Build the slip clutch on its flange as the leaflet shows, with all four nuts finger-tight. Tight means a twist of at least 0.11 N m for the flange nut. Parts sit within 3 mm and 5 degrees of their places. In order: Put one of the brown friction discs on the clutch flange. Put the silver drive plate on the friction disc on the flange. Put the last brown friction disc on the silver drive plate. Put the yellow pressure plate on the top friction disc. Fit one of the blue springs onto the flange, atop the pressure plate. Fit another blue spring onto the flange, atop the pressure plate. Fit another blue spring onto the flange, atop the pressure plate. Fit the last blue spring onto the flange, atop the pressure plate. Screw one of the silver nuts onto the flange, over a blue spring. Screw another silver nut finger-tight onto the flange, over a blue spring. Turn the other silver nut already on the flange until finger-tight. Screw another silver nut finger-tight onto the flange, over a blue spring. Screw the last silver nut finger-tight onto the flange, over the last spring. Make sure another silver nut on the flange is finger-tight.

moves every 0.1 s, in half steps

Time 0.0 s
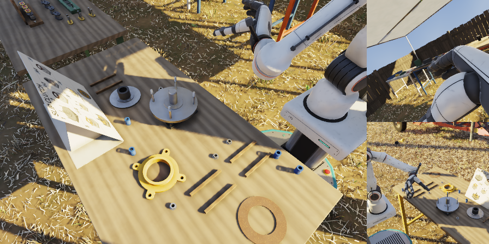C551 R539592449441528576568467565136t521485675i530648677m506649678r482650673l460647646e639535405

hold
R500504500
R500516500e500516500
R500530500e502534501
R502544501e500544500
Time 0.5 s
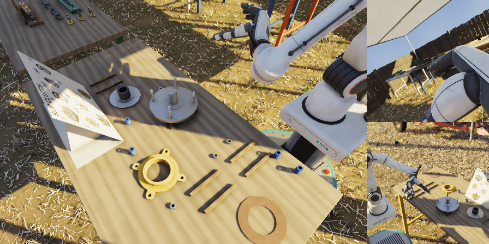C551 R539597449441528576568467565136t521485675i530648677m506649678r482650673l460647646e639538405

R502552501e494542498
R500548500e494540498
R500540500e500540500
R500538500e502540501
R500538500e502540501
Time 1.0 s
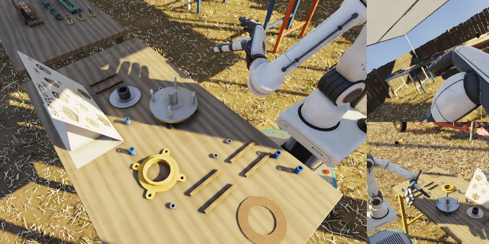C551 R539610449441528576568467565136t521485675i530648677m506649678r482650673l460647646e638549405

R500538500e502540501
R501538502e502540501
R501536502e504540501
R500526500e508540502
R500512500e508526502
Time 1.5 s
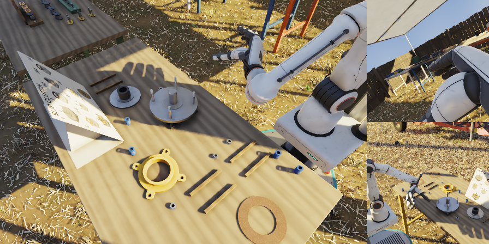C551 R539619449441528576568467565136t521484675i530648677m506649678r482650673l460647646e639560405

hold
hold
hold
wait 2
Ri499500500m500493500r500499500
Ri496500500m500459494r500474501l501492504
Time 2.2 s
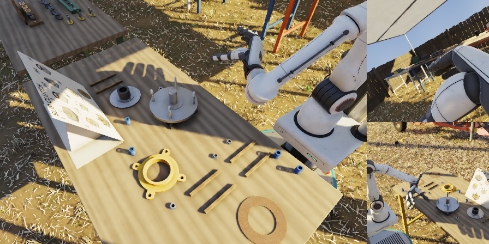C551 R539619449441528576568467565136t521485675i530648677m506647678r482649673l460647646e639561405

Ri494500500m501425465r501432485l504456508
Ri493500499m503431440r503415443l509417484
Rm504463440r503445429l509423442
Rr502482446l506463435
Rl501495464
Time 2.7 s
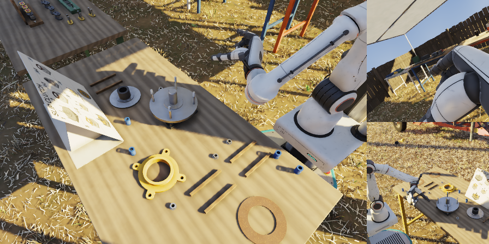C551 R539619449441528576568467565098t521484675i521643678m509563609r485557602l470553598e639561405

Rm500499497r500500493l500503490
R501498498t500502500i500499500r500500497l500501495
R499484487501498498500t500507501i500494500
R498468470501496496500t500512501i500492500
R495474443502488492500t500515501i500492499
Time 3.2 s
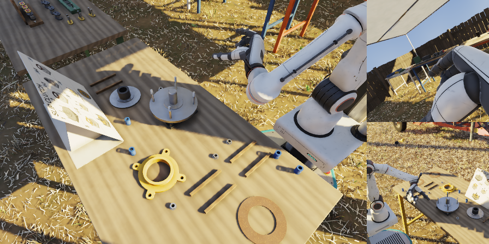C551 R538615446440529575566465566085t522492676i521636679m509562606r486557594l469555585e641561406

R492490417504480487500t500513500i500491499
R489506399507474481500t500512500i500489500
R488514395508472479500t500512500i500488500
R489518393508470477500t500512500i500488500
R487520390507466475500t500510500i500489495
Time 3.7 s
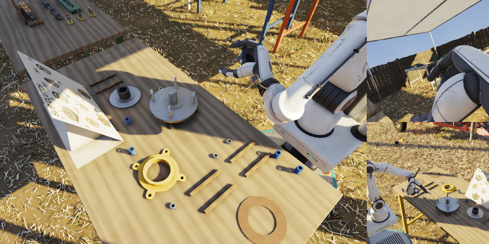C551 R535616419431536563544452576055t522514677i522618678m509562606r486557594l469555585e641561406

R487520390508464473500t500509496i500488487
R487520392508462473500t500509489i502488479
R487518392508462473500t501510483i502490485
R487518390508462471500t500505488i501497493
R487518390508460471500t500504490i500498499
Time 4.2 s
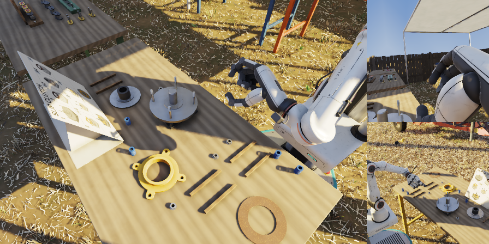C551 R532622388424550543505439579030t523529661i524599657m509562606r486557594l469555585e640561404

R486518394506460471500t501505494
R486518396507460469500t501504496
R486520396507460469500t501503499
R485522398506458471500t500501501i501497499m500500499r500500499l501500499
R485524398506458471500t500499500i500499500m500500499r501500500l501500500
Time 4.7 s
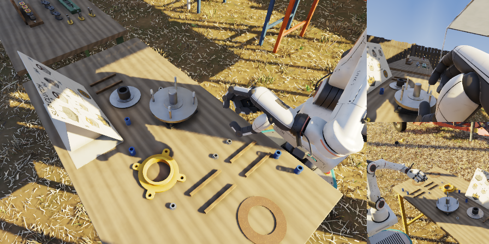C551 R528629358429567522462438568024t523534655i524598656m509562605r486557594l470555584e640561403

R485526398506458471500t500501499i500501500m500501500
R483526398506460471500t500501499m500500501
R483530398506460471500i500501500r499500500
R483532398506460471500
R484534394506458471500
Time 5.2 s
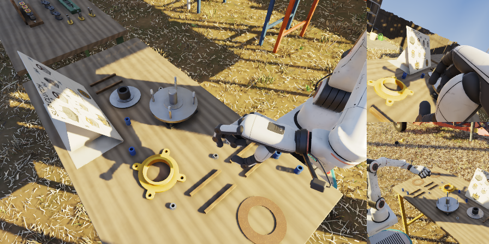C551 R524638330445583506426448543024t523535654i524599656m509562606r486557594l470555585e636562397

R482534393506460471500
R482534395506460471500
R481534391504460470500
R482532393503462474500
R482534393505464474500
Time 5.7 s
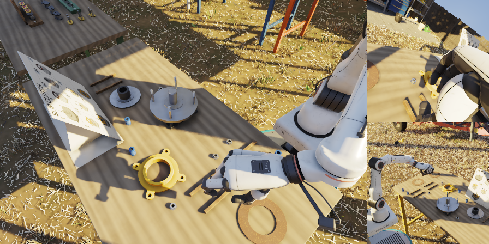C551 R521648300469595498405469510024t523535654i524599656m509562606r486557594l470555585e628565385

R481536391505464474500
R481536391503466476500
R481536397502470478500
R484538402502472480500
R486540417501476484500
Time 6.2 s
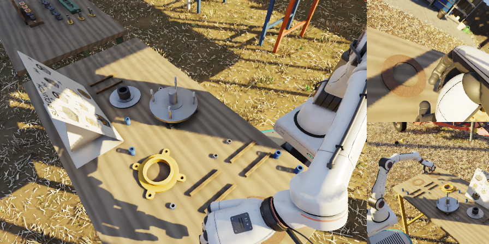C551 R518659272491600500402492481024t523535654i524599656m509562606r486557594l470555585e614576366

R489540437499482487500
R492542460498488493500
R495540480497492495500
R498524493
hold
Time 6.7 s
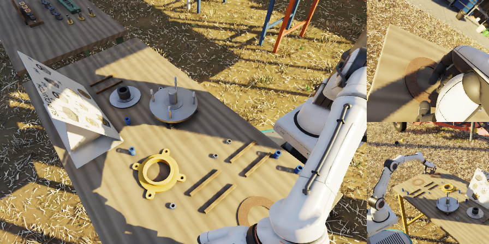C551 R516669262499600501404499471024t523535654i524599656m509562606r486557594l470555585e607584358

hold
hold
hold
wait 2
R501496504
hold
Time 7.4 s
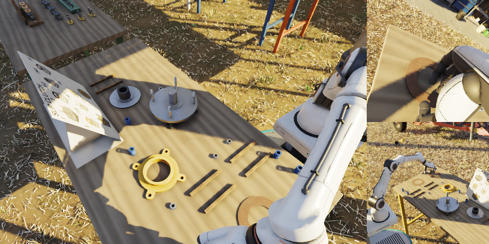C551 R516669262499600500404499471024t523535654i524599656m509562606r486557594l470555585e607584358

hold
hold
hold
R500500506
R499502510
R497504512
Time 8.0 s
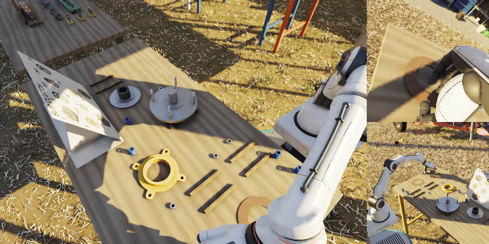C551 R516669263499600500404499471024t523535654i524599656m509562606r486557594l470555585e607583359

R498508508
R499508504
R501510502
R501510502
R501510502
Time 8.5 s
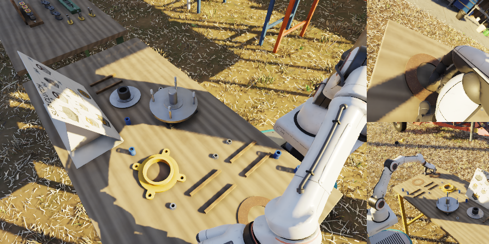C551 R516672263499600500404499471024t523535654i524599656m509562606r486557594l470555585e607584359

R501508502
R501506502
R499504502
R499504502
R499504502
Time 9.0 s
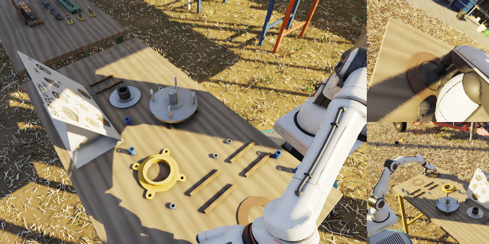C551 R516675263499600500404499471024t523535654i524599656m509562606r486557594l470555585e607584358

R501504502
R501504502
R501506502
R501498502
R501496502
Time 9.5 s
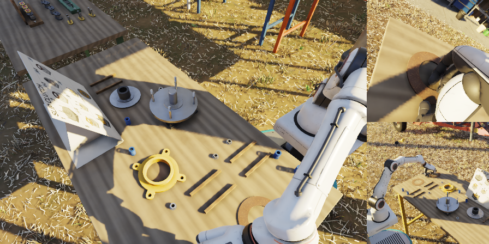C551 R516675263498600500404498471024t523535654i524598656m509562606r486557594l470555585e607584358

Ri499500501
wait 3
Rt501505500i501495500
R501500502
Rt501504500i501495500
R501500502t500502500i500495500
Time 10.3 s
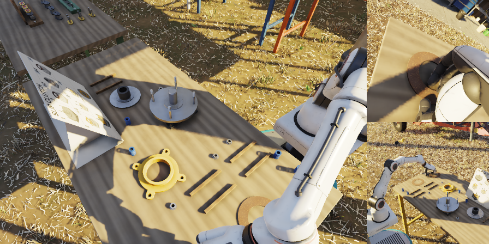C551 R516675263499600500404498471017t524540654i525594656m509562606r486557594l470555585e607584358

Ri500495500
Rt500502500i500495500
Rt500503500i500496500
Rt500503500i500496500
Rt500504500i500496501
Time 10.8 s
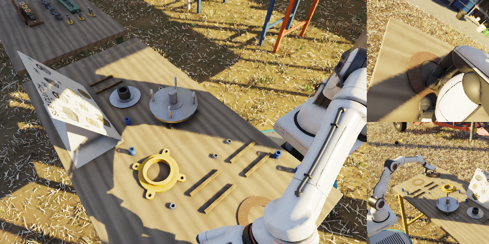C551 R516675263499600500404499471010t524543655i525588656m509561606r486557594l470555585e607584358

Ri500496501
Rt500504500i501495500
Rt500504500i501495500
Rt501504498i501495498m500500499r500500499l500500499
Rt501513493i502487493m500500496r500501496l500501497
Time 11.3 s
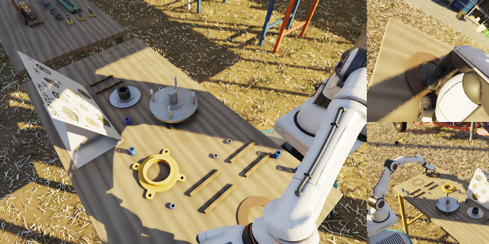C551 R516675263498600500404498471006t524546655i526584657m509561605r486557594l470555584e607584358

Rt503521489i504480488m500499495r500500496l501500496
Rt503524488i504479487m500500495r500500496l501501496
Rt502525488i503477487m500500495r500500496l501501496
Rm500500496r500501496l501501497
Rm500500496r500501496l501501497
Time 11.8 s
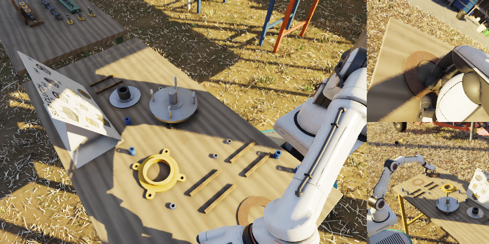C551 R516675263499600500404499471006t523546655i526584657m509561597r486557587l470557578e607584358

R500498506t505525487m500500496r500501496l500501497
R499478510502498499500m500500496r500501496l500501497
R498454516507494498500m500500496r500501496l500501497
R494440527517486492500
R494446542527478485500m500502498r499502498l500501498
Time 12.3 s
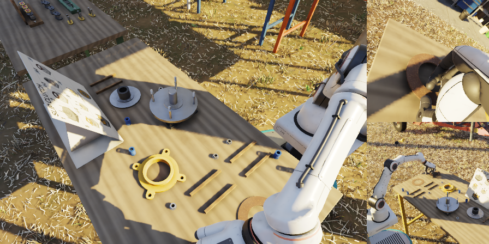C551 R515667267501600506406503466006t525546655i525584658m509561591r486558581l469559573e606583360

R494458550531472480500
R494462552529468477500m500502498r499502499
R495466553524464475500
R495472555520462474500
R493478554516462473500
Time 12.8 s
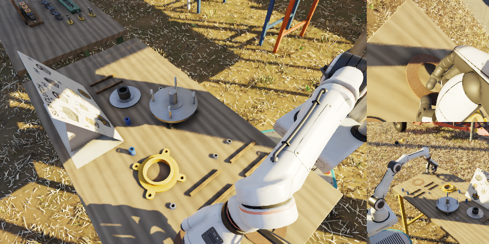C551 R514658282514593533423531444007t525546655i525584658m509564589r485560580l469560572e598589359

R494482552512460472500
R494486557508458473500
R496490557501456475500
R496494557496456476500
R497498555492458477500
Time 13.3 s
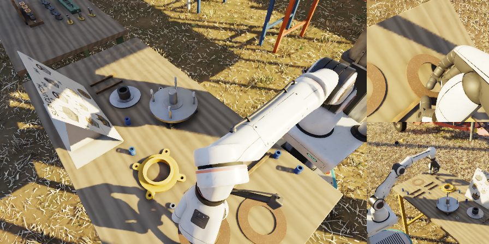C551 R513655297518588545459548422007t525546655i525584658m509564589r485560580l469560572e589594362

R496502557487458480500
R498504558484458483500
R500506558479458486500
R498510558477460487500
R498512558474462490500
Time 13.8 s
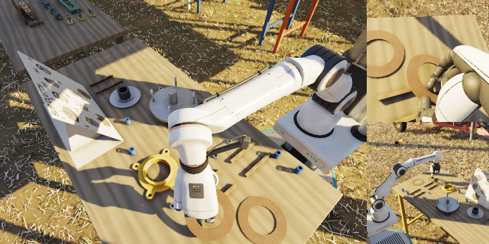C551 R512657311514592537500538407007t525546655i525584658m509564589r485560580l469560572e586590372

R498516558471462494500
R500518558469462498500
R501520556468464501500
R500524552470470502500
R498526549472474504500
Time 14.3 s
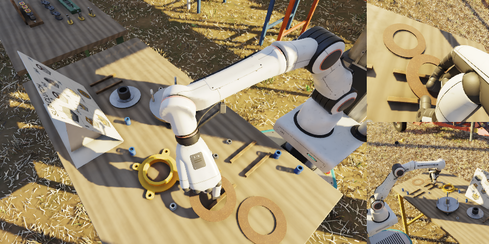C551 R512662323506598516531514406007t525546655i525584658m509564589r485560580l469560572e587584384

R499526539474478505500
R500526529480482505500
R501526517489490501500
R502526509496496501500
R501514502
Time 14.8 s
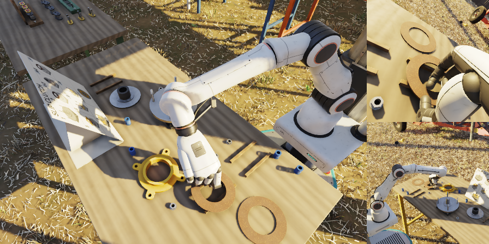C551 R511671330501600499546498411007t525546655i525584658m509564589r485560580l469560572e587583389

R503504503500500500500
hold
hold
R500498500
hold
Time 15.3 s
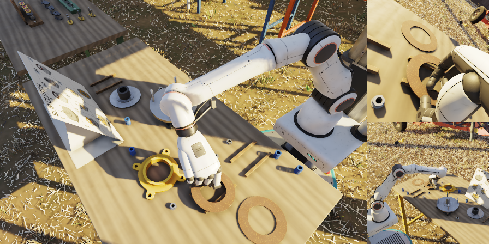C551 R511671330501600499546498411007t525546655i525584658m509564589r485560580l469560572e586583389

Rt501513494i502487493
Rt500499500i500499500
Ri500501500
Rt500498500i500502500
R502488499t500497500i500503500
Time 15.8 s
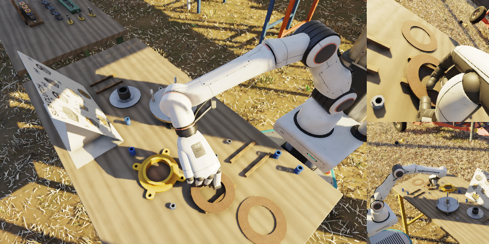C551 R511671330501600499546498411009t525544655i525586658m509564589r485560580l469560572e586583389

R506470493t499494499i499508499m500498507r500497504l500499502
R514456481t499490500i499512499m500499508r500497509l501497507
R522454465t499492500i499510499m500500508l501498505
R528460454t499496500m500500509r500500503l501498507
R528472454r500500503l501499506
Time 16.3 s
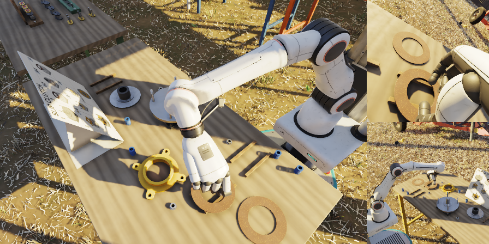C551 R516661322501600499546499411025t524535655i524598656m509562601r486557588l469556581e590581387

R521482469m500499505l501499505
R512490487m500500503r500500503
Rr500500503
Rm500500501r500500503
hold
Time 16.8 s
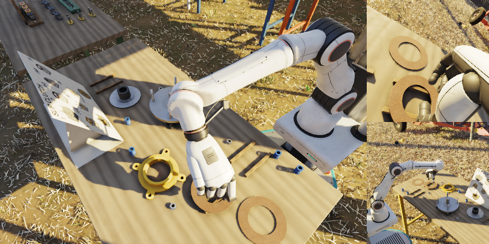C551 R518660319501600499546498411025t523535655i524599656m509562606r486557593l470556584e592580386

hold
R502498501
R502498499
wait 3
Rt500499502i499504502m500500501
Rt500483513i499523505m499503514r500500508l500499502
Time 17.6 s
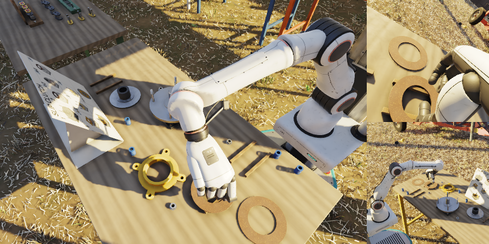C551 R518660318501600499546498411025t523534655i524600657m509562606r486557594l470556584e592580385

Rt500455517i501553503m497536544r498515540l500500524
Rt498432503i505571491m497591549r493565563l495530558
Rt497437483i507549489m498605525r497617539l489591551
Rt497460477i505530487m500575497r499608502l485618502
Rt500482486m500532491l492580477
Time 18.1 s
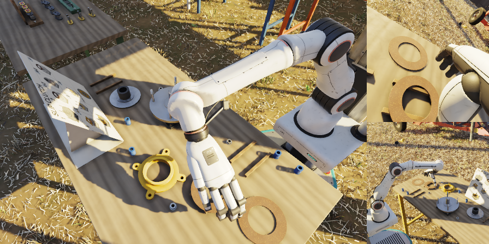C551 R518660318501600499546498411136t519459660i529678651m505671655r481668653l458645644e592580385

Rt503490490m500515493l499530477
Rt501497496l501509490
R501502502t500502500i500496504m500498503r500497504l502499502
R499512504t500509505i500491510m500489511r500491510l503493508
R496522505t500511511i500488512m500488512r500488512l503491510
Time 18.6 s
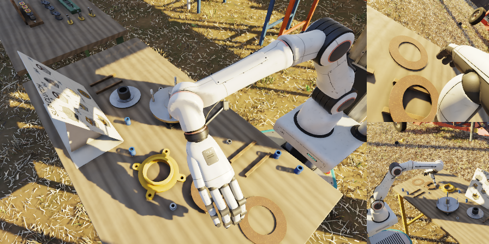C551 R518660318501600499546498411136t522449650i529682650m505681652r482683646l457674622e592580385

R496526507t500513511i500487512m500488511r500488512l502490510
R496526505t500511509i500487511m500488510r500488511l501491509
R499524504t500510506i500487510m500488509r500487510l500490509
R501520504i500487509m500488509r500486509l500488509
R501510504t500503502i501487508m500488508r500487508l500488508
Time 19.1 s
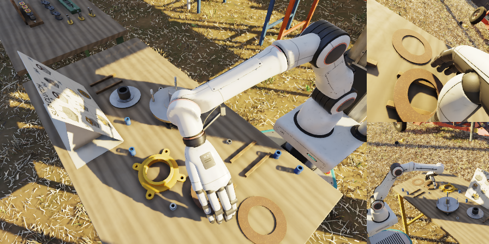C551 R517668320501600499546498411136t522469666i529659671m506659672r482660667l460655641e590581385

Rt500502502i500488507m500488506r500488506l500490507
Rt500502501i500490505m500494503r500490503
Rt500505503i500495502m500495501r500496501
Rt500510505i500497501m500496500r500498500l500501500
Rt500504502i500502499m500495500r500496500
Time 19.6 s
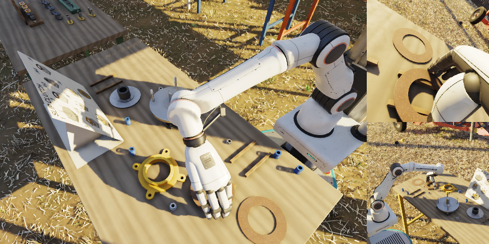C551 R517668320501600499546498411136t522477671i530644678m506646678r482647672l460645647e590581385

Rt500505503m500495500r500494500
Rt500504503m500495500r500494500l500496502
Rm500495500r500494500l500495502
Rt500506502m500495500r500494500l500495502
Rt500506502m500495500r500494500l500495502
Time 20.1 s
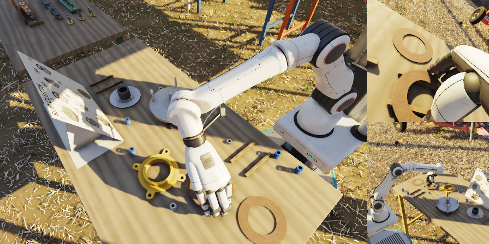C551 R517668320501600499546498411136t521484675i529643679m506638678r483637672l461634652e590581385

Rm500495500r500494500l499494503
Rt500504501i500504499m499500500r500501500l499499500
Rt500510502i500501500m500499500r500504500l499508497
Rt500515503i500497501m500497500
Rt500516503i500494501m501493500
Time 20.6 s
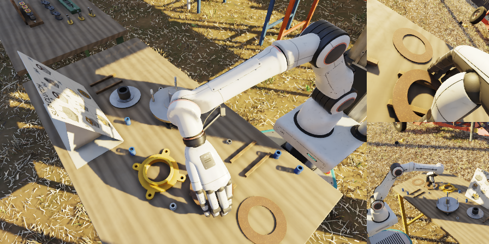C551 R517668320501600499546498411129t522491677i529643679m505639678r483637672l460637651e590581385

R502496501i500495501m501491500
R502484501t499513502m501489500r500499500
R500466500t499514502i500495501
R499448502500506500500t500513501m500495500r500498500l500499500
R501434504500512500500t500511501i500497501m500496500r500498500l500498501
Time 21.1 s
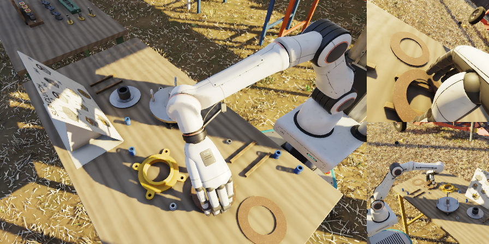C551 R517664320501600498545498411110t521503679i529637680m506631678r483636672l460637651e591580386

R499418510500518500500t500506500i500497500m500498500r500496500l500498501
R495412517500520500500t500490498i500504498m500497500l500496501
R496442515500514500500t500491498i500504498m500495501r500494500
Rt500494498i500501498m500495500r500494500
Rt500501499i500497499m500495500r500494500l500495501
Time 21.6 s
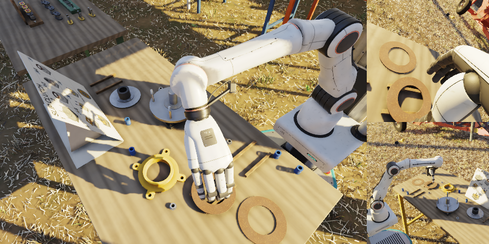C551 R516646322501600498532498405109t522501677i529638678m506625678r483628672l461629654e596576389

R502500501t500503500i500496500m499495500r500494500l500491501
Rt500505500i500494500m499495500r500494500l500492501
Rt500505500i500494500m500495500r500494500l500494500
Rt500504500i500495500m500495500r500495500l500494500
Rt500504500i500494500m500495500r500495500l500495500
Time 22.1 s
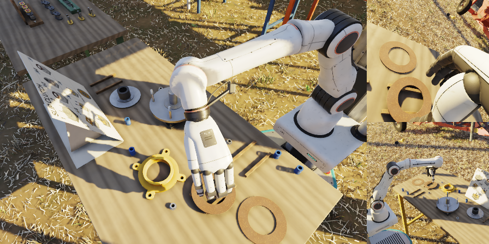C551 R516646322501600498533498406095t522507677i529630678m506617678r483619672l461617655e596576389

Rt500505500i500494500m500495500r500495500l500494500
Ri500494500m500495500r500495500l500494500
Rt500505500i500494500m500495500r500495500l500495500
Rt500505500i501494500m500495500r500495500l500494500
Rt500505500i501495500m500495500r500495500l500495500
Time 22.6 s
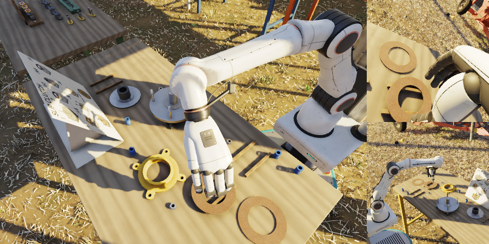C551 R516646322501600498533498406079t522514677i530619678m506609678r483611672l461608655e596576389

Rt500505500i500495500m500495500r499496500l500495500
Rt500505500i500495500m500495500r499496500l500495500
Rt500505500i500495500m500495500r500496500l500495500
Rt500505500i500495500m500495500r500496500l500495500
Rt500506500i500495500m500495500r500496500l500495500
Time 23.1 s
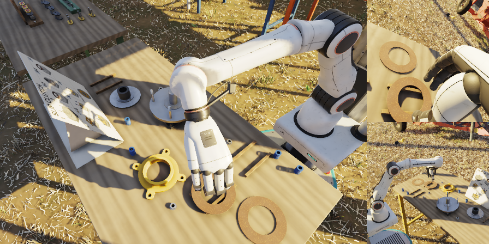C551 R516646322501600498533498406063t522522677i530611678m506600678r482604672l461599655e596576389

Rt500502500i500498500m500504500r500505500l500506501
Rt500494500i500505500m500517500r500513500l501519500
Rt500487500i500512500m500520500r500518500l500525500
Rt500484500i500516500m500520500r500518500l500523498
Rt500483500i500516500m500518500r500517500l500517497
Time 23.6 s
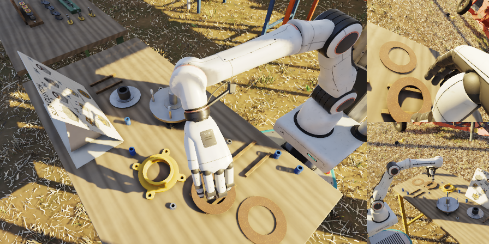C551 R516646322501600498533498406087t522512677i530621678m506620678r482622672l460625655e596576389

Rt500483500i500516500m500518500r500516500l500514495
Rt500483500i500516500m500517500r500514500l500513494
R502508499t500484498i500512500m500516499r500511500l500513494
R504520495t500485495i500515496m500516497r500517497l500511494
R504530493t500489496i500511496m500511497r500514497l500509495
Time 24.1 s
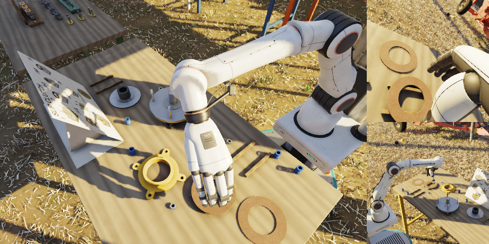C551 R516649322501600498533498406136t522485675i530646677m505649677r482647672l460647646e596576389

R504532493t500493497l500505497
R505534495l500503498
R505534495
R503532497
R503534497
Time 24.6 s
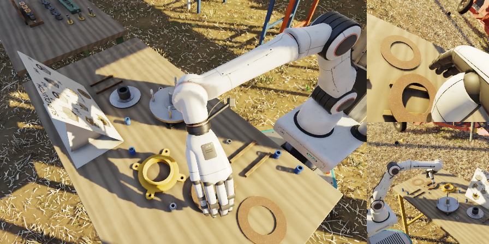C551 R517658320501600499533498406136t522479672i530654674m505655675r482655670l461651643e595577388

R503534497
R505532497t500501501i500499501m500499501r500499501l500497502
R502530501499500502500t500505503i500495503m500495503r500495503l500494504
R502528501t500506503i500494503m500494503r500494503
R502518501t500507503i500493503m500494502r500494502
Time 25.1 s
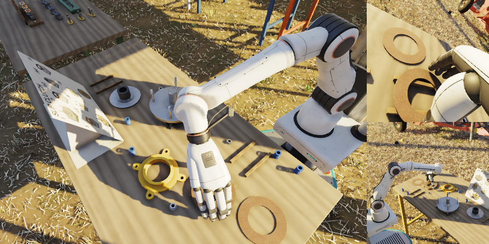C551 R517667319501600499533498406136t521482674i530650676m505650678r482651672l461645647e594578387

Rt500503501i500498501m500499500r500493500l500498501
Rt500505502i500498501m500499500
Rt500507502i500497501m500498500r500497500l500498501
Rt500510502i500495501m500496500r500497500l500498501
Rt500499500i499500500m501500500r500499500l500501500
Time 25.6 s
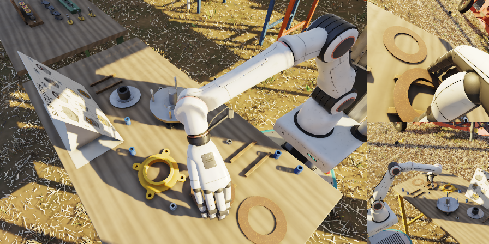C551 R517668319500600498533498406132t522493678i530644678m505646678r482643673l461642648e594578387

Ri500502500m500496500r500495500l500502499
Rt500502501i500498501m500499500r500498500l500498501
Rt500511502i500493501m500497500l500497502
Rt500516503i500491502m500497500
hold
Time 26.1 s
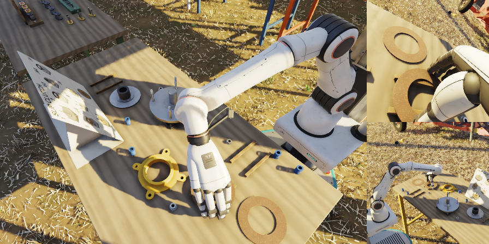C551 R517668319500600498533498406129t521493677i530642678m506645678r482640673l461640650e594578387

Rm500496501
hold
R502490501
R502474501
R499454502500504500500
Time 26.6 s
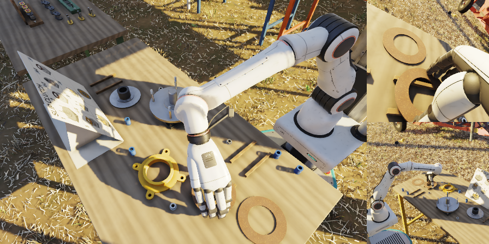C551 R517666319500600498533498406116t522503680i530637680m506642679r482640673l461640650e594578387

R499438502500508500500t500504500i500498500r500499500
R500420506500514500500t500485497i500507498m500502499l500503499
R499418512500516500500t500490497i500503498m500497499r500495500l500499500
R497448510500510500500r500495500l500497501
R499484504500504500500i500497499m500495500r500495500l500495502
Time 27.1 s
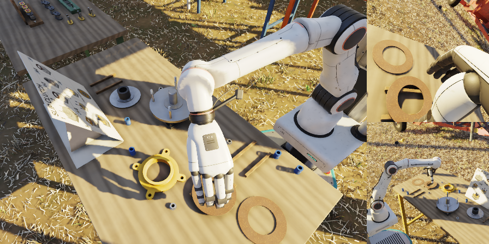C551 R517648320500600498523498403121t522496677i530638678m506639678r482636673l462635652e600574390

Rt500503500i500496500m500495500r500495500l499495502
Rt500504500i500495500m500495500r500495500l499494502
Ri500495500m500495500r500495500l499494501
R501498502t500503500i500496500m500495500r500495500
Rt500503500i500495500m500495500r500495500l499502499
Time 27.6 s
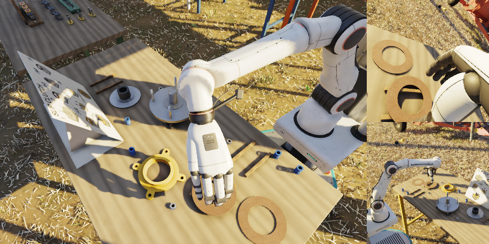C551 R516648320500600498522498403109t522501677i530631678m506631678r482628672l462620657e600574390

Rt500503500i500495500m500495500r500495500l499504498
Rt500503500i500495500m500495500r500495500l499505498
Rt499503500i500495500m500495500r500495500l499505498
Rt499503500i500495500m500495500r500495500l499510497
Rt500503500i500495500m500495500r500495500
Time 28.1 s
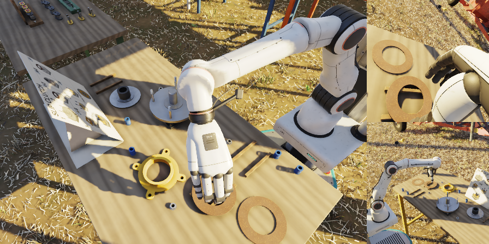C551 R516648320500600498522498403096t521505677i530623678m506623678r482619672l462620657e600574390

Rt500503500i500495500m500495500r500495500
Rt500503500i500495500m500495500r500495500
Rt500503500i500495500m500495500r500495500
Rt500504500i500495500m500495500r500495500
Ri500495500m500495500r500495500
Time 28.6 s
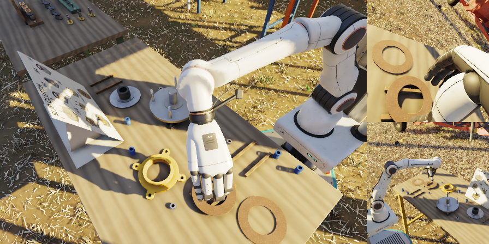C551 R516648320500600498522498403083t521510677i530615678m506615678r482611672l462625656e600574390

Ri500506500m500507500r500511500l499499500
Rt500495500i500514500m500514500r500518500l499505498
Rt500489500i500518500m500518500r500521500l499509497
R502508499t500484500i500517500m500517500r500517500l499513495
R503520497t500483500i500516500m500517500r500516500l499517493
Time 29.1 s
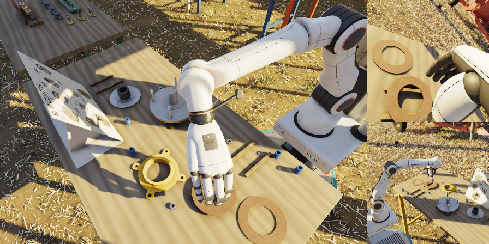C551 R516649320500600498522498403112t521500677i530633678m506633678r482634673l462629654e600574390

R505528495t500484498m500517500r500516500l498519491
R505528495t500484495i500515495m500516496r500517497l498520490
R505528497l499512493
R505530497r500505497l499508495
R503532497t500498499
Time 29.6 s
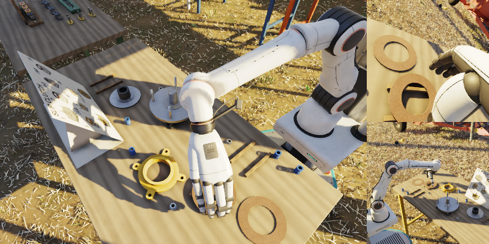C551 R517658319500600498522498403136t521479672i530654674m506654675r482655670l461649645e599574389

R503530497l499505497
R502530499
R502530499t500502501i500499501m500500501r500499501l500495503
R502528501t500506503i500494504m500494504r500494503l501492505
R504524501i500495503m500491503r500496503
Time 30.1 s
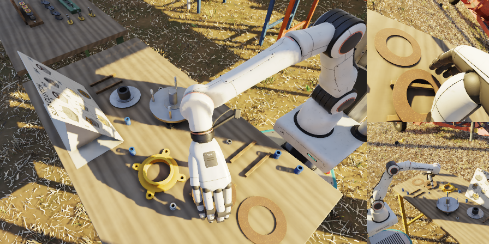C551 R518666318500600499522498403136t521481673i530653675m506653676r482653671l460647646e597576388

R502512501t500505502i500494503m500494502r500496502
Rt500504502i500495502m500501500r500495501l500498501
Ri500496501m500502500r500495500l500497502
R501500502t500503501i500496501r500495500
Rt500503501i500499500r500495500l500499500
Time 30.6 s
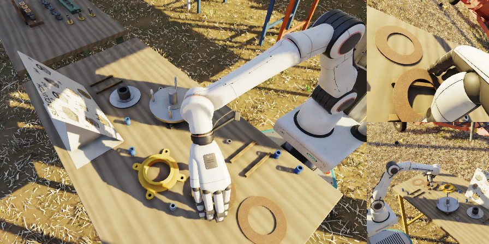C551 R518668318500600498522498403136t521487676i529641679m506650678r482645673l461641649e597576388

Rt500505501i500505499r500495500l500497501
Rt500503501m500499500r500499500l499503499
Rt500507502i500501500m500498501r500502500
Rt500513503i500493502m500495501r500501500l499505498
Rt500514503i500492502m500495501r500499500
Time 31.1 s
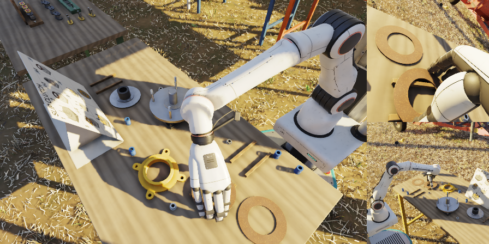C551 R518668318500600498522498403131t521493678i530644678m506648678r482643673l461640649e597576388

hold
hold
R502484501m500496500
R502468501
R502446501500504500500i500493502
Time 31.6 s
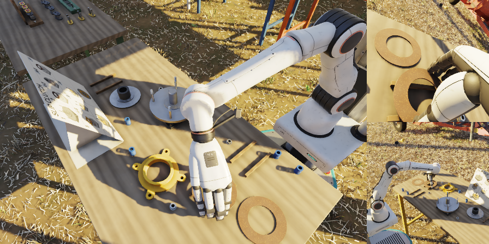C551 R518664318500600498522498402130t522494678i530644678m506647678r482642673l460641649e598575388

R499432502500510500500
R497416510500514500500
R494406521500518500500t500504500m500499500
R484410543500520500500t500486497i500506498m500499500r500498500l500499500
R487446540500514500500t500488497i500504498m500496500r500495500l500497501
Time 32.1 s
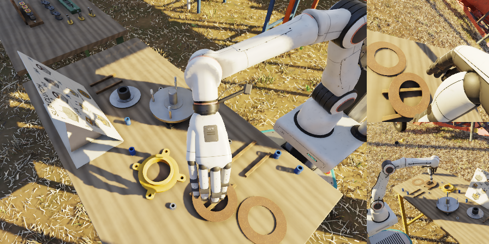C551 R515642324499600498507498400123t522498679i530640679m506643678r482640673l461640650e605571392

Rt500492497i500502498r500495500l500500501
Ri500498499m500496499r500495500l500506497
Rt500502499i500496500m500496500r500495500l500505498
Rt500504500i500495500m500495500r500495500l500499500
Rt500505500i500495500m500495500r500495500l500496502
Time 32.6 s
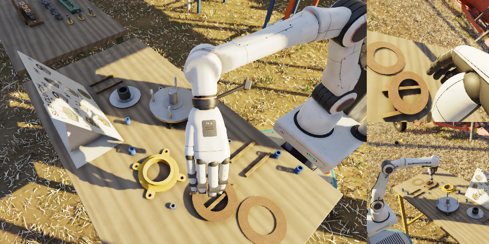C551 R515641325500600498506498400118t522497677i530636678m506636678r483632673l461642648e605570393

Rt499505500i500496500m500495500r500495500l500503499
Rt500504500i500496500m500495500r500495500
Rt500504500i500496500m500495500r500495500l500501500
Rt500504500i500496500m500495500r500495500l500495502
Rt500504500i500496500m500495500r500495500l500497502
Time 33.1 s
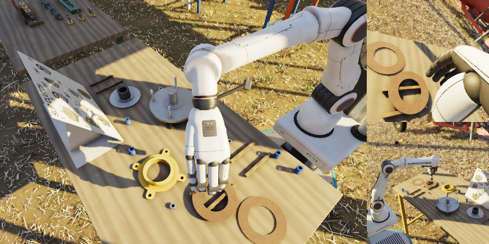C551 R515642325500600498506498400102t522505677i529628678m506627678r483623672l461639650e605570393

Rt500504500i500496500m500495500r500495500l500504498
Rt500504500i500496500m499495500r500495500l500506497
Rt500504500i500495500m499495500r500495500
Rt500504500i500495500m500495500r500495500
Rt500504500i500495500m500495500r500495500
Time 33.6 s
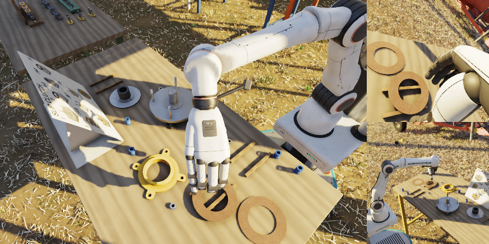C551 R515642325500600498506498400088t522511677i529621678m506619678r483615673l461645647e605570393

Rt500499500i500502500m500504500r500507500l500491505
R505506491500492500500t500492500i500509500m500511500r500516500l500487506
R507518475500482500500t500487500i500515500m500516500r500520500l500494503
R510532463500472500500t500484500i500515500m500517500r500517500l500505498
R511538462498464499500t500484499i500514500m500517500r500516500l500511495
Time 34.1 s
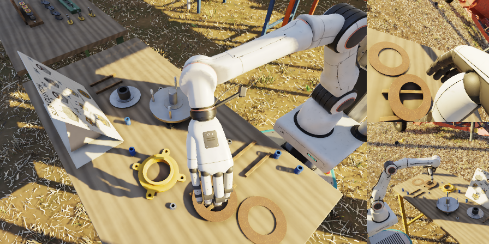C551 R517646319500600498522498402122t521495677i529638678m505638678r483638673l460639650e601573390

R510544465498462499500t500484497i500516497m500516498r500516499l500512493
R507546475500466500500t500483494i500516494m500516495r500517495l500511493
R507546483500472500500l500509494
R502542492500484500500t500494497l499509495
R501528498498494499500t500499499l498508495
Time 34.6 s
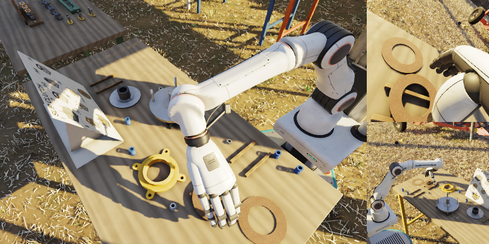C551 R518659313500600499546499411136t521476671i530657672m505657673r483658668l461652642e591581384

Rl499504497
R501498502500500500500l500501499
hold
Rt500499499i500501499m500501499r500501499l500502499
R501508502t500495497i500504497m500505497r500504497l500505497
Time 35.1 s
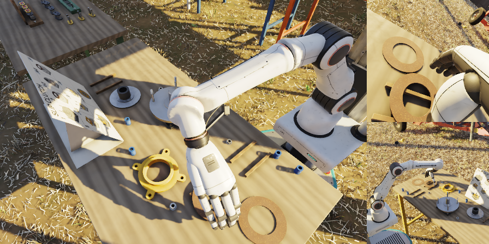C551 R518660313501600498546498411136t522476670i530657672m505658673r482659667l460656640e591581383

R498518506
R496526507i500503498
R496528507t500502501i500499501m500498501r500499501l500496503
R498526506t500508505i500493505m500492505r500493505l500487509
R499522504t500513507i500488507m500487507r500488507
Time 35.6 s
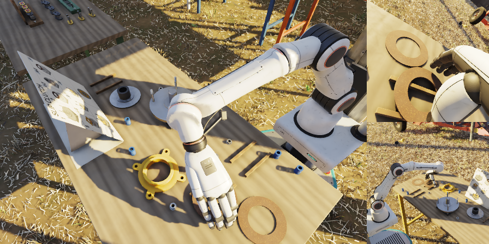C551 R517667314501600499546498411136t521477671i530656673m505656674r482657669l460648645e589582383

R499514502t500512506i500487506m500488505r500487505
Rt500509503i500493503m500495502r500495503
Rt500504502i500497502m500496501r500497501
Rm500496501r500496500l500503498
Ri500497501m500494500
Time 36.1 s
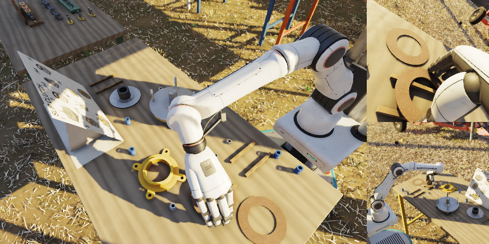C551 R517668314501600498546498411136t521487676i530646678m505645678r483645673l460646646e589583383

Rt500502501i500495501r500495500l500504498
Rt500506501i500497500m500495500r500495500l500503498
Rt500505500m500495500r500495500
Rt500499500m500495500r500495500
Rm500495500r500495500
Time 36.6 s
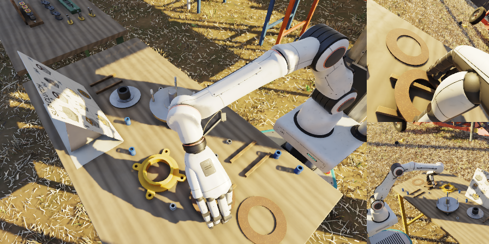C551 R517668314501600498546498411127t521490677i529638680m506637678r483638673l460649644e589583383

Rm500495500r500495500
Ri501509497m500495500r500495500
Rm500495500r500495500
Rt500503501i500508498m500499500r499502500
Rt500509502i500504499m500499500
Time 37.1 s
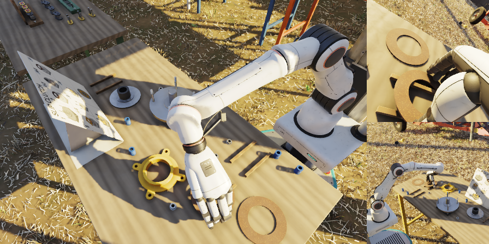C551 R517668314501600498546498411128t521489677i530642679m506633678r482633673l460650644e589583383

Rt500515503i500499500m500497500r500503500
Rt500514503i500495501m500495500
R502498501500498500500t500509502i500496501m500491500
Rm501489500
Rt499507501
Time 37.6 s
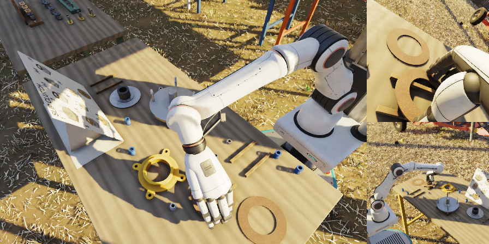C551 R517668314501600498547498412121t522495678i530638680m505636678r482635673l460650644e589583383

R501498502
Rt499507501m500491500
Rt500503501m500496500
Rt500499500m500501500
Ri500501500m500502500r500501500l500501499
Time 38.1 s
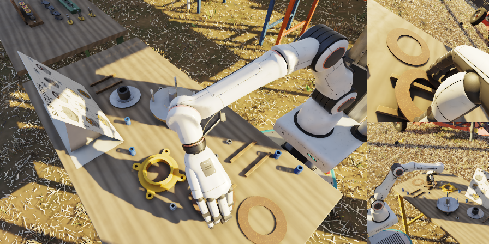C551 R517668315501600498547498412123t521494678i530638680m505637678r482635673l460650644e589583383

Rt500499500i500502500m500502500r500502500l500502498
R502488501t500498499i500503499m500502500r500503500l500503498
R502476501t500496499i500504499m500504500r500505500l500505497
R501470502t500489495i500508496m500515498r500515499l500508495
R501472502t500484493i500519491m500518495r500519495l500510493
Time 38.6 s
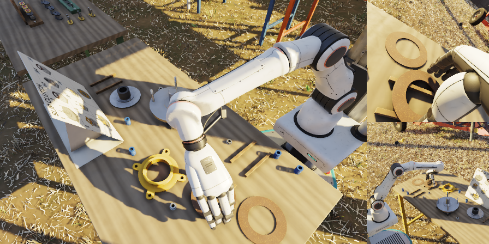C551 R517664315501600498547498412136t522486675i530644678m505649677r482648672l460658638e589582383

R501478502t500487494i500514493l500506496
R502490501t500494498i500508497l500500499
Rt500499500l500498502
Rr500501500l500497503
Rt500501501m501499501l500501499
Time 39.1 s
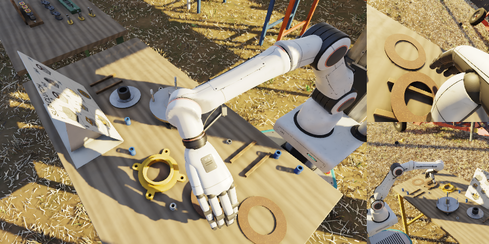C551 R517662314501600499547498412136t521476671i530656673m505657673r482658668l460659637e590582383

R501508502i500499501m501498501r500499501l500493505
R501520502t500502501m500499501r500499501l500498501
R501528502t500507503i500493504m500494503r500494504l499497502
R501526502t500507503m500489503r500489504l499495503
R501516502i500492503m500495502r500494503l499493504
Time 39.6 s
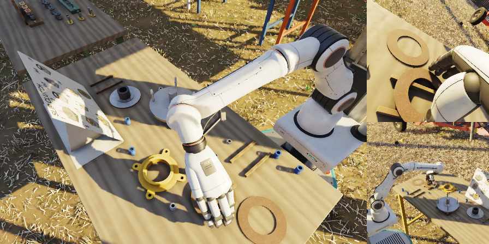C551 R517668315501600499547498412136t521483675i530650676m506648677r482649672l461645647e589583383

R502506501t500505502i500494502m500497501r500496501l499496503
Ri500501500m500495501r500494500l499496502
Rt500504501m500494501r500495500l500496502
Rt500505501m500494500r500495500l500503499
Rt500506500m500495500r500494500l500504498
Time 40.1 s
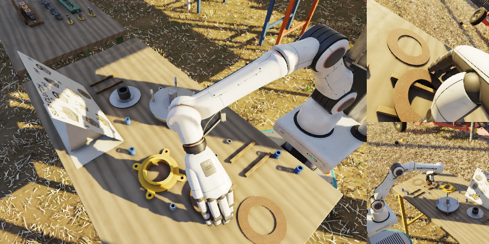C551 R517668315501600499547498412133t522490677i530648677m506642678r482642672l460641649e589583383

Rt500506500m500495500l500499500
Rt499503501i500497501m500499500r500498500
Rt499508503i500494502m500497501
Rt500514503i500492502m500495500
Rt500515503
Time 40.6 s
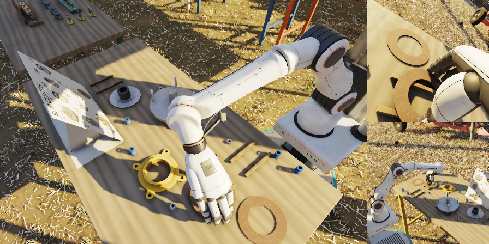C551 R517668315501600498547498412129t521493677i530644678m506642678r482639672l462635652e589583383

Rm500494500l499505498
Ri500493502
R499488502t500513502
R499472502
R501452502500504500500
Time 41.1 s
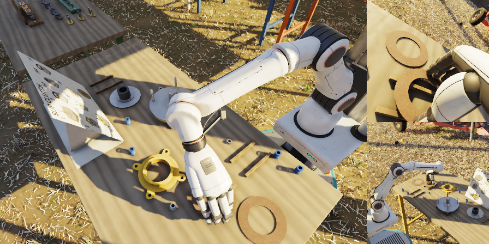C551 R517665315501600498547498412118t522501679i529638680m506641678r482639672l460639650e589583383

R501438502500510500500t500507500r500499500l500499500
R500416508500518500500m500494500
R495404517500522500500
R486402542500526500500t499507500i500498500m500493500r500499500
R477416566500530500500m501492500l500499501
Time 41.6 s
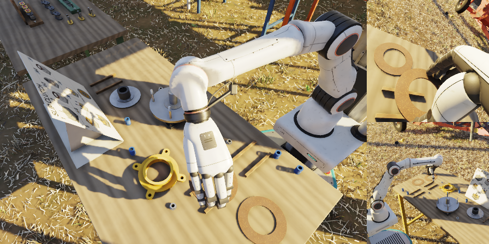C551 R514642321500600498528498404116t522501678i529636680m505641678r483638672l460638650e596577388

R468438591500532500500r500499500
R464466606500532500500t500508501i500499500m501491500r500498500
R462488614501534498500
R459496615500536500500t500509501i500499500l500499500
R460500613502536501500
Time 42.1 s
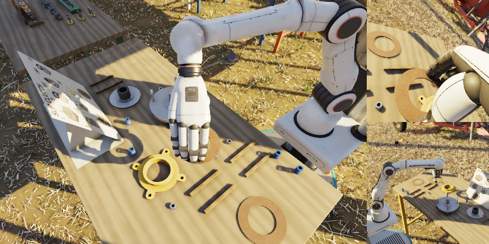C551 R504635350500600497496497400116t521501678i529635680m506641678r483636672l461636651e602571399

R459500615502536501500
R459500615502536501500m500491500
R462498614502534501500
R462498612504534501500
R459498615504534501500
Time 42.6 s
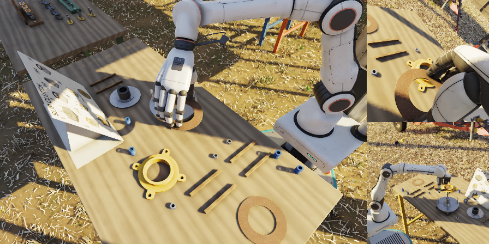C551 R493635381500600498463498407116t521501678i529635680m505641678r483636672l460636651e603570408

R461500608502530501500
R463500600501526502500
R470502585501520502500
R475504572502516501500
R480508555504512501500
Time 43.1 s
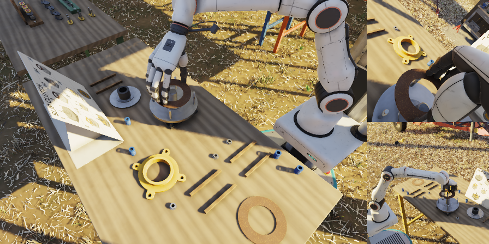C551 R484636405500600497444498417116t521501678i529635680m505641678r483636672l460636651e600572415

R488514534502508501500
R495510517
R500504506
R502498499501500502500
hold
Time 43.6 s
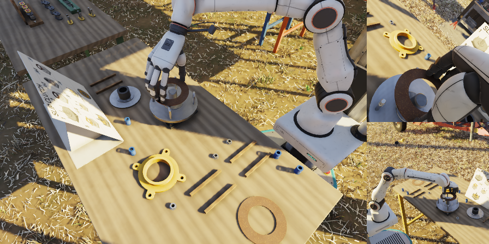C551 R482639409499600498442498419116t521501678i529635680m505641678r483636672l460636651e599573417

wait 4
R502496499
hold
hold
R504508507
R505522512
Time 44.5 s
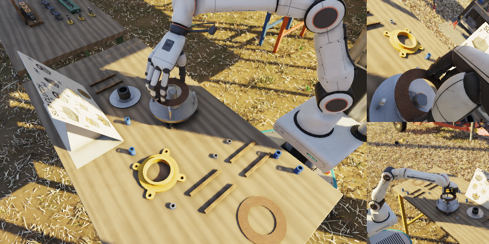C551 R483640410499600498442498419116t521501678i529635680m505641678r483636672l460636651e599573417

R505538512
R504546507
R501546502
R502544501
R502534499
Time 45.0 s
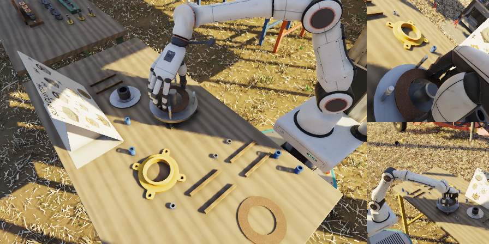C551 R483652411499600498442498419116t521501678i529635680m505641678r483636672l460636651e598574417

R504524501
R504510499
hold
hold
R502498501
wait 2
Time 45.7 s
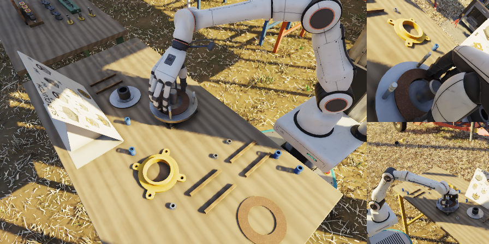C551 R483655411499600498442498419116t521501678i529635680m505641678r483636672l460636651e598574417

R504500501502500501500
R505504504
R506504502
R504502501
hold
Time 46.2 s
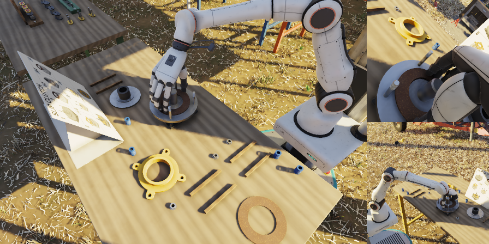C551 R483656411499600499442498419116t521501678i529635680m505641678r483636672l460636651e598574417

R502500501t499507501m501493500
Rt500502500m500498500
Rt500499500i500501500m500501500r500501500
Rt500499500i500502500r500502500l500501500
Rt500498500i500502500m500503500r500503500l500503499
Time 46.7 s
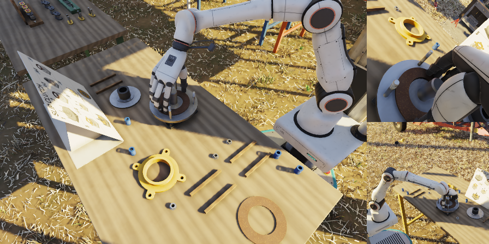C551 R483656412499600499442498419118t521500678i530636680m506641678r483637672l460637651e598574417

Rt500497500i500502500m500503500r500503500l500503499
Rt500492499i500507498m500506500r500507500l500504498
Rt500485496i500515494m500510498r500514498l500507496
Rt500484495i500520491m500510497r500515497l500509495
Ri500512495l500512492
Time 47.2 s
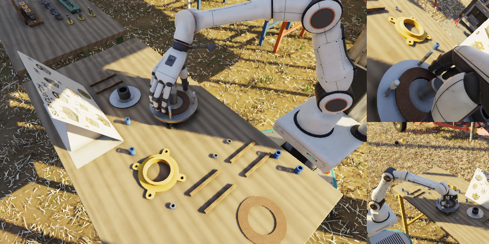C551 R483656412499600499442498419136t521485674i530652674m505653676r482652671l461644648e598574417

Rt500494498i500503499
R502494499i500497502l499505497
R502472499l498505497
R501448498
R497432495l500501499
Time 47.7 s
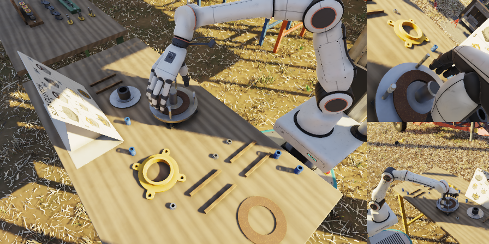C551 R483651411499600499442498419136t521479672i530654674m505655675r482656670l460653642e599573417

R492434492
R484440483498500501500
R474448474496500501500
R464466465496500501500
R456480458495500503500
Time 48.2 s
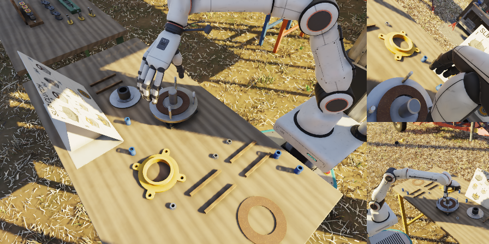C551 R477636406498600497442496419136t521479672i530654674m505655675r482656670l460653642e595576416

R454492456495500505500
R455494454495500505500
R453496453495500505500
R453500453
R454504458496500505500
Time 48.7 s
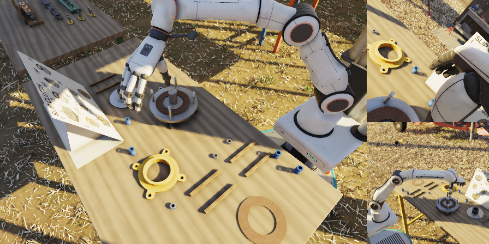C551 R464635393496600493442492419136t521479672i530654674m505655675r482656670l460653642e583584414

R454510456495500505500
R460526464495500505500
R469542470495500505500
R482552482
R491556489497500503500
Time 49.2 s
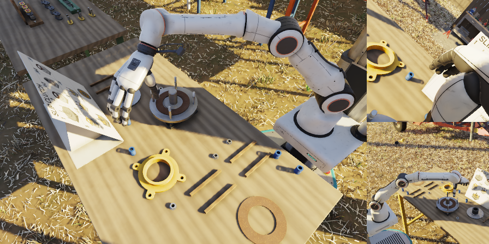C551 R454644384494599489443488419136t521479672i530654674m505655675r482656669l460653642e575592412

R497550495497500503500
R502536501
R504516501
hold
hold
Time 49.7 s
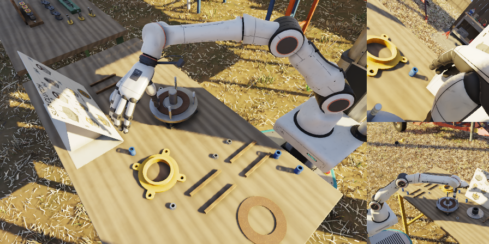C551 R453652384493599488443486419136t521479672i530654674m505655675r482656669l460653642e576591412

R502498501
hold
R502502501
R502506499
R502506499
R502504501
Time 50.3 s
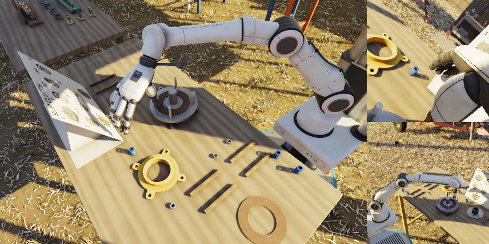C551 R453654384493599488443486419136t521479672i530654674m505655675r482656669l460653642e576591412

R502504501
R502504501
R502498501
hold
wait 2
Rt501500499
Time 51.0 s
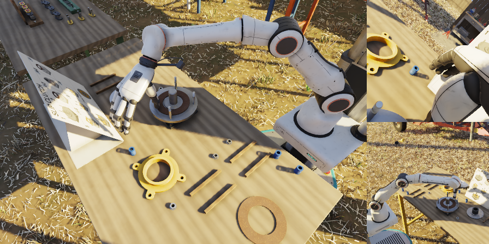C551 R453654384493599488443486419136t521479672i530654674m505655675r482656669l460653642e575592412

hold
hold
R508496502
R513496504
R515496506
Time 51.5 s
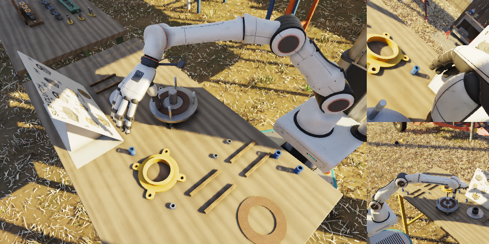C551 R455654384493599488443486419136t522479671i530654674m505655675r482656669l460653642e577590412

R512498508
R511498505t500500501
R509498505
hold
hold
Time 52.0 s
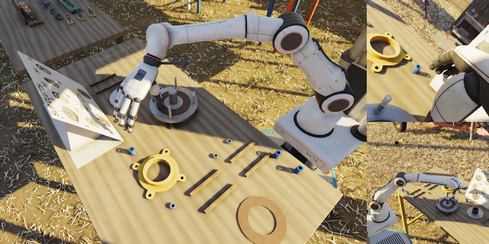C551 R456654386493599488443486419136t522479672i530654674m505655675r482656669l460653642e578588413

R499496496
R494492492
R493486494
R499482498
R502486501
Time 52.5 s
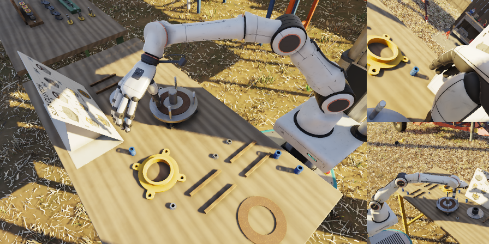C551 R455651385493599488443486419136t522479672i530654674m505655675r482656669l460653642e577590412

hold
hold
R502474501
R504448501
R507436504
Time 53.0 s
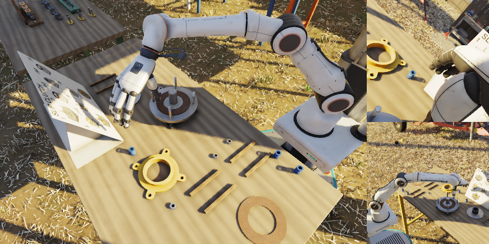C551 R455644385493599488443486419136t522479672i530654674m505655675r482656669l460653642e577589412

R512440508502500499500
R522446517
R532456526504500499500
R540476536505500497500
R545492538505500495500
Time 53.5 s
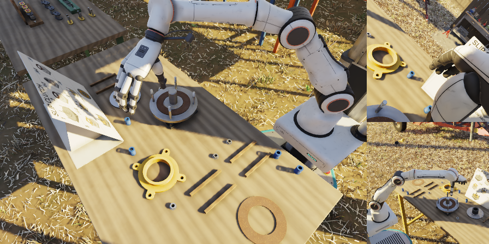C551 R462634392494599491442489419136t522479672i530654674m505655675r482656669l460653642e582585414

R547504540505500495500
R547506540505500495500
R547510540505500495500
R547510540505500495500
R547510540505500497500
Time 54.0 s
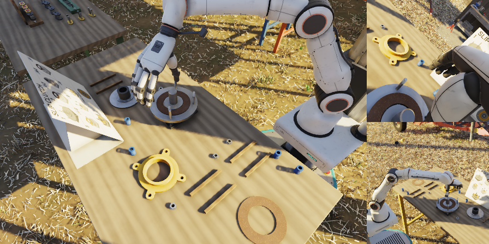C551 R475637403497600496442495419136t522479672i530654674m505655675r482656669l460653642e592577416

R545510538505500497500
R542510535
R534508526503500497500
R520504516
hold
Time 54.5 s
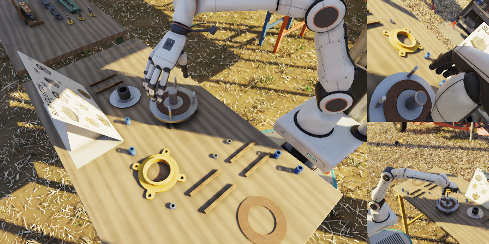C551 R483639410498600498442497419136t522479672i530654674m505655675r482656669l460653642e600573417

hold
hold
R502484501
R502470501
R502462501
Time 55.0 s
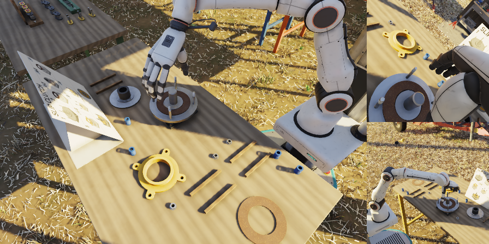C551 R483635410498600498442498419136t522479672i530654674m505655675r482656669l460653642e599573417

R502466499
R502478499
hold
hold
B500499500
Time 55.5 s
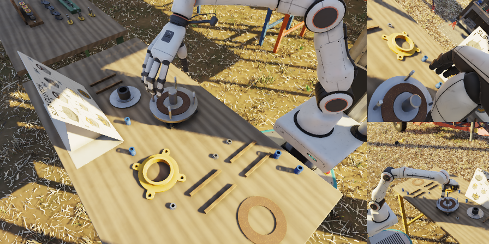C551 R483632410498600499442498419136t522479672i530654674m505655675r482656669l460653642e599573417

B498492500
B494478500
B489463500
B486453499
B485446499
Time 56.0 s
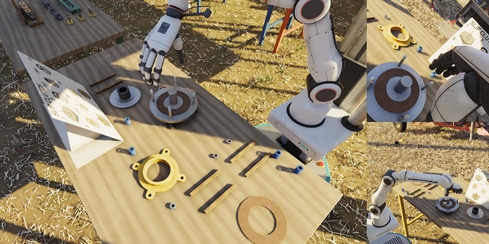C551 R478632427498600499442498419136t522479672i530654674m505655675r482656669l460653642e595573431

B485446500
B487452500
B490463500
B494476500
hold
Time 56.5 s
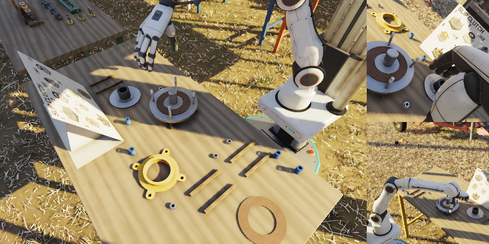C551 R471632448499600498442498419136t522479672i530654674m505655675r482656669l460653642e587573453

hold
hold
hold
hold
hold
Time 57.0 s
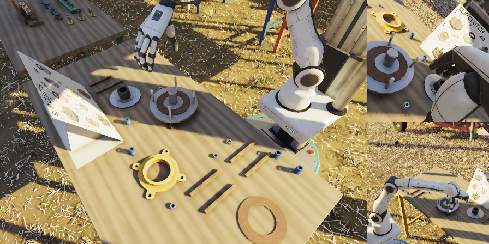C551 R471632447498600498442498419136t522479672i530654674m505655675r482656669l460653642e587573453

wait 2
Rm500497500
Rt500501501i498499501m500471499r500485502l500496503
Rt500503502i495496502m501429479r500447496l502469511
Rt500505502i493495502m503419446r502412461l508419496
Rt500505502i495495501m503447438r503425428l510411455
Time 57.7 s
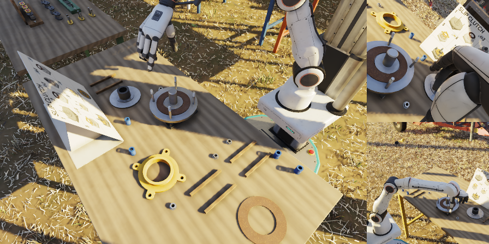C551 R471632447498600499442498419113t522481674i524651676m506580649r482592659l463608653e587573453

Rm502481459r503465436l506446436
Rr501494468l502488453
Rm500499495l500501482
Rr501500497l501501495
Rl501500497
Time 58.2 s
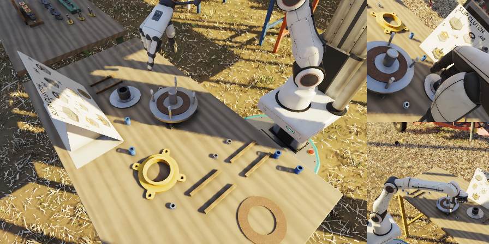C551 R471632447498600498442498419099t522484675i522648676m509562606r486557594l470555586e587573453

hold
hold
R493494496502508494500t499505501i499487502
R483492493501516488500t499511501i499482502
R476496489503526482500t500512501i500483501
R474504490504534478500t500513500i500487500
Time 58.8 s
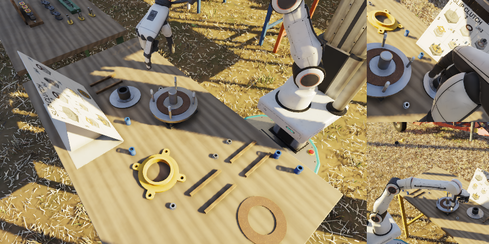C551 R468631446507600499433504426080t521495677i521630678m509562606r486557594l470555584e583576453

R472508490506538479500t500512500i500488500
R472508490505542481500t500512500i500494500
R474508489505546483500t500512500i500495500
R478508490506546485500t500501500i500497500m500500499
R477508492508546488500t500504500i500491500m500500497r499501498l500501498
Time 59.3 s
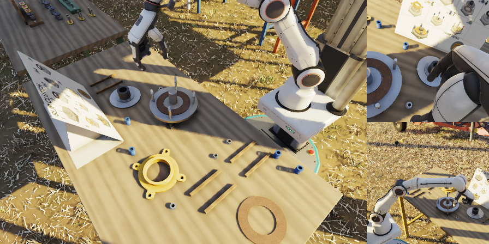C551 R461634443525597496411521459057t521512677i521618678m509562606r486557594l470555584e574582450

R477508492509548490500t500503500i500499500m501500500r499500500l500501500
R479508492508548492500m500500501r500500501l500500501
R481508493507548496500t500503500
R483506493507548498500
R485506494508548500500
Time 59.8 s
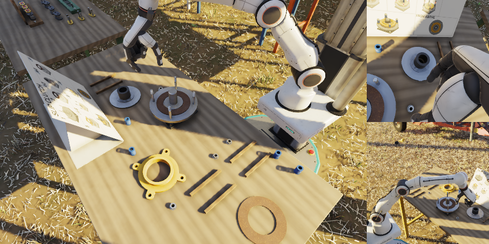C551 R455636441529595489404529503052t521516677i521617678m509562606r486557594l469555585e570585446

R485508494508548502500
R486508492507548504500
R486508492507548506500
R486508492508548508500
R486510492507548512500
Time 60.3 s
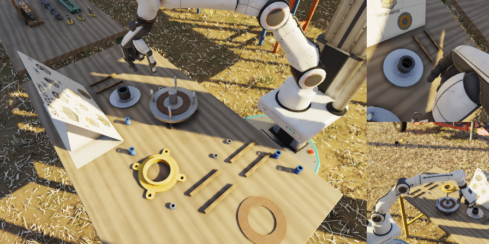C551 R450639439518597483415524547052t521516677i521617678m509562606r486557594l469555585e571584441

R488508490506548514500
R488510490506548516500
R486510490505546518500
R488512490505544520500
R486512490504544522500
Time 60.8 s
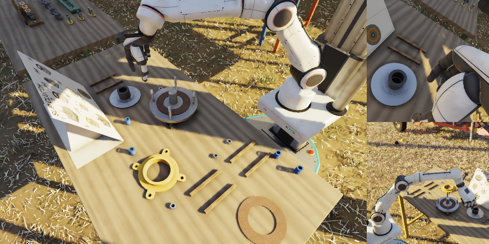C551 R444642436495599484441510580052t521516677i521617678m509562606r486557594l469555585e574582436

R486514490503542526500
R487516488503540528500
R487520488500540531500
R484520489499536533500
R486522492497532534500
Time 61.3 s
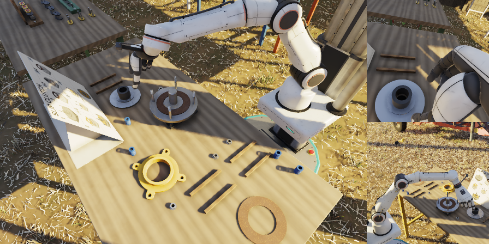C551 R438647433464593491473499596052t521516677i521617678m509562606r486557594l469555585e575581431

R486524492495530534500
R488524492495524532500
R489524495494518527500
R490526497495512519500
R490524499497508512500
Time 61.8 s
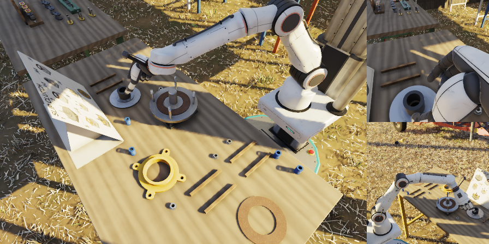C551 R433653432440580496493500600052t521516677i521617678m509562606r486557594l469555585e575582428

R494514500
R500504500499500502500
hold
hold
hold
hold
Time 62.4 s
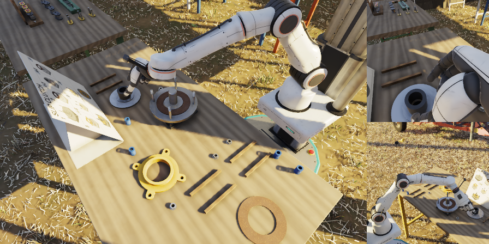C551 R431655432438578496494500600052t521516677i521617678m509562606r486557594l469555585e574583427

R492508500
R480520497
R474532495
R479534494t500503500i500497500
R485530496t500505500i500495500
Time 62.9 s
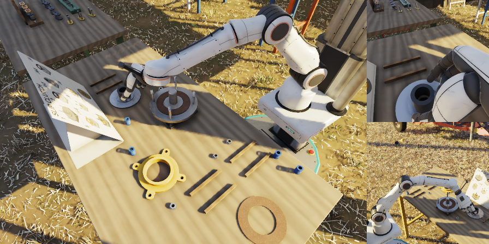C551 R426663430438578496494500600049t521518677i521615678m509562606r486557594l469555585e569588426

R492524498t500505500i500495500
R498512499t500504500i500495500
Rt500504500i500495500
Rt500504500i500495500
Rt500504500i500495500
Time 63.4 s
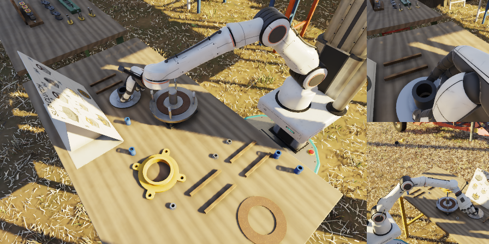C551 R425665430438578496494500600039t521525677i522607678m509562606r486557594l469555585e567590426

Rt500504500i500495500
Rt500505500i500495500
Rt500505500i500495500
Rt500505500i500495500
Rt500505500i499500500
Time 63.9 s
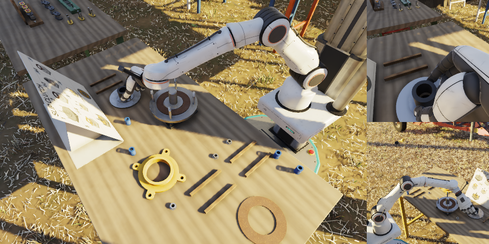C551 R425665430438578496494500600029t521532677i522602678m509562605r486557594l469555585e567590426

Rt500505500
Rt500505499i500493499r500500499
Rt502519496i503477495m500500496r500501496l501501497
Rt503533490i505464489r500500496l501501496
Rt503538488i505460487m500500495r500500496
R502496501t503539487i505460486m500500495r500500496l501501496
R502492501m500500496r500500496
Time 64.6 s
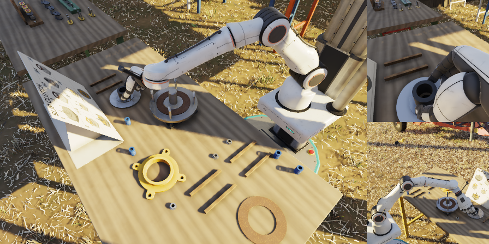C551 R425665430438578496494500600024t520535676i520600678m509562599r486557588l470557580e567590426

R504488501m500500496r500501496l501501497
R504480501m500500496r499501496l500501497
R502472501t505538487m500500496r499501496l500500497
R502460501m500500496r499501496l500501497
R504450499
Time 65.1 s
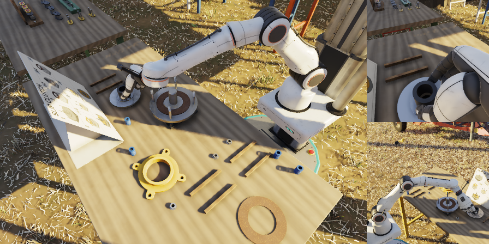C551 R425662430438578496494500600024t519535676i520600678m509562592r486558582l469558575e568589426

R506438500499496502500m500501497r500502498l500501498
R506430500499492502500
R506424502501490502500m500502498r500502499
R508420500500486500500
R515412498500484500500
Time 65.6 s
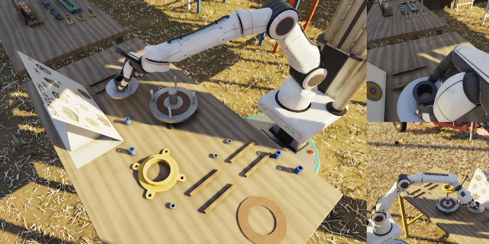C551 R426647430438578492487500599026t519535676i520600678m509564589r486560580l469559573e573583428

R530408496499482502500
R551416489499478502500
R569434482500476500500
R584458476500478500500
R589480473500478500500
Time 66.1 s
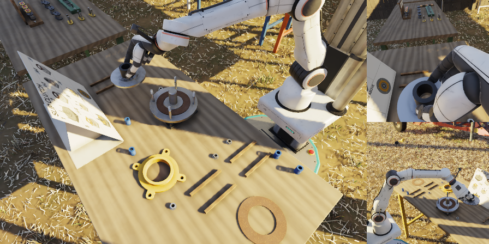C551 R439630426441578480468500595026t519535676i520600678m509564589r486561580l469559573e592570433

R592488474500476500500
R590488475500476500500
R592490474498476499500
R591490474498478499500
R584490476501480498500
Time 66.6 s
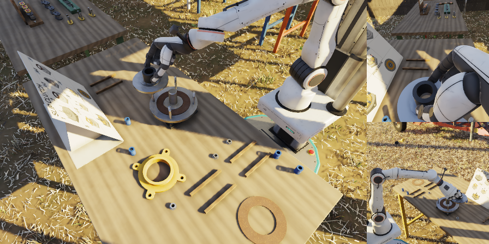C551 R463630418446577468448499586026t519535676i520600678m509564589r486561580l469559573e617562439

R577490478501482498500
R570490480499486498500
R559492483498488499500
R547496486500490500500
R536502491501494498500
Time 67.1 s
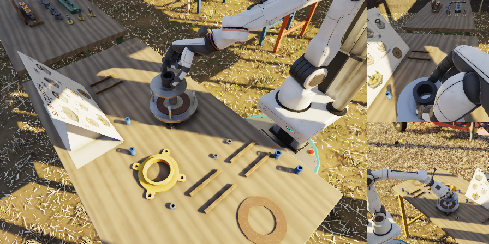C551 R481630412450578461438499578026t519535676i520600678m509564589r486561580l469559573e632561444

R522504496499496498500
R513502497
R506496502
hold
hold
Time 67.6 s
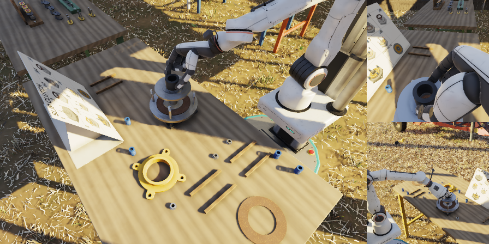C551 R483633411452578460436500577026t519535676i520600678m509564589r486561580l469559573e634561444

hold
Rt508538487i507461487r499501499
hold
R501492498
R500494494
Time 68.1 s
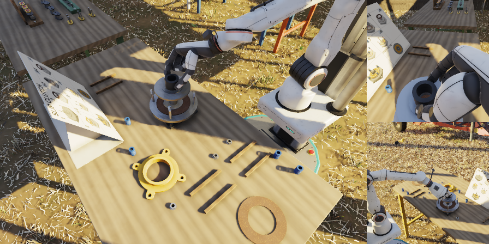C551 R483633410452578460436500577026t520535676i522600678m509564589r485561580l469559573e634561444

R500494494498500499500
hold
R504494501
R503498503
R503502503
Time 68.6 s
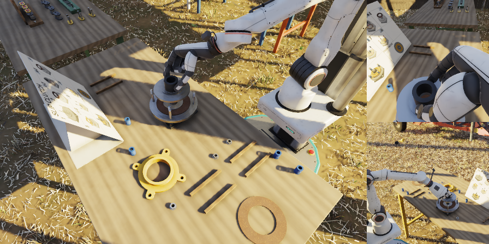C551 R483634409452578459437501577026t521535676i522600678m509564589r485561580l469559573e633561444

R503504503
R504504501
R504500501
R504498501
R503498503
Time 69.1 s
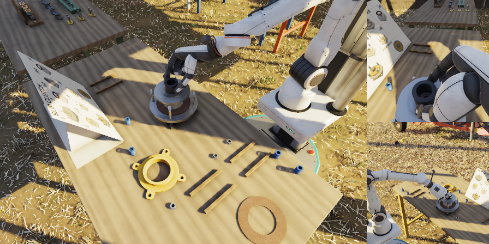C551 R483636409452578459436501577026t521535676i522600678m509564589r485561580l469559573e632561444

R503500503
R503502503
R501500502
R501500502
R502502501
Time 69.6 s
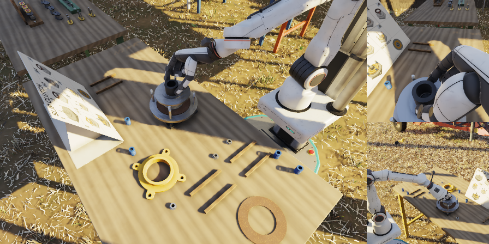C551 R483639409453578459436502577026t521535676i522600678m509564589r485561580l469559573e632561443

R502502501
R502502501
R501502502
R501504502
R501504502
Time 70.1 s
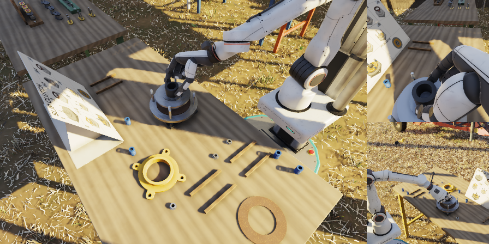C551 R483641409453578459436502577026t520535676i522600678m509564589r485561580l469559573e631561443

R502504501
R502504501
R502504501
R501504502
R501506502
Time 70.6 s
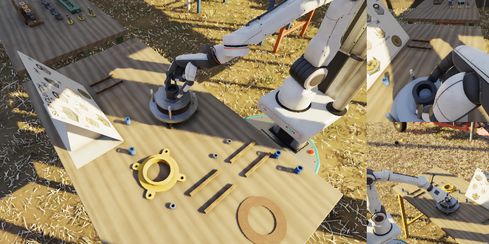C551 R483645409453578459436502577026t520535676i522600678m509564589r485561580l469559573e630561443

R502506501
R502504501t508539487
R502504501
R501504502
R501504502
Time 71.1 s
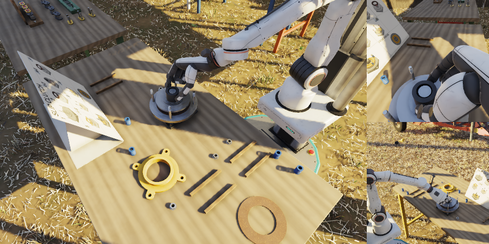C551 R483648409453578459436502577026t521535676i522600678m509564589r485561580l469559573e629561442

R502504501
R500504500
R499502502
R501502502
R502500501500500500500
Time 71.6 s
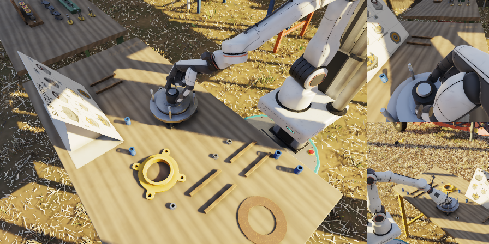C551 R483651409453578459436501577026t521535676i522599678m509564589r485561580l469559573e628561442

R500500500
R501500502
R503492503
R502492501
hold
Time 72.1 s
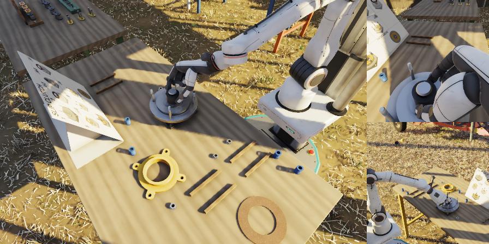C551 R483651409453578459436501577026t521535676i522599678m509564589r485561580l469559573e627561442

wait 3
Rt507534490i504467490
R500498500t503514497i501486497
Rt500499500i501500500
Ri501501500
Rt501499500i501502500
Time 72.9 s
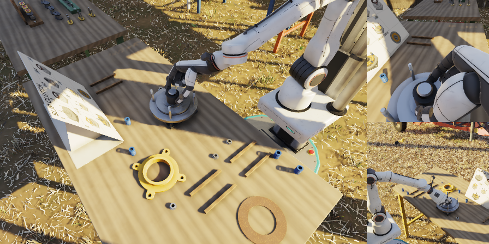C551 R483651409452578459436501577029t520532677i522601678m509564589r485561580l469559573e627561442

Rt501499500i500502500
Rt501496500i500504500m500500501r500500501l500500501
Rt501489500i500509500m500499507r500500504l500500504
Rt501486500i500514500m500499508r500499506l501497507
Rt500488500i499511500m500500508r500497509l501498504
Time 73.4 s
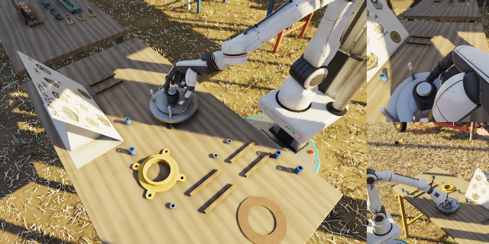C551 R483651409453578459436501577048t521520677i522615678m509563596r485560585l469557578e627561442

R501502502t500494500i499505500m500500508r500497507l502497505
Rm500499507r500500503l501498504
R499502502m500499505r500500503l501498504
Rm500499503r500500503l500500503
hold
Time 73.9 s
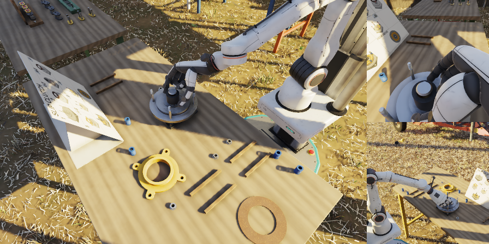C551 R483652409453578459436501577053t521516677i521617678m509562605r486558593l469555584e627561442

Rr500499502
R503486503r500499501
R507466504
R510450507l501500500
R510446509
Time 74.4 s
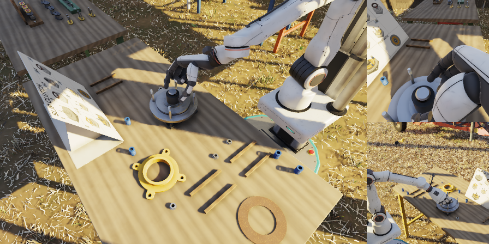C551 R484644410452578459436501577052t521516677i521617678m509562605r486557594l470555584e630561443

R507458506
R503480503
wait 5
R500498500
hold
hold
hold
Ri500501500
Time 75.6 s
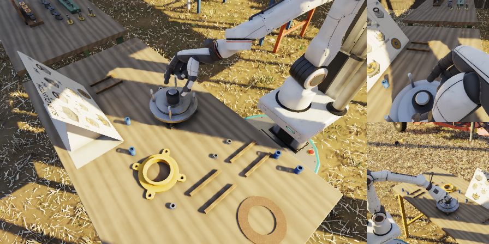C551 R485640411452578459436501577052t521516677i521617678m509562605r486557594l470555584e633561444

Rt500493501i500509501
Rt500482501i500519501
Rt500476499i500526498
Rt500478497i500519497
Rt500486498i500510498
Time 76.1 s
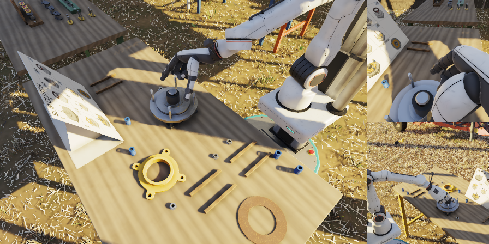C551 R485640411452578459436501577095t521488676i521647677m509562605r486557594l470555584e633561444

hold
hold
hold
R513488483502496499500t500505501i500494501
R530478461504492499500t500511502i500489501
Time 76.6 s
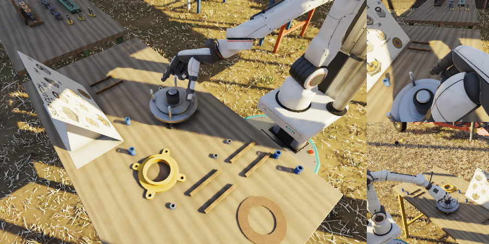C551 R486639408454579459435501576092t521488676i521639679m509562605r486557594l470555584e634561444

R547476436509486498500t500515501i500490500
R557484423511482497500t500513500i500493499
R565488410514478496500t500510499i500492499
R568488405514474494500t500511500i500489500
R569488401516470494500t500513500i500489500
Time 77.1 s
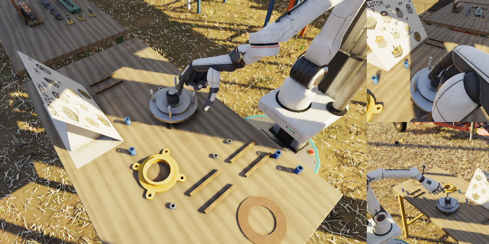C551 R503635386462585462422494563062t521509677i521623678m509562605r486557594l470555584e639562449

R569490403516468494500t500512500i500488500
R569492401517468492500t500509499i500489494
R570494399517468492500t500509494i500488487
R570502399517466492500t500510486i502488480
R569508401517466492500t501508484i503490485
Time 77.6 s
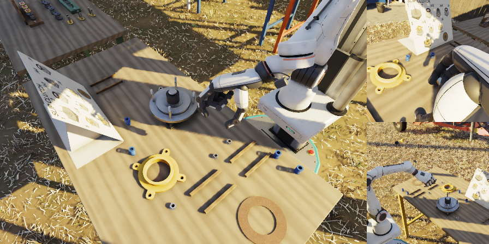C551 R522634360476592469408489537033t522528666i523601660m509562605r486557594l470555584e636562450

R569518403517466492500t500503492i501497493
R568526405517466492500t501505492i500498499
R566532404516466494500t500503497i500497499r500500499
R566538406516468494500t501508497i502492497m500500497r500500497l500501498
R565544408517468492500t501502498i500501500m500501500r501500500l501500500
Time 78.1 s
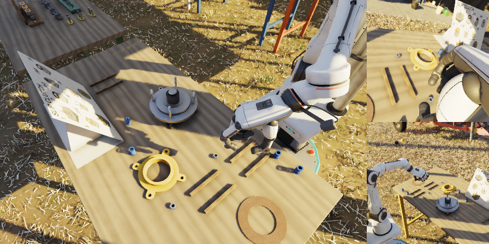C551 R541643335488597481401489507021t523535657i525594655m509562604r486557592l470556583e629561441

R565544410517470492500t501502499i500499500m500501500r501500500
R565544408516470494500t501506497i501494498m500500497r500501497l500501497
R565546408514472496500t500500499i499502501m500500501r499500501l500500501
R564548412512474495500
R558546421510476494500i499506502l500500502
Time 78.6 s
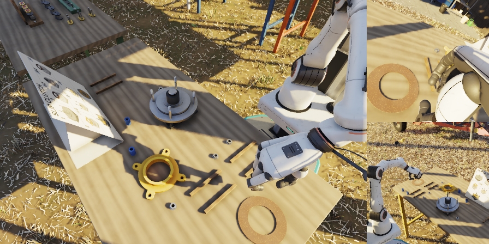C551 R557654313495600493402494484021t524537654i524597656m509562605r486557593l470555584e623564423

R548546434510480494500t500498500m500500501
R537548448507484496500
R524546467503490497500
R513540485501494498500
R505524495
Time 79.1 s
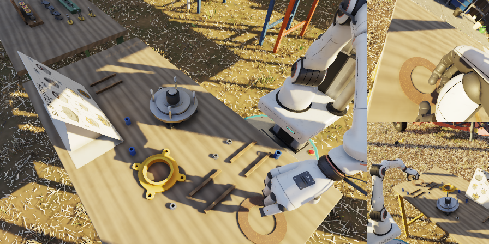C551 R566667301498600500404498471024t523535654i524598657m509562606r486557594l469556584e622568410

hold
hold
R499498504
hold
hold
R500500500
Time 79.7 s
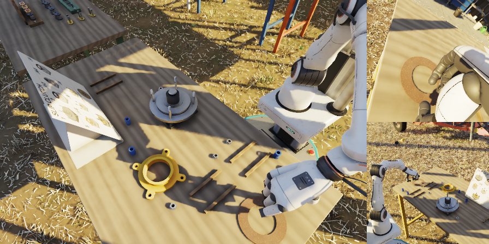C551 R566667301498600500404498471024t523535654i524598657m509562606r486557594l469556584e622568410

R501504498
R503508497
R503508497
R501508498
R500510500
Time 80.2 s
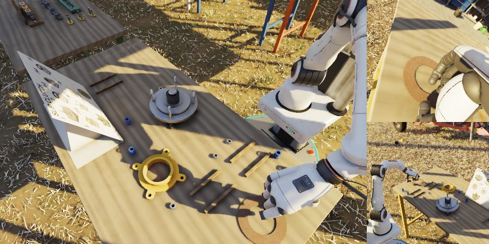C551 R566669299498600500404498471024t523535654i524598657m509562606r486557594l469556584e622569408

R501510502
R501510502
R499508502
R499508502
R501508502
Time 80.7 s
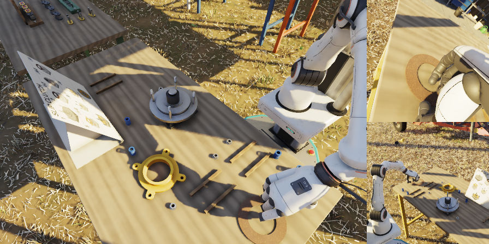C551 R566673299498600500404498471024t523535654i524598657m509562606r486557594l469556584e621569407

R501506502
R499504502
R499504502
R499506502
R501506502
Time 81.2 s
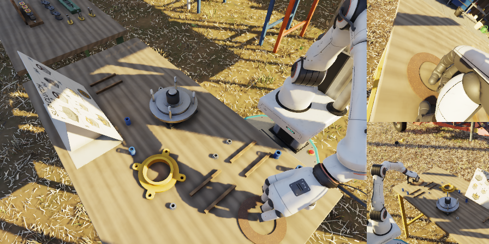C551 R566675299498600500404498471024t523535654i524598657m509562606r486557594l469556584e621570406

R501506504
R499498502t501505500i500497500
Rt501507500i500496500
R501498502i501495500
Rt500502500i500495500
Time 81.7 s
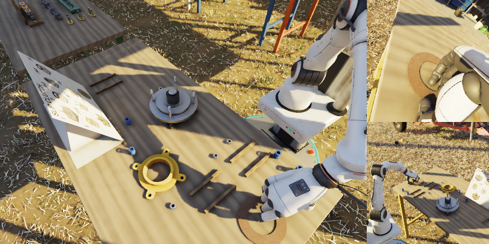C551 R566675299498600500404498471016t524541654i524595656m509562606r486557594l469556584e621570406

hold
Rt500501500i500495500
Rt500502500i501495500
Rt500503500i501495500
Rt500503500i501495500
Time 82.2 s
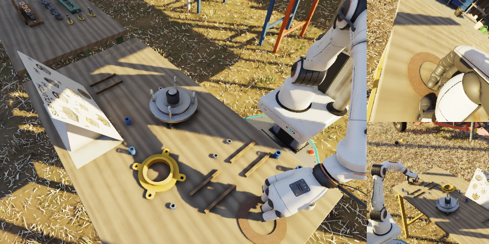C551 R567675299498600500404498471010t524543655i525587656m509562606r486557594l469556584e621570406

Rt500503500i500495500
Rt500503500i500495500
Rt500499500i499500500
Rt501506497i501494497m500500498r500500498l501500499
Rt502515493i503486492m500499495r500500496l501500496
Rt503523489i505478487r500500496
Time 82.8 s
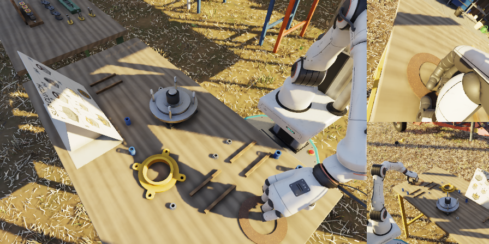C551 R567675299498600500404498471007t525545655i525584657m509562603r486557592l470556583e621570406

Rm500500495r500500496l501501496
Rt503524488i505477487m500500495r500500496l501501496
R499498504m500500496r500501496
R496480505502498499500m500500496r500501496l500501497
R492458506505498497500t502525488m500500496r500501496l500501497
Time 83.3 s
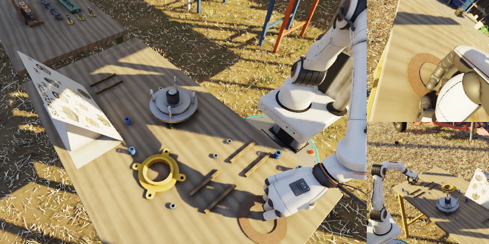C551 R566674300499600501405499470006t525545655i525584657m509561596r486557585l470557577e621569407

R479440507514492494500m500500496r500501496l500501497
R466438511526484489500m500501496r500501497l500501497
R458444515532478482500r500501497
R456452517531474478500
R453456518527470477500i505477486m500502498r499502499
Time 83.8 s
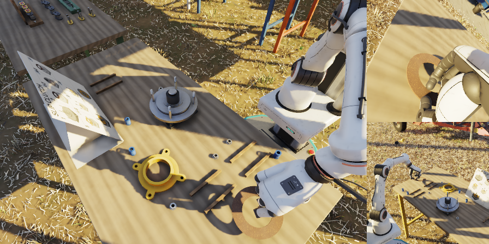C551 R559660303507598520410515460007t524545655i525584657m509562590r486559580l469559573e615572403

R453460518524468475500
R453464520520466474500
R452468522516464473500
R454474524510462472500
R456480523504462472500r500501499
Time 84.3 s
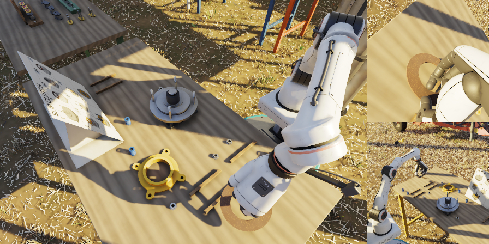C551 R546650310520587545436546439008t524545655i525584657m509564589r486560580l469559573e602581395

R454486524499460475500
R453492526494460476500
R455498527490460476500
R455504529487460480500
R459510528482462482500
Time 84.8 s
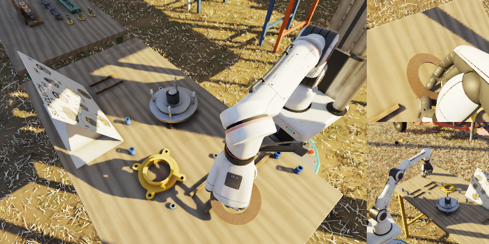C551 R534649316521585549471553420008t524545655i525584657m509564589r486561580l469559573e589588394

R461514528480462484500
R461518528477460487500
R463522527474462490500
R465524528469464493500
R467524528468466497500
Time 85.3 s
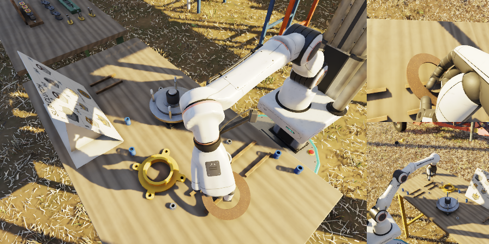C551 R523655323514593535512533407008t524545655i525584657m509564589r486561580l469559573e582589400

R467528528467468499500
R469530529468470501500
R472530527469474506500
R475528524471476506500
R480530519473480507500
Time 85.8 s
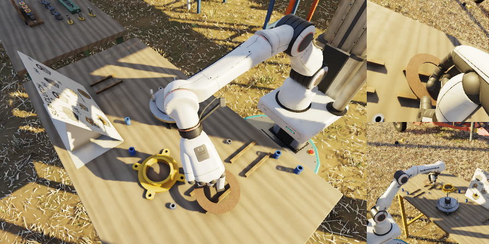C551 R514664328505599510539507408008t524545655i525584657m509564589r486561580l469559573e578587408

R487528515477486506500
R493526510486490504500
R496524505493494502500
R499516502
R501504502
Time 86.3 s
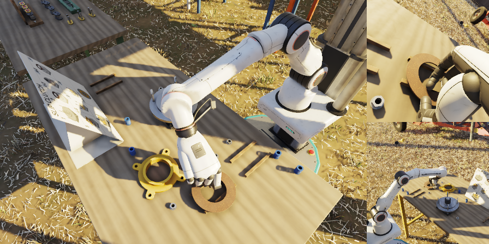C551 R511671330501600499546498411008t524545655i525584657m509564589r486561580l469559573e577587410

hold
hold
Rt502515493i503485492
Rt500503499i500497499
Rt500499500i500501500
R502496501t500498500i500502500
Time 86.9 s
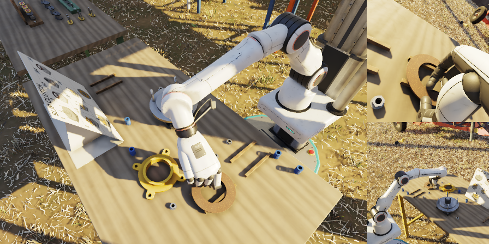C551 R511671330501600499546498411008t524545655i525584658m509564589r486561580l469559573e577587410

R505480497t500497500i500503500
R510462488t500495500i499506500m500499504r500499502l500499502
R518454474t500491500i499510499m500499508r500496505l500498505
R526458460t499491501i498511499m500499508r500498508
R529468456t499496499i499507499m500500509r500499505l501498507
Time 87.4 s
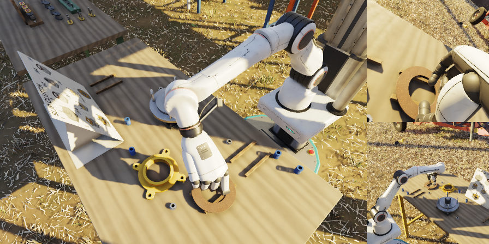C551 R516662322501600499546498411024t524535656i524597657m509563597r486558586l469557578e579586409

R526476460t500499499m500499508r500500503l501499506
R515486477m500499506r500500503l501499505
Rm499499503r500500503
Rr500500503l501500502
Rm500500501r500500503
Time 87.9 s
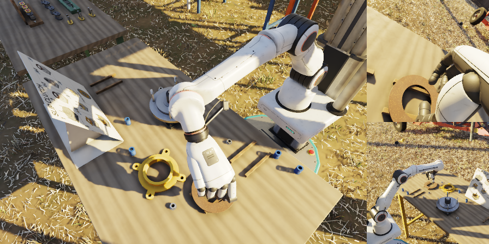C551 R518660318501600499546498411024t524534654i524598656m508562605r486557591l470555584e580586407

Rr500500503
hold
Rt500499502i500504501m500500501
Rt500483514i499523506m499503515r499500508l500499502
Rt500456518i501554504m497535544r497515540l501499520
Rt498432503i505571492m496590549r494563563l495530557
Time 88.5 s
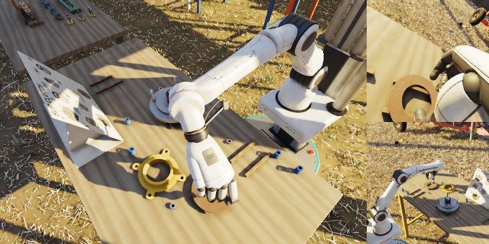C551 R518660318501600499546498411064t524514670i523627663m507570628r485558610l470554592e580586407

Rt497439485i507550489m498606524r494606544l488590552
Rt496460477i505529486r498600507l482618506
Rt499482485i502512493m501530492r503556488l492582476
Rm500515493r503520491l500530478
Rt501498497m500510495r501512493l502510487
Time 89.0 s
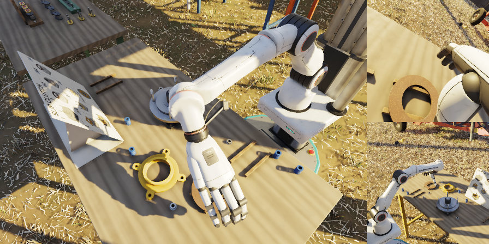C551 R518660318501600499546498411136t521447650i529685647m506679652r482677648l456674623e580586407

R501500502t500502500i500497503m500501502r500503500l503498502
R499510504t500509505i500491509m500491510r500494508l503491509
R498520508t500511511i500488513m500488512r500489512l503487513
R496526507t500513512i500488512m500488512r500488511l501487511
R496526507t500511508i500487511m500488510r500488510l500488509
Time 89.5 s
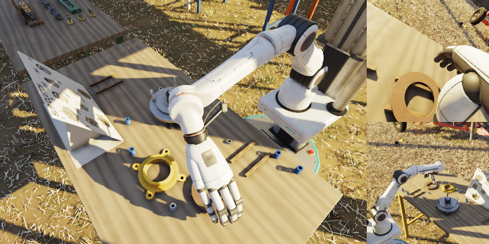C551 R517664319501600499546498411136t521459660i529673661m505672662r482672657l461658638e580586407

R498526506t501511506i500486510m500488509r500488510l499488508
R501522504i501487509m500487508r500488509l499492505
R501512502t500505503i501487508m500488508r500487508
Rt500505503i500488507m500489506r500486505
Rt500509506i500489505m500490504r500494503
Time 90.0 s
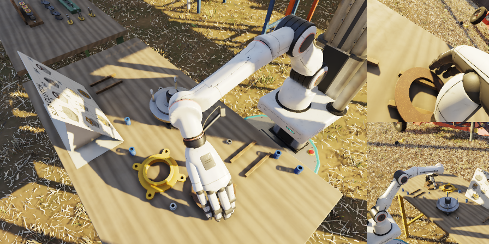C551 R517669319501600499546498411136t521472668i530652675m506652676r482651672l461642649e579587407

Rt500510506i500494502m500495501r500497501
Rt500511506i500497501m500497501r500497500
Rt500502500i500496501m500498500r500494500l499500500
Rt500505501i500492501m500495500r500490500l500496502
Rt500506502i500498500m500498500r500498500l500498501
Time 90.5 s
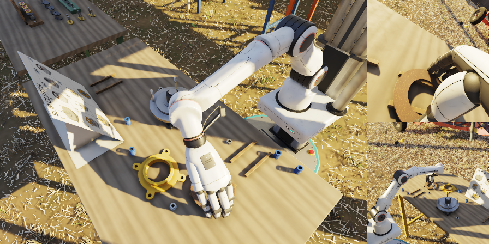C551 R517669319501600499546498411136t521482674i530643678m506645678r482644672l461640649e579587407

Rt500510503i500503500m500495500r500495500l500495502
Rt500504501m500495500r500495500l500495502
Rt500499500i500499500m500499500r500498500l500503499
Rt500505502i500495501l499507497
Rt500513503i500494501m500498500
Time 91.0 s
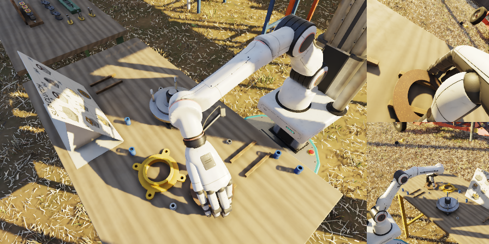C551 R517669319501600499546498411131t521488676i530639680m506641678r482638673l461635652e579587407

Rt500518504i500497500m500497500
hold
Rt501515503
R501498502i500496500
R501486502
R499470502
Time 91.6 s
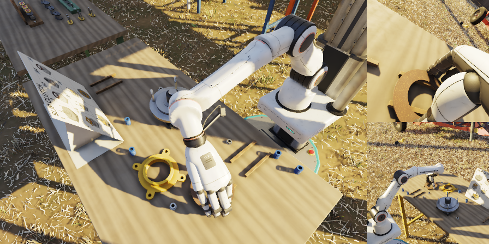C551 R517668319501600499546498411129t521490677i530639680m506641678r482638672l461635652e579587407

R499448502500506500500
R499432502500512500500
R500414508499518502500
R495404519500522500500
R486402544500526500500
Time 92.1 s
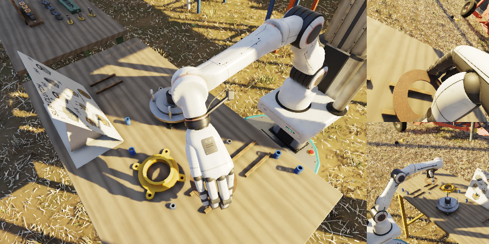C551 R516649321501600498535498406129t521490677i530639680m506641678r482638672l461636652e584581411

R475418566500530500500
R467440588500532500500
R463466604500534500500
R458486611502536501500
R458494611502536501500
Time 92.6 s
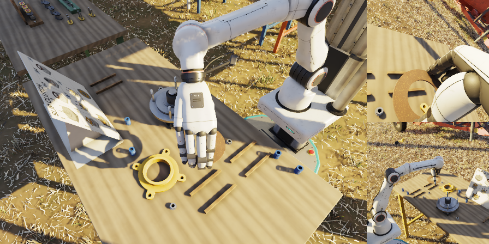C551 R507635345500600498504498400129t521490677i530639680m506641678r482638672l461636652e593571425

R458498611502536501500
R458500613502536501500
R458500613502536501500
R459498609502534501500
R459498607502532501500
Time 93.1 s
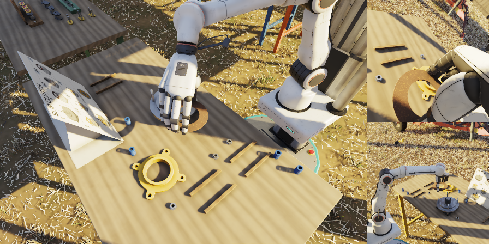C551 R496635375500600497470497405129t521490677i530639680m506641678r482638672l461636652e600567435

R458498611504532501500
R461500603504528501500
R466500592502524501500
R470502579502520501500
R476506564502514501500
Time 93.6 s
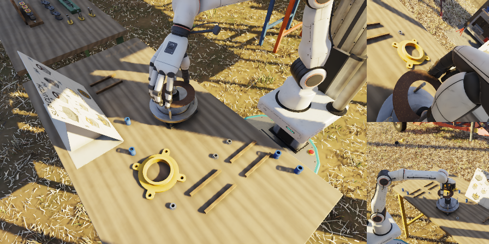C551 R486636401500600497447497415129t521490677i530639680m506641678r482638672l461636651e602566441

R483510547504510501500
R489514530504506501500
R496508513
hold
hold
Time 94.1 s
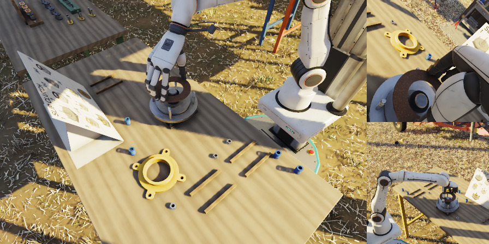C551 R482638409499600498443498418129t521490677i530639680m506641678r482638672l461636651e601566442

R502498499
hold
R502498501500502500500t502515503i499497500m500497501
R501506502
R500522506
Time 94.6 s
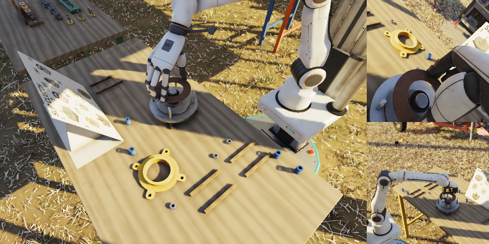C551 R482640409499600499442499418128t522490677i529639680m506640678r482638672l461636651e601566442

R498538508
R498550506
R501548502
R502538501
R502522501t499515503
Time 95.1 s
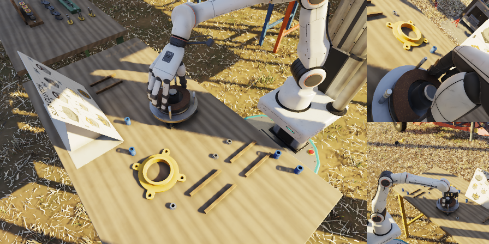C551 R482651410500600499442499418128t522490677i529639680m506640678r482638672l461636651e599567442

R502510501
hold
hold
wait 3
R504496499
hold
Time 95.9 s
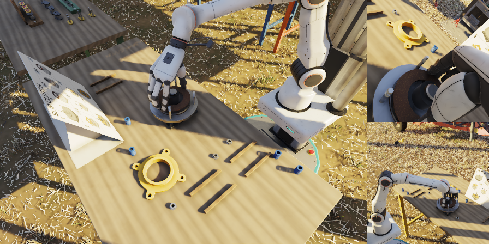C551 R482652409499600499442499418128t521490677i529639680m506640678r482638672l461636651e599567442

hold
hold
R500500500498500499500
R500504500497500497500
R502506501
R502504501
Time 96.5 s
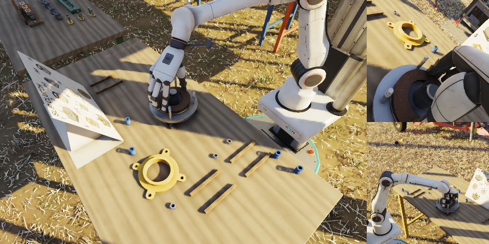C551 R482653409501600497442498418128t521490677i529639680m506640678r482638672l461636651e598567443

hold
Rt500511503i500501500m500498500
Rt500504501i500499500m500499500l500501500
Rt500499500i500501500m500501500
Rt500498499r500502500
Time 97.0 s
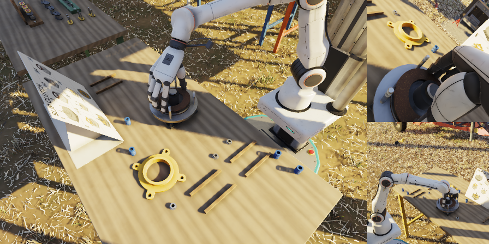C551 R482653409501600497442498418131t521489677i529641679m506642678r482638672l461637651e597567443

Rt500498499i500501500m500502500r500503500l500502499
Rt500494498i500507497m500509499r500509500l500507497
Rt500488495i500513494m500512496r500516497l500510495
Rt500491496i500511495m500510497l501508495
Rl500506497
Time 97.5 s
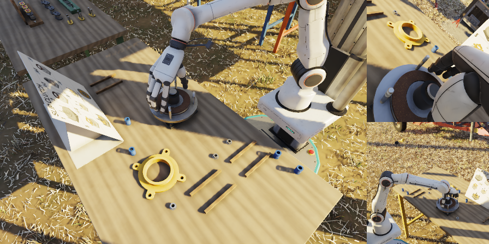C551 R482653409501600497442498418136t521479673i529647677m505653675r482654670l461645647e597567443

Ri501507497l499505497
R502484501i501507497l499505497
R502462501l499504497
R502444501i500507497
R502440501
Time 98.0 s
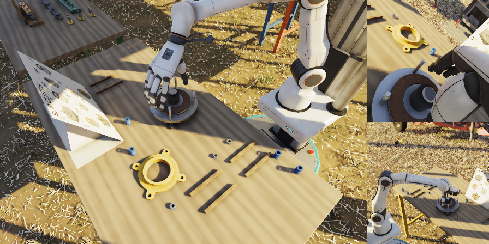C551 R482647409501600497442498419136t521478672i530649677m505655675r482656670l460652642e599567443

R502454501
R502478501
hold
hold
hold
Ri500509496
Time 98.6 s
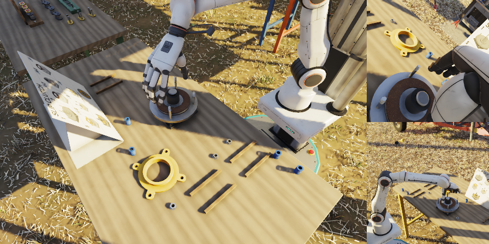C551 R482641409501600497442498419136t521478672i529649677m505655675r482656670l460652642e599567443

Rm500497500
Rt500502501i498506497m500470499r500485502l500497502
Rt500504502i495500499m501428477r500446496l503466511
Rt500505503i493498500m503419445r502411460l508422498
Rt500504502i495500500m503449438r503426428l509412457
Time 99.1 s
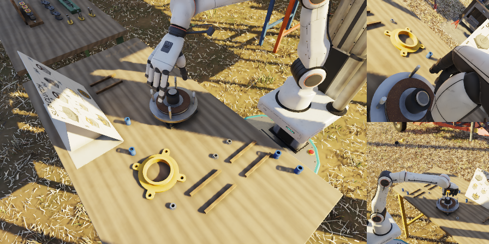C551 R482641409501600497442498419104t521482674i523646677m507570633r484573644l466587647e599567443

Rm502483465l506448434
Rm500496490l502485455
Rm500499493r501500495
Rr501500497l501500497
Rr500500497l501500497
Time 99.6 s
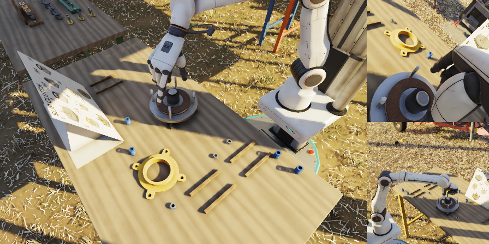C551 R482641409501600497442498419100t521484675i522649676m508562606r486557598l470554588e599567443

Rt501503501i500497501r500500495l500501496
R500490485499500504500t500507502i499492502l500501497
R498478464498504506500t500510503i500489503m500500499r500501497l500501497
R497470437494508513500t500505501i500495501m500499500r500500499l501500499
R495472413490512522500i500498500
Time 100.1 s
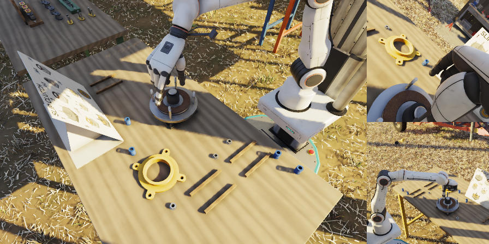C551 R480637399494600494439492421086t521493677i521639679m509562605r486557594l470555584e602566441

R494478396486516527500t500506501i500494501m500500498r500500498l500500498
R492484388486520527500t500500499i500500499m500501500r500501500l500500501
R489498383488520521500t500501500i500499500l500500501
R489512385490520514500t500505501i500494501m500500498r500501498l501500499
R488528389493520502500t500499500i500499500m500500501r500500501l501500500
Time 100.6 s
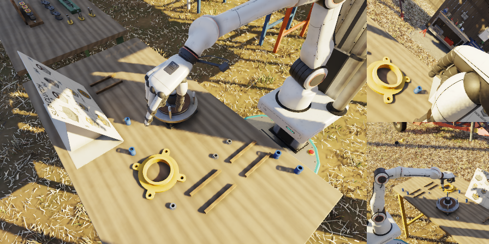C551 R476636368476596488429474434078t522498678i521633679m509562603r486558592l470555583e608564436

R486532401500518494500t500498499i500504499l500500501
R484538408504518487500m500500502
R483546406506518479500
R482554408509516476500
R484556423510514480500
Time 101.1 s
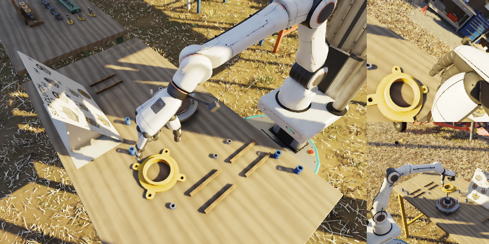C551 R472649343493600496416492446085t521494677i521638678m509562606r486557594l469555585e593572422

R490554441506512485500
R495548467504508493500
R498540485501502496500
R499522496
hold
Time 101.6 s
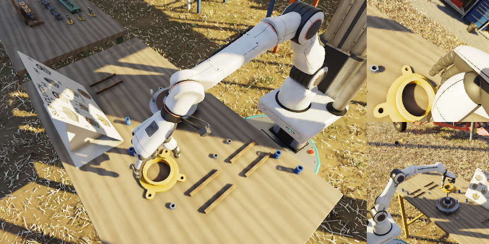C551 R471659336500600499414499449085t521494677i521638678m509562606r486557594l469555585e584580413

R501496502499500502500
hold
hold
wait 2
R501500502
R501500504
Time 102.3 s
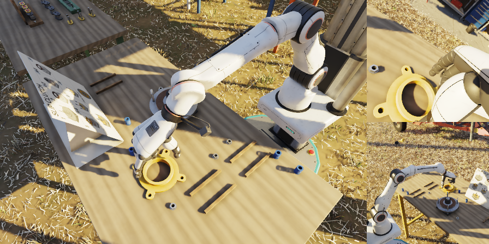C551 R471659336499600499414499449085t521494677i521638678m509562606r486557594l469555585e584580413

hold
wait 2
R500500500
R501504498
R501508496
R501508496
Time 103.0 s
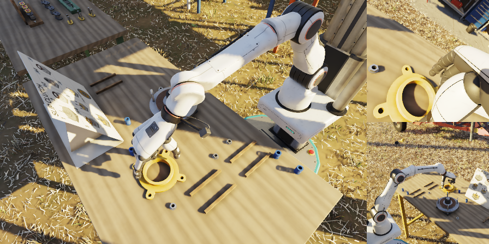C551 R471660336499600499414499449085t521494677i521638678m509562606r486557594l469555585e584580413

R501508496
R501508498
R500508500
R501510502
R501510502
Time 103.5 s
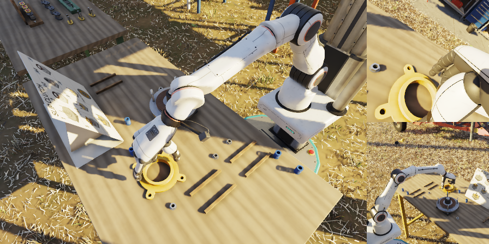C551 R471663335499600499414499449085t521494677i521638678m509562606r486557594l469555585e583581412

R501508502
R501508502
R501510502
R500510500
R500508500
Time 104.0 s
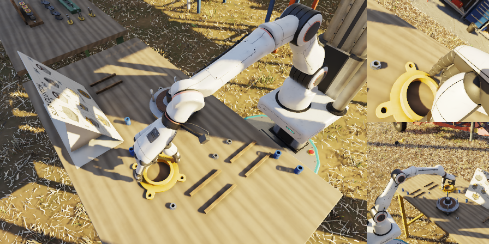C551 R471666335499600499414499449085t521494677i521638678m509562606r486557594l469555585e583581412

R501506502
R501504502
R501504502
R502506501
R502506501
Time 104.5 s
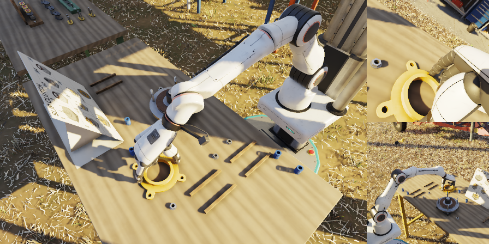C551 R471668335499600499414499449085t521494677i521638678m509562606r486557594l469555585e583582412

R501498502
Rt500501500
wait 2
Ri500499500
hold
Rt500504500i500496500
R502498501t500506500i500494500
Rt500506500i500494500
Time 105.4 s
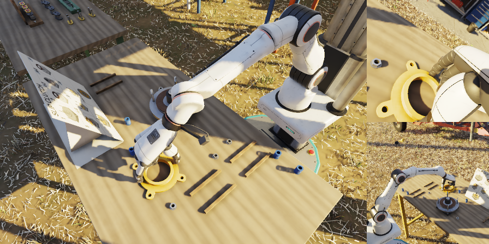C551 R471668335499600499414499449082t521496676i521636678m509562606r486557594l469555585e583582412

Rt500506500i500494500
Rt500506500i500499500
Rt500506500
Rt500502500i500497500
Rt501517501i501480501m500500497r500500497l501500498
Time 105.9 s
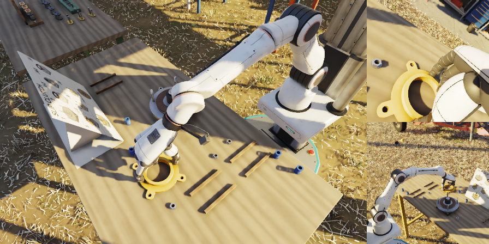C551 R471668335499600499414499449073t521503676i521632677m509562605r486557594l470555585e583581412

Rt501533499i502465500m500499495r500500496l501501496
Rt502544497i503457497r500500496
Rm500500495r500500496l501501496
Rt502545496i503458496m501500495r500500496l501501497
Rm501500496r500500496l501501497
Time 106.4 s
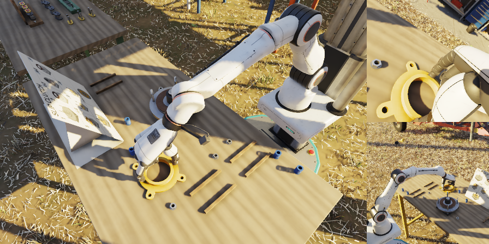C551 R471667335499600499414498449070t521503677i521627678m509562597r486557587l470557579e583581412

R501500502m500500496r500501496l500501497
R501498502m500500496r500501496l500500497
R501492502m500500496r499501496l500501497
R499484502m500501496r499501496l500501497
R499474502
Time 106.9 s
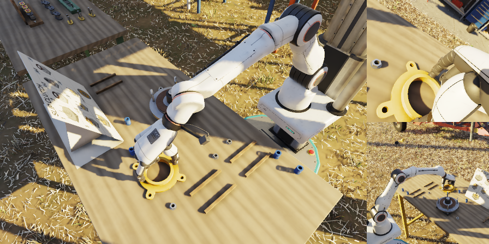C551 R471667335499600499414499449070t521503677i522628678m509562591r486559581l469559574e583581412

R499464502m500502498r500502498l500501498
R502452501
R502440501500498500500
R502434501
R501428504500498500500
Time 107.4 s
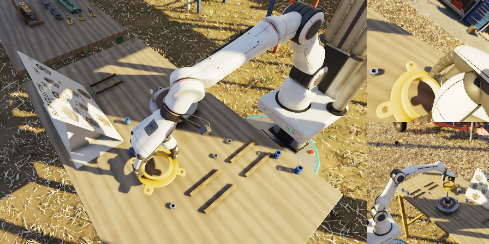C551 R471655335499600499414499449071t521503677i522628678m509564589r486560580l469560572e584580413

R502424509500498500500
R501412517500496500500
R506412531500496500500
R508420552500496500500
R512436570500494500500
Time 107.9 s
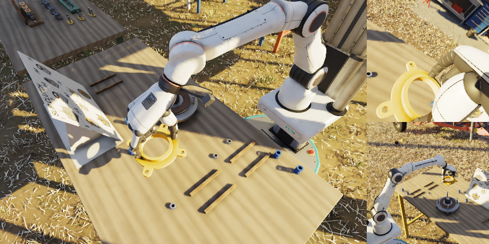C551 R472637342499600500416499446071t521503677i522628678m509564589r486560580l469560572e587577417

R514458585501494498500
R514476589499496498500
R515488596501496498500
R515492596500494500500
R515492594500494500500
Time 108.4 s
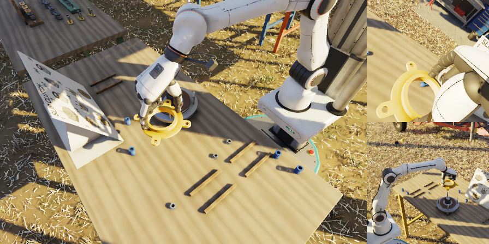C551 R476632368499600499419498441071t521503677i522628678m509564589r486560580l469560572e596569429

R517492596501494498500
R517492596
R516492592502496499500
R515492587502496499500
R514492583501496498500
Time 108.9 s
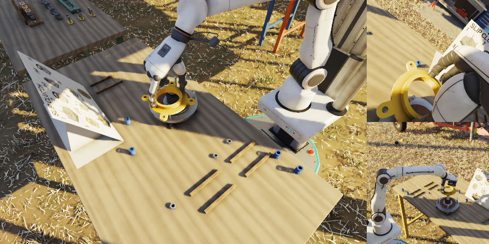C551 R480632393499600499422499438071t521503677i522628678m509564589r486560580l469560572e604565437

R512496574501496498500
R511496565
R510498553502498499500
R509500542
R507502527
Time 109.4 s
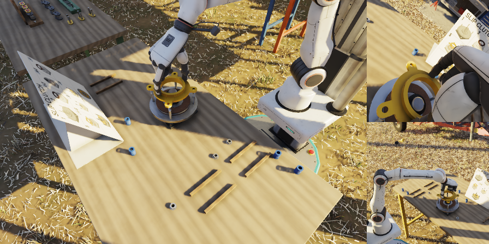C551 R482634408499600500423499436071t521503677i522627678m509564589r486560580l469560572e608564441

R503504518
R502502507
hold
hold
hold
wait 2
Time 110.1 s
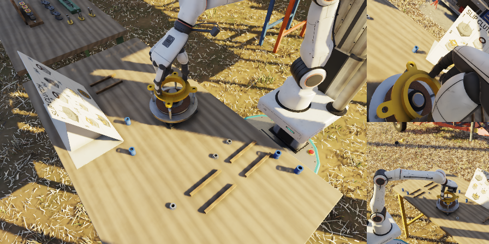C551 R482635410500600500423500436071t521503677i522628678m509564589r486560580l469560572e608564441

R504490499
hold
hold
hold
R501492502499498502500
R501494504497498503500
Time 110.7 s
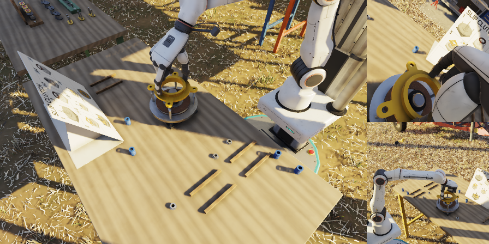C551 R482635409500600500423500436071t521503677i522628678m509564589r486560580l469560572e608564442

R500496506497498503500
R501500504
R502502501
R502504499
R502502501
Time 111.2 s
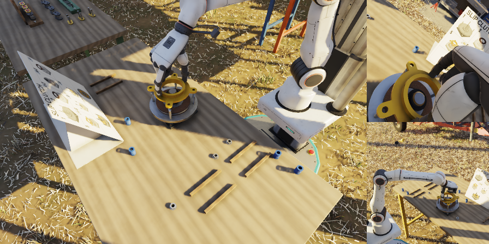C551 R482637410498600499424498435071t521503677i522628678m509564589r486560580l469560572e608564442

R502500501
R502498501
R502502501
R502502501
R502500501
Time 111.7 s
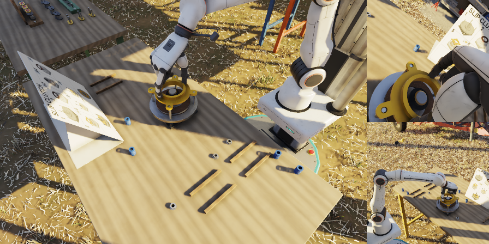C551 R482640410499600499424498435068t522506677i522626678m509564589r486560580l469560572e607564442

R503500503499500502500
R504502501
R502502501
R502502501
R502502501
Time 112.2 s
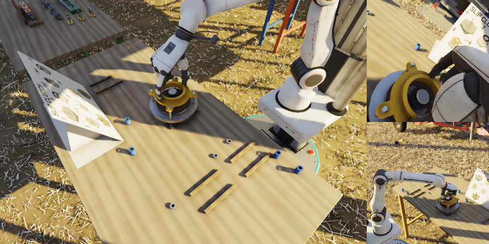C551 R482643410498600499424498435068t522506677i522626678m509564589r486560580l469560572e607564442

R502502501
R502502501
R502504501
R502504501
R502502501
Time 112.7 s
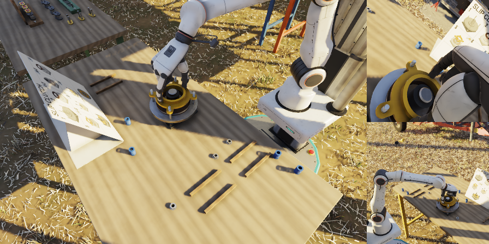C551 R482646410498600499424498435068t522506677i522626678m509564589r486560580l469560572e607564442

R502502501
R504502501
R504502501
R502502501
R502504501
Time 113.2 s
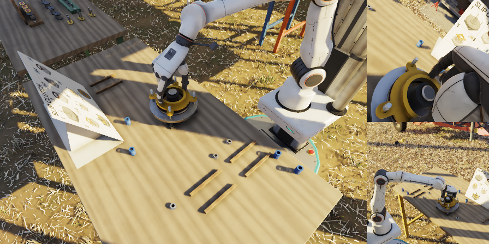C551 R482648410498600499424498435068t522506677i522626678m509564589r486560580l469560572e606564442

R502504501
R502500501
R502498501
R502498501
R502502501
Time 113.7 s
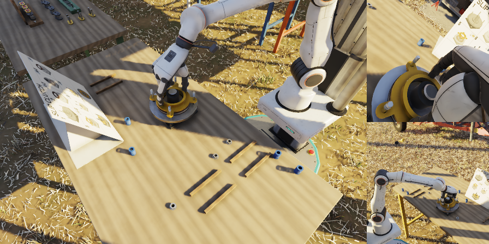C551 R482650410498600499424498435068t522506677i522626678m509564589r486560580l469560572e606565442

R502492501
hold
hold
hold
hold
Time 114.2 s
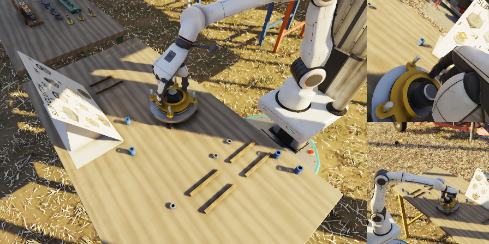C551 R482650410498600499424498435068t522506677i522626678m509564589r486560580l469560572e606565442

hold
Rt501538497i502463497r499501499
R502498501t501517500i501483500
Rt500499500i500501500r500499500
Rt500499500r501499500
Rt500499500i500501500
Rt500499500i500502500
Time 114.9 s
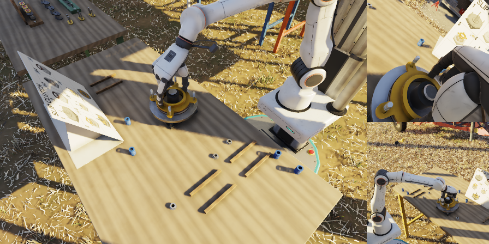C551 R482650410498600499424498435072t522503677i522629678m509564589r487560579l469560572e606565442

Rt500497500i500503500
Rt500492500i500508500m500498507r500497504l501498505
Rt500494500i500506500m500499508r499498509l500498504
Rm500500509r499499507l501497508
R500486500t500507500i500493500m500500510r499500510l501498509
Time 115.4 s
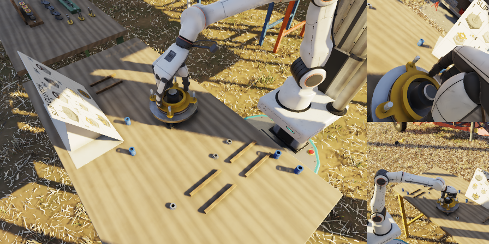C551 R482650410498600499424498435082t522496677i522636678m509563599r486557588l469556579e606565442

R496462499499502498500t500511500i500488500r500500507
R485446496497512495500t499510500i499489500
R469448491496526491500t499510500i499489500
R456458486495538488500t500510500i500489500
R448468485494544490500t500509500i500489500
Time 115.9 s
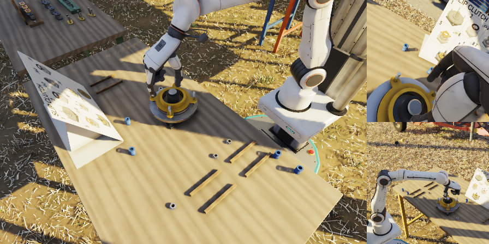C551 R474638407505600495411502454054t521514677i521616678m509562605r486557594l470556585e602566441

R450478484493546494500t500509500i500489500
R452486486495546496500t500509500i500488500
R454492485494546498500t500509500i500487500
R456500486494546498500t500510500i500494500
R460506487494546500500t500511500i500494500
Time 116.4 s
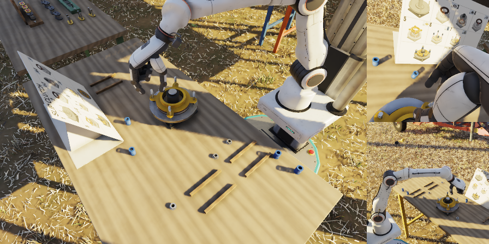C551 R461636403505599486400504495031t521529677i521600678m509562605r486557594l470556585e593569437

R461512489495546503500t500500499
R464518488495548503500t500508498i501487497m500500498r500500498l500500498
R466520488496548501500t500503500i500499500m499500500r500499500l501500500
R468524489496546501500l500500501
R468528489495548503500i500502500r500500501l500500501
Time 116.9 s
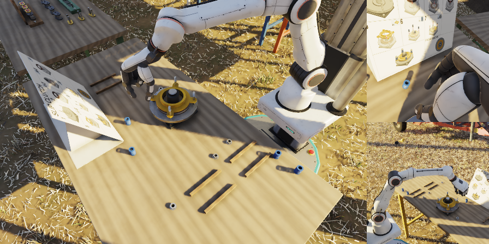C551 R450641400497598479408505538023t521535677i522595678m509562605r486557594l470556585e586574432

R470530489496548505500t500502500i499501500m500500501
R470532487498546508500t500502500
R472536488498544508500
R475538487497542510500i500501500
R476538489497538512500
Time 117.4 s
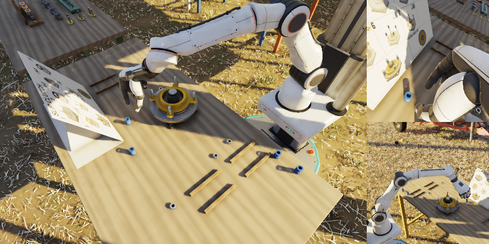C551 R441651396481596479431502572022t521536677i522596678m509562606r486557594l470556585e578580425

R480538488496532513500
R486536492497524512500
R490534493498516508500
R495526496499508504500
hold
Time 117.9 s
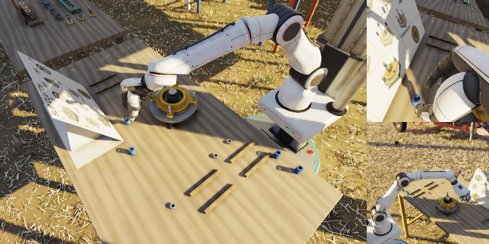C551 R437659394471594481444500583022t521536677i522596678m509562606r486557594l470556585e574585420

R502500501
hold
hold
hold
R495514495
R488528490t500503500i500497500
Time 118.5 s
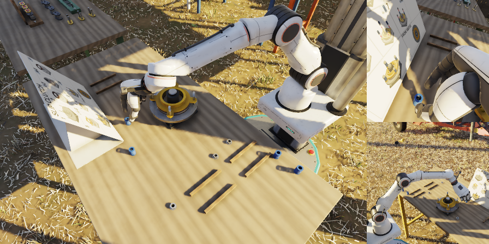C551 R436661393471594481443500582021t521537677i522596678m509562606r486557594l470556585e573586420

R488536490t500505500i500495500
R493528494t500505500i500495500
R499514498t500505500i500495500
Rt500504500i501495500
Rt500504500i501495500
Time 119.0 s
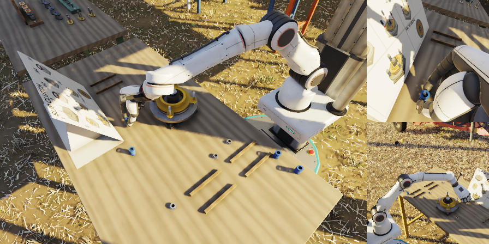C551 R435667392471594480443500582010t522544677i523588678m509562606r486557594l470556585e571589418

Rt500504500i501495500
Rt500505500i500495500
Rt500503499i499497499
Rt500508497i500492497m500500497r500501497l501500497
R502500501t501513495i502487495m500499495r500500496
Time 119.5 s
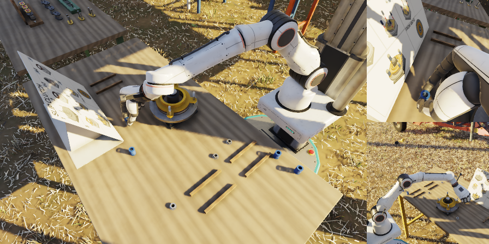C551 R435667392471594480443500582006t521547676i522584678m509562604r486557592l470556583e571589419

Rt502515495i502486495m500500495r500500496l501501496
Rt502515496m500500495r500500496l501501496
R501494502i502487496m500500496r500500496
R501472502500502500500m500500496r500501496l500501497
R502442501500504500500m500500496r500501496l500501497
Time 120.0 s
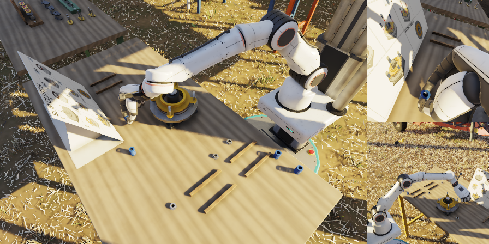C551 R435663392471594481444500583005t520547676i523584678m509563597r486558586l470557577e571589419

R502414499500510500500t503514496m500500496r500501496l500501497
R504402499500516500500m500500496r499501496l500501497
R508394502502520501500m500500496r499501497l500501497
R518388509500524500500m500501496r500501497
R542412528501524498500
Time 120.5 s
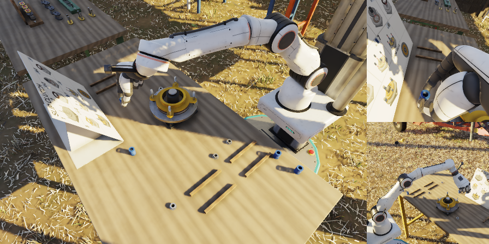C551 R437636394467593486460499591005t521547676i523584678m509563590r486559580l469559573e570590416

R564438545501526498500m500501498r500502499l500501499
R580468556500524500500
R583490559502522501500
R577504557502520499500
R564512547501516496500
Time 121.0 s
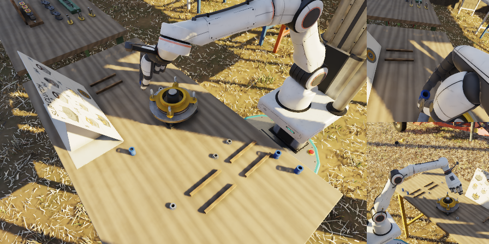C551 R457631408464593493478499598006t521547676i523584678m509564589r486560580l469560572e585576423

R545522533501510496500
R526528518501506496500
R512522510
hold
hold
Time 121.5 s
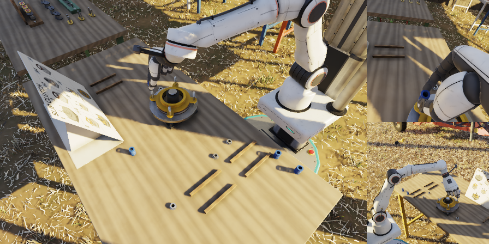C551 R461636412465594494482500598006t521547676i523584678m509564589r486560580l469560572e589573425

hold
R502500501
hold
R502500501
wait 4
R500500500
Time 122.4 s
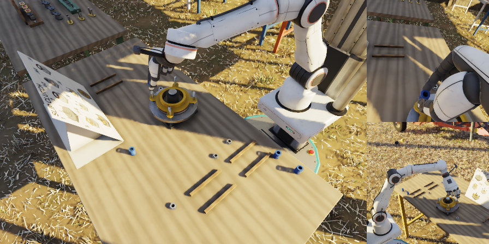C551 R461636412466594494482499598006t521547676i523584678m509564589r486560580l469560572e589573425

R500502500
R500504500
R501504502
R501506502
R502506501
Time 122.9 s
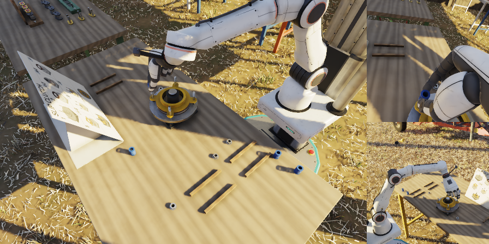C551 R461638412466594494482500598006t521547676i523584678m509564589r486560580l469560572e589574425

R502506501
R502504501
hold
hold
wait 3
R501496502t504514496r499501499
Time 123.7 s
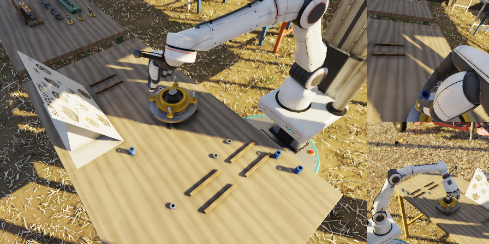C551 R461639412466594494482499598006t521547676i523584678m509564589r486561580l469560572e589574425

hold
hold
hold
R502510501
R502524501
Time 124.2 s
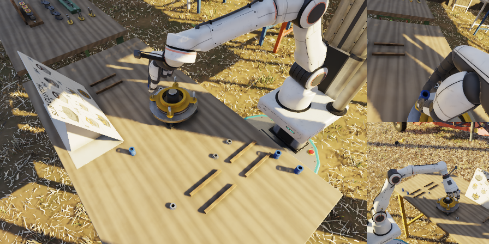C551 R461640412466594494482500598006t522547676i523584678m509564589r485561579l469560572e589574425

R502534501
R504532501
R504526501
R502518501
R501508502
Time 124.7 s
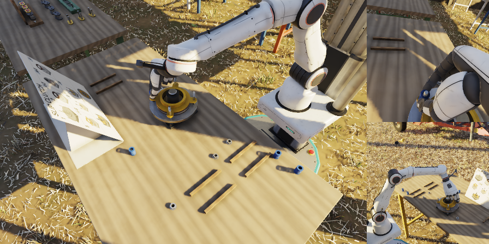C551 R461648412466594494482500598006t522547676i523584678m509564589r485561579l469560572e588574425

hold
hold
hold
Rt501510498i501490497
Rt500503499i500496499
Rt500499500i500501500
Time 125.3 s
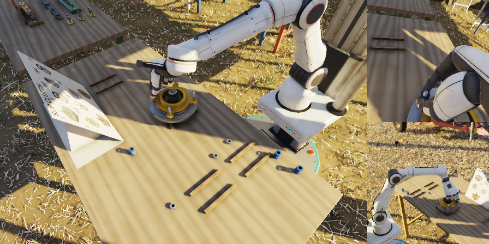C551 R461648412466594494482500598007t521546676i522585678m509564589r485561579l469560572e588574425

Ri500501500
Rt501499500i500502500
Rt501498500i500502500
Rt500494500i499506500m500499502r500499502l500499502
Rt499492500i499509500m500500503l500500504
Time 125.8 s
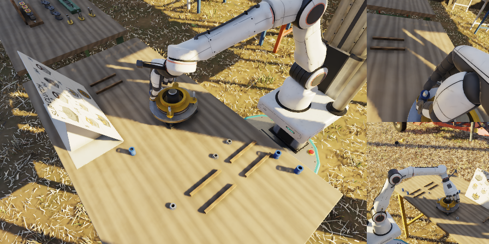C551 R461648412466594494482500598015t522541676i522591678m509563590r485560581l468559573e588574425

Rm500498509r500497508l501498505
Rt500497500m500499506r500498505l502497508
Rm500499509r501496506l501497506
R502484501m500500508r501498505l500500502
R504460499501500502500m499500507r500499504l500500503
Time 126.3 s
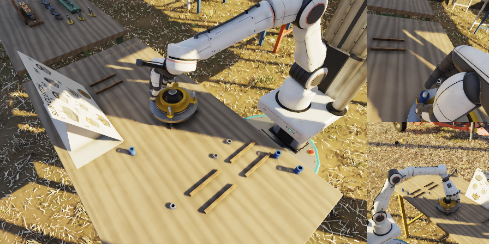C551 R461646412465594494482499598021t521537676i522596678m509562603r487556590l469557581e588574425

R506440487498498506500
R503430468496496513500r500501502
R497438443494492521500m500500501r500501502l501499501
R488464418492490527500r500501502
R482488401492490529500
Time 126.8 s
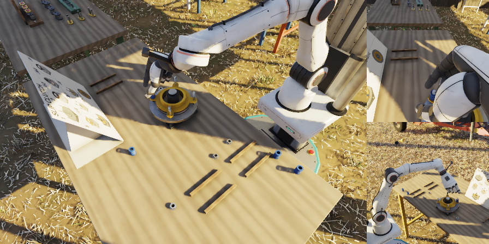C551 R459632397451586488476500597021t521537676i522597678m509561605r486557593l470555585e594571424

R480500395492490527500
R478502394495488519500
R475500395500488508500
R474510399502488499500
R473532405505488489500
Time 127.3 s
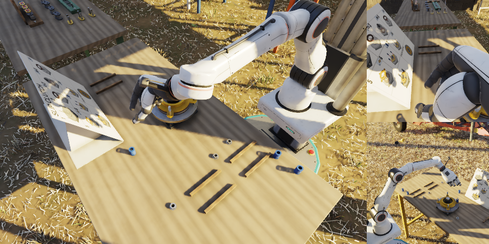C551 R452633368445582482467498594021t521537676i522597678m509561605r486557594l470555585e587579412

R476556425507488483500
R477574448505488481500
R484578475505490483500
R490572491504492487500
R493564496503494490500
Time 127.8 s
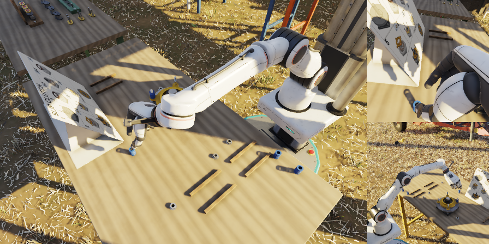C551 R448653357460590484459498591021t521537676i522597678m509561605r486557594l470555585e575594402

R496548499
R498532501501498498500
hold
R501500502
hold
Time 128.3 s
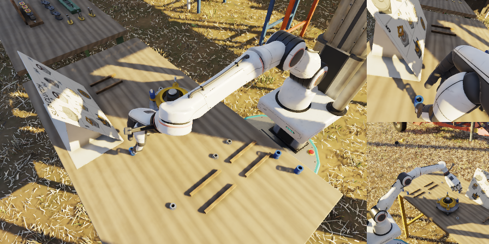C551 R448659357462591484458499591021t521537676i522597678m509561605r486557594l470555585e573596401

hold
R495514496
R490530493t500502500i500497500
R489538495t500504500i500495500
R494528498t500504500i500495500
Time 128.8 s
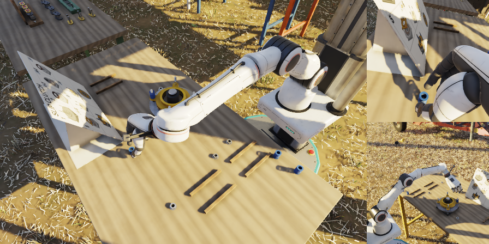C551 R445666356462591484458499591017t522539676i522593678m509561605r486557594l470555585e571599400

R499514502t500504500i500494500
Rt500504500i500494500
Rt500504500i500494500
Rt499503500i500494500
Rt499504500i500494500
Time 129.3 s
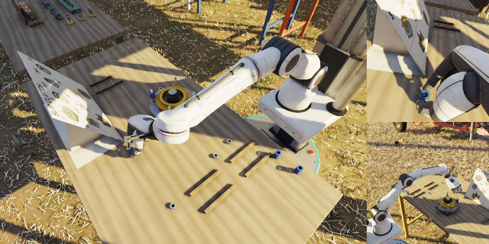C551 R445667356462591484458499591008t521544677i522585679m509562606r486557594l470555585e571600399

Rt500499500i500498499
Rt501505499i501494498m500500499r500500499l500500499
Rt502511497i502489496m500500495r500500496l501500496
Rt502516495i502486495
Rm500500495r500500496l501501496
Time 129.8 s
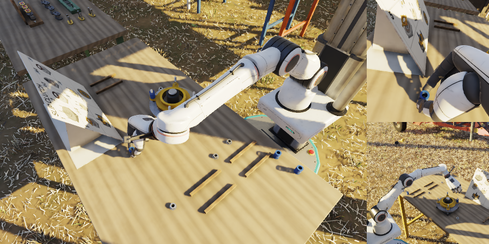C551 R445667356462591484458499591005t521546676i522582678m509562601r486557590l470556581e571600399

R502494501t502515496i502486496m500500496r500500496l501501496
R505474505m500500496r500500496
R513452512498498499500m500500496r500501496l500501497
R529434529498494499500m500500496r499501496l500501497
R544430544500490500500m500500496r499501496l500501497
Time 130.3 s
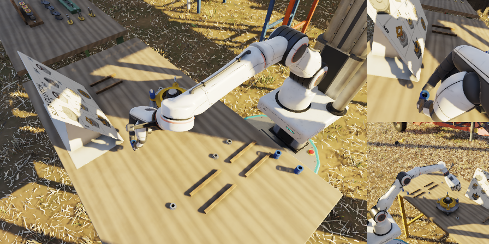C551 R450657360463591482455499589005t521546676i522582678m509563595r486557583l470558575e575593403

R557430557500486500500m500500496l500501497
R563436563500486500500m500500496r500502498
R568438569501486498500m500501496r500502498l500501498
R568442567501484498500
R565448564501486498500r499502499
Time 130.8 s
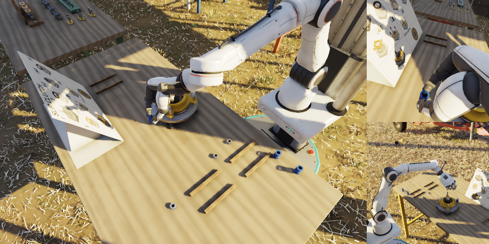C551 R467640376465591476442499582006t521546676i522582678m509564589r486559580l469559572e596571421

R562452561501488498500
R556462553501490498500
R547474547501492498500
R536494535502494499500
R523512523
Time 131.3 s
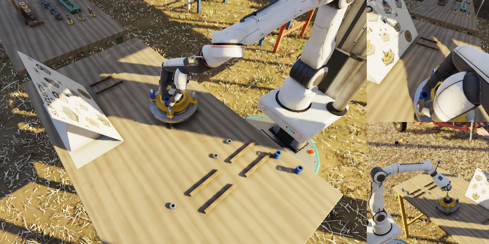C551 R480634388467591474436499577006t521546676i522582678m509564589r485561580l469559572e613563433

R509512511
R503504503
hold
hold
hold
R502500501
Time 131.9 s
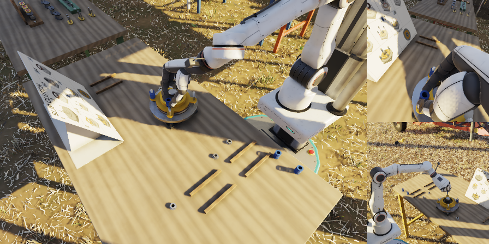C551 R480636389468591475436499577006t521546676i522582678m509564589r485561580l469559572e614563434

R502502499
R502504501
R502504501
R501504502
R499506502
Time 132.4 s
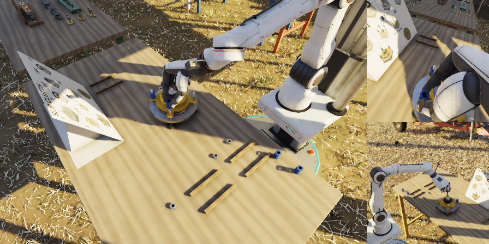C551 R480637388468591475436499577006t521546676i522582678m509564589r485561580l469559572e614563434

R499506502
R502506501
hold
hold
R501498502
hold
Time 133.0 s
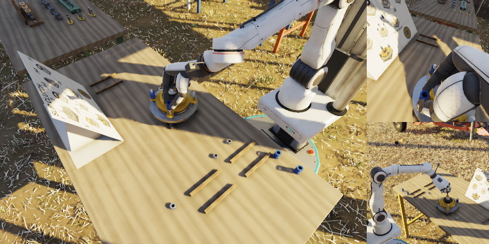C551 R480639389468591475436499577006t521546676i522582678m509564589r485561580l469559572e614563433

R501500502
R500512500
R500524500
R501532502
R503532503
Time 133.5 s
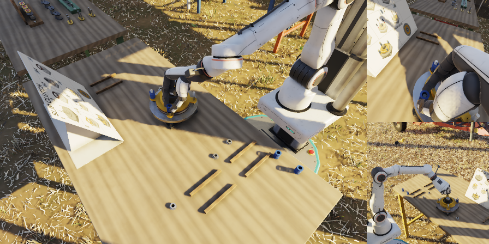C551 R480644389468591475436499577006t521546676i522582678m509564589r485561580l469559572e613564433

R501526502
R502518501
R502508501
hold
hold
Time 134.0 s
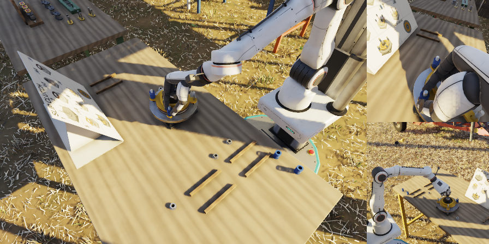C551 R480648388468591475436499577006t521546676i522582678m509564589r485561580l469559572e612564432

Rt503511497i502490496
Rt501504499i501496499
Rt500499500i500501500
hold
Rt499498500i499501500
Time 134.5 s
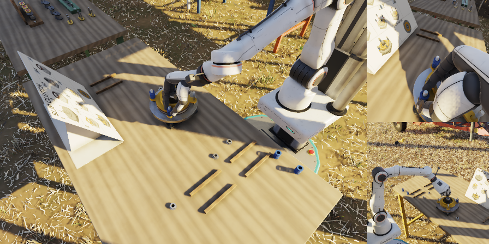C551 R480648388468591475436499577009t521544676i522584678m509564589r485561580l469559572e612564432

Rt500498500i499502500
Rt500494500i499507500m500499502r500499502l500499502
Rt500491500i499513499m500500503r500498506
Rt500494500i499510499m500499510r500499505l501498507
R501488502t500498500i500505500m500499506r500498509l501499505
R505470505t500501500m500497507l502497505
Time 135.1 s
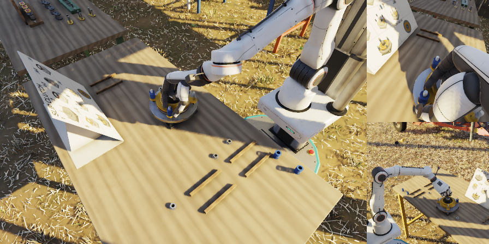C551 R480647388468591475436499577023t521535676i521597678m509562597r486558587l469557578e612564433

R507450506m500498506r500499506l501498504
R507440504l501499504
R505440504r500500502
R505442504m499501502l500500502
R503458503
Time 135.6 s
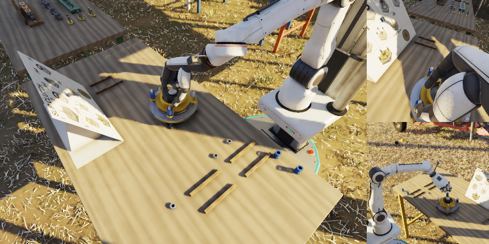C551 R482634389468591475436499577021t521536676i522597678m509560603r486557593l470555583e616563435

R501482502m500502502
Rl501501501
hold
hold
R502498501
B500499500
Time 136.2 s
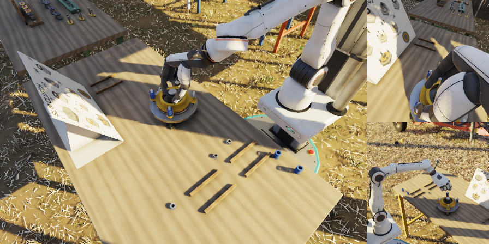C551 R482630390468591475436499577022t521536676i522597678m509562605r486557594l470556585e616563435

B496492500
B488480500
B480467500
B475457500
B473452500
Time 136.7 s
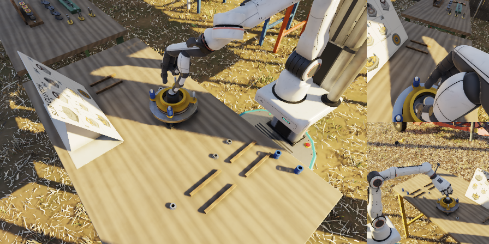C551 R481630407468591475436498577022t521536676i522597678m509562605r486557594l470556585e616563450

B473453500
B477460500
B483471500
B491485500
R501500496500500500500
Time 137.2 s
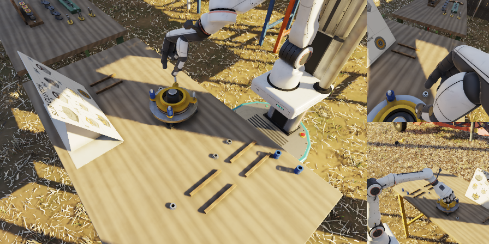C551 R480630427468591474436499577022t521536676i522597678m509562605r486557594l470556585e614563471

R502500494
hold
hold
hold
hold
R504498499
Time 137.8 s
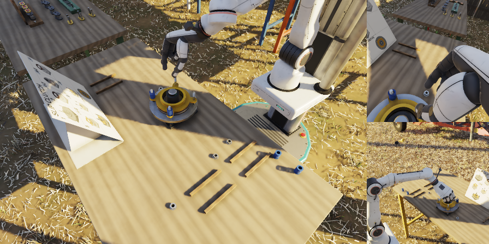C551 R480630425468591474436499577022t521536676i522597678m509562605r486557594l470556585e614563471

R522494488499502502500
R544490475497502503500
R568494459496504505500
R585504449494504507500
R596512440492506508500
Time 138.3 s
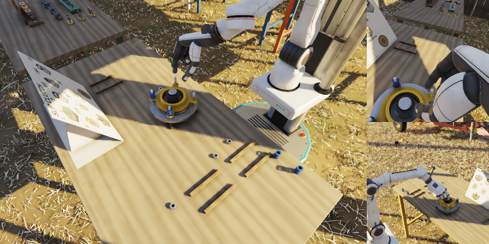C551 R493630417463589473438499579022t521536676i522597678m509562605r486557594l470556585e622562474

R601514437491506510500
R601516437491508510500
R601516437491508510500
R599518436492506508500
R601520437492506506500
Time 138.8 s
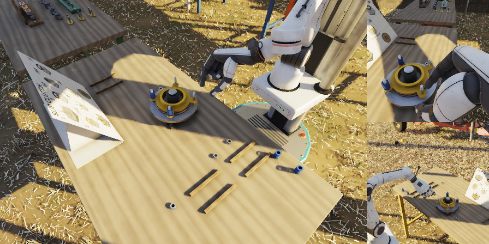C551 R519633399451582469444499583022t521536676i522597678m509562605r486557594l470556585e628561478

R601522435493508504500
R599524436493508504500
R597528436495506503500
R598530434496506501500
R595530435498506499500
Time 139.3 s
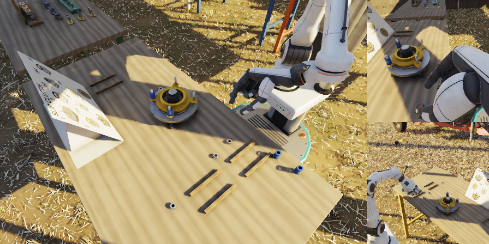C551 R546639381444577468451500587022t521536676i522597678m509562605r486557594l470556585e626562470

R598532434501506498500
R598532434501506498500
R595532435501506496500
R590534438501506496500
R581536442501506496500
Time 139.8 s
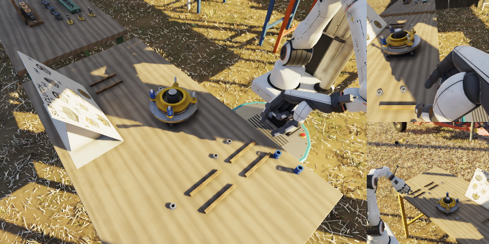C551 R571648364442577473457500591022t521536676i522597678m509562605r486557594l470556585e628566450

R568538449499504498500
R552538456499502498500
R527538470
R507538481
R498524491
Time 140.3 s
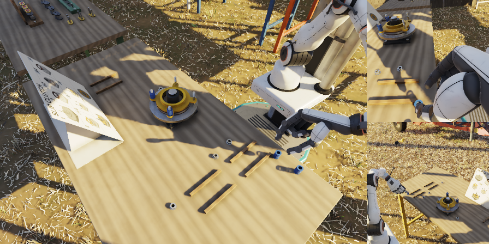C551 R583659354442578475460500592022t521536676i522597678m509562605r486557594l470556585e631572436

hold
R499498502
R499500502500500500500
R499500502
hold
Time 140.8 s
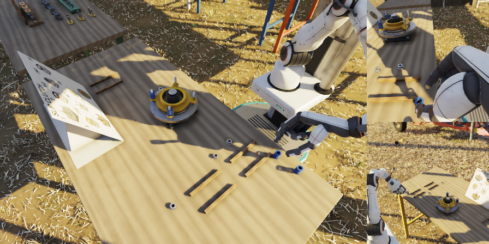C551 R583660353442578475460500592022t521536676i522597678m509562605r486557594l470556585e631573435

hold
hold
hold
R498498501
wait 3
R494508498
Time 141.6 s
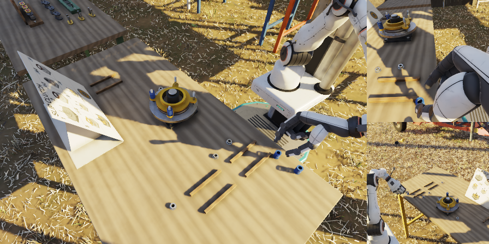C551 R582660353442578475460500592022t521536676i522597678m509562605r486557594l470556585e631573435

R489516495
R488524492
R490526493t500502500i499497500
R493524494t500504500i499495500
R496518499t500504500i500494500
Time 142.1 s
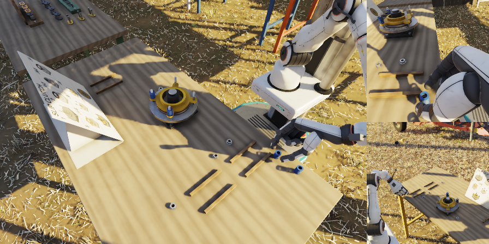C551 R580666351442578475460500592017t521539676i521594678m509562605r486557594l470556585e630575431

Rt500504500i500494500
R499500502t500503500i501494500
Rt500503500i501494500
Rt500503500i501494500
Rt500504500i500494500
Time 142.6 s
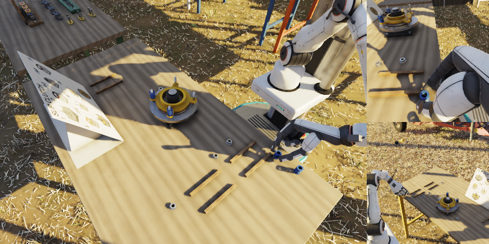C551 R579667351442578475460500592008t521544676i523585679m509562605r486557594l470556585e630575431

Rt500504500i500496500
Rt500504499i500494498m500500499r500500499l500500499
R499500502t501510497i502489496m500500496r500500496l500500496
Rt502514495i503485494m500499495l501500496
Rm500500495r500500496l501501496
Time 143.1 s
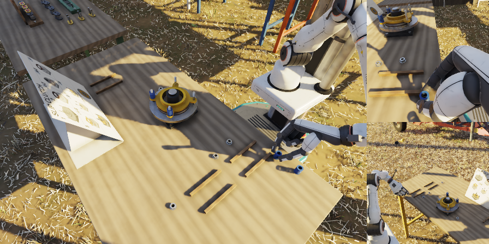C551 R579667351442578475460500592006t521545676i523582678m509562601r486557590l470556581e630575431

R499494504t501515496i502486495m500500495r500500496l501501496
R491474510m500500496r500501496
R480452519500498500500m500500496r500501496l500501497
R459442536500496500500t503515496m500500496r500501496l500501497
R439442554500496500500m500500496r500501496l500501497
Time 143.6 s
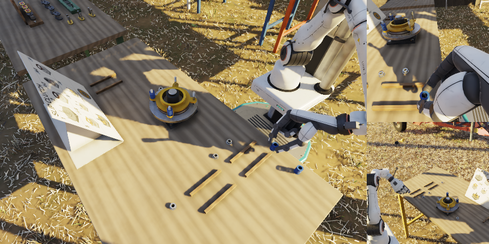C551 R573658356443578474458500591006t520545676i523582678m509562594r486558583l470558576e628571438

R423446566500496500500m500500496r500501497l500501497
R417450572500494500500
R414454576500494500500m500501497r499502498l500501498
R414454578499494502500
R414456576499494502500
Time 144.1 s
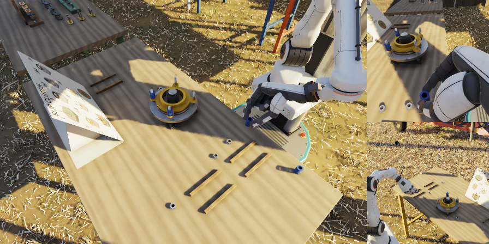C551 R551645375446578469452501588006t521545676i523582678m510563590r486560580l469559572e625563460

R412456575501494502500i502486496m500501499r500502499
R412460575501494502500
R412466577499494502500
R411472579499494502500
R411476579501494502500
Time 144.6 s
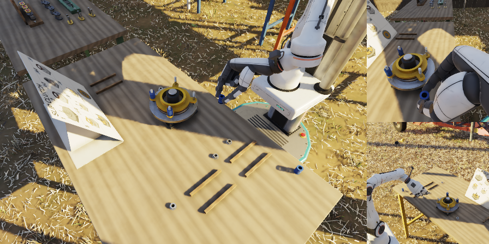C551 R527636395448578465445501584006t521546676i522582678m510564589r486561579l469559572e628561479

R409480578501494502500
R407484578499494502500
R407488580499496502500
R408490582501496502500
R412492577501496502500
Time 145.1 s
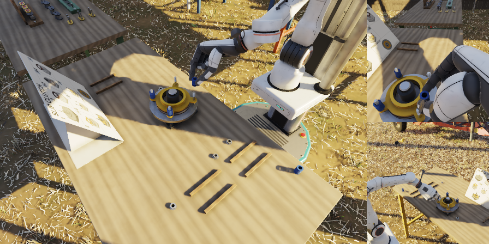C551 R502633416451578462440501580006t521546676i522582678m510564589r486561579l469559572e632561483

R415494574499496502500
R426498564499496502500
R439504554501498502500
R456514538
R472522525
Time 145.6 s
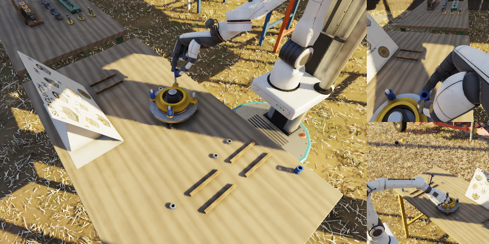C551 R486635430452578461437501578006t521546676i522582678m510564589r486561579l469559572e629561480

R487516511
R497506503499500502500
Rt504515496
hold
hold
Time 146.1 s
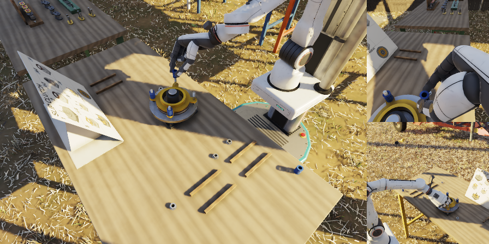C551 R485636431451578460437500578006t522546676i522582678m510564589r486561579l469559572e628561479

R500498500
hold
R501498498
hold
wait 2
R501500504
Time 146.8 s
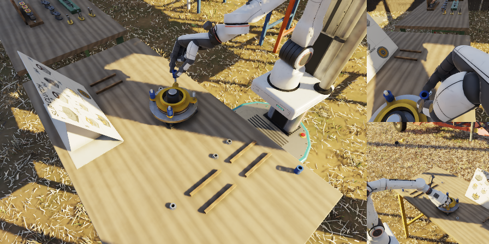C551 R485636430451578460437500578006t522546676i522583678m510564589r486561579l469559572e628561479

R500500506
R500500506
hold
R499500502
R500504500
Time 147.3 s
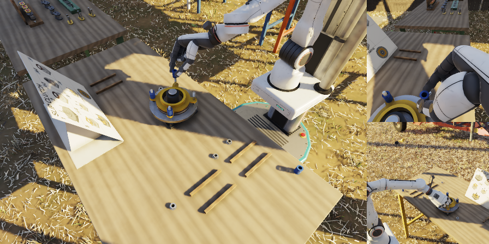C551 R485636431451578460437500578006t522546676i522583678m510564589r486561579l469559572e628561479

R500506500
R502506501t502514497i503485495
R501506502
R501506502
R499506502
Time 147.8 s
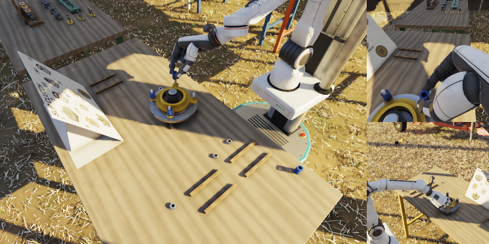C551 R485638431451578460437500578006t522546677i523583679m510564589r486561579l469559572e628561479

hold
R502500501
R502498501
hold
R499506502
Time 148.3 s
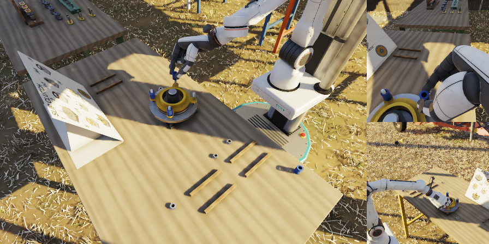C551 R485639431451578460437500578006t522546677i523583679m510564589r486561579l469559572e628561479

R501518502
R502528501
R500532500
R500530500
R501524502
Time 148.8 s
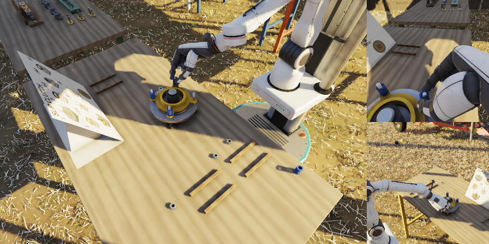C551 R485647431452578460437500578006t522546677i523583679m510564589r486561579l469559572e625561477

R502514501
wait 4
R499500502
hold
R501500502
hold
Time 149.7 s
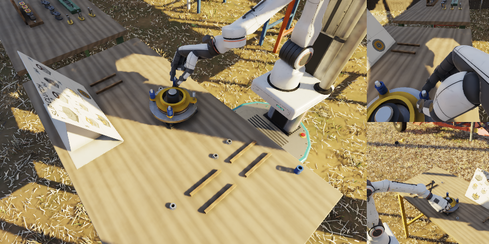C551 R485648431451578460437500578006t522546677i523583679m510564589r486561579l469559572e625561477

hold
hold
Rt502507498i501492498
Rt499500500i500499500
Rt500499500i500501500
Rt500499500i500502500
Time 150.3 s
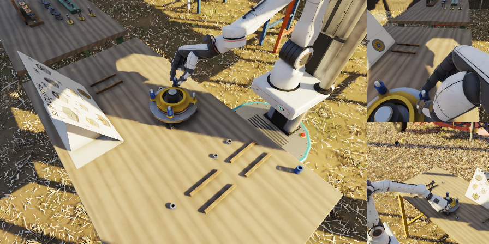C551 R485648431451578460437500578009t522544677i523584679m510564589r486561579l469559572e625561477

Rt500498500
Rt500498500i500502500
Rt500492500i499510499m500498506r500497504l501498504
Rt500492500i498511499m500499506r500496505l500498504
Rt500496500m499499511r500498508l501497508
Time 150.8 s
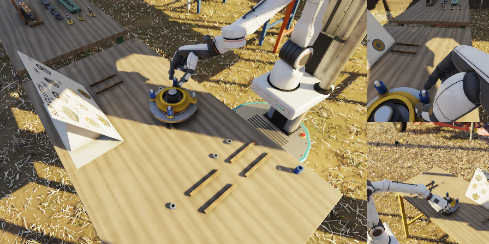C551 R485648431451578460437500578022t521536677i522595678m510563595r486558584l469557576e625561477

Rm499500506r500499505l500499505
R502494501m499501505r500500503l500500504
R503470503m500500503r500500503l501500502
R508442502m500500503r500500503l501500502
R515416492500496500500m500500503r500500503l501500502
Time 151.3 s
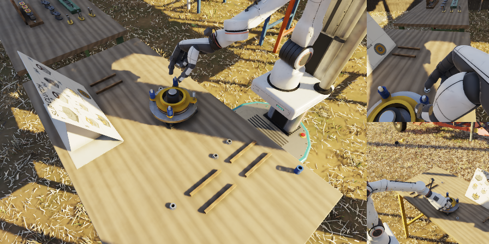C551 R486640432451578460437500578022t521536677i522597678m509562602r486558591l470556582e628561479

R525408476500492500500m500500503r500500503l500500502
R539418451500490500500
R552438425501488498500m500500502l501499501
R558468406501488498500l501499501
R560486396500486500500
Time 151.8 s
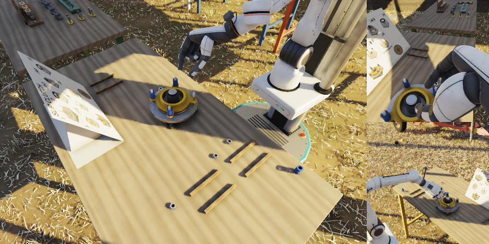C551 R499623413455578457430500572022t521536677i522597678m509562605r486557593l470555585e634562483

R561498395500486500500r500500501
R558500396500486500500
R561500395499484498500
R565502396499484498500
R570500399498482499500
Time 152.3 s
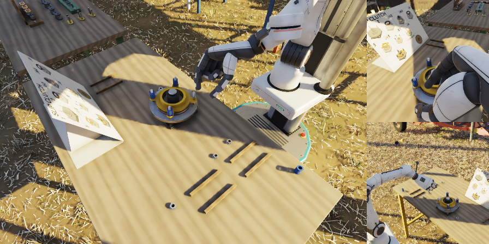C551 R515623385460578452422499563022t521536677i522597678m509562605r486557594l470555585e630561481

R577502405498482499500
R588502417499484498500
R596500425499484498500
R603500438499484498500
R609500445500482500500
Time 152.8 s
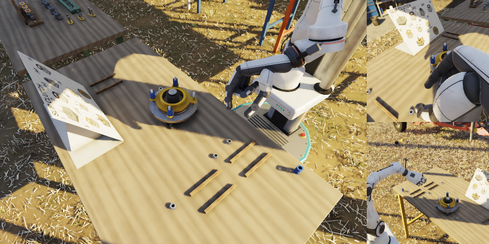C551 R538623366467578448415500553022t521536677i522597678m509562605r486557594l470555585e629561480

R609500454500482500500
R611500459499484498500
R615502460499484498500
R613504459501484498500
R612508457501484498500
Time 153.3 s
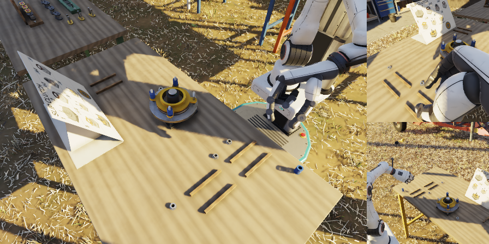C551 R572623352474578444408499540022t521536677i522597678m509562605r486557594l470555585e628561482

R610520456501484496500
R596546461499486498500
R579572464499486498500
R551596473501486498500
R524602482501488498500
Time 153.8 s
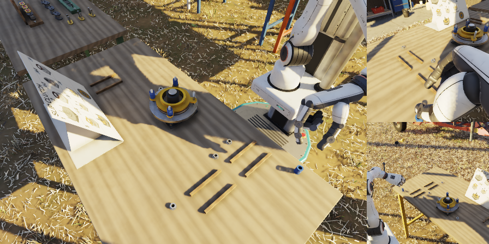C551 R593640342481579442404499529022t521536677i522597678m509562605r486557594l470555585e629561473

R507598491499490498500
R499584496499492498500
R496568499501494498500
R496552499
R498530501500498500500
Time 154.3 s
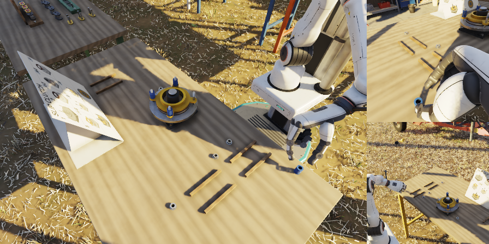C551 R593660341485579440403500524022t521536677i522597678m509562605r486557594l470555585e629562466

hold
hold
hold
R500506494
R500516485
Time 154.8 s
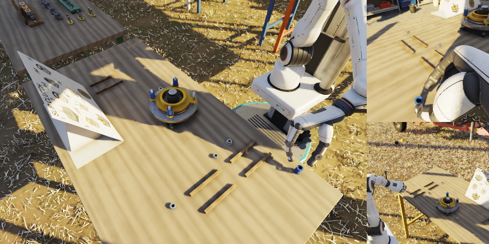C551 R593661340485579440403500524022t521536677i522597678m509562605r486557594l470555585e629562465

R501524482
R500524484t500503500i500498500
R500522492t500506500i500495500
R499518496
R500510500t500505500i500495500
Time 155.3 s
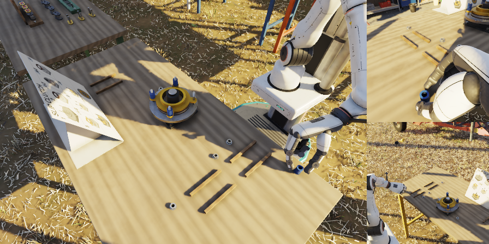C551 R593667336485579440403500524014t522542677i522593678m509562605r486557594l470555585e630564458

R499502502t500504500i500495500
Rt500505500i500495500
Rt500505500i500495500
Rt499505500i500495500
Rt500502499i500497499
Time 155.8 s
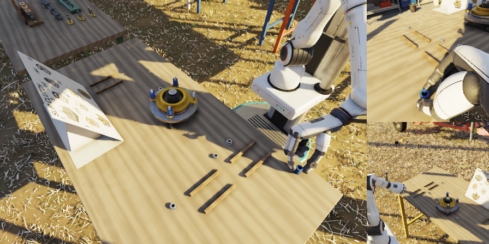C551 R594667336485579440403500524006t522547677i522587679m509562605r486557594l470555585e630564457

Rt500508497i501492497m500500497r500500497l500501498
Rt501513496i502487496m500499495r500500496l501500496
Rt501515496i502486496m500500495r500500496l501501496
Rt501515496m500500495r500500496l501501496
R499494502m500500496r500500496l501501496
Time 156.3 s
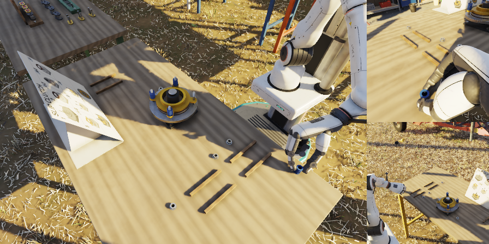C551 R594667336485579440403500524005t522548677i522585678m509562599r486557588l470557579e630564457

R492474508500502500500m500500496r500500496
R478454519500504500500m500500496r499501496l500501497
R456444538500510500500m500500496r499501496l500500497
R437446555500516500500m500500496r500501496l500501497
R421452565500520500500m500500496r500501497l500501497
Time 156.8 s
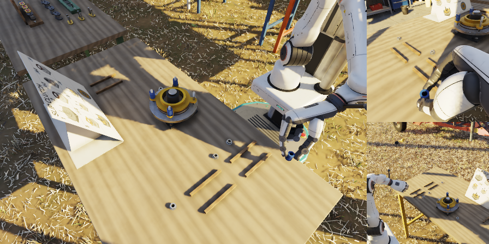C551 R582655345480579442405500532005t522548677i522585678m509563593r486558582l470558574e628562467

R416458570500522500500
R413460571500524500500m500501497r499502498l500501498
R411460573499526502500
R411462573499528502500
R413466571502530501500
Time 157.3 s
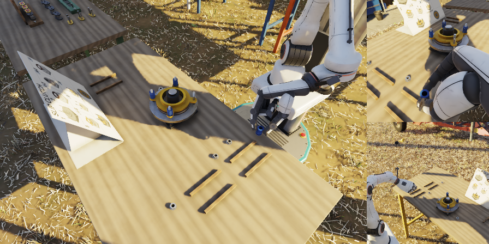C551 R558645365468579447415501552005t522548677i522585678m509564589r486560580l469559572e628561479

R411466573502530501500
R411470573501528502500
R410472575499530502500
R409474572499530502500
R409476572501528502500
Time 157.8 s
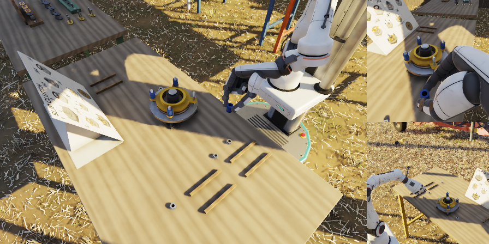C551 R534637385457579457430501572005t522548677i522585678m509564589r486560580l469559572e629561482

R409478574501528502500
R411480573501526502500
R415484567501522502500
R422490561501520502500
R436496551501516502500
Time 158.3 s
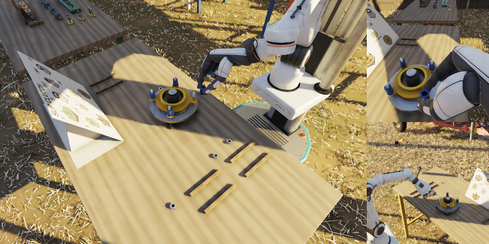C551 R511633403449579466446501584005t522548677i522585678m509564589r486560580l469559572e628561478

R454508537501512502500
R470518525
R486516513501504502500
hold
hold
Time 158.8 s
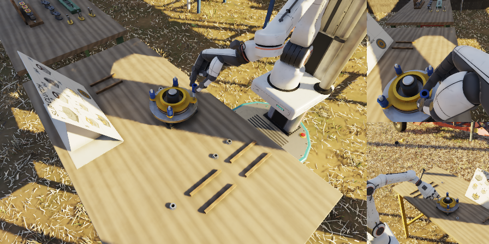C551 R505636407447579469449500586005t522548677i522585678m509564589r486560580l469559572e625561476

hold
hold
R496502501
R492504500
hold
hold
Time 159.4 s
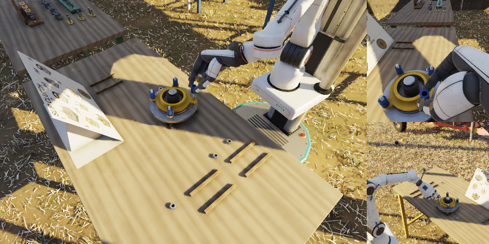C551 R504637407447579469449500586005t522548677i522585678m509564589r486560580l469559572e625561475

R501502502
R499504502
R499506502
R501506502
R501508502
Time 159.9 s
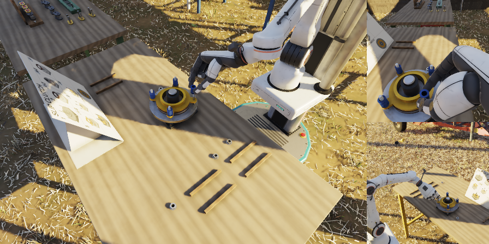C551 R504638407447579469449500586005t522548677i522585678m509564589r486560580l469559572e624561475

R499498502
hold
hold
hold
hold
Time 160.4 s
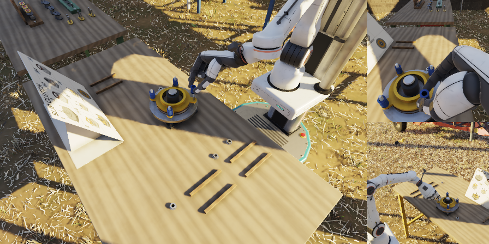C551 R504638407447579469449500586005t522548677i522585678m509564589r486560580l469559572e624561475

hold
R502494501
R502492501
hold
hold
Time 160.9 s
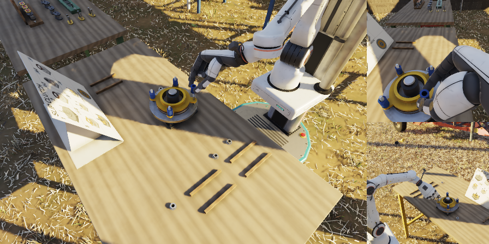C551 R504637407447579469449500586005t522548677i522585678m509564589r486560580l469559572e624561475

R499498502
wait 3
R503498503
R505498504
hold
R502502501
R502504501
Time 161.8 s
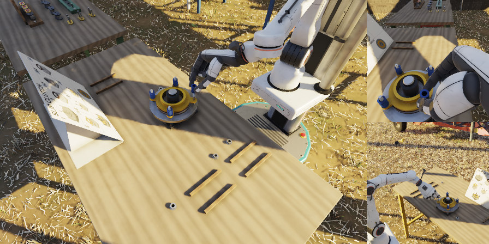C551 R505637407447579469449500586005t522548677i522585678m509564589r486560580l469559572e625561475

R501506502
R501506502
R499508502
hold
R499502502
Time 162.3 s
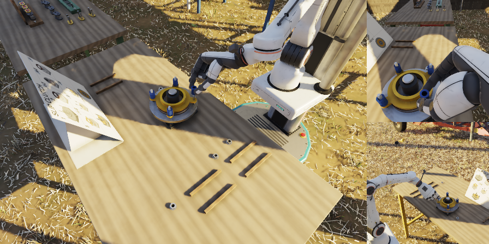C551 R505639407447579469449500586005t522548677i522585678m509564589r486560580l469559572e624561475

Rt499515495r500502499
hold
hold
R501512502
R501526502
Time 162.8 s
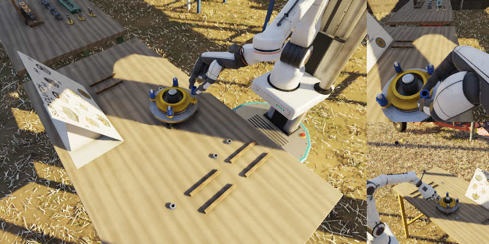C551 R505640407447579469449500586005t521548676i522586678m509564589r486561579l469559572e624561474

R502534501
R500530500
R501526502
R501520502
hold
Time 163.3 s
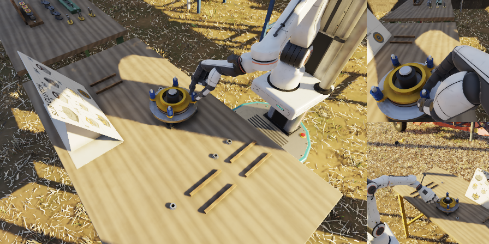C551 R505648407447579469449500586005t521548676i522586678m509564589r486561579l469559572e622562472

hold
hold
Rt500507498i501493498
R499500502t501500500i500499500
Rt500499500i500501500
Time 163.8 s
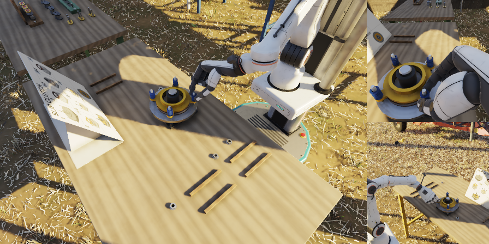C551 R505648407447579469449500586006t521547677i522586678m509564589r486561579l469559572e622562472

Rt500499500i500502500
Rt500499500i500502500
Rt500498500i500503500
Rt499491500i499508500m500499506r500498505l501498505
Rt500491500l500498504
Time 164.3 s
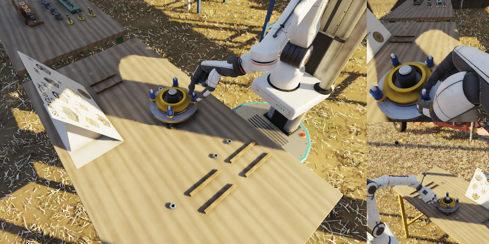C551 R505648407447579469449500586013t521543677i522591678m509563591r486561580l469558573e622562472

Rm500497507r500497509l501498508
Rm499499508r500499506l501499505
Rm499500507r500500505
R503486503m500502505r500500503l500500502
R509468507m500500503r500500503l500500502
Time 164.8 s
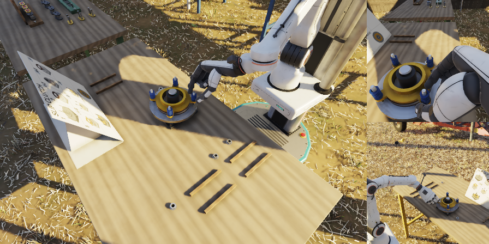C551 R505647407447579469449500586021t521537677i521597678m509561602r486558590l470556581e623562473

R512454508m500500503l500500502
R510452507r500499502l500500502
R507466504l501500502
R503484503r500499501
Rl501499501
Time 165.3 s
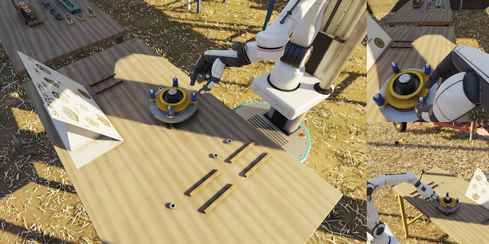C551 R507638409447579469449500586021t521536677i521597678m509561605r486557593l470556584e626561477

hold
hold
Rt500498501i500503501
Rt500486502i499517502
Rt500468502i499533501
Rt500459499i500537499
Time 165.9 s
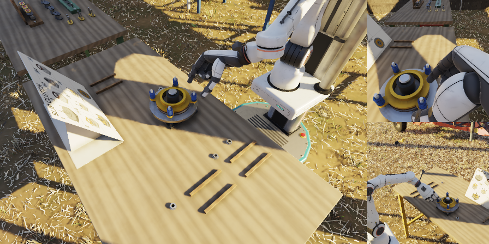C551 R507638409447579469449500586059t521512679i520624681m509561605r486557594l470555585e626561477

Rt501467497i501531496
Rt500479496i501517496
hold
Rt500496499
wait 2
R501498504t500501500i500499500
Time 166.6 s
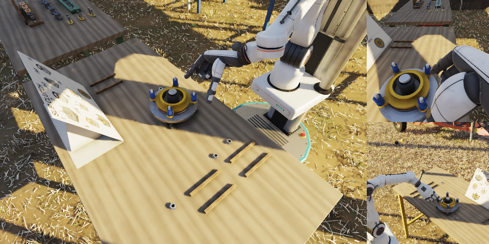C551 R507638409447579469449500586098t522484675i521645677m509561605r486557594l470555585e626561477

R501498519504494495500t500506502i500494501
R500498535508488488500t500511501i500490500
R499506554513478483500t500515501i500493499
R497516563516470480500t500512500
R494522567516462480500t500511500i500494499
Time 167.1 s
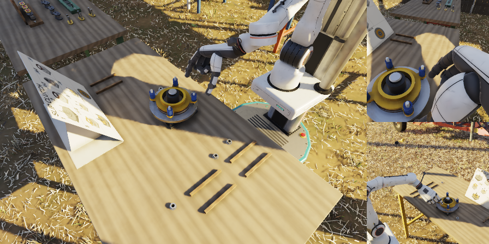C551 R507640419462587470436499577075t522500677i522631678m509561605r486557594l470555585e632561482

R488526563516458482500t500511500i500489500
R478526556514456487500t500511500i500489500
R468526547511456491500t500510500i500488500
R461524537510458493500t500509499i500489493
R456520529509458496500t500509495i500488487
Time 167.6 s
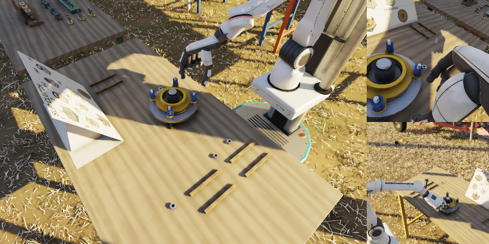C551 R502648433486595471411501545049t522517677i522612676m509561605r486557594l470555585e634561481

R455516521507460498500t500509489i502489480
R456516517507462498500t501509483i502490486
R454516514508462500500t500504491i502490493
R451516511508462500500t500505490i500497499
R448516508508462502500t501509494i500495500
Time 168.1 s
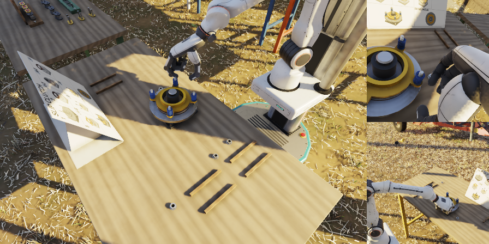C551 R490653438499597476400501509028t522530660i524595657m509561605r486557594l470555585e621562477

R442520508510458503500t500503500i500499500
R436522507512454503500t500501502i501496499m500500499r500500499l500501499
R431526508513456504500t500499498i500499500m500500501r499500500l500501500
R429530507513460506500t502506496i500499500
R436534507514466508500t500500498i500498499m500501500
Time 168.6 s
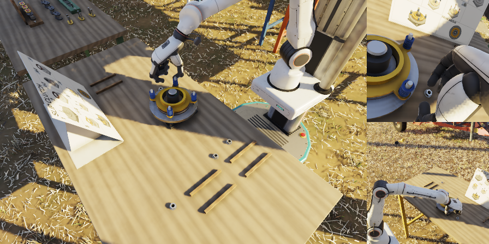C551 R473660441504599490405501470020t523535655i524593657m509561605r485557593l470556584e599566475

R443538505514470510500t501502499i500499500m500501500l500499500
R462540502510480509500i500499500r501500500
R479542500506490508500t501506498i501496499m500500498r501500498l501500498
R494530500503496505500t500504500i500501500m500500501r500500501l501500500
R501512498i500501500m500500501r500500501
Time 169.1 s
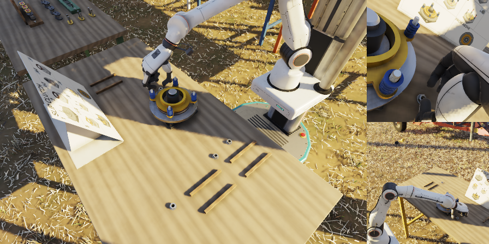C551 R463669443499600499411499454015t524540654i525590656m509562604r486557593l470556583e587571474

R502500499499500502500
hold
hold
R504500501500506500500
R507500506500516500500
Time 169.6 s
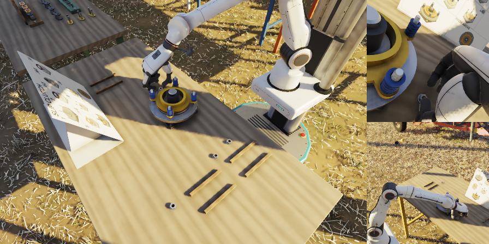C551 R463670443499600499410498456015t524541655i525592656m509562605r486557594l470555584e588571474

R510500509500520500500
R509502507500524500500
R505504504502530501500
R504504501502532501500
R504504501502534501500
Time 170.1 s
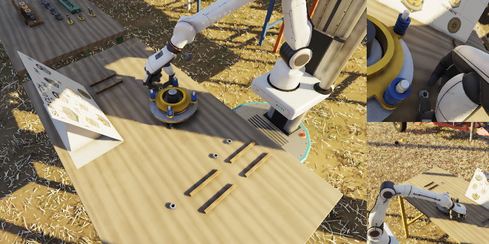C551 R464672444498600499402498479015t524541655i525592656m509562605r486557594l470555584e591569473

R503504503502534501500
R504504501502532499500
R501502502502524501500
R500504500
R502506501
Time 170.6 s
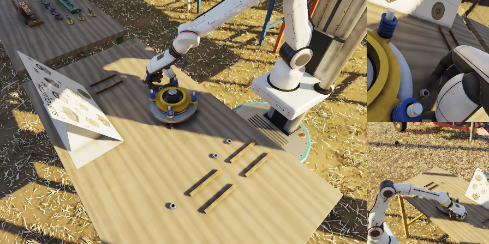C551 R464673445498600499400498503015t524541655i525592656m509562605r486557594l470555584e592569471

R502506501
R502506501
R502504501
R502504501
R501504502
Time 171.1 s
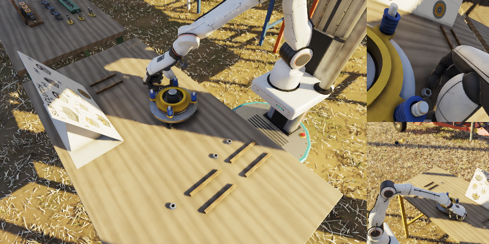C551 R464675444498600500400498502015t524541655i525592656m509562605r486557594l470555584e591570470

R501504502
R502498501i499501501
hold
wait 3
Ri499501501
Rt500505500i500496501
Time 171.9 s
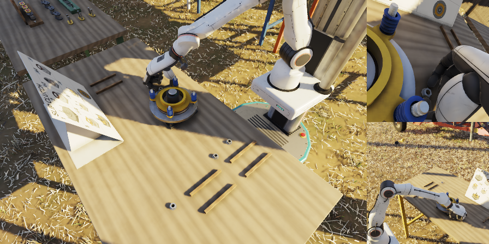C551 R464675444498600500400498502015t524541655i524592656m509562605r486557594l470555584e591570470

hold
Ri501495500
R502502501t501502500i501494500
Rt500502500
Rt500502500i500495500
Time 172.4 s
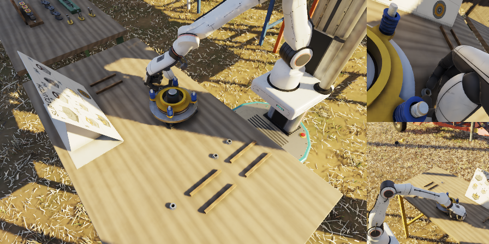C551 R464675444498600500400498502005t524547655i526584657m509562605r486557594l470555584e591570470

Rt500503500i500495500
Rt500500499i500499500
R504502501t501502498i501497498m500500498r500500498l500500499
Rt501505497i501495497m500499495r500500496l501500496
Rt501506497i501494497r500500496
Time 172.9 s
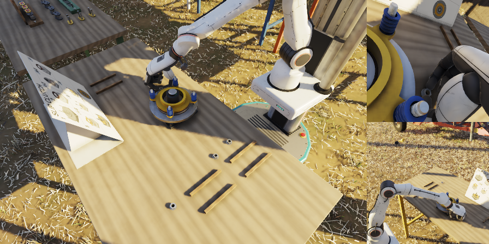C551 R464675444498600500400498502005t525546654i526583656m509561602r486557591l470555582e591570470

R502486499500498500500t500507498m500500495r500500496l501501496
R502462494500492500500m500500495r500500496l501501496
R498440485500482500500m500500496r500500496
R497430474500468500500i501494498m500500496r500501496l500501497
R498432464500456500500t501506497i501495498m500500496r499501496l500501497
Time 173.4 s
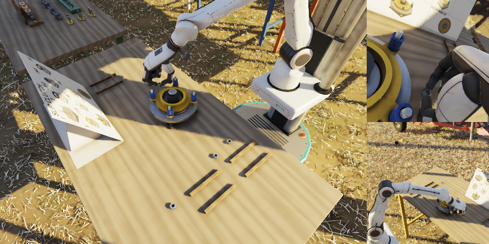C551 R464663440498600501401498485004t524547655i526583657m509561595r487557585l470557576e594569471

R497436460498452499500i501494497m500500496r499501496l500501497
R495440457498450499500t501507497i501493497m500501496r499501497l500501497
R495444457496448499500r500502498l500501498
R496446455496450499500m500502498r500502498l500501498
R495448453496450499500l500501499
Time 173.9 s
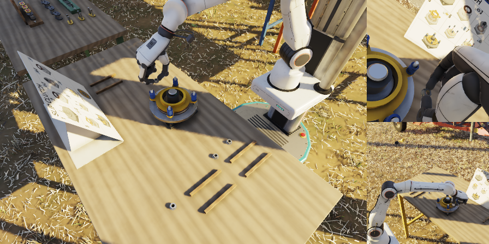C551 R462648429498600500418499442005t524547655i525583657m509563589r486559580l469559572e589570471

R496454449496452499500r499502499
R494460446496454499500
R494466446498458499500
R494474446498462499500
R496492455498470499500
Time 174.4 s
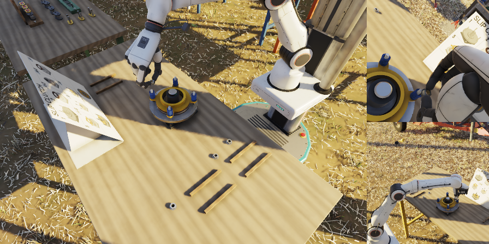C551 R460639414498600500447499415005t524547655i525583657m509564589r485561580l469559572e577578468

R498516470498480499500
R500522485498490499500
R501512496
R502500501498500499500
Rt501505498i501495497r500501499
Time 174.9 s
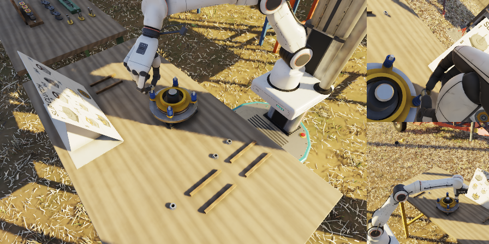C551 R460643411499600499453499412005t524547655i525583657m509564589r485561580l469559572e573582466

Rt501503499i501497498m500500501r500501500l501500501
R501500502m500500502r500499502l501499502
R500504506t500503499m500499503
R498504508m500499503r500499502l501499502
R498504506
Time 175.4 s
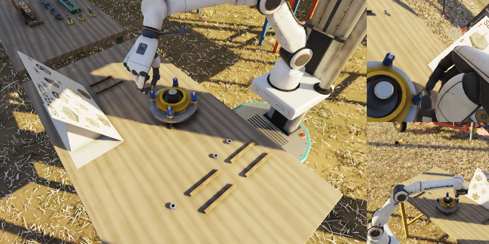C551 R460644412499600499453499412005t524547655i526583657m509563593r486560582l469558575e572582467

R501504502
R504506501
R502506501
R502506501
R502506501
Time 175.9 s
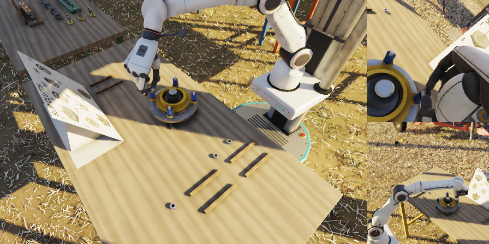C551 R460646412499600499453499412005t524547655i526583656m509563593r486560583l469558575e572582467

R502504501
R502506501m500500501r500500501l500500501
R502508501t500504498i500496499m500501500r499500500
R502498501i500497500m500500499r500500499l501500500
Rr500500499
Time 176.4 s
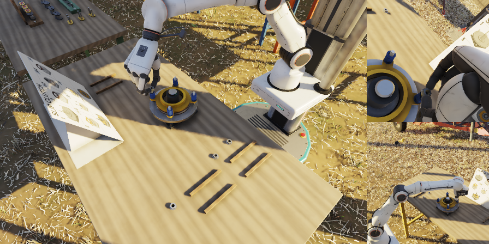C551 R460646412499600499453499412005t524547654i526583656m509563593r486560583l469558575e572582467

Rm500500501l501500500
Rr500500501
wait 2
R501500502500502500500
R501500502500516500500m500499501l501500501
R503502503500530500500t501503499r500499501
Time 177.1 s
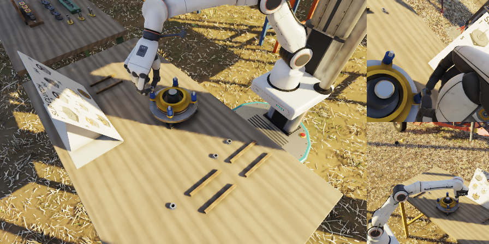C551 R460646412499600499449499414004t524547654i526583656m509563594r486560584l470558576e574581467

R503502503500536500500m500500502
R501502502502534501500l500499501
R502502501501520502500
hold
hold
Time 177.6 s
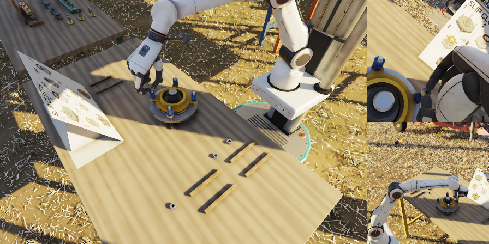C551 R460646413499600499431498428004t524547654i526582656m509563596r486559585l469557577e580576466

R502494499500472500500
R502488499500446500500
R499486502498456499500
R500484500
R502488501
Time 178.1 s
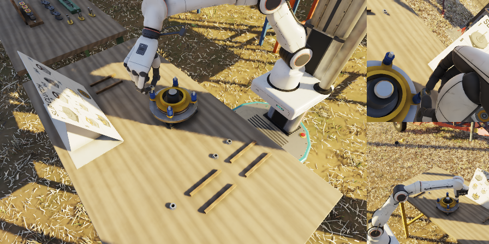C551 R460644412499600499453498412004t525547654i526582657m509563596r486559585l469557577e573582467

hold
R502498501
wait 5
R504496501
hold
hold
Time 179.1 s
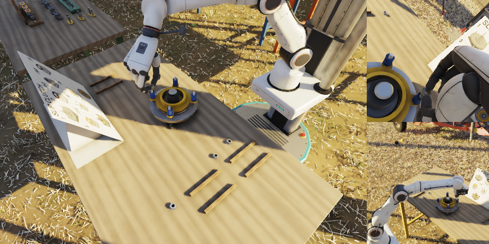C551 R460643412499600498452498412004t525547654i526582657m509563596r486559585l469557577e573582467

hold
R500502500
R501504498
R501506498
R500506500
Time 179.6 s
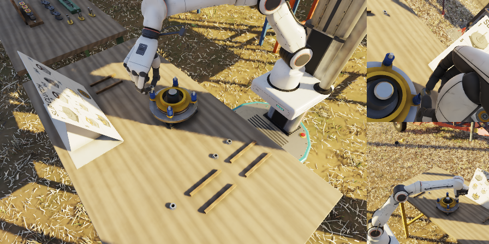C551 R460644412499600498452498412004t525547654i526582657m509563596r486559585l469557577e572582467

R502508501
R502506501
R502504501
R502504501
R502506501
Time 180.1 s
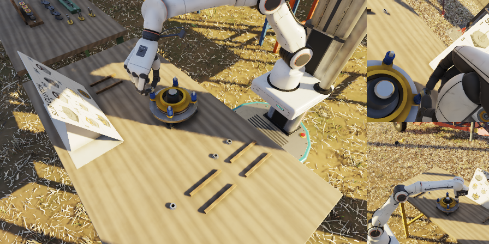C551 R460646412499600498452498412004t525547654i526582656m509563596r486559585l469557577e572582467

R502508501
R502498501
hold
Rt500504498i501496498
Rt500505498m500500499r500501499l501501499
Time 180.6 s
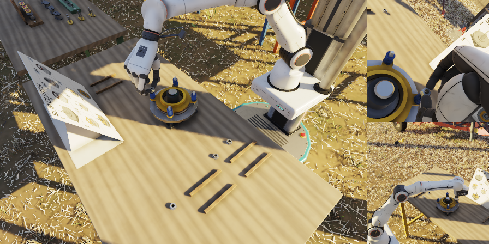C551 R460646412499600498452498412005t525547655i526582656m509563596r486559585l469557577e572582467

Ri501495498m500500497r500501498l501501498
hold
Rt501507497i501494497m500501497r499501497l500501498
R501498502500514500500m500501497r499501497l500501498
R503500503502528501500
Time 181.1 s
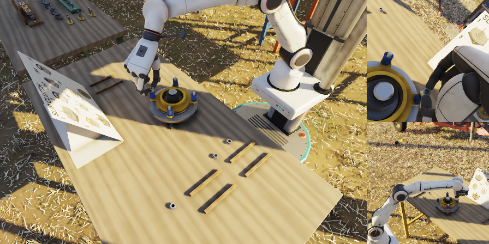C551 R459646412500600498446498416005t524547655i526582656m509564591r485560581l469559574e573581467

R503500503502536501500t500504499i500497499
R503500503500536500500t500503499m500499502r500500501l501499501
R502500501499522502500m500499504r500499503l501499503
R502500501501508502500
hold
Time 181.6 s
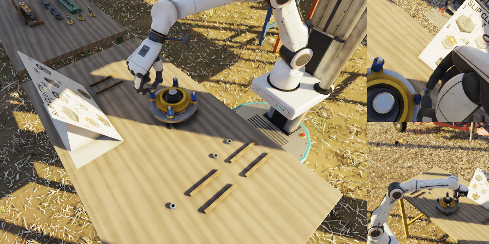C551 R460646412499600499430498428004t524547655i526582656m509563594r486559584l469558576e580577466

hold
R502496501500472500500t501504498m500500502r500500501l501499501
R500490500500444500500
R498486501500454500500
R502484501498482499500
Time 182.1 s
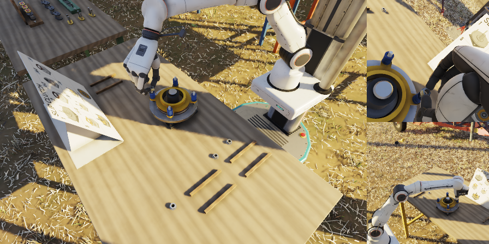C551 R459644412499600500453499412004t525547655i526582656m509562596r486559585l470557577e573582466

R504486501498496499500
hold
hold
hold
R503482511500504500500
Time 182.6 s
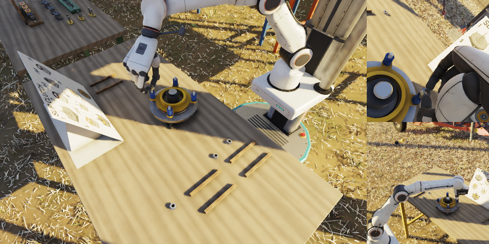C551 R459643412499600499453499412004t525547655i526582656m509563596r486559585l470557577e572582467

R507472527500510500500
R511486551500520500500
R512518568500530500500
R512538570500538500500
R512548568500542500500
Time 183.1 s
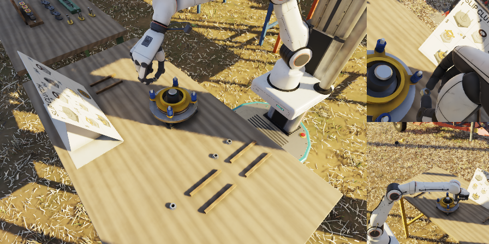C551 R462646427499600498432498427004t525547655i526582656m509563596r486559585l470557577e582575471

R512554561502544501500
R510558555502542501500
R509558548502540501500
R508556544504536501500
R508556538504532501500
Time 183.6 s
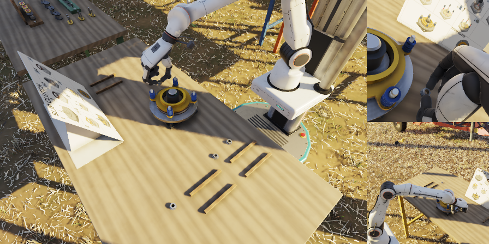C551 R464662441499600498410498457004t525547655i526582656m509563596r486559585l470557577e590570474

R505552528504526501500
R503548518502518501500
R504538507502510501500
R503520503502504501500
R502508501
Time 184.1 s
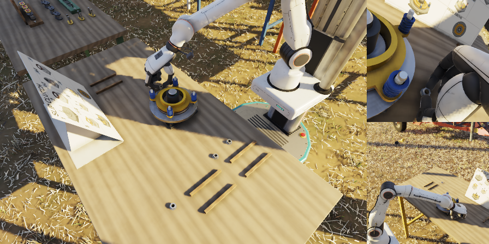C551 R464672445499600499405499468004t525547655i526582656m509563596r486559585l470557577e590570474

hold
hold
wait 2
R502498499
R502502499
R502504501
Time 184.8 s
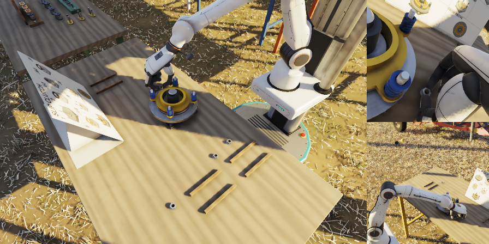C551 R464672444499600500405499468004t525547655i526582656m509563596r486559585l470557577e590570473

R502504501
R502502501
R502504501
R502504501
R502504501
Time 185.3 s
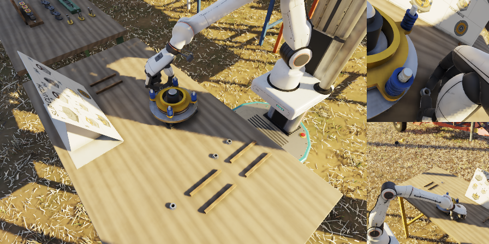C551 R464674444499600500405499468004t525547655i526582656m509563596r486559585l470557577e589570473

R502502501
R502504501
R502504501
hold
hold
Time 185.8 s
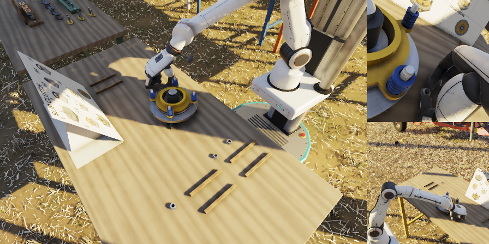C551 R464675444499600500405499468004t525547655i526582656m509563596r486559585l470557577e589570473

Rt500502499i500499499
Rt500499500i500499500
Ri500501500
R502496501t500498500i500502500
R502480501t500498500i500503500
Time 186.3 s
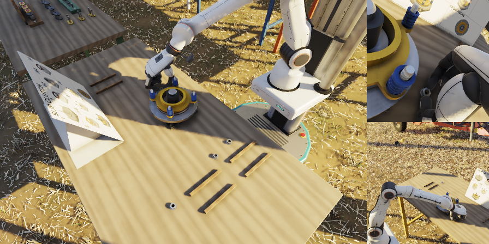C551 R464675444499600500405499468007t525545655i526584656m509563596r486559585l470557577e589570473

R502464501t500497500i499503500
R502468501t500494500i499508500m500500503r500500503l500499502
Rt500496500m500498505r500498504l500500504
Rt500498500m499499507r500497505l500500504
Rm499500505r500498504
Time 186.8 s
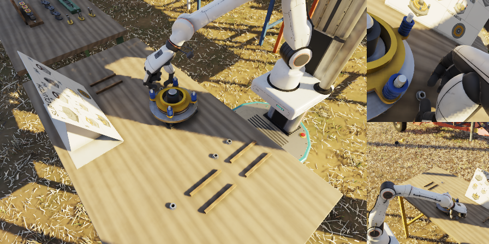C551 R464670444499600500405499468015t524540654i525592656m509561602r486556590l469556581e591570474

Rm500501504r500500503l501500502
R504500499500498500500r500501502l501500502
R507504496500494500500r500501502
R506504493500492500500r500500502l500499502
R503504497500492500500
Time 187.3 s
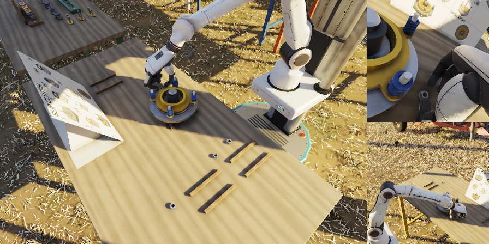C551 R465671443499600500407499464016t524540655i525592656m509562605r486557594l469556584e591570474

R502504501500492500500
R502506501500492500500l501500500
R502506501
R502506501498498501500
R502506501
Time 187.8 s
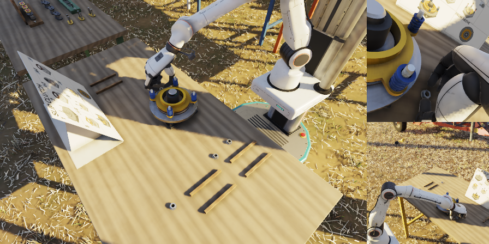C551 R465673443498600499409498459016t524540655i525592656m509562605r486557594l470556584e589570474

R501506502500500500500
R501504502
R502504501
R502504501
R502504501
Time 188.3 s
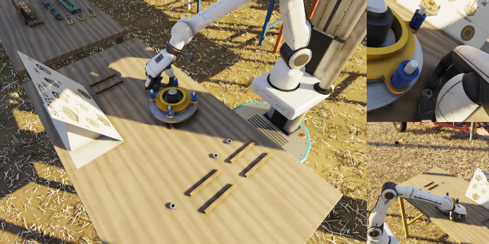C551 R465675443499600500409499459016t524540655i525592656m509562605r486557594l470556584e589571474

R502504501
R502506501t500501500
R502498501t500505500i500496501
hold
Ri500496501
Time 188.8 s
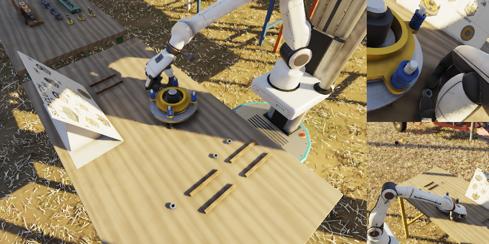C551 R465675443499600499409499459010t524544654i525589656m509562605r486557594l470556584e588571474

Rt500502500i500495500
Rt500502500
Rt500502500i501495500
Rt500503500i501496500
Rt500504500i501496500
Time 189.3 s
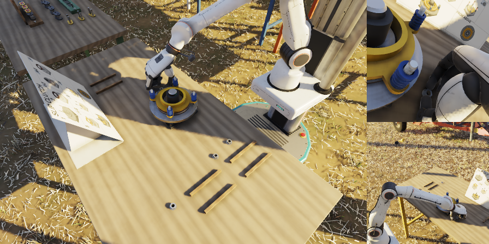C551 R465675443499600499409499459005t524547655i526584657m509562605r486557594l470556584e588571474

Rt500501499i500499499r500500499
Rt500504498i500496498m500500496r500501497l500500497
Rt501506497i501494497r500500496l501500496
Rm500500495r500500496l501501496
Rt501507497i501493497m500500495r500500496l501501496
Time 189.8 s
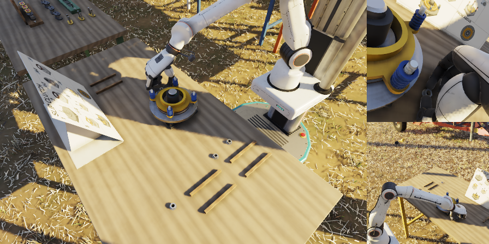C551 R465675443499600500409499459005t525547655i526584656m509562600r486557589l470556580e588571474

Rr500500496l501501497
Rm500500496r500501496l500501497
R502488499500498500500m500500496r500501496l500501497
R502462494500494500500
R498434485499486502500t501505498i501495498m500500496r499501496l500501497
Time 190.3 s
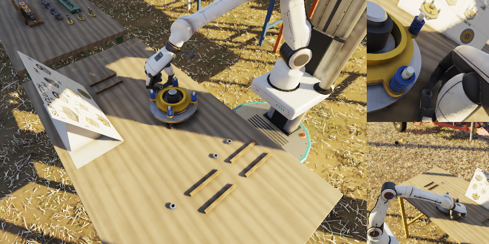C551 R465670442499600500410499456005t525547655i525584656m509562594r486558583l470558575e589570474

R495414467499474502500i501496498m500501496
R493410450500462500500t500504499i501496499m500501498r499502498
R492414440499456498500t500504498i501496498
R490416433498452499500t500505498i501495498r500502499
R488426430498454499500t500506497m500501499
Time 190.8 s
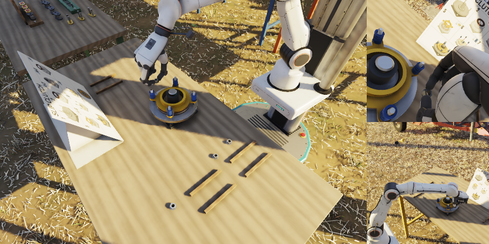C551 R462648428498600500432499427006t525547655i526584657m509563591r486560581l469559573e585573472

R489438428496458499500i501494497l500501499
R491456429496466499500t501507497i501493497r500501499
R492480440498474499500m500500499
R494508461498484499500
R499522481498492499500
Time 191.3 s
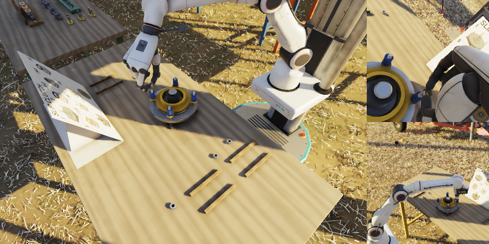C551 R460642413499600499452499412006t525547655i526584657m509564589r486561580l469560572e573581467

R502514494
Rt501506498i501494497
Rt500504498i500496498
R500498500498500499500t500503498i500497498m500500502r500500501l501499501
Rm500499503r500499502l501499502
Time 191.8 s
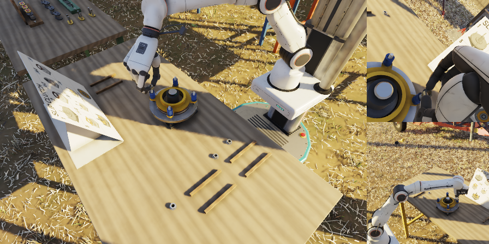C551 R460643412499600498453498412006t525546655i525584657m509564590r486561580l469559573e573582467

Rt500503499m500499503l501499502
R502500501m500499502r499499502l501499502
R502504501
R502506499
R502508499
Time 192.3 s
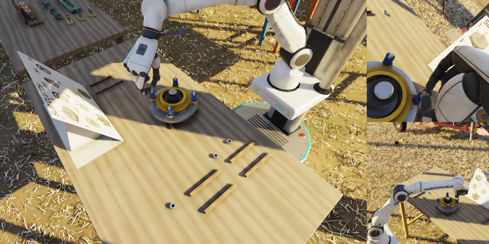C551 R460645412499600498453498412006t525546655i525584656m509563593r485559583l469558575e572582467

R502506501
R501506502
R502506501
R502506501
R502504501
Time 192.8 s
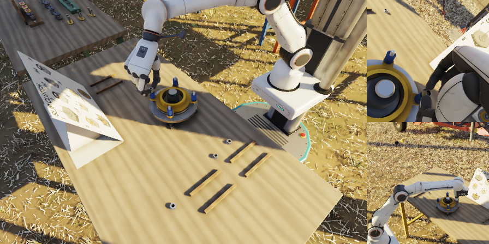C551 R460647412499600498453498412005t525547655i525584656m509563593r485559583l469558575e572582467

R502502501
R504502501
R504504501
R501504502t500503499i500496499m500500501
R501506502t500504498i501495498m500501500r500501499l500500499
R501508502m500501498r500501498l500501498
R502498501t500503499m500500499r500501499l501500499
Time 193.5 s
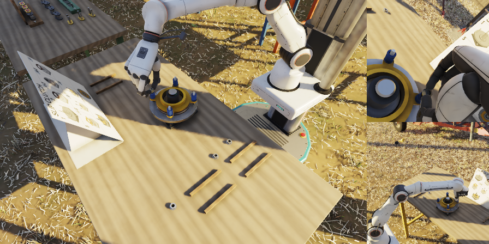C551 R460648412499600498453498412005t525547654i525584656m509563592r486560582l469558574e572582467

Rm500500501r500500501l501500501
hold
Rm500500502
hold
hold
R503500503500514500500
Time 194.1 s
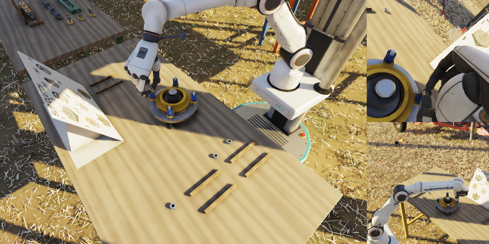C551 R460648412499600498452498412005t525547654i526583656m509563594r486560583l469558575e572582467

R503500503500530500500r500499501l501499501
R503500503501538502500m500499501
R501500502501536502500t501503499r500499501l501499501
R501500502502522501500m500500501r500500501
Rl500500501
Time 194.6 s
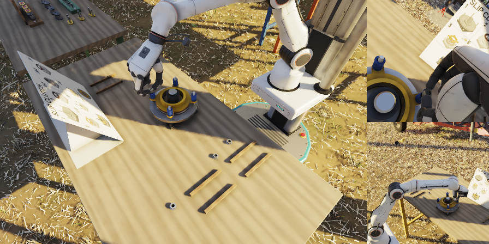C551 R460648412499600499430498428004t524547654i526583656m509562595r486559585l470557577e580577466

hold
R501500502499500502500
hold
hold
Ri500497499
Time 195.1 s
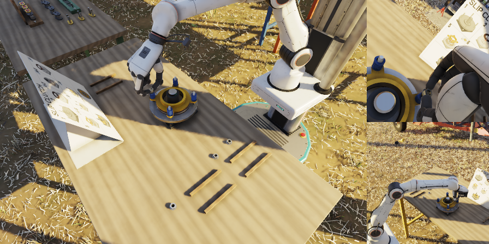C551 R460647412498600499430498428004t524547654i526583656m509563595r486559585l469557577e580576466

R503502503t500501500i500499500
R505504505495500505500t500499500i500501500
R508508508490500507500t500498500i500501500
R509510511t500497500i500502500
R509510513498500501500t500497500i500502500
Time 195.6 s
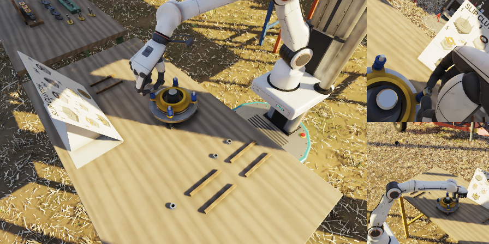C551 R460648413494600494431491429009t524545654i525588656m509563595r486559585l469557577e583574468

R504510524t500497500i500501500
R502510536
R509510542t500499500
R523508538i501494499
R539506517i501494499
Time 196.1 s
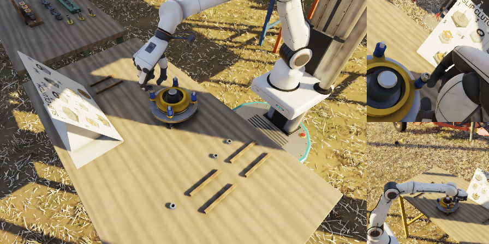C551 R463649421494600493430491429012t524543654i525589656m509563595r486559585l469557577e586572471

R545500496i500496499
R539498473
R528502452i501497500
R504510449
R479512463i499504503
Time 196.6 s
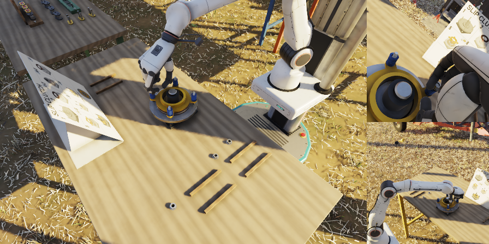C551 R467649414494600493430491429009t524543654i526585655m509563595r486559585l469557577e590570470

R464508488i499504502
R462500508i499505502
R468500531i499506503
R481504545i498504503
R504506545
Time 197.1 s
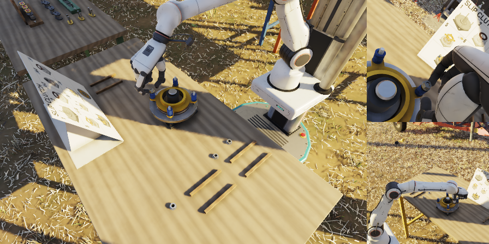C551 R460649418494600494431492428015t524543654i524595659m509563595r486559585l469557577e584574469

R523502538i500494499
R537498517i501493498
R544496498i501494497
R539500473
R526504451
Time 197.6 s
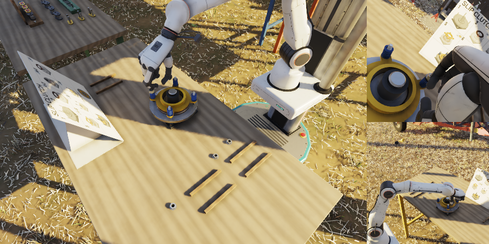C551 R468648419493600492430490430009t524543654i526584654m509563595r486559585l469557577e591570472

R501510451
R479512463i499504502
R464508488i499505503
R462502508i499505503
R469502529
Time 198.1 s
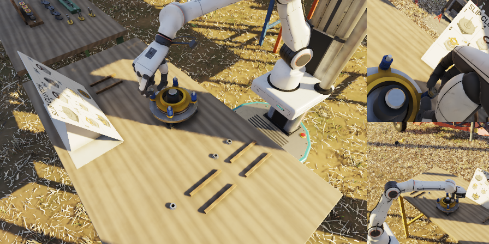C551 R462649412494600494431492428012t524543654i525590656m509563595r486559585l469557577e585573468

R481504545i499503503
R504508545
R523506538i500496499
R539502517i501494498
R544498498i501495498
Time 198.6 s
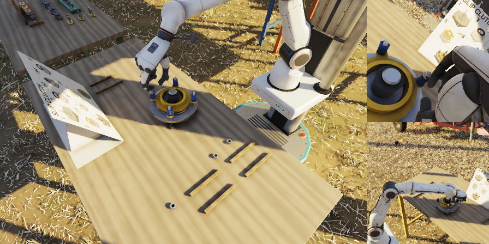C551 R464650422494600494430491429013t524543654i524590657m509563595r486559585l469557577e587571471

R537498473i501496499
R528504452
R504512449
R479514463i500503502
R464506488i499504502
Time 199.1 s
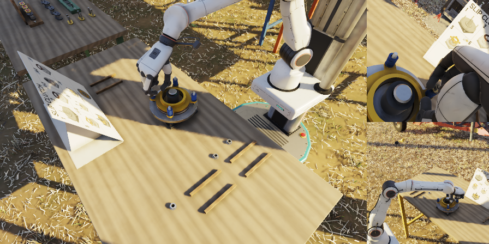C551 R466650412495600494431492428009t524543654i526585655m509563595r486559585l469557577e588571469

R462498508i499504502
R468500531i499505502
R483504545i499502501
R506504543
R523502536i500494499
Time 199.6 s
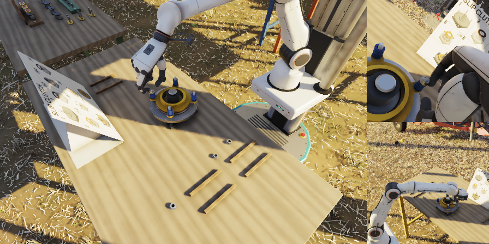C551 R461650420494600494430492429014t524543654i524593658m509563595r486559585l469557577e584573470

R537502517i501493498
R544498498i501495498
R539498473i501496499
R528504452
R503512451
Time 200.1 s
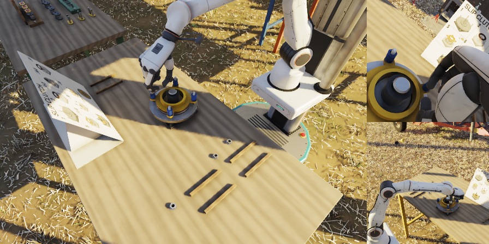C551 R469649416494600493430490429010t524543654i526585655m509563595r486559585l469557577e591570471

R479514465i500502502
R459504482i499503501
R455498496i499505502
R465490507i498506503
R487480509
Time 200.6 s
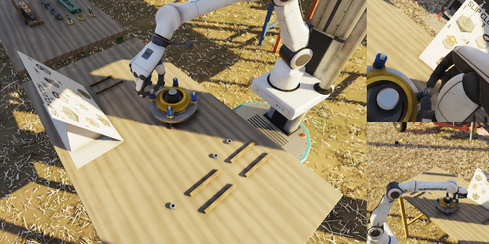C551 R460649412495600494431492428012t524543654i525589657m509563595r486559585l469557577e582575468

R506466508502500499500i500502500m500500502r500500501l500500501
R514464510505500497500i500501499m500499505r500500503l501499503
R510476507t500501500i500500499m500499507l501499505
Rm499500506r500500503l501499505
R502500501501500498500r500500503l500500503
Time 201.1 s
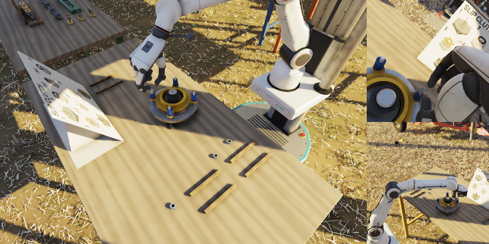C551 R461644414496600496431495428011t524544654i525590656m509562603r486559589l470556583e584574468

Rm500500503r500500503l500500502
Rm500500502r500500503
R502492501t500497500i500502500r500499502l501500501
R507472498499500502500
R519450491496500505500r500499501
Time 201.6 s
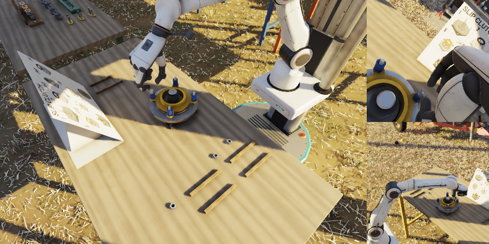C551 R462640413496600496431494428015t524541654i525592656m509562605r486558593l470556584e584574468

R548446476493498510500r500499501
R578458460491498516500
R600476447488498521500
R610488442485498525500
R607498445485498523500
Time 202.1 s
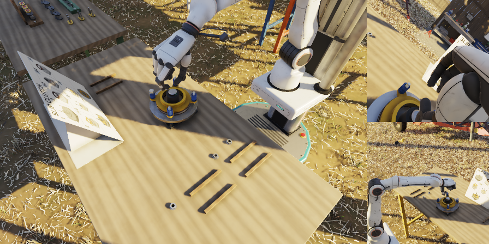C551 R484632400478596485435474429015t524541654i525592657m509562605r486557594l470556584e609564472

R607502443486498521500
R606504442489498516500
R606502442493496510500
R594500447498496501500
R584500451501498496500
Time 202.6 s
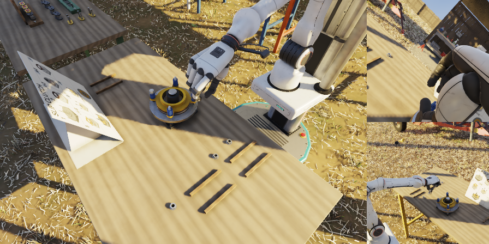C551 R511633384467592478440462430015t524541654i525592657m509562605r486557594l470556584e631561481

R573504454504498493500
R568508457507498490500
R563514462510498486500
R559528460511498484500
R557558460514498479500
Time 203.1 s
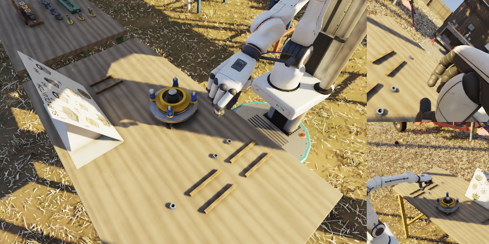C551 R529638373477596485437474427015t524541654i525592657m509562605r486557594l470556584e632561483

R545586465515498475500
R527598478515498475500
R511600491513498477500
R501588496509498482500
R498570499505498489500
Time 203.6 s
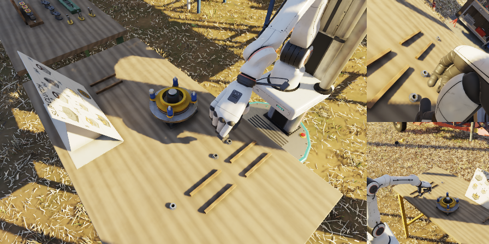C551 R535664369497600498436496424015t524541654i525592657m509562605r486557594l470556584e620562471

R499556502504498493500
R499538504
R499516502
hold
hold
hold
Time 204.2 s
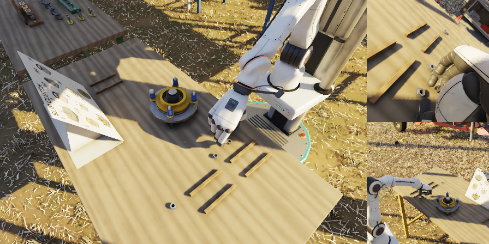C551 R535671369499600499436499423015t524541654i525592657m509562605r486557594l470556584e617563467

hold
hold
R499498504
hold
R499498502
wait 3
R502500499500504500500
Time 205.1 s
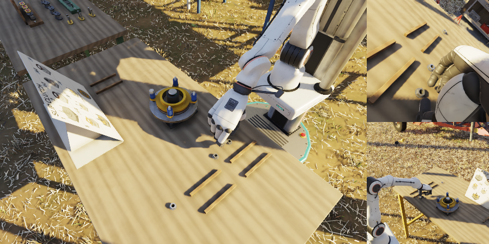C551 R535671369499600499436499423015t524541654i525592657m509562605r486557594l470556584e617563467

R505502495500506500500
R508502494500508500500
R508500494500508500500
R505502495500510500500
R502504501500514500500
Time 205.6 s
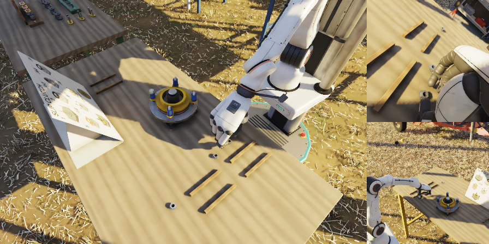C551 R536672367500600499429499429015t524541654i525592657m509562605r486557594l470556584e617563466

R501506502502516501500
R501506502501516502500
R499506502499512502500
R499506502
R499506502
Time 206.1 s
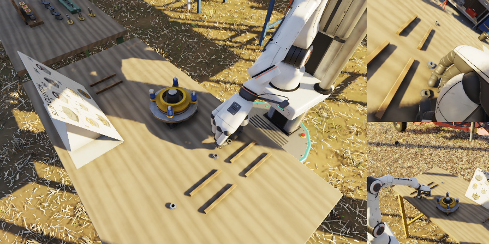C551 R536674367499600499423499437015t524541654i525592657m509562605r486557594l470556584e617563465

R501506502
R501506502
R501506502
R499504502
R499498502
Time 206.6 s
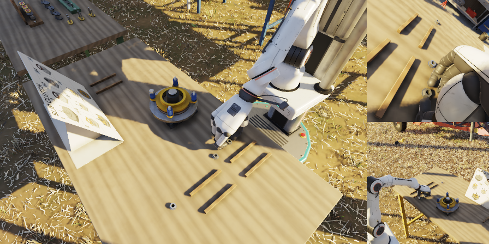C551 R536675367499600499423498437015t524541654i525592656m509562605r486557594l470556584e617563464

Ri499501501
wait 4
R501500502t500502500i500498500
Rt500505500i501495500
hold
Ri501495500
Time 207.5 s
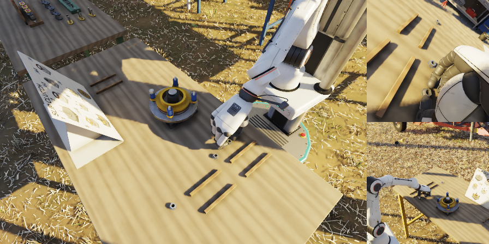C551 R536675367499600499423498437009t525545654i525588656m509562605r486557594l470556584e617563465

Rt500502500i500495500
Ri500495500
R499500502t500502500i500495500
Rt500503500i501495500
Rt500499500i500499500
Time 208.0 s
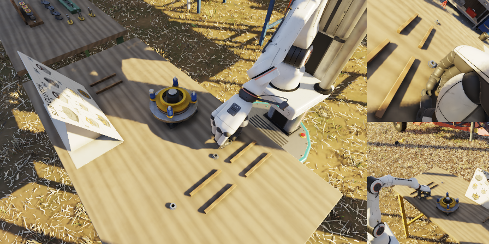C551 R536675367499600499423498437004t524547655i526583657m509562605r486557594l470556584e617563464

Rt500503498i500498498m500500498r500500498l500500499
R501498502t501505497i501496497m500500495r500500496l501500496
R498476508499500502500t501506497i501495497r500500496
R489450516496500505500t501507498i501494498m500500495r500500496l501501496
R476432535490500512500m500500496r500500496l501501496
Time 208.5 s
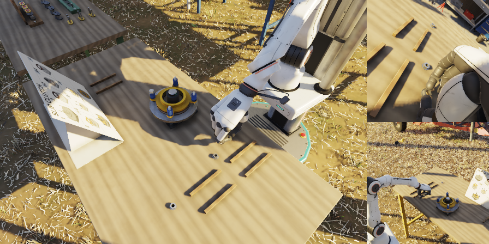C551 R535668369496600497423495437004t525547654i526583656m509562599r486557588l470556579e619563467

R464430554485498517500m500500496r500501496
R456436567482498520500m500500496r500501496l500501497
R454446566484500518500m500500496r499501496l500501497
R456454560490500512500m500500496r499501496l500501497
R458458553m500501496l500501497
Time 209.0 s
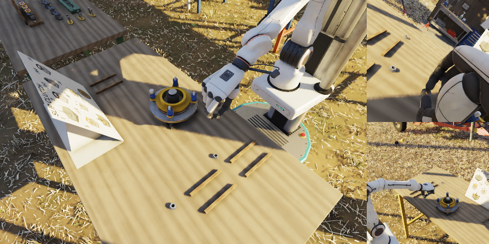C551 R522653385482597485425476438004t525547655i526583657m509562592r486558582l470558574e629561480

R457460550501500498500r500502498l500501498
R456460552506500493500m500502498r500502498
R446454560512498487500
R443456563518498482500
R443464561518500480500
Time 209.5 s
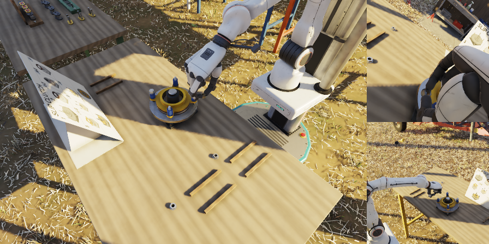C551 R509642401492599493424490436005t525547655i526583657m509564589r486560580l469559573e627561478

R455484550515500483500
R470508533511500491500
R484520518
R493514509t501506497r499502499
Rt500504498i500496498
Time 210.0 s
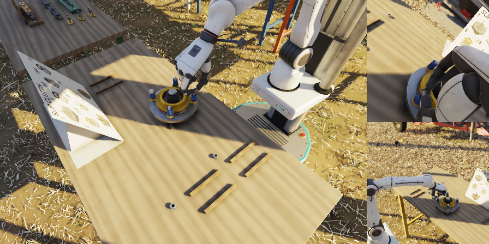C551 R503644407499600499424498436005t525547655i526583657m509564589r486561579l469559573e619562475

Rt500503499i500497499m500499501r500500501
Rm500499503r500499502l501499502
Rm500499503r500499503
Rm500500503l501499502
R499498504
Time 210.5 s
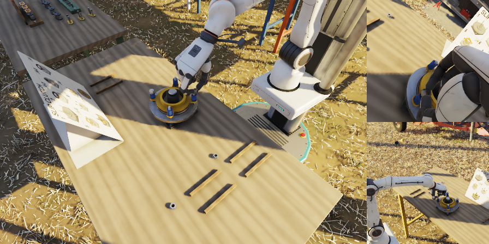C551 R503644407498600499424498436005t524547655i525583657m509563593r486560583l469558575e619562475

R495500505
R492502506
hold
R499502502
R501506502
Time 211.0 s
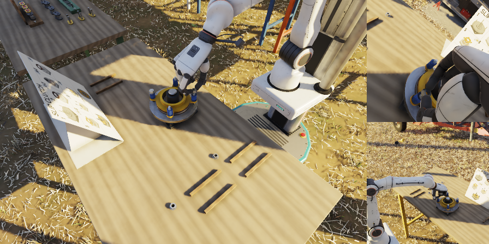C551 R502644408498600499424498436005t524547655i525583657m509563593r486560583l469558575e618562475

R501508502
R502508501
R502506501
R502506501
R501504502
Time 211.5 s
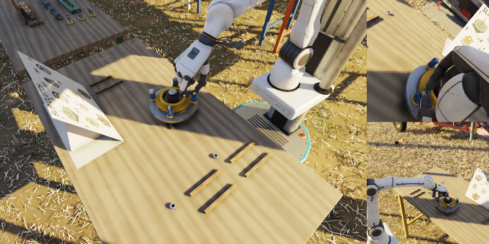C551 R502647408498600499424498436005t524547655i525583657m509563593r486560583l469558575e618562474

R501504502
R501504502
R501506502i501496498
R502508501t501504498m500500499r500500499l500501499
R502510501t501505498i501495498m500500498r500501498
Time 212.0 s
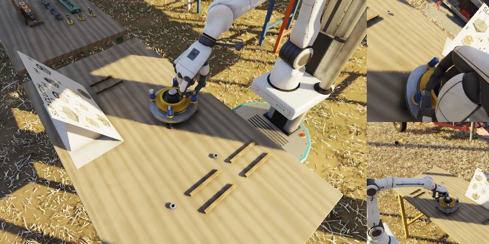C551 R502647408498600499424498436004t525547654i526583656m509563593r486560582l469558575e618562474

R502498501500500500500i501495498m500501497r500501497l500501498
Rt501506498i501494498
Rm500500498
Rt501507497i501493497m500500499
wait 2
R501500502501502498500
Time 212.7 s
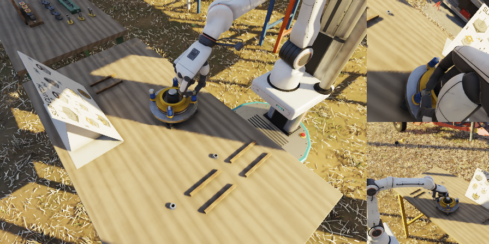C551 R502647408498600499423498436004t525548655i526582656m509564589r486561580l469559573e618562474

R503500503501516498500l500500499
R503502503500530500500
R503502503502536501500
R503502503502534501500
R503502503502520501500
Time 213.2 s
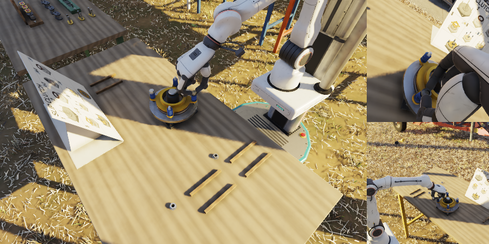C551 R502647408498600499409498458004t525548654i526583656m509564589r486561580l468559572e620562475

R501502502500508500500
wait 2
Rt500505498i501495498
Rt500502499i500498499
R505506504498498506500t500499500i500501500
R509508505496500513500t500498500
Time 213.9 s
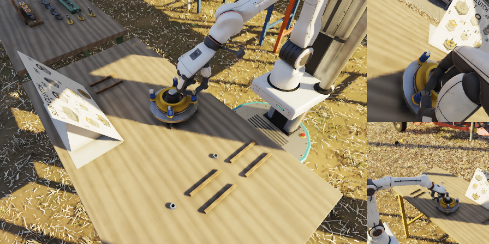C551 R502647408498600499409498459005t525547654i526583656m509564589r486561580l468559572e622562475

R511510505t500497500i500502500
R512510510499500504500t500497500i500502500
R512510522t500496500i499503500
R516508533t500498500
R524508534
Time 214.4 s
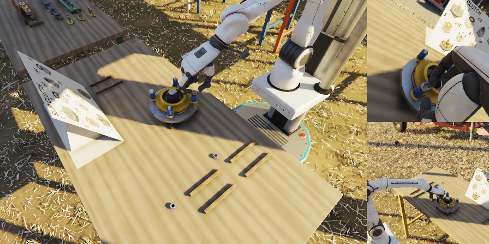C551 R504648412491600497409491460014t525543654i524592656m509564589r486561580l468559572e627561478

R532506526i500496500
R540504505
R540502484i500497500
R524502465i500498500
R505506452i500499500
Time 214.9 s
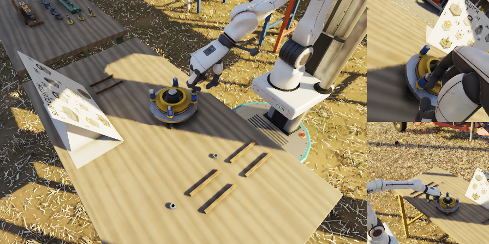C551 R512647412490599496409490461010t525543654i525585655m509564589r486561580l468559572e633561482

R480512459
R465512478i499504502
R462510502i499505503
R464504523i498507504
R478504540i498508505
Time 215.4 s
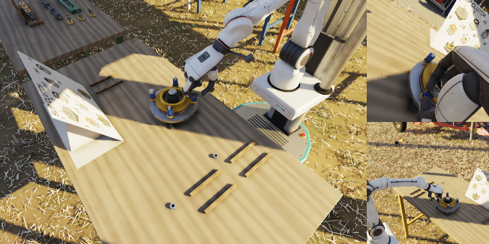C551 R507649405492600497409492459008t525543654i527581653m509564589r486561580l468559572e626561477

R489502553i497511506
R501504561i496513506
R511506562i496512506
R498498508500500500500t500502500i495506505 B500500500
R485500500
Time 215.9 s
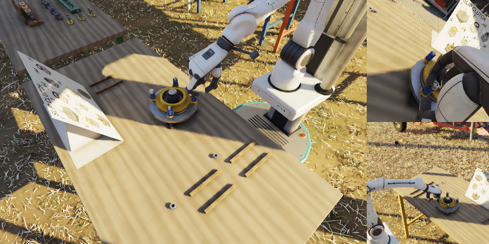C551 R510648407490599498412490454014t525543654i527593658m509564589r486561580l468559572e630561479

Ri496499502
Ri496501502
Ri496500501
R494504515
R494502513i497500500
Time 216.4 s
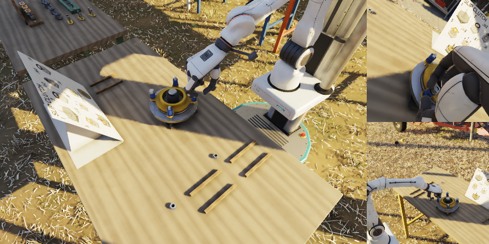C551 R509648406491600497411491455010t525545654i525589658m509564589r486561580l468559572e628561479

R497502512i497500500
R497502510i497499500
R498502508i498499500
R498500506
R499500504i498498499
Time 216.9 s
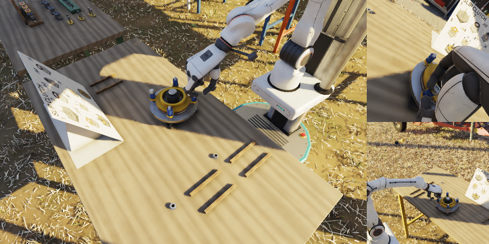C551 R509648406491600497411491456010t525545654i525588658m509564589r486561580l468559572e628561479

R499500502
R500500500498504499500t500498500i498500499
R502500499496508499500i498500499
R505500497497508497500
R508500494i498500499
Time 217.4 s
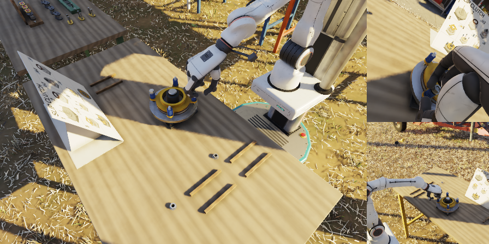C551 R510648405492600496409491460012t525543654i525588657m509564589r486561580l468559572e628561478

R506502493i499501499m500499502r500499502l500499502
Rm500499508r500496505
Ri500501500m500497510r500497509l501498507
R501498502m500499510r500500506l501499505
Rm500500507r500500504l502497505
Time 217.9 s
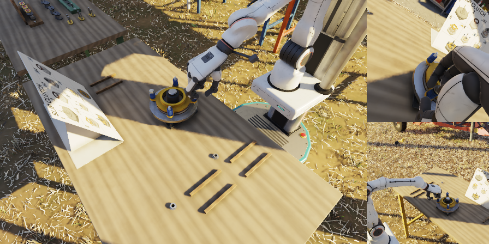C551 R510648404493600496409491460011t525543654i525589656m509561600r486558588l469557578e628561478

R502486501m500500503r500500503l502498504
R500468500m500500503r500499504l501499505
R487464511501500498500
R465484527504500495500r500500503
R461500528
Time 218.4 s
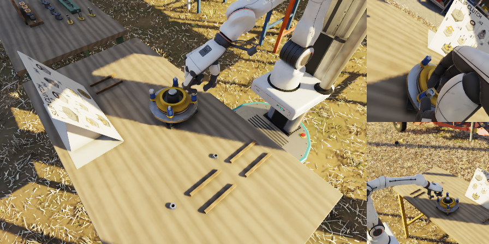C551 R507643407494600497408493460011t525543654i525590656m509561605r486557593l470555584e627561478

R479502517501500498500
hold
R502498501
hold
hold
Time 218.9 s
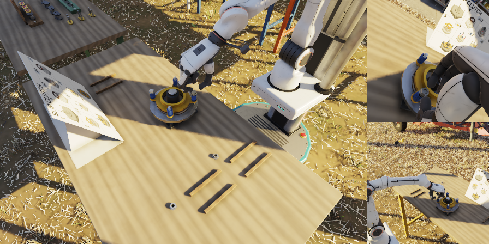C551 R504644409495600497408494460011t525543654i525590656m509561605r486557594l470555584e625561477

hold
R502500501
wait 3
R498500501501482498500
R494500500501466498500
R492500500498458499500
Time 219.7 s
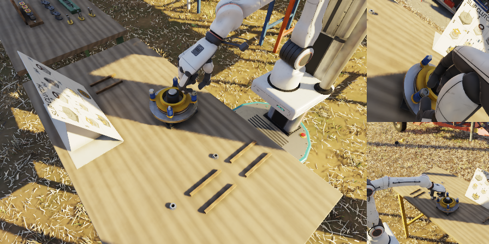C551 R504644409496600498416496446011t525543654i525590656m509561605r486557594l470555584e624561476

R494502500498454501500
R494502500498454501500
R495502496498452499500
R494504492496446499500
R494508492496444499500
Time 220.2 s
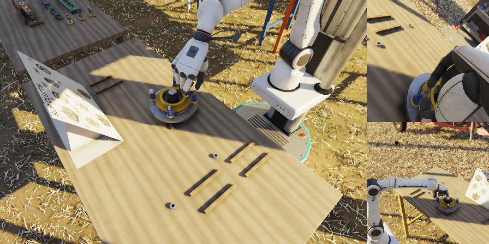C551 R502645407497600496449495414011t525543654i525590656m509561605r486557594l470555584e614562474

R495510496496446499500
R498510499498456499500t499504500i500496500
R500504500499476498500t499505500i500495500
hold
Rt500498500i500495500
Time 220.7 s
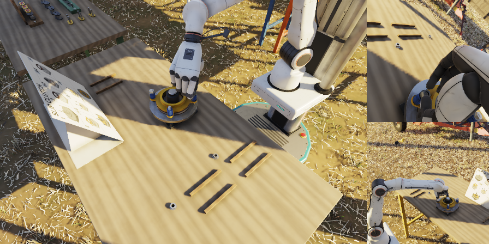C551 R502647407499600495473495404006t524546655i525585656m509561605r486557594l470555584e604565471

Ri500495500
R502500501500500500500i500495500
Ri501495500
Ri500495500
Rt501505499i501497498r500500499
Rt501513496i502490494m500501497r500500497l500501498
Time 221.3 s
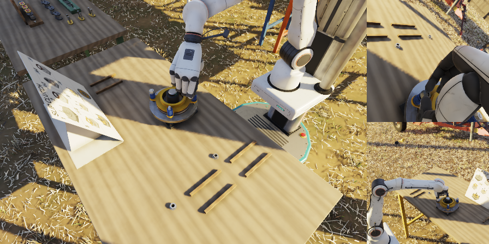C551 R502647407499600495472495404006t524544655i526580657m509561605r486557594l470555584e604565471

Rt503522491i504483488m500499495r500500496l501501496
Rt503525489i504478486m500500495r500500496
Rm500500495r500500496l501501496
R501500502500502500500t504524489i505478486m500500495r500500496l501501497
R502500501500506500500m500500496r500501496l501501497
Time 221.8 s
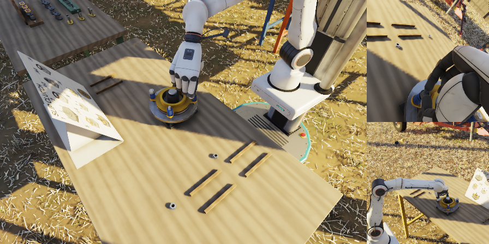C551 R502647407500600495472495404002t524547654i527579657m509562597r486557587l470557578e604565471

R502500501499508502500m500500496r500501496l500501497
R499500502499514502500m500500496r499501496l500501497
R499500502500520500500m500500496r499501496l500501497
R501500502500524500500
R501500502500524500500i505478486m500502498r500502498l500501498
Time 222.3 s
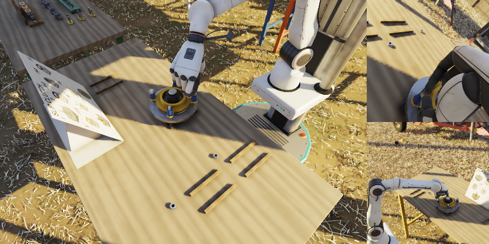C551 R502647407499600495458495409002t524547655i526579657m509562591r486558581l470559574e609564472

R502500501500522500500
R502502501499520502500
R502502501499518502500m500501499r499502498
R502502501500518500500
R502502501500520500500
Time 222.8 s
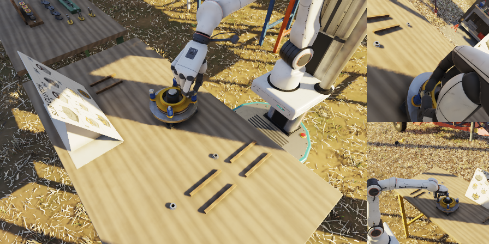C551 R502647407498600495441495419003t524547655i526579657m509564589r485561579l469559572e614563473

R502502501502522501500
R502502501502524501500
R502502501500520500500
hold
hold
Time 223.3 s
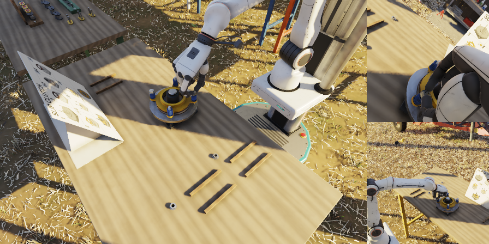C551 R502647407497600496428495431003t524547655i526579657m509564589r485561579l469559572e618562474

R502502501500510500500
R502502501500518500500
R502504501502520501500
R502504501502520501500
R502504501500520500500
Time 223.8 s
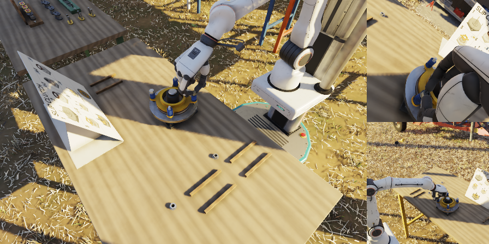C551 R502647408496600496419495441003t524547655i526579657m509564589r485561579l469559572e620562475

R502504501500518500500
R502504501502512501500
hold
hold
hold
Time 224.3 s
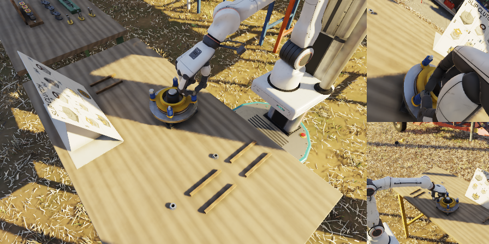C551 R502647408495600497414494449003t524547655i526579657m509564589r485561579l469559572e621562475

R502504501500508500500
R501504502500516500500
R501504502500520500500
R501504502500520500500
R501504502502520501500
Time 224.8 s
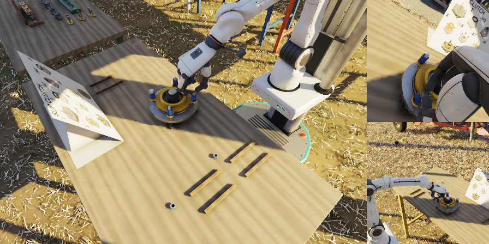C551 R502647408495600497408494461003t524547655i526579657m509564589r485561579l469559572e622561475

R502504501502520499500
hold
R500504500500504500500
hold
Rt505524487i505479487
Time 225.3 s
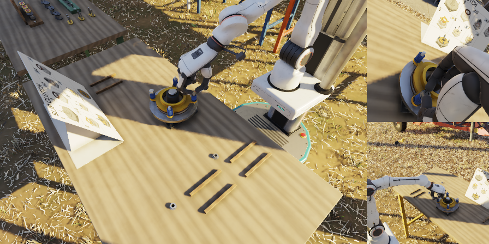C551 R502647408495600497405494470003t524547655i526579657m509564589r485561579l469559572e622562475

hold
R499504502502508501500
R501504502502516501500
R501504502500520500500
R499504502501520498500
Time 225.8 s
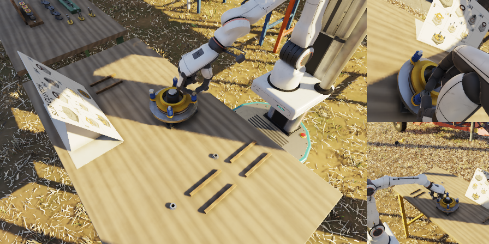C551 R502647408494600498402494479003t524547655i526579657m509564589r485561579l469559572e622562475

R500504500501520498500
R500504500502520501500
hold
hold
R499504502501502498500
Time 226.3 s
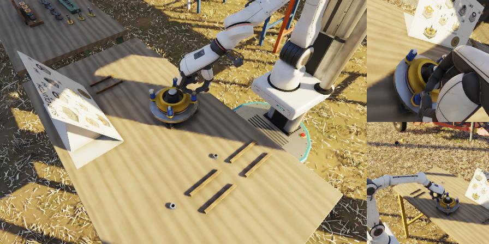C551 R502647408494600499401494491003t524547655i526579657m509564589r485561579l469559572e622562474

hold
hold
R499504502500508500500
R499504502500516500500
R500504500500520500500
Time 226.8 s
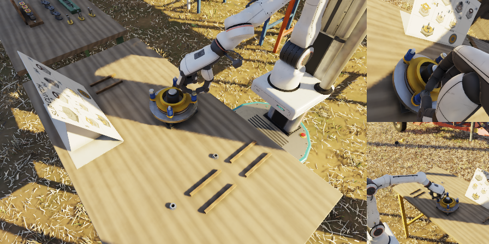C551 R502647408494600499400494497003t524547655i526579657m509564589r485561579l469559572e621562473

R500504500502520501500
R500504500502520499500
R499504502502520499500
hold
R500504500500504500500
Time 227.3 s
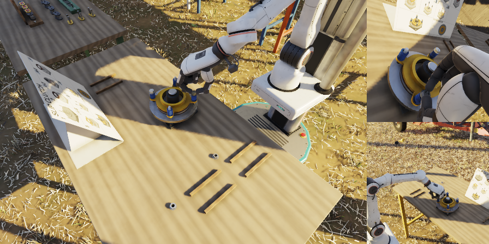C551 R502647408494600500401494513003t524547655i526579657m509564589r485561579l469559572e619562471

hold
hold
R499504502501508498500
R499504502501518498500
R500504500502520501500
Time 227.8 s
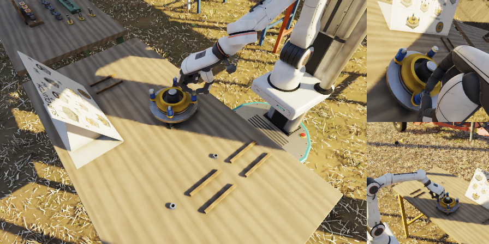C551 R503647408495600500402495520003t524547655i526579657m509564589r485561579l469559572e618562470

R500504500502520501500
R500504500501520498500
R500502500501520498500
hold
hold
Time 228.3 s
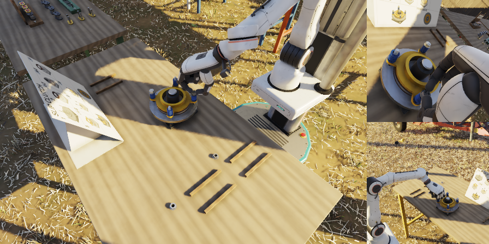C551 R503647408495600501407495536003t524547655i526579657m509564589r485561579l469559572e615563467

hold
R499498502500500500500
hold
hold
hold
Rt505525487i505479488
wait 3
R500502500t503518491i503485492
R500504500t501505498i501495498r501500500l499500500
Rt500499500i500501500
Rt500498500
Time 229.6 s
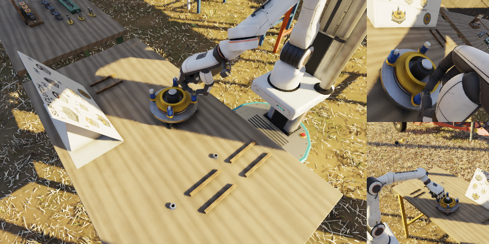C551 R503647408494600501407494536004t524547655i526579657m509564589r486561579l468559572e615563467

R499498502i500502500
R502492501t501498500i500503500r499500500l501500500
R509486498t501494500i499508499m500499503r499499502l501500502
R514480496i499509499m500498509r499499505l502496504
R511484497500502500500t500498500i499506500m500497511r500498505l501498504
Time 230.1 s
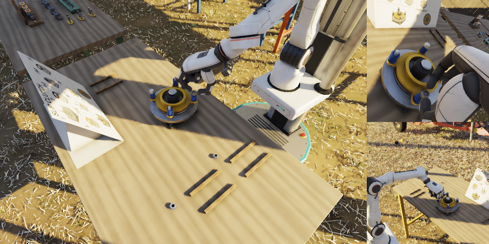C551 R504644407494600501407495536014t524540655i525588656m509563593r486560582l469558574e616563468

Rt500503500m499499510r500497509l501498507
R501500502m499500507r500498507l501499506
Rm500500503r500499507l501500503
R501498502500496500500m500501502r500500503l501500502
R501498502500474500500m500501502r500500502l500500503
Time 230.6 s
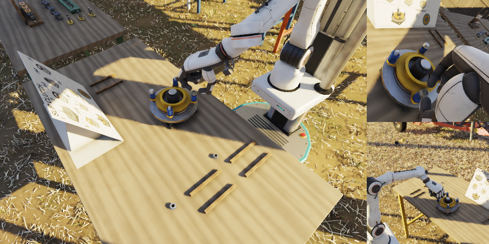C551 R505644407495600501407495535011t524543655i525590657m509561604r486557593l470556582e617563468

R503498505500450500500r500500501
R502498507498442499500
R501498504498440499500l501500501
R501498504498442499500
R500498506498446501500
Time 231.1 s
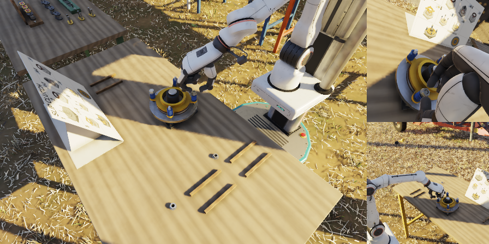C551 R505644408496600500401496485011t524543655i525590657m509562605r486557594l470556585e624561475

R498496506496452501500
R495508503495464503500
R490530499496482507500
R492540500496496505500
R501526502497500503500
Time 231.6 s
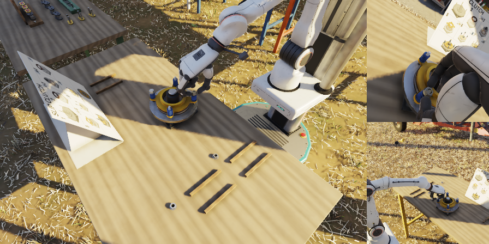C551 R503649408493600497409492460011t524543655i525590657m509562605r486557594l470556585e624561476

R507508512
R511500526
R515498534i500499499
R527500531i500497498
R536498519i501495498
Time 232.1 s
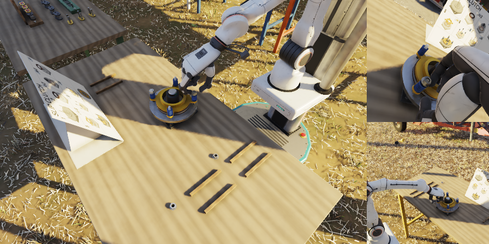C551 R506650414492600496409491461013t524543655i524594658m509562605r486557594l470556585e629561479

R543498496i501494498
R534498474i501494498
R519502455
R499508444
R478518452
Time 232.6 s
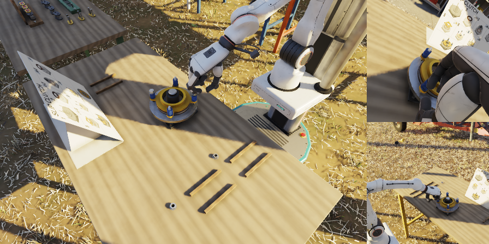C551 R511648408490599494408489462008t524543655i526583653m509562605r486557594l470556585e631561480

R463518483i499505504
R462508510i499505503
R471500527i499505503
R489500538i499503501
R509498540
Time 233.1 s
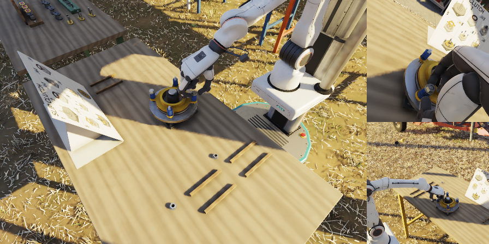C551 R504651410492600496409491460013t524543655i525593658m509562605r486557594l470556585e625561477

R526498534
R536498519i500496498
R543498496i500495498
R536498475i501494497
R517500455i500495498
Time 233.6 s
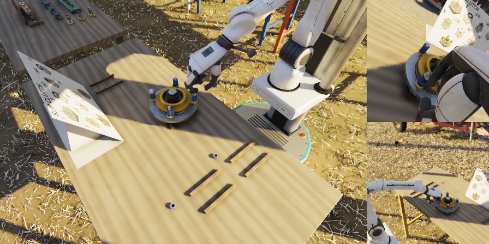C551 R511649414491599495408490462012t524543655i524591656m509562605r486557594l470556585e633561481

R499508446i500496499
R477518458i499502502
R459518482i499504504
R453510505i498505503
R460498517i498505503
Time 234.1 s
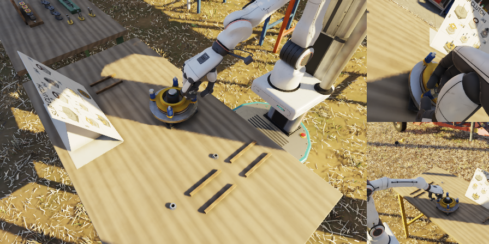C551 R505650406492600496409491460010t524544655i525588656m509562605r486557594l470556585e625561476

R479484515i499503502
R500472506501500498500i500501500
R513466504501500496500i500500499
R513470504502500494500i500499499
R507484504
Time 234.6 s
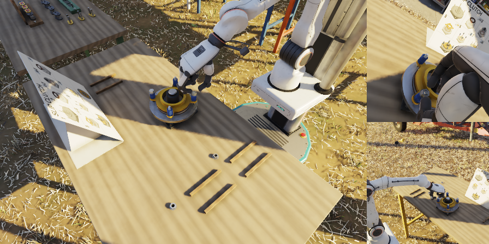C551 R504645408494600497408493460012t524543655i525590657m509562605r486557594l470556585e625561477

hold
hold
hold
R499500502500482500500
R499500502500464500500
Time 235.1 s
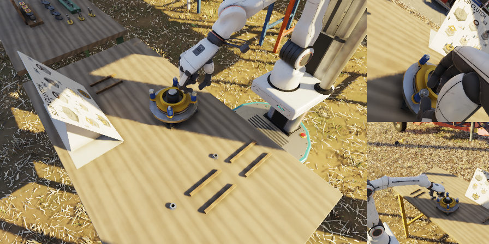C551 R504644408496600497412495452011t524543655i525590657m509562605r486557594l470556585e624561476

R495502503500456500500
R494502500498454499500
R492504498498454499500
R493504496496450499500
R493508494496448499500
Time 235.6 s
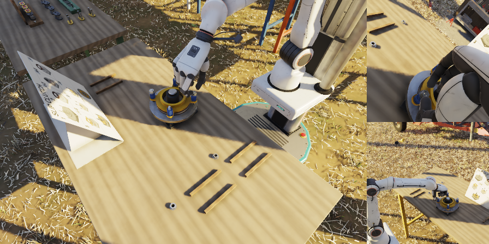C551 R503645408497600496441495419011t524543655i525590657m509562605r486557594l470556585e617562474

R493508494496450501500
R497508495498456499500t500502500i500498500
R500506500498474499500t500505500i501495500
Ri501495500
Rt500499500i501495500
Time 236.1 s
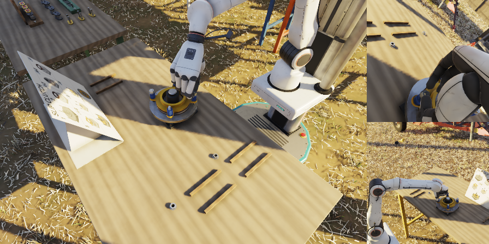C551 R502647407498600495464494407006t524547655i526585657m509562605r486557594l470556585e607564472

R502500501501500498500i500495500
Ri500495500
Ri500495500
Ri501494500
Ri501494500
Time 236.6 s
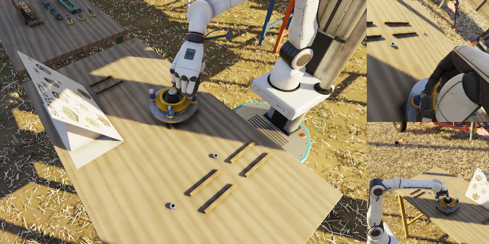C551 R502647407499600495464495407004t524545655i526578658m509562605r486557594l470556585e607564472

Rt500504499i500497498
Rt500506499i500497497m500500498r500500498l500500498
Rt501507498i501495497m500500497r500500497l500500497
Rm500500497
Ri501494497m500500497r500501498l501500498
Rt501507498i501493497r500501498
Rm500500498r500501498l501501498
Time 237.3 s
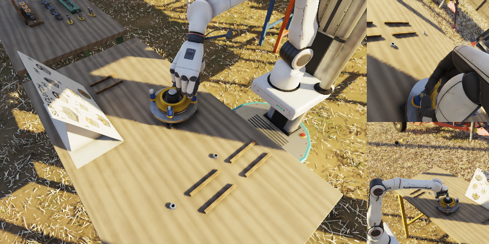C551 R502647407499600495464495407003t524547655i526579657m509562601r486558590l470556581e607564472

R501500502500502500500t500508497i501492496m500500498
hold
R501500502500502500500t501509496i502491495m500500498r500500498l500500499
R501500502500502500500
R502500501499502502500t501510496i502490495l500500499
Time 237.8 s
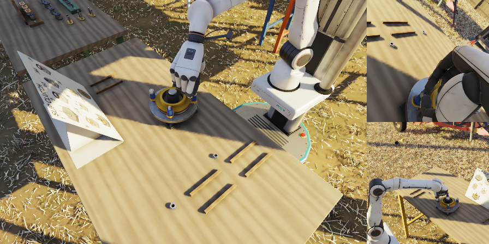C551 R502647407499600495462495408002t524547655i526579658m509562598r486558587l470557579e607564472

R502500501499504502500
R502500501500504500500t501512495i502489494m500500499r500501499
R502500501500504500500
Rt502513494i502488493m500500498r499501498l501500499
R502500501500504500500
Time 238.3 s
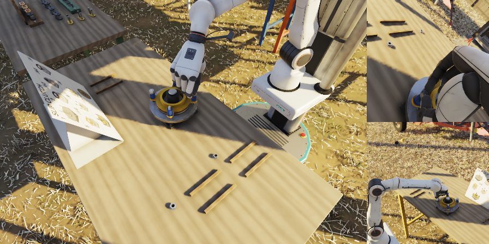C551 R502647407498600495459495409002t524547655i526579658m509562596r486559586l470557578e609564472

R501500502500504500500t502514494i502487493l500501499
R501500502500504500500
R502500501500504500500t502515493i503485492m500500499r500500499l500500499
R502500501500506500500
R502500501500506500500t502516492i502485491m500500499r500501499l501500499
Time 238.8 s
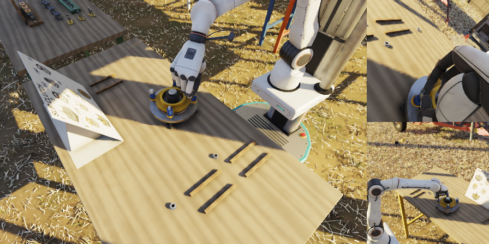C551 R502647407498600495455495411002t524547655i528578658m509562595r486559584l469557577e610563473

R502500501500504500500
R501500502500504500500t503518492i503484491m500501499r500501499
R501500502499506502500
R502502501500506500500t503519491i502483489m500500498r500500499l500500499
R504502499500506500500
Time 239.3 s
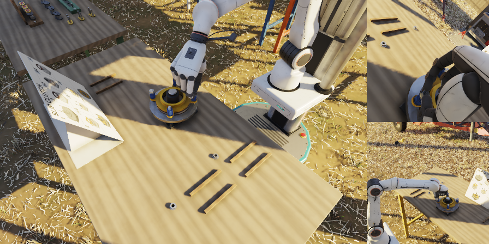C551 R502647407499600495450495413002t523547655i527579658m509563593r486559583l469558576e611563473

R502502501500506500500t504519490i499482489m500500499r500501498l501501499
R499502502500506500500
R499502502500506500500t504521489m500501499l501501499
R499502502499508502500t504522489i504480488l500500499
R499502502499512502500
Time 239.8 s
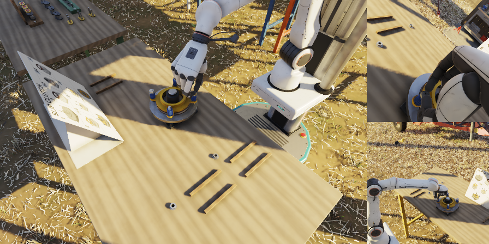C551 R502647407498600495445495417003t524547655i527579658m509564592r486560582l469559574e613563473

R499502502500516500500t504523488i504479487m500500499r499500499l500500499
R501504502500518500500
R501504502502518501500t505524487i504478486m500500499r500501499
R501504502502520501500
R499504502500522500500
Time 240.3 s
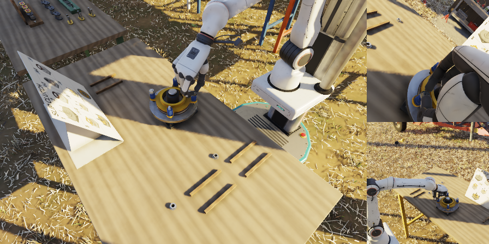C551 R502647407497600496431495428003t524547655i526579658m509564591r486561581l469559573e617562474

R499504502500524500500t505526487m500500499r499501499l500501499
R501504502500522500500
R501504502499514502500
hold
R499504502
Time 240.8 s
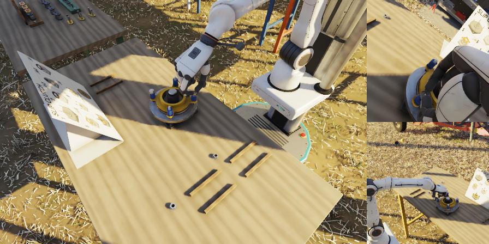C551 R502646407496600496422494437003t524547655i526579658m509564590r485561580l468560573e620562475

hold
hold
R499504502500508500500
R499504502502516501500
R501504502502520501500
R501504504500520500500
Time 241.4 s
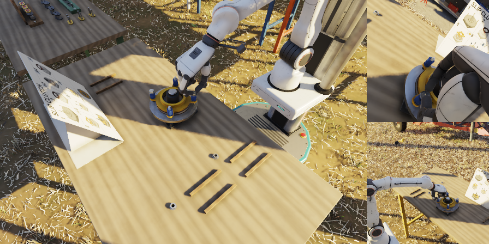C551 R502646407496600497416495447003t524547655i526579658m509564590r485561580l468560573e621562475

R501504504500520500500
R501504504500520500500
hold
R499504502502504501500
hold
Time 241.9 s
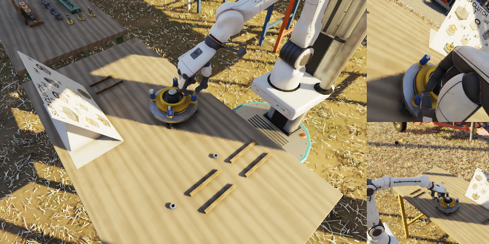C551 R502646407495600497410495456003t524547655i526579658m509564590r485561580l468560573e622562475

hold
R501504504500508500500
R501506504500518500500
R501506504500520500500
R501506504500520500500
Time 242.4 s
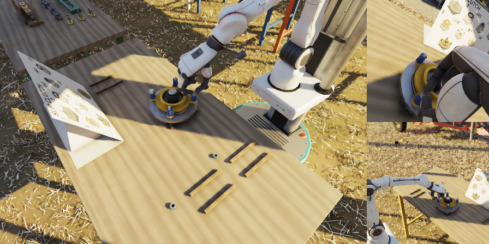C551 R502646407495600497406494467003t524547655i526579658m509564590r485561580l468560573e622561475

R501506504500520500500
R501506504500520500500
hold
R501504504502504501500
hold
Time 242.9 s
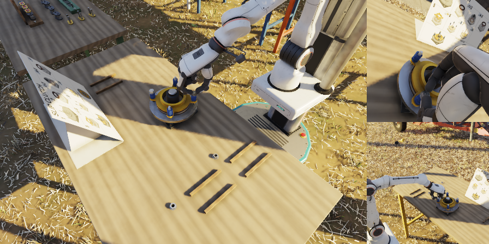C551 R502646407494600498403494478003t524547655i526579658m509564590r485561580l468560573e622562475

hold
R501506504501510498500
R501506504501518498500
R501506504500520500500
R501506504500520500500
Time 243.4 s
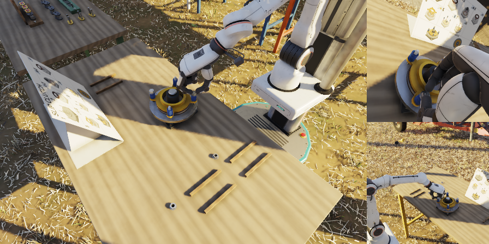C551 R502646407495600498401495489003t524547655i526579658m509564590r485561580l468560573e622562474

R501506504500520500500t505526485m500501499r500500499
R501504504502518501500
R501504504502512501500
hold
hold
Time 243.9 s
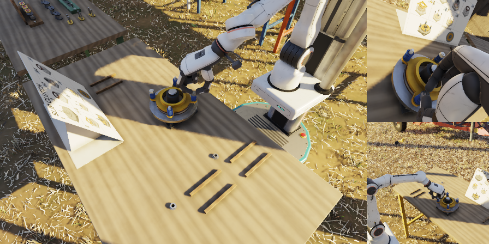C551 R502646408494600499400494500003t524547655i526579658m509565589r485561579l468560572e621562473

R501504504500508500500
R501504504500518500500
R501504502501520498500
R501504502501520498500
R501504502500522500500t504526485i505478487
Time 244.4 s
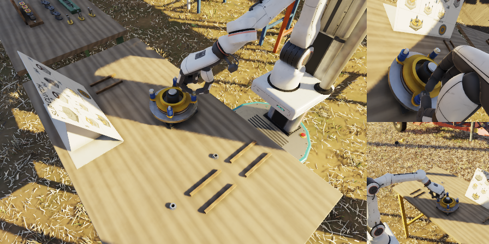C551 R502646408495600500401495515003t525547655i526579657m509565589r485561579l468560572e619562471

R501504502502520501500
R501504502502512501500
hold
hold
R501504502501508498500
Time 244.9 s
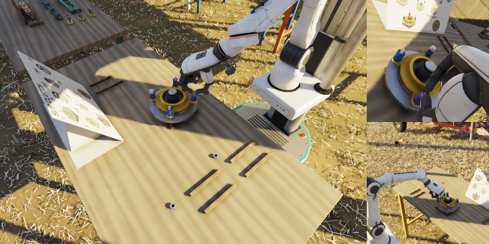C551 R503646408494600501403494523003t525547655i526579658m509565589r485561579l468560572e618562470

R501504502501518498500
R501504502500520500500
R501504502500520500500
R501504502501520498500
R501504502501520498500
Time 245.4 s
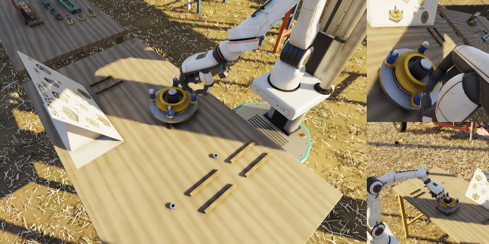C551 R503646408495600501409495541003t525547655i526579658m509565589r485561579l468560572e615563466

hold
hold
hold
R501498502500500500500
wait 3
R501502502t502517492i503486493
R501504502t500503499i500497499
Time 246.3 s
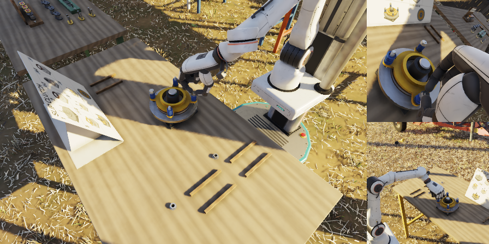C551 R503646408495600502410494544003t525547655i526579658m509565589r485561579l468560572e614563465

Rt500499500i500501500
Rt500498500i499502500
R502500501t500497500i499503500
R504492501t500497500i499503500
R509484496t500494500i499510500m500499505r500498503l501498503
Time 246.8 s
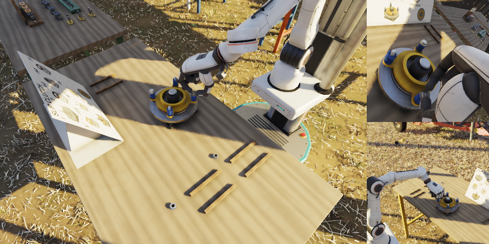C551 R503646408495600502410495544008t524544655i525582658m509565589r485561579l468560572e614563465

R514480494t500496499i499509499m500497510r501496505l501498504
R511486497t500500499m500497511r500497509l501497508
Rt500503500i500501500m499500508r500500506l500499505
Rm499500506r500500504l500500504
Ri500499500r500499504l501500502
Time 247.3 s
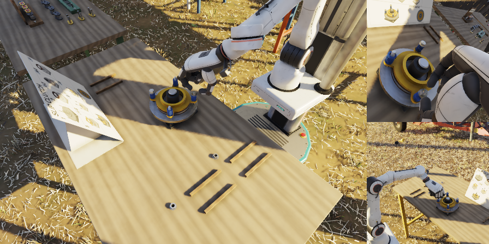C551 R505644407495600502410495544012t525543655i525591657m509562602r486558589l469557581e615563466

R500498500500498500500m500500503r500499504l501500502
R499498502500482500500r500500503l501500502
R501498504500462500500r500500502l500500502
R502498507498444499500l500499502
R500500506498436499500
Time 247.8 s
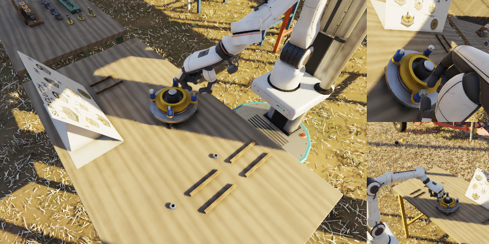C551 R505644407495600501402495519011t525544655i525590657m509561605r486557594l469556584e619562471

R500498506498438499500l501499501
R500498506498442501500
R501496504496448501500
R499496504496452501500
R495508503497462503500
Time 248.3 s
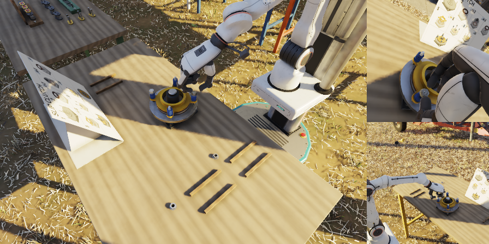C551 R505644408496600499405495468011t525544655i525590657m509561605r486557594l470555585e624561476

R489530501496480507500
R494540500
R501526502497500503500
R507508510
R509500526
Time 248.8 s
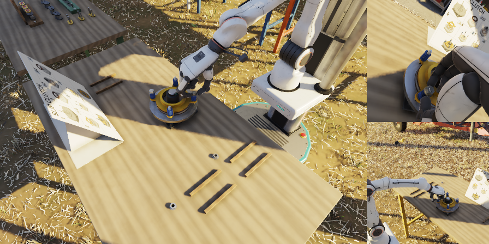C551 R503650409492600497409491460011t525544655i525590657m509561605r486557594l470555585e624561476

R515500534
R526500532
R537500517i501496498
R545500496i501495498
R536500475i501495498
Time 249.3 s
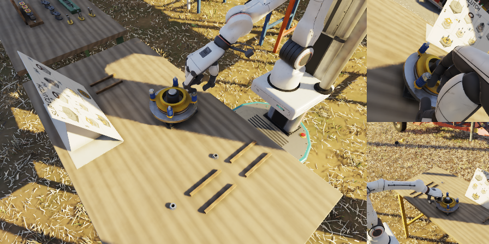C551 R510650414491600496409490461011t524543655i525590656m509562605r486557594l470555585e632561481

R516504457
R496512449
R476518462
R462514487i499505503
R462502510i499504503
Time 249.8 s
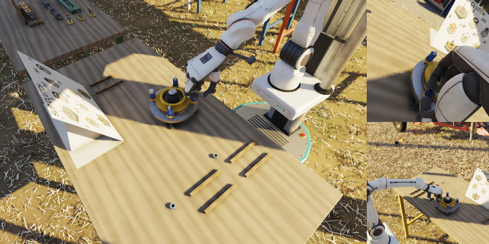C551 R508650405492600496409491460009t524544655i526585654m509562605r486557594l470555585e627561477

R471502529i498506504
R488504540
R509502540
R526498532i500498499
R537498517i500497498
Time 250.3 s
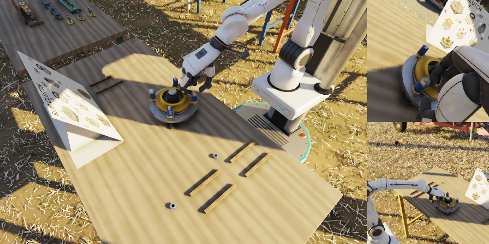C551 R505650413492600496409491460013t524544655i524594659m509562605r486557594l470555585e629561479

R543500496i501495498
R534500474i501495497
R516502457i500497499
R496510449
R476518460
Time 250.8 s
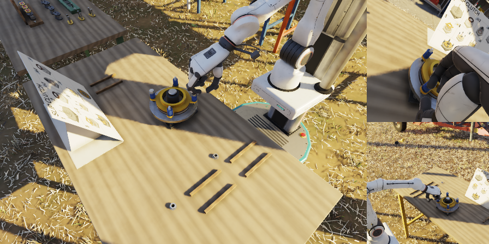C551 R511648408490599495409489461008t524544655i526585653m509562605r486557594l470555585e631561480

R460514486i499505503
R452504507i499504503
R460498516i499505503
R480484513i499502501
R500470506500500500500i500500499
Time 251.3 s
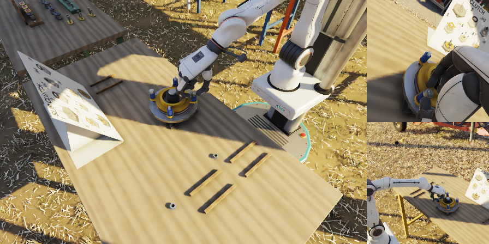C551 R502649407493600496409492460012t524543655i524591657m509562605r486557594l470555585e623561476

R511464505501500496500i500499499
R513472506502500494500
R509484505
R504494501501500498500
hold
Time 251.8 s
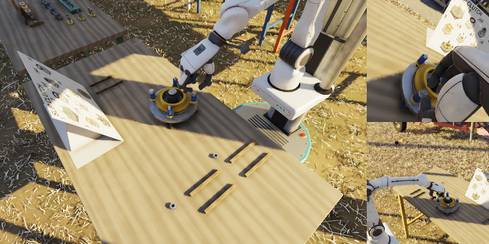C551 R504643408495600497409494460011t524543655i525590657m509562605r486557594l470555585e625561477

R500500500
hold
R499500502500498500500
R498502501500484500500
R496506501500468500500
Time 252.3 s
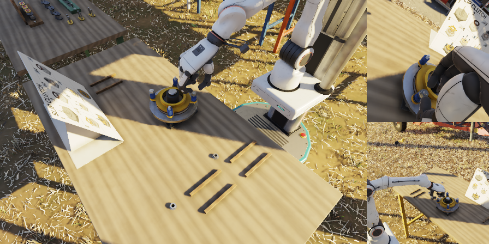C551 R504644408496600497412495453011t524543655i525590657m509562605r486557594l470555585e624561476

R494510498498458499500
R491516495498456499500
R491514495498464499500t500505500i501495500
R497508497498482499500
Ri501495500
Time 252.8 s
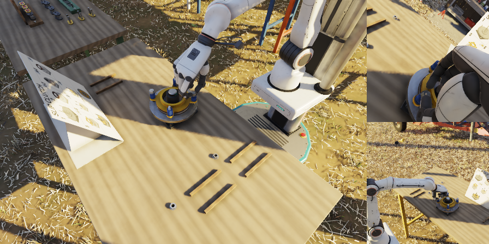C551 R502647407497600497429495430006t524547655i526586657m509562605r486557594l470555585e618562474

Rt500498500i500495500
Ri500495500
Ri500495500
Ri500495500
Ri501495500
Rt500504499i500498499
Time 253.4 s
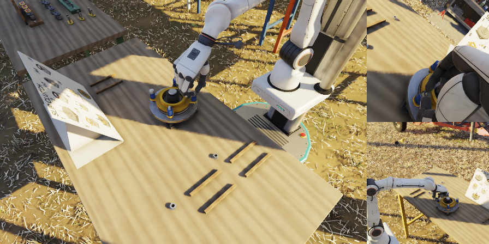C551 R502647407497600496429495430004t524545655i526580658m509561605r486557594l470555585e618562474

Rt501506498i501497497m500500498r500501498l500500498
R501500502t501506498i501496497m500500497r500501497l500501497
Ri501495498m500500497
Rt500505499m500500498r500500498l501500498
Rt500506498i500494497m500500498r500500498
Ri501493497m500500498l500500498
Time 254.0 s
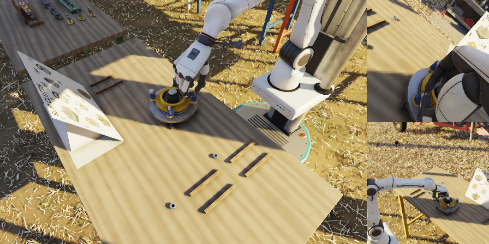C551 R502647407497600496429495430002t524547655i526580657m509562601r486557590l470556581e618562474

hold
Rt501508497i502492496m500500498r500501498
R501500502500502500500
hold
R502500501500502500500t501509496i501490495m500500499r500500499l501501499
R502500501500504500500
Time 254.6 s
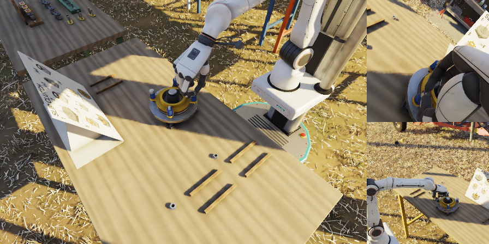C551 R502647407497600496428495431002t524548655i526580657m509562598r486558588l470556580e618562474

Rt501511495m500500498r499500498l500501498
R501500502500504500500i502489494
hold
R499500502499504502500t502512495i503488493r500501499
R499500502499504502500
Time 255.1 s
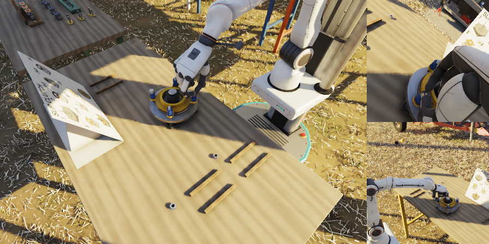C551 R502647407497600496426495433002t524548655i526580657m509562597r486558586l469557578e619562474

R501500502500504500500t502514494i502487493m500501499l501500499
R502500501500504500500
R502500501500506500500t502515494i502485492m500500498r500500499
R499500502500506500500
R499500502500506500500t503516493i503484491m500500499r500501498l500500499
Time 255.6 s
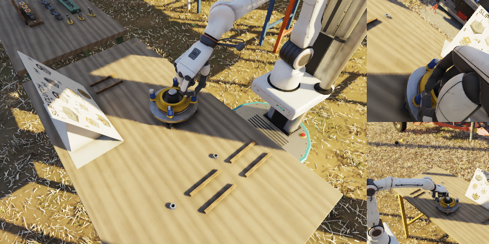C551 R502647407496600496423495437002t524548655i527580658m509562595r486559585l469557577e620562475

R501500502500506500500
R502500501500506500500t502517492i501484490m500501499
R502502501500506500500
R502502501500506500500t502518491i502482489m500500499r500500499l501501499
R499502502500506500500
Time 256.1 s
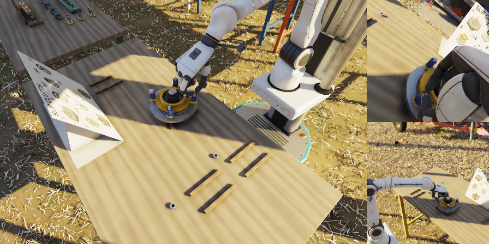C551 R502647407496600496419495441002t524548655i527580658m509563593r486560583l469558576e620562475

R501502502500506500500t503519490i503481488m500500499
R502502501502506501500
R502502501502506501500t504520490i500481488m500500499r499501499l500500499
R501502504500508500500
R500502506500514500500t506522489i504480487m500500498r500501498
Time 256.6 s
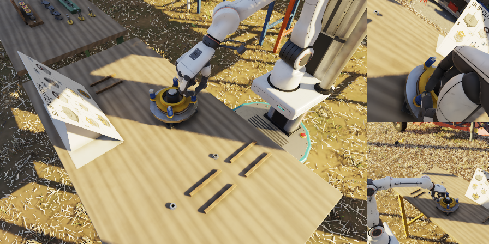C551 R503647407496600496416495446002t523548655i526580658m509563592r485560582l469558574e621562475

R500502506500518500500
R500502506502518501500t506523488i505479486m500501499l500501499
R500502506502520501500
R500502506500522500500t505524487i505478485m500501499
R500502506500524500500
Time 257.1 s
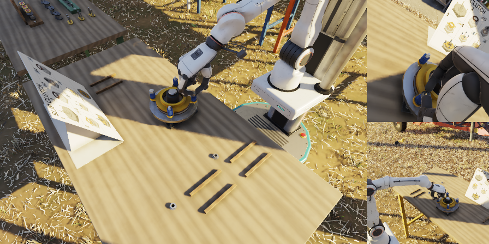C551 R502647407496600497408495460003t524548655i526580658m509564590r486561581l469559573e622562475

R500502506502524501500
R500502506502520501500t505525487r499501499l501500499
hold
R500502506500504500500
hold
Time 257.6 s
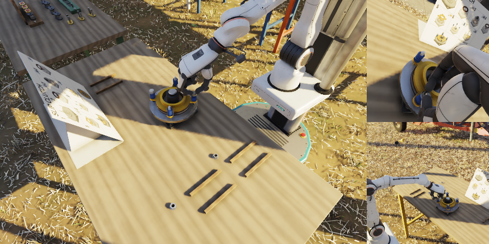C551 R502647407495600498403495474003t523548655i526580658m509564590r485561580l469559572e622562475

hold
R500502506500508500500
R500502506500516500500
R502502507500520500500
R502502507500522500500
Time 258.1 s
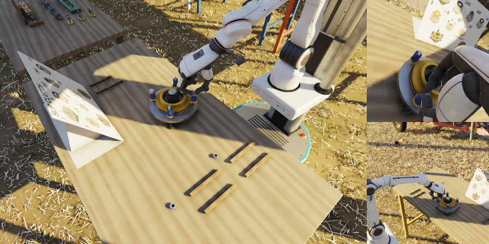C551 R502647407495600498402495482003t523548655i526580658m509564590r485561580l469559572e622562474

R502502509500522500500
R502502509502520501500
R502502507502514501500
hold
hold
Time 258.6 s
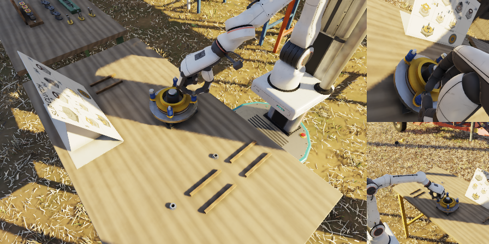C551 R502647407494600499400494496003t523548655i526580658m509564590r485561580l469559572e621562473

R502502509501510498500
R502502509501520498500
R502502507500526500500
R502502507500524500500
R502502507500516500500
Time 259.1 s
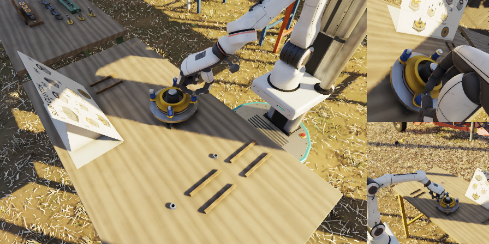C551 R502647407494600500401494511003t523548655i526580658m509564590r485561580l469559572e619562471

Rt507525487m500500499r500500499
hold
hold
R502502507501512498500
R502502507500520500500
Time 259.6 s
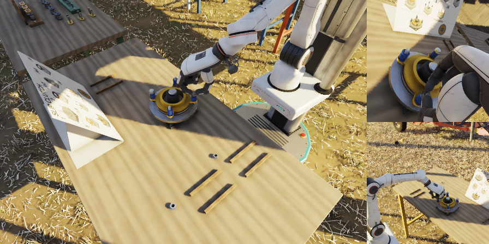C551 R502647407495600500401495516003t523548655i526580658m509564589r485561579l469559572e618562470

R502502507500516500500
hold
hold
R501498502500500500500
hold
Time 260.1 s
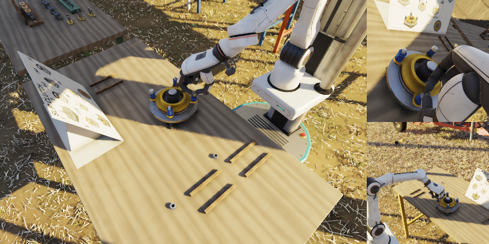C551 R503647407494600501402494521003t523548655i526580658m509564589r485561579l469559572e617562469

hold
hold
R501498502500500500500
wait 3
Rt507524488i504479487
R501500504500502500500t504512495i502489494
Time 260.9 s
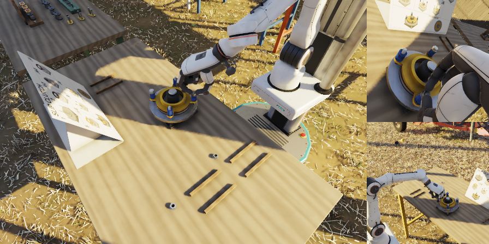C551 R503647407495600501402495521003t524548655i527580658m509564589r485561579l469559572e618562470

R503502505500504500500t499500500i499500500
Rt499499500i499501500r501500500l499500500
Rt500498500i500502500
R501498502t500497500i500503500
R501490502t500496500i500504500
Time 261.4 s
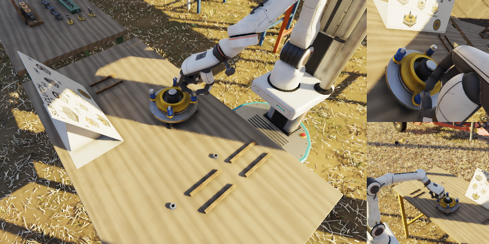C551 R503647408495600501403495522007t523546655i526583658m509564589r486561579l468559572e617562469

R508482500t500494500i499509499m500498507r499497504l502498505
R517478499t501497500i499507499m500499508r499497509l501499505
Rt501500500m500500508r499499507l502496506
R506494500m500500508r500499504l502497505
Rm500499507r500500503l501498504
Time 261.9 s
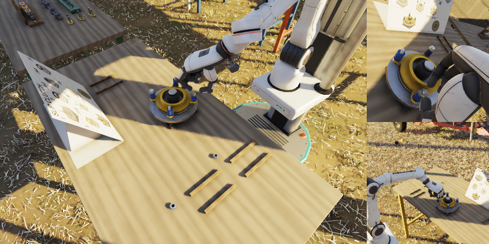C551 R505644407495600501403494523012t524543655i525590657m509562601r486558588l470555580e619562471

Ri500499500m499499506r500500503
R499498502500496500500r500500503l500500502
R499498502500480500500r500500503l501500502
R499500502498462499500m500500501l501500502
R499500504498450499500r500499502l500501502
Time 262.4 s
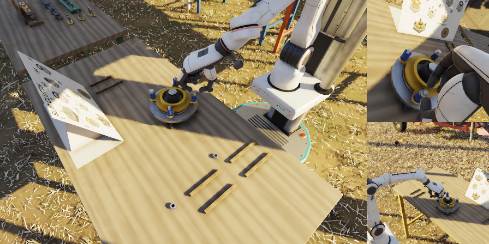C551 R505644407495600500400495503011t524543655i525590657m509561605r486558593l470555584e621562473

R496500505498442499500l500501501
R495500505498446499500
R495502503498452501500
R496502501496456501500
R496502501496458501500
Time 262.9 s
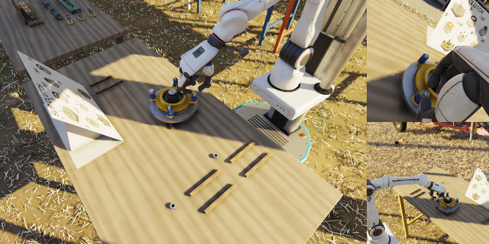C551 R504645407496600498409495458011t524543655i525590657m509561605r486557594l470555585e624561476

R494502500498458499500
R494504498498458499500
R495504496496458499500
R496506499496456499500
R498506499496456501500t500502500i500498500
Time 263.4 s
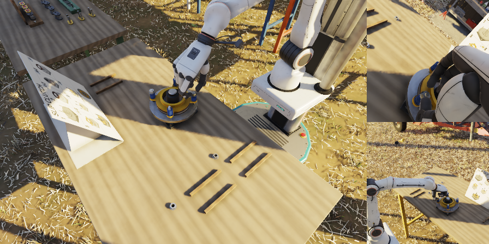C551 R502647407497600497433496426011t524543655i525590657m509561605r486557594l470555585e618562474

R500502500496468501500t500505500i500494500
hold
Rt500504500i501494500
R502500501t500498499i501494499
Rt500498499i501494499
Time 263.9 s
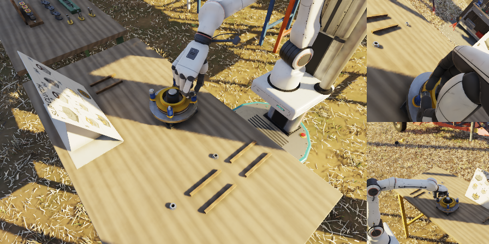C551 R502647407497600495441494420004t524546655i526581657m509561605r486557594l470555585e615562474

Ri500494500
Ri500495500
Ri500495500
Rt501506499i501496498m500501499r500500499l500500499
Ri501497497m500501498r500501498l500500498
Rt500507499i501495497m500500497r500501497l501500498
Ri501494497m500500497r500501497l501501498
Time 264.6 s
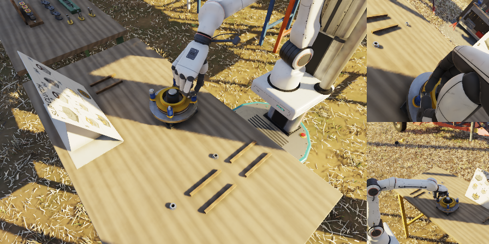C551 R502647407497600495441494420003t524546655i526578657m509562603r486558592l470556583e615562474

Rt500507498i501493497m500500497r500500497l501501498
Rt501507497i501492496l500501498
hold
Rt501509496i502491495m500500498r500500498l500500499
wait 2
R500500500500502500500t501510496i502490495m500500499r500501499l501500499
hold
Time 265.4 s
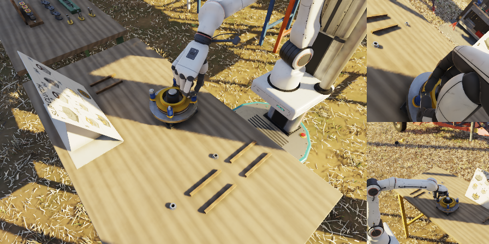C551 R502647407497600495440495420002t525547655i527578658m509562598r486558587l470557579e615562474

R502500501t501512495i501489494m500500498r500501499l500500499
R502500501500502500500
Rt501513494i501488493r500500498l500500499
R499500502500502500500
Rt502514494i503487493m500500499l501501499
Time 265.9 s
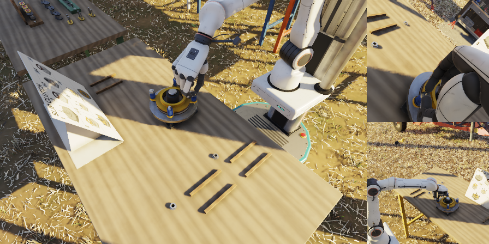C551 R502647407498600495439495421003t524547655i526578658m509562597r486558586l469557578e615562474

R499500502500502500500t503515493i503486492r499501499l501501499
hold
R502500501500502500500t502516492i502485491m500500499r500501499l500500499
R502500501500504500500
Rt503518492i503484491m500501498r500500499
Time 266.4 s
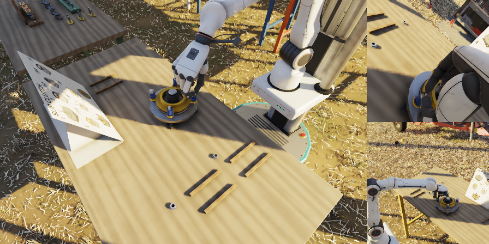C551 R502647407498600495437495422003t523547655i526578658m509562595r486559584l469558577e615562474

R501500502500502500500
R499500502500502500500t504519491i504483490r500500499l501500499
R499500502499504502500
hold
R499500502500502500500t504520490i504482489m500500499r499501499l500501499
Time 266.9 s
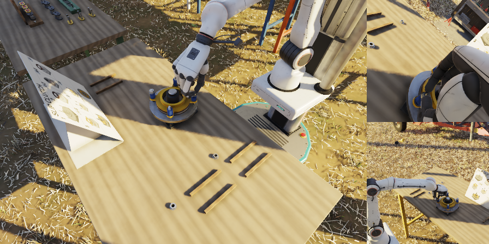C551 R502647407497600495436494424003t523547655i526578658m509563594r486559583l470557576e616562474

R499500502500504500500
R499500502500504500500t504522489i504481488m500500498r500501498l500501499
R499500502500504500500
R499500502500504500500t505523488i504480487
R501502502500508500500
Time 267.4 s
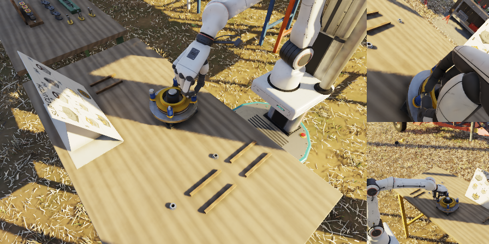C551 R502647407497600496433495426003t523547655i527578658m509563592r486560582l469559574e617562474

R501502502500514500500t505524488i504479487m500500499r499501499l501500499
R501502502500518500500
R501502502502520501500t506525487i504477486m500501499r500501499l500500499
R501502504502520501500
R501502504500520500500
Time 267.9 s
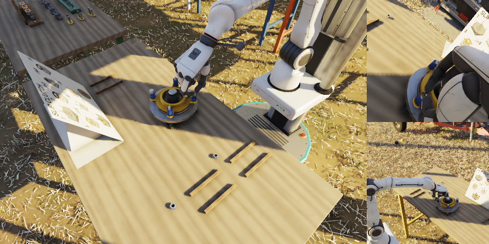C551 R502647407496600496423495437003t522547655i526579658m509564590r486561581l469559573e619562475

R501502504500514500500
Rt507526486i504477485m500500499r499500499l501501499
hold
hold
R501502504500510500500
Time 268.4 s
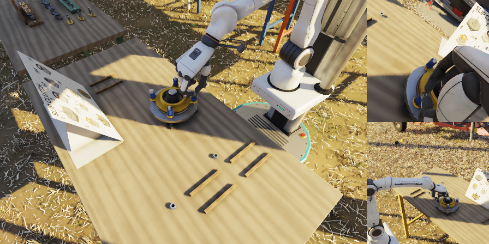C551 R502647407496600497420495441003t522547655i527579658m509564589r485561580l469560572e620562475

R501502504500520500500
R501502504500522500500
R501504504500522500500
R500504506501522498500t509526485r500500499
R500504506501522498500
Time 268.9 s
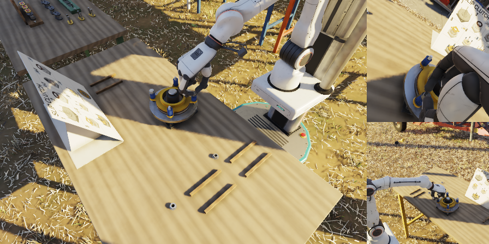C551 R502647406495600497411494456003t520547655i527579658m509564589r485561580l469560572e622562475

hold
hold
R500504506500504500500
hold
hold
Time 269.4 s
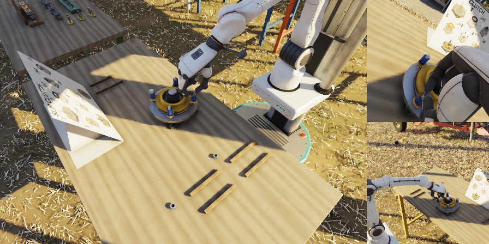C551 R502646406495600497408494461003t520547655i527579658m509564589r485561579l469560572e622562475

R499498502500500500500
Rt511526485i504477486
hold
hold
R499498502500500500500
hold
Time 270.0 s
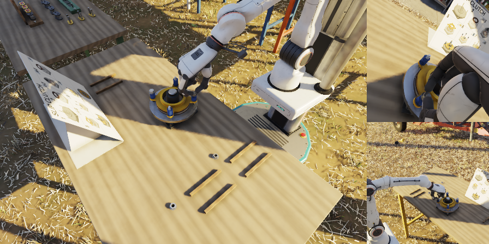C551 R502646406495600497409494459003t520547655i526579658m509564589r485561579l469560572e622562475

hold
hold
R499498502500500500500t512527485i504478486
hold
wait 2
Rr501500499
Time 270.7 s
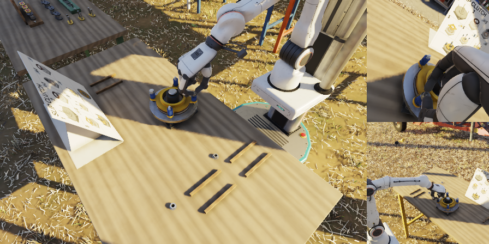C551 R502646407495600497410494458003t521547655i527578658m509564589r486561579l469560572e622562475

R502500501500504500500t506516493i501487493r501500500l499500500
R501502504500506500500t501501499i500499499
R500504506501506498500t500499500i500501500
R500504506501506498500t500498500i501502500
R501500504t499497501i500502500
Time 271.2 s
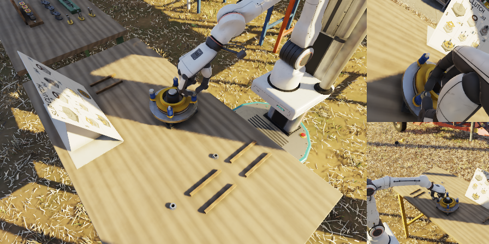C551 R502647407495600497408495461005t522546655i527580659m509564589r487561579l468560572e622562475

R502494501500500500500t500496500i500503500r499500500
R506486502t501493500i499511499m500499505r499498503l502498503
R513480506t502496499i498510498m500498510r500497509l501499505
R514482508t502500499i498505498m500498511r500499507l501498505
R509490505t502503499m500500508r500499504l502496505
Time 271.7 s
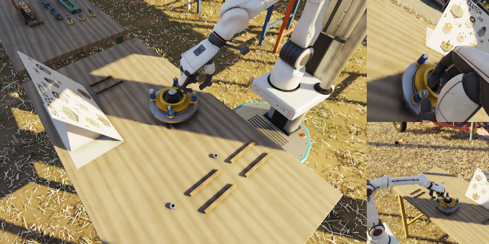C551 R504644408495600497408495461014t523541654i525591656m509562600r486559587l469557578e625561476

Rt501503500m499500506r500500503l501497505
Rl501499504
Rm500500502r500500503
R493492502500498500500r500500503l501500502
R478474504500492500500l500500502
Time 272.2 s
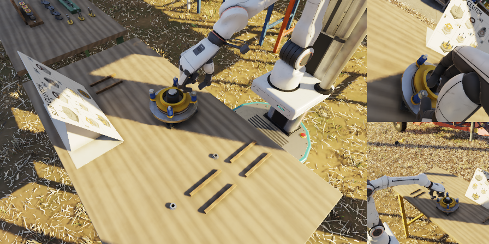C551 R503642408495600497409495460012t524543655i525590656m509562605r486558592l470555583e625561476

R459466505500484500500r500499502
R436474507498474499500r500499502l500501501
R418488510498466499500
R412496510498460501500
R412498510498458501500
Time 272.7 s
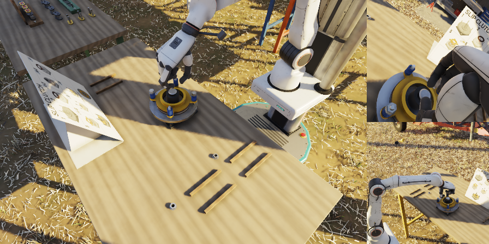C551 R484638410497600497424496435012t524543655i525590656m509562605r486557594l470556584e608564471

R414502511498460501500
R414504511498460501500
R423508509498464501500
R431514509498470501500
R450520507498480501500
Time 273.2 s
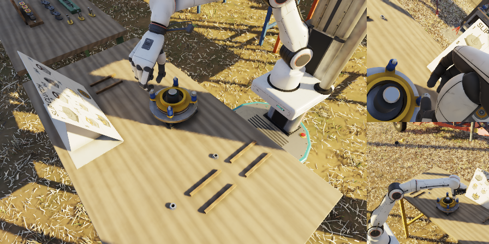C551 R463641413498600496449496414012t524543655i525590656m509562605r486557594l470556584e580576468

R472524504498488501500
R489514501
R498504501
hold
hold
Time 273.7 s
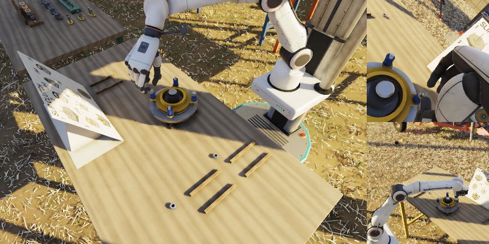C551 R460644413498600495453495412012t524543655i525590656m509562605r486557594l470556584e574580468

R500522500498500501500
R500542500493500502500
R503536505
R505514512
R498500520499500502500
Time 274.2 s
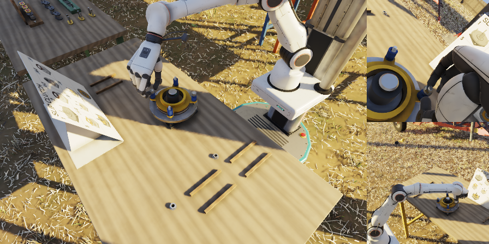C551 R460650414497600492453491412013t524543655i525592657m509562605r486557594l470556584e575580469

R491500531i500498500
R497500539
R511504541i500495499
R532504528i501493498
R545504511
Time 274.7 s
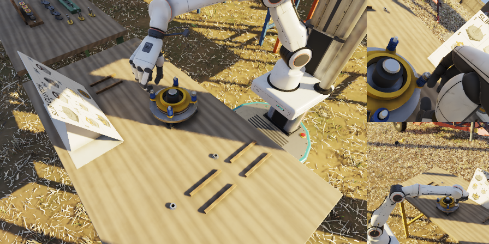C551 R461650423496600492452491413012t524543655i524590657m509562605r486557594l470556584e577578472

R544500484i500496499
R536506460
R511512453
R489512459i499502502
R469504479i499503502
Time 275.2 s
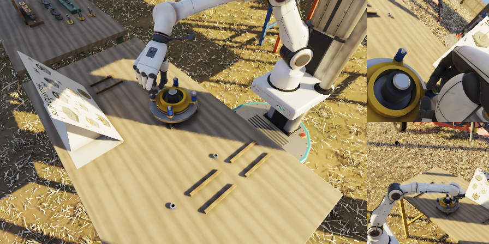C551 R465650413497600491453491412008t524543655i526584654m509562605r486557594l470556584e580576470

R463500498i499505503
R463502519i498507503
R468502539i498507503
R483502553i498504502
R508504546i499498500
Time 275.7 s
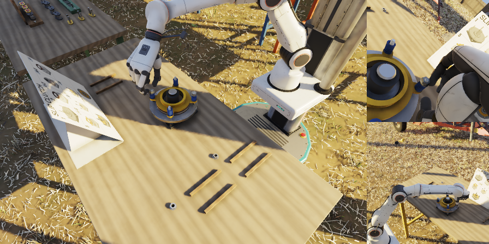C551 R459650420496600492453491412015t524543655i523596659m509562605r486557594l470556584e574580470

R530500527i500495499
R543500508i500495499
R544502483i500495499
R536506460i500496499
R514512452
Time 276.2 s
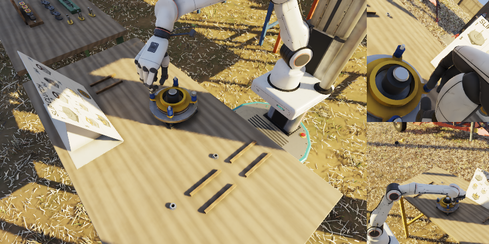C551 R467649418496599490452490413009t524543655i525586655m509562605r486557594l470556584e582575472

R489512457i499503502
R467508472i498504502
R457500483i499504502
R468490497i498505502
R489478501i499502500
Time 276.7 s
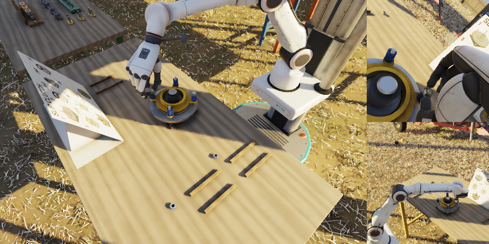C551 R459649412497600492453492412012t524543655i524591657m509562605r486557594l470556584e574580468

R506464508502500499500i500500499
R511464513507500498500
R507478510
hold
R502500501
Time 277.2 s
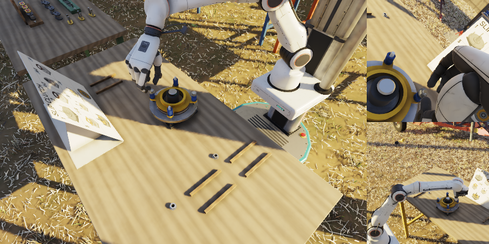C551 R461644414498600495453495412012t524543655i525590657m509562605r486557594l470556584e575580468

hold
hold
hold
R501502498500510500500
R500506494500518500500
R498512491500522500500
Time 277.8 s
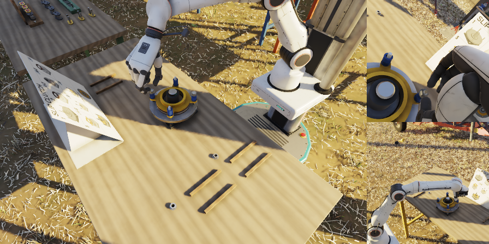C551 R460645413498600495445495417012t524543655i525590657m509562605r486557594l470556584e576579468

R496516491500520500500t500503500i500497500
R498512493499512502500t500505500i500495500
R501504498i501495500
Rt500503500i501495500
R501498502502500501500t500502500i501495500
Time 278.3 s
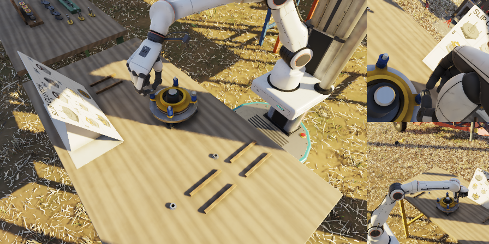C551 R460647412497600495439494421004t524548655i526584657m509562605r486557594l470556584e578577467

R502498501t500502500i500495500
R502498501500500500500t500503500i500495500
Rt500504500i500500499
Rt501503498i501496497m500500499r500500499l500500499
Rm500500498r500500497l500500498
Rt500503498i501493498m500500497l501500497
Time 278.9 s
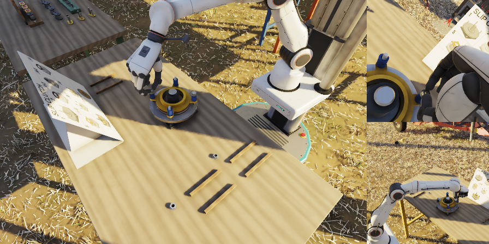C551 R460647412497600495439495421001t525550655i526582657m509562603r486557592l470556583e578578467

Rt500504498i501493498m500500497r500501497
Rt500505498m500500497r500501497l500501498
Rt500506497i501493496
hold
Rt501507497i502492496m500500498r499500498l501500499
R504498501500502500500
Rt501509496i502490495m500500498l500500499
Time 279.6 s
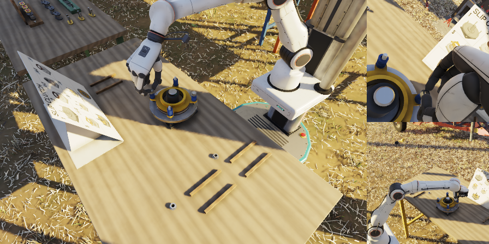C551 R459647412497600495438495421001t525550655i526582657m509562599r486558588l470557580e578577467

R504500501500502500500
R504500501500504500500
Rt501510495i502489494m500500499r500501499l501500499
R504500501500502500500
R504500501500504500500t501511495i501487494m500500498r500501498l501501498
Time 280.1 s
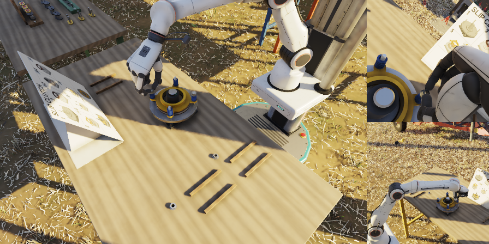C551 R459647412497600496436495423001t525550655i527582657m509562597r486558587l470557579e579577467

R504500501500504500500
R502500501500504500500t502512494i502486493
R502500501500506500500
R501500502500506500500t503514494i503485492m500500499r500500499l500500499
R501500502500504500500
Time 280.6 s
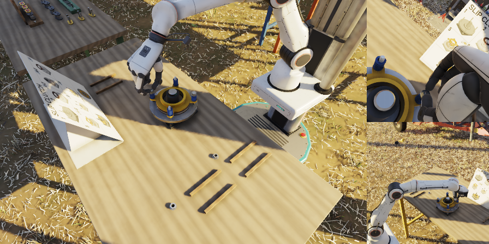C551 R460647412497600495433495426001t523550655i525582657m509562595r486559585l469558577e580576467

R501500502500506500500t503515493i503484491r500501499
R501500502500506500500
R502500501500506500500t503516492i503483490m500501499r500501499l501500499
R501500502502506501500
R503500503502508501500t504517491i504482489m500501498r500500499
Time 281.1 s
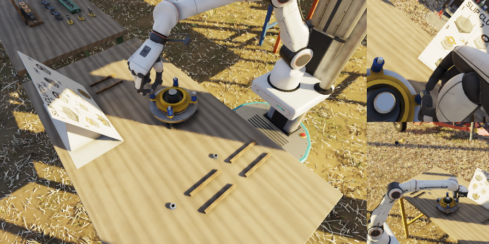C551 R460647412497600496430495429001t523550655i525582657m509563594r486560584l470558576e581576467

R503500503499508502500
R501500502500508500500t504518491i504481489r499501498l500501499
R504500501500508500500
R504500499500508500500t502520490i501480488m500500499
R504500499500508500500
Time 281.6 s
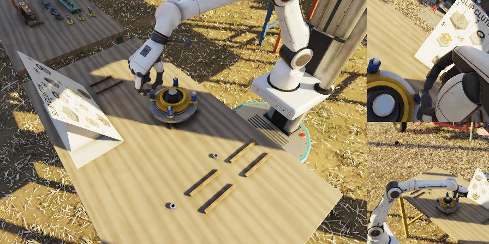C551 R459647412496600496425495434002t524550655i528582658m509563592r485560582l469559575e583575467

R504502501500512500500t504521489i502479486m500500499r500500499l501500499
R503502503500518500500
R501502502500520500500i505477486m500500499r500501499l500500499
R503502503500520500500t505522488r500501499
R503502503502522501500
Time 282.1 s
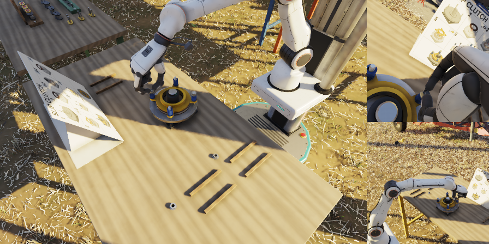C551 R460647412496600496417494445001t523550655i526582658m510563591r486561581l469559573e586573466

R501502502502524501500t505523488i505476485m500500499r500500499l501501499
R503502503500524500500
R503502503500524500500
R501502502
R501502504502506501500
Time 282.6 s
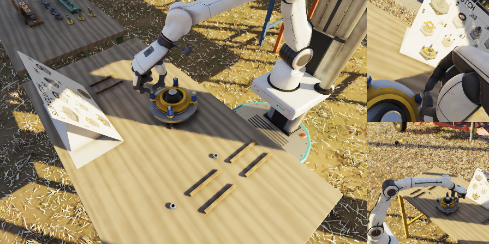C551 R460647412495600497408494461002t522550655i526582658m510563590r486561580l469560573e589572465

hold
hold
R501502504500512500500
R501502504500522500500
R503502503500524500500
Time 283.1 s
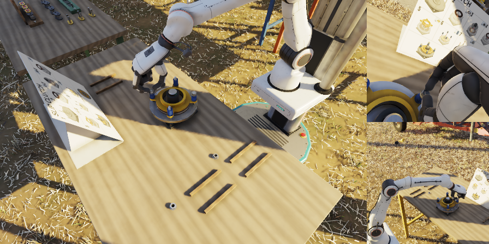C551 R460647412495600497405494468002t522550655i526582658m510563590r486561580l469560573e590571464

R503502505500524500500
hold
R501504502502506499500
Rt507524487m500501499r500501499
hold
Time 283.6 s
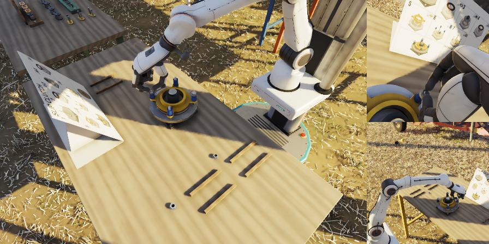C551 R460646412495600498403495478002t522549655i526582658m510564590r486561580l469560572e590571463

R501504502500504500500
R501504502500512500500
R503504503500520500500
R503504503500524500500
R502504501500522500500
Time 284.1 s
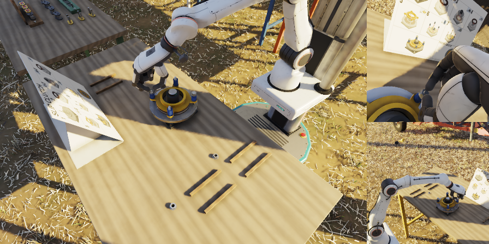C551 R460646413494600498401494490002t523549655i526581658m510564589r486561580l469560572e591571462

R502504501502514501500
hold
R502504501501502498500
hold
hold
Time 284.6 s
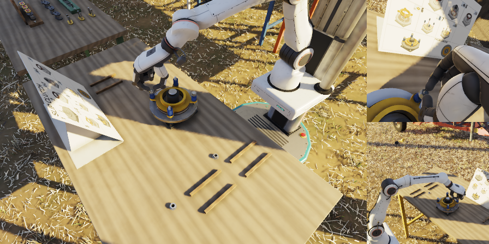C551 R460646413495600499400495496002t522549656i526581658m510564589r486561580l469560572e590571462

R502498501500500500500
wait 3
R502502501t507521489i504480488
R502504501t503509496i502491496
Rt500499500i501500500
Ri500501500
R502500499t499498500i499502500
R504492499t500497500i499503500
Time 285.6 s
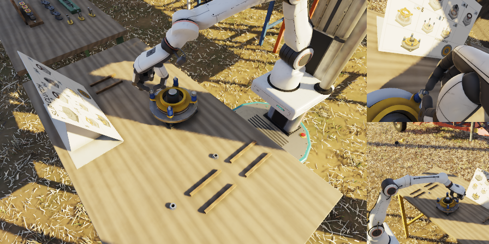C551 R460647413495600499400495496004t522548655i526582657m510564589r486561580l469560572e590571462

R510482501t500495500i499506500m500500501r500500501l500500501
R516478502t501495500i499508500m500499507r500500504l500500504
R514486502t501497499i499505499m499499508r500497508l501497507
Rt502499499i500502499m499500508r500498505l502495506
Rm500499508r500497507l501498506
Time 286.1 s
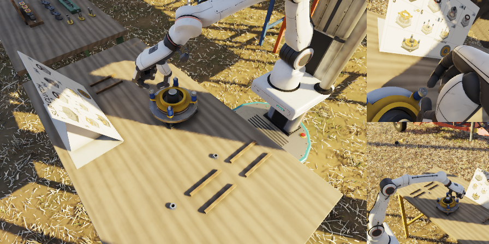C551 R462644413495600499400495496013t523543654i525590657m509563597r486559587l470556579e593570462

R500496500m500498506r500497505l500499505
R500496500500498500500m500499505r500498504l500500503
R498500499500478500500r500500503l501500502
R497502497500456500500
R494502500498450499500m500500501
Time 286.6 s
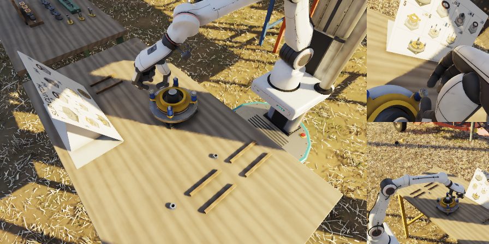C551 R462644412495600499402495480012t524543654i525590657m509562605r486557593l470556584e592570463

R492502500498450499500
R490506499498450501500
R492510498496446501500
R496510499496450499500t500503500i500497500
R498506499496468499500t500505500i500495500
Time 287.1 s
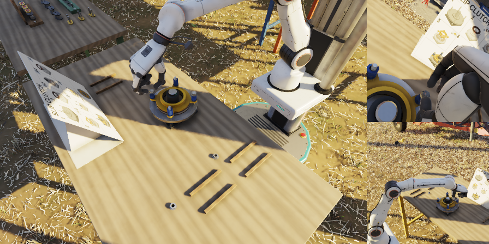C551 R460646412496600498422496437011t524544654i525590657m509561605r486557593l470556584e584574466

hold
R502498501498498501500t500503500i501495500
Rt500498500i501495500
Rt500497500i501495500
Ri500495500
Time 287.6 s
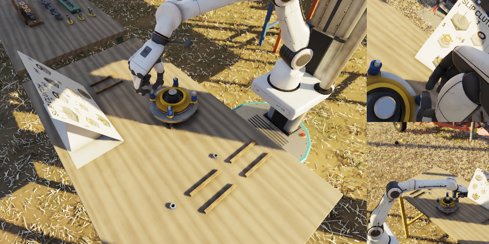C551 R459647411496600496426494433005t524545655i526582657m509561605r486557593l470556584e583575466

Ri500495500
Ri500495500
Rt500503500i500499499
Rt501506498i501496497m500500499r500500499l500500499
Rt500506498m500500497r500501498l500500498
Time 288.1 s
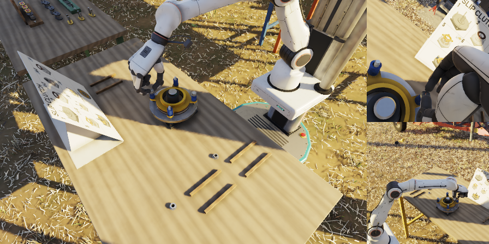C551 R459647411496600496425494434003t525546654i526579657m509561604r486557593l470556584e583575466

Rt500505499i501495498r500501497l500500497
Rt500506498m500500497r500501497
Ri501494497m500500497l500501498
Rt500507497i501493496r499500498
Ri501492496m500500498l501500498
hold
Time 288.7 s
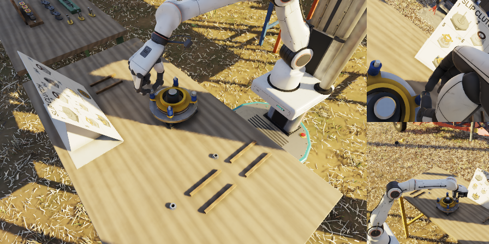C551 R459647411496600496425494434002t524547655i526579657m509562599r486558589l470556580e583575466

R502498501500502500500t501508497i502491496m500500499r500501498l501500499
hold
Rt501510496i502490495m500500498l500501499
R502500501
R502500501500502500500t501511495i502489494r500500499
hold
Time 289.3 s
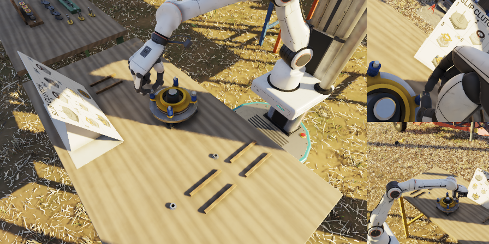C551 R459647411496600496424495435002t525547655i527579657m509562597r486558587l469557578e583575466

R502500501500502500500t501512495i502488493m500501499r500500499l501500499
R502500501500502500500
R502500501500502500500t501514494i502487492m500500499r500501498l501500499
R502500501500502500500
R502500501500502500500
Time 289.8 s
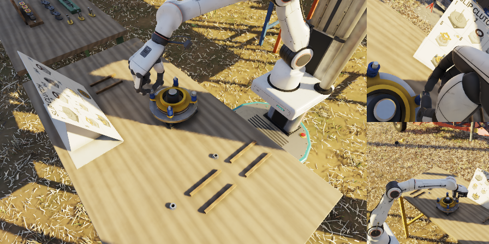C551 R459647411496600496423495437002t525547655i527579657m509562596r486559585l470557577e583574466

R504500501500502500500t502515493i502486491m500500499l500500499
R504500501500502500500
R502500501500502500500t502516493i502484491m500501498r500500499
R502500501500504500500t503517492i503484490r500500498l501501499
hold
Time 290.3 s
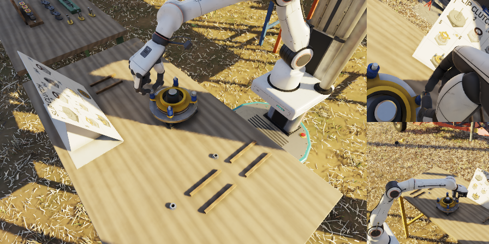C551 R459647411497600496421495439003t523547655i526579657m509563594r486559583l470558576e584574466

R501500502500504500500t504518491i504483489m500500499r499501499
hold
R501500502499504502500t504519491i504482489m500500499r500501499l500500499
hold
R501500502500504500500t504521490i504481488m500500499
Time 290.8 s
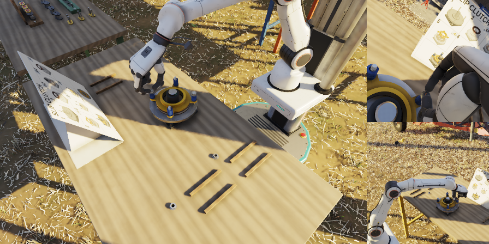C551 R459647411496600496420494441003t523547655i526579657m509563593r486560582l469558575e585574466

R501500502500508500500
R501500502500514500500t505522489i505480487m500500498r499500499l501501499
R503500503502518501500
R503500505502518501500t506523489i505479487r500501498
R503500505500518500500
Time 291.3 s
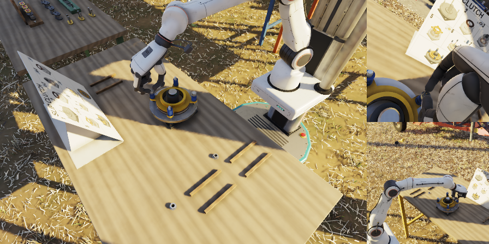C551 R459647411496600497412495452003t522547655i526579658m510563591r486561581l469559574e587573465

R503500505500520500500t507524488i505478486m500501499l500500499
R501502504500516500500t507524487i505477485
hold
hold
hold
R503502503500510500500
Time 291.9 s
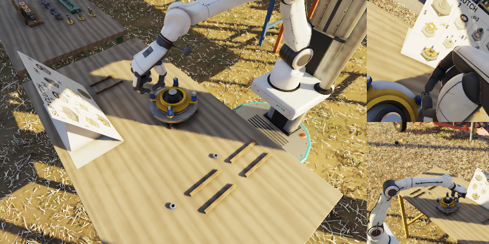C551 R459647411495600497409495459003t522547655i526579658m509564590r486561580l469559573e588572465

R503502505500520500500
R503502505502522501500
R503502505502522501500
R503502505500522500500
R503502505500520500500
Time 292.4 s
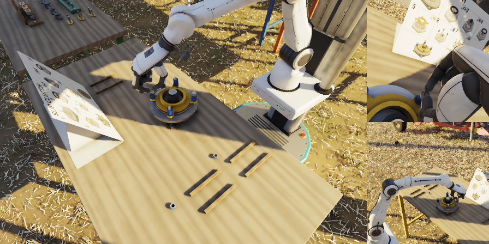C551 R459646411495600498403494476003t522547655i526579658m509564590r486561580l469559573e590572463

R503502505500514500500
hold
hold
R501498502500500500500
hold
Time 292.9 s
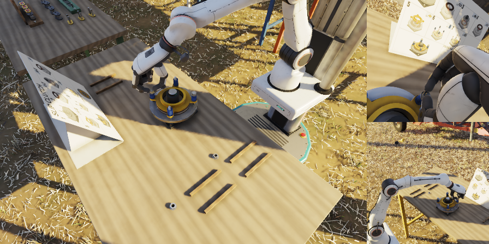C551 R459646411494600498402494480003t522547655i526579658m509564590r486561580l469559573e590572463

hold
Rt508524487m500500499r499501499l500500499
R502498501500500500500
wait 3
Rt508523488i504479486
R503500503500504500500t504512495i502489494
R503502505t500499500i500499500
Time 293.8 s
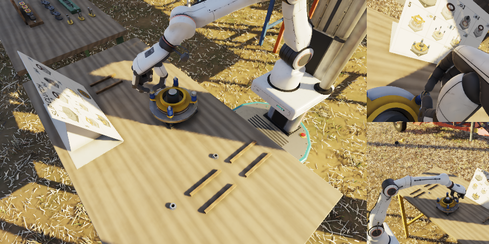C551 R459646411495600498402494480003t522547655i527579658m510564589r485562579l468559572e590572463

R503502505500504500500i500501500
R503500503t500498500i500502500r501500500l499500500
R504496501t500497500i500503499
R504488501t500496500i499503500
R510482503t501494500i499509500m500498507r499500504l502498503
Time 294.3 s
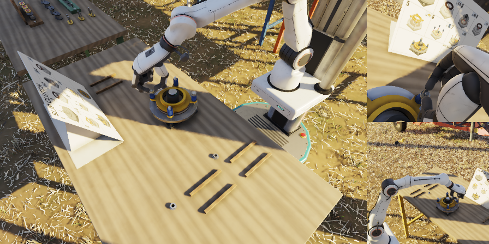C551 R460646412495600498402494481008t522544655i526582657m510564589r486562579l467559572e590571463

R515480504t501497500i498508500m500499508r499497508l502499504
R513488504t501501500i499505499m499500508r500498505l502498508
Rt501502500m499500508r500497507l501499504
Rm500499507r500498506l501497505
Rt501501500m500500503r500498505l501498504
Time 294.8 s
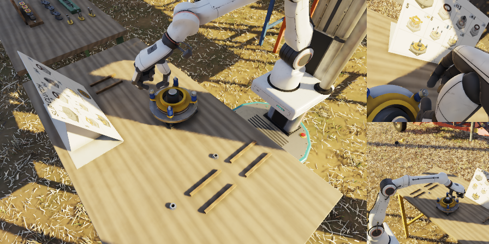C551 R462644412495600498402494481012t524543655i525590657m509562602r486557590l469556580e592570464

R500498500500498500500m500500503r500500503
R498500501500490500500r500500502l501501502
R494504500500482500500l500501502
R490512499500478500500m500500501
R490518499498478499500t500502500i500497500
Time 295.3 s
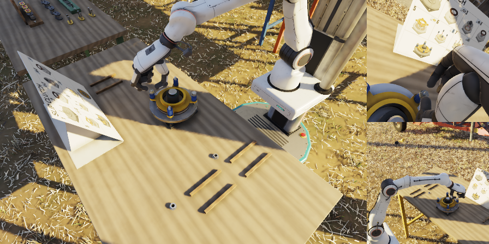C551 R460645412495600498405495470011t524543655i525590657m509562605r486557594l470555584e590571464

R496514501498486499500t500505500i500495500
R499502502i501495500
Ri501495500
Rt500498500i501495500
Ri500495500
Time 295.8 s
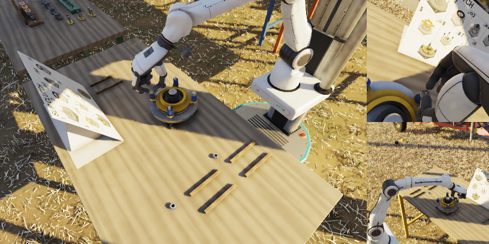C551 R460647412495600498407495464004t524547655i526583657m509562605r486557594l469555585e589572464

Ri500495500
Ri500494500
Rt500502499i500499499
Rt501506498i501496497m500500499r500500499l501500499
Rt500505498m500500497r500501497l501500498
Rt500505499i501495498l501501497
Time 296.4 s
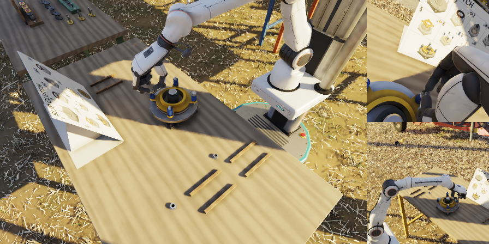C551 R459647412495600497407495465002t525547654i526580657m509562604r486557592l470555584e589572464

Rm500500497r500501497
Rt500506498i501494497m500500497l500501498
R502500501t500506498i501493497r500500498l500500498
Rt500507497i501493496m500500498r500500498
hold
R502500501500502500500t501508497i502491496m500500499r500501499l500500499
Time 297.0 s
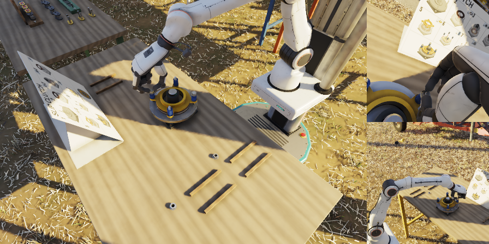C551 R459647412495600497407495465002t524548655i526580657m509562599r486558588l470556580e589572464

hold
Rt501510496i502490495m500500498r500500498
hold
R502500501500502500500t501511495i501489494l501501499
hold
R502500501500502500500
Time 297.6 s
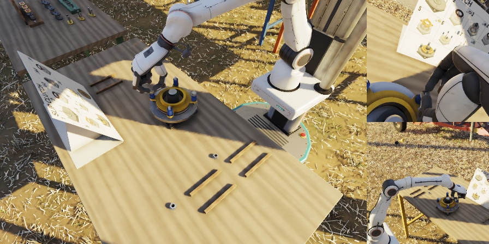C551 R459647412495600498406495466002t524548655i526580657m509562597r486558586l470557578e589572464

Rt502513495i503488493m500501499r499501499l500500499
R502500501500502500500
R502500501500504500500t502514494i502487492m500500498r500501498l500500499
hold
R502500501502502501500t502515493i502485491l501500499
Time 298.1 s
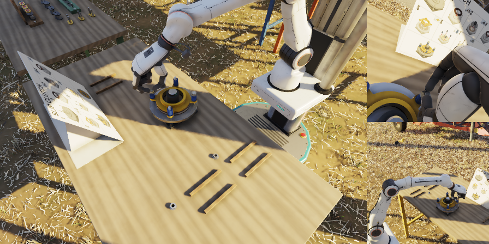C551 R460647412496600498405495469002t523548655i526580657m509562595r486559585l469557577e589572464

R501500502500502500500
R501500502500504500500t503516493i503484491m500501499r499500499l501501499
hold
R501500502499504502500t504517492i504483490m500500499r500501499l500500499
hold
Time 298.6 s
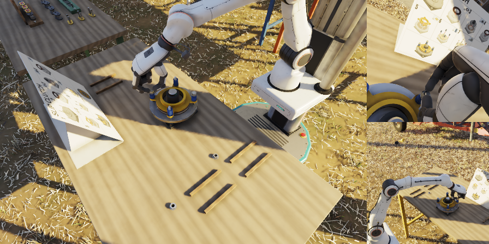C551 R459647412495600498404495471002t524548655i528579657m509563594r486559584l469558576e589572464

R502500501500504500500t503518491i502483489m500500499r500501499
Rt502519491i495484490m500500499l501501499
R502500499500504500500t503520490m500500498r500500499
R499498502502504501500t504519491i492489493r500500499
R497498503502510501500
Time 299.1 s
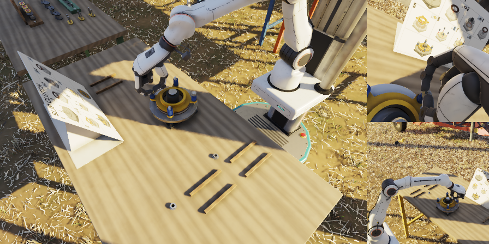C551 R461647411496600498403495475000t521551654i533575656m509563592r486560582l470559575e590572463

R495500509502516501500i497486490m500501499r499501499l500500499
R494500519502518501500t507520490i504483488r499501498
R494498519500518500500
R494498519500520500500
R494498521499518502500t508521489i504483488m500500499l500500499
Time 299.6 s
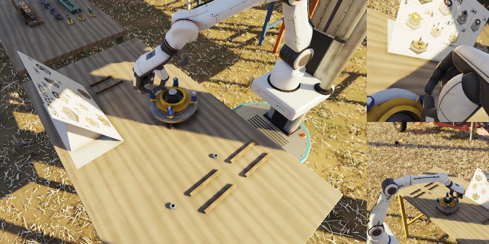C551 R461647409496600499401496490000t519550654i527574655m509564591r485561581l469559574e590572461

R494498521501512502500
hold
hold
R501498504
hold
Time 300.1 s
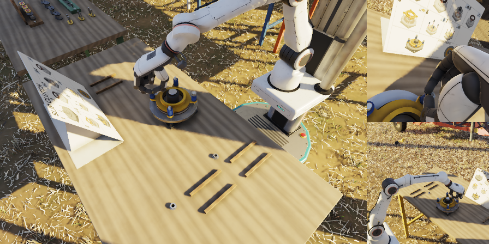C551 R461647409495600500400495496000t520551653i528567651m510564590r485561580l468559573e590572460

Rt508524488i503487493m500501499r500501499l501501499
Rt507523489
Rt507525489i503485492
Rt507526488i503485491
Rt507527487i503484490
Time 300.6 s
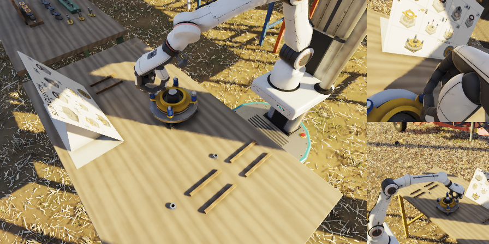C551 R461647410495600500400495496000t520553655i528567653m510564589r485561580l469560572e590572461

Ri504485489
R500500500i504485488
Rt508525486
Ri504485488r500500499
R498500501t508524486l499500500
R502498501t507523486i504486488
hold
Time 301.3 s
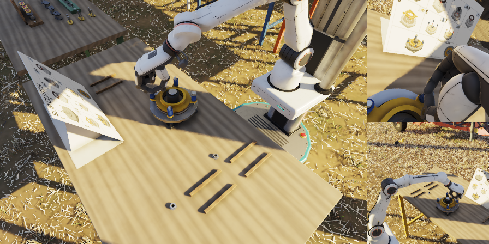C551 R462647410495600499400495496000t520554654i528568654m510564589r486561579l468560572e591571461

Rt507522487i505487488l501500500
R498498501t507520488
Ri505488489
R493498509t506513491i503494492m500499502r500499502l501499502
R487498517t504498497i501511500m499498509r501496505l501499504
R484498518t503485502i499525504m499499510r501497511l501498507
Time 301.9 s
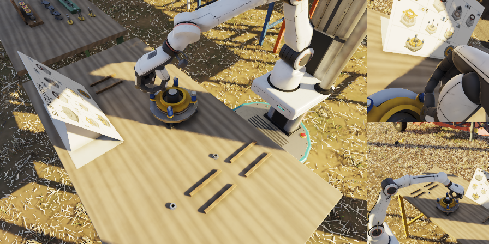C551 R461647410495600499400495495000t522551652i528572650m509562595r486558583l469559575e591572461

Rt502484503i498527506m499499512r500498507l501497509
R498496508t501488503i498521506m500500508r500499504l501498507
R504488501t501497501i499504501r499500503l501498504
R510480501t500502500i499497500m500500502l501500502
R516478501t500503500r500500503
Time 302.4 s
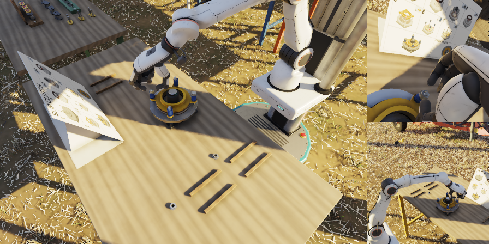C551 R461645412495600499400495495018t523539655i525594657m509562605r486557591l470556584e591571461

R514484502t500503500i499497500r500500503
Rt501502500i500498500
Rt501502500
Ri500499500
Rt500501500
R499500502498486499500
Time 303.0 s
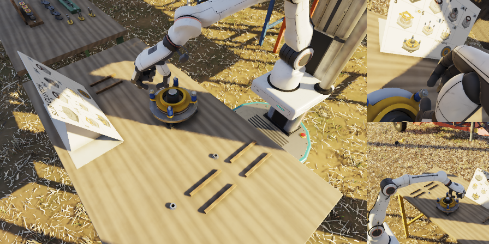C551 R462644412495600500400495495013t524542655i525592657m509562605r486557594l470556584e592571462

R496504501498468499500
R491510502498460499500
R490516499498458499500
R492514500498470501500t500503500i500496500
hold
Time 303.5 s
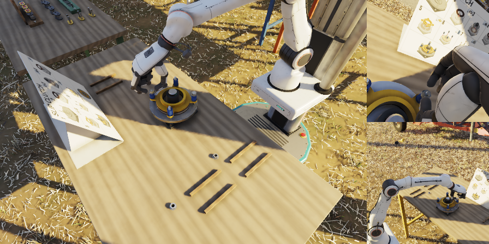C551 R460647412496600498407495465012t524543655i525591657m509562605r486557594l470556584e589572464

Rt500503500i500496500
Rt500503500i500496500
Ri500496500
R502498501500500500500t500503500i501496500
Rt500503500i501496500
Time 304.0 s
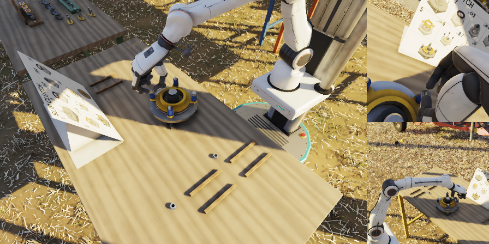C551 R460647412495600497407495464004t524548655i525585657m509562605r486557594l470556584e589572464

Rt500503500i500496500
Rt500498499i500496499
Rt500498499i500495499
hold
Rt501505499i501497498m500500499r500500499l500500499
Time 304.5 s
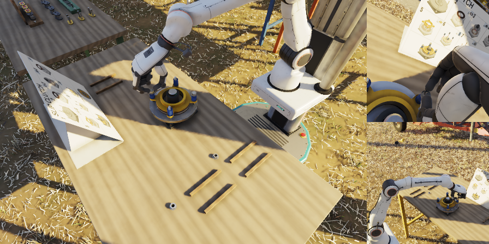C551 R460647412495600497407495464003t524547654i526580657m509562605r486557594l470556584e589572464

Rm500500498r500500498l500500498
Ri501497498m500500497r500501497
Rt500505499i500495498m500500497r500501497l501500498
Rt500505498i500494497m500500497r500501497l501500498
R502500501500502500500t501506498i501493497
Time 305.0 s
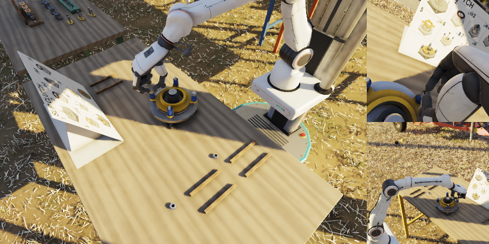C551 R460647412495600497407495464002t524549655i526581657m509562601r486558590l470556581e589572464

R501500502
Rt501508497i501492496m500500498r500500498l500501498
hold
R501500502500502500500
Rt502509496i502491495m500500499
hold
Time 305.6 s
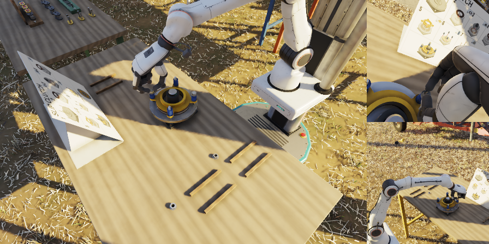C551 R460647412496600498406495466002t524549655i526581657m509562598r486558587l470557579e589572464

R501500502500502500500t502511495i502489494m500500498r499501499l500500499
hold
R501500502500502500500
Rt502513495i502488494m500500499r500500498l501500499
R501500502500504500500
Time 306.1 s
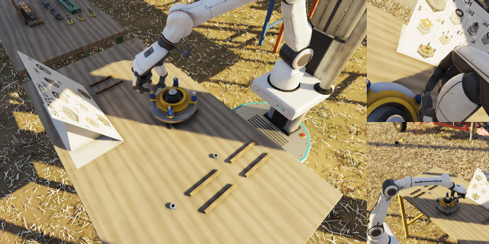C551 R460647412496600498406495467002t523549655i526581657m509562596r486558586l469557578e589572464

Rt503514494i503487493m500500499l501500499
hold
R501500502499502502500t503515493i503486492m500501499r500501499l500501499
R502500501499504502500
R502500501500504500500t502516492i502485491m500500499r500501499
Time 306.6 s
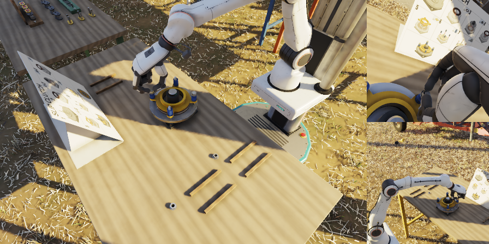C551 R460647412495600498405494470002t524549655i527581657m509563595r486559584l469558576e589571464

hold
R502500501500502500500t502517492i501484491m500500498r500501498l501500499
R502500501500504500500
Rt504518491i503483490
R501500502500502500500
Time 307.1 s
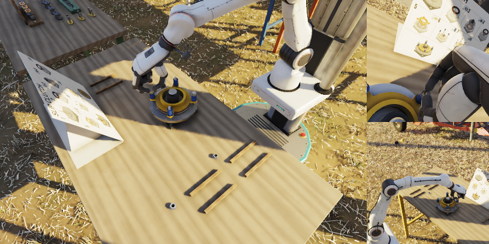C551 R460647412495600498404495472001t524549655i527581657m509563593r486560583l470558575e589572464

R501500502500504500500t504519490i503481489m500500499l500500499
R502500499500506500500
R502502499500512500500t502521489r499500498
R502500501500516500500
R497498503502518501500t505519491i493490492m500501499r500501499l501501499
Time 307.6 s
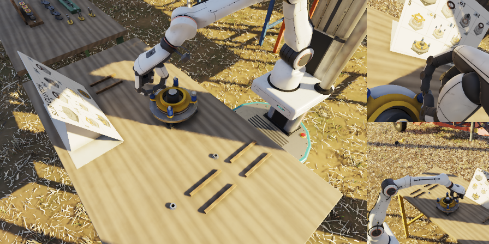C551 R461647411495600498402495482000t521552653i536573655m509563592r485560581l469558574e590571463

R496498505502518501500
R494498507502520501500t507522490i496484490m500501498r500501499l500501499
R494496513500518500500t508522489i500481488
R493496517
Rt510524487i504482488m500500499r500500499
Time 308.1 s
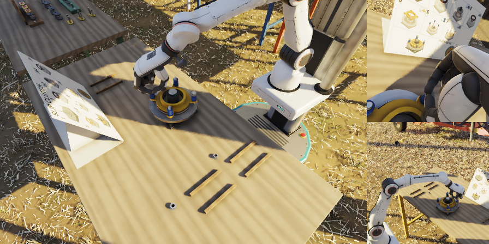C551 R461647409495600499400495495000t518551655i527573655m509564590r486561581l469559573e590572460

hold
R494498521
R501498504
hold
Rt509527487i503485491l501500499
hold
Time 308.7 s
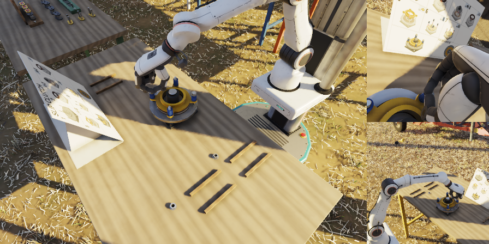C551 R461647410495600499400495495000t519554654i528568653m509564589r486561580l469559573e590572461

hold
Ri504484488r499501499
Rt509526486i504483488
R500500500i504484488
Rt509525486
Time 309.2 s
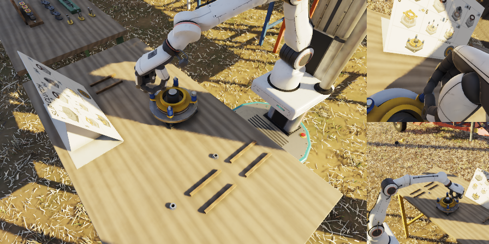C551 R462647410495600499400495495000t518555654i528568654m509564589r485561579l469559572e591572461

Ri504485488l499500500
R498500501r501500500
R500498500t509523487
Ri505486488l501500500
Rt508522487
Rt508521487i505487488
R499498502i505487488r499500500
R494498507t507515490i503492491m500499502r499499502l501499502
R487498515t505500497i501508499m500500503r500496504l501498505
R485498516t503486502i499523504m500496510r501495509l501499507
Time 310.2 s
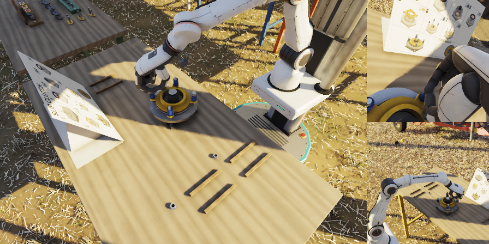C551 R462647410496600499400496495000t519555651i528569651m509563591r486559582l469558574e591572461

Rt502483503i498527505m500499509r500498507l501498509
R495496509t502486503i497522506m500500509r500500505
R502490501t502495501i499506502m499501507r500500503l501498504
R508480500t502501500i500498500r500500503l501500502
R516478502t501503499i500496499r500500503l501500501
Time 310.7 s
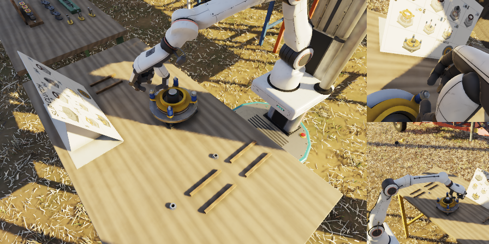C551 R460645412495600499400495495019t523539655i526595657m508562605r486556591l470555584e590572461

R516482502t500503500i499497499m500500501
Rt500502500i499498500r499501502
hold
Rt501501500
hold
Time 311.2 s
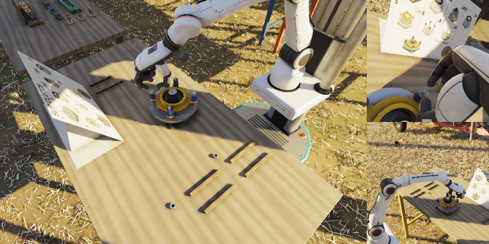C551 R462643412495600499400495495014t524542654i525592657m508562605r486557594l470556584e592571462

R499500502500488500500t500501500
R496504501500470500500
R491510502500458500500
R487516501498456501500t500499500
R490514499498470501500t500503500i500496500
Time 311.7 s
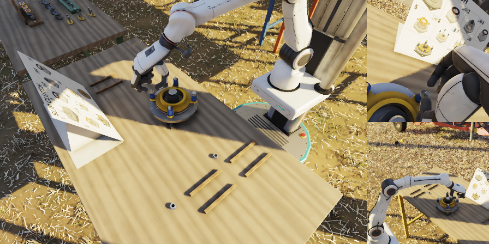C551 R460646412496600499405495468013t524543654i525592657m508562605r486557594l470556584e589572464

R496504501498488501500t500504500
Ri500496500
Rt500503500i500496499
Ri500496499
Rt500502500i500496500
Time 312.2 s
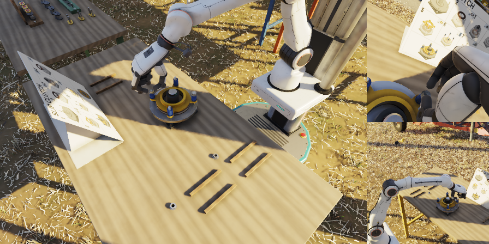C551 R460647412495600498407495463006t524547655i525587657m509561605r486557594l470556584e589572464

Rt500503500
Rt500498500i501496500
Ri501496500
Ri501496500
Ri500496500
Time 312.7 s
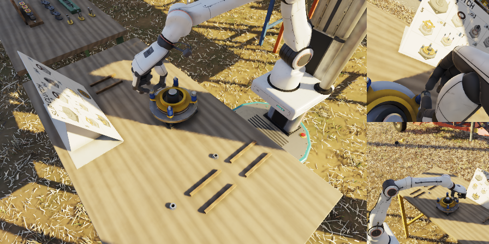C551 R460647412495600498407495463005t524546655i526582657m509562605r486557594l470556584e589572464

Ri500496500
Ri500496499
Rt501505498i501497497m500500499r500500499
Rm500500497r500500498l500500498
Rt501505499i501497498m500500497r500500497
Rt500505499i500495498m500500497r500501497l500500497
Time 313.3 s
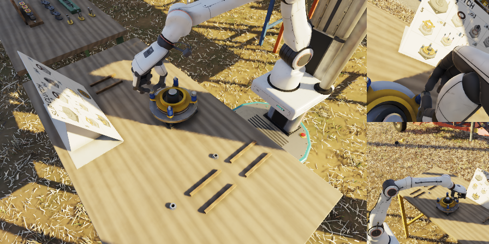C551 R460647412495600498407495463002t524548654i527580657m509562602r486557591l470556582e589572464

Rt500506499m500500497r500501497
R502500501500502500500t501506498i501493497l501501498
R501500502t501507497m500500498r500500498
Ri501492496l501500499
Rt501508497i501491496m500500498r500500498l500500499
R501500502500502500500
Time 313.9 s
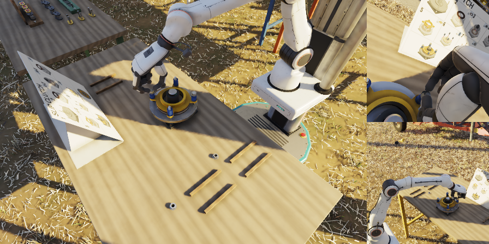C551 R460647411495600498407495464002t524548655i526580657m509562598r486558588l470557579e589572464

Rt502509496i502490495l500500499
R501500502500502500500
Rt502511496i502489494m500500499r500501499l501500499
R501500502500502500500
Rt502512495i502488493m500501498r500501498l501501499
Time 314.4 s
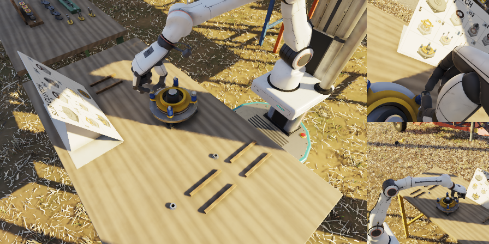C551 R460647411495600498406495466002t524548655i526580657m509562597r486558586l470557578e589572464

R501500502500502500500
R501500502500504500500t502513494i502487492l500500499
hold
Rt503514494i503486492m500500499r500500499l500500499
R501500502500502500500
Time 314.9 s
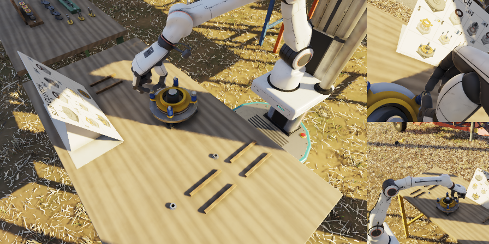C551 R460647411496600498405495468002t523548655i526580657m509563595r486559585l469557577e589572464

R501500502500504500500t503516493i503484491m500500499r500501499
hold
R501500502499502502500
R501500502499504502500t504517492i504483490m500500499r499500499l501501499
R501500502500504500500
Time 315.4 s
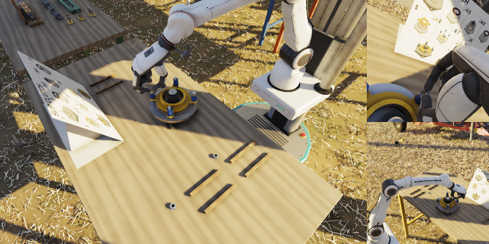C551 R459647412495600498404494471001t525548655i533578657m509563594r486559584l469558576e589572464

Rt503518491i501483489m500500498r500501498
R502500499500502500500
R502500501t503520490i494484489l500500499
R501500502500504500500t506520490i497482488m500500499
R501500504500510500500
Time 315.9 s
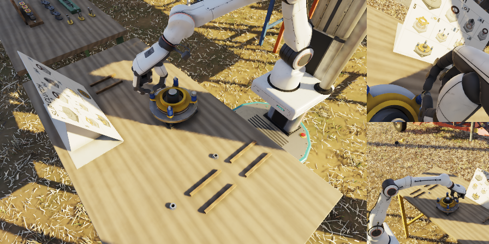C551 R460647411495600498403495474002t522548655i528579658m509563592r486560582l469558575e589572463

R501500504500516500500t507521489i500480487m500501499r499500499l501500499
R503502505502518501500
R503502505502520501500t507523488m500501499r500501498l500501499
R503502505500520500500
R503500505500518500500
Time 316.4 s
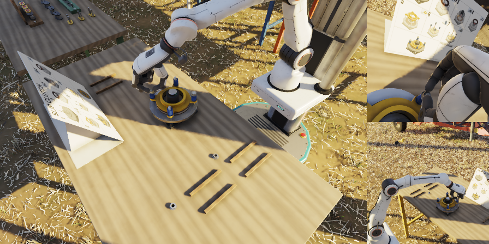C551 R460647411495600498401495490003t522548655i526580658m509564591r486561580l469559573e590572462

R503500505500512500500t508524487i505477485m500500499l501500499
hold
hold
R503502505500504500500
R503500505500512500500
R503500505500518500500
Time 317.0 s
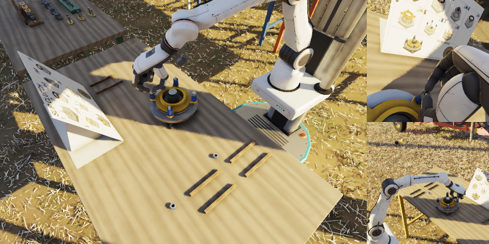C551 R460646411495600499400494495003t522548655i526580658m509564590r486561580l469559573e590572461

R503500505500522500500
R503500505502522501500
R503500505502522499500
R505500505501522498500
R505500505500516500500
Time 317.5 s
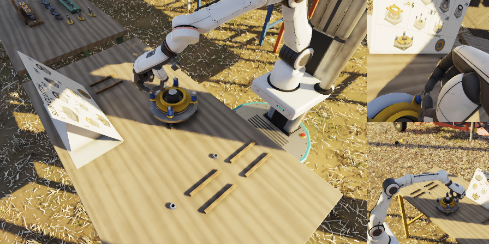C551 R460647411495600500401495513003t522548655i526580658m509564590r486561580l469559573e589573459

hold
hold
R503500505500512500500
R505500505500520500500
R505500505500516500500
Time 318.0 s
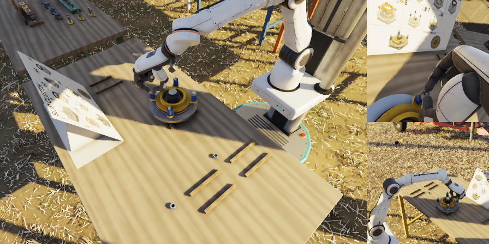C551 R460646411494600501402494521003t522548655i527580658m509564590r486561580l469559573e588574457

Rt509525487m500500499r499501499
hold
hold
R501498502500500500500
hold
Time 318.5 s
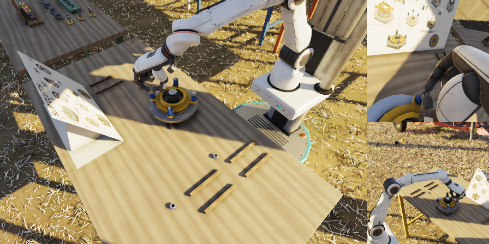C551 R460646411494600501403494522003t522548655i526580658m509564589r485561580l469559572e588574457

hold
hold
R501498502500500500500
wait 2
Rt510525486
R501498502500500500500
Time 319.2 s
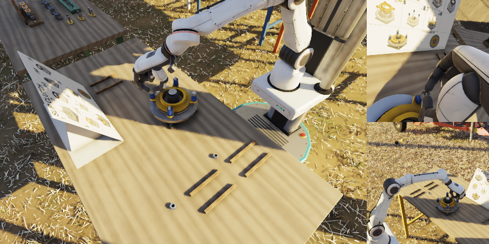C551 R460646411494600501402494521003t522548655i526580658m509564589r485561580l469559572e588574457

hold
hold
hold
R503500503500506500500t508521490i503482489r501500500l499500500
R505500505498510499500t503508497i501493496
Rt500499500i500501500
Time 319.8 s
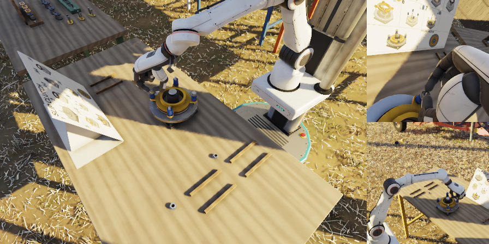C551 R460646412495600500403495524003t522548655i526580658m509564589r486561580l468559572e588574457

Rt500498500
R503496503t500497500i500502500
R504490499500500500500t500497500i500503500r499500500l501500500
R509484498t500495500i499506500m500499502r499499501l501499501
R515480498t501495500i499508499m500499508r499499502l501500502
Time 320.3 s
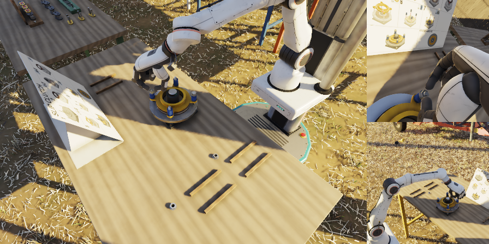C551 R461645412495600500403495524010t522543655i526586658m509563590r486561580l468559573e589573457

R513486498t502498500i499506499m500499508r500497508l501498508
Rt501501500i499503499m500500509r500498506l501498505
Rt501502500m500499508r501496506l501499503
Rm500499507r500498505l501500502
Rm500500503l500501504
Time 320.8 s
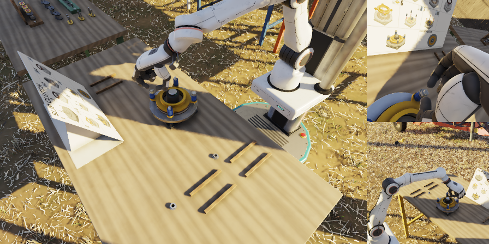C551 R462644411495600501403495524011t524543655i525590657m509561604r486556590l469557580e590573457

Rm500500502r500500503l500500502
R501496502r500501502l500500502
Rr500501502
Rl501499502
hold
hold
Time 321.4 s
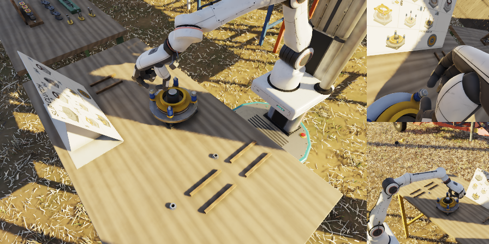C551 R462643411495600501403495524011t524543655i525590657m509561605r486557594l470556584e590573457

R515484490499496502500t500497500i500502500l501499501
R532474474496490505500
R553478455492482512500
R567494442488474519500
R574502438487468525500
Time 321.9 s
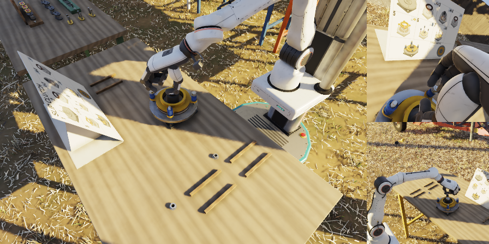C551 R474640400484598493402485509015t524540655i525592657m509562606r486557594l470555585e601567461

R574508438488466528500
R575514436490464528500
R578520433493462525500
R581526429499458518500
R577530426505456512500
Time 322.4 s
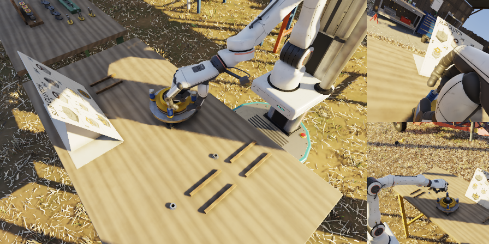C551 R494645380468593480410463475015t524540655i525592657m509562606r486557594l470555585e616563469

R564532435510462503500
R556530443514466496500
R547528451515472490500
R539524457514476487500
R530522467512480489500
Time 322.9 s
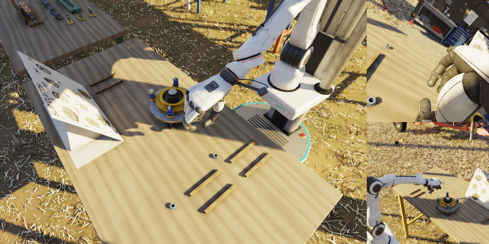C551 R507652367477596485419473448015t524540655i525592657m509562606r486557594l470555585e616563466

R528522468510480488500
R533524464511478484500
R540532453516476482500
R543538450516474482500
R540544453511474482500
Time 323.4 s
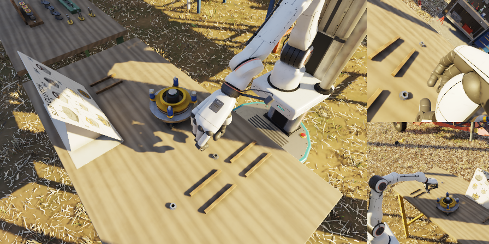C551 R518661355493600495430492429015t524540655i525592657m509562606r486557594l470555585e609566458

R533544466508480486500
R520542481505488491500
R510534493500494494500
R502518499
hold
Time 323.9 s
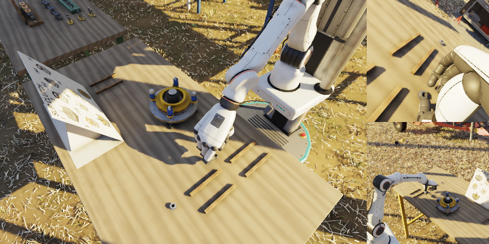C551 R522670351499600498436498423015t524540655i525592657m509562606r486557594l470555585e605569452

R499496502500500500500
hold
hold
R501500502500504500500
R502502501500514500500
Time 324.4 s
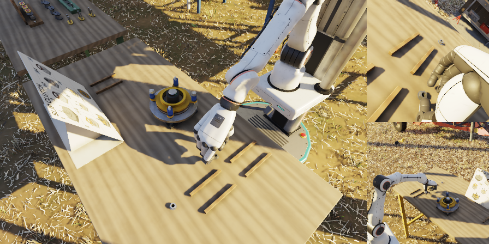C551 R522670351500600499434499425015t524540655i525592657m509562606r486557594l470555585e604569452

R502504501500524500500
R501506502499526502500
R501506504499526502500
R501504502502526501500
R501504502502522501500
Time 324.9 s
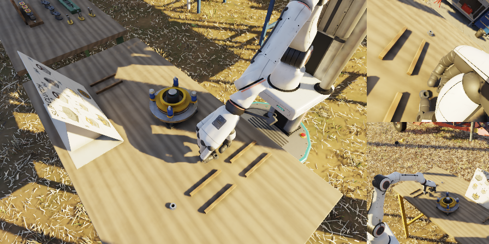C551 R522672351499600498418499443015t524540655i525592657m509562606r486557594l470555585e606569451

R501506502
R501508502
R501506502
R501504502
R499504502
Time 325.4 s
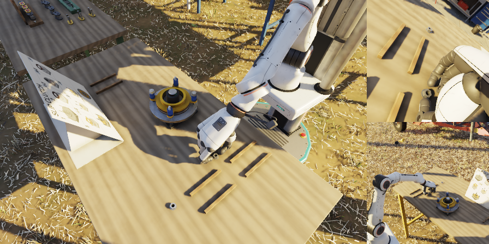C551 R522674351499600499417499445015t524540655i525592657m509562606r486557594l470555585e606569450

R499504504
R501504504
R501498502i499501500
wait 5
Rt500502500i500499500
Rt500506500i500495500
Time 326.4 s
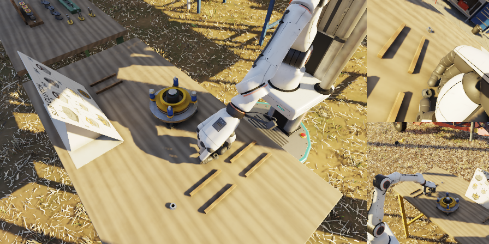C551 R522675351499600499417499445015t524541655i524592656m509562606r486557594l470555585e606569449

R501500504
R501500504500502500500i501495500
Ri500495501
Rt500502500
Rt500503499i500495500
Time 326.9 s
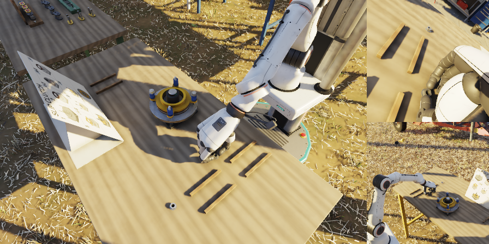C551 R522675351499600499416498446005t524547655i525585657m509561605r486557594l470555585e606569449

Rt500504500i501495500
Rt500499500i500499500
Rt500502498i500497498m500500499r500500499l500500499
Rt501505497i501495497m500500496r500500496l500500496
R501500502500498500500t501507497i501494497m500499495l501500496
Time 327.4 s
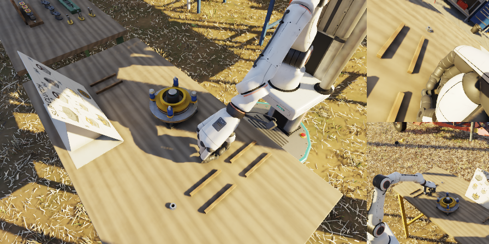C551 R522675351499600499416498446004t524547654i525583656m509562604r486557592l470555583e606569449

Rm500500495r500500496l501501496
Ri501493497m500500495r500500496l501501496
Rm500500495r500500496
Rm500500496r500501496l500501497
Rm500500496r500501496l500501497
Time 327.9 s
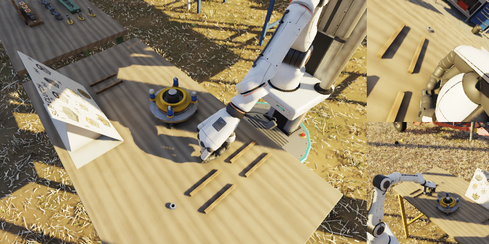C551 R522675351499600499416498445004t525547654i525583656m509561595r486557586l470557577e606569449

R499496502m500500496r500501496l500501497
R496474507498502501500
R487448517494502507500m500501497r499501497l500501498
R467430536487504515500i501494497m500502498r499502498
R449428554481508522500t500504498i501496498m500502498l500501499
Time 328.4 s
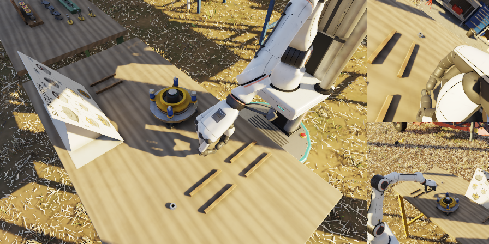C551 R518666355493600494416491447004t525547654i525583657m509562590r486559581l469558573e609567455

R437432567478510525500t500504499m500501500r500502500
R430436571479512523500m500500501l501500501
R429444567486512513500t500505498
R433450560496510501500i501495498m500501500r499501499l500500499
R435454554507510491500t501506497i501494497m500501499
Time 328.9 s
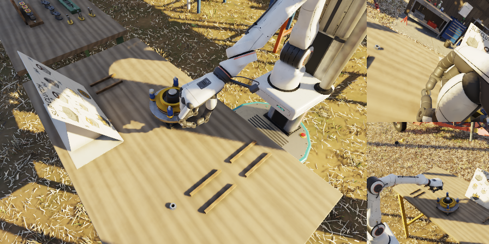C551 R499650371479596481414473458005t524547655i526583657m509564590r486560581l469559573e613563466

R438458549513508485500t501507497i501493497
R439460545516506480500
R442466544516506480500
R442474544516506482500
R454494537512504487500t500506498i501494497m500500499r500501499
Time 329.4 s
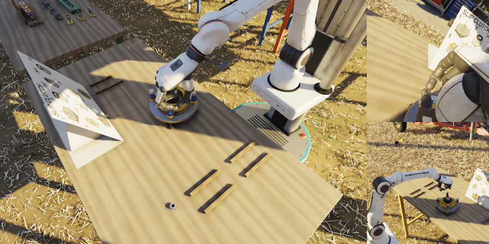C551 R483641385495600495408494462005t525548654i525583657m509564590r485561580l469559572e601567461

R473516523508504494500i501493497
R488518513i501494497
R496506505502500501500t500505498
Rt500503499i500497498m500500501
Rm500499502r500499502l501500502
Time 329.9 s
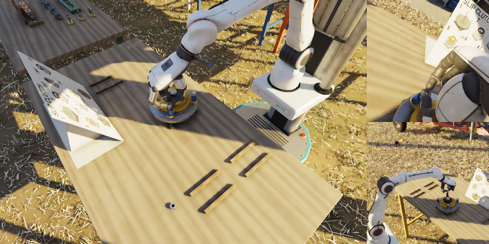C551 R479643388499600499407498463005t524547655i525583657m509564589r486561579l469559572e597569459

Rm500499503
R505500504m500499503r500499503l501499503
R507502504
R505502504
R503502503
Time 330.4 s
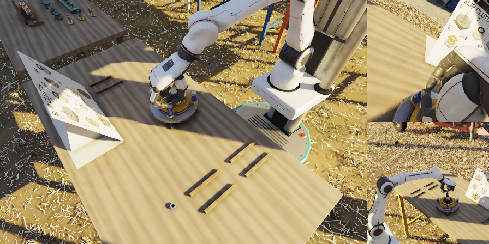C551 R480644388498600499407498463004t524547655i525583657m509563593r486560583l469558575e598569460

R501504502
R502506501
R502508501
R501508502
R501506502
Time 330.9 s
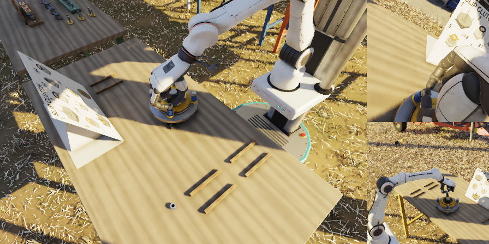C551 R480646388498600499407498463004t524548655i525583656m509563593r486560583l469558575e598569460

R501508502i501496499m500500501
R501510502t501504499
R501498502
Ri500497499
Rr500499501l501500501
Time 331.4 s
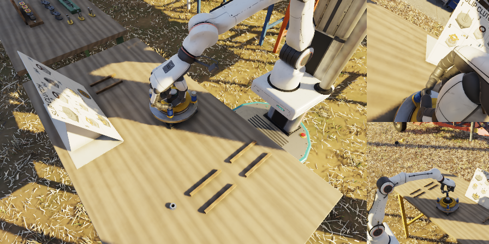C551 R480645388498600499407498463004t525548655i526583657m509563593r486560583l469558575e598569460

Rm500500501
hold
hold
R501500502500516500500t500503499
R503502503500532500500m500500501
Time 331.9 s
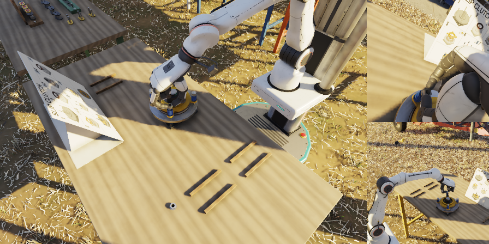C551 R480646389498600499405498470004t524548654i525583656m509563594r486559584l469558576e598569459

R504502501502538501500r500500501l501500501
R503502503502536501500m500500501
R501500502502522501500
hold
hold
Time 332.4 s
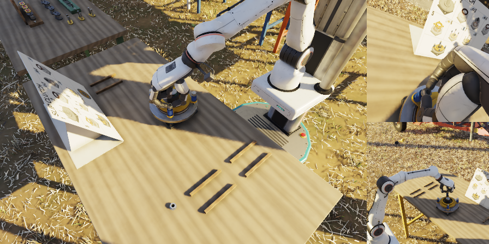C551 R480646389498600500401498490004t524548654i525583656m509563595r486559585l470558577e598569457

R502498501500476500500
R502494501501452498500
R499488502498456499500
R499484502498476501500
R501484502
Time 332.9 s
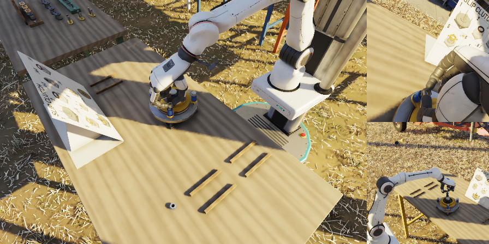C551 R480644389498600500407498463004t524548654i525583657m509563595r486559585l470558577e598569460

R502492501498500499500
hold
hold
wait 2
R500502500
R500506500
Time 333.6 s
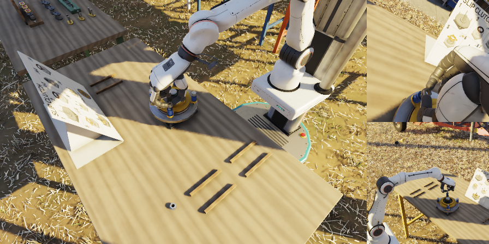C551 R480643388499600499407498463004t524548654i525583657m509563595r486559585l470558577e598569460

R500508500
R502506501
R501506502
R501506502
R501506502
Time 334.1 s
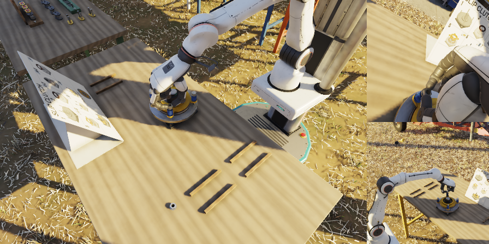C551 R480646388498600499407498463004t524548654i525583656m509563595r486559585l470558577e597569459

R501508502
R501498502
hold
hold
hold
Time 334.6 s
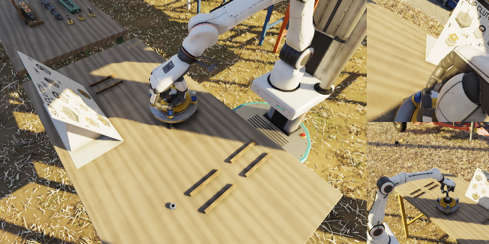C551 R480646388499600499407498463004t524548654i525583656m509563595r486559585l470558577e597569459

hold
hold
R501500502500516500500
R503500503500532500500
R504502501502536501500
R501500502502536501500
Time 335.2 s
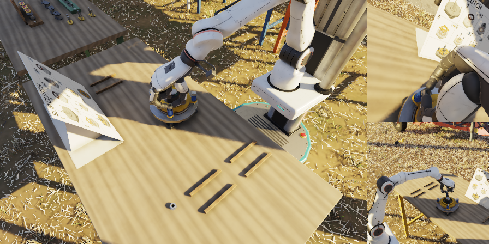C551 R480646388498600499401498484004t524548654i525583656m509563595r486559585l470558577e598569458

R501500502502522501500
hold
hold
R499498502500476500500
R500494500500452500500
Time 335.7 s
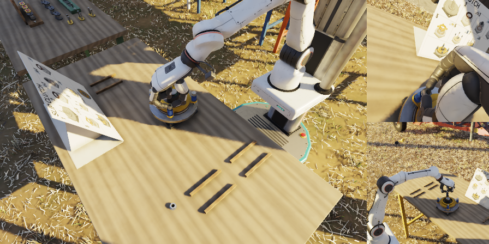C551 R480645388498600500402498479004t524548654i525583656m509563595r486559585l470558577e598569457

R499490502500452500500
R499486502
R499486502498494501500
hold
R501496502498500499500
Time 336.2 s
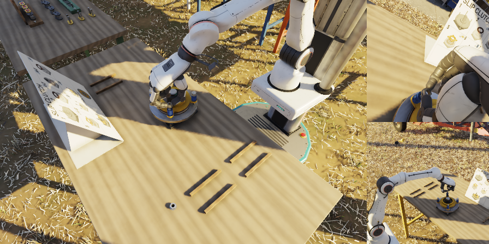C551 R480644388498600500407498463004t524548654i525583657m509563595r486559585l470558577e598569459

hold
hold
R502498501
R504502501
R504506501
R504508501
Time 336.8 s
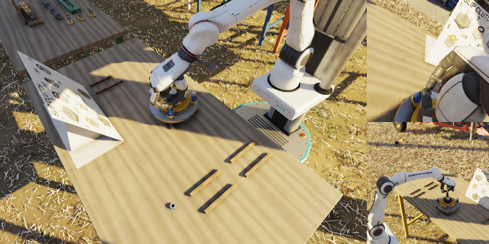C551 R480644388498600499407498464004t524548654i525583657m509563595r486559585l470558577e598569460

R502508501
R501506502
R501504502
R501506502
R501510502
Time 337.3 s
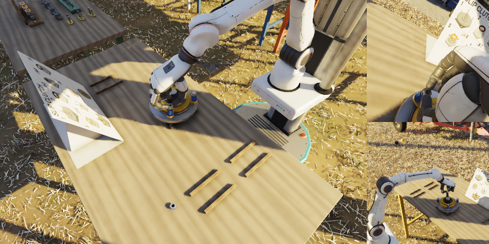C551 R480646388498600499407498463004t524548654i526583656m509563595r486559585l470558577e598569460

R501498502
hold
hold
hold
hold
hold
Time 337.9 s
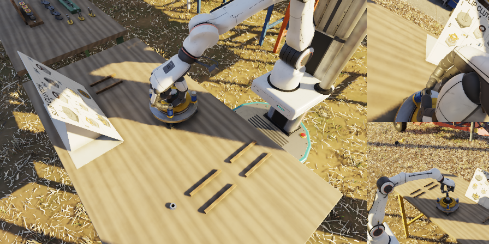C551 R480646388498600499407498464004t524548654i525583656m509563595r486559585l470558577e598569460

R501500502500514500500
R503500503502530501500
R503500503502538501500
R501500502502536501500
R501500502502522501500
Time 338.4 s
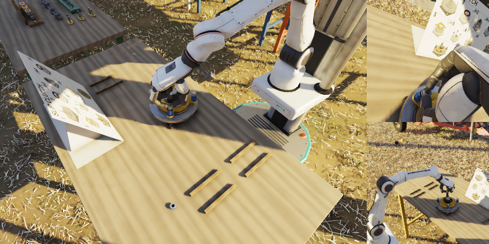C551 R480646388498600500401498489004t524548654i525583656m509563595r486559585l470558577e598569457

hold
hold
R502498501500476500500
R502494501498452499500
R499488502498452499500
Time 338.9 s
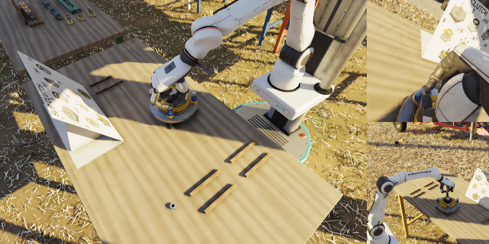C551 R480645388499600500405499469004t524548654i525583656m509563595r486559585l470558577e598569458

R499484504
R499486502498494499500
R501492502
hold
hold
hold
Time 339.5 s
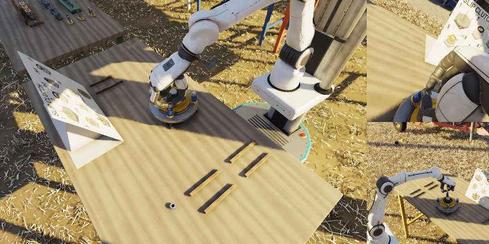C551 R480643388499600500407499464004t524548654i525583657m509563595r486559585l470558577e598569460

hold
R501502502
R501506502
R501508502
R501508502
R501506502
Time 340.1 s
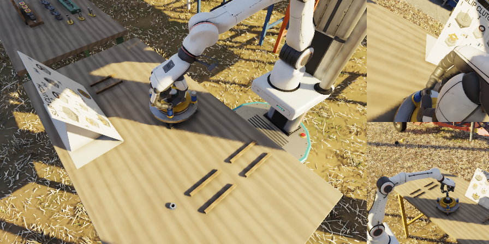C551 R480645389499600500407499463004t524548654i525583657m509563595r486559585l470558577e598569460

R501506502
R501506502
R502508501
R502498501
hold
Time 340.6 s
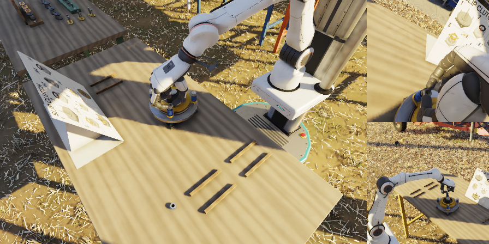C551 R480646389499600499407499464004t524548654i525583656m509563595r486559585l470558577e598569460

hold
hold
hold
hold
R501500502500514500500
R503502503500530500500
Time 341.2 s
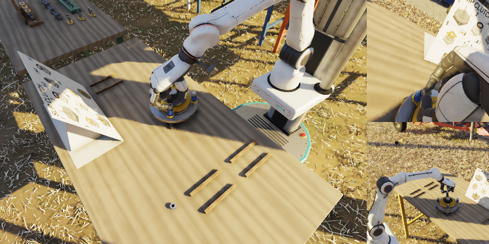C551 R480646389499600499405499470004t524548654i525583656m509563595r486559585l470558577e598569459

R503502503502538501500
R503500503502536501500
R501500502502522501500
hold
hold
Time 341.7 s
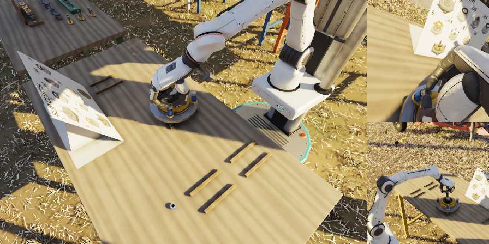C551 R481646389499600500400499490004t524548654i525583656m509563595r486559585l470558577e598569457

R501498502502476501500
R499494502500452500500
R499488504499454502500
R499484504498474501500
R501486502
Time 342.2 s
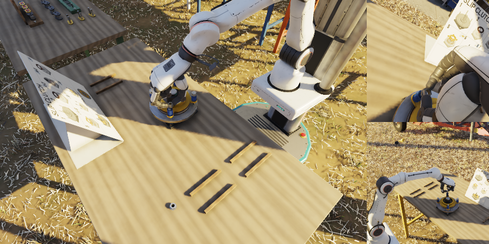C551 R480644389498600500407498463004t524548654i525583657m509563595r486559585l470558577e598569460

R501492502
hold
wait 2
R499500502
R496502501
R491502502
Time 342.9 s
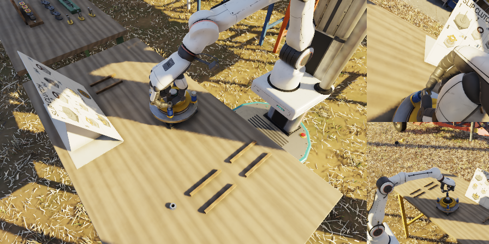C551 R480643389498600500407498463004t524548654i525583657m509563595r486559585l470558577e598569460

R493502502
hold
R501502502
R502506501
R502508501
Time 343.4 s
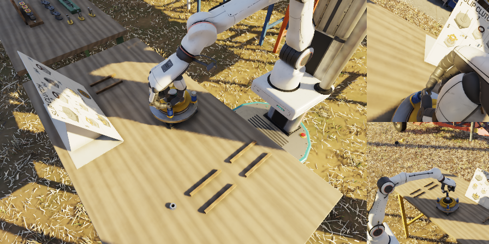C551 R479645389498600500407498463004t524548654i525583657m509563595r486559585l470558577e597569459

R501506502
R501504502
R501506502
R501508502
R501504502
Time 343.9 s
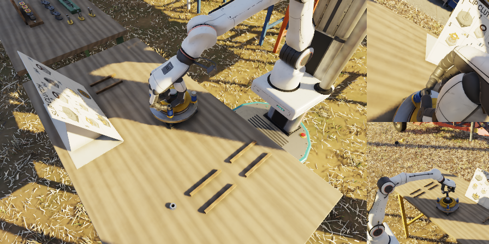C551 R479647389498600500407498463004t524548655i525583657m509563595r486559585l470558577e597569459

R499502502
R499504502
R499506502
R501498502
hold
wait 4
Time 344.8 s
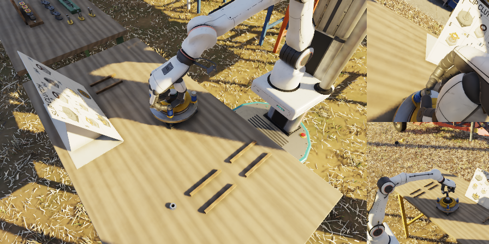C551 R479647389498600500407498463004t524548655i526583656m509563595r486559585l470558577e597569459

R501500502500516500500
R501500502500532500500
R501500502502538501500
R501500502502536501500
R501500502502522501500
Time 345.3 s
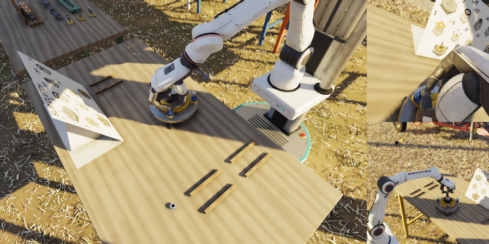C551 R479647389498600500401498487004t524547655i526583656m509563595r486559585l470558577e597570457

Rt502504498m500500501
hold
hold
Rt500503499i500498499
Rt500501500i500499500
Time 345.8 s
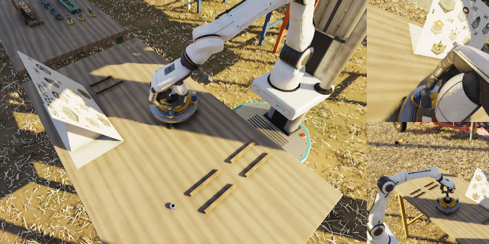C551 R479647389498600501401498490004t525547654i526582656m509563596r486559585l470558577e597570456

R504504501498500508500t500499500i500501500
R508506500496500513500t500499500i500502500
R512508501497500510500t500498500i500503500
R515508504t500497500i500502500
R518506516t500497500i499503500
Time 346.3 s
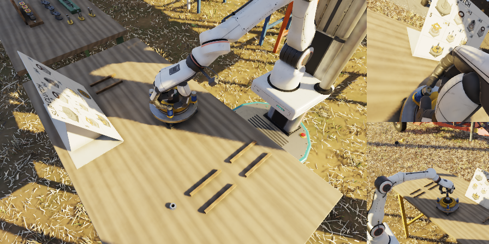C551 R480648389491600499401491490010t525544654i525588656m509563596r486559585l470558577e601568458

R523506527
R534508528
R539506515i500497500
R540502491i500496500
R533500472
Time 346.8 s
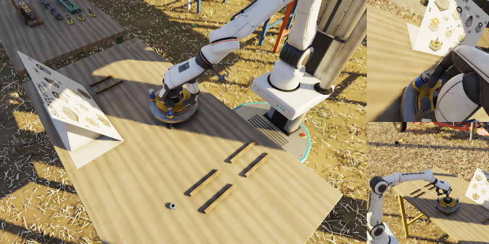C551 R489649392491600498401491491011t525543654i525588656m509563596r486559585l470558577e607565463

R514500458i500498499
R491504450
R472512461
R462514489i499503502
R464510517i499504503
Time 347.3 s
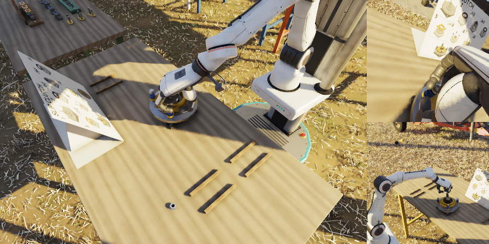C551 R484649384491600499401491490009t525543654i526584654m509563596r486559585l470558577e602568457

R475502535i499504503
R496504544i499505503
R513506548i499502502
R530506532i499498501
R539504515
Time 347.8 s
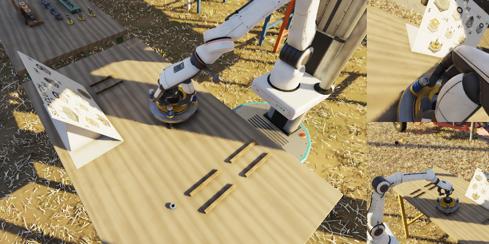C551 R485649393491600499401491490013t525543654i524592658m509563596r486559585l470558577e604566461

R540502493i500496499
R532500474i500496499
R512500460i500497499
R491504450i500498499
R472510459
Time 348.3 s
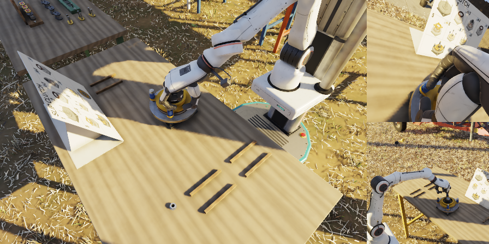C551 R488648386490599498401490491009t525543654i526584654m509563596r486559585l470558577e606566460

R462514489i499503502
R464508517i499504502
R476502533i499505503
R493504546i498506503
R513506549
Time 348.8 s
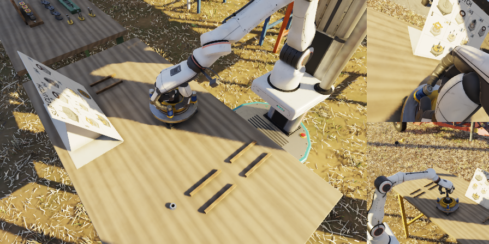C551 R481649390491600499401491490013t525543654i524592658m509563596r486559585l470558577e601568458

R530504532
R539502515i500497499
R540500493i500496499
R533500472i500495499
R512500458i500497499
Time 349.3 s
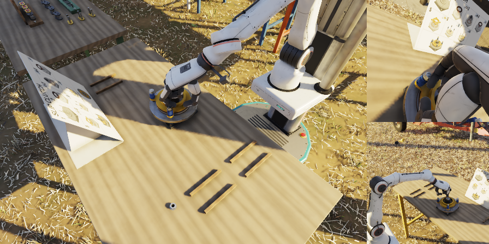C551 R489649392491600498401491492011t525543654i525587656m509563596r486559585l470558577e607565462

R491504450i500498499
R474512461
R462514489i499503502
R464510517i499504503
R475502535i499505503
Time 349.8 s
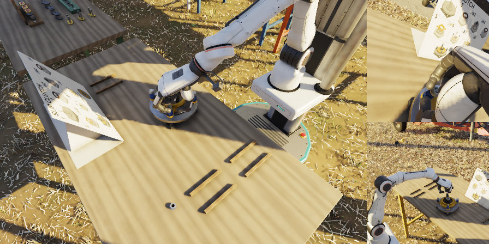C551 R482649385491600499401491489010t525543654i526585655m509563596r486559585l470558577e601568457

R493504546i498506503
R513506549
R530506532
R539500515i500497499
R540500493i500496499
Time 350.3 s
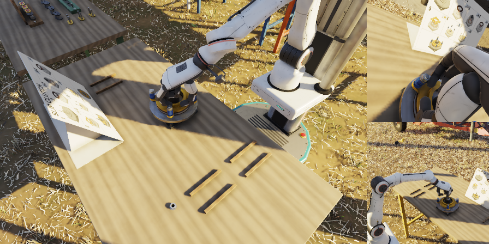C551 R487650394491600498401491490013t525543654i524591657m509563596r486559585l470558577e606566462

R530500473i500496499
R512502460i500497499
R492504454
R473514463
R460516487i499504503
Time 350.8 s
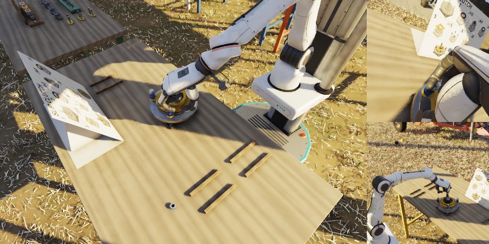C551 R486649385490600499401490490009t525543654i526584654m509563596r486559585l470558577e604567459

R462512516i498505503
R475502535i498505503
R496504544i498505503
R513506549
R529508535
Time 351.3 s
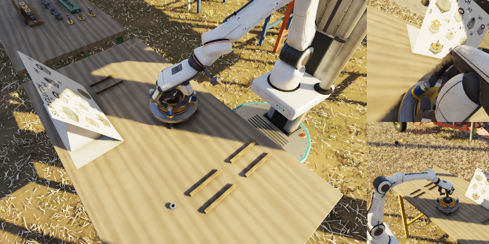C551 R483650393491600499401491490013t525543654i524592658m509563596r486559585l470558577e603567460

R537504515
R540500493i500497499
R532498474i500496498
R512500460
R491504452
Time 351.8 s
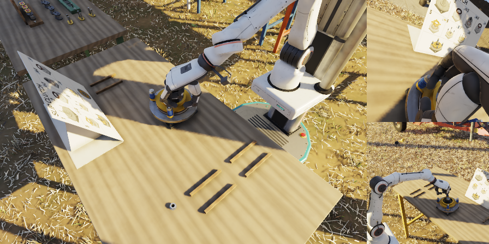C551 R489648389490599497401489492009t525543654i526584654m509563596r486559585l470558577e607565462

R474514461
R462518489
R462512518i498505503
R475504535
R493504546i498506504
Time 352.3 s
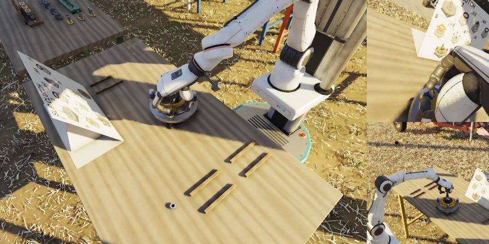C551 R482650385491600499401491489010t525543654i526585654m509563596r486559585l470558577e601568457

R509504555i498507504
R523504557
R532508555
R534510539i496495500
R529514521i495487497
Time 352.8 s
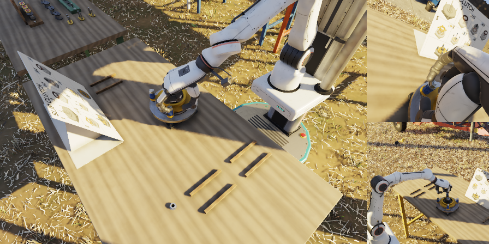C551 R488648387490599498402489485021t525543654i528607662m509563596r486559585l470558577e607566461

R513516504i495479494
R496516493i496473492
R478516498i500471490
R469514508i503472490
R469510522i503478491
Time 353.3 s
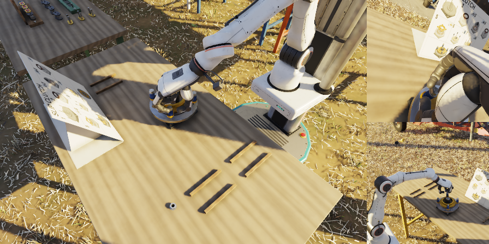C551 R482649385491600499401491489010t525543654i525585655m509563596r486559585l470558577e601568458

R472504534i502484493
R482492532i501490495
R494480527i499495497
R497478526i499499498
Ri498500498
Ri498502498
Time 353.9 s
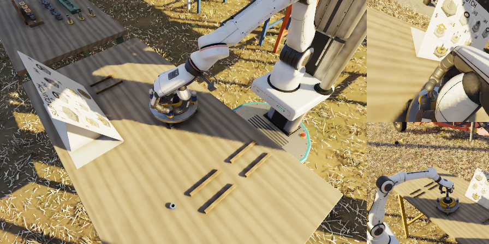C551 R480650385492600499401492489007t525543654i526579654m509563596r486559585l470558577e599569456

R495480526i497503499
Ri497505499
R499472527498502499500i497506500
R507460521499502496500i497505500
R507456521499502498500i497504499
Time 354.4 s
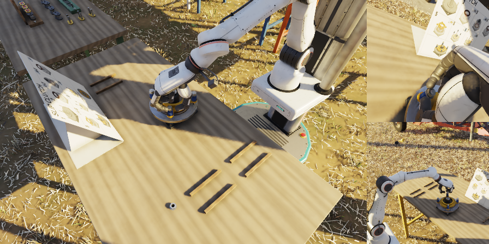C551 R482648386496600500401496489012t525543654i525589658m509563596r486559585l470558577e599569457

R500460521
hold
Ri499500500m500500502r500499502l500499502
Ri499501501m500499505r500500503l500498504
R498500501t500501500i500501501m499499507r500500503l500498505
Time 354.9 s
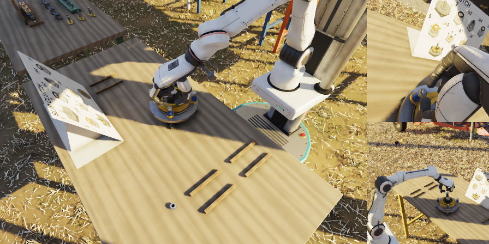C551 R481644389495600499401495490012t525543654i525589656m509562600r486559588l469556580e600568458

R494494507500500506500i500501501m499500503r500500503l501499504
R490494507t499501500i500500501m500500503r500500503
R490494507499500504500m500500503r500500503l501500502
R490496505r500499502
R496496505r500499502l500500501
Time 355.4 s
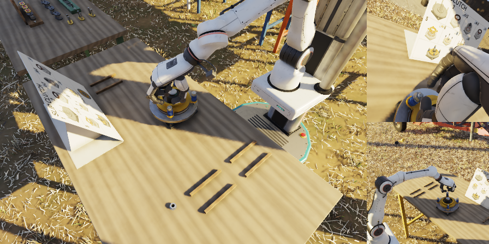C551 R478643390492600499401491490011t524544654i525590657m509561605r486558592l470555584e600568459

hold
Rr500499501
Rr500499501
hold
R502500501
R507502498501500498500
R517504492502500494500
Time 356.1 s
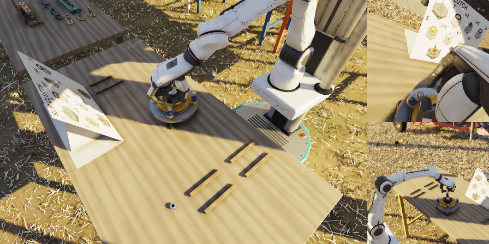C551 R479643390493600499401493490011t524544654i525590657m509561605r486557594l470555584e600568458

R519502493500500494500
R511500497
hold
hold
R499500502500476500500
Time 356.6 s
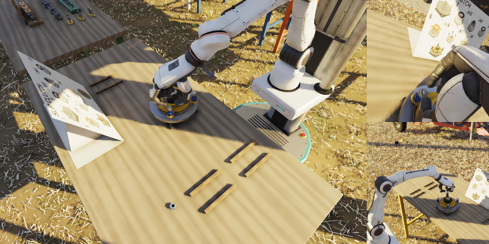C551 R481644389495600499401495488011t524544654i525590657m509561605r486557594l470555584e600568458

R499500502500452500500
R495502503498446499500
R492502500498448499500
R490504497498450499500
R494504498496452499500
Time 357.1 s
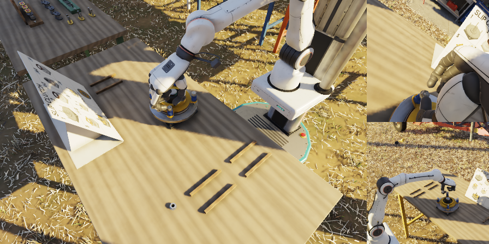C551 R480645388496600499418496444011t524544654i525590657m509561605r486557594l470555584e597569461

R496508499496450501500
R496508499496454501500t500503500i500496500
R498504499496472499500t500505500i500495500
Ri500495500
Ri501494500
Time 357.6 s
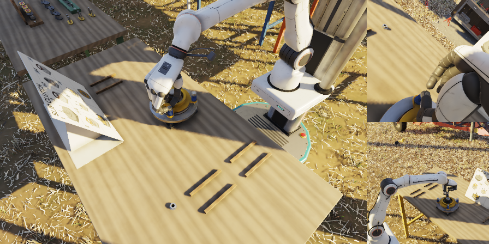C551 R479647388497600496435495424005t524547655i525585657m509561605r486557594l470555584e592571462

Rt500497500i501494500
Rt500497500i501494500
Ri500494499
Ri500498499
Rt501505498i501496497m500500499r500500499l500500499
Rm500501498r500500497l500501498
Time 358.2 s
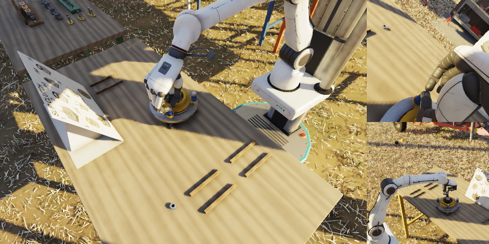C551 R479647388497600496435495424002t525547654i526579657m509561604r486557593l469555584e592571462

Rt501506499i501495498m500501497r500501497l501501497
Rm500500497r500501497
Ri501494497m500500497l501500498
Rt500506498i501493496r500500498
Ri501492496m500500498l500500499
Rt500507497r499501498l500500499
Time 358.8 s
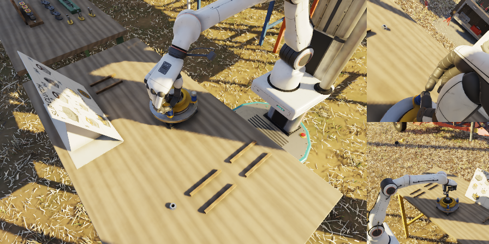C551 R479647388497600496435495424002t524547655i526580657m509562599r486558589l470556580e592571462

R501500502500502500500
Rt501508497i502491495m500500499l500501499
R501500502499502502500
R501500502499504502500t501509496i502489494m500500498r500500499l501500499
R502500501500504500500
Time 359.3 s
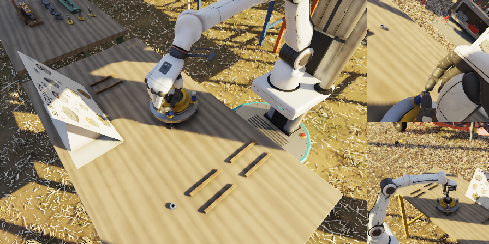C551 R479647388497600496433495426002t524548654i526580657m509562597r486558587l470557579e592571462

Rt501511496i502488494r500500498l501500499
R501500502500504500500
Rt502512495i502487493m500500499l500501499
R501500502500504500500
R501500502500506500500t502513494i502486492m500500498r500501499l500500499
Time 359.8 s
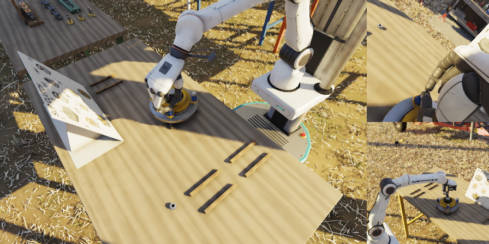C551 R479647388497600496431495428002t524548655i526579657m509562596r486558585l469558577e593570462

hold
R501500502500504500500t503514493i503485491r500501499l501500499
R501500502500506500500
R501500504499506502500t503516493i503484491m500501499r500500498
R501500504499506502500
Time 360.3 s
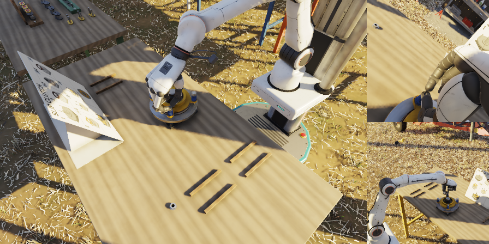C551 R479647387496600496427495432002t523548655i526580658m509563594r486559584l470558576e594570462

R501500504500506500500t504517492i503483490m500500499l500500499
R501500504500506500500
R501500504500508500500t505518491i504482489m500500499r500501499l500501499
R501500504502508501500
R501500504502508501500
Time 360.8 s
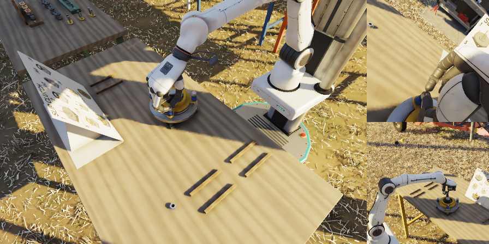C551 R479647387496600497423495436002t522548655i526579657m509563593r486560583l469558575e595570461

R500500506500508500500t506520490i504481488m500500499r499501499l501500499
R500502506500510500500
R500502506500514500500t506521489i504480487m500501498r500501498
R501502504500518500500
R500502506500520500500t506522489i503479487l500501499
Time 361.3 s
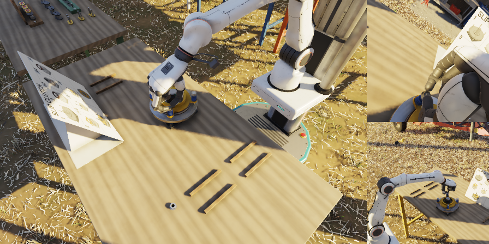C551 R479647387496600497417495445003t521548655i527580657m509564591r486561581l469558574e596569461

R500502506500520500500
R500502506502522501500t508523488i504478486m500500499
R500502506502524501500
R500502508502526501500
R502502509500524500500
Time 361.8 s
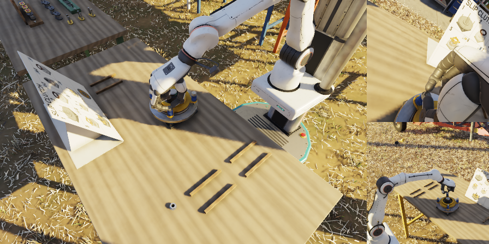C551 R479647387495600498408495462003t520548655i526580658m509564590r486561581l469559573e598569460

R502502509500516500500t509524487m500500499r499501499l500500499
hold
hold
R501502511500512500500
R501502511500520500500
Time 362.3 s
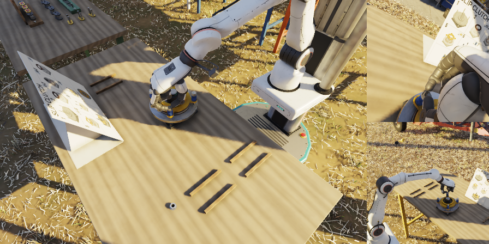C551 R479647387495600498405495470003t519548655i526580658m509564589r485562580l468559572e598569459

R501502511500518500500t511524487r500500499
hold
hold
hold
R501498502500500500500
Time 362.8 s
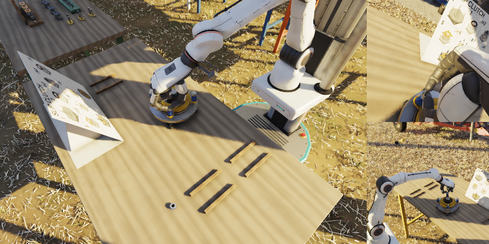C551 R479647387495600498404495474003t520548655i526580658m509564589r485561579l468559572e599569459

hold
hold
R501498504
R501498502500500500500
hold
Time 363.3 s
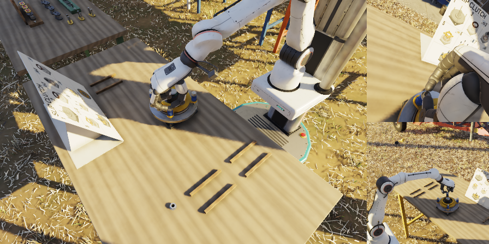C551 R479647387495600498404495472003t521548655i526580658m509564589r485561579l468559572e598569459

Rt511525487
R502498501
Rt508518492i503484491
R503500505500504500500t502505498i501495498
R502502509500506500500t500499500i500501500
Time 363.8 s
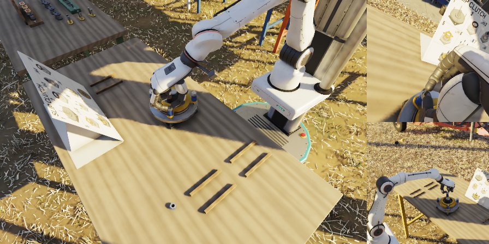C551 R479646387495600498404495473003t521548655i526580658m509564589r485561579l468559572e598569459

Rt500498500
Rt500497500i500502500
R501494502t500496500i500502500
R503488503t500494500i499508499m500499503r501499502l500499502
R510480503t502496500i499509499m500499508r501496505l500498505
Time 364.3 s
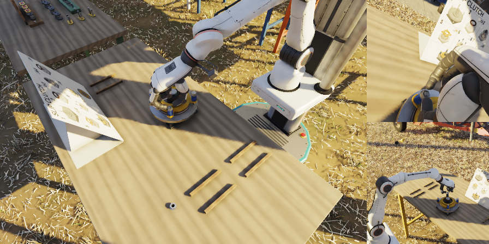C551 R480646388495600498403495474012t521542655i525587657m509563591r486560581l468559573e599568459

R515480504t502500500i499506499m500499508r501495506l501496506
R513486506t502502500i500501500m500500509r499498508l502498507
R505494504i500499500m499499508r499500506l501500505
Rt501501500m499499506r500500503l501501504
Rm500500503r500500503
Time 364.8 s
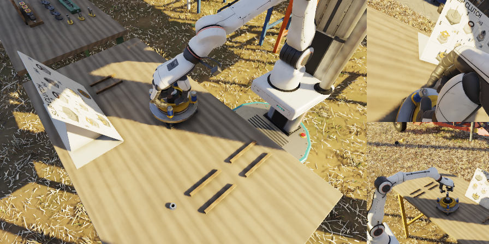C551 R481644389495600499403495474011t524543655i525590657m509561604r486557590l469556582e601568460

R501494502r500500503l501500502
R501482502500498500500m500501501r500500503l500499502
R500470500m500500501
R502464501
R501466502
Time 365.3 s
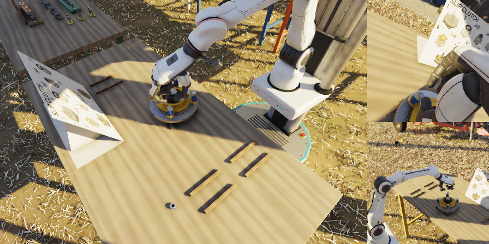C551 R481639389495600499404495474011t524543655i525590657m509562605r486557593l469555585e601567460

R501478502l501500500
hold
hold
hold
B501501500
B506507500
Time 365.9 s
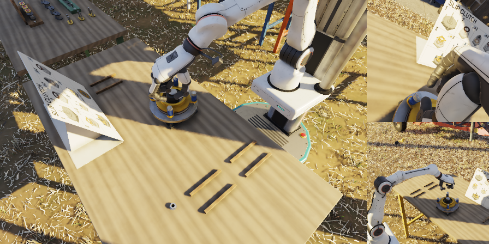C551 R481636389495600499404495474011t524544655i525590657m509562605r486557593l470556585e601567460

B515517499
B525529499
B532538500
B536542500
B537544500
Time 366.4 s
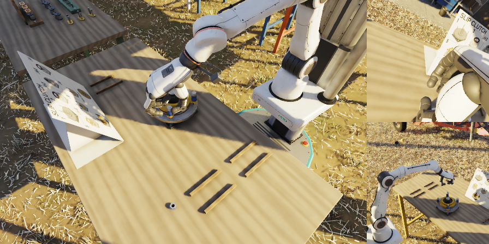C551 R479636371495600498404495474011t524544655i525590657m509562605r486557593l470556585e599567440

B535541500
R501496502 B530535500
B522525499
B513515499
hold
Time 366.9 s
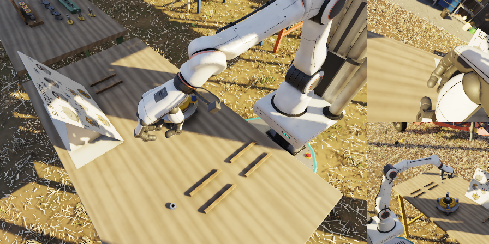C551 R476636346495600499404495474011t524544655i525590657m509562605r486557593l470556585e596567418

hold
hold
hold
hold
hold
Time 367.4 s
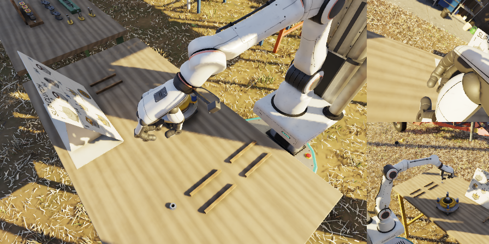C551 R476636347495600499404495474011t524544655i525590657m509562605r486557593l470556585e596567418

hold
R505504481498496501500t501498500i500502499
R513512456496490505500t500497500
R517532432495482509500
R520548422492474512500
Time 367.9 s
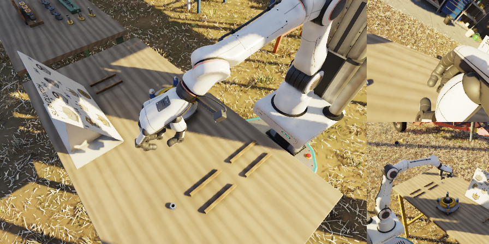C551 R477639338492600496406491467015t524541655i525592656m509562605r486557593l470556585e596568416

R523562413493468510500
R524564409496466507500
R519568410502466499500
R515566417507468491500
R511564432508474488500
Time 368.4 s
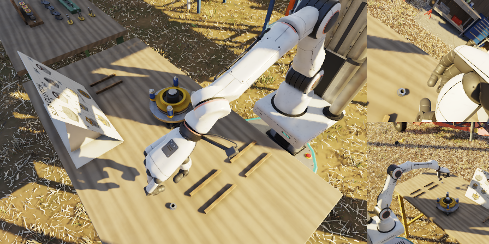C551 R482657314492600496420491440015t524541655i525592656m509562605r486557593l470556585e588574406

R509558453505480489500
R506552471502486492500
R503542488499492496500
R501522498
R499506502
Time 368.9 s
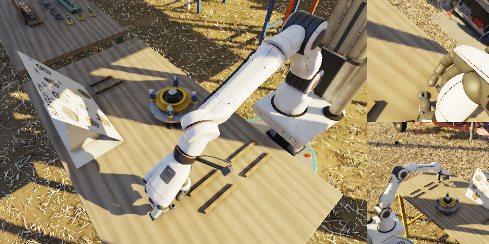C551 R484670306499600499427499431015t524541655i525592656m509562605r486557593l470556585e581581399

hold
hold
R501498502500492500500
R502500499500478500500
R502500499500470500500
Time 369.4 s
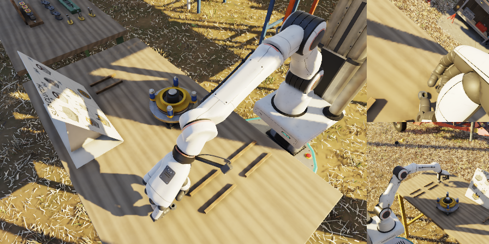C551 R484670306499600499433498426015t524541655i525592656m509562605r486557593l470556585e580581400

R502500499498466499500
R502500501498466499500
R500500500498466499500
R500498500498466499500
R499500502499464498500
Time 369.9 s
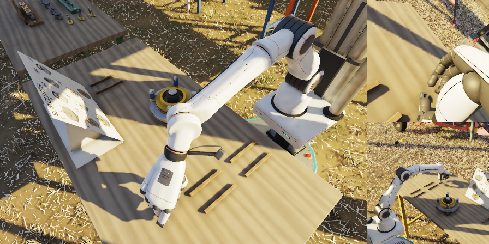C551 R484671305498600499459498409015t524541655i525592656m509562605r486557593l470556585e575585400

R500500500499466498500
R502502501499466498500
R501502502498466499500
R499500502498466499500
R502500501499466498500
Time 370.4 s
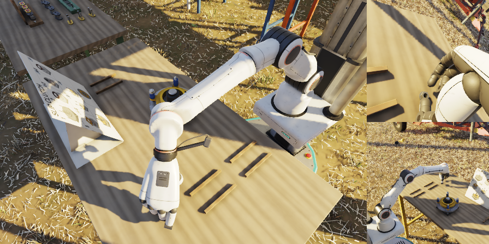C551 R484672305499600498488498401015t524541655i525592656m509562605r486557593l470556585e567592398

R502502501499468498500
R501502502499466498500
R501502502501466498500
R502504501501474498500
R502506501
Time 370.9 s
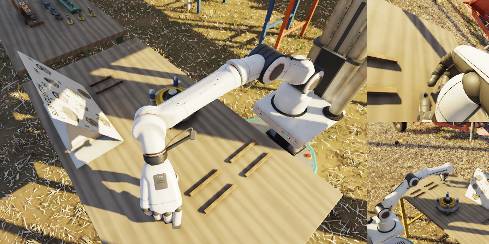C551 R485673305500600498521498402015t524541655i525592656m509562605r486557593l470556585e559605394

R501506502
R501504502
R499506502500500500500
R499504502
R501504502
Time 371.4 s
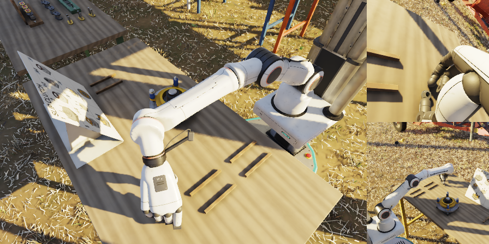C551 R484675305501600498522498402015t524541655i525592656m509562605r486557593l470556585e558606394

R501502502
R502504501
R502504501
R501498502t500507500i500496500
hold
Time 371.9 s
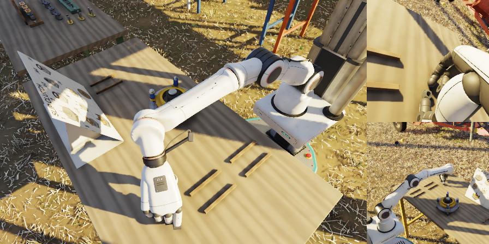C551 R484675305500600498522498402013t524542655i525591656m509562605r486557593l470556585e558606394

Ri500496500
Ri500496500
Ri500496500
Rt500502500i500496500
Rt500503500i500495500
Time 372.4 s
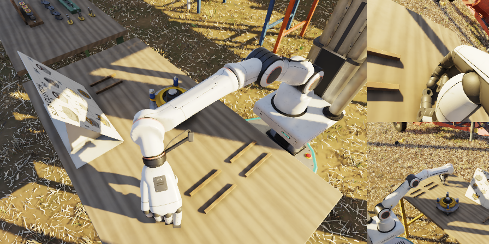C551 R484675305501600498522498402004t524548655i525586656m509562605r486557593l470556585e558606394

Rt500499500i500499500
Rt501502498i501498498m500500499r500501499l500500499
Rt501504497i501496497m500500496r500500496l500500496
Rt501506497i501494497m500499495r500500496l501500496
R502498501m500500495r500500496l501501496
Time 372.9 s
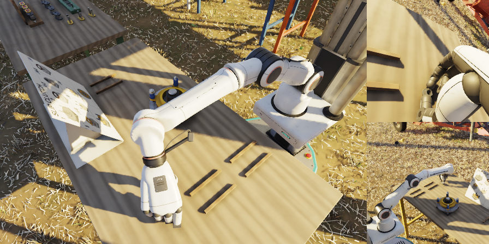C551 R484676305501600498522498402004t525548654i525585656m509561601r486557589l470556581e558606394

Rt500504499i500496499m500500495r500500496l501501496
Rt500503499i500497499m500500496r500500496
Rm500500496r500501496l500501497
Rm500501497
Rr499502498
hold
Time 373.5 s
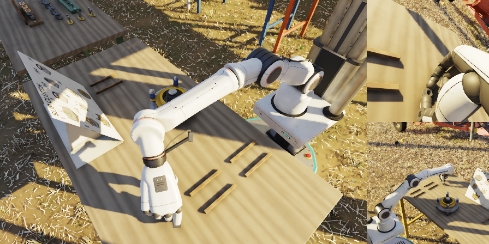C551 R484675305500600498522498402005t524547655i525585656m509562594r487558584l470557576e558606394

hold
hold
hold
hold
hold
hold
hold
R501498502500498500500
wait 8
R501472502499502502500
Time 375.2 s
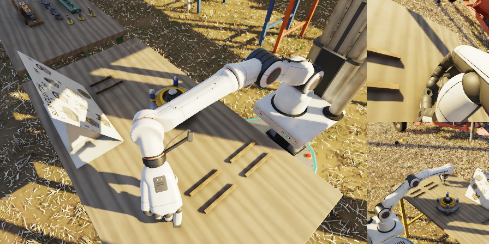C551 R485675305501600498523498403005t524547655i525585656m509562594r486559583l470558576e558606394

R501442502499504504500
R505412504495512509500r500501500
R507400506492520514500
R508394517488522520500
R507404527486522521500t500504499m500501499r499501499l500501499
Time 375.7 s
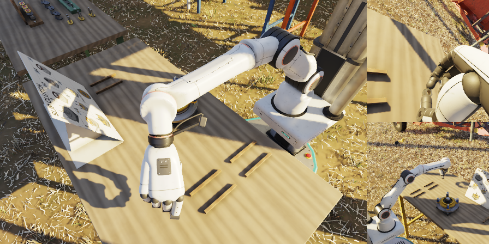C551 R485654306490599493510494401005t524547655i525585656m509562594r486559584l470558576e569589400

R504420545486524521500t500505498i501496498m500501497r499501497l500501498
R504436566484524520500i501495498m500501497l500501497
R506450583482524518500t501506498m500501497r500501497
R504468597482526518500t501507497i501494497
R505486605482528518500r500501499
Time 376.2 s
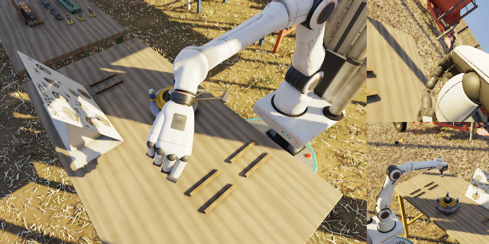C551 R484637324469593482490478403006t524548655i525585656m509564590r486560580l469559573e592569418

R505500614481530515500i501493497m500500499
R504502619480532511500
R502504619482532503500
R500504618484532498500
R498502616488532490500
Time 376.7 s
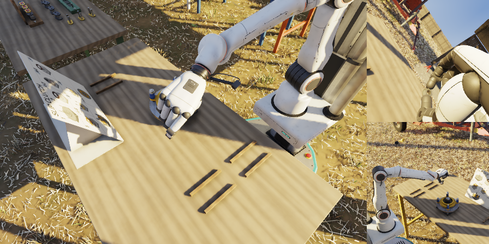C551 R484637355456587477465459416006t524548655i525585656m509564589r486561580l469559573e613562433

R498502618490532485500
R496500615493530479500
R495500615499530475500
R493498612502532469500
R493498614505532466500
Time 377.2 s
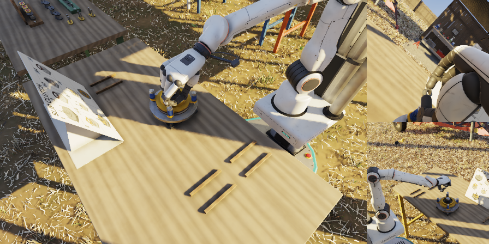C551 R484637387466592482435463434006t524548655i525585656m509564589r486561580l469559573e622561436

R492498616510532465500
R492500616512530466500
R491500614511530470500
R493504604511526474500
R495510592512522479500
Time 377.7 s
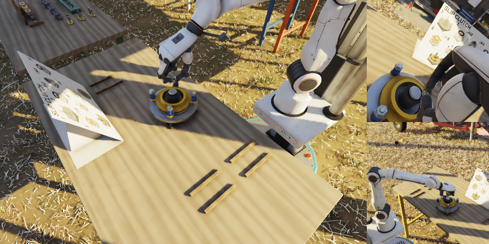C551 R484637418489599494413488453006t524548655i525585657m509564589r486561580l469559573e619561436

R494514579511518482500
R497522555508512488500
R499530533504508493500
R501522513
R499510504t500506498i501494498
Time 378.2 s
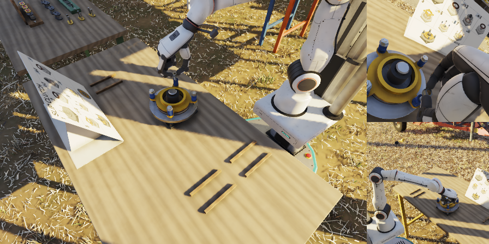C551 R483643431498600498407498462006t524548655i525585657m509564589r486561580l469559573e614562437

Rt500505498i501495498
Rt500503499i500497499
R502498501502500501500i501497498m500499502r500500501l501500501
Rm500499503r500499502l501499502
R502500501m500499503r500499502
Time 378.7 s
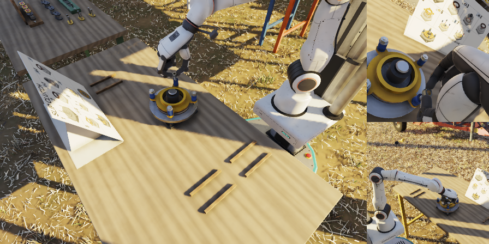C551 R483643431498600500407498462005t524548655i526585656m509563591r486560581l469559574e614562437

R505502504
R507502506
R507502506
R503504503i500497499m500500501r500500501l501500501
R502506501
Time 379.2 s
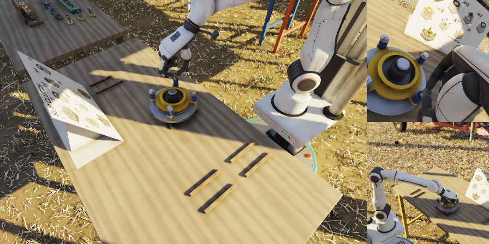C551 R484644432498600499407498462005t524548655i526585656m509563593r486559582l469558575e615562437

R500508500
R500506500
R500506500
R502506501
R502508501
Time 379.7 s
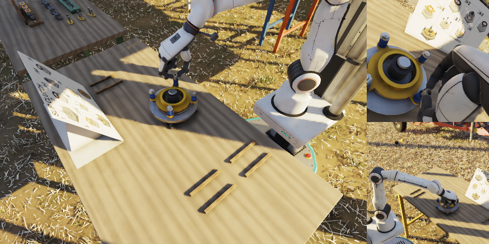C551 R484646432498600500407498462004t524548655i525585656m509563593r486559583l470558575e614562437

R502508501t501504499i501496499
R502498501
hold
Rt500504498i500495498m500500499r500501499l500500499
Rm500501498r499501498l500501498
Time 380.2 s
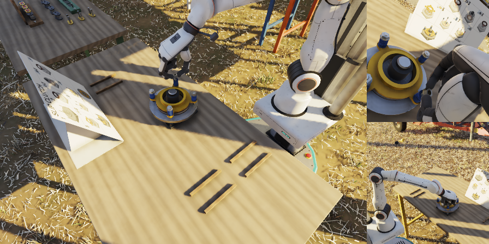C551 R484646432498600500407498462004t524548655i525585657m509563593r486560583l469558575e614562437

hold
Rt501504498m500501498r500501498l500501498
R502500501500504500500m500500498r500501498
R502502501501518498500i501495497
R504502501501532498500t500505498
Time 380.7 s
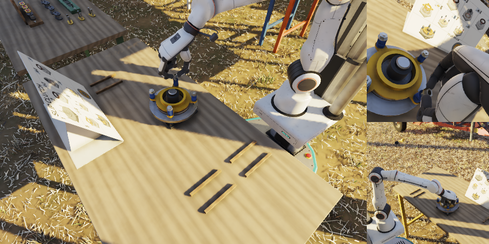C551 R484646432499600500405499468005t525548655i525585657m509564590r486561580l469559573e615562437

R504502501500538500500
R504500501502534501500t500506498i501493498
R502500501502518501500i501493497
hold
R502502501t501506497
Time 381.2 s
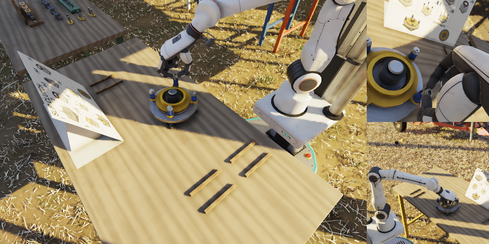C551 R484646432498600500401498490005t524548655i525585656m509564590r486561580l469559573e619561436

hold
R502500501500494500500
R502496499500476500500
R502492499499460502500
R501488498499456502500
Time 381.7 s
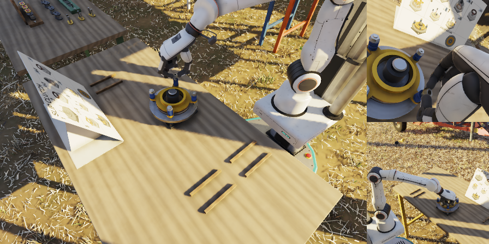C551 R484645432498600500403498474005t525548655i525585656m509564590r486561580l469559573e617561437

R498486499499472502500
R498486499
hold
R502496501498500499500
hold
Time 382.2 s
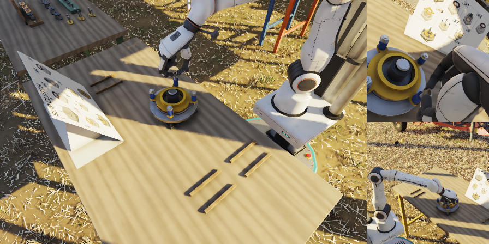C551 R484643432498600500407498462005t525548655i525585656m509564590r486561580l469559573e615562437

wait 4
R501500498
hold
hold
hold
R502500501
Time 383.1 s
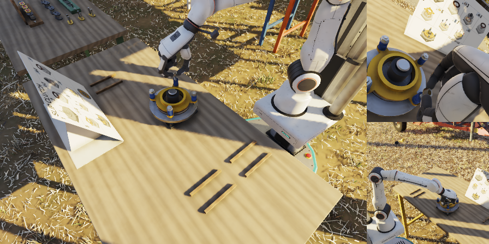C551 R484643432498600499407498462005t525548655i525585656m509564590r486561580l469559573e615562437

R502504501
R500508500
R500508500
R502508501
R502506501
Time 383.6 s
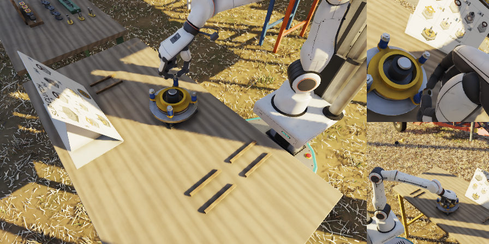C551 R484646432498600499407498462004t525548654i525584656m509564590r486561580l469559573e615562437

R500506500
R500506500t500504498i501495498
R502506501t500503499i501496499m500500502r500499502l501499502
R502504501m500499504r500499503l501499503
R502504501
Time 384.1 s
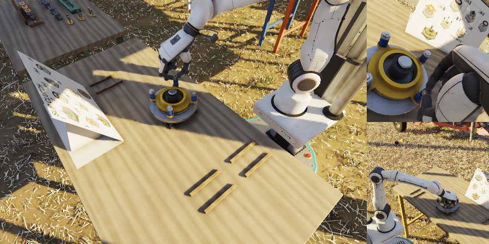C551 R484647432498600499407498462004t525549655i526585657m509563593r486560582l469558575e614562437

R502506499m500499503r500499503l501499502
R504506499
R502498501
hold
hold
Rm500500501l501500501
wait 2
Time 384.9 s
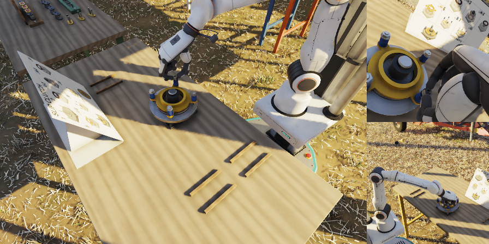C551 R484647432498600499407498462004t525548655i526584657m509562595r486559585l470557577e614562437

R504500501500516500500
R504502501501532498500
R504502501502536499500
R504502501502534501500
R504502501502522501500
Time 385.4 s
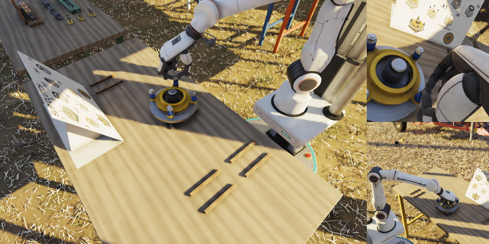C551 R484647432498600500401498486004t525549655i526585657m509562595r486559585l470557577e618561436

R504502501
hold
hold
R502498501500500500500
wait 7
R502500501t500502499i500497498
R504502501t500501500i500499500
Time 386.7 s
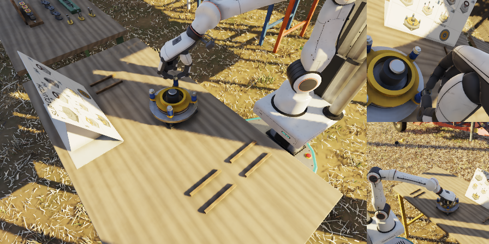C551 R484647432498600500401498490004t525549655i526585657m509562595r486559585l470557577e619561436

R506506502498498506500t500499500i500501500
R508508502499500512500t500498500i500501500
R510510503499500510500t500497500i500502500
R513510504499500504500t500497500i500502500
R518510516t500497500i500503501
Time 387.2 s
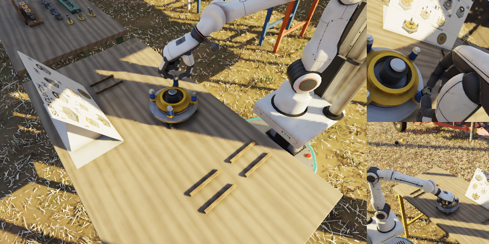C551 R485648432491600499401491489009t525546655i525589656m509562595r486559585l470557577e623561436

R523510527
R532510526t500498500
R538508511
R540504491i500496499
R533502470i500496499
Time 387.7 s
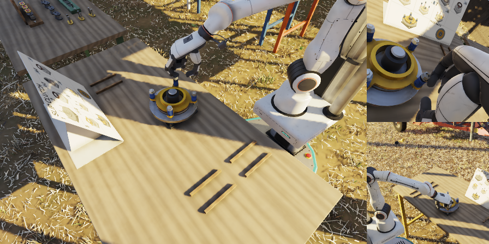C551 R492649437491600499401491490013t524543655i524592657m509562595r486559585l470557577e630562435

R513502456i501496499
R492506448
R471512463
R460514489i500505503
R461510514i499505503
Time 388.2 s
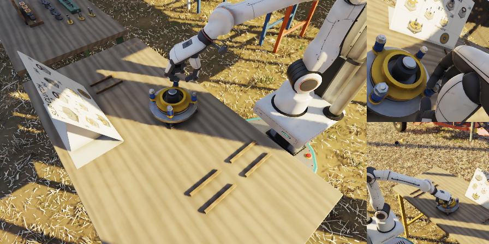C551 R490649428491600499401491489010t524543655i526586655m509562595r486559585l470557577e627561436

R473502530i499506503
R492504541i498507504
R512506545i498504503
R529506529
R540504513i500497500
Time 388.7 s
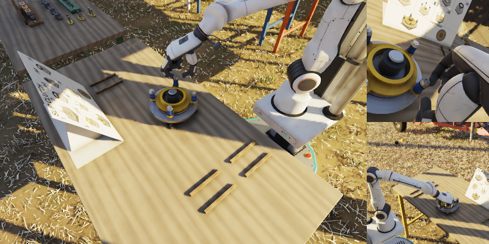C551 R488649437492600499401492489015t524543655i524595659m509562595r486559585l470557577e626561436

R540500491i501495499
R533500472i501494498
R511502460i501496499
R491508452i501499500
R470516460
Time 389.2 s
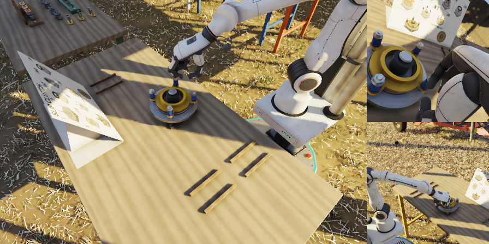C551 R494647431489599498401489491009t525543655i526585655m509562595r486559585l470557577e632562436

R460516489i500505502
R463508514i499506503
R473500530i499506503
R492502541i498507504
R511508543
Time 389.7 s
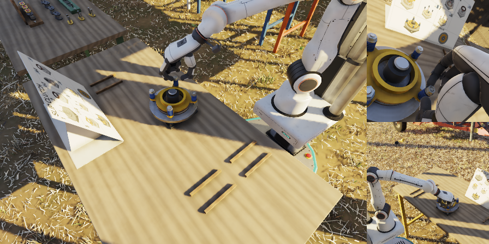C551 R486649433491600500401491489014t525543655i525594658m509562595r486559585l470557577e624561436

R529504529
R540502513i500496499
R540500492i501494498
R531500471i501494497
R512502458
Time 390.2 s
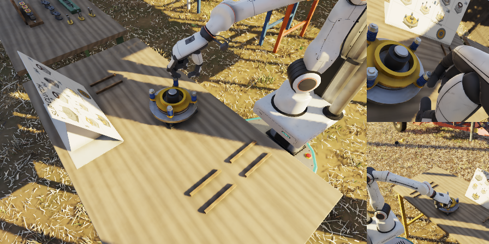C551 R494649436490600499401490490012t525543655i525590657m509562595r486559585l470557577e632562435

R491506450i501499499
R470512465
R460512489i500503502
R463508514i499504503
R473502530i499505503
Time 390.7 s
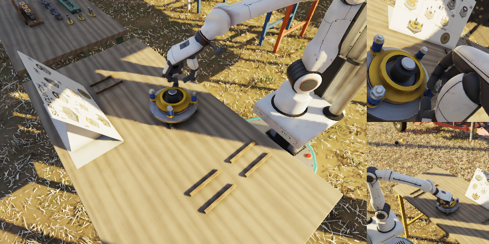C551 R488649429492600499401492489010t525543655i526586654m509562595r486559585l470557577e625561436

R492504541i499506504
R512506545i499503503
R529506529
R538502513i500495499
R540500491i500494498
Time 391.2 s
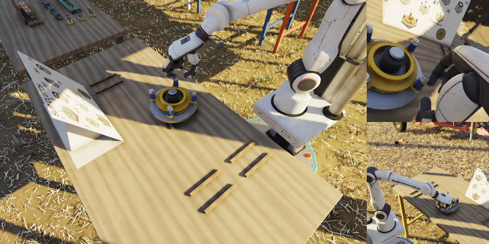C551 R490650437491600499401491490014t525543655i524595659m509562595r486559585l470557577e627561436

R535500470i501494498
R512502458i501496499
R491508452
R470514465
R460516489i500504502
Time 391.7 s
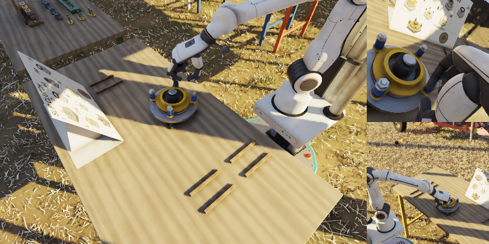C551 R492649429490600499401490490009t525543655i526584655m509562595r486559585l470557577e630561436

R463510514i499506503
R475502528i499506503
R490504541i498508504
R507504550i498510505
R528510539i498503503
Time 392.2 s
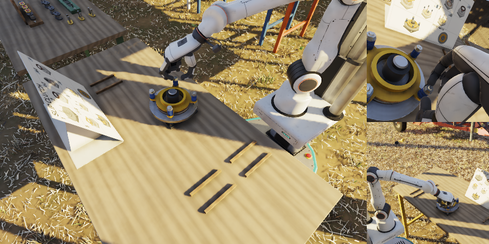C551 R486649432491600500401491488013t525543655i526593657m509562595r486559585l470557577e624561436

R540508520i499498501
R541502493i500496499
R533500472i501494498
R512502458i501496499
R491506450
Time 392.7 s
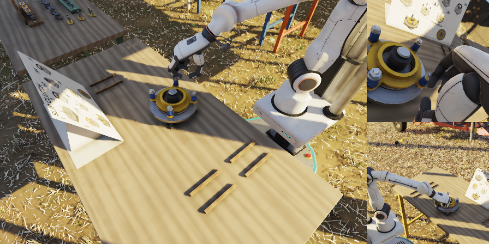C551 R494648434489599499401489491011t525543655i525587656m509562595r486559585l470557577e633562435

R472516461i500502501
R458518486i500504502
R461510514i500505502
R475500530i499506503
R490502541i498508504
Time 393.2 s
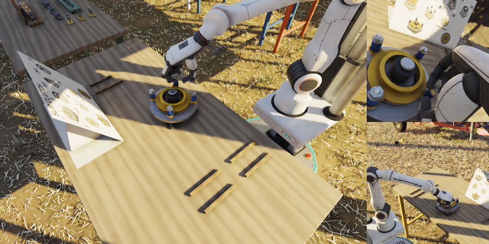C551 R487650429492600499401492488008t525543655i527583653m509562595r486559585l470557577e624561436

R504502551i497510505
R520502554i497511506
R529504552i496510506
R533508539i494505504
R527512520i493499502
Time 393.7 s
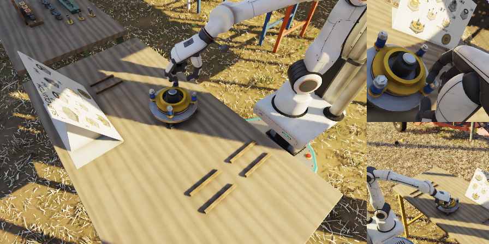C551 R492649430491600499402491485017t525543655i530599659m509562595r486559585l470557577e630561435

R510514501i493492500
R490514491i494486498
R474514497i496485497
R463512506i498488497
R461508522i499494499
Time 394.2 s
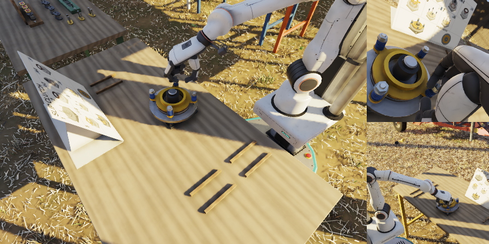C551 R489650428491600499401491488009t525543655i525584655m509562595r486559585l470557577e627561436

R462502533i498501501
R472490532i496508504
R482478528i495515506
R488478526i495519507
R487478525i494521507
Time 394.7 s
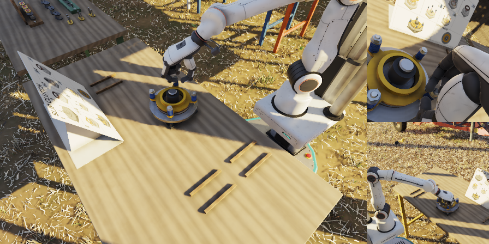C551 R486650429493600499401493488005t525543655i527576652m509562595r486559585l470557577e622561436

Ri494524507
Ri494526507
Ri493528508
R489476526500502500500i494525507
R501468519501502496500i495520504
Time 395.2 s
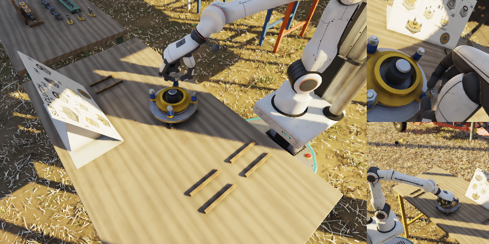C551 R485648431492600500401493488015t525543655i523596659m509562595r486559585l470557577e622561436

R506466514i498506501m500500502r500500501l500500501
R508486502i502488497m500500505r500500503l500498503
R504498499501500498500i503485497m500500507l501498504
Ri502489497m500500506r500500503l501498504
Rm499500504r500500503l500500503
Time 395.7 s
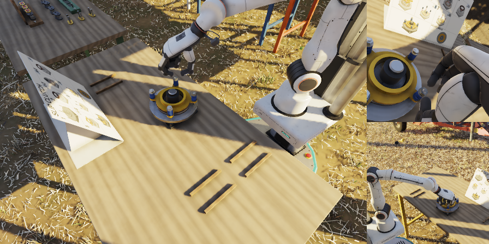C551 R486644433495600500401495489013t525543655i525592657m509562603r486559589l470555581e623561436

R500498500498498499500r500500503l500500502
R498498499498482499500m500500502r500500503l500500502
R498500499500464500500r500499502l501500502
R496500499500454500500
R494500498498450501500r500499501
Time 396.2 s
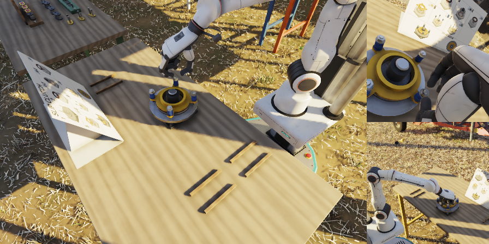C551 R486644432496600499405496468012t524543655i525590657m509562605r486558593l470555585e619561436

R492502500498448501500r500499501
R492506500498442501500
R491508495498434499500
R491510493498434499500
R495510496496442499500
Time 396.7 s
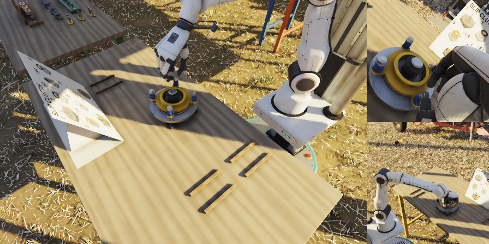C551 R484646431496600497437496422012t524543655i525590657m509562605r486557594l470555585e602564440

R501508498496460499500t500505500i500495500
R502504501498484499500
Ri501495500
Rt500498500i501495500
Ri501495500
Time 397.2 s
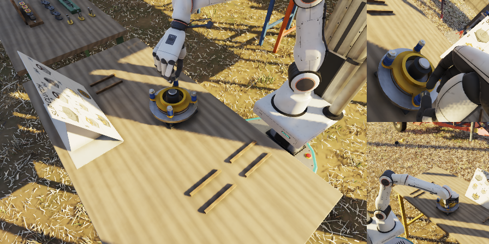C551 R483647431497600496453495412005t524547655i526584657m509562605r486557594l470555585e595566442

Ri500495500
Ri500495500
Ri500495500
Ri500498500
Rt500508498i501494497m500500498r500500499l500501498
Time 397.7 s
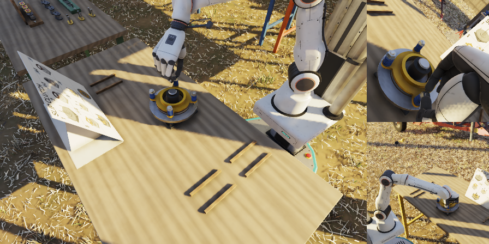C551 R483647431497600495452495412004t524545655i526579658m509562605r486557594l470555585e595566442

Rt502516494i503487492m500500496r500500496l501500496
Rt503522490i505480487m500499495r500500496l501500496
Rt503524488i505478485m500500495r500500496l501501496
R502498501500502500500t503525488i505476485m500500495r500500496l501501496
R502500501500506500500m500500496r500500496
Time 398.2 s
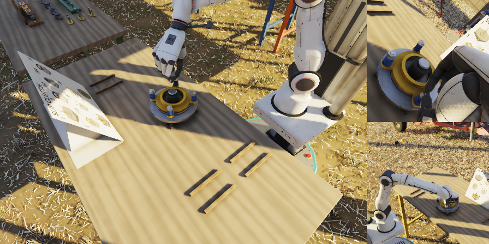C551 R483647431497600495451495413002t524547655i526579658m509562597r486557587l471556578e595566442

R502500501500512500500i505476484m500500496r500501496l500501497
R502500501500516500500m500500496r499501496l500501497
R502500501500520500500m500500496r499501496l500501497
R502500501500524500500m500501496r499501497l500501497
R502500501500524500500
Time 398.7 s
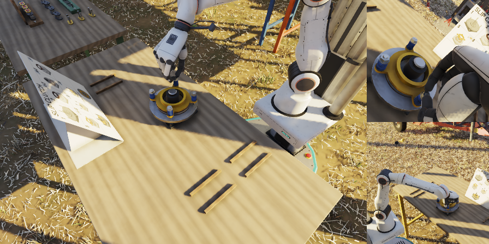C551 R483647431497600496437495423002t522548655i527579658m509562591r486558581l469558573e600564441

R502500501500522500500m500502498r500502498l500501498
R501502502502520501500
R501502502502518501500
R501502502502520501500t507525487m500500499r499502499
R501502502500524500500
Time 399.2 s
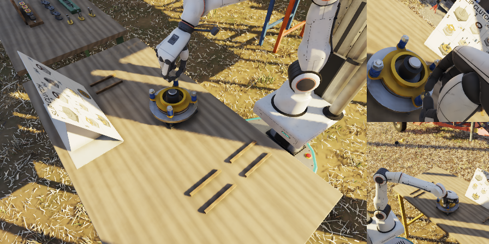C551 R484647431497600497424495435003t520548655i527579658m509564589r486561579l469559572e606563439

R501502502499524502500
R501502504502524501500
R501502504502520501500t511525487
hold
hold
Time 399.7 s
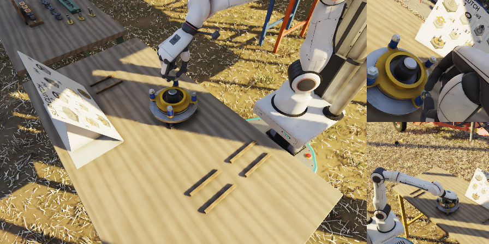C551 R484647431496600497415495447003t518548655i527580658m509564589r485561579l469559572e611562438

R501502504500502500500
R501504504500510500500
R501504504500520500500t513525486i504476484
R500504506500526500500
R502504507502524501500
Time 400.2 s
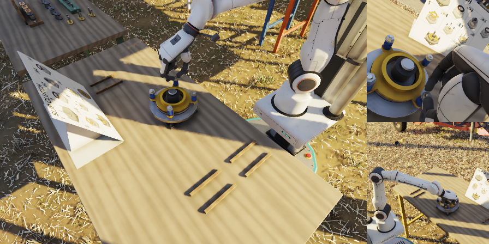C551 R484647430496600497409495459003t520547656i526580658m509564589r485561579l469559572e614562437

R502504509502516501500
hold
hold
R502504509500512500500
R502504509500522500500
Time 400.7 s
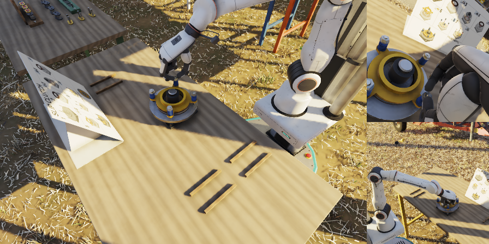C551 R484647430495600498406495467003t520547656i526580658m509564589r485561579l469559572e616562437

R501504511502524501500t512527485i504477485
R501504511502522501500
R501504511500514500500
Rt507525486
R501502513502502501500t503522488
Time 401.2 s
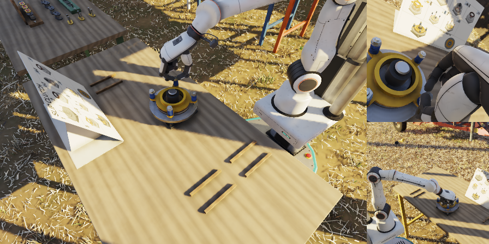C551 R484647430495600498402494479000t528550654i527579658m509564589r485561579l469559572e619561436

hold
Rt500522488i504476484
R501502513500502500500
R500502515500510500500
R499502516502518499500
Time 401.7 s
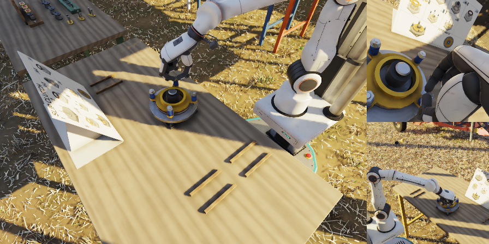C551 R484647429495600498401495484000t525550654i526578657m509564589r485561579l469559572e620561436

R499502518502520499500
R500502521502520501500
R500502521502522501500
R500502523502520501500t504522488i504479486
R500502523500512500500
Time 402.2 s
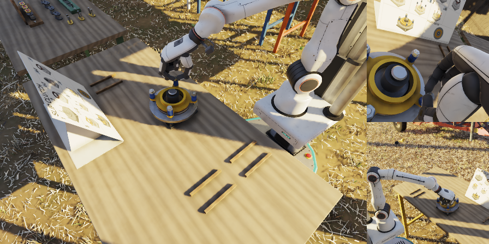C551 R484647429495600500400495502000t523550654i527576656m509564589r485561579l469559572e621561436

hold
hold
R501500504500500500500
hold
hold
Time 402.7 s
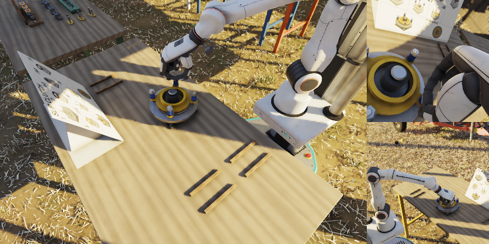C551 R484647429495600500400495503000t526555652i528570653m509564589r485561579l469559572e621561436

Rt502519491i503484491
hold
R501500502 B500500500
Rt502521490
R499500502
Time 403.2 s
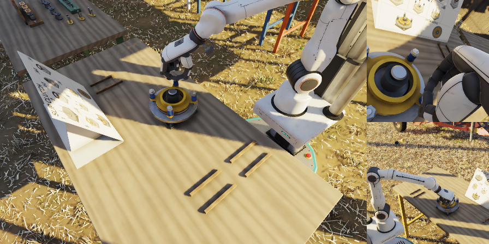C551 R484647429495600500400495503000t525555653i527570654m509564589r485561579l469559572e622561436

Rt503520489i504485489l500501500
R500500500t503519489i504486489r501500500
hold
Rt503518489i504487490
R501498502t502517489i504488490
Rt502516489l500499500
R499498510t502510493i503494494m500500503r500499502l500499502
R498500520t500495499i500510501m500496506r500499505l500499504
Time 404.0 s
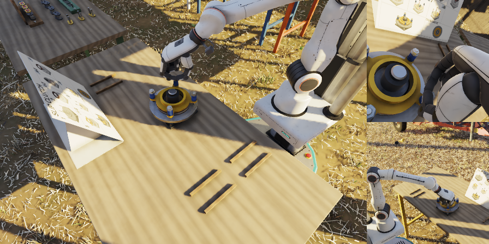C551 R484647429495600499400495503000t527556651i531571652m509563591r486560581l468559573e621561436

R498500520t498483503i497523505m500496512r500497512l502496508
R498498514502500501500t495480504i494524505m500498511l501498506
R498496506i496517504m499501509
R500492500t499497501i498504501m499502505r499500503l500500502
R508484500500498500500t500503500i499498500l501500502
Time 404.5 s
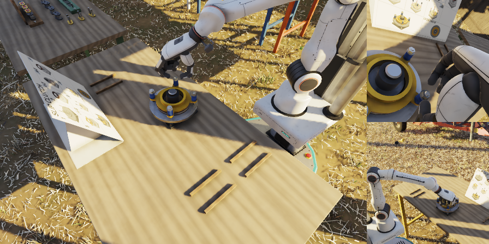C551 R484646432495600500400495502020t523537655i525596657m509561605r486557593l469556581e621561436

R516480500i500496500m500501501l501500502
R515484500t501503500l501500502
Ri500498500l500500502
Rt501502500l500499502
Rt500502500
hold
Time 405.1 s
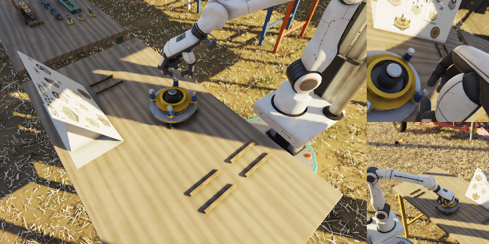C551 R486644432495600500400495502014t524542655i525593657m509562606r486557594l469555584e624561436

R500500500
R496504499500502500500
R492508500500504500500t500501500
R489514501
R492516500500502500500t500502500i500497500
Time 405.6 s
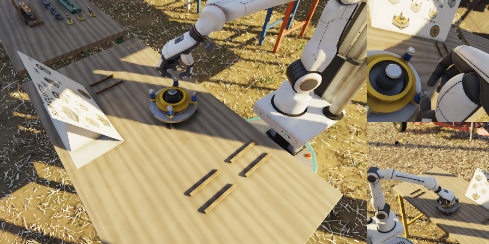C551 R484646432495600500400495504013t524543655i525593657m509562606r486557594l469555584e622561436

R496510501t500503500
R500502500t500503500i500496500
Rt500503500i501496500
hold
Rt500502500i501496499
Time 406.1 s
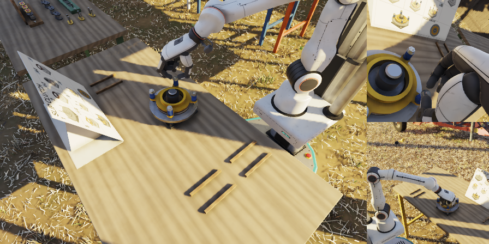C551 R484647432495600500400495504006t525547655i526587657m509562606r486557594l469555584e621561436

Rt500502500i500496500
Rt500503500i500497500
Rt500503500i500497500
Rt500503500i500496500
Rt500499500
Ri500499499
Rt500504498i500497497m500500499r500500499l501500499
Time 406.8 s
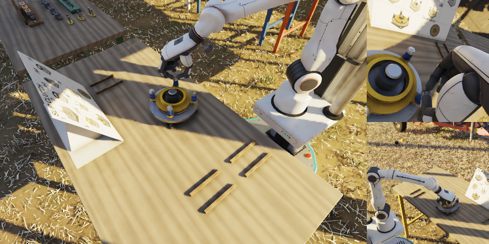C551 R484647432495600500400495504001t524549655i526582657m509562605r486557593l470555584e621561436

Rm500500497r500500498l501500498
Ri501497498m500500497r500500497
Ri501496498m500500497r500500497l500501498
Rt501505498i501495498m500500497l500501498
Rt501506498i501494498r500501498
R500500500500502500500t501507497i501493497m500500498r500501498l501500499
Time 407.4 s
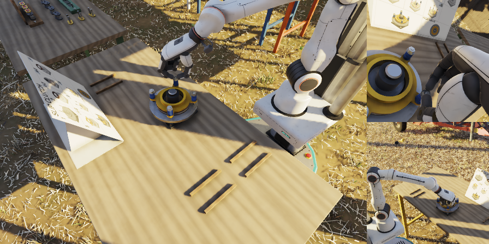C551 R484647432495600500400495504001t525549655i526582657m509562600r486558589l470556581e621561436

hold
hold
Rt501509496i501492496m500500499r500500498l500500499
R502500501500502500500
Rt501510495i501490495m500500498l500501498
R502500501500502500500
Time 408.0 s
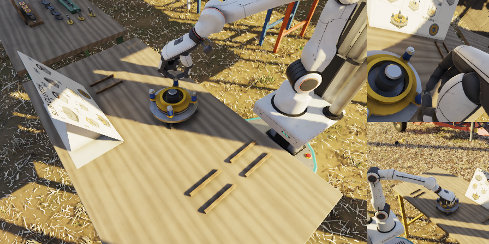C551 R484647431495600500400495506001t524549655i526582657m509562598r486558587l470557578e621561436

R502500501500502500500t502511495i502489495r500501499
R502500501500502500500
R502500501500502500500t502513494i502488494m500500499r500501499
R502500501500502500500
R501500502500504500500
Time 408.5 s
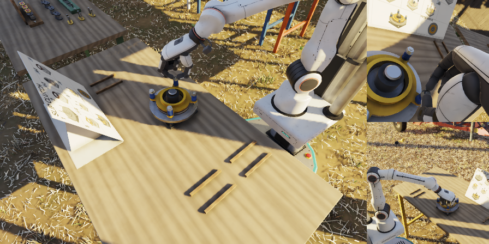C551 R484647431495600500400495508001t524550655i526582657m509562596r486559586l469557578e621561436

Rt503514493i503486493m500501498r500500498l500500499
R501500502500502500500
R502500501500502500500t503515492l501500498
R502500501500504500500t502516492i502485492m500500499
hold
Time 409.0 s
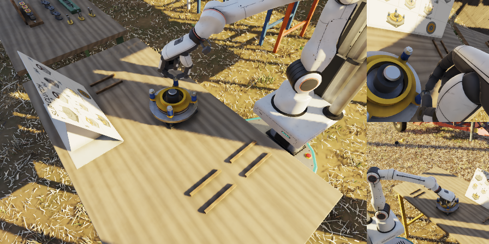C551 R484647431495600500401495510001t524550655i526582657m509563594r486559584l470557576e621561436

R502500501500504500500t503517491i503484491m500500499r499501499
hold
R502500501500504500500t503518491i502483491m500500499r499501499l500501499
hold
R502500501502504501500t503519490i503482490m500500499r500501498
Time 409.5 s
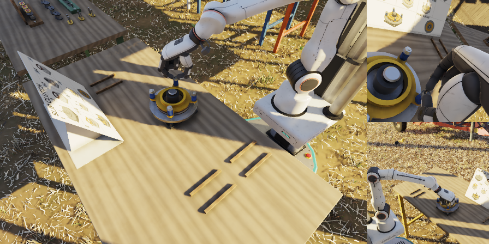C551 R484647431495600500401495513001t523550655i525582657m509563593r485560583l469558575e621561436

R501500502500504500500
R501500502500508500500t504520489i504481489m500500499l500500499
R501500502500514500500
R501500502500518500500t505522489i504480488m500501498r500500499
R501500502501520498500
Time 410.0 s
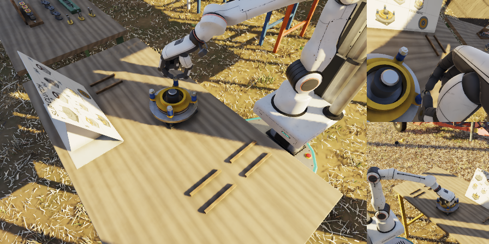C551 R484647431495600501403495524002t522550655i526582657m509564591r486560581l469558574e621561436

R503502503501520498500t506523488i504478487l501501499
R503502503500520500500
R503502505502514501500t507524487i504477486m500500499r500501499
hold
R503502505500504500500
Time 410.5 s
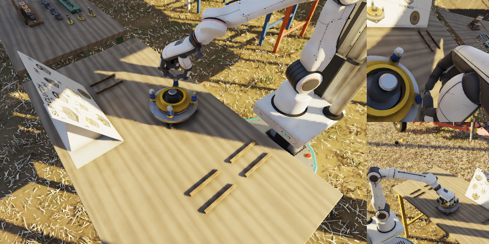C551 R484647431495600502406495534002t521550655i527582658m509564590r486561580l469559573e620561436

hold
hold
R503502505500510500500
R503502505500520500500
R503502505500522500500t509524486r499500499l500500499
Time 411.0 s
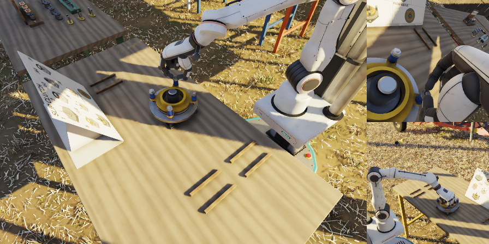C551 R484647431495600502409494541002t521550655i527582658m509564590r486561580l469559573e619561436

R503502505500522500500
R503502505500522500500
R505502505501522498500
R505500505501516498500
hold
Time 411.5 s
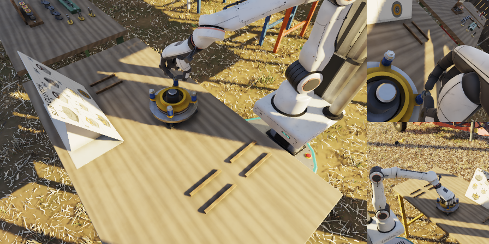C551 R484647431496600503416495554002t520549655i527582658m509564590r485561580l468559572e616561435

hold
R501498502500500500500t511525486m500500499
hold
hold
Rt512525486
R502498501500500500500
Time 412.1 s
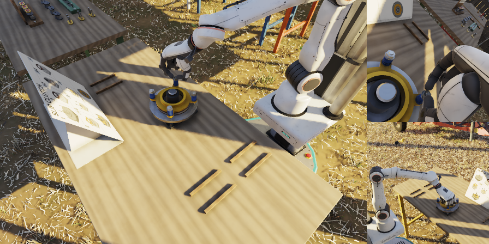C551 R484647431496600503415495553002t520549655i527582658m509564589r485561580l468559572e616562435

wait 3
R501500502t511524487i503478486
R503500505500504500500t506512494i501489494
R504502507500506500500t499500500i500500501r501500500l499500500
R504502507500506500500t500499500i500501500
Rt499498500i500502500
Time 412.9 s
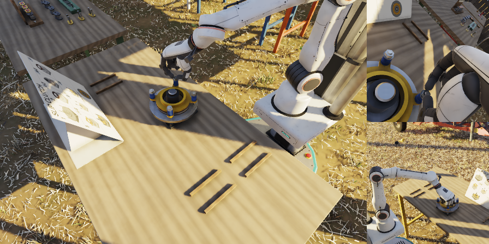C551 R484647432496600503416495554003t521549655i527582658m509564589r486561580l467559572e616561435

R501496502t500497500i500503500r499500500l501500500
R502490499500498500500t500496500i500504500
R508482494t502495500i499507499m500498507r500498506l502498505
R513482491t502497500i498505499m500497510r500498505l501499505
R510488494t502499500i498502499m500498511r500496506l501499504
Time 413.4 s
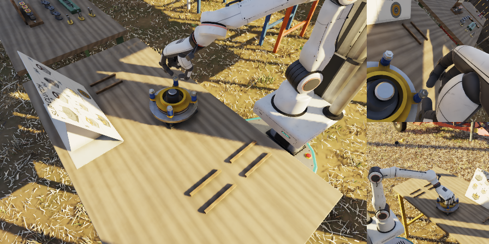C551 R485644431496600503416495554011t522543655i526590657m509561595r486559584l469558576e618561435

R504496499m500500509r500499507l502497505
R502498501t502500500l502497505
Rr500501505l501499505
R502496499m499501502r500500503l500500503
R509482490l500500502
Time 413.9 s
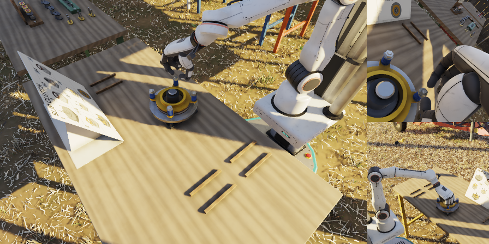C551 R486643431496600503416495554011t525543655i525590657m509561604r486557593l470555583e619561435

R518468480500498500500
R534470460499494502500
R549484443498492499500
R556496435498490499500
R553504436501490498500
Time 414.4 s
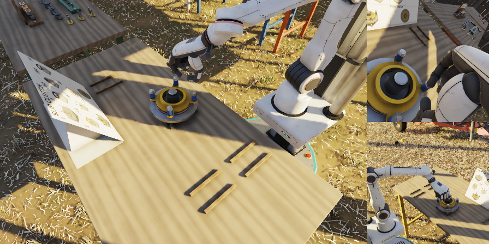C551 R496638419495600503413494549012t525543655i525590657m508562605r486557593l470555584e628561438

R549510443501492498500
R541514451499494498500
R530520467499496498500
R518524482499496498500
R507518491
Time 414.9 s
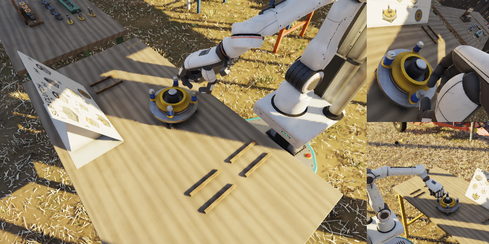C551 R505643407495600503411494544012t525543655i525590657m508562605r486557593l470555584e632562440

hold
hold
R501500502
R501500502500496500500
R499500502500480500500
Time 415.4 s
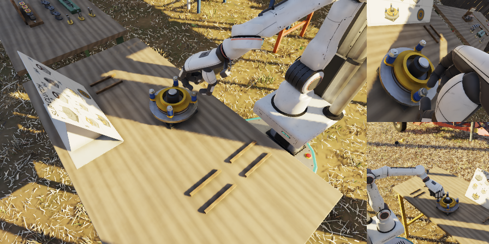C551 R506644407496600503410495543012t525543655i525590657m508562605r486557593l470555584e632562440

R498500501498460499500
R497500503498450499500
R498500506498450501500
R499502504498450501500
R495502503498454501500
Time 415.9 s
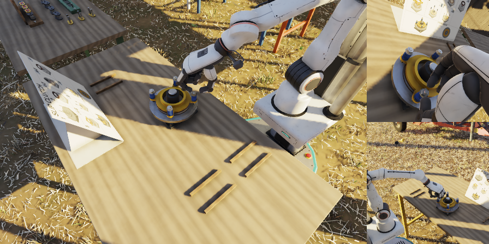C551 R505644407496600501400496502012t525543655i525590657m508562605r486557593l470555584e638563441

R493502502498456501500
R495502503498458501500
R496502501498460501500
R494502498498460501500
R494504498498456501500
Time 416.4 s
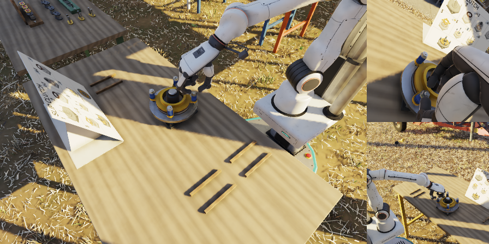C551 R503645408495600499407495464012t525543655i525590657m508562605r486557593l470555584e636562438

R494504498496456499500
R496506499496456499500
R497506497498452501500t500501500i500499500
R499504498498462501500t500505500i501495500
R500502500
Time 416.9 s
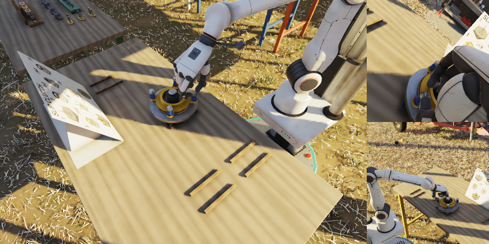C551 R502647407495600497429495430009t525545655i525589657m508562605r486557593l470555584e626561436

Ri500494500
Rt500498499i500494499
Rt500498499i500494499
Ri501494500
Ri501495500
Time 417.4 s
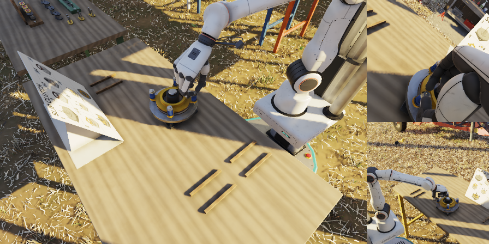C551 R502647407496600496429495429005t524545655i526580657m508562605r486557593l470555584e625561436

Ri501495500
Rt500502500i500499499
Rt500506498i500496497m500500498r500500499l500501499
Rt500506498i500496497m500500497r500500497l501501497
Rt501507498i501494497m500500496r500500496
Ri501493497m500500496r500501496l501500497
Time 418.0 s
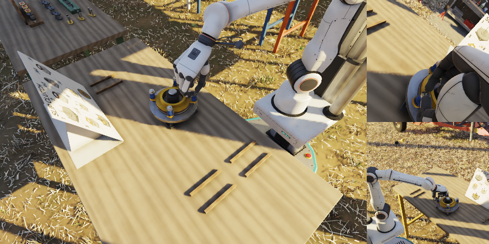C551 R502647407496600496429495429003t524546654i526578657m509562602r486557591l470556582e625561436

Rt501508497
Ri501492496m500500498r500501498
Rt501509496i502491495m500500498l500501499
hold
Rt501510496i502490495r500500499l500500499
R500500500500502500500
Rt501512496i502489494m500500499r499500498l500500499
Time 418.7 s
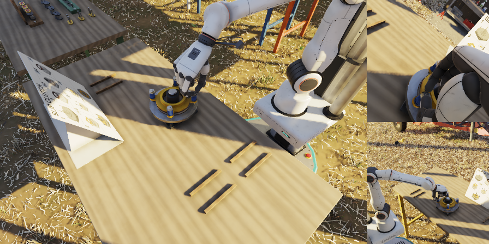C551 R502647407496600497429495430003t524546655i526578657m509562598r486558587l470557579e625561436

R502500501500502500500
Rt501513495i502488493m500500498l501501499
R500500500500502500500
Rt501514494i502487492r500501499l501500499
R500500500500502500500
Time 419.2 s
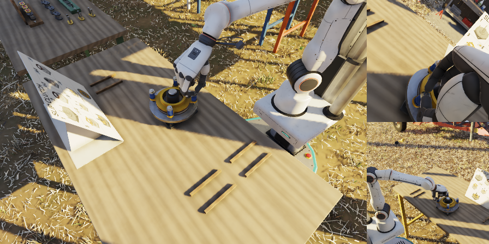C551 R502647407496600497428495431002t524547655i527578658m509562596r486559585l470557577e626561436

R500500500500504500500t502515493i502486491m500500499r500501498
R500500500500504500500
Rt503516493i503485491m500501498l500501499
R499500502500502500500
R499500502500504500500t503517492i503484490r500501499
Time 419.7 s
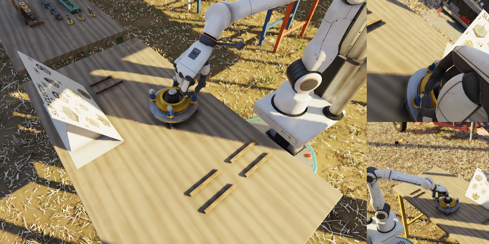C551 R502647407496600497426495433003t524547655i527578658m509563594r486559584l469558576e627561436

R502500501500504500500
R500500500500504500500t503519491i504482489m500500499r500500499l501500499
R500500500500504500500
R499500502500504500500
R499500502500504500500t504520490i504481488m500500499r500501499l500500499
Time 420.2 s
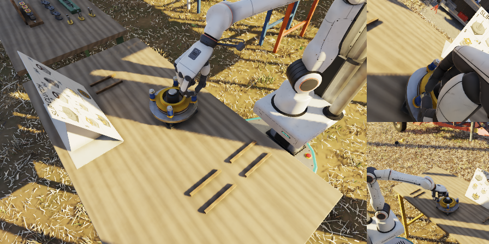C551 R502647407496600497423495436003t523547655i526578657m509563593r486559583l469558575e627561436

R501502502500508500500
R501502502500514500500t504521489i504480487m500500499r500501498
R501502502500518500500
R501502502500518500500t505522489i504479487m500500499l501501499
R501502502500518500500
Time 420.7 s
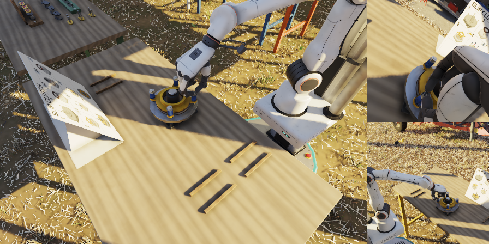C551 R503647407496600497415495447003t521547655i526579658m509563591r486560581l469559574e631562436

R501502502500520500500t506524488i504478486m500501498r499500499
R501502504500516500500
Rt508525487i505477485r500501499l500500499
hold
hold
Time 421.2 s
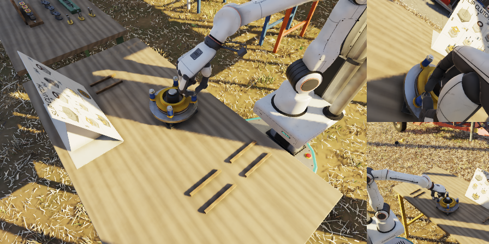C551 R503647407496600497411495454003t521547655i526579658m509564590r486561580l469559573e633562437

R501502504500510500500
R501502504500518500500
R501504504502522501500
R501504504502522501500
R502504507500522500500
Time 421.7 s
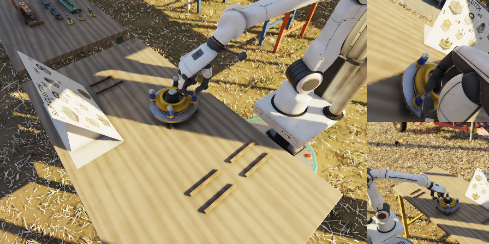C551 R503646407495600498406495468003t519547655i527579658m509564590r486561580l469559573e635562438

R502504507500522500500t511525487m500500499r499500499
hold
hold
hold
R502504507500512500500
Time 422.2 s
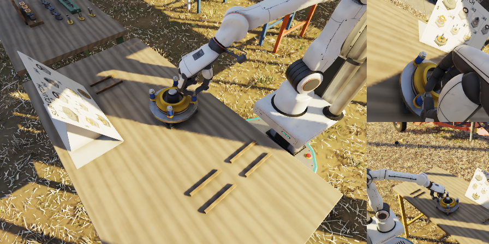C551 R503646407495600499403495475003t519547655i527579658m509564589r485561580l469559572e636562438

R502504509500522500500
R502504509501526498500t512525486
R502504509501524498500
R504504509500518500500
hold
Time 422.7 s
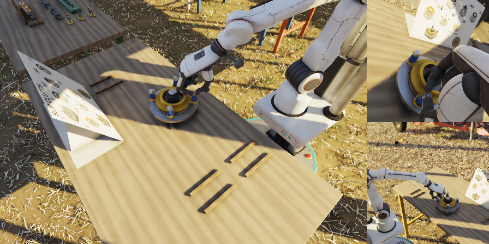C551 R503646406495600499401494492004t520547655i527579658m509564589r485561580l469559572e637562439

hold
hold
R503504511501510498500t512526486i504477485
R503504511501518498500
R503504511500522500500
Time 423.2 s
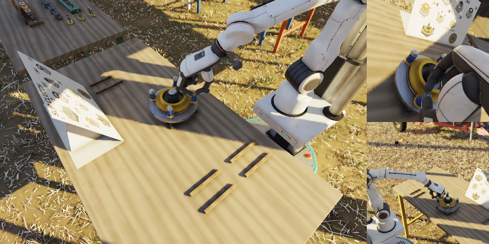C551 R503646406495600500400495498004t522547656i527579658m509564589r485561580l469559572e636562440

R503504511500522500500
R504504514501522498500t502522488
R504504514502522499500t499522488
hold
R504504514500506500500
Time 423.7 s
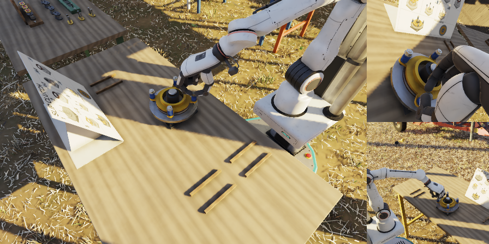C551 R502646406494600501401494514001t527550655i527579658m509564589r485561580l469559572e635562440

hold
R504504516
R501498502500500500500
hold
R504500507t500516492i504477485
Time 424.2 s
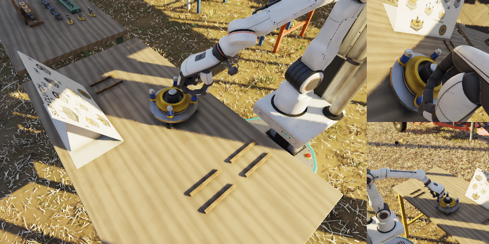C551 R502646406494600501401494514000t527558651i527573655m509564589r485561580l469559572e634562440

Ri504480488
hold
Rt501517491
hold
R502498501i504481487
Rt501516491i504482487r500500499
Ri504483487
R499500502t501515490
Rt501513491i504485488m500500501r501500500l499500500
R502504509t500504496i502496494m500500503r501499502l500499502
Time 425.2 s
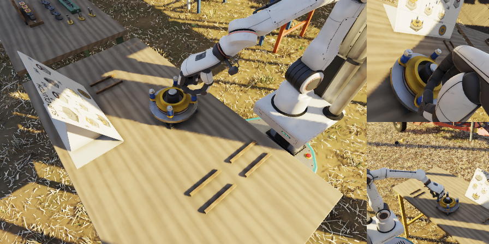C551 R502646406494600501401494515000t526557651i527572655m509564589r486561579l468559572e635562440

R504504514501500498500t498489501i499513500m500498510r501497509l501498505
R504504514501502498500t498481504i498523503r500498508l502497510
R501500511t498482505i497523505m500500509r499498510l501498509
R501496504498498499500t499491503i498511503m500500508l501499505
R502488501t499499501i499501501r499500503l501500503
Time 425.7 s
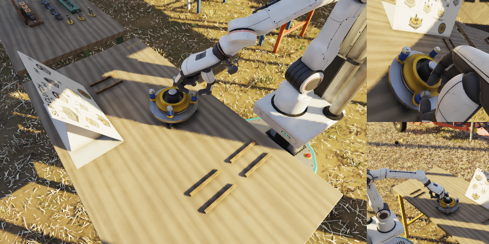C551 R503647408495600501401495515019t524539654i525596657m509562603r486557592l469555583e635562440

R511482499t500502500i500497500r500500502
R516482496i500497499
R511488497t500502500i500497499
Rt500502500
hold
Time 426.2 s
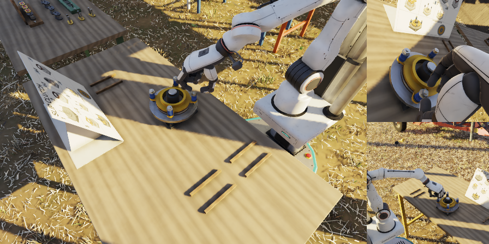C551 R505643407495600500401495514014t524542654i525592657m509562605r486557594l470556585e638563441

hold
Rt500501500
hold
R499500502
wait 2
R502474501t500498500i499503500
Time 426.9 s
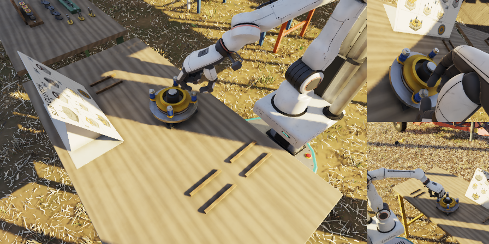C551 R505643407495600500401495514013t524543654i525592657m509562605r486557594l470556585e638563441

R504448499t500492500i499508500
R510426494t498487504i498513504
R520418489t495489507i497512508
R532418482i498507507
R540424476t497497504
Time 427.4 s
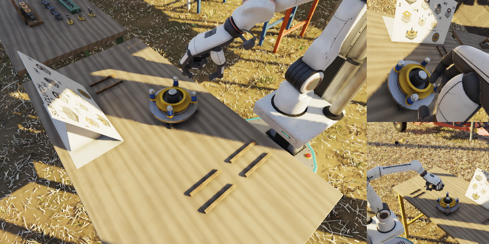C551 R510623404494600500401494515035t519529661i521607665m509562605r486557594l470556585e642564444

R541436474i500499501
R538446475t500499502
R533460480t502499501
R525470484
R515482490
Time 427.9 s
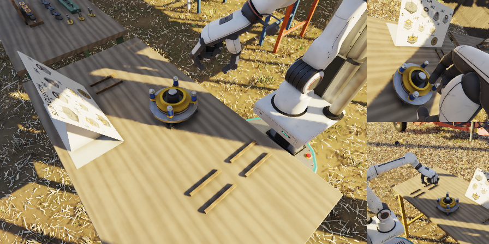C551 R519611399494600501401494515036t521527664i521606665m509562605r486557594l470556585e646565448

Rt501500500
hold
hold
hold
hold
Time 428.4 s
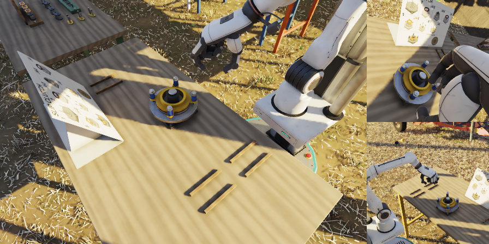C551 R519611399495600500401495514036t521527664i521606665m509562605r486557594l470556585e645565449

hold
hold
hold
hold
hold
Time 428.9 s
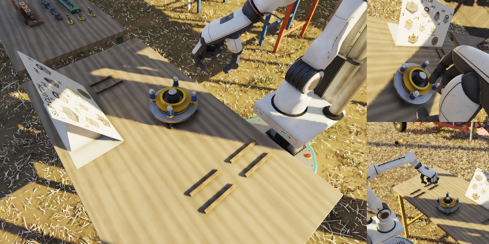C551 R519611399495600500401495514036t521527664i521606665m509562605r486557594l470556585e645565449

done
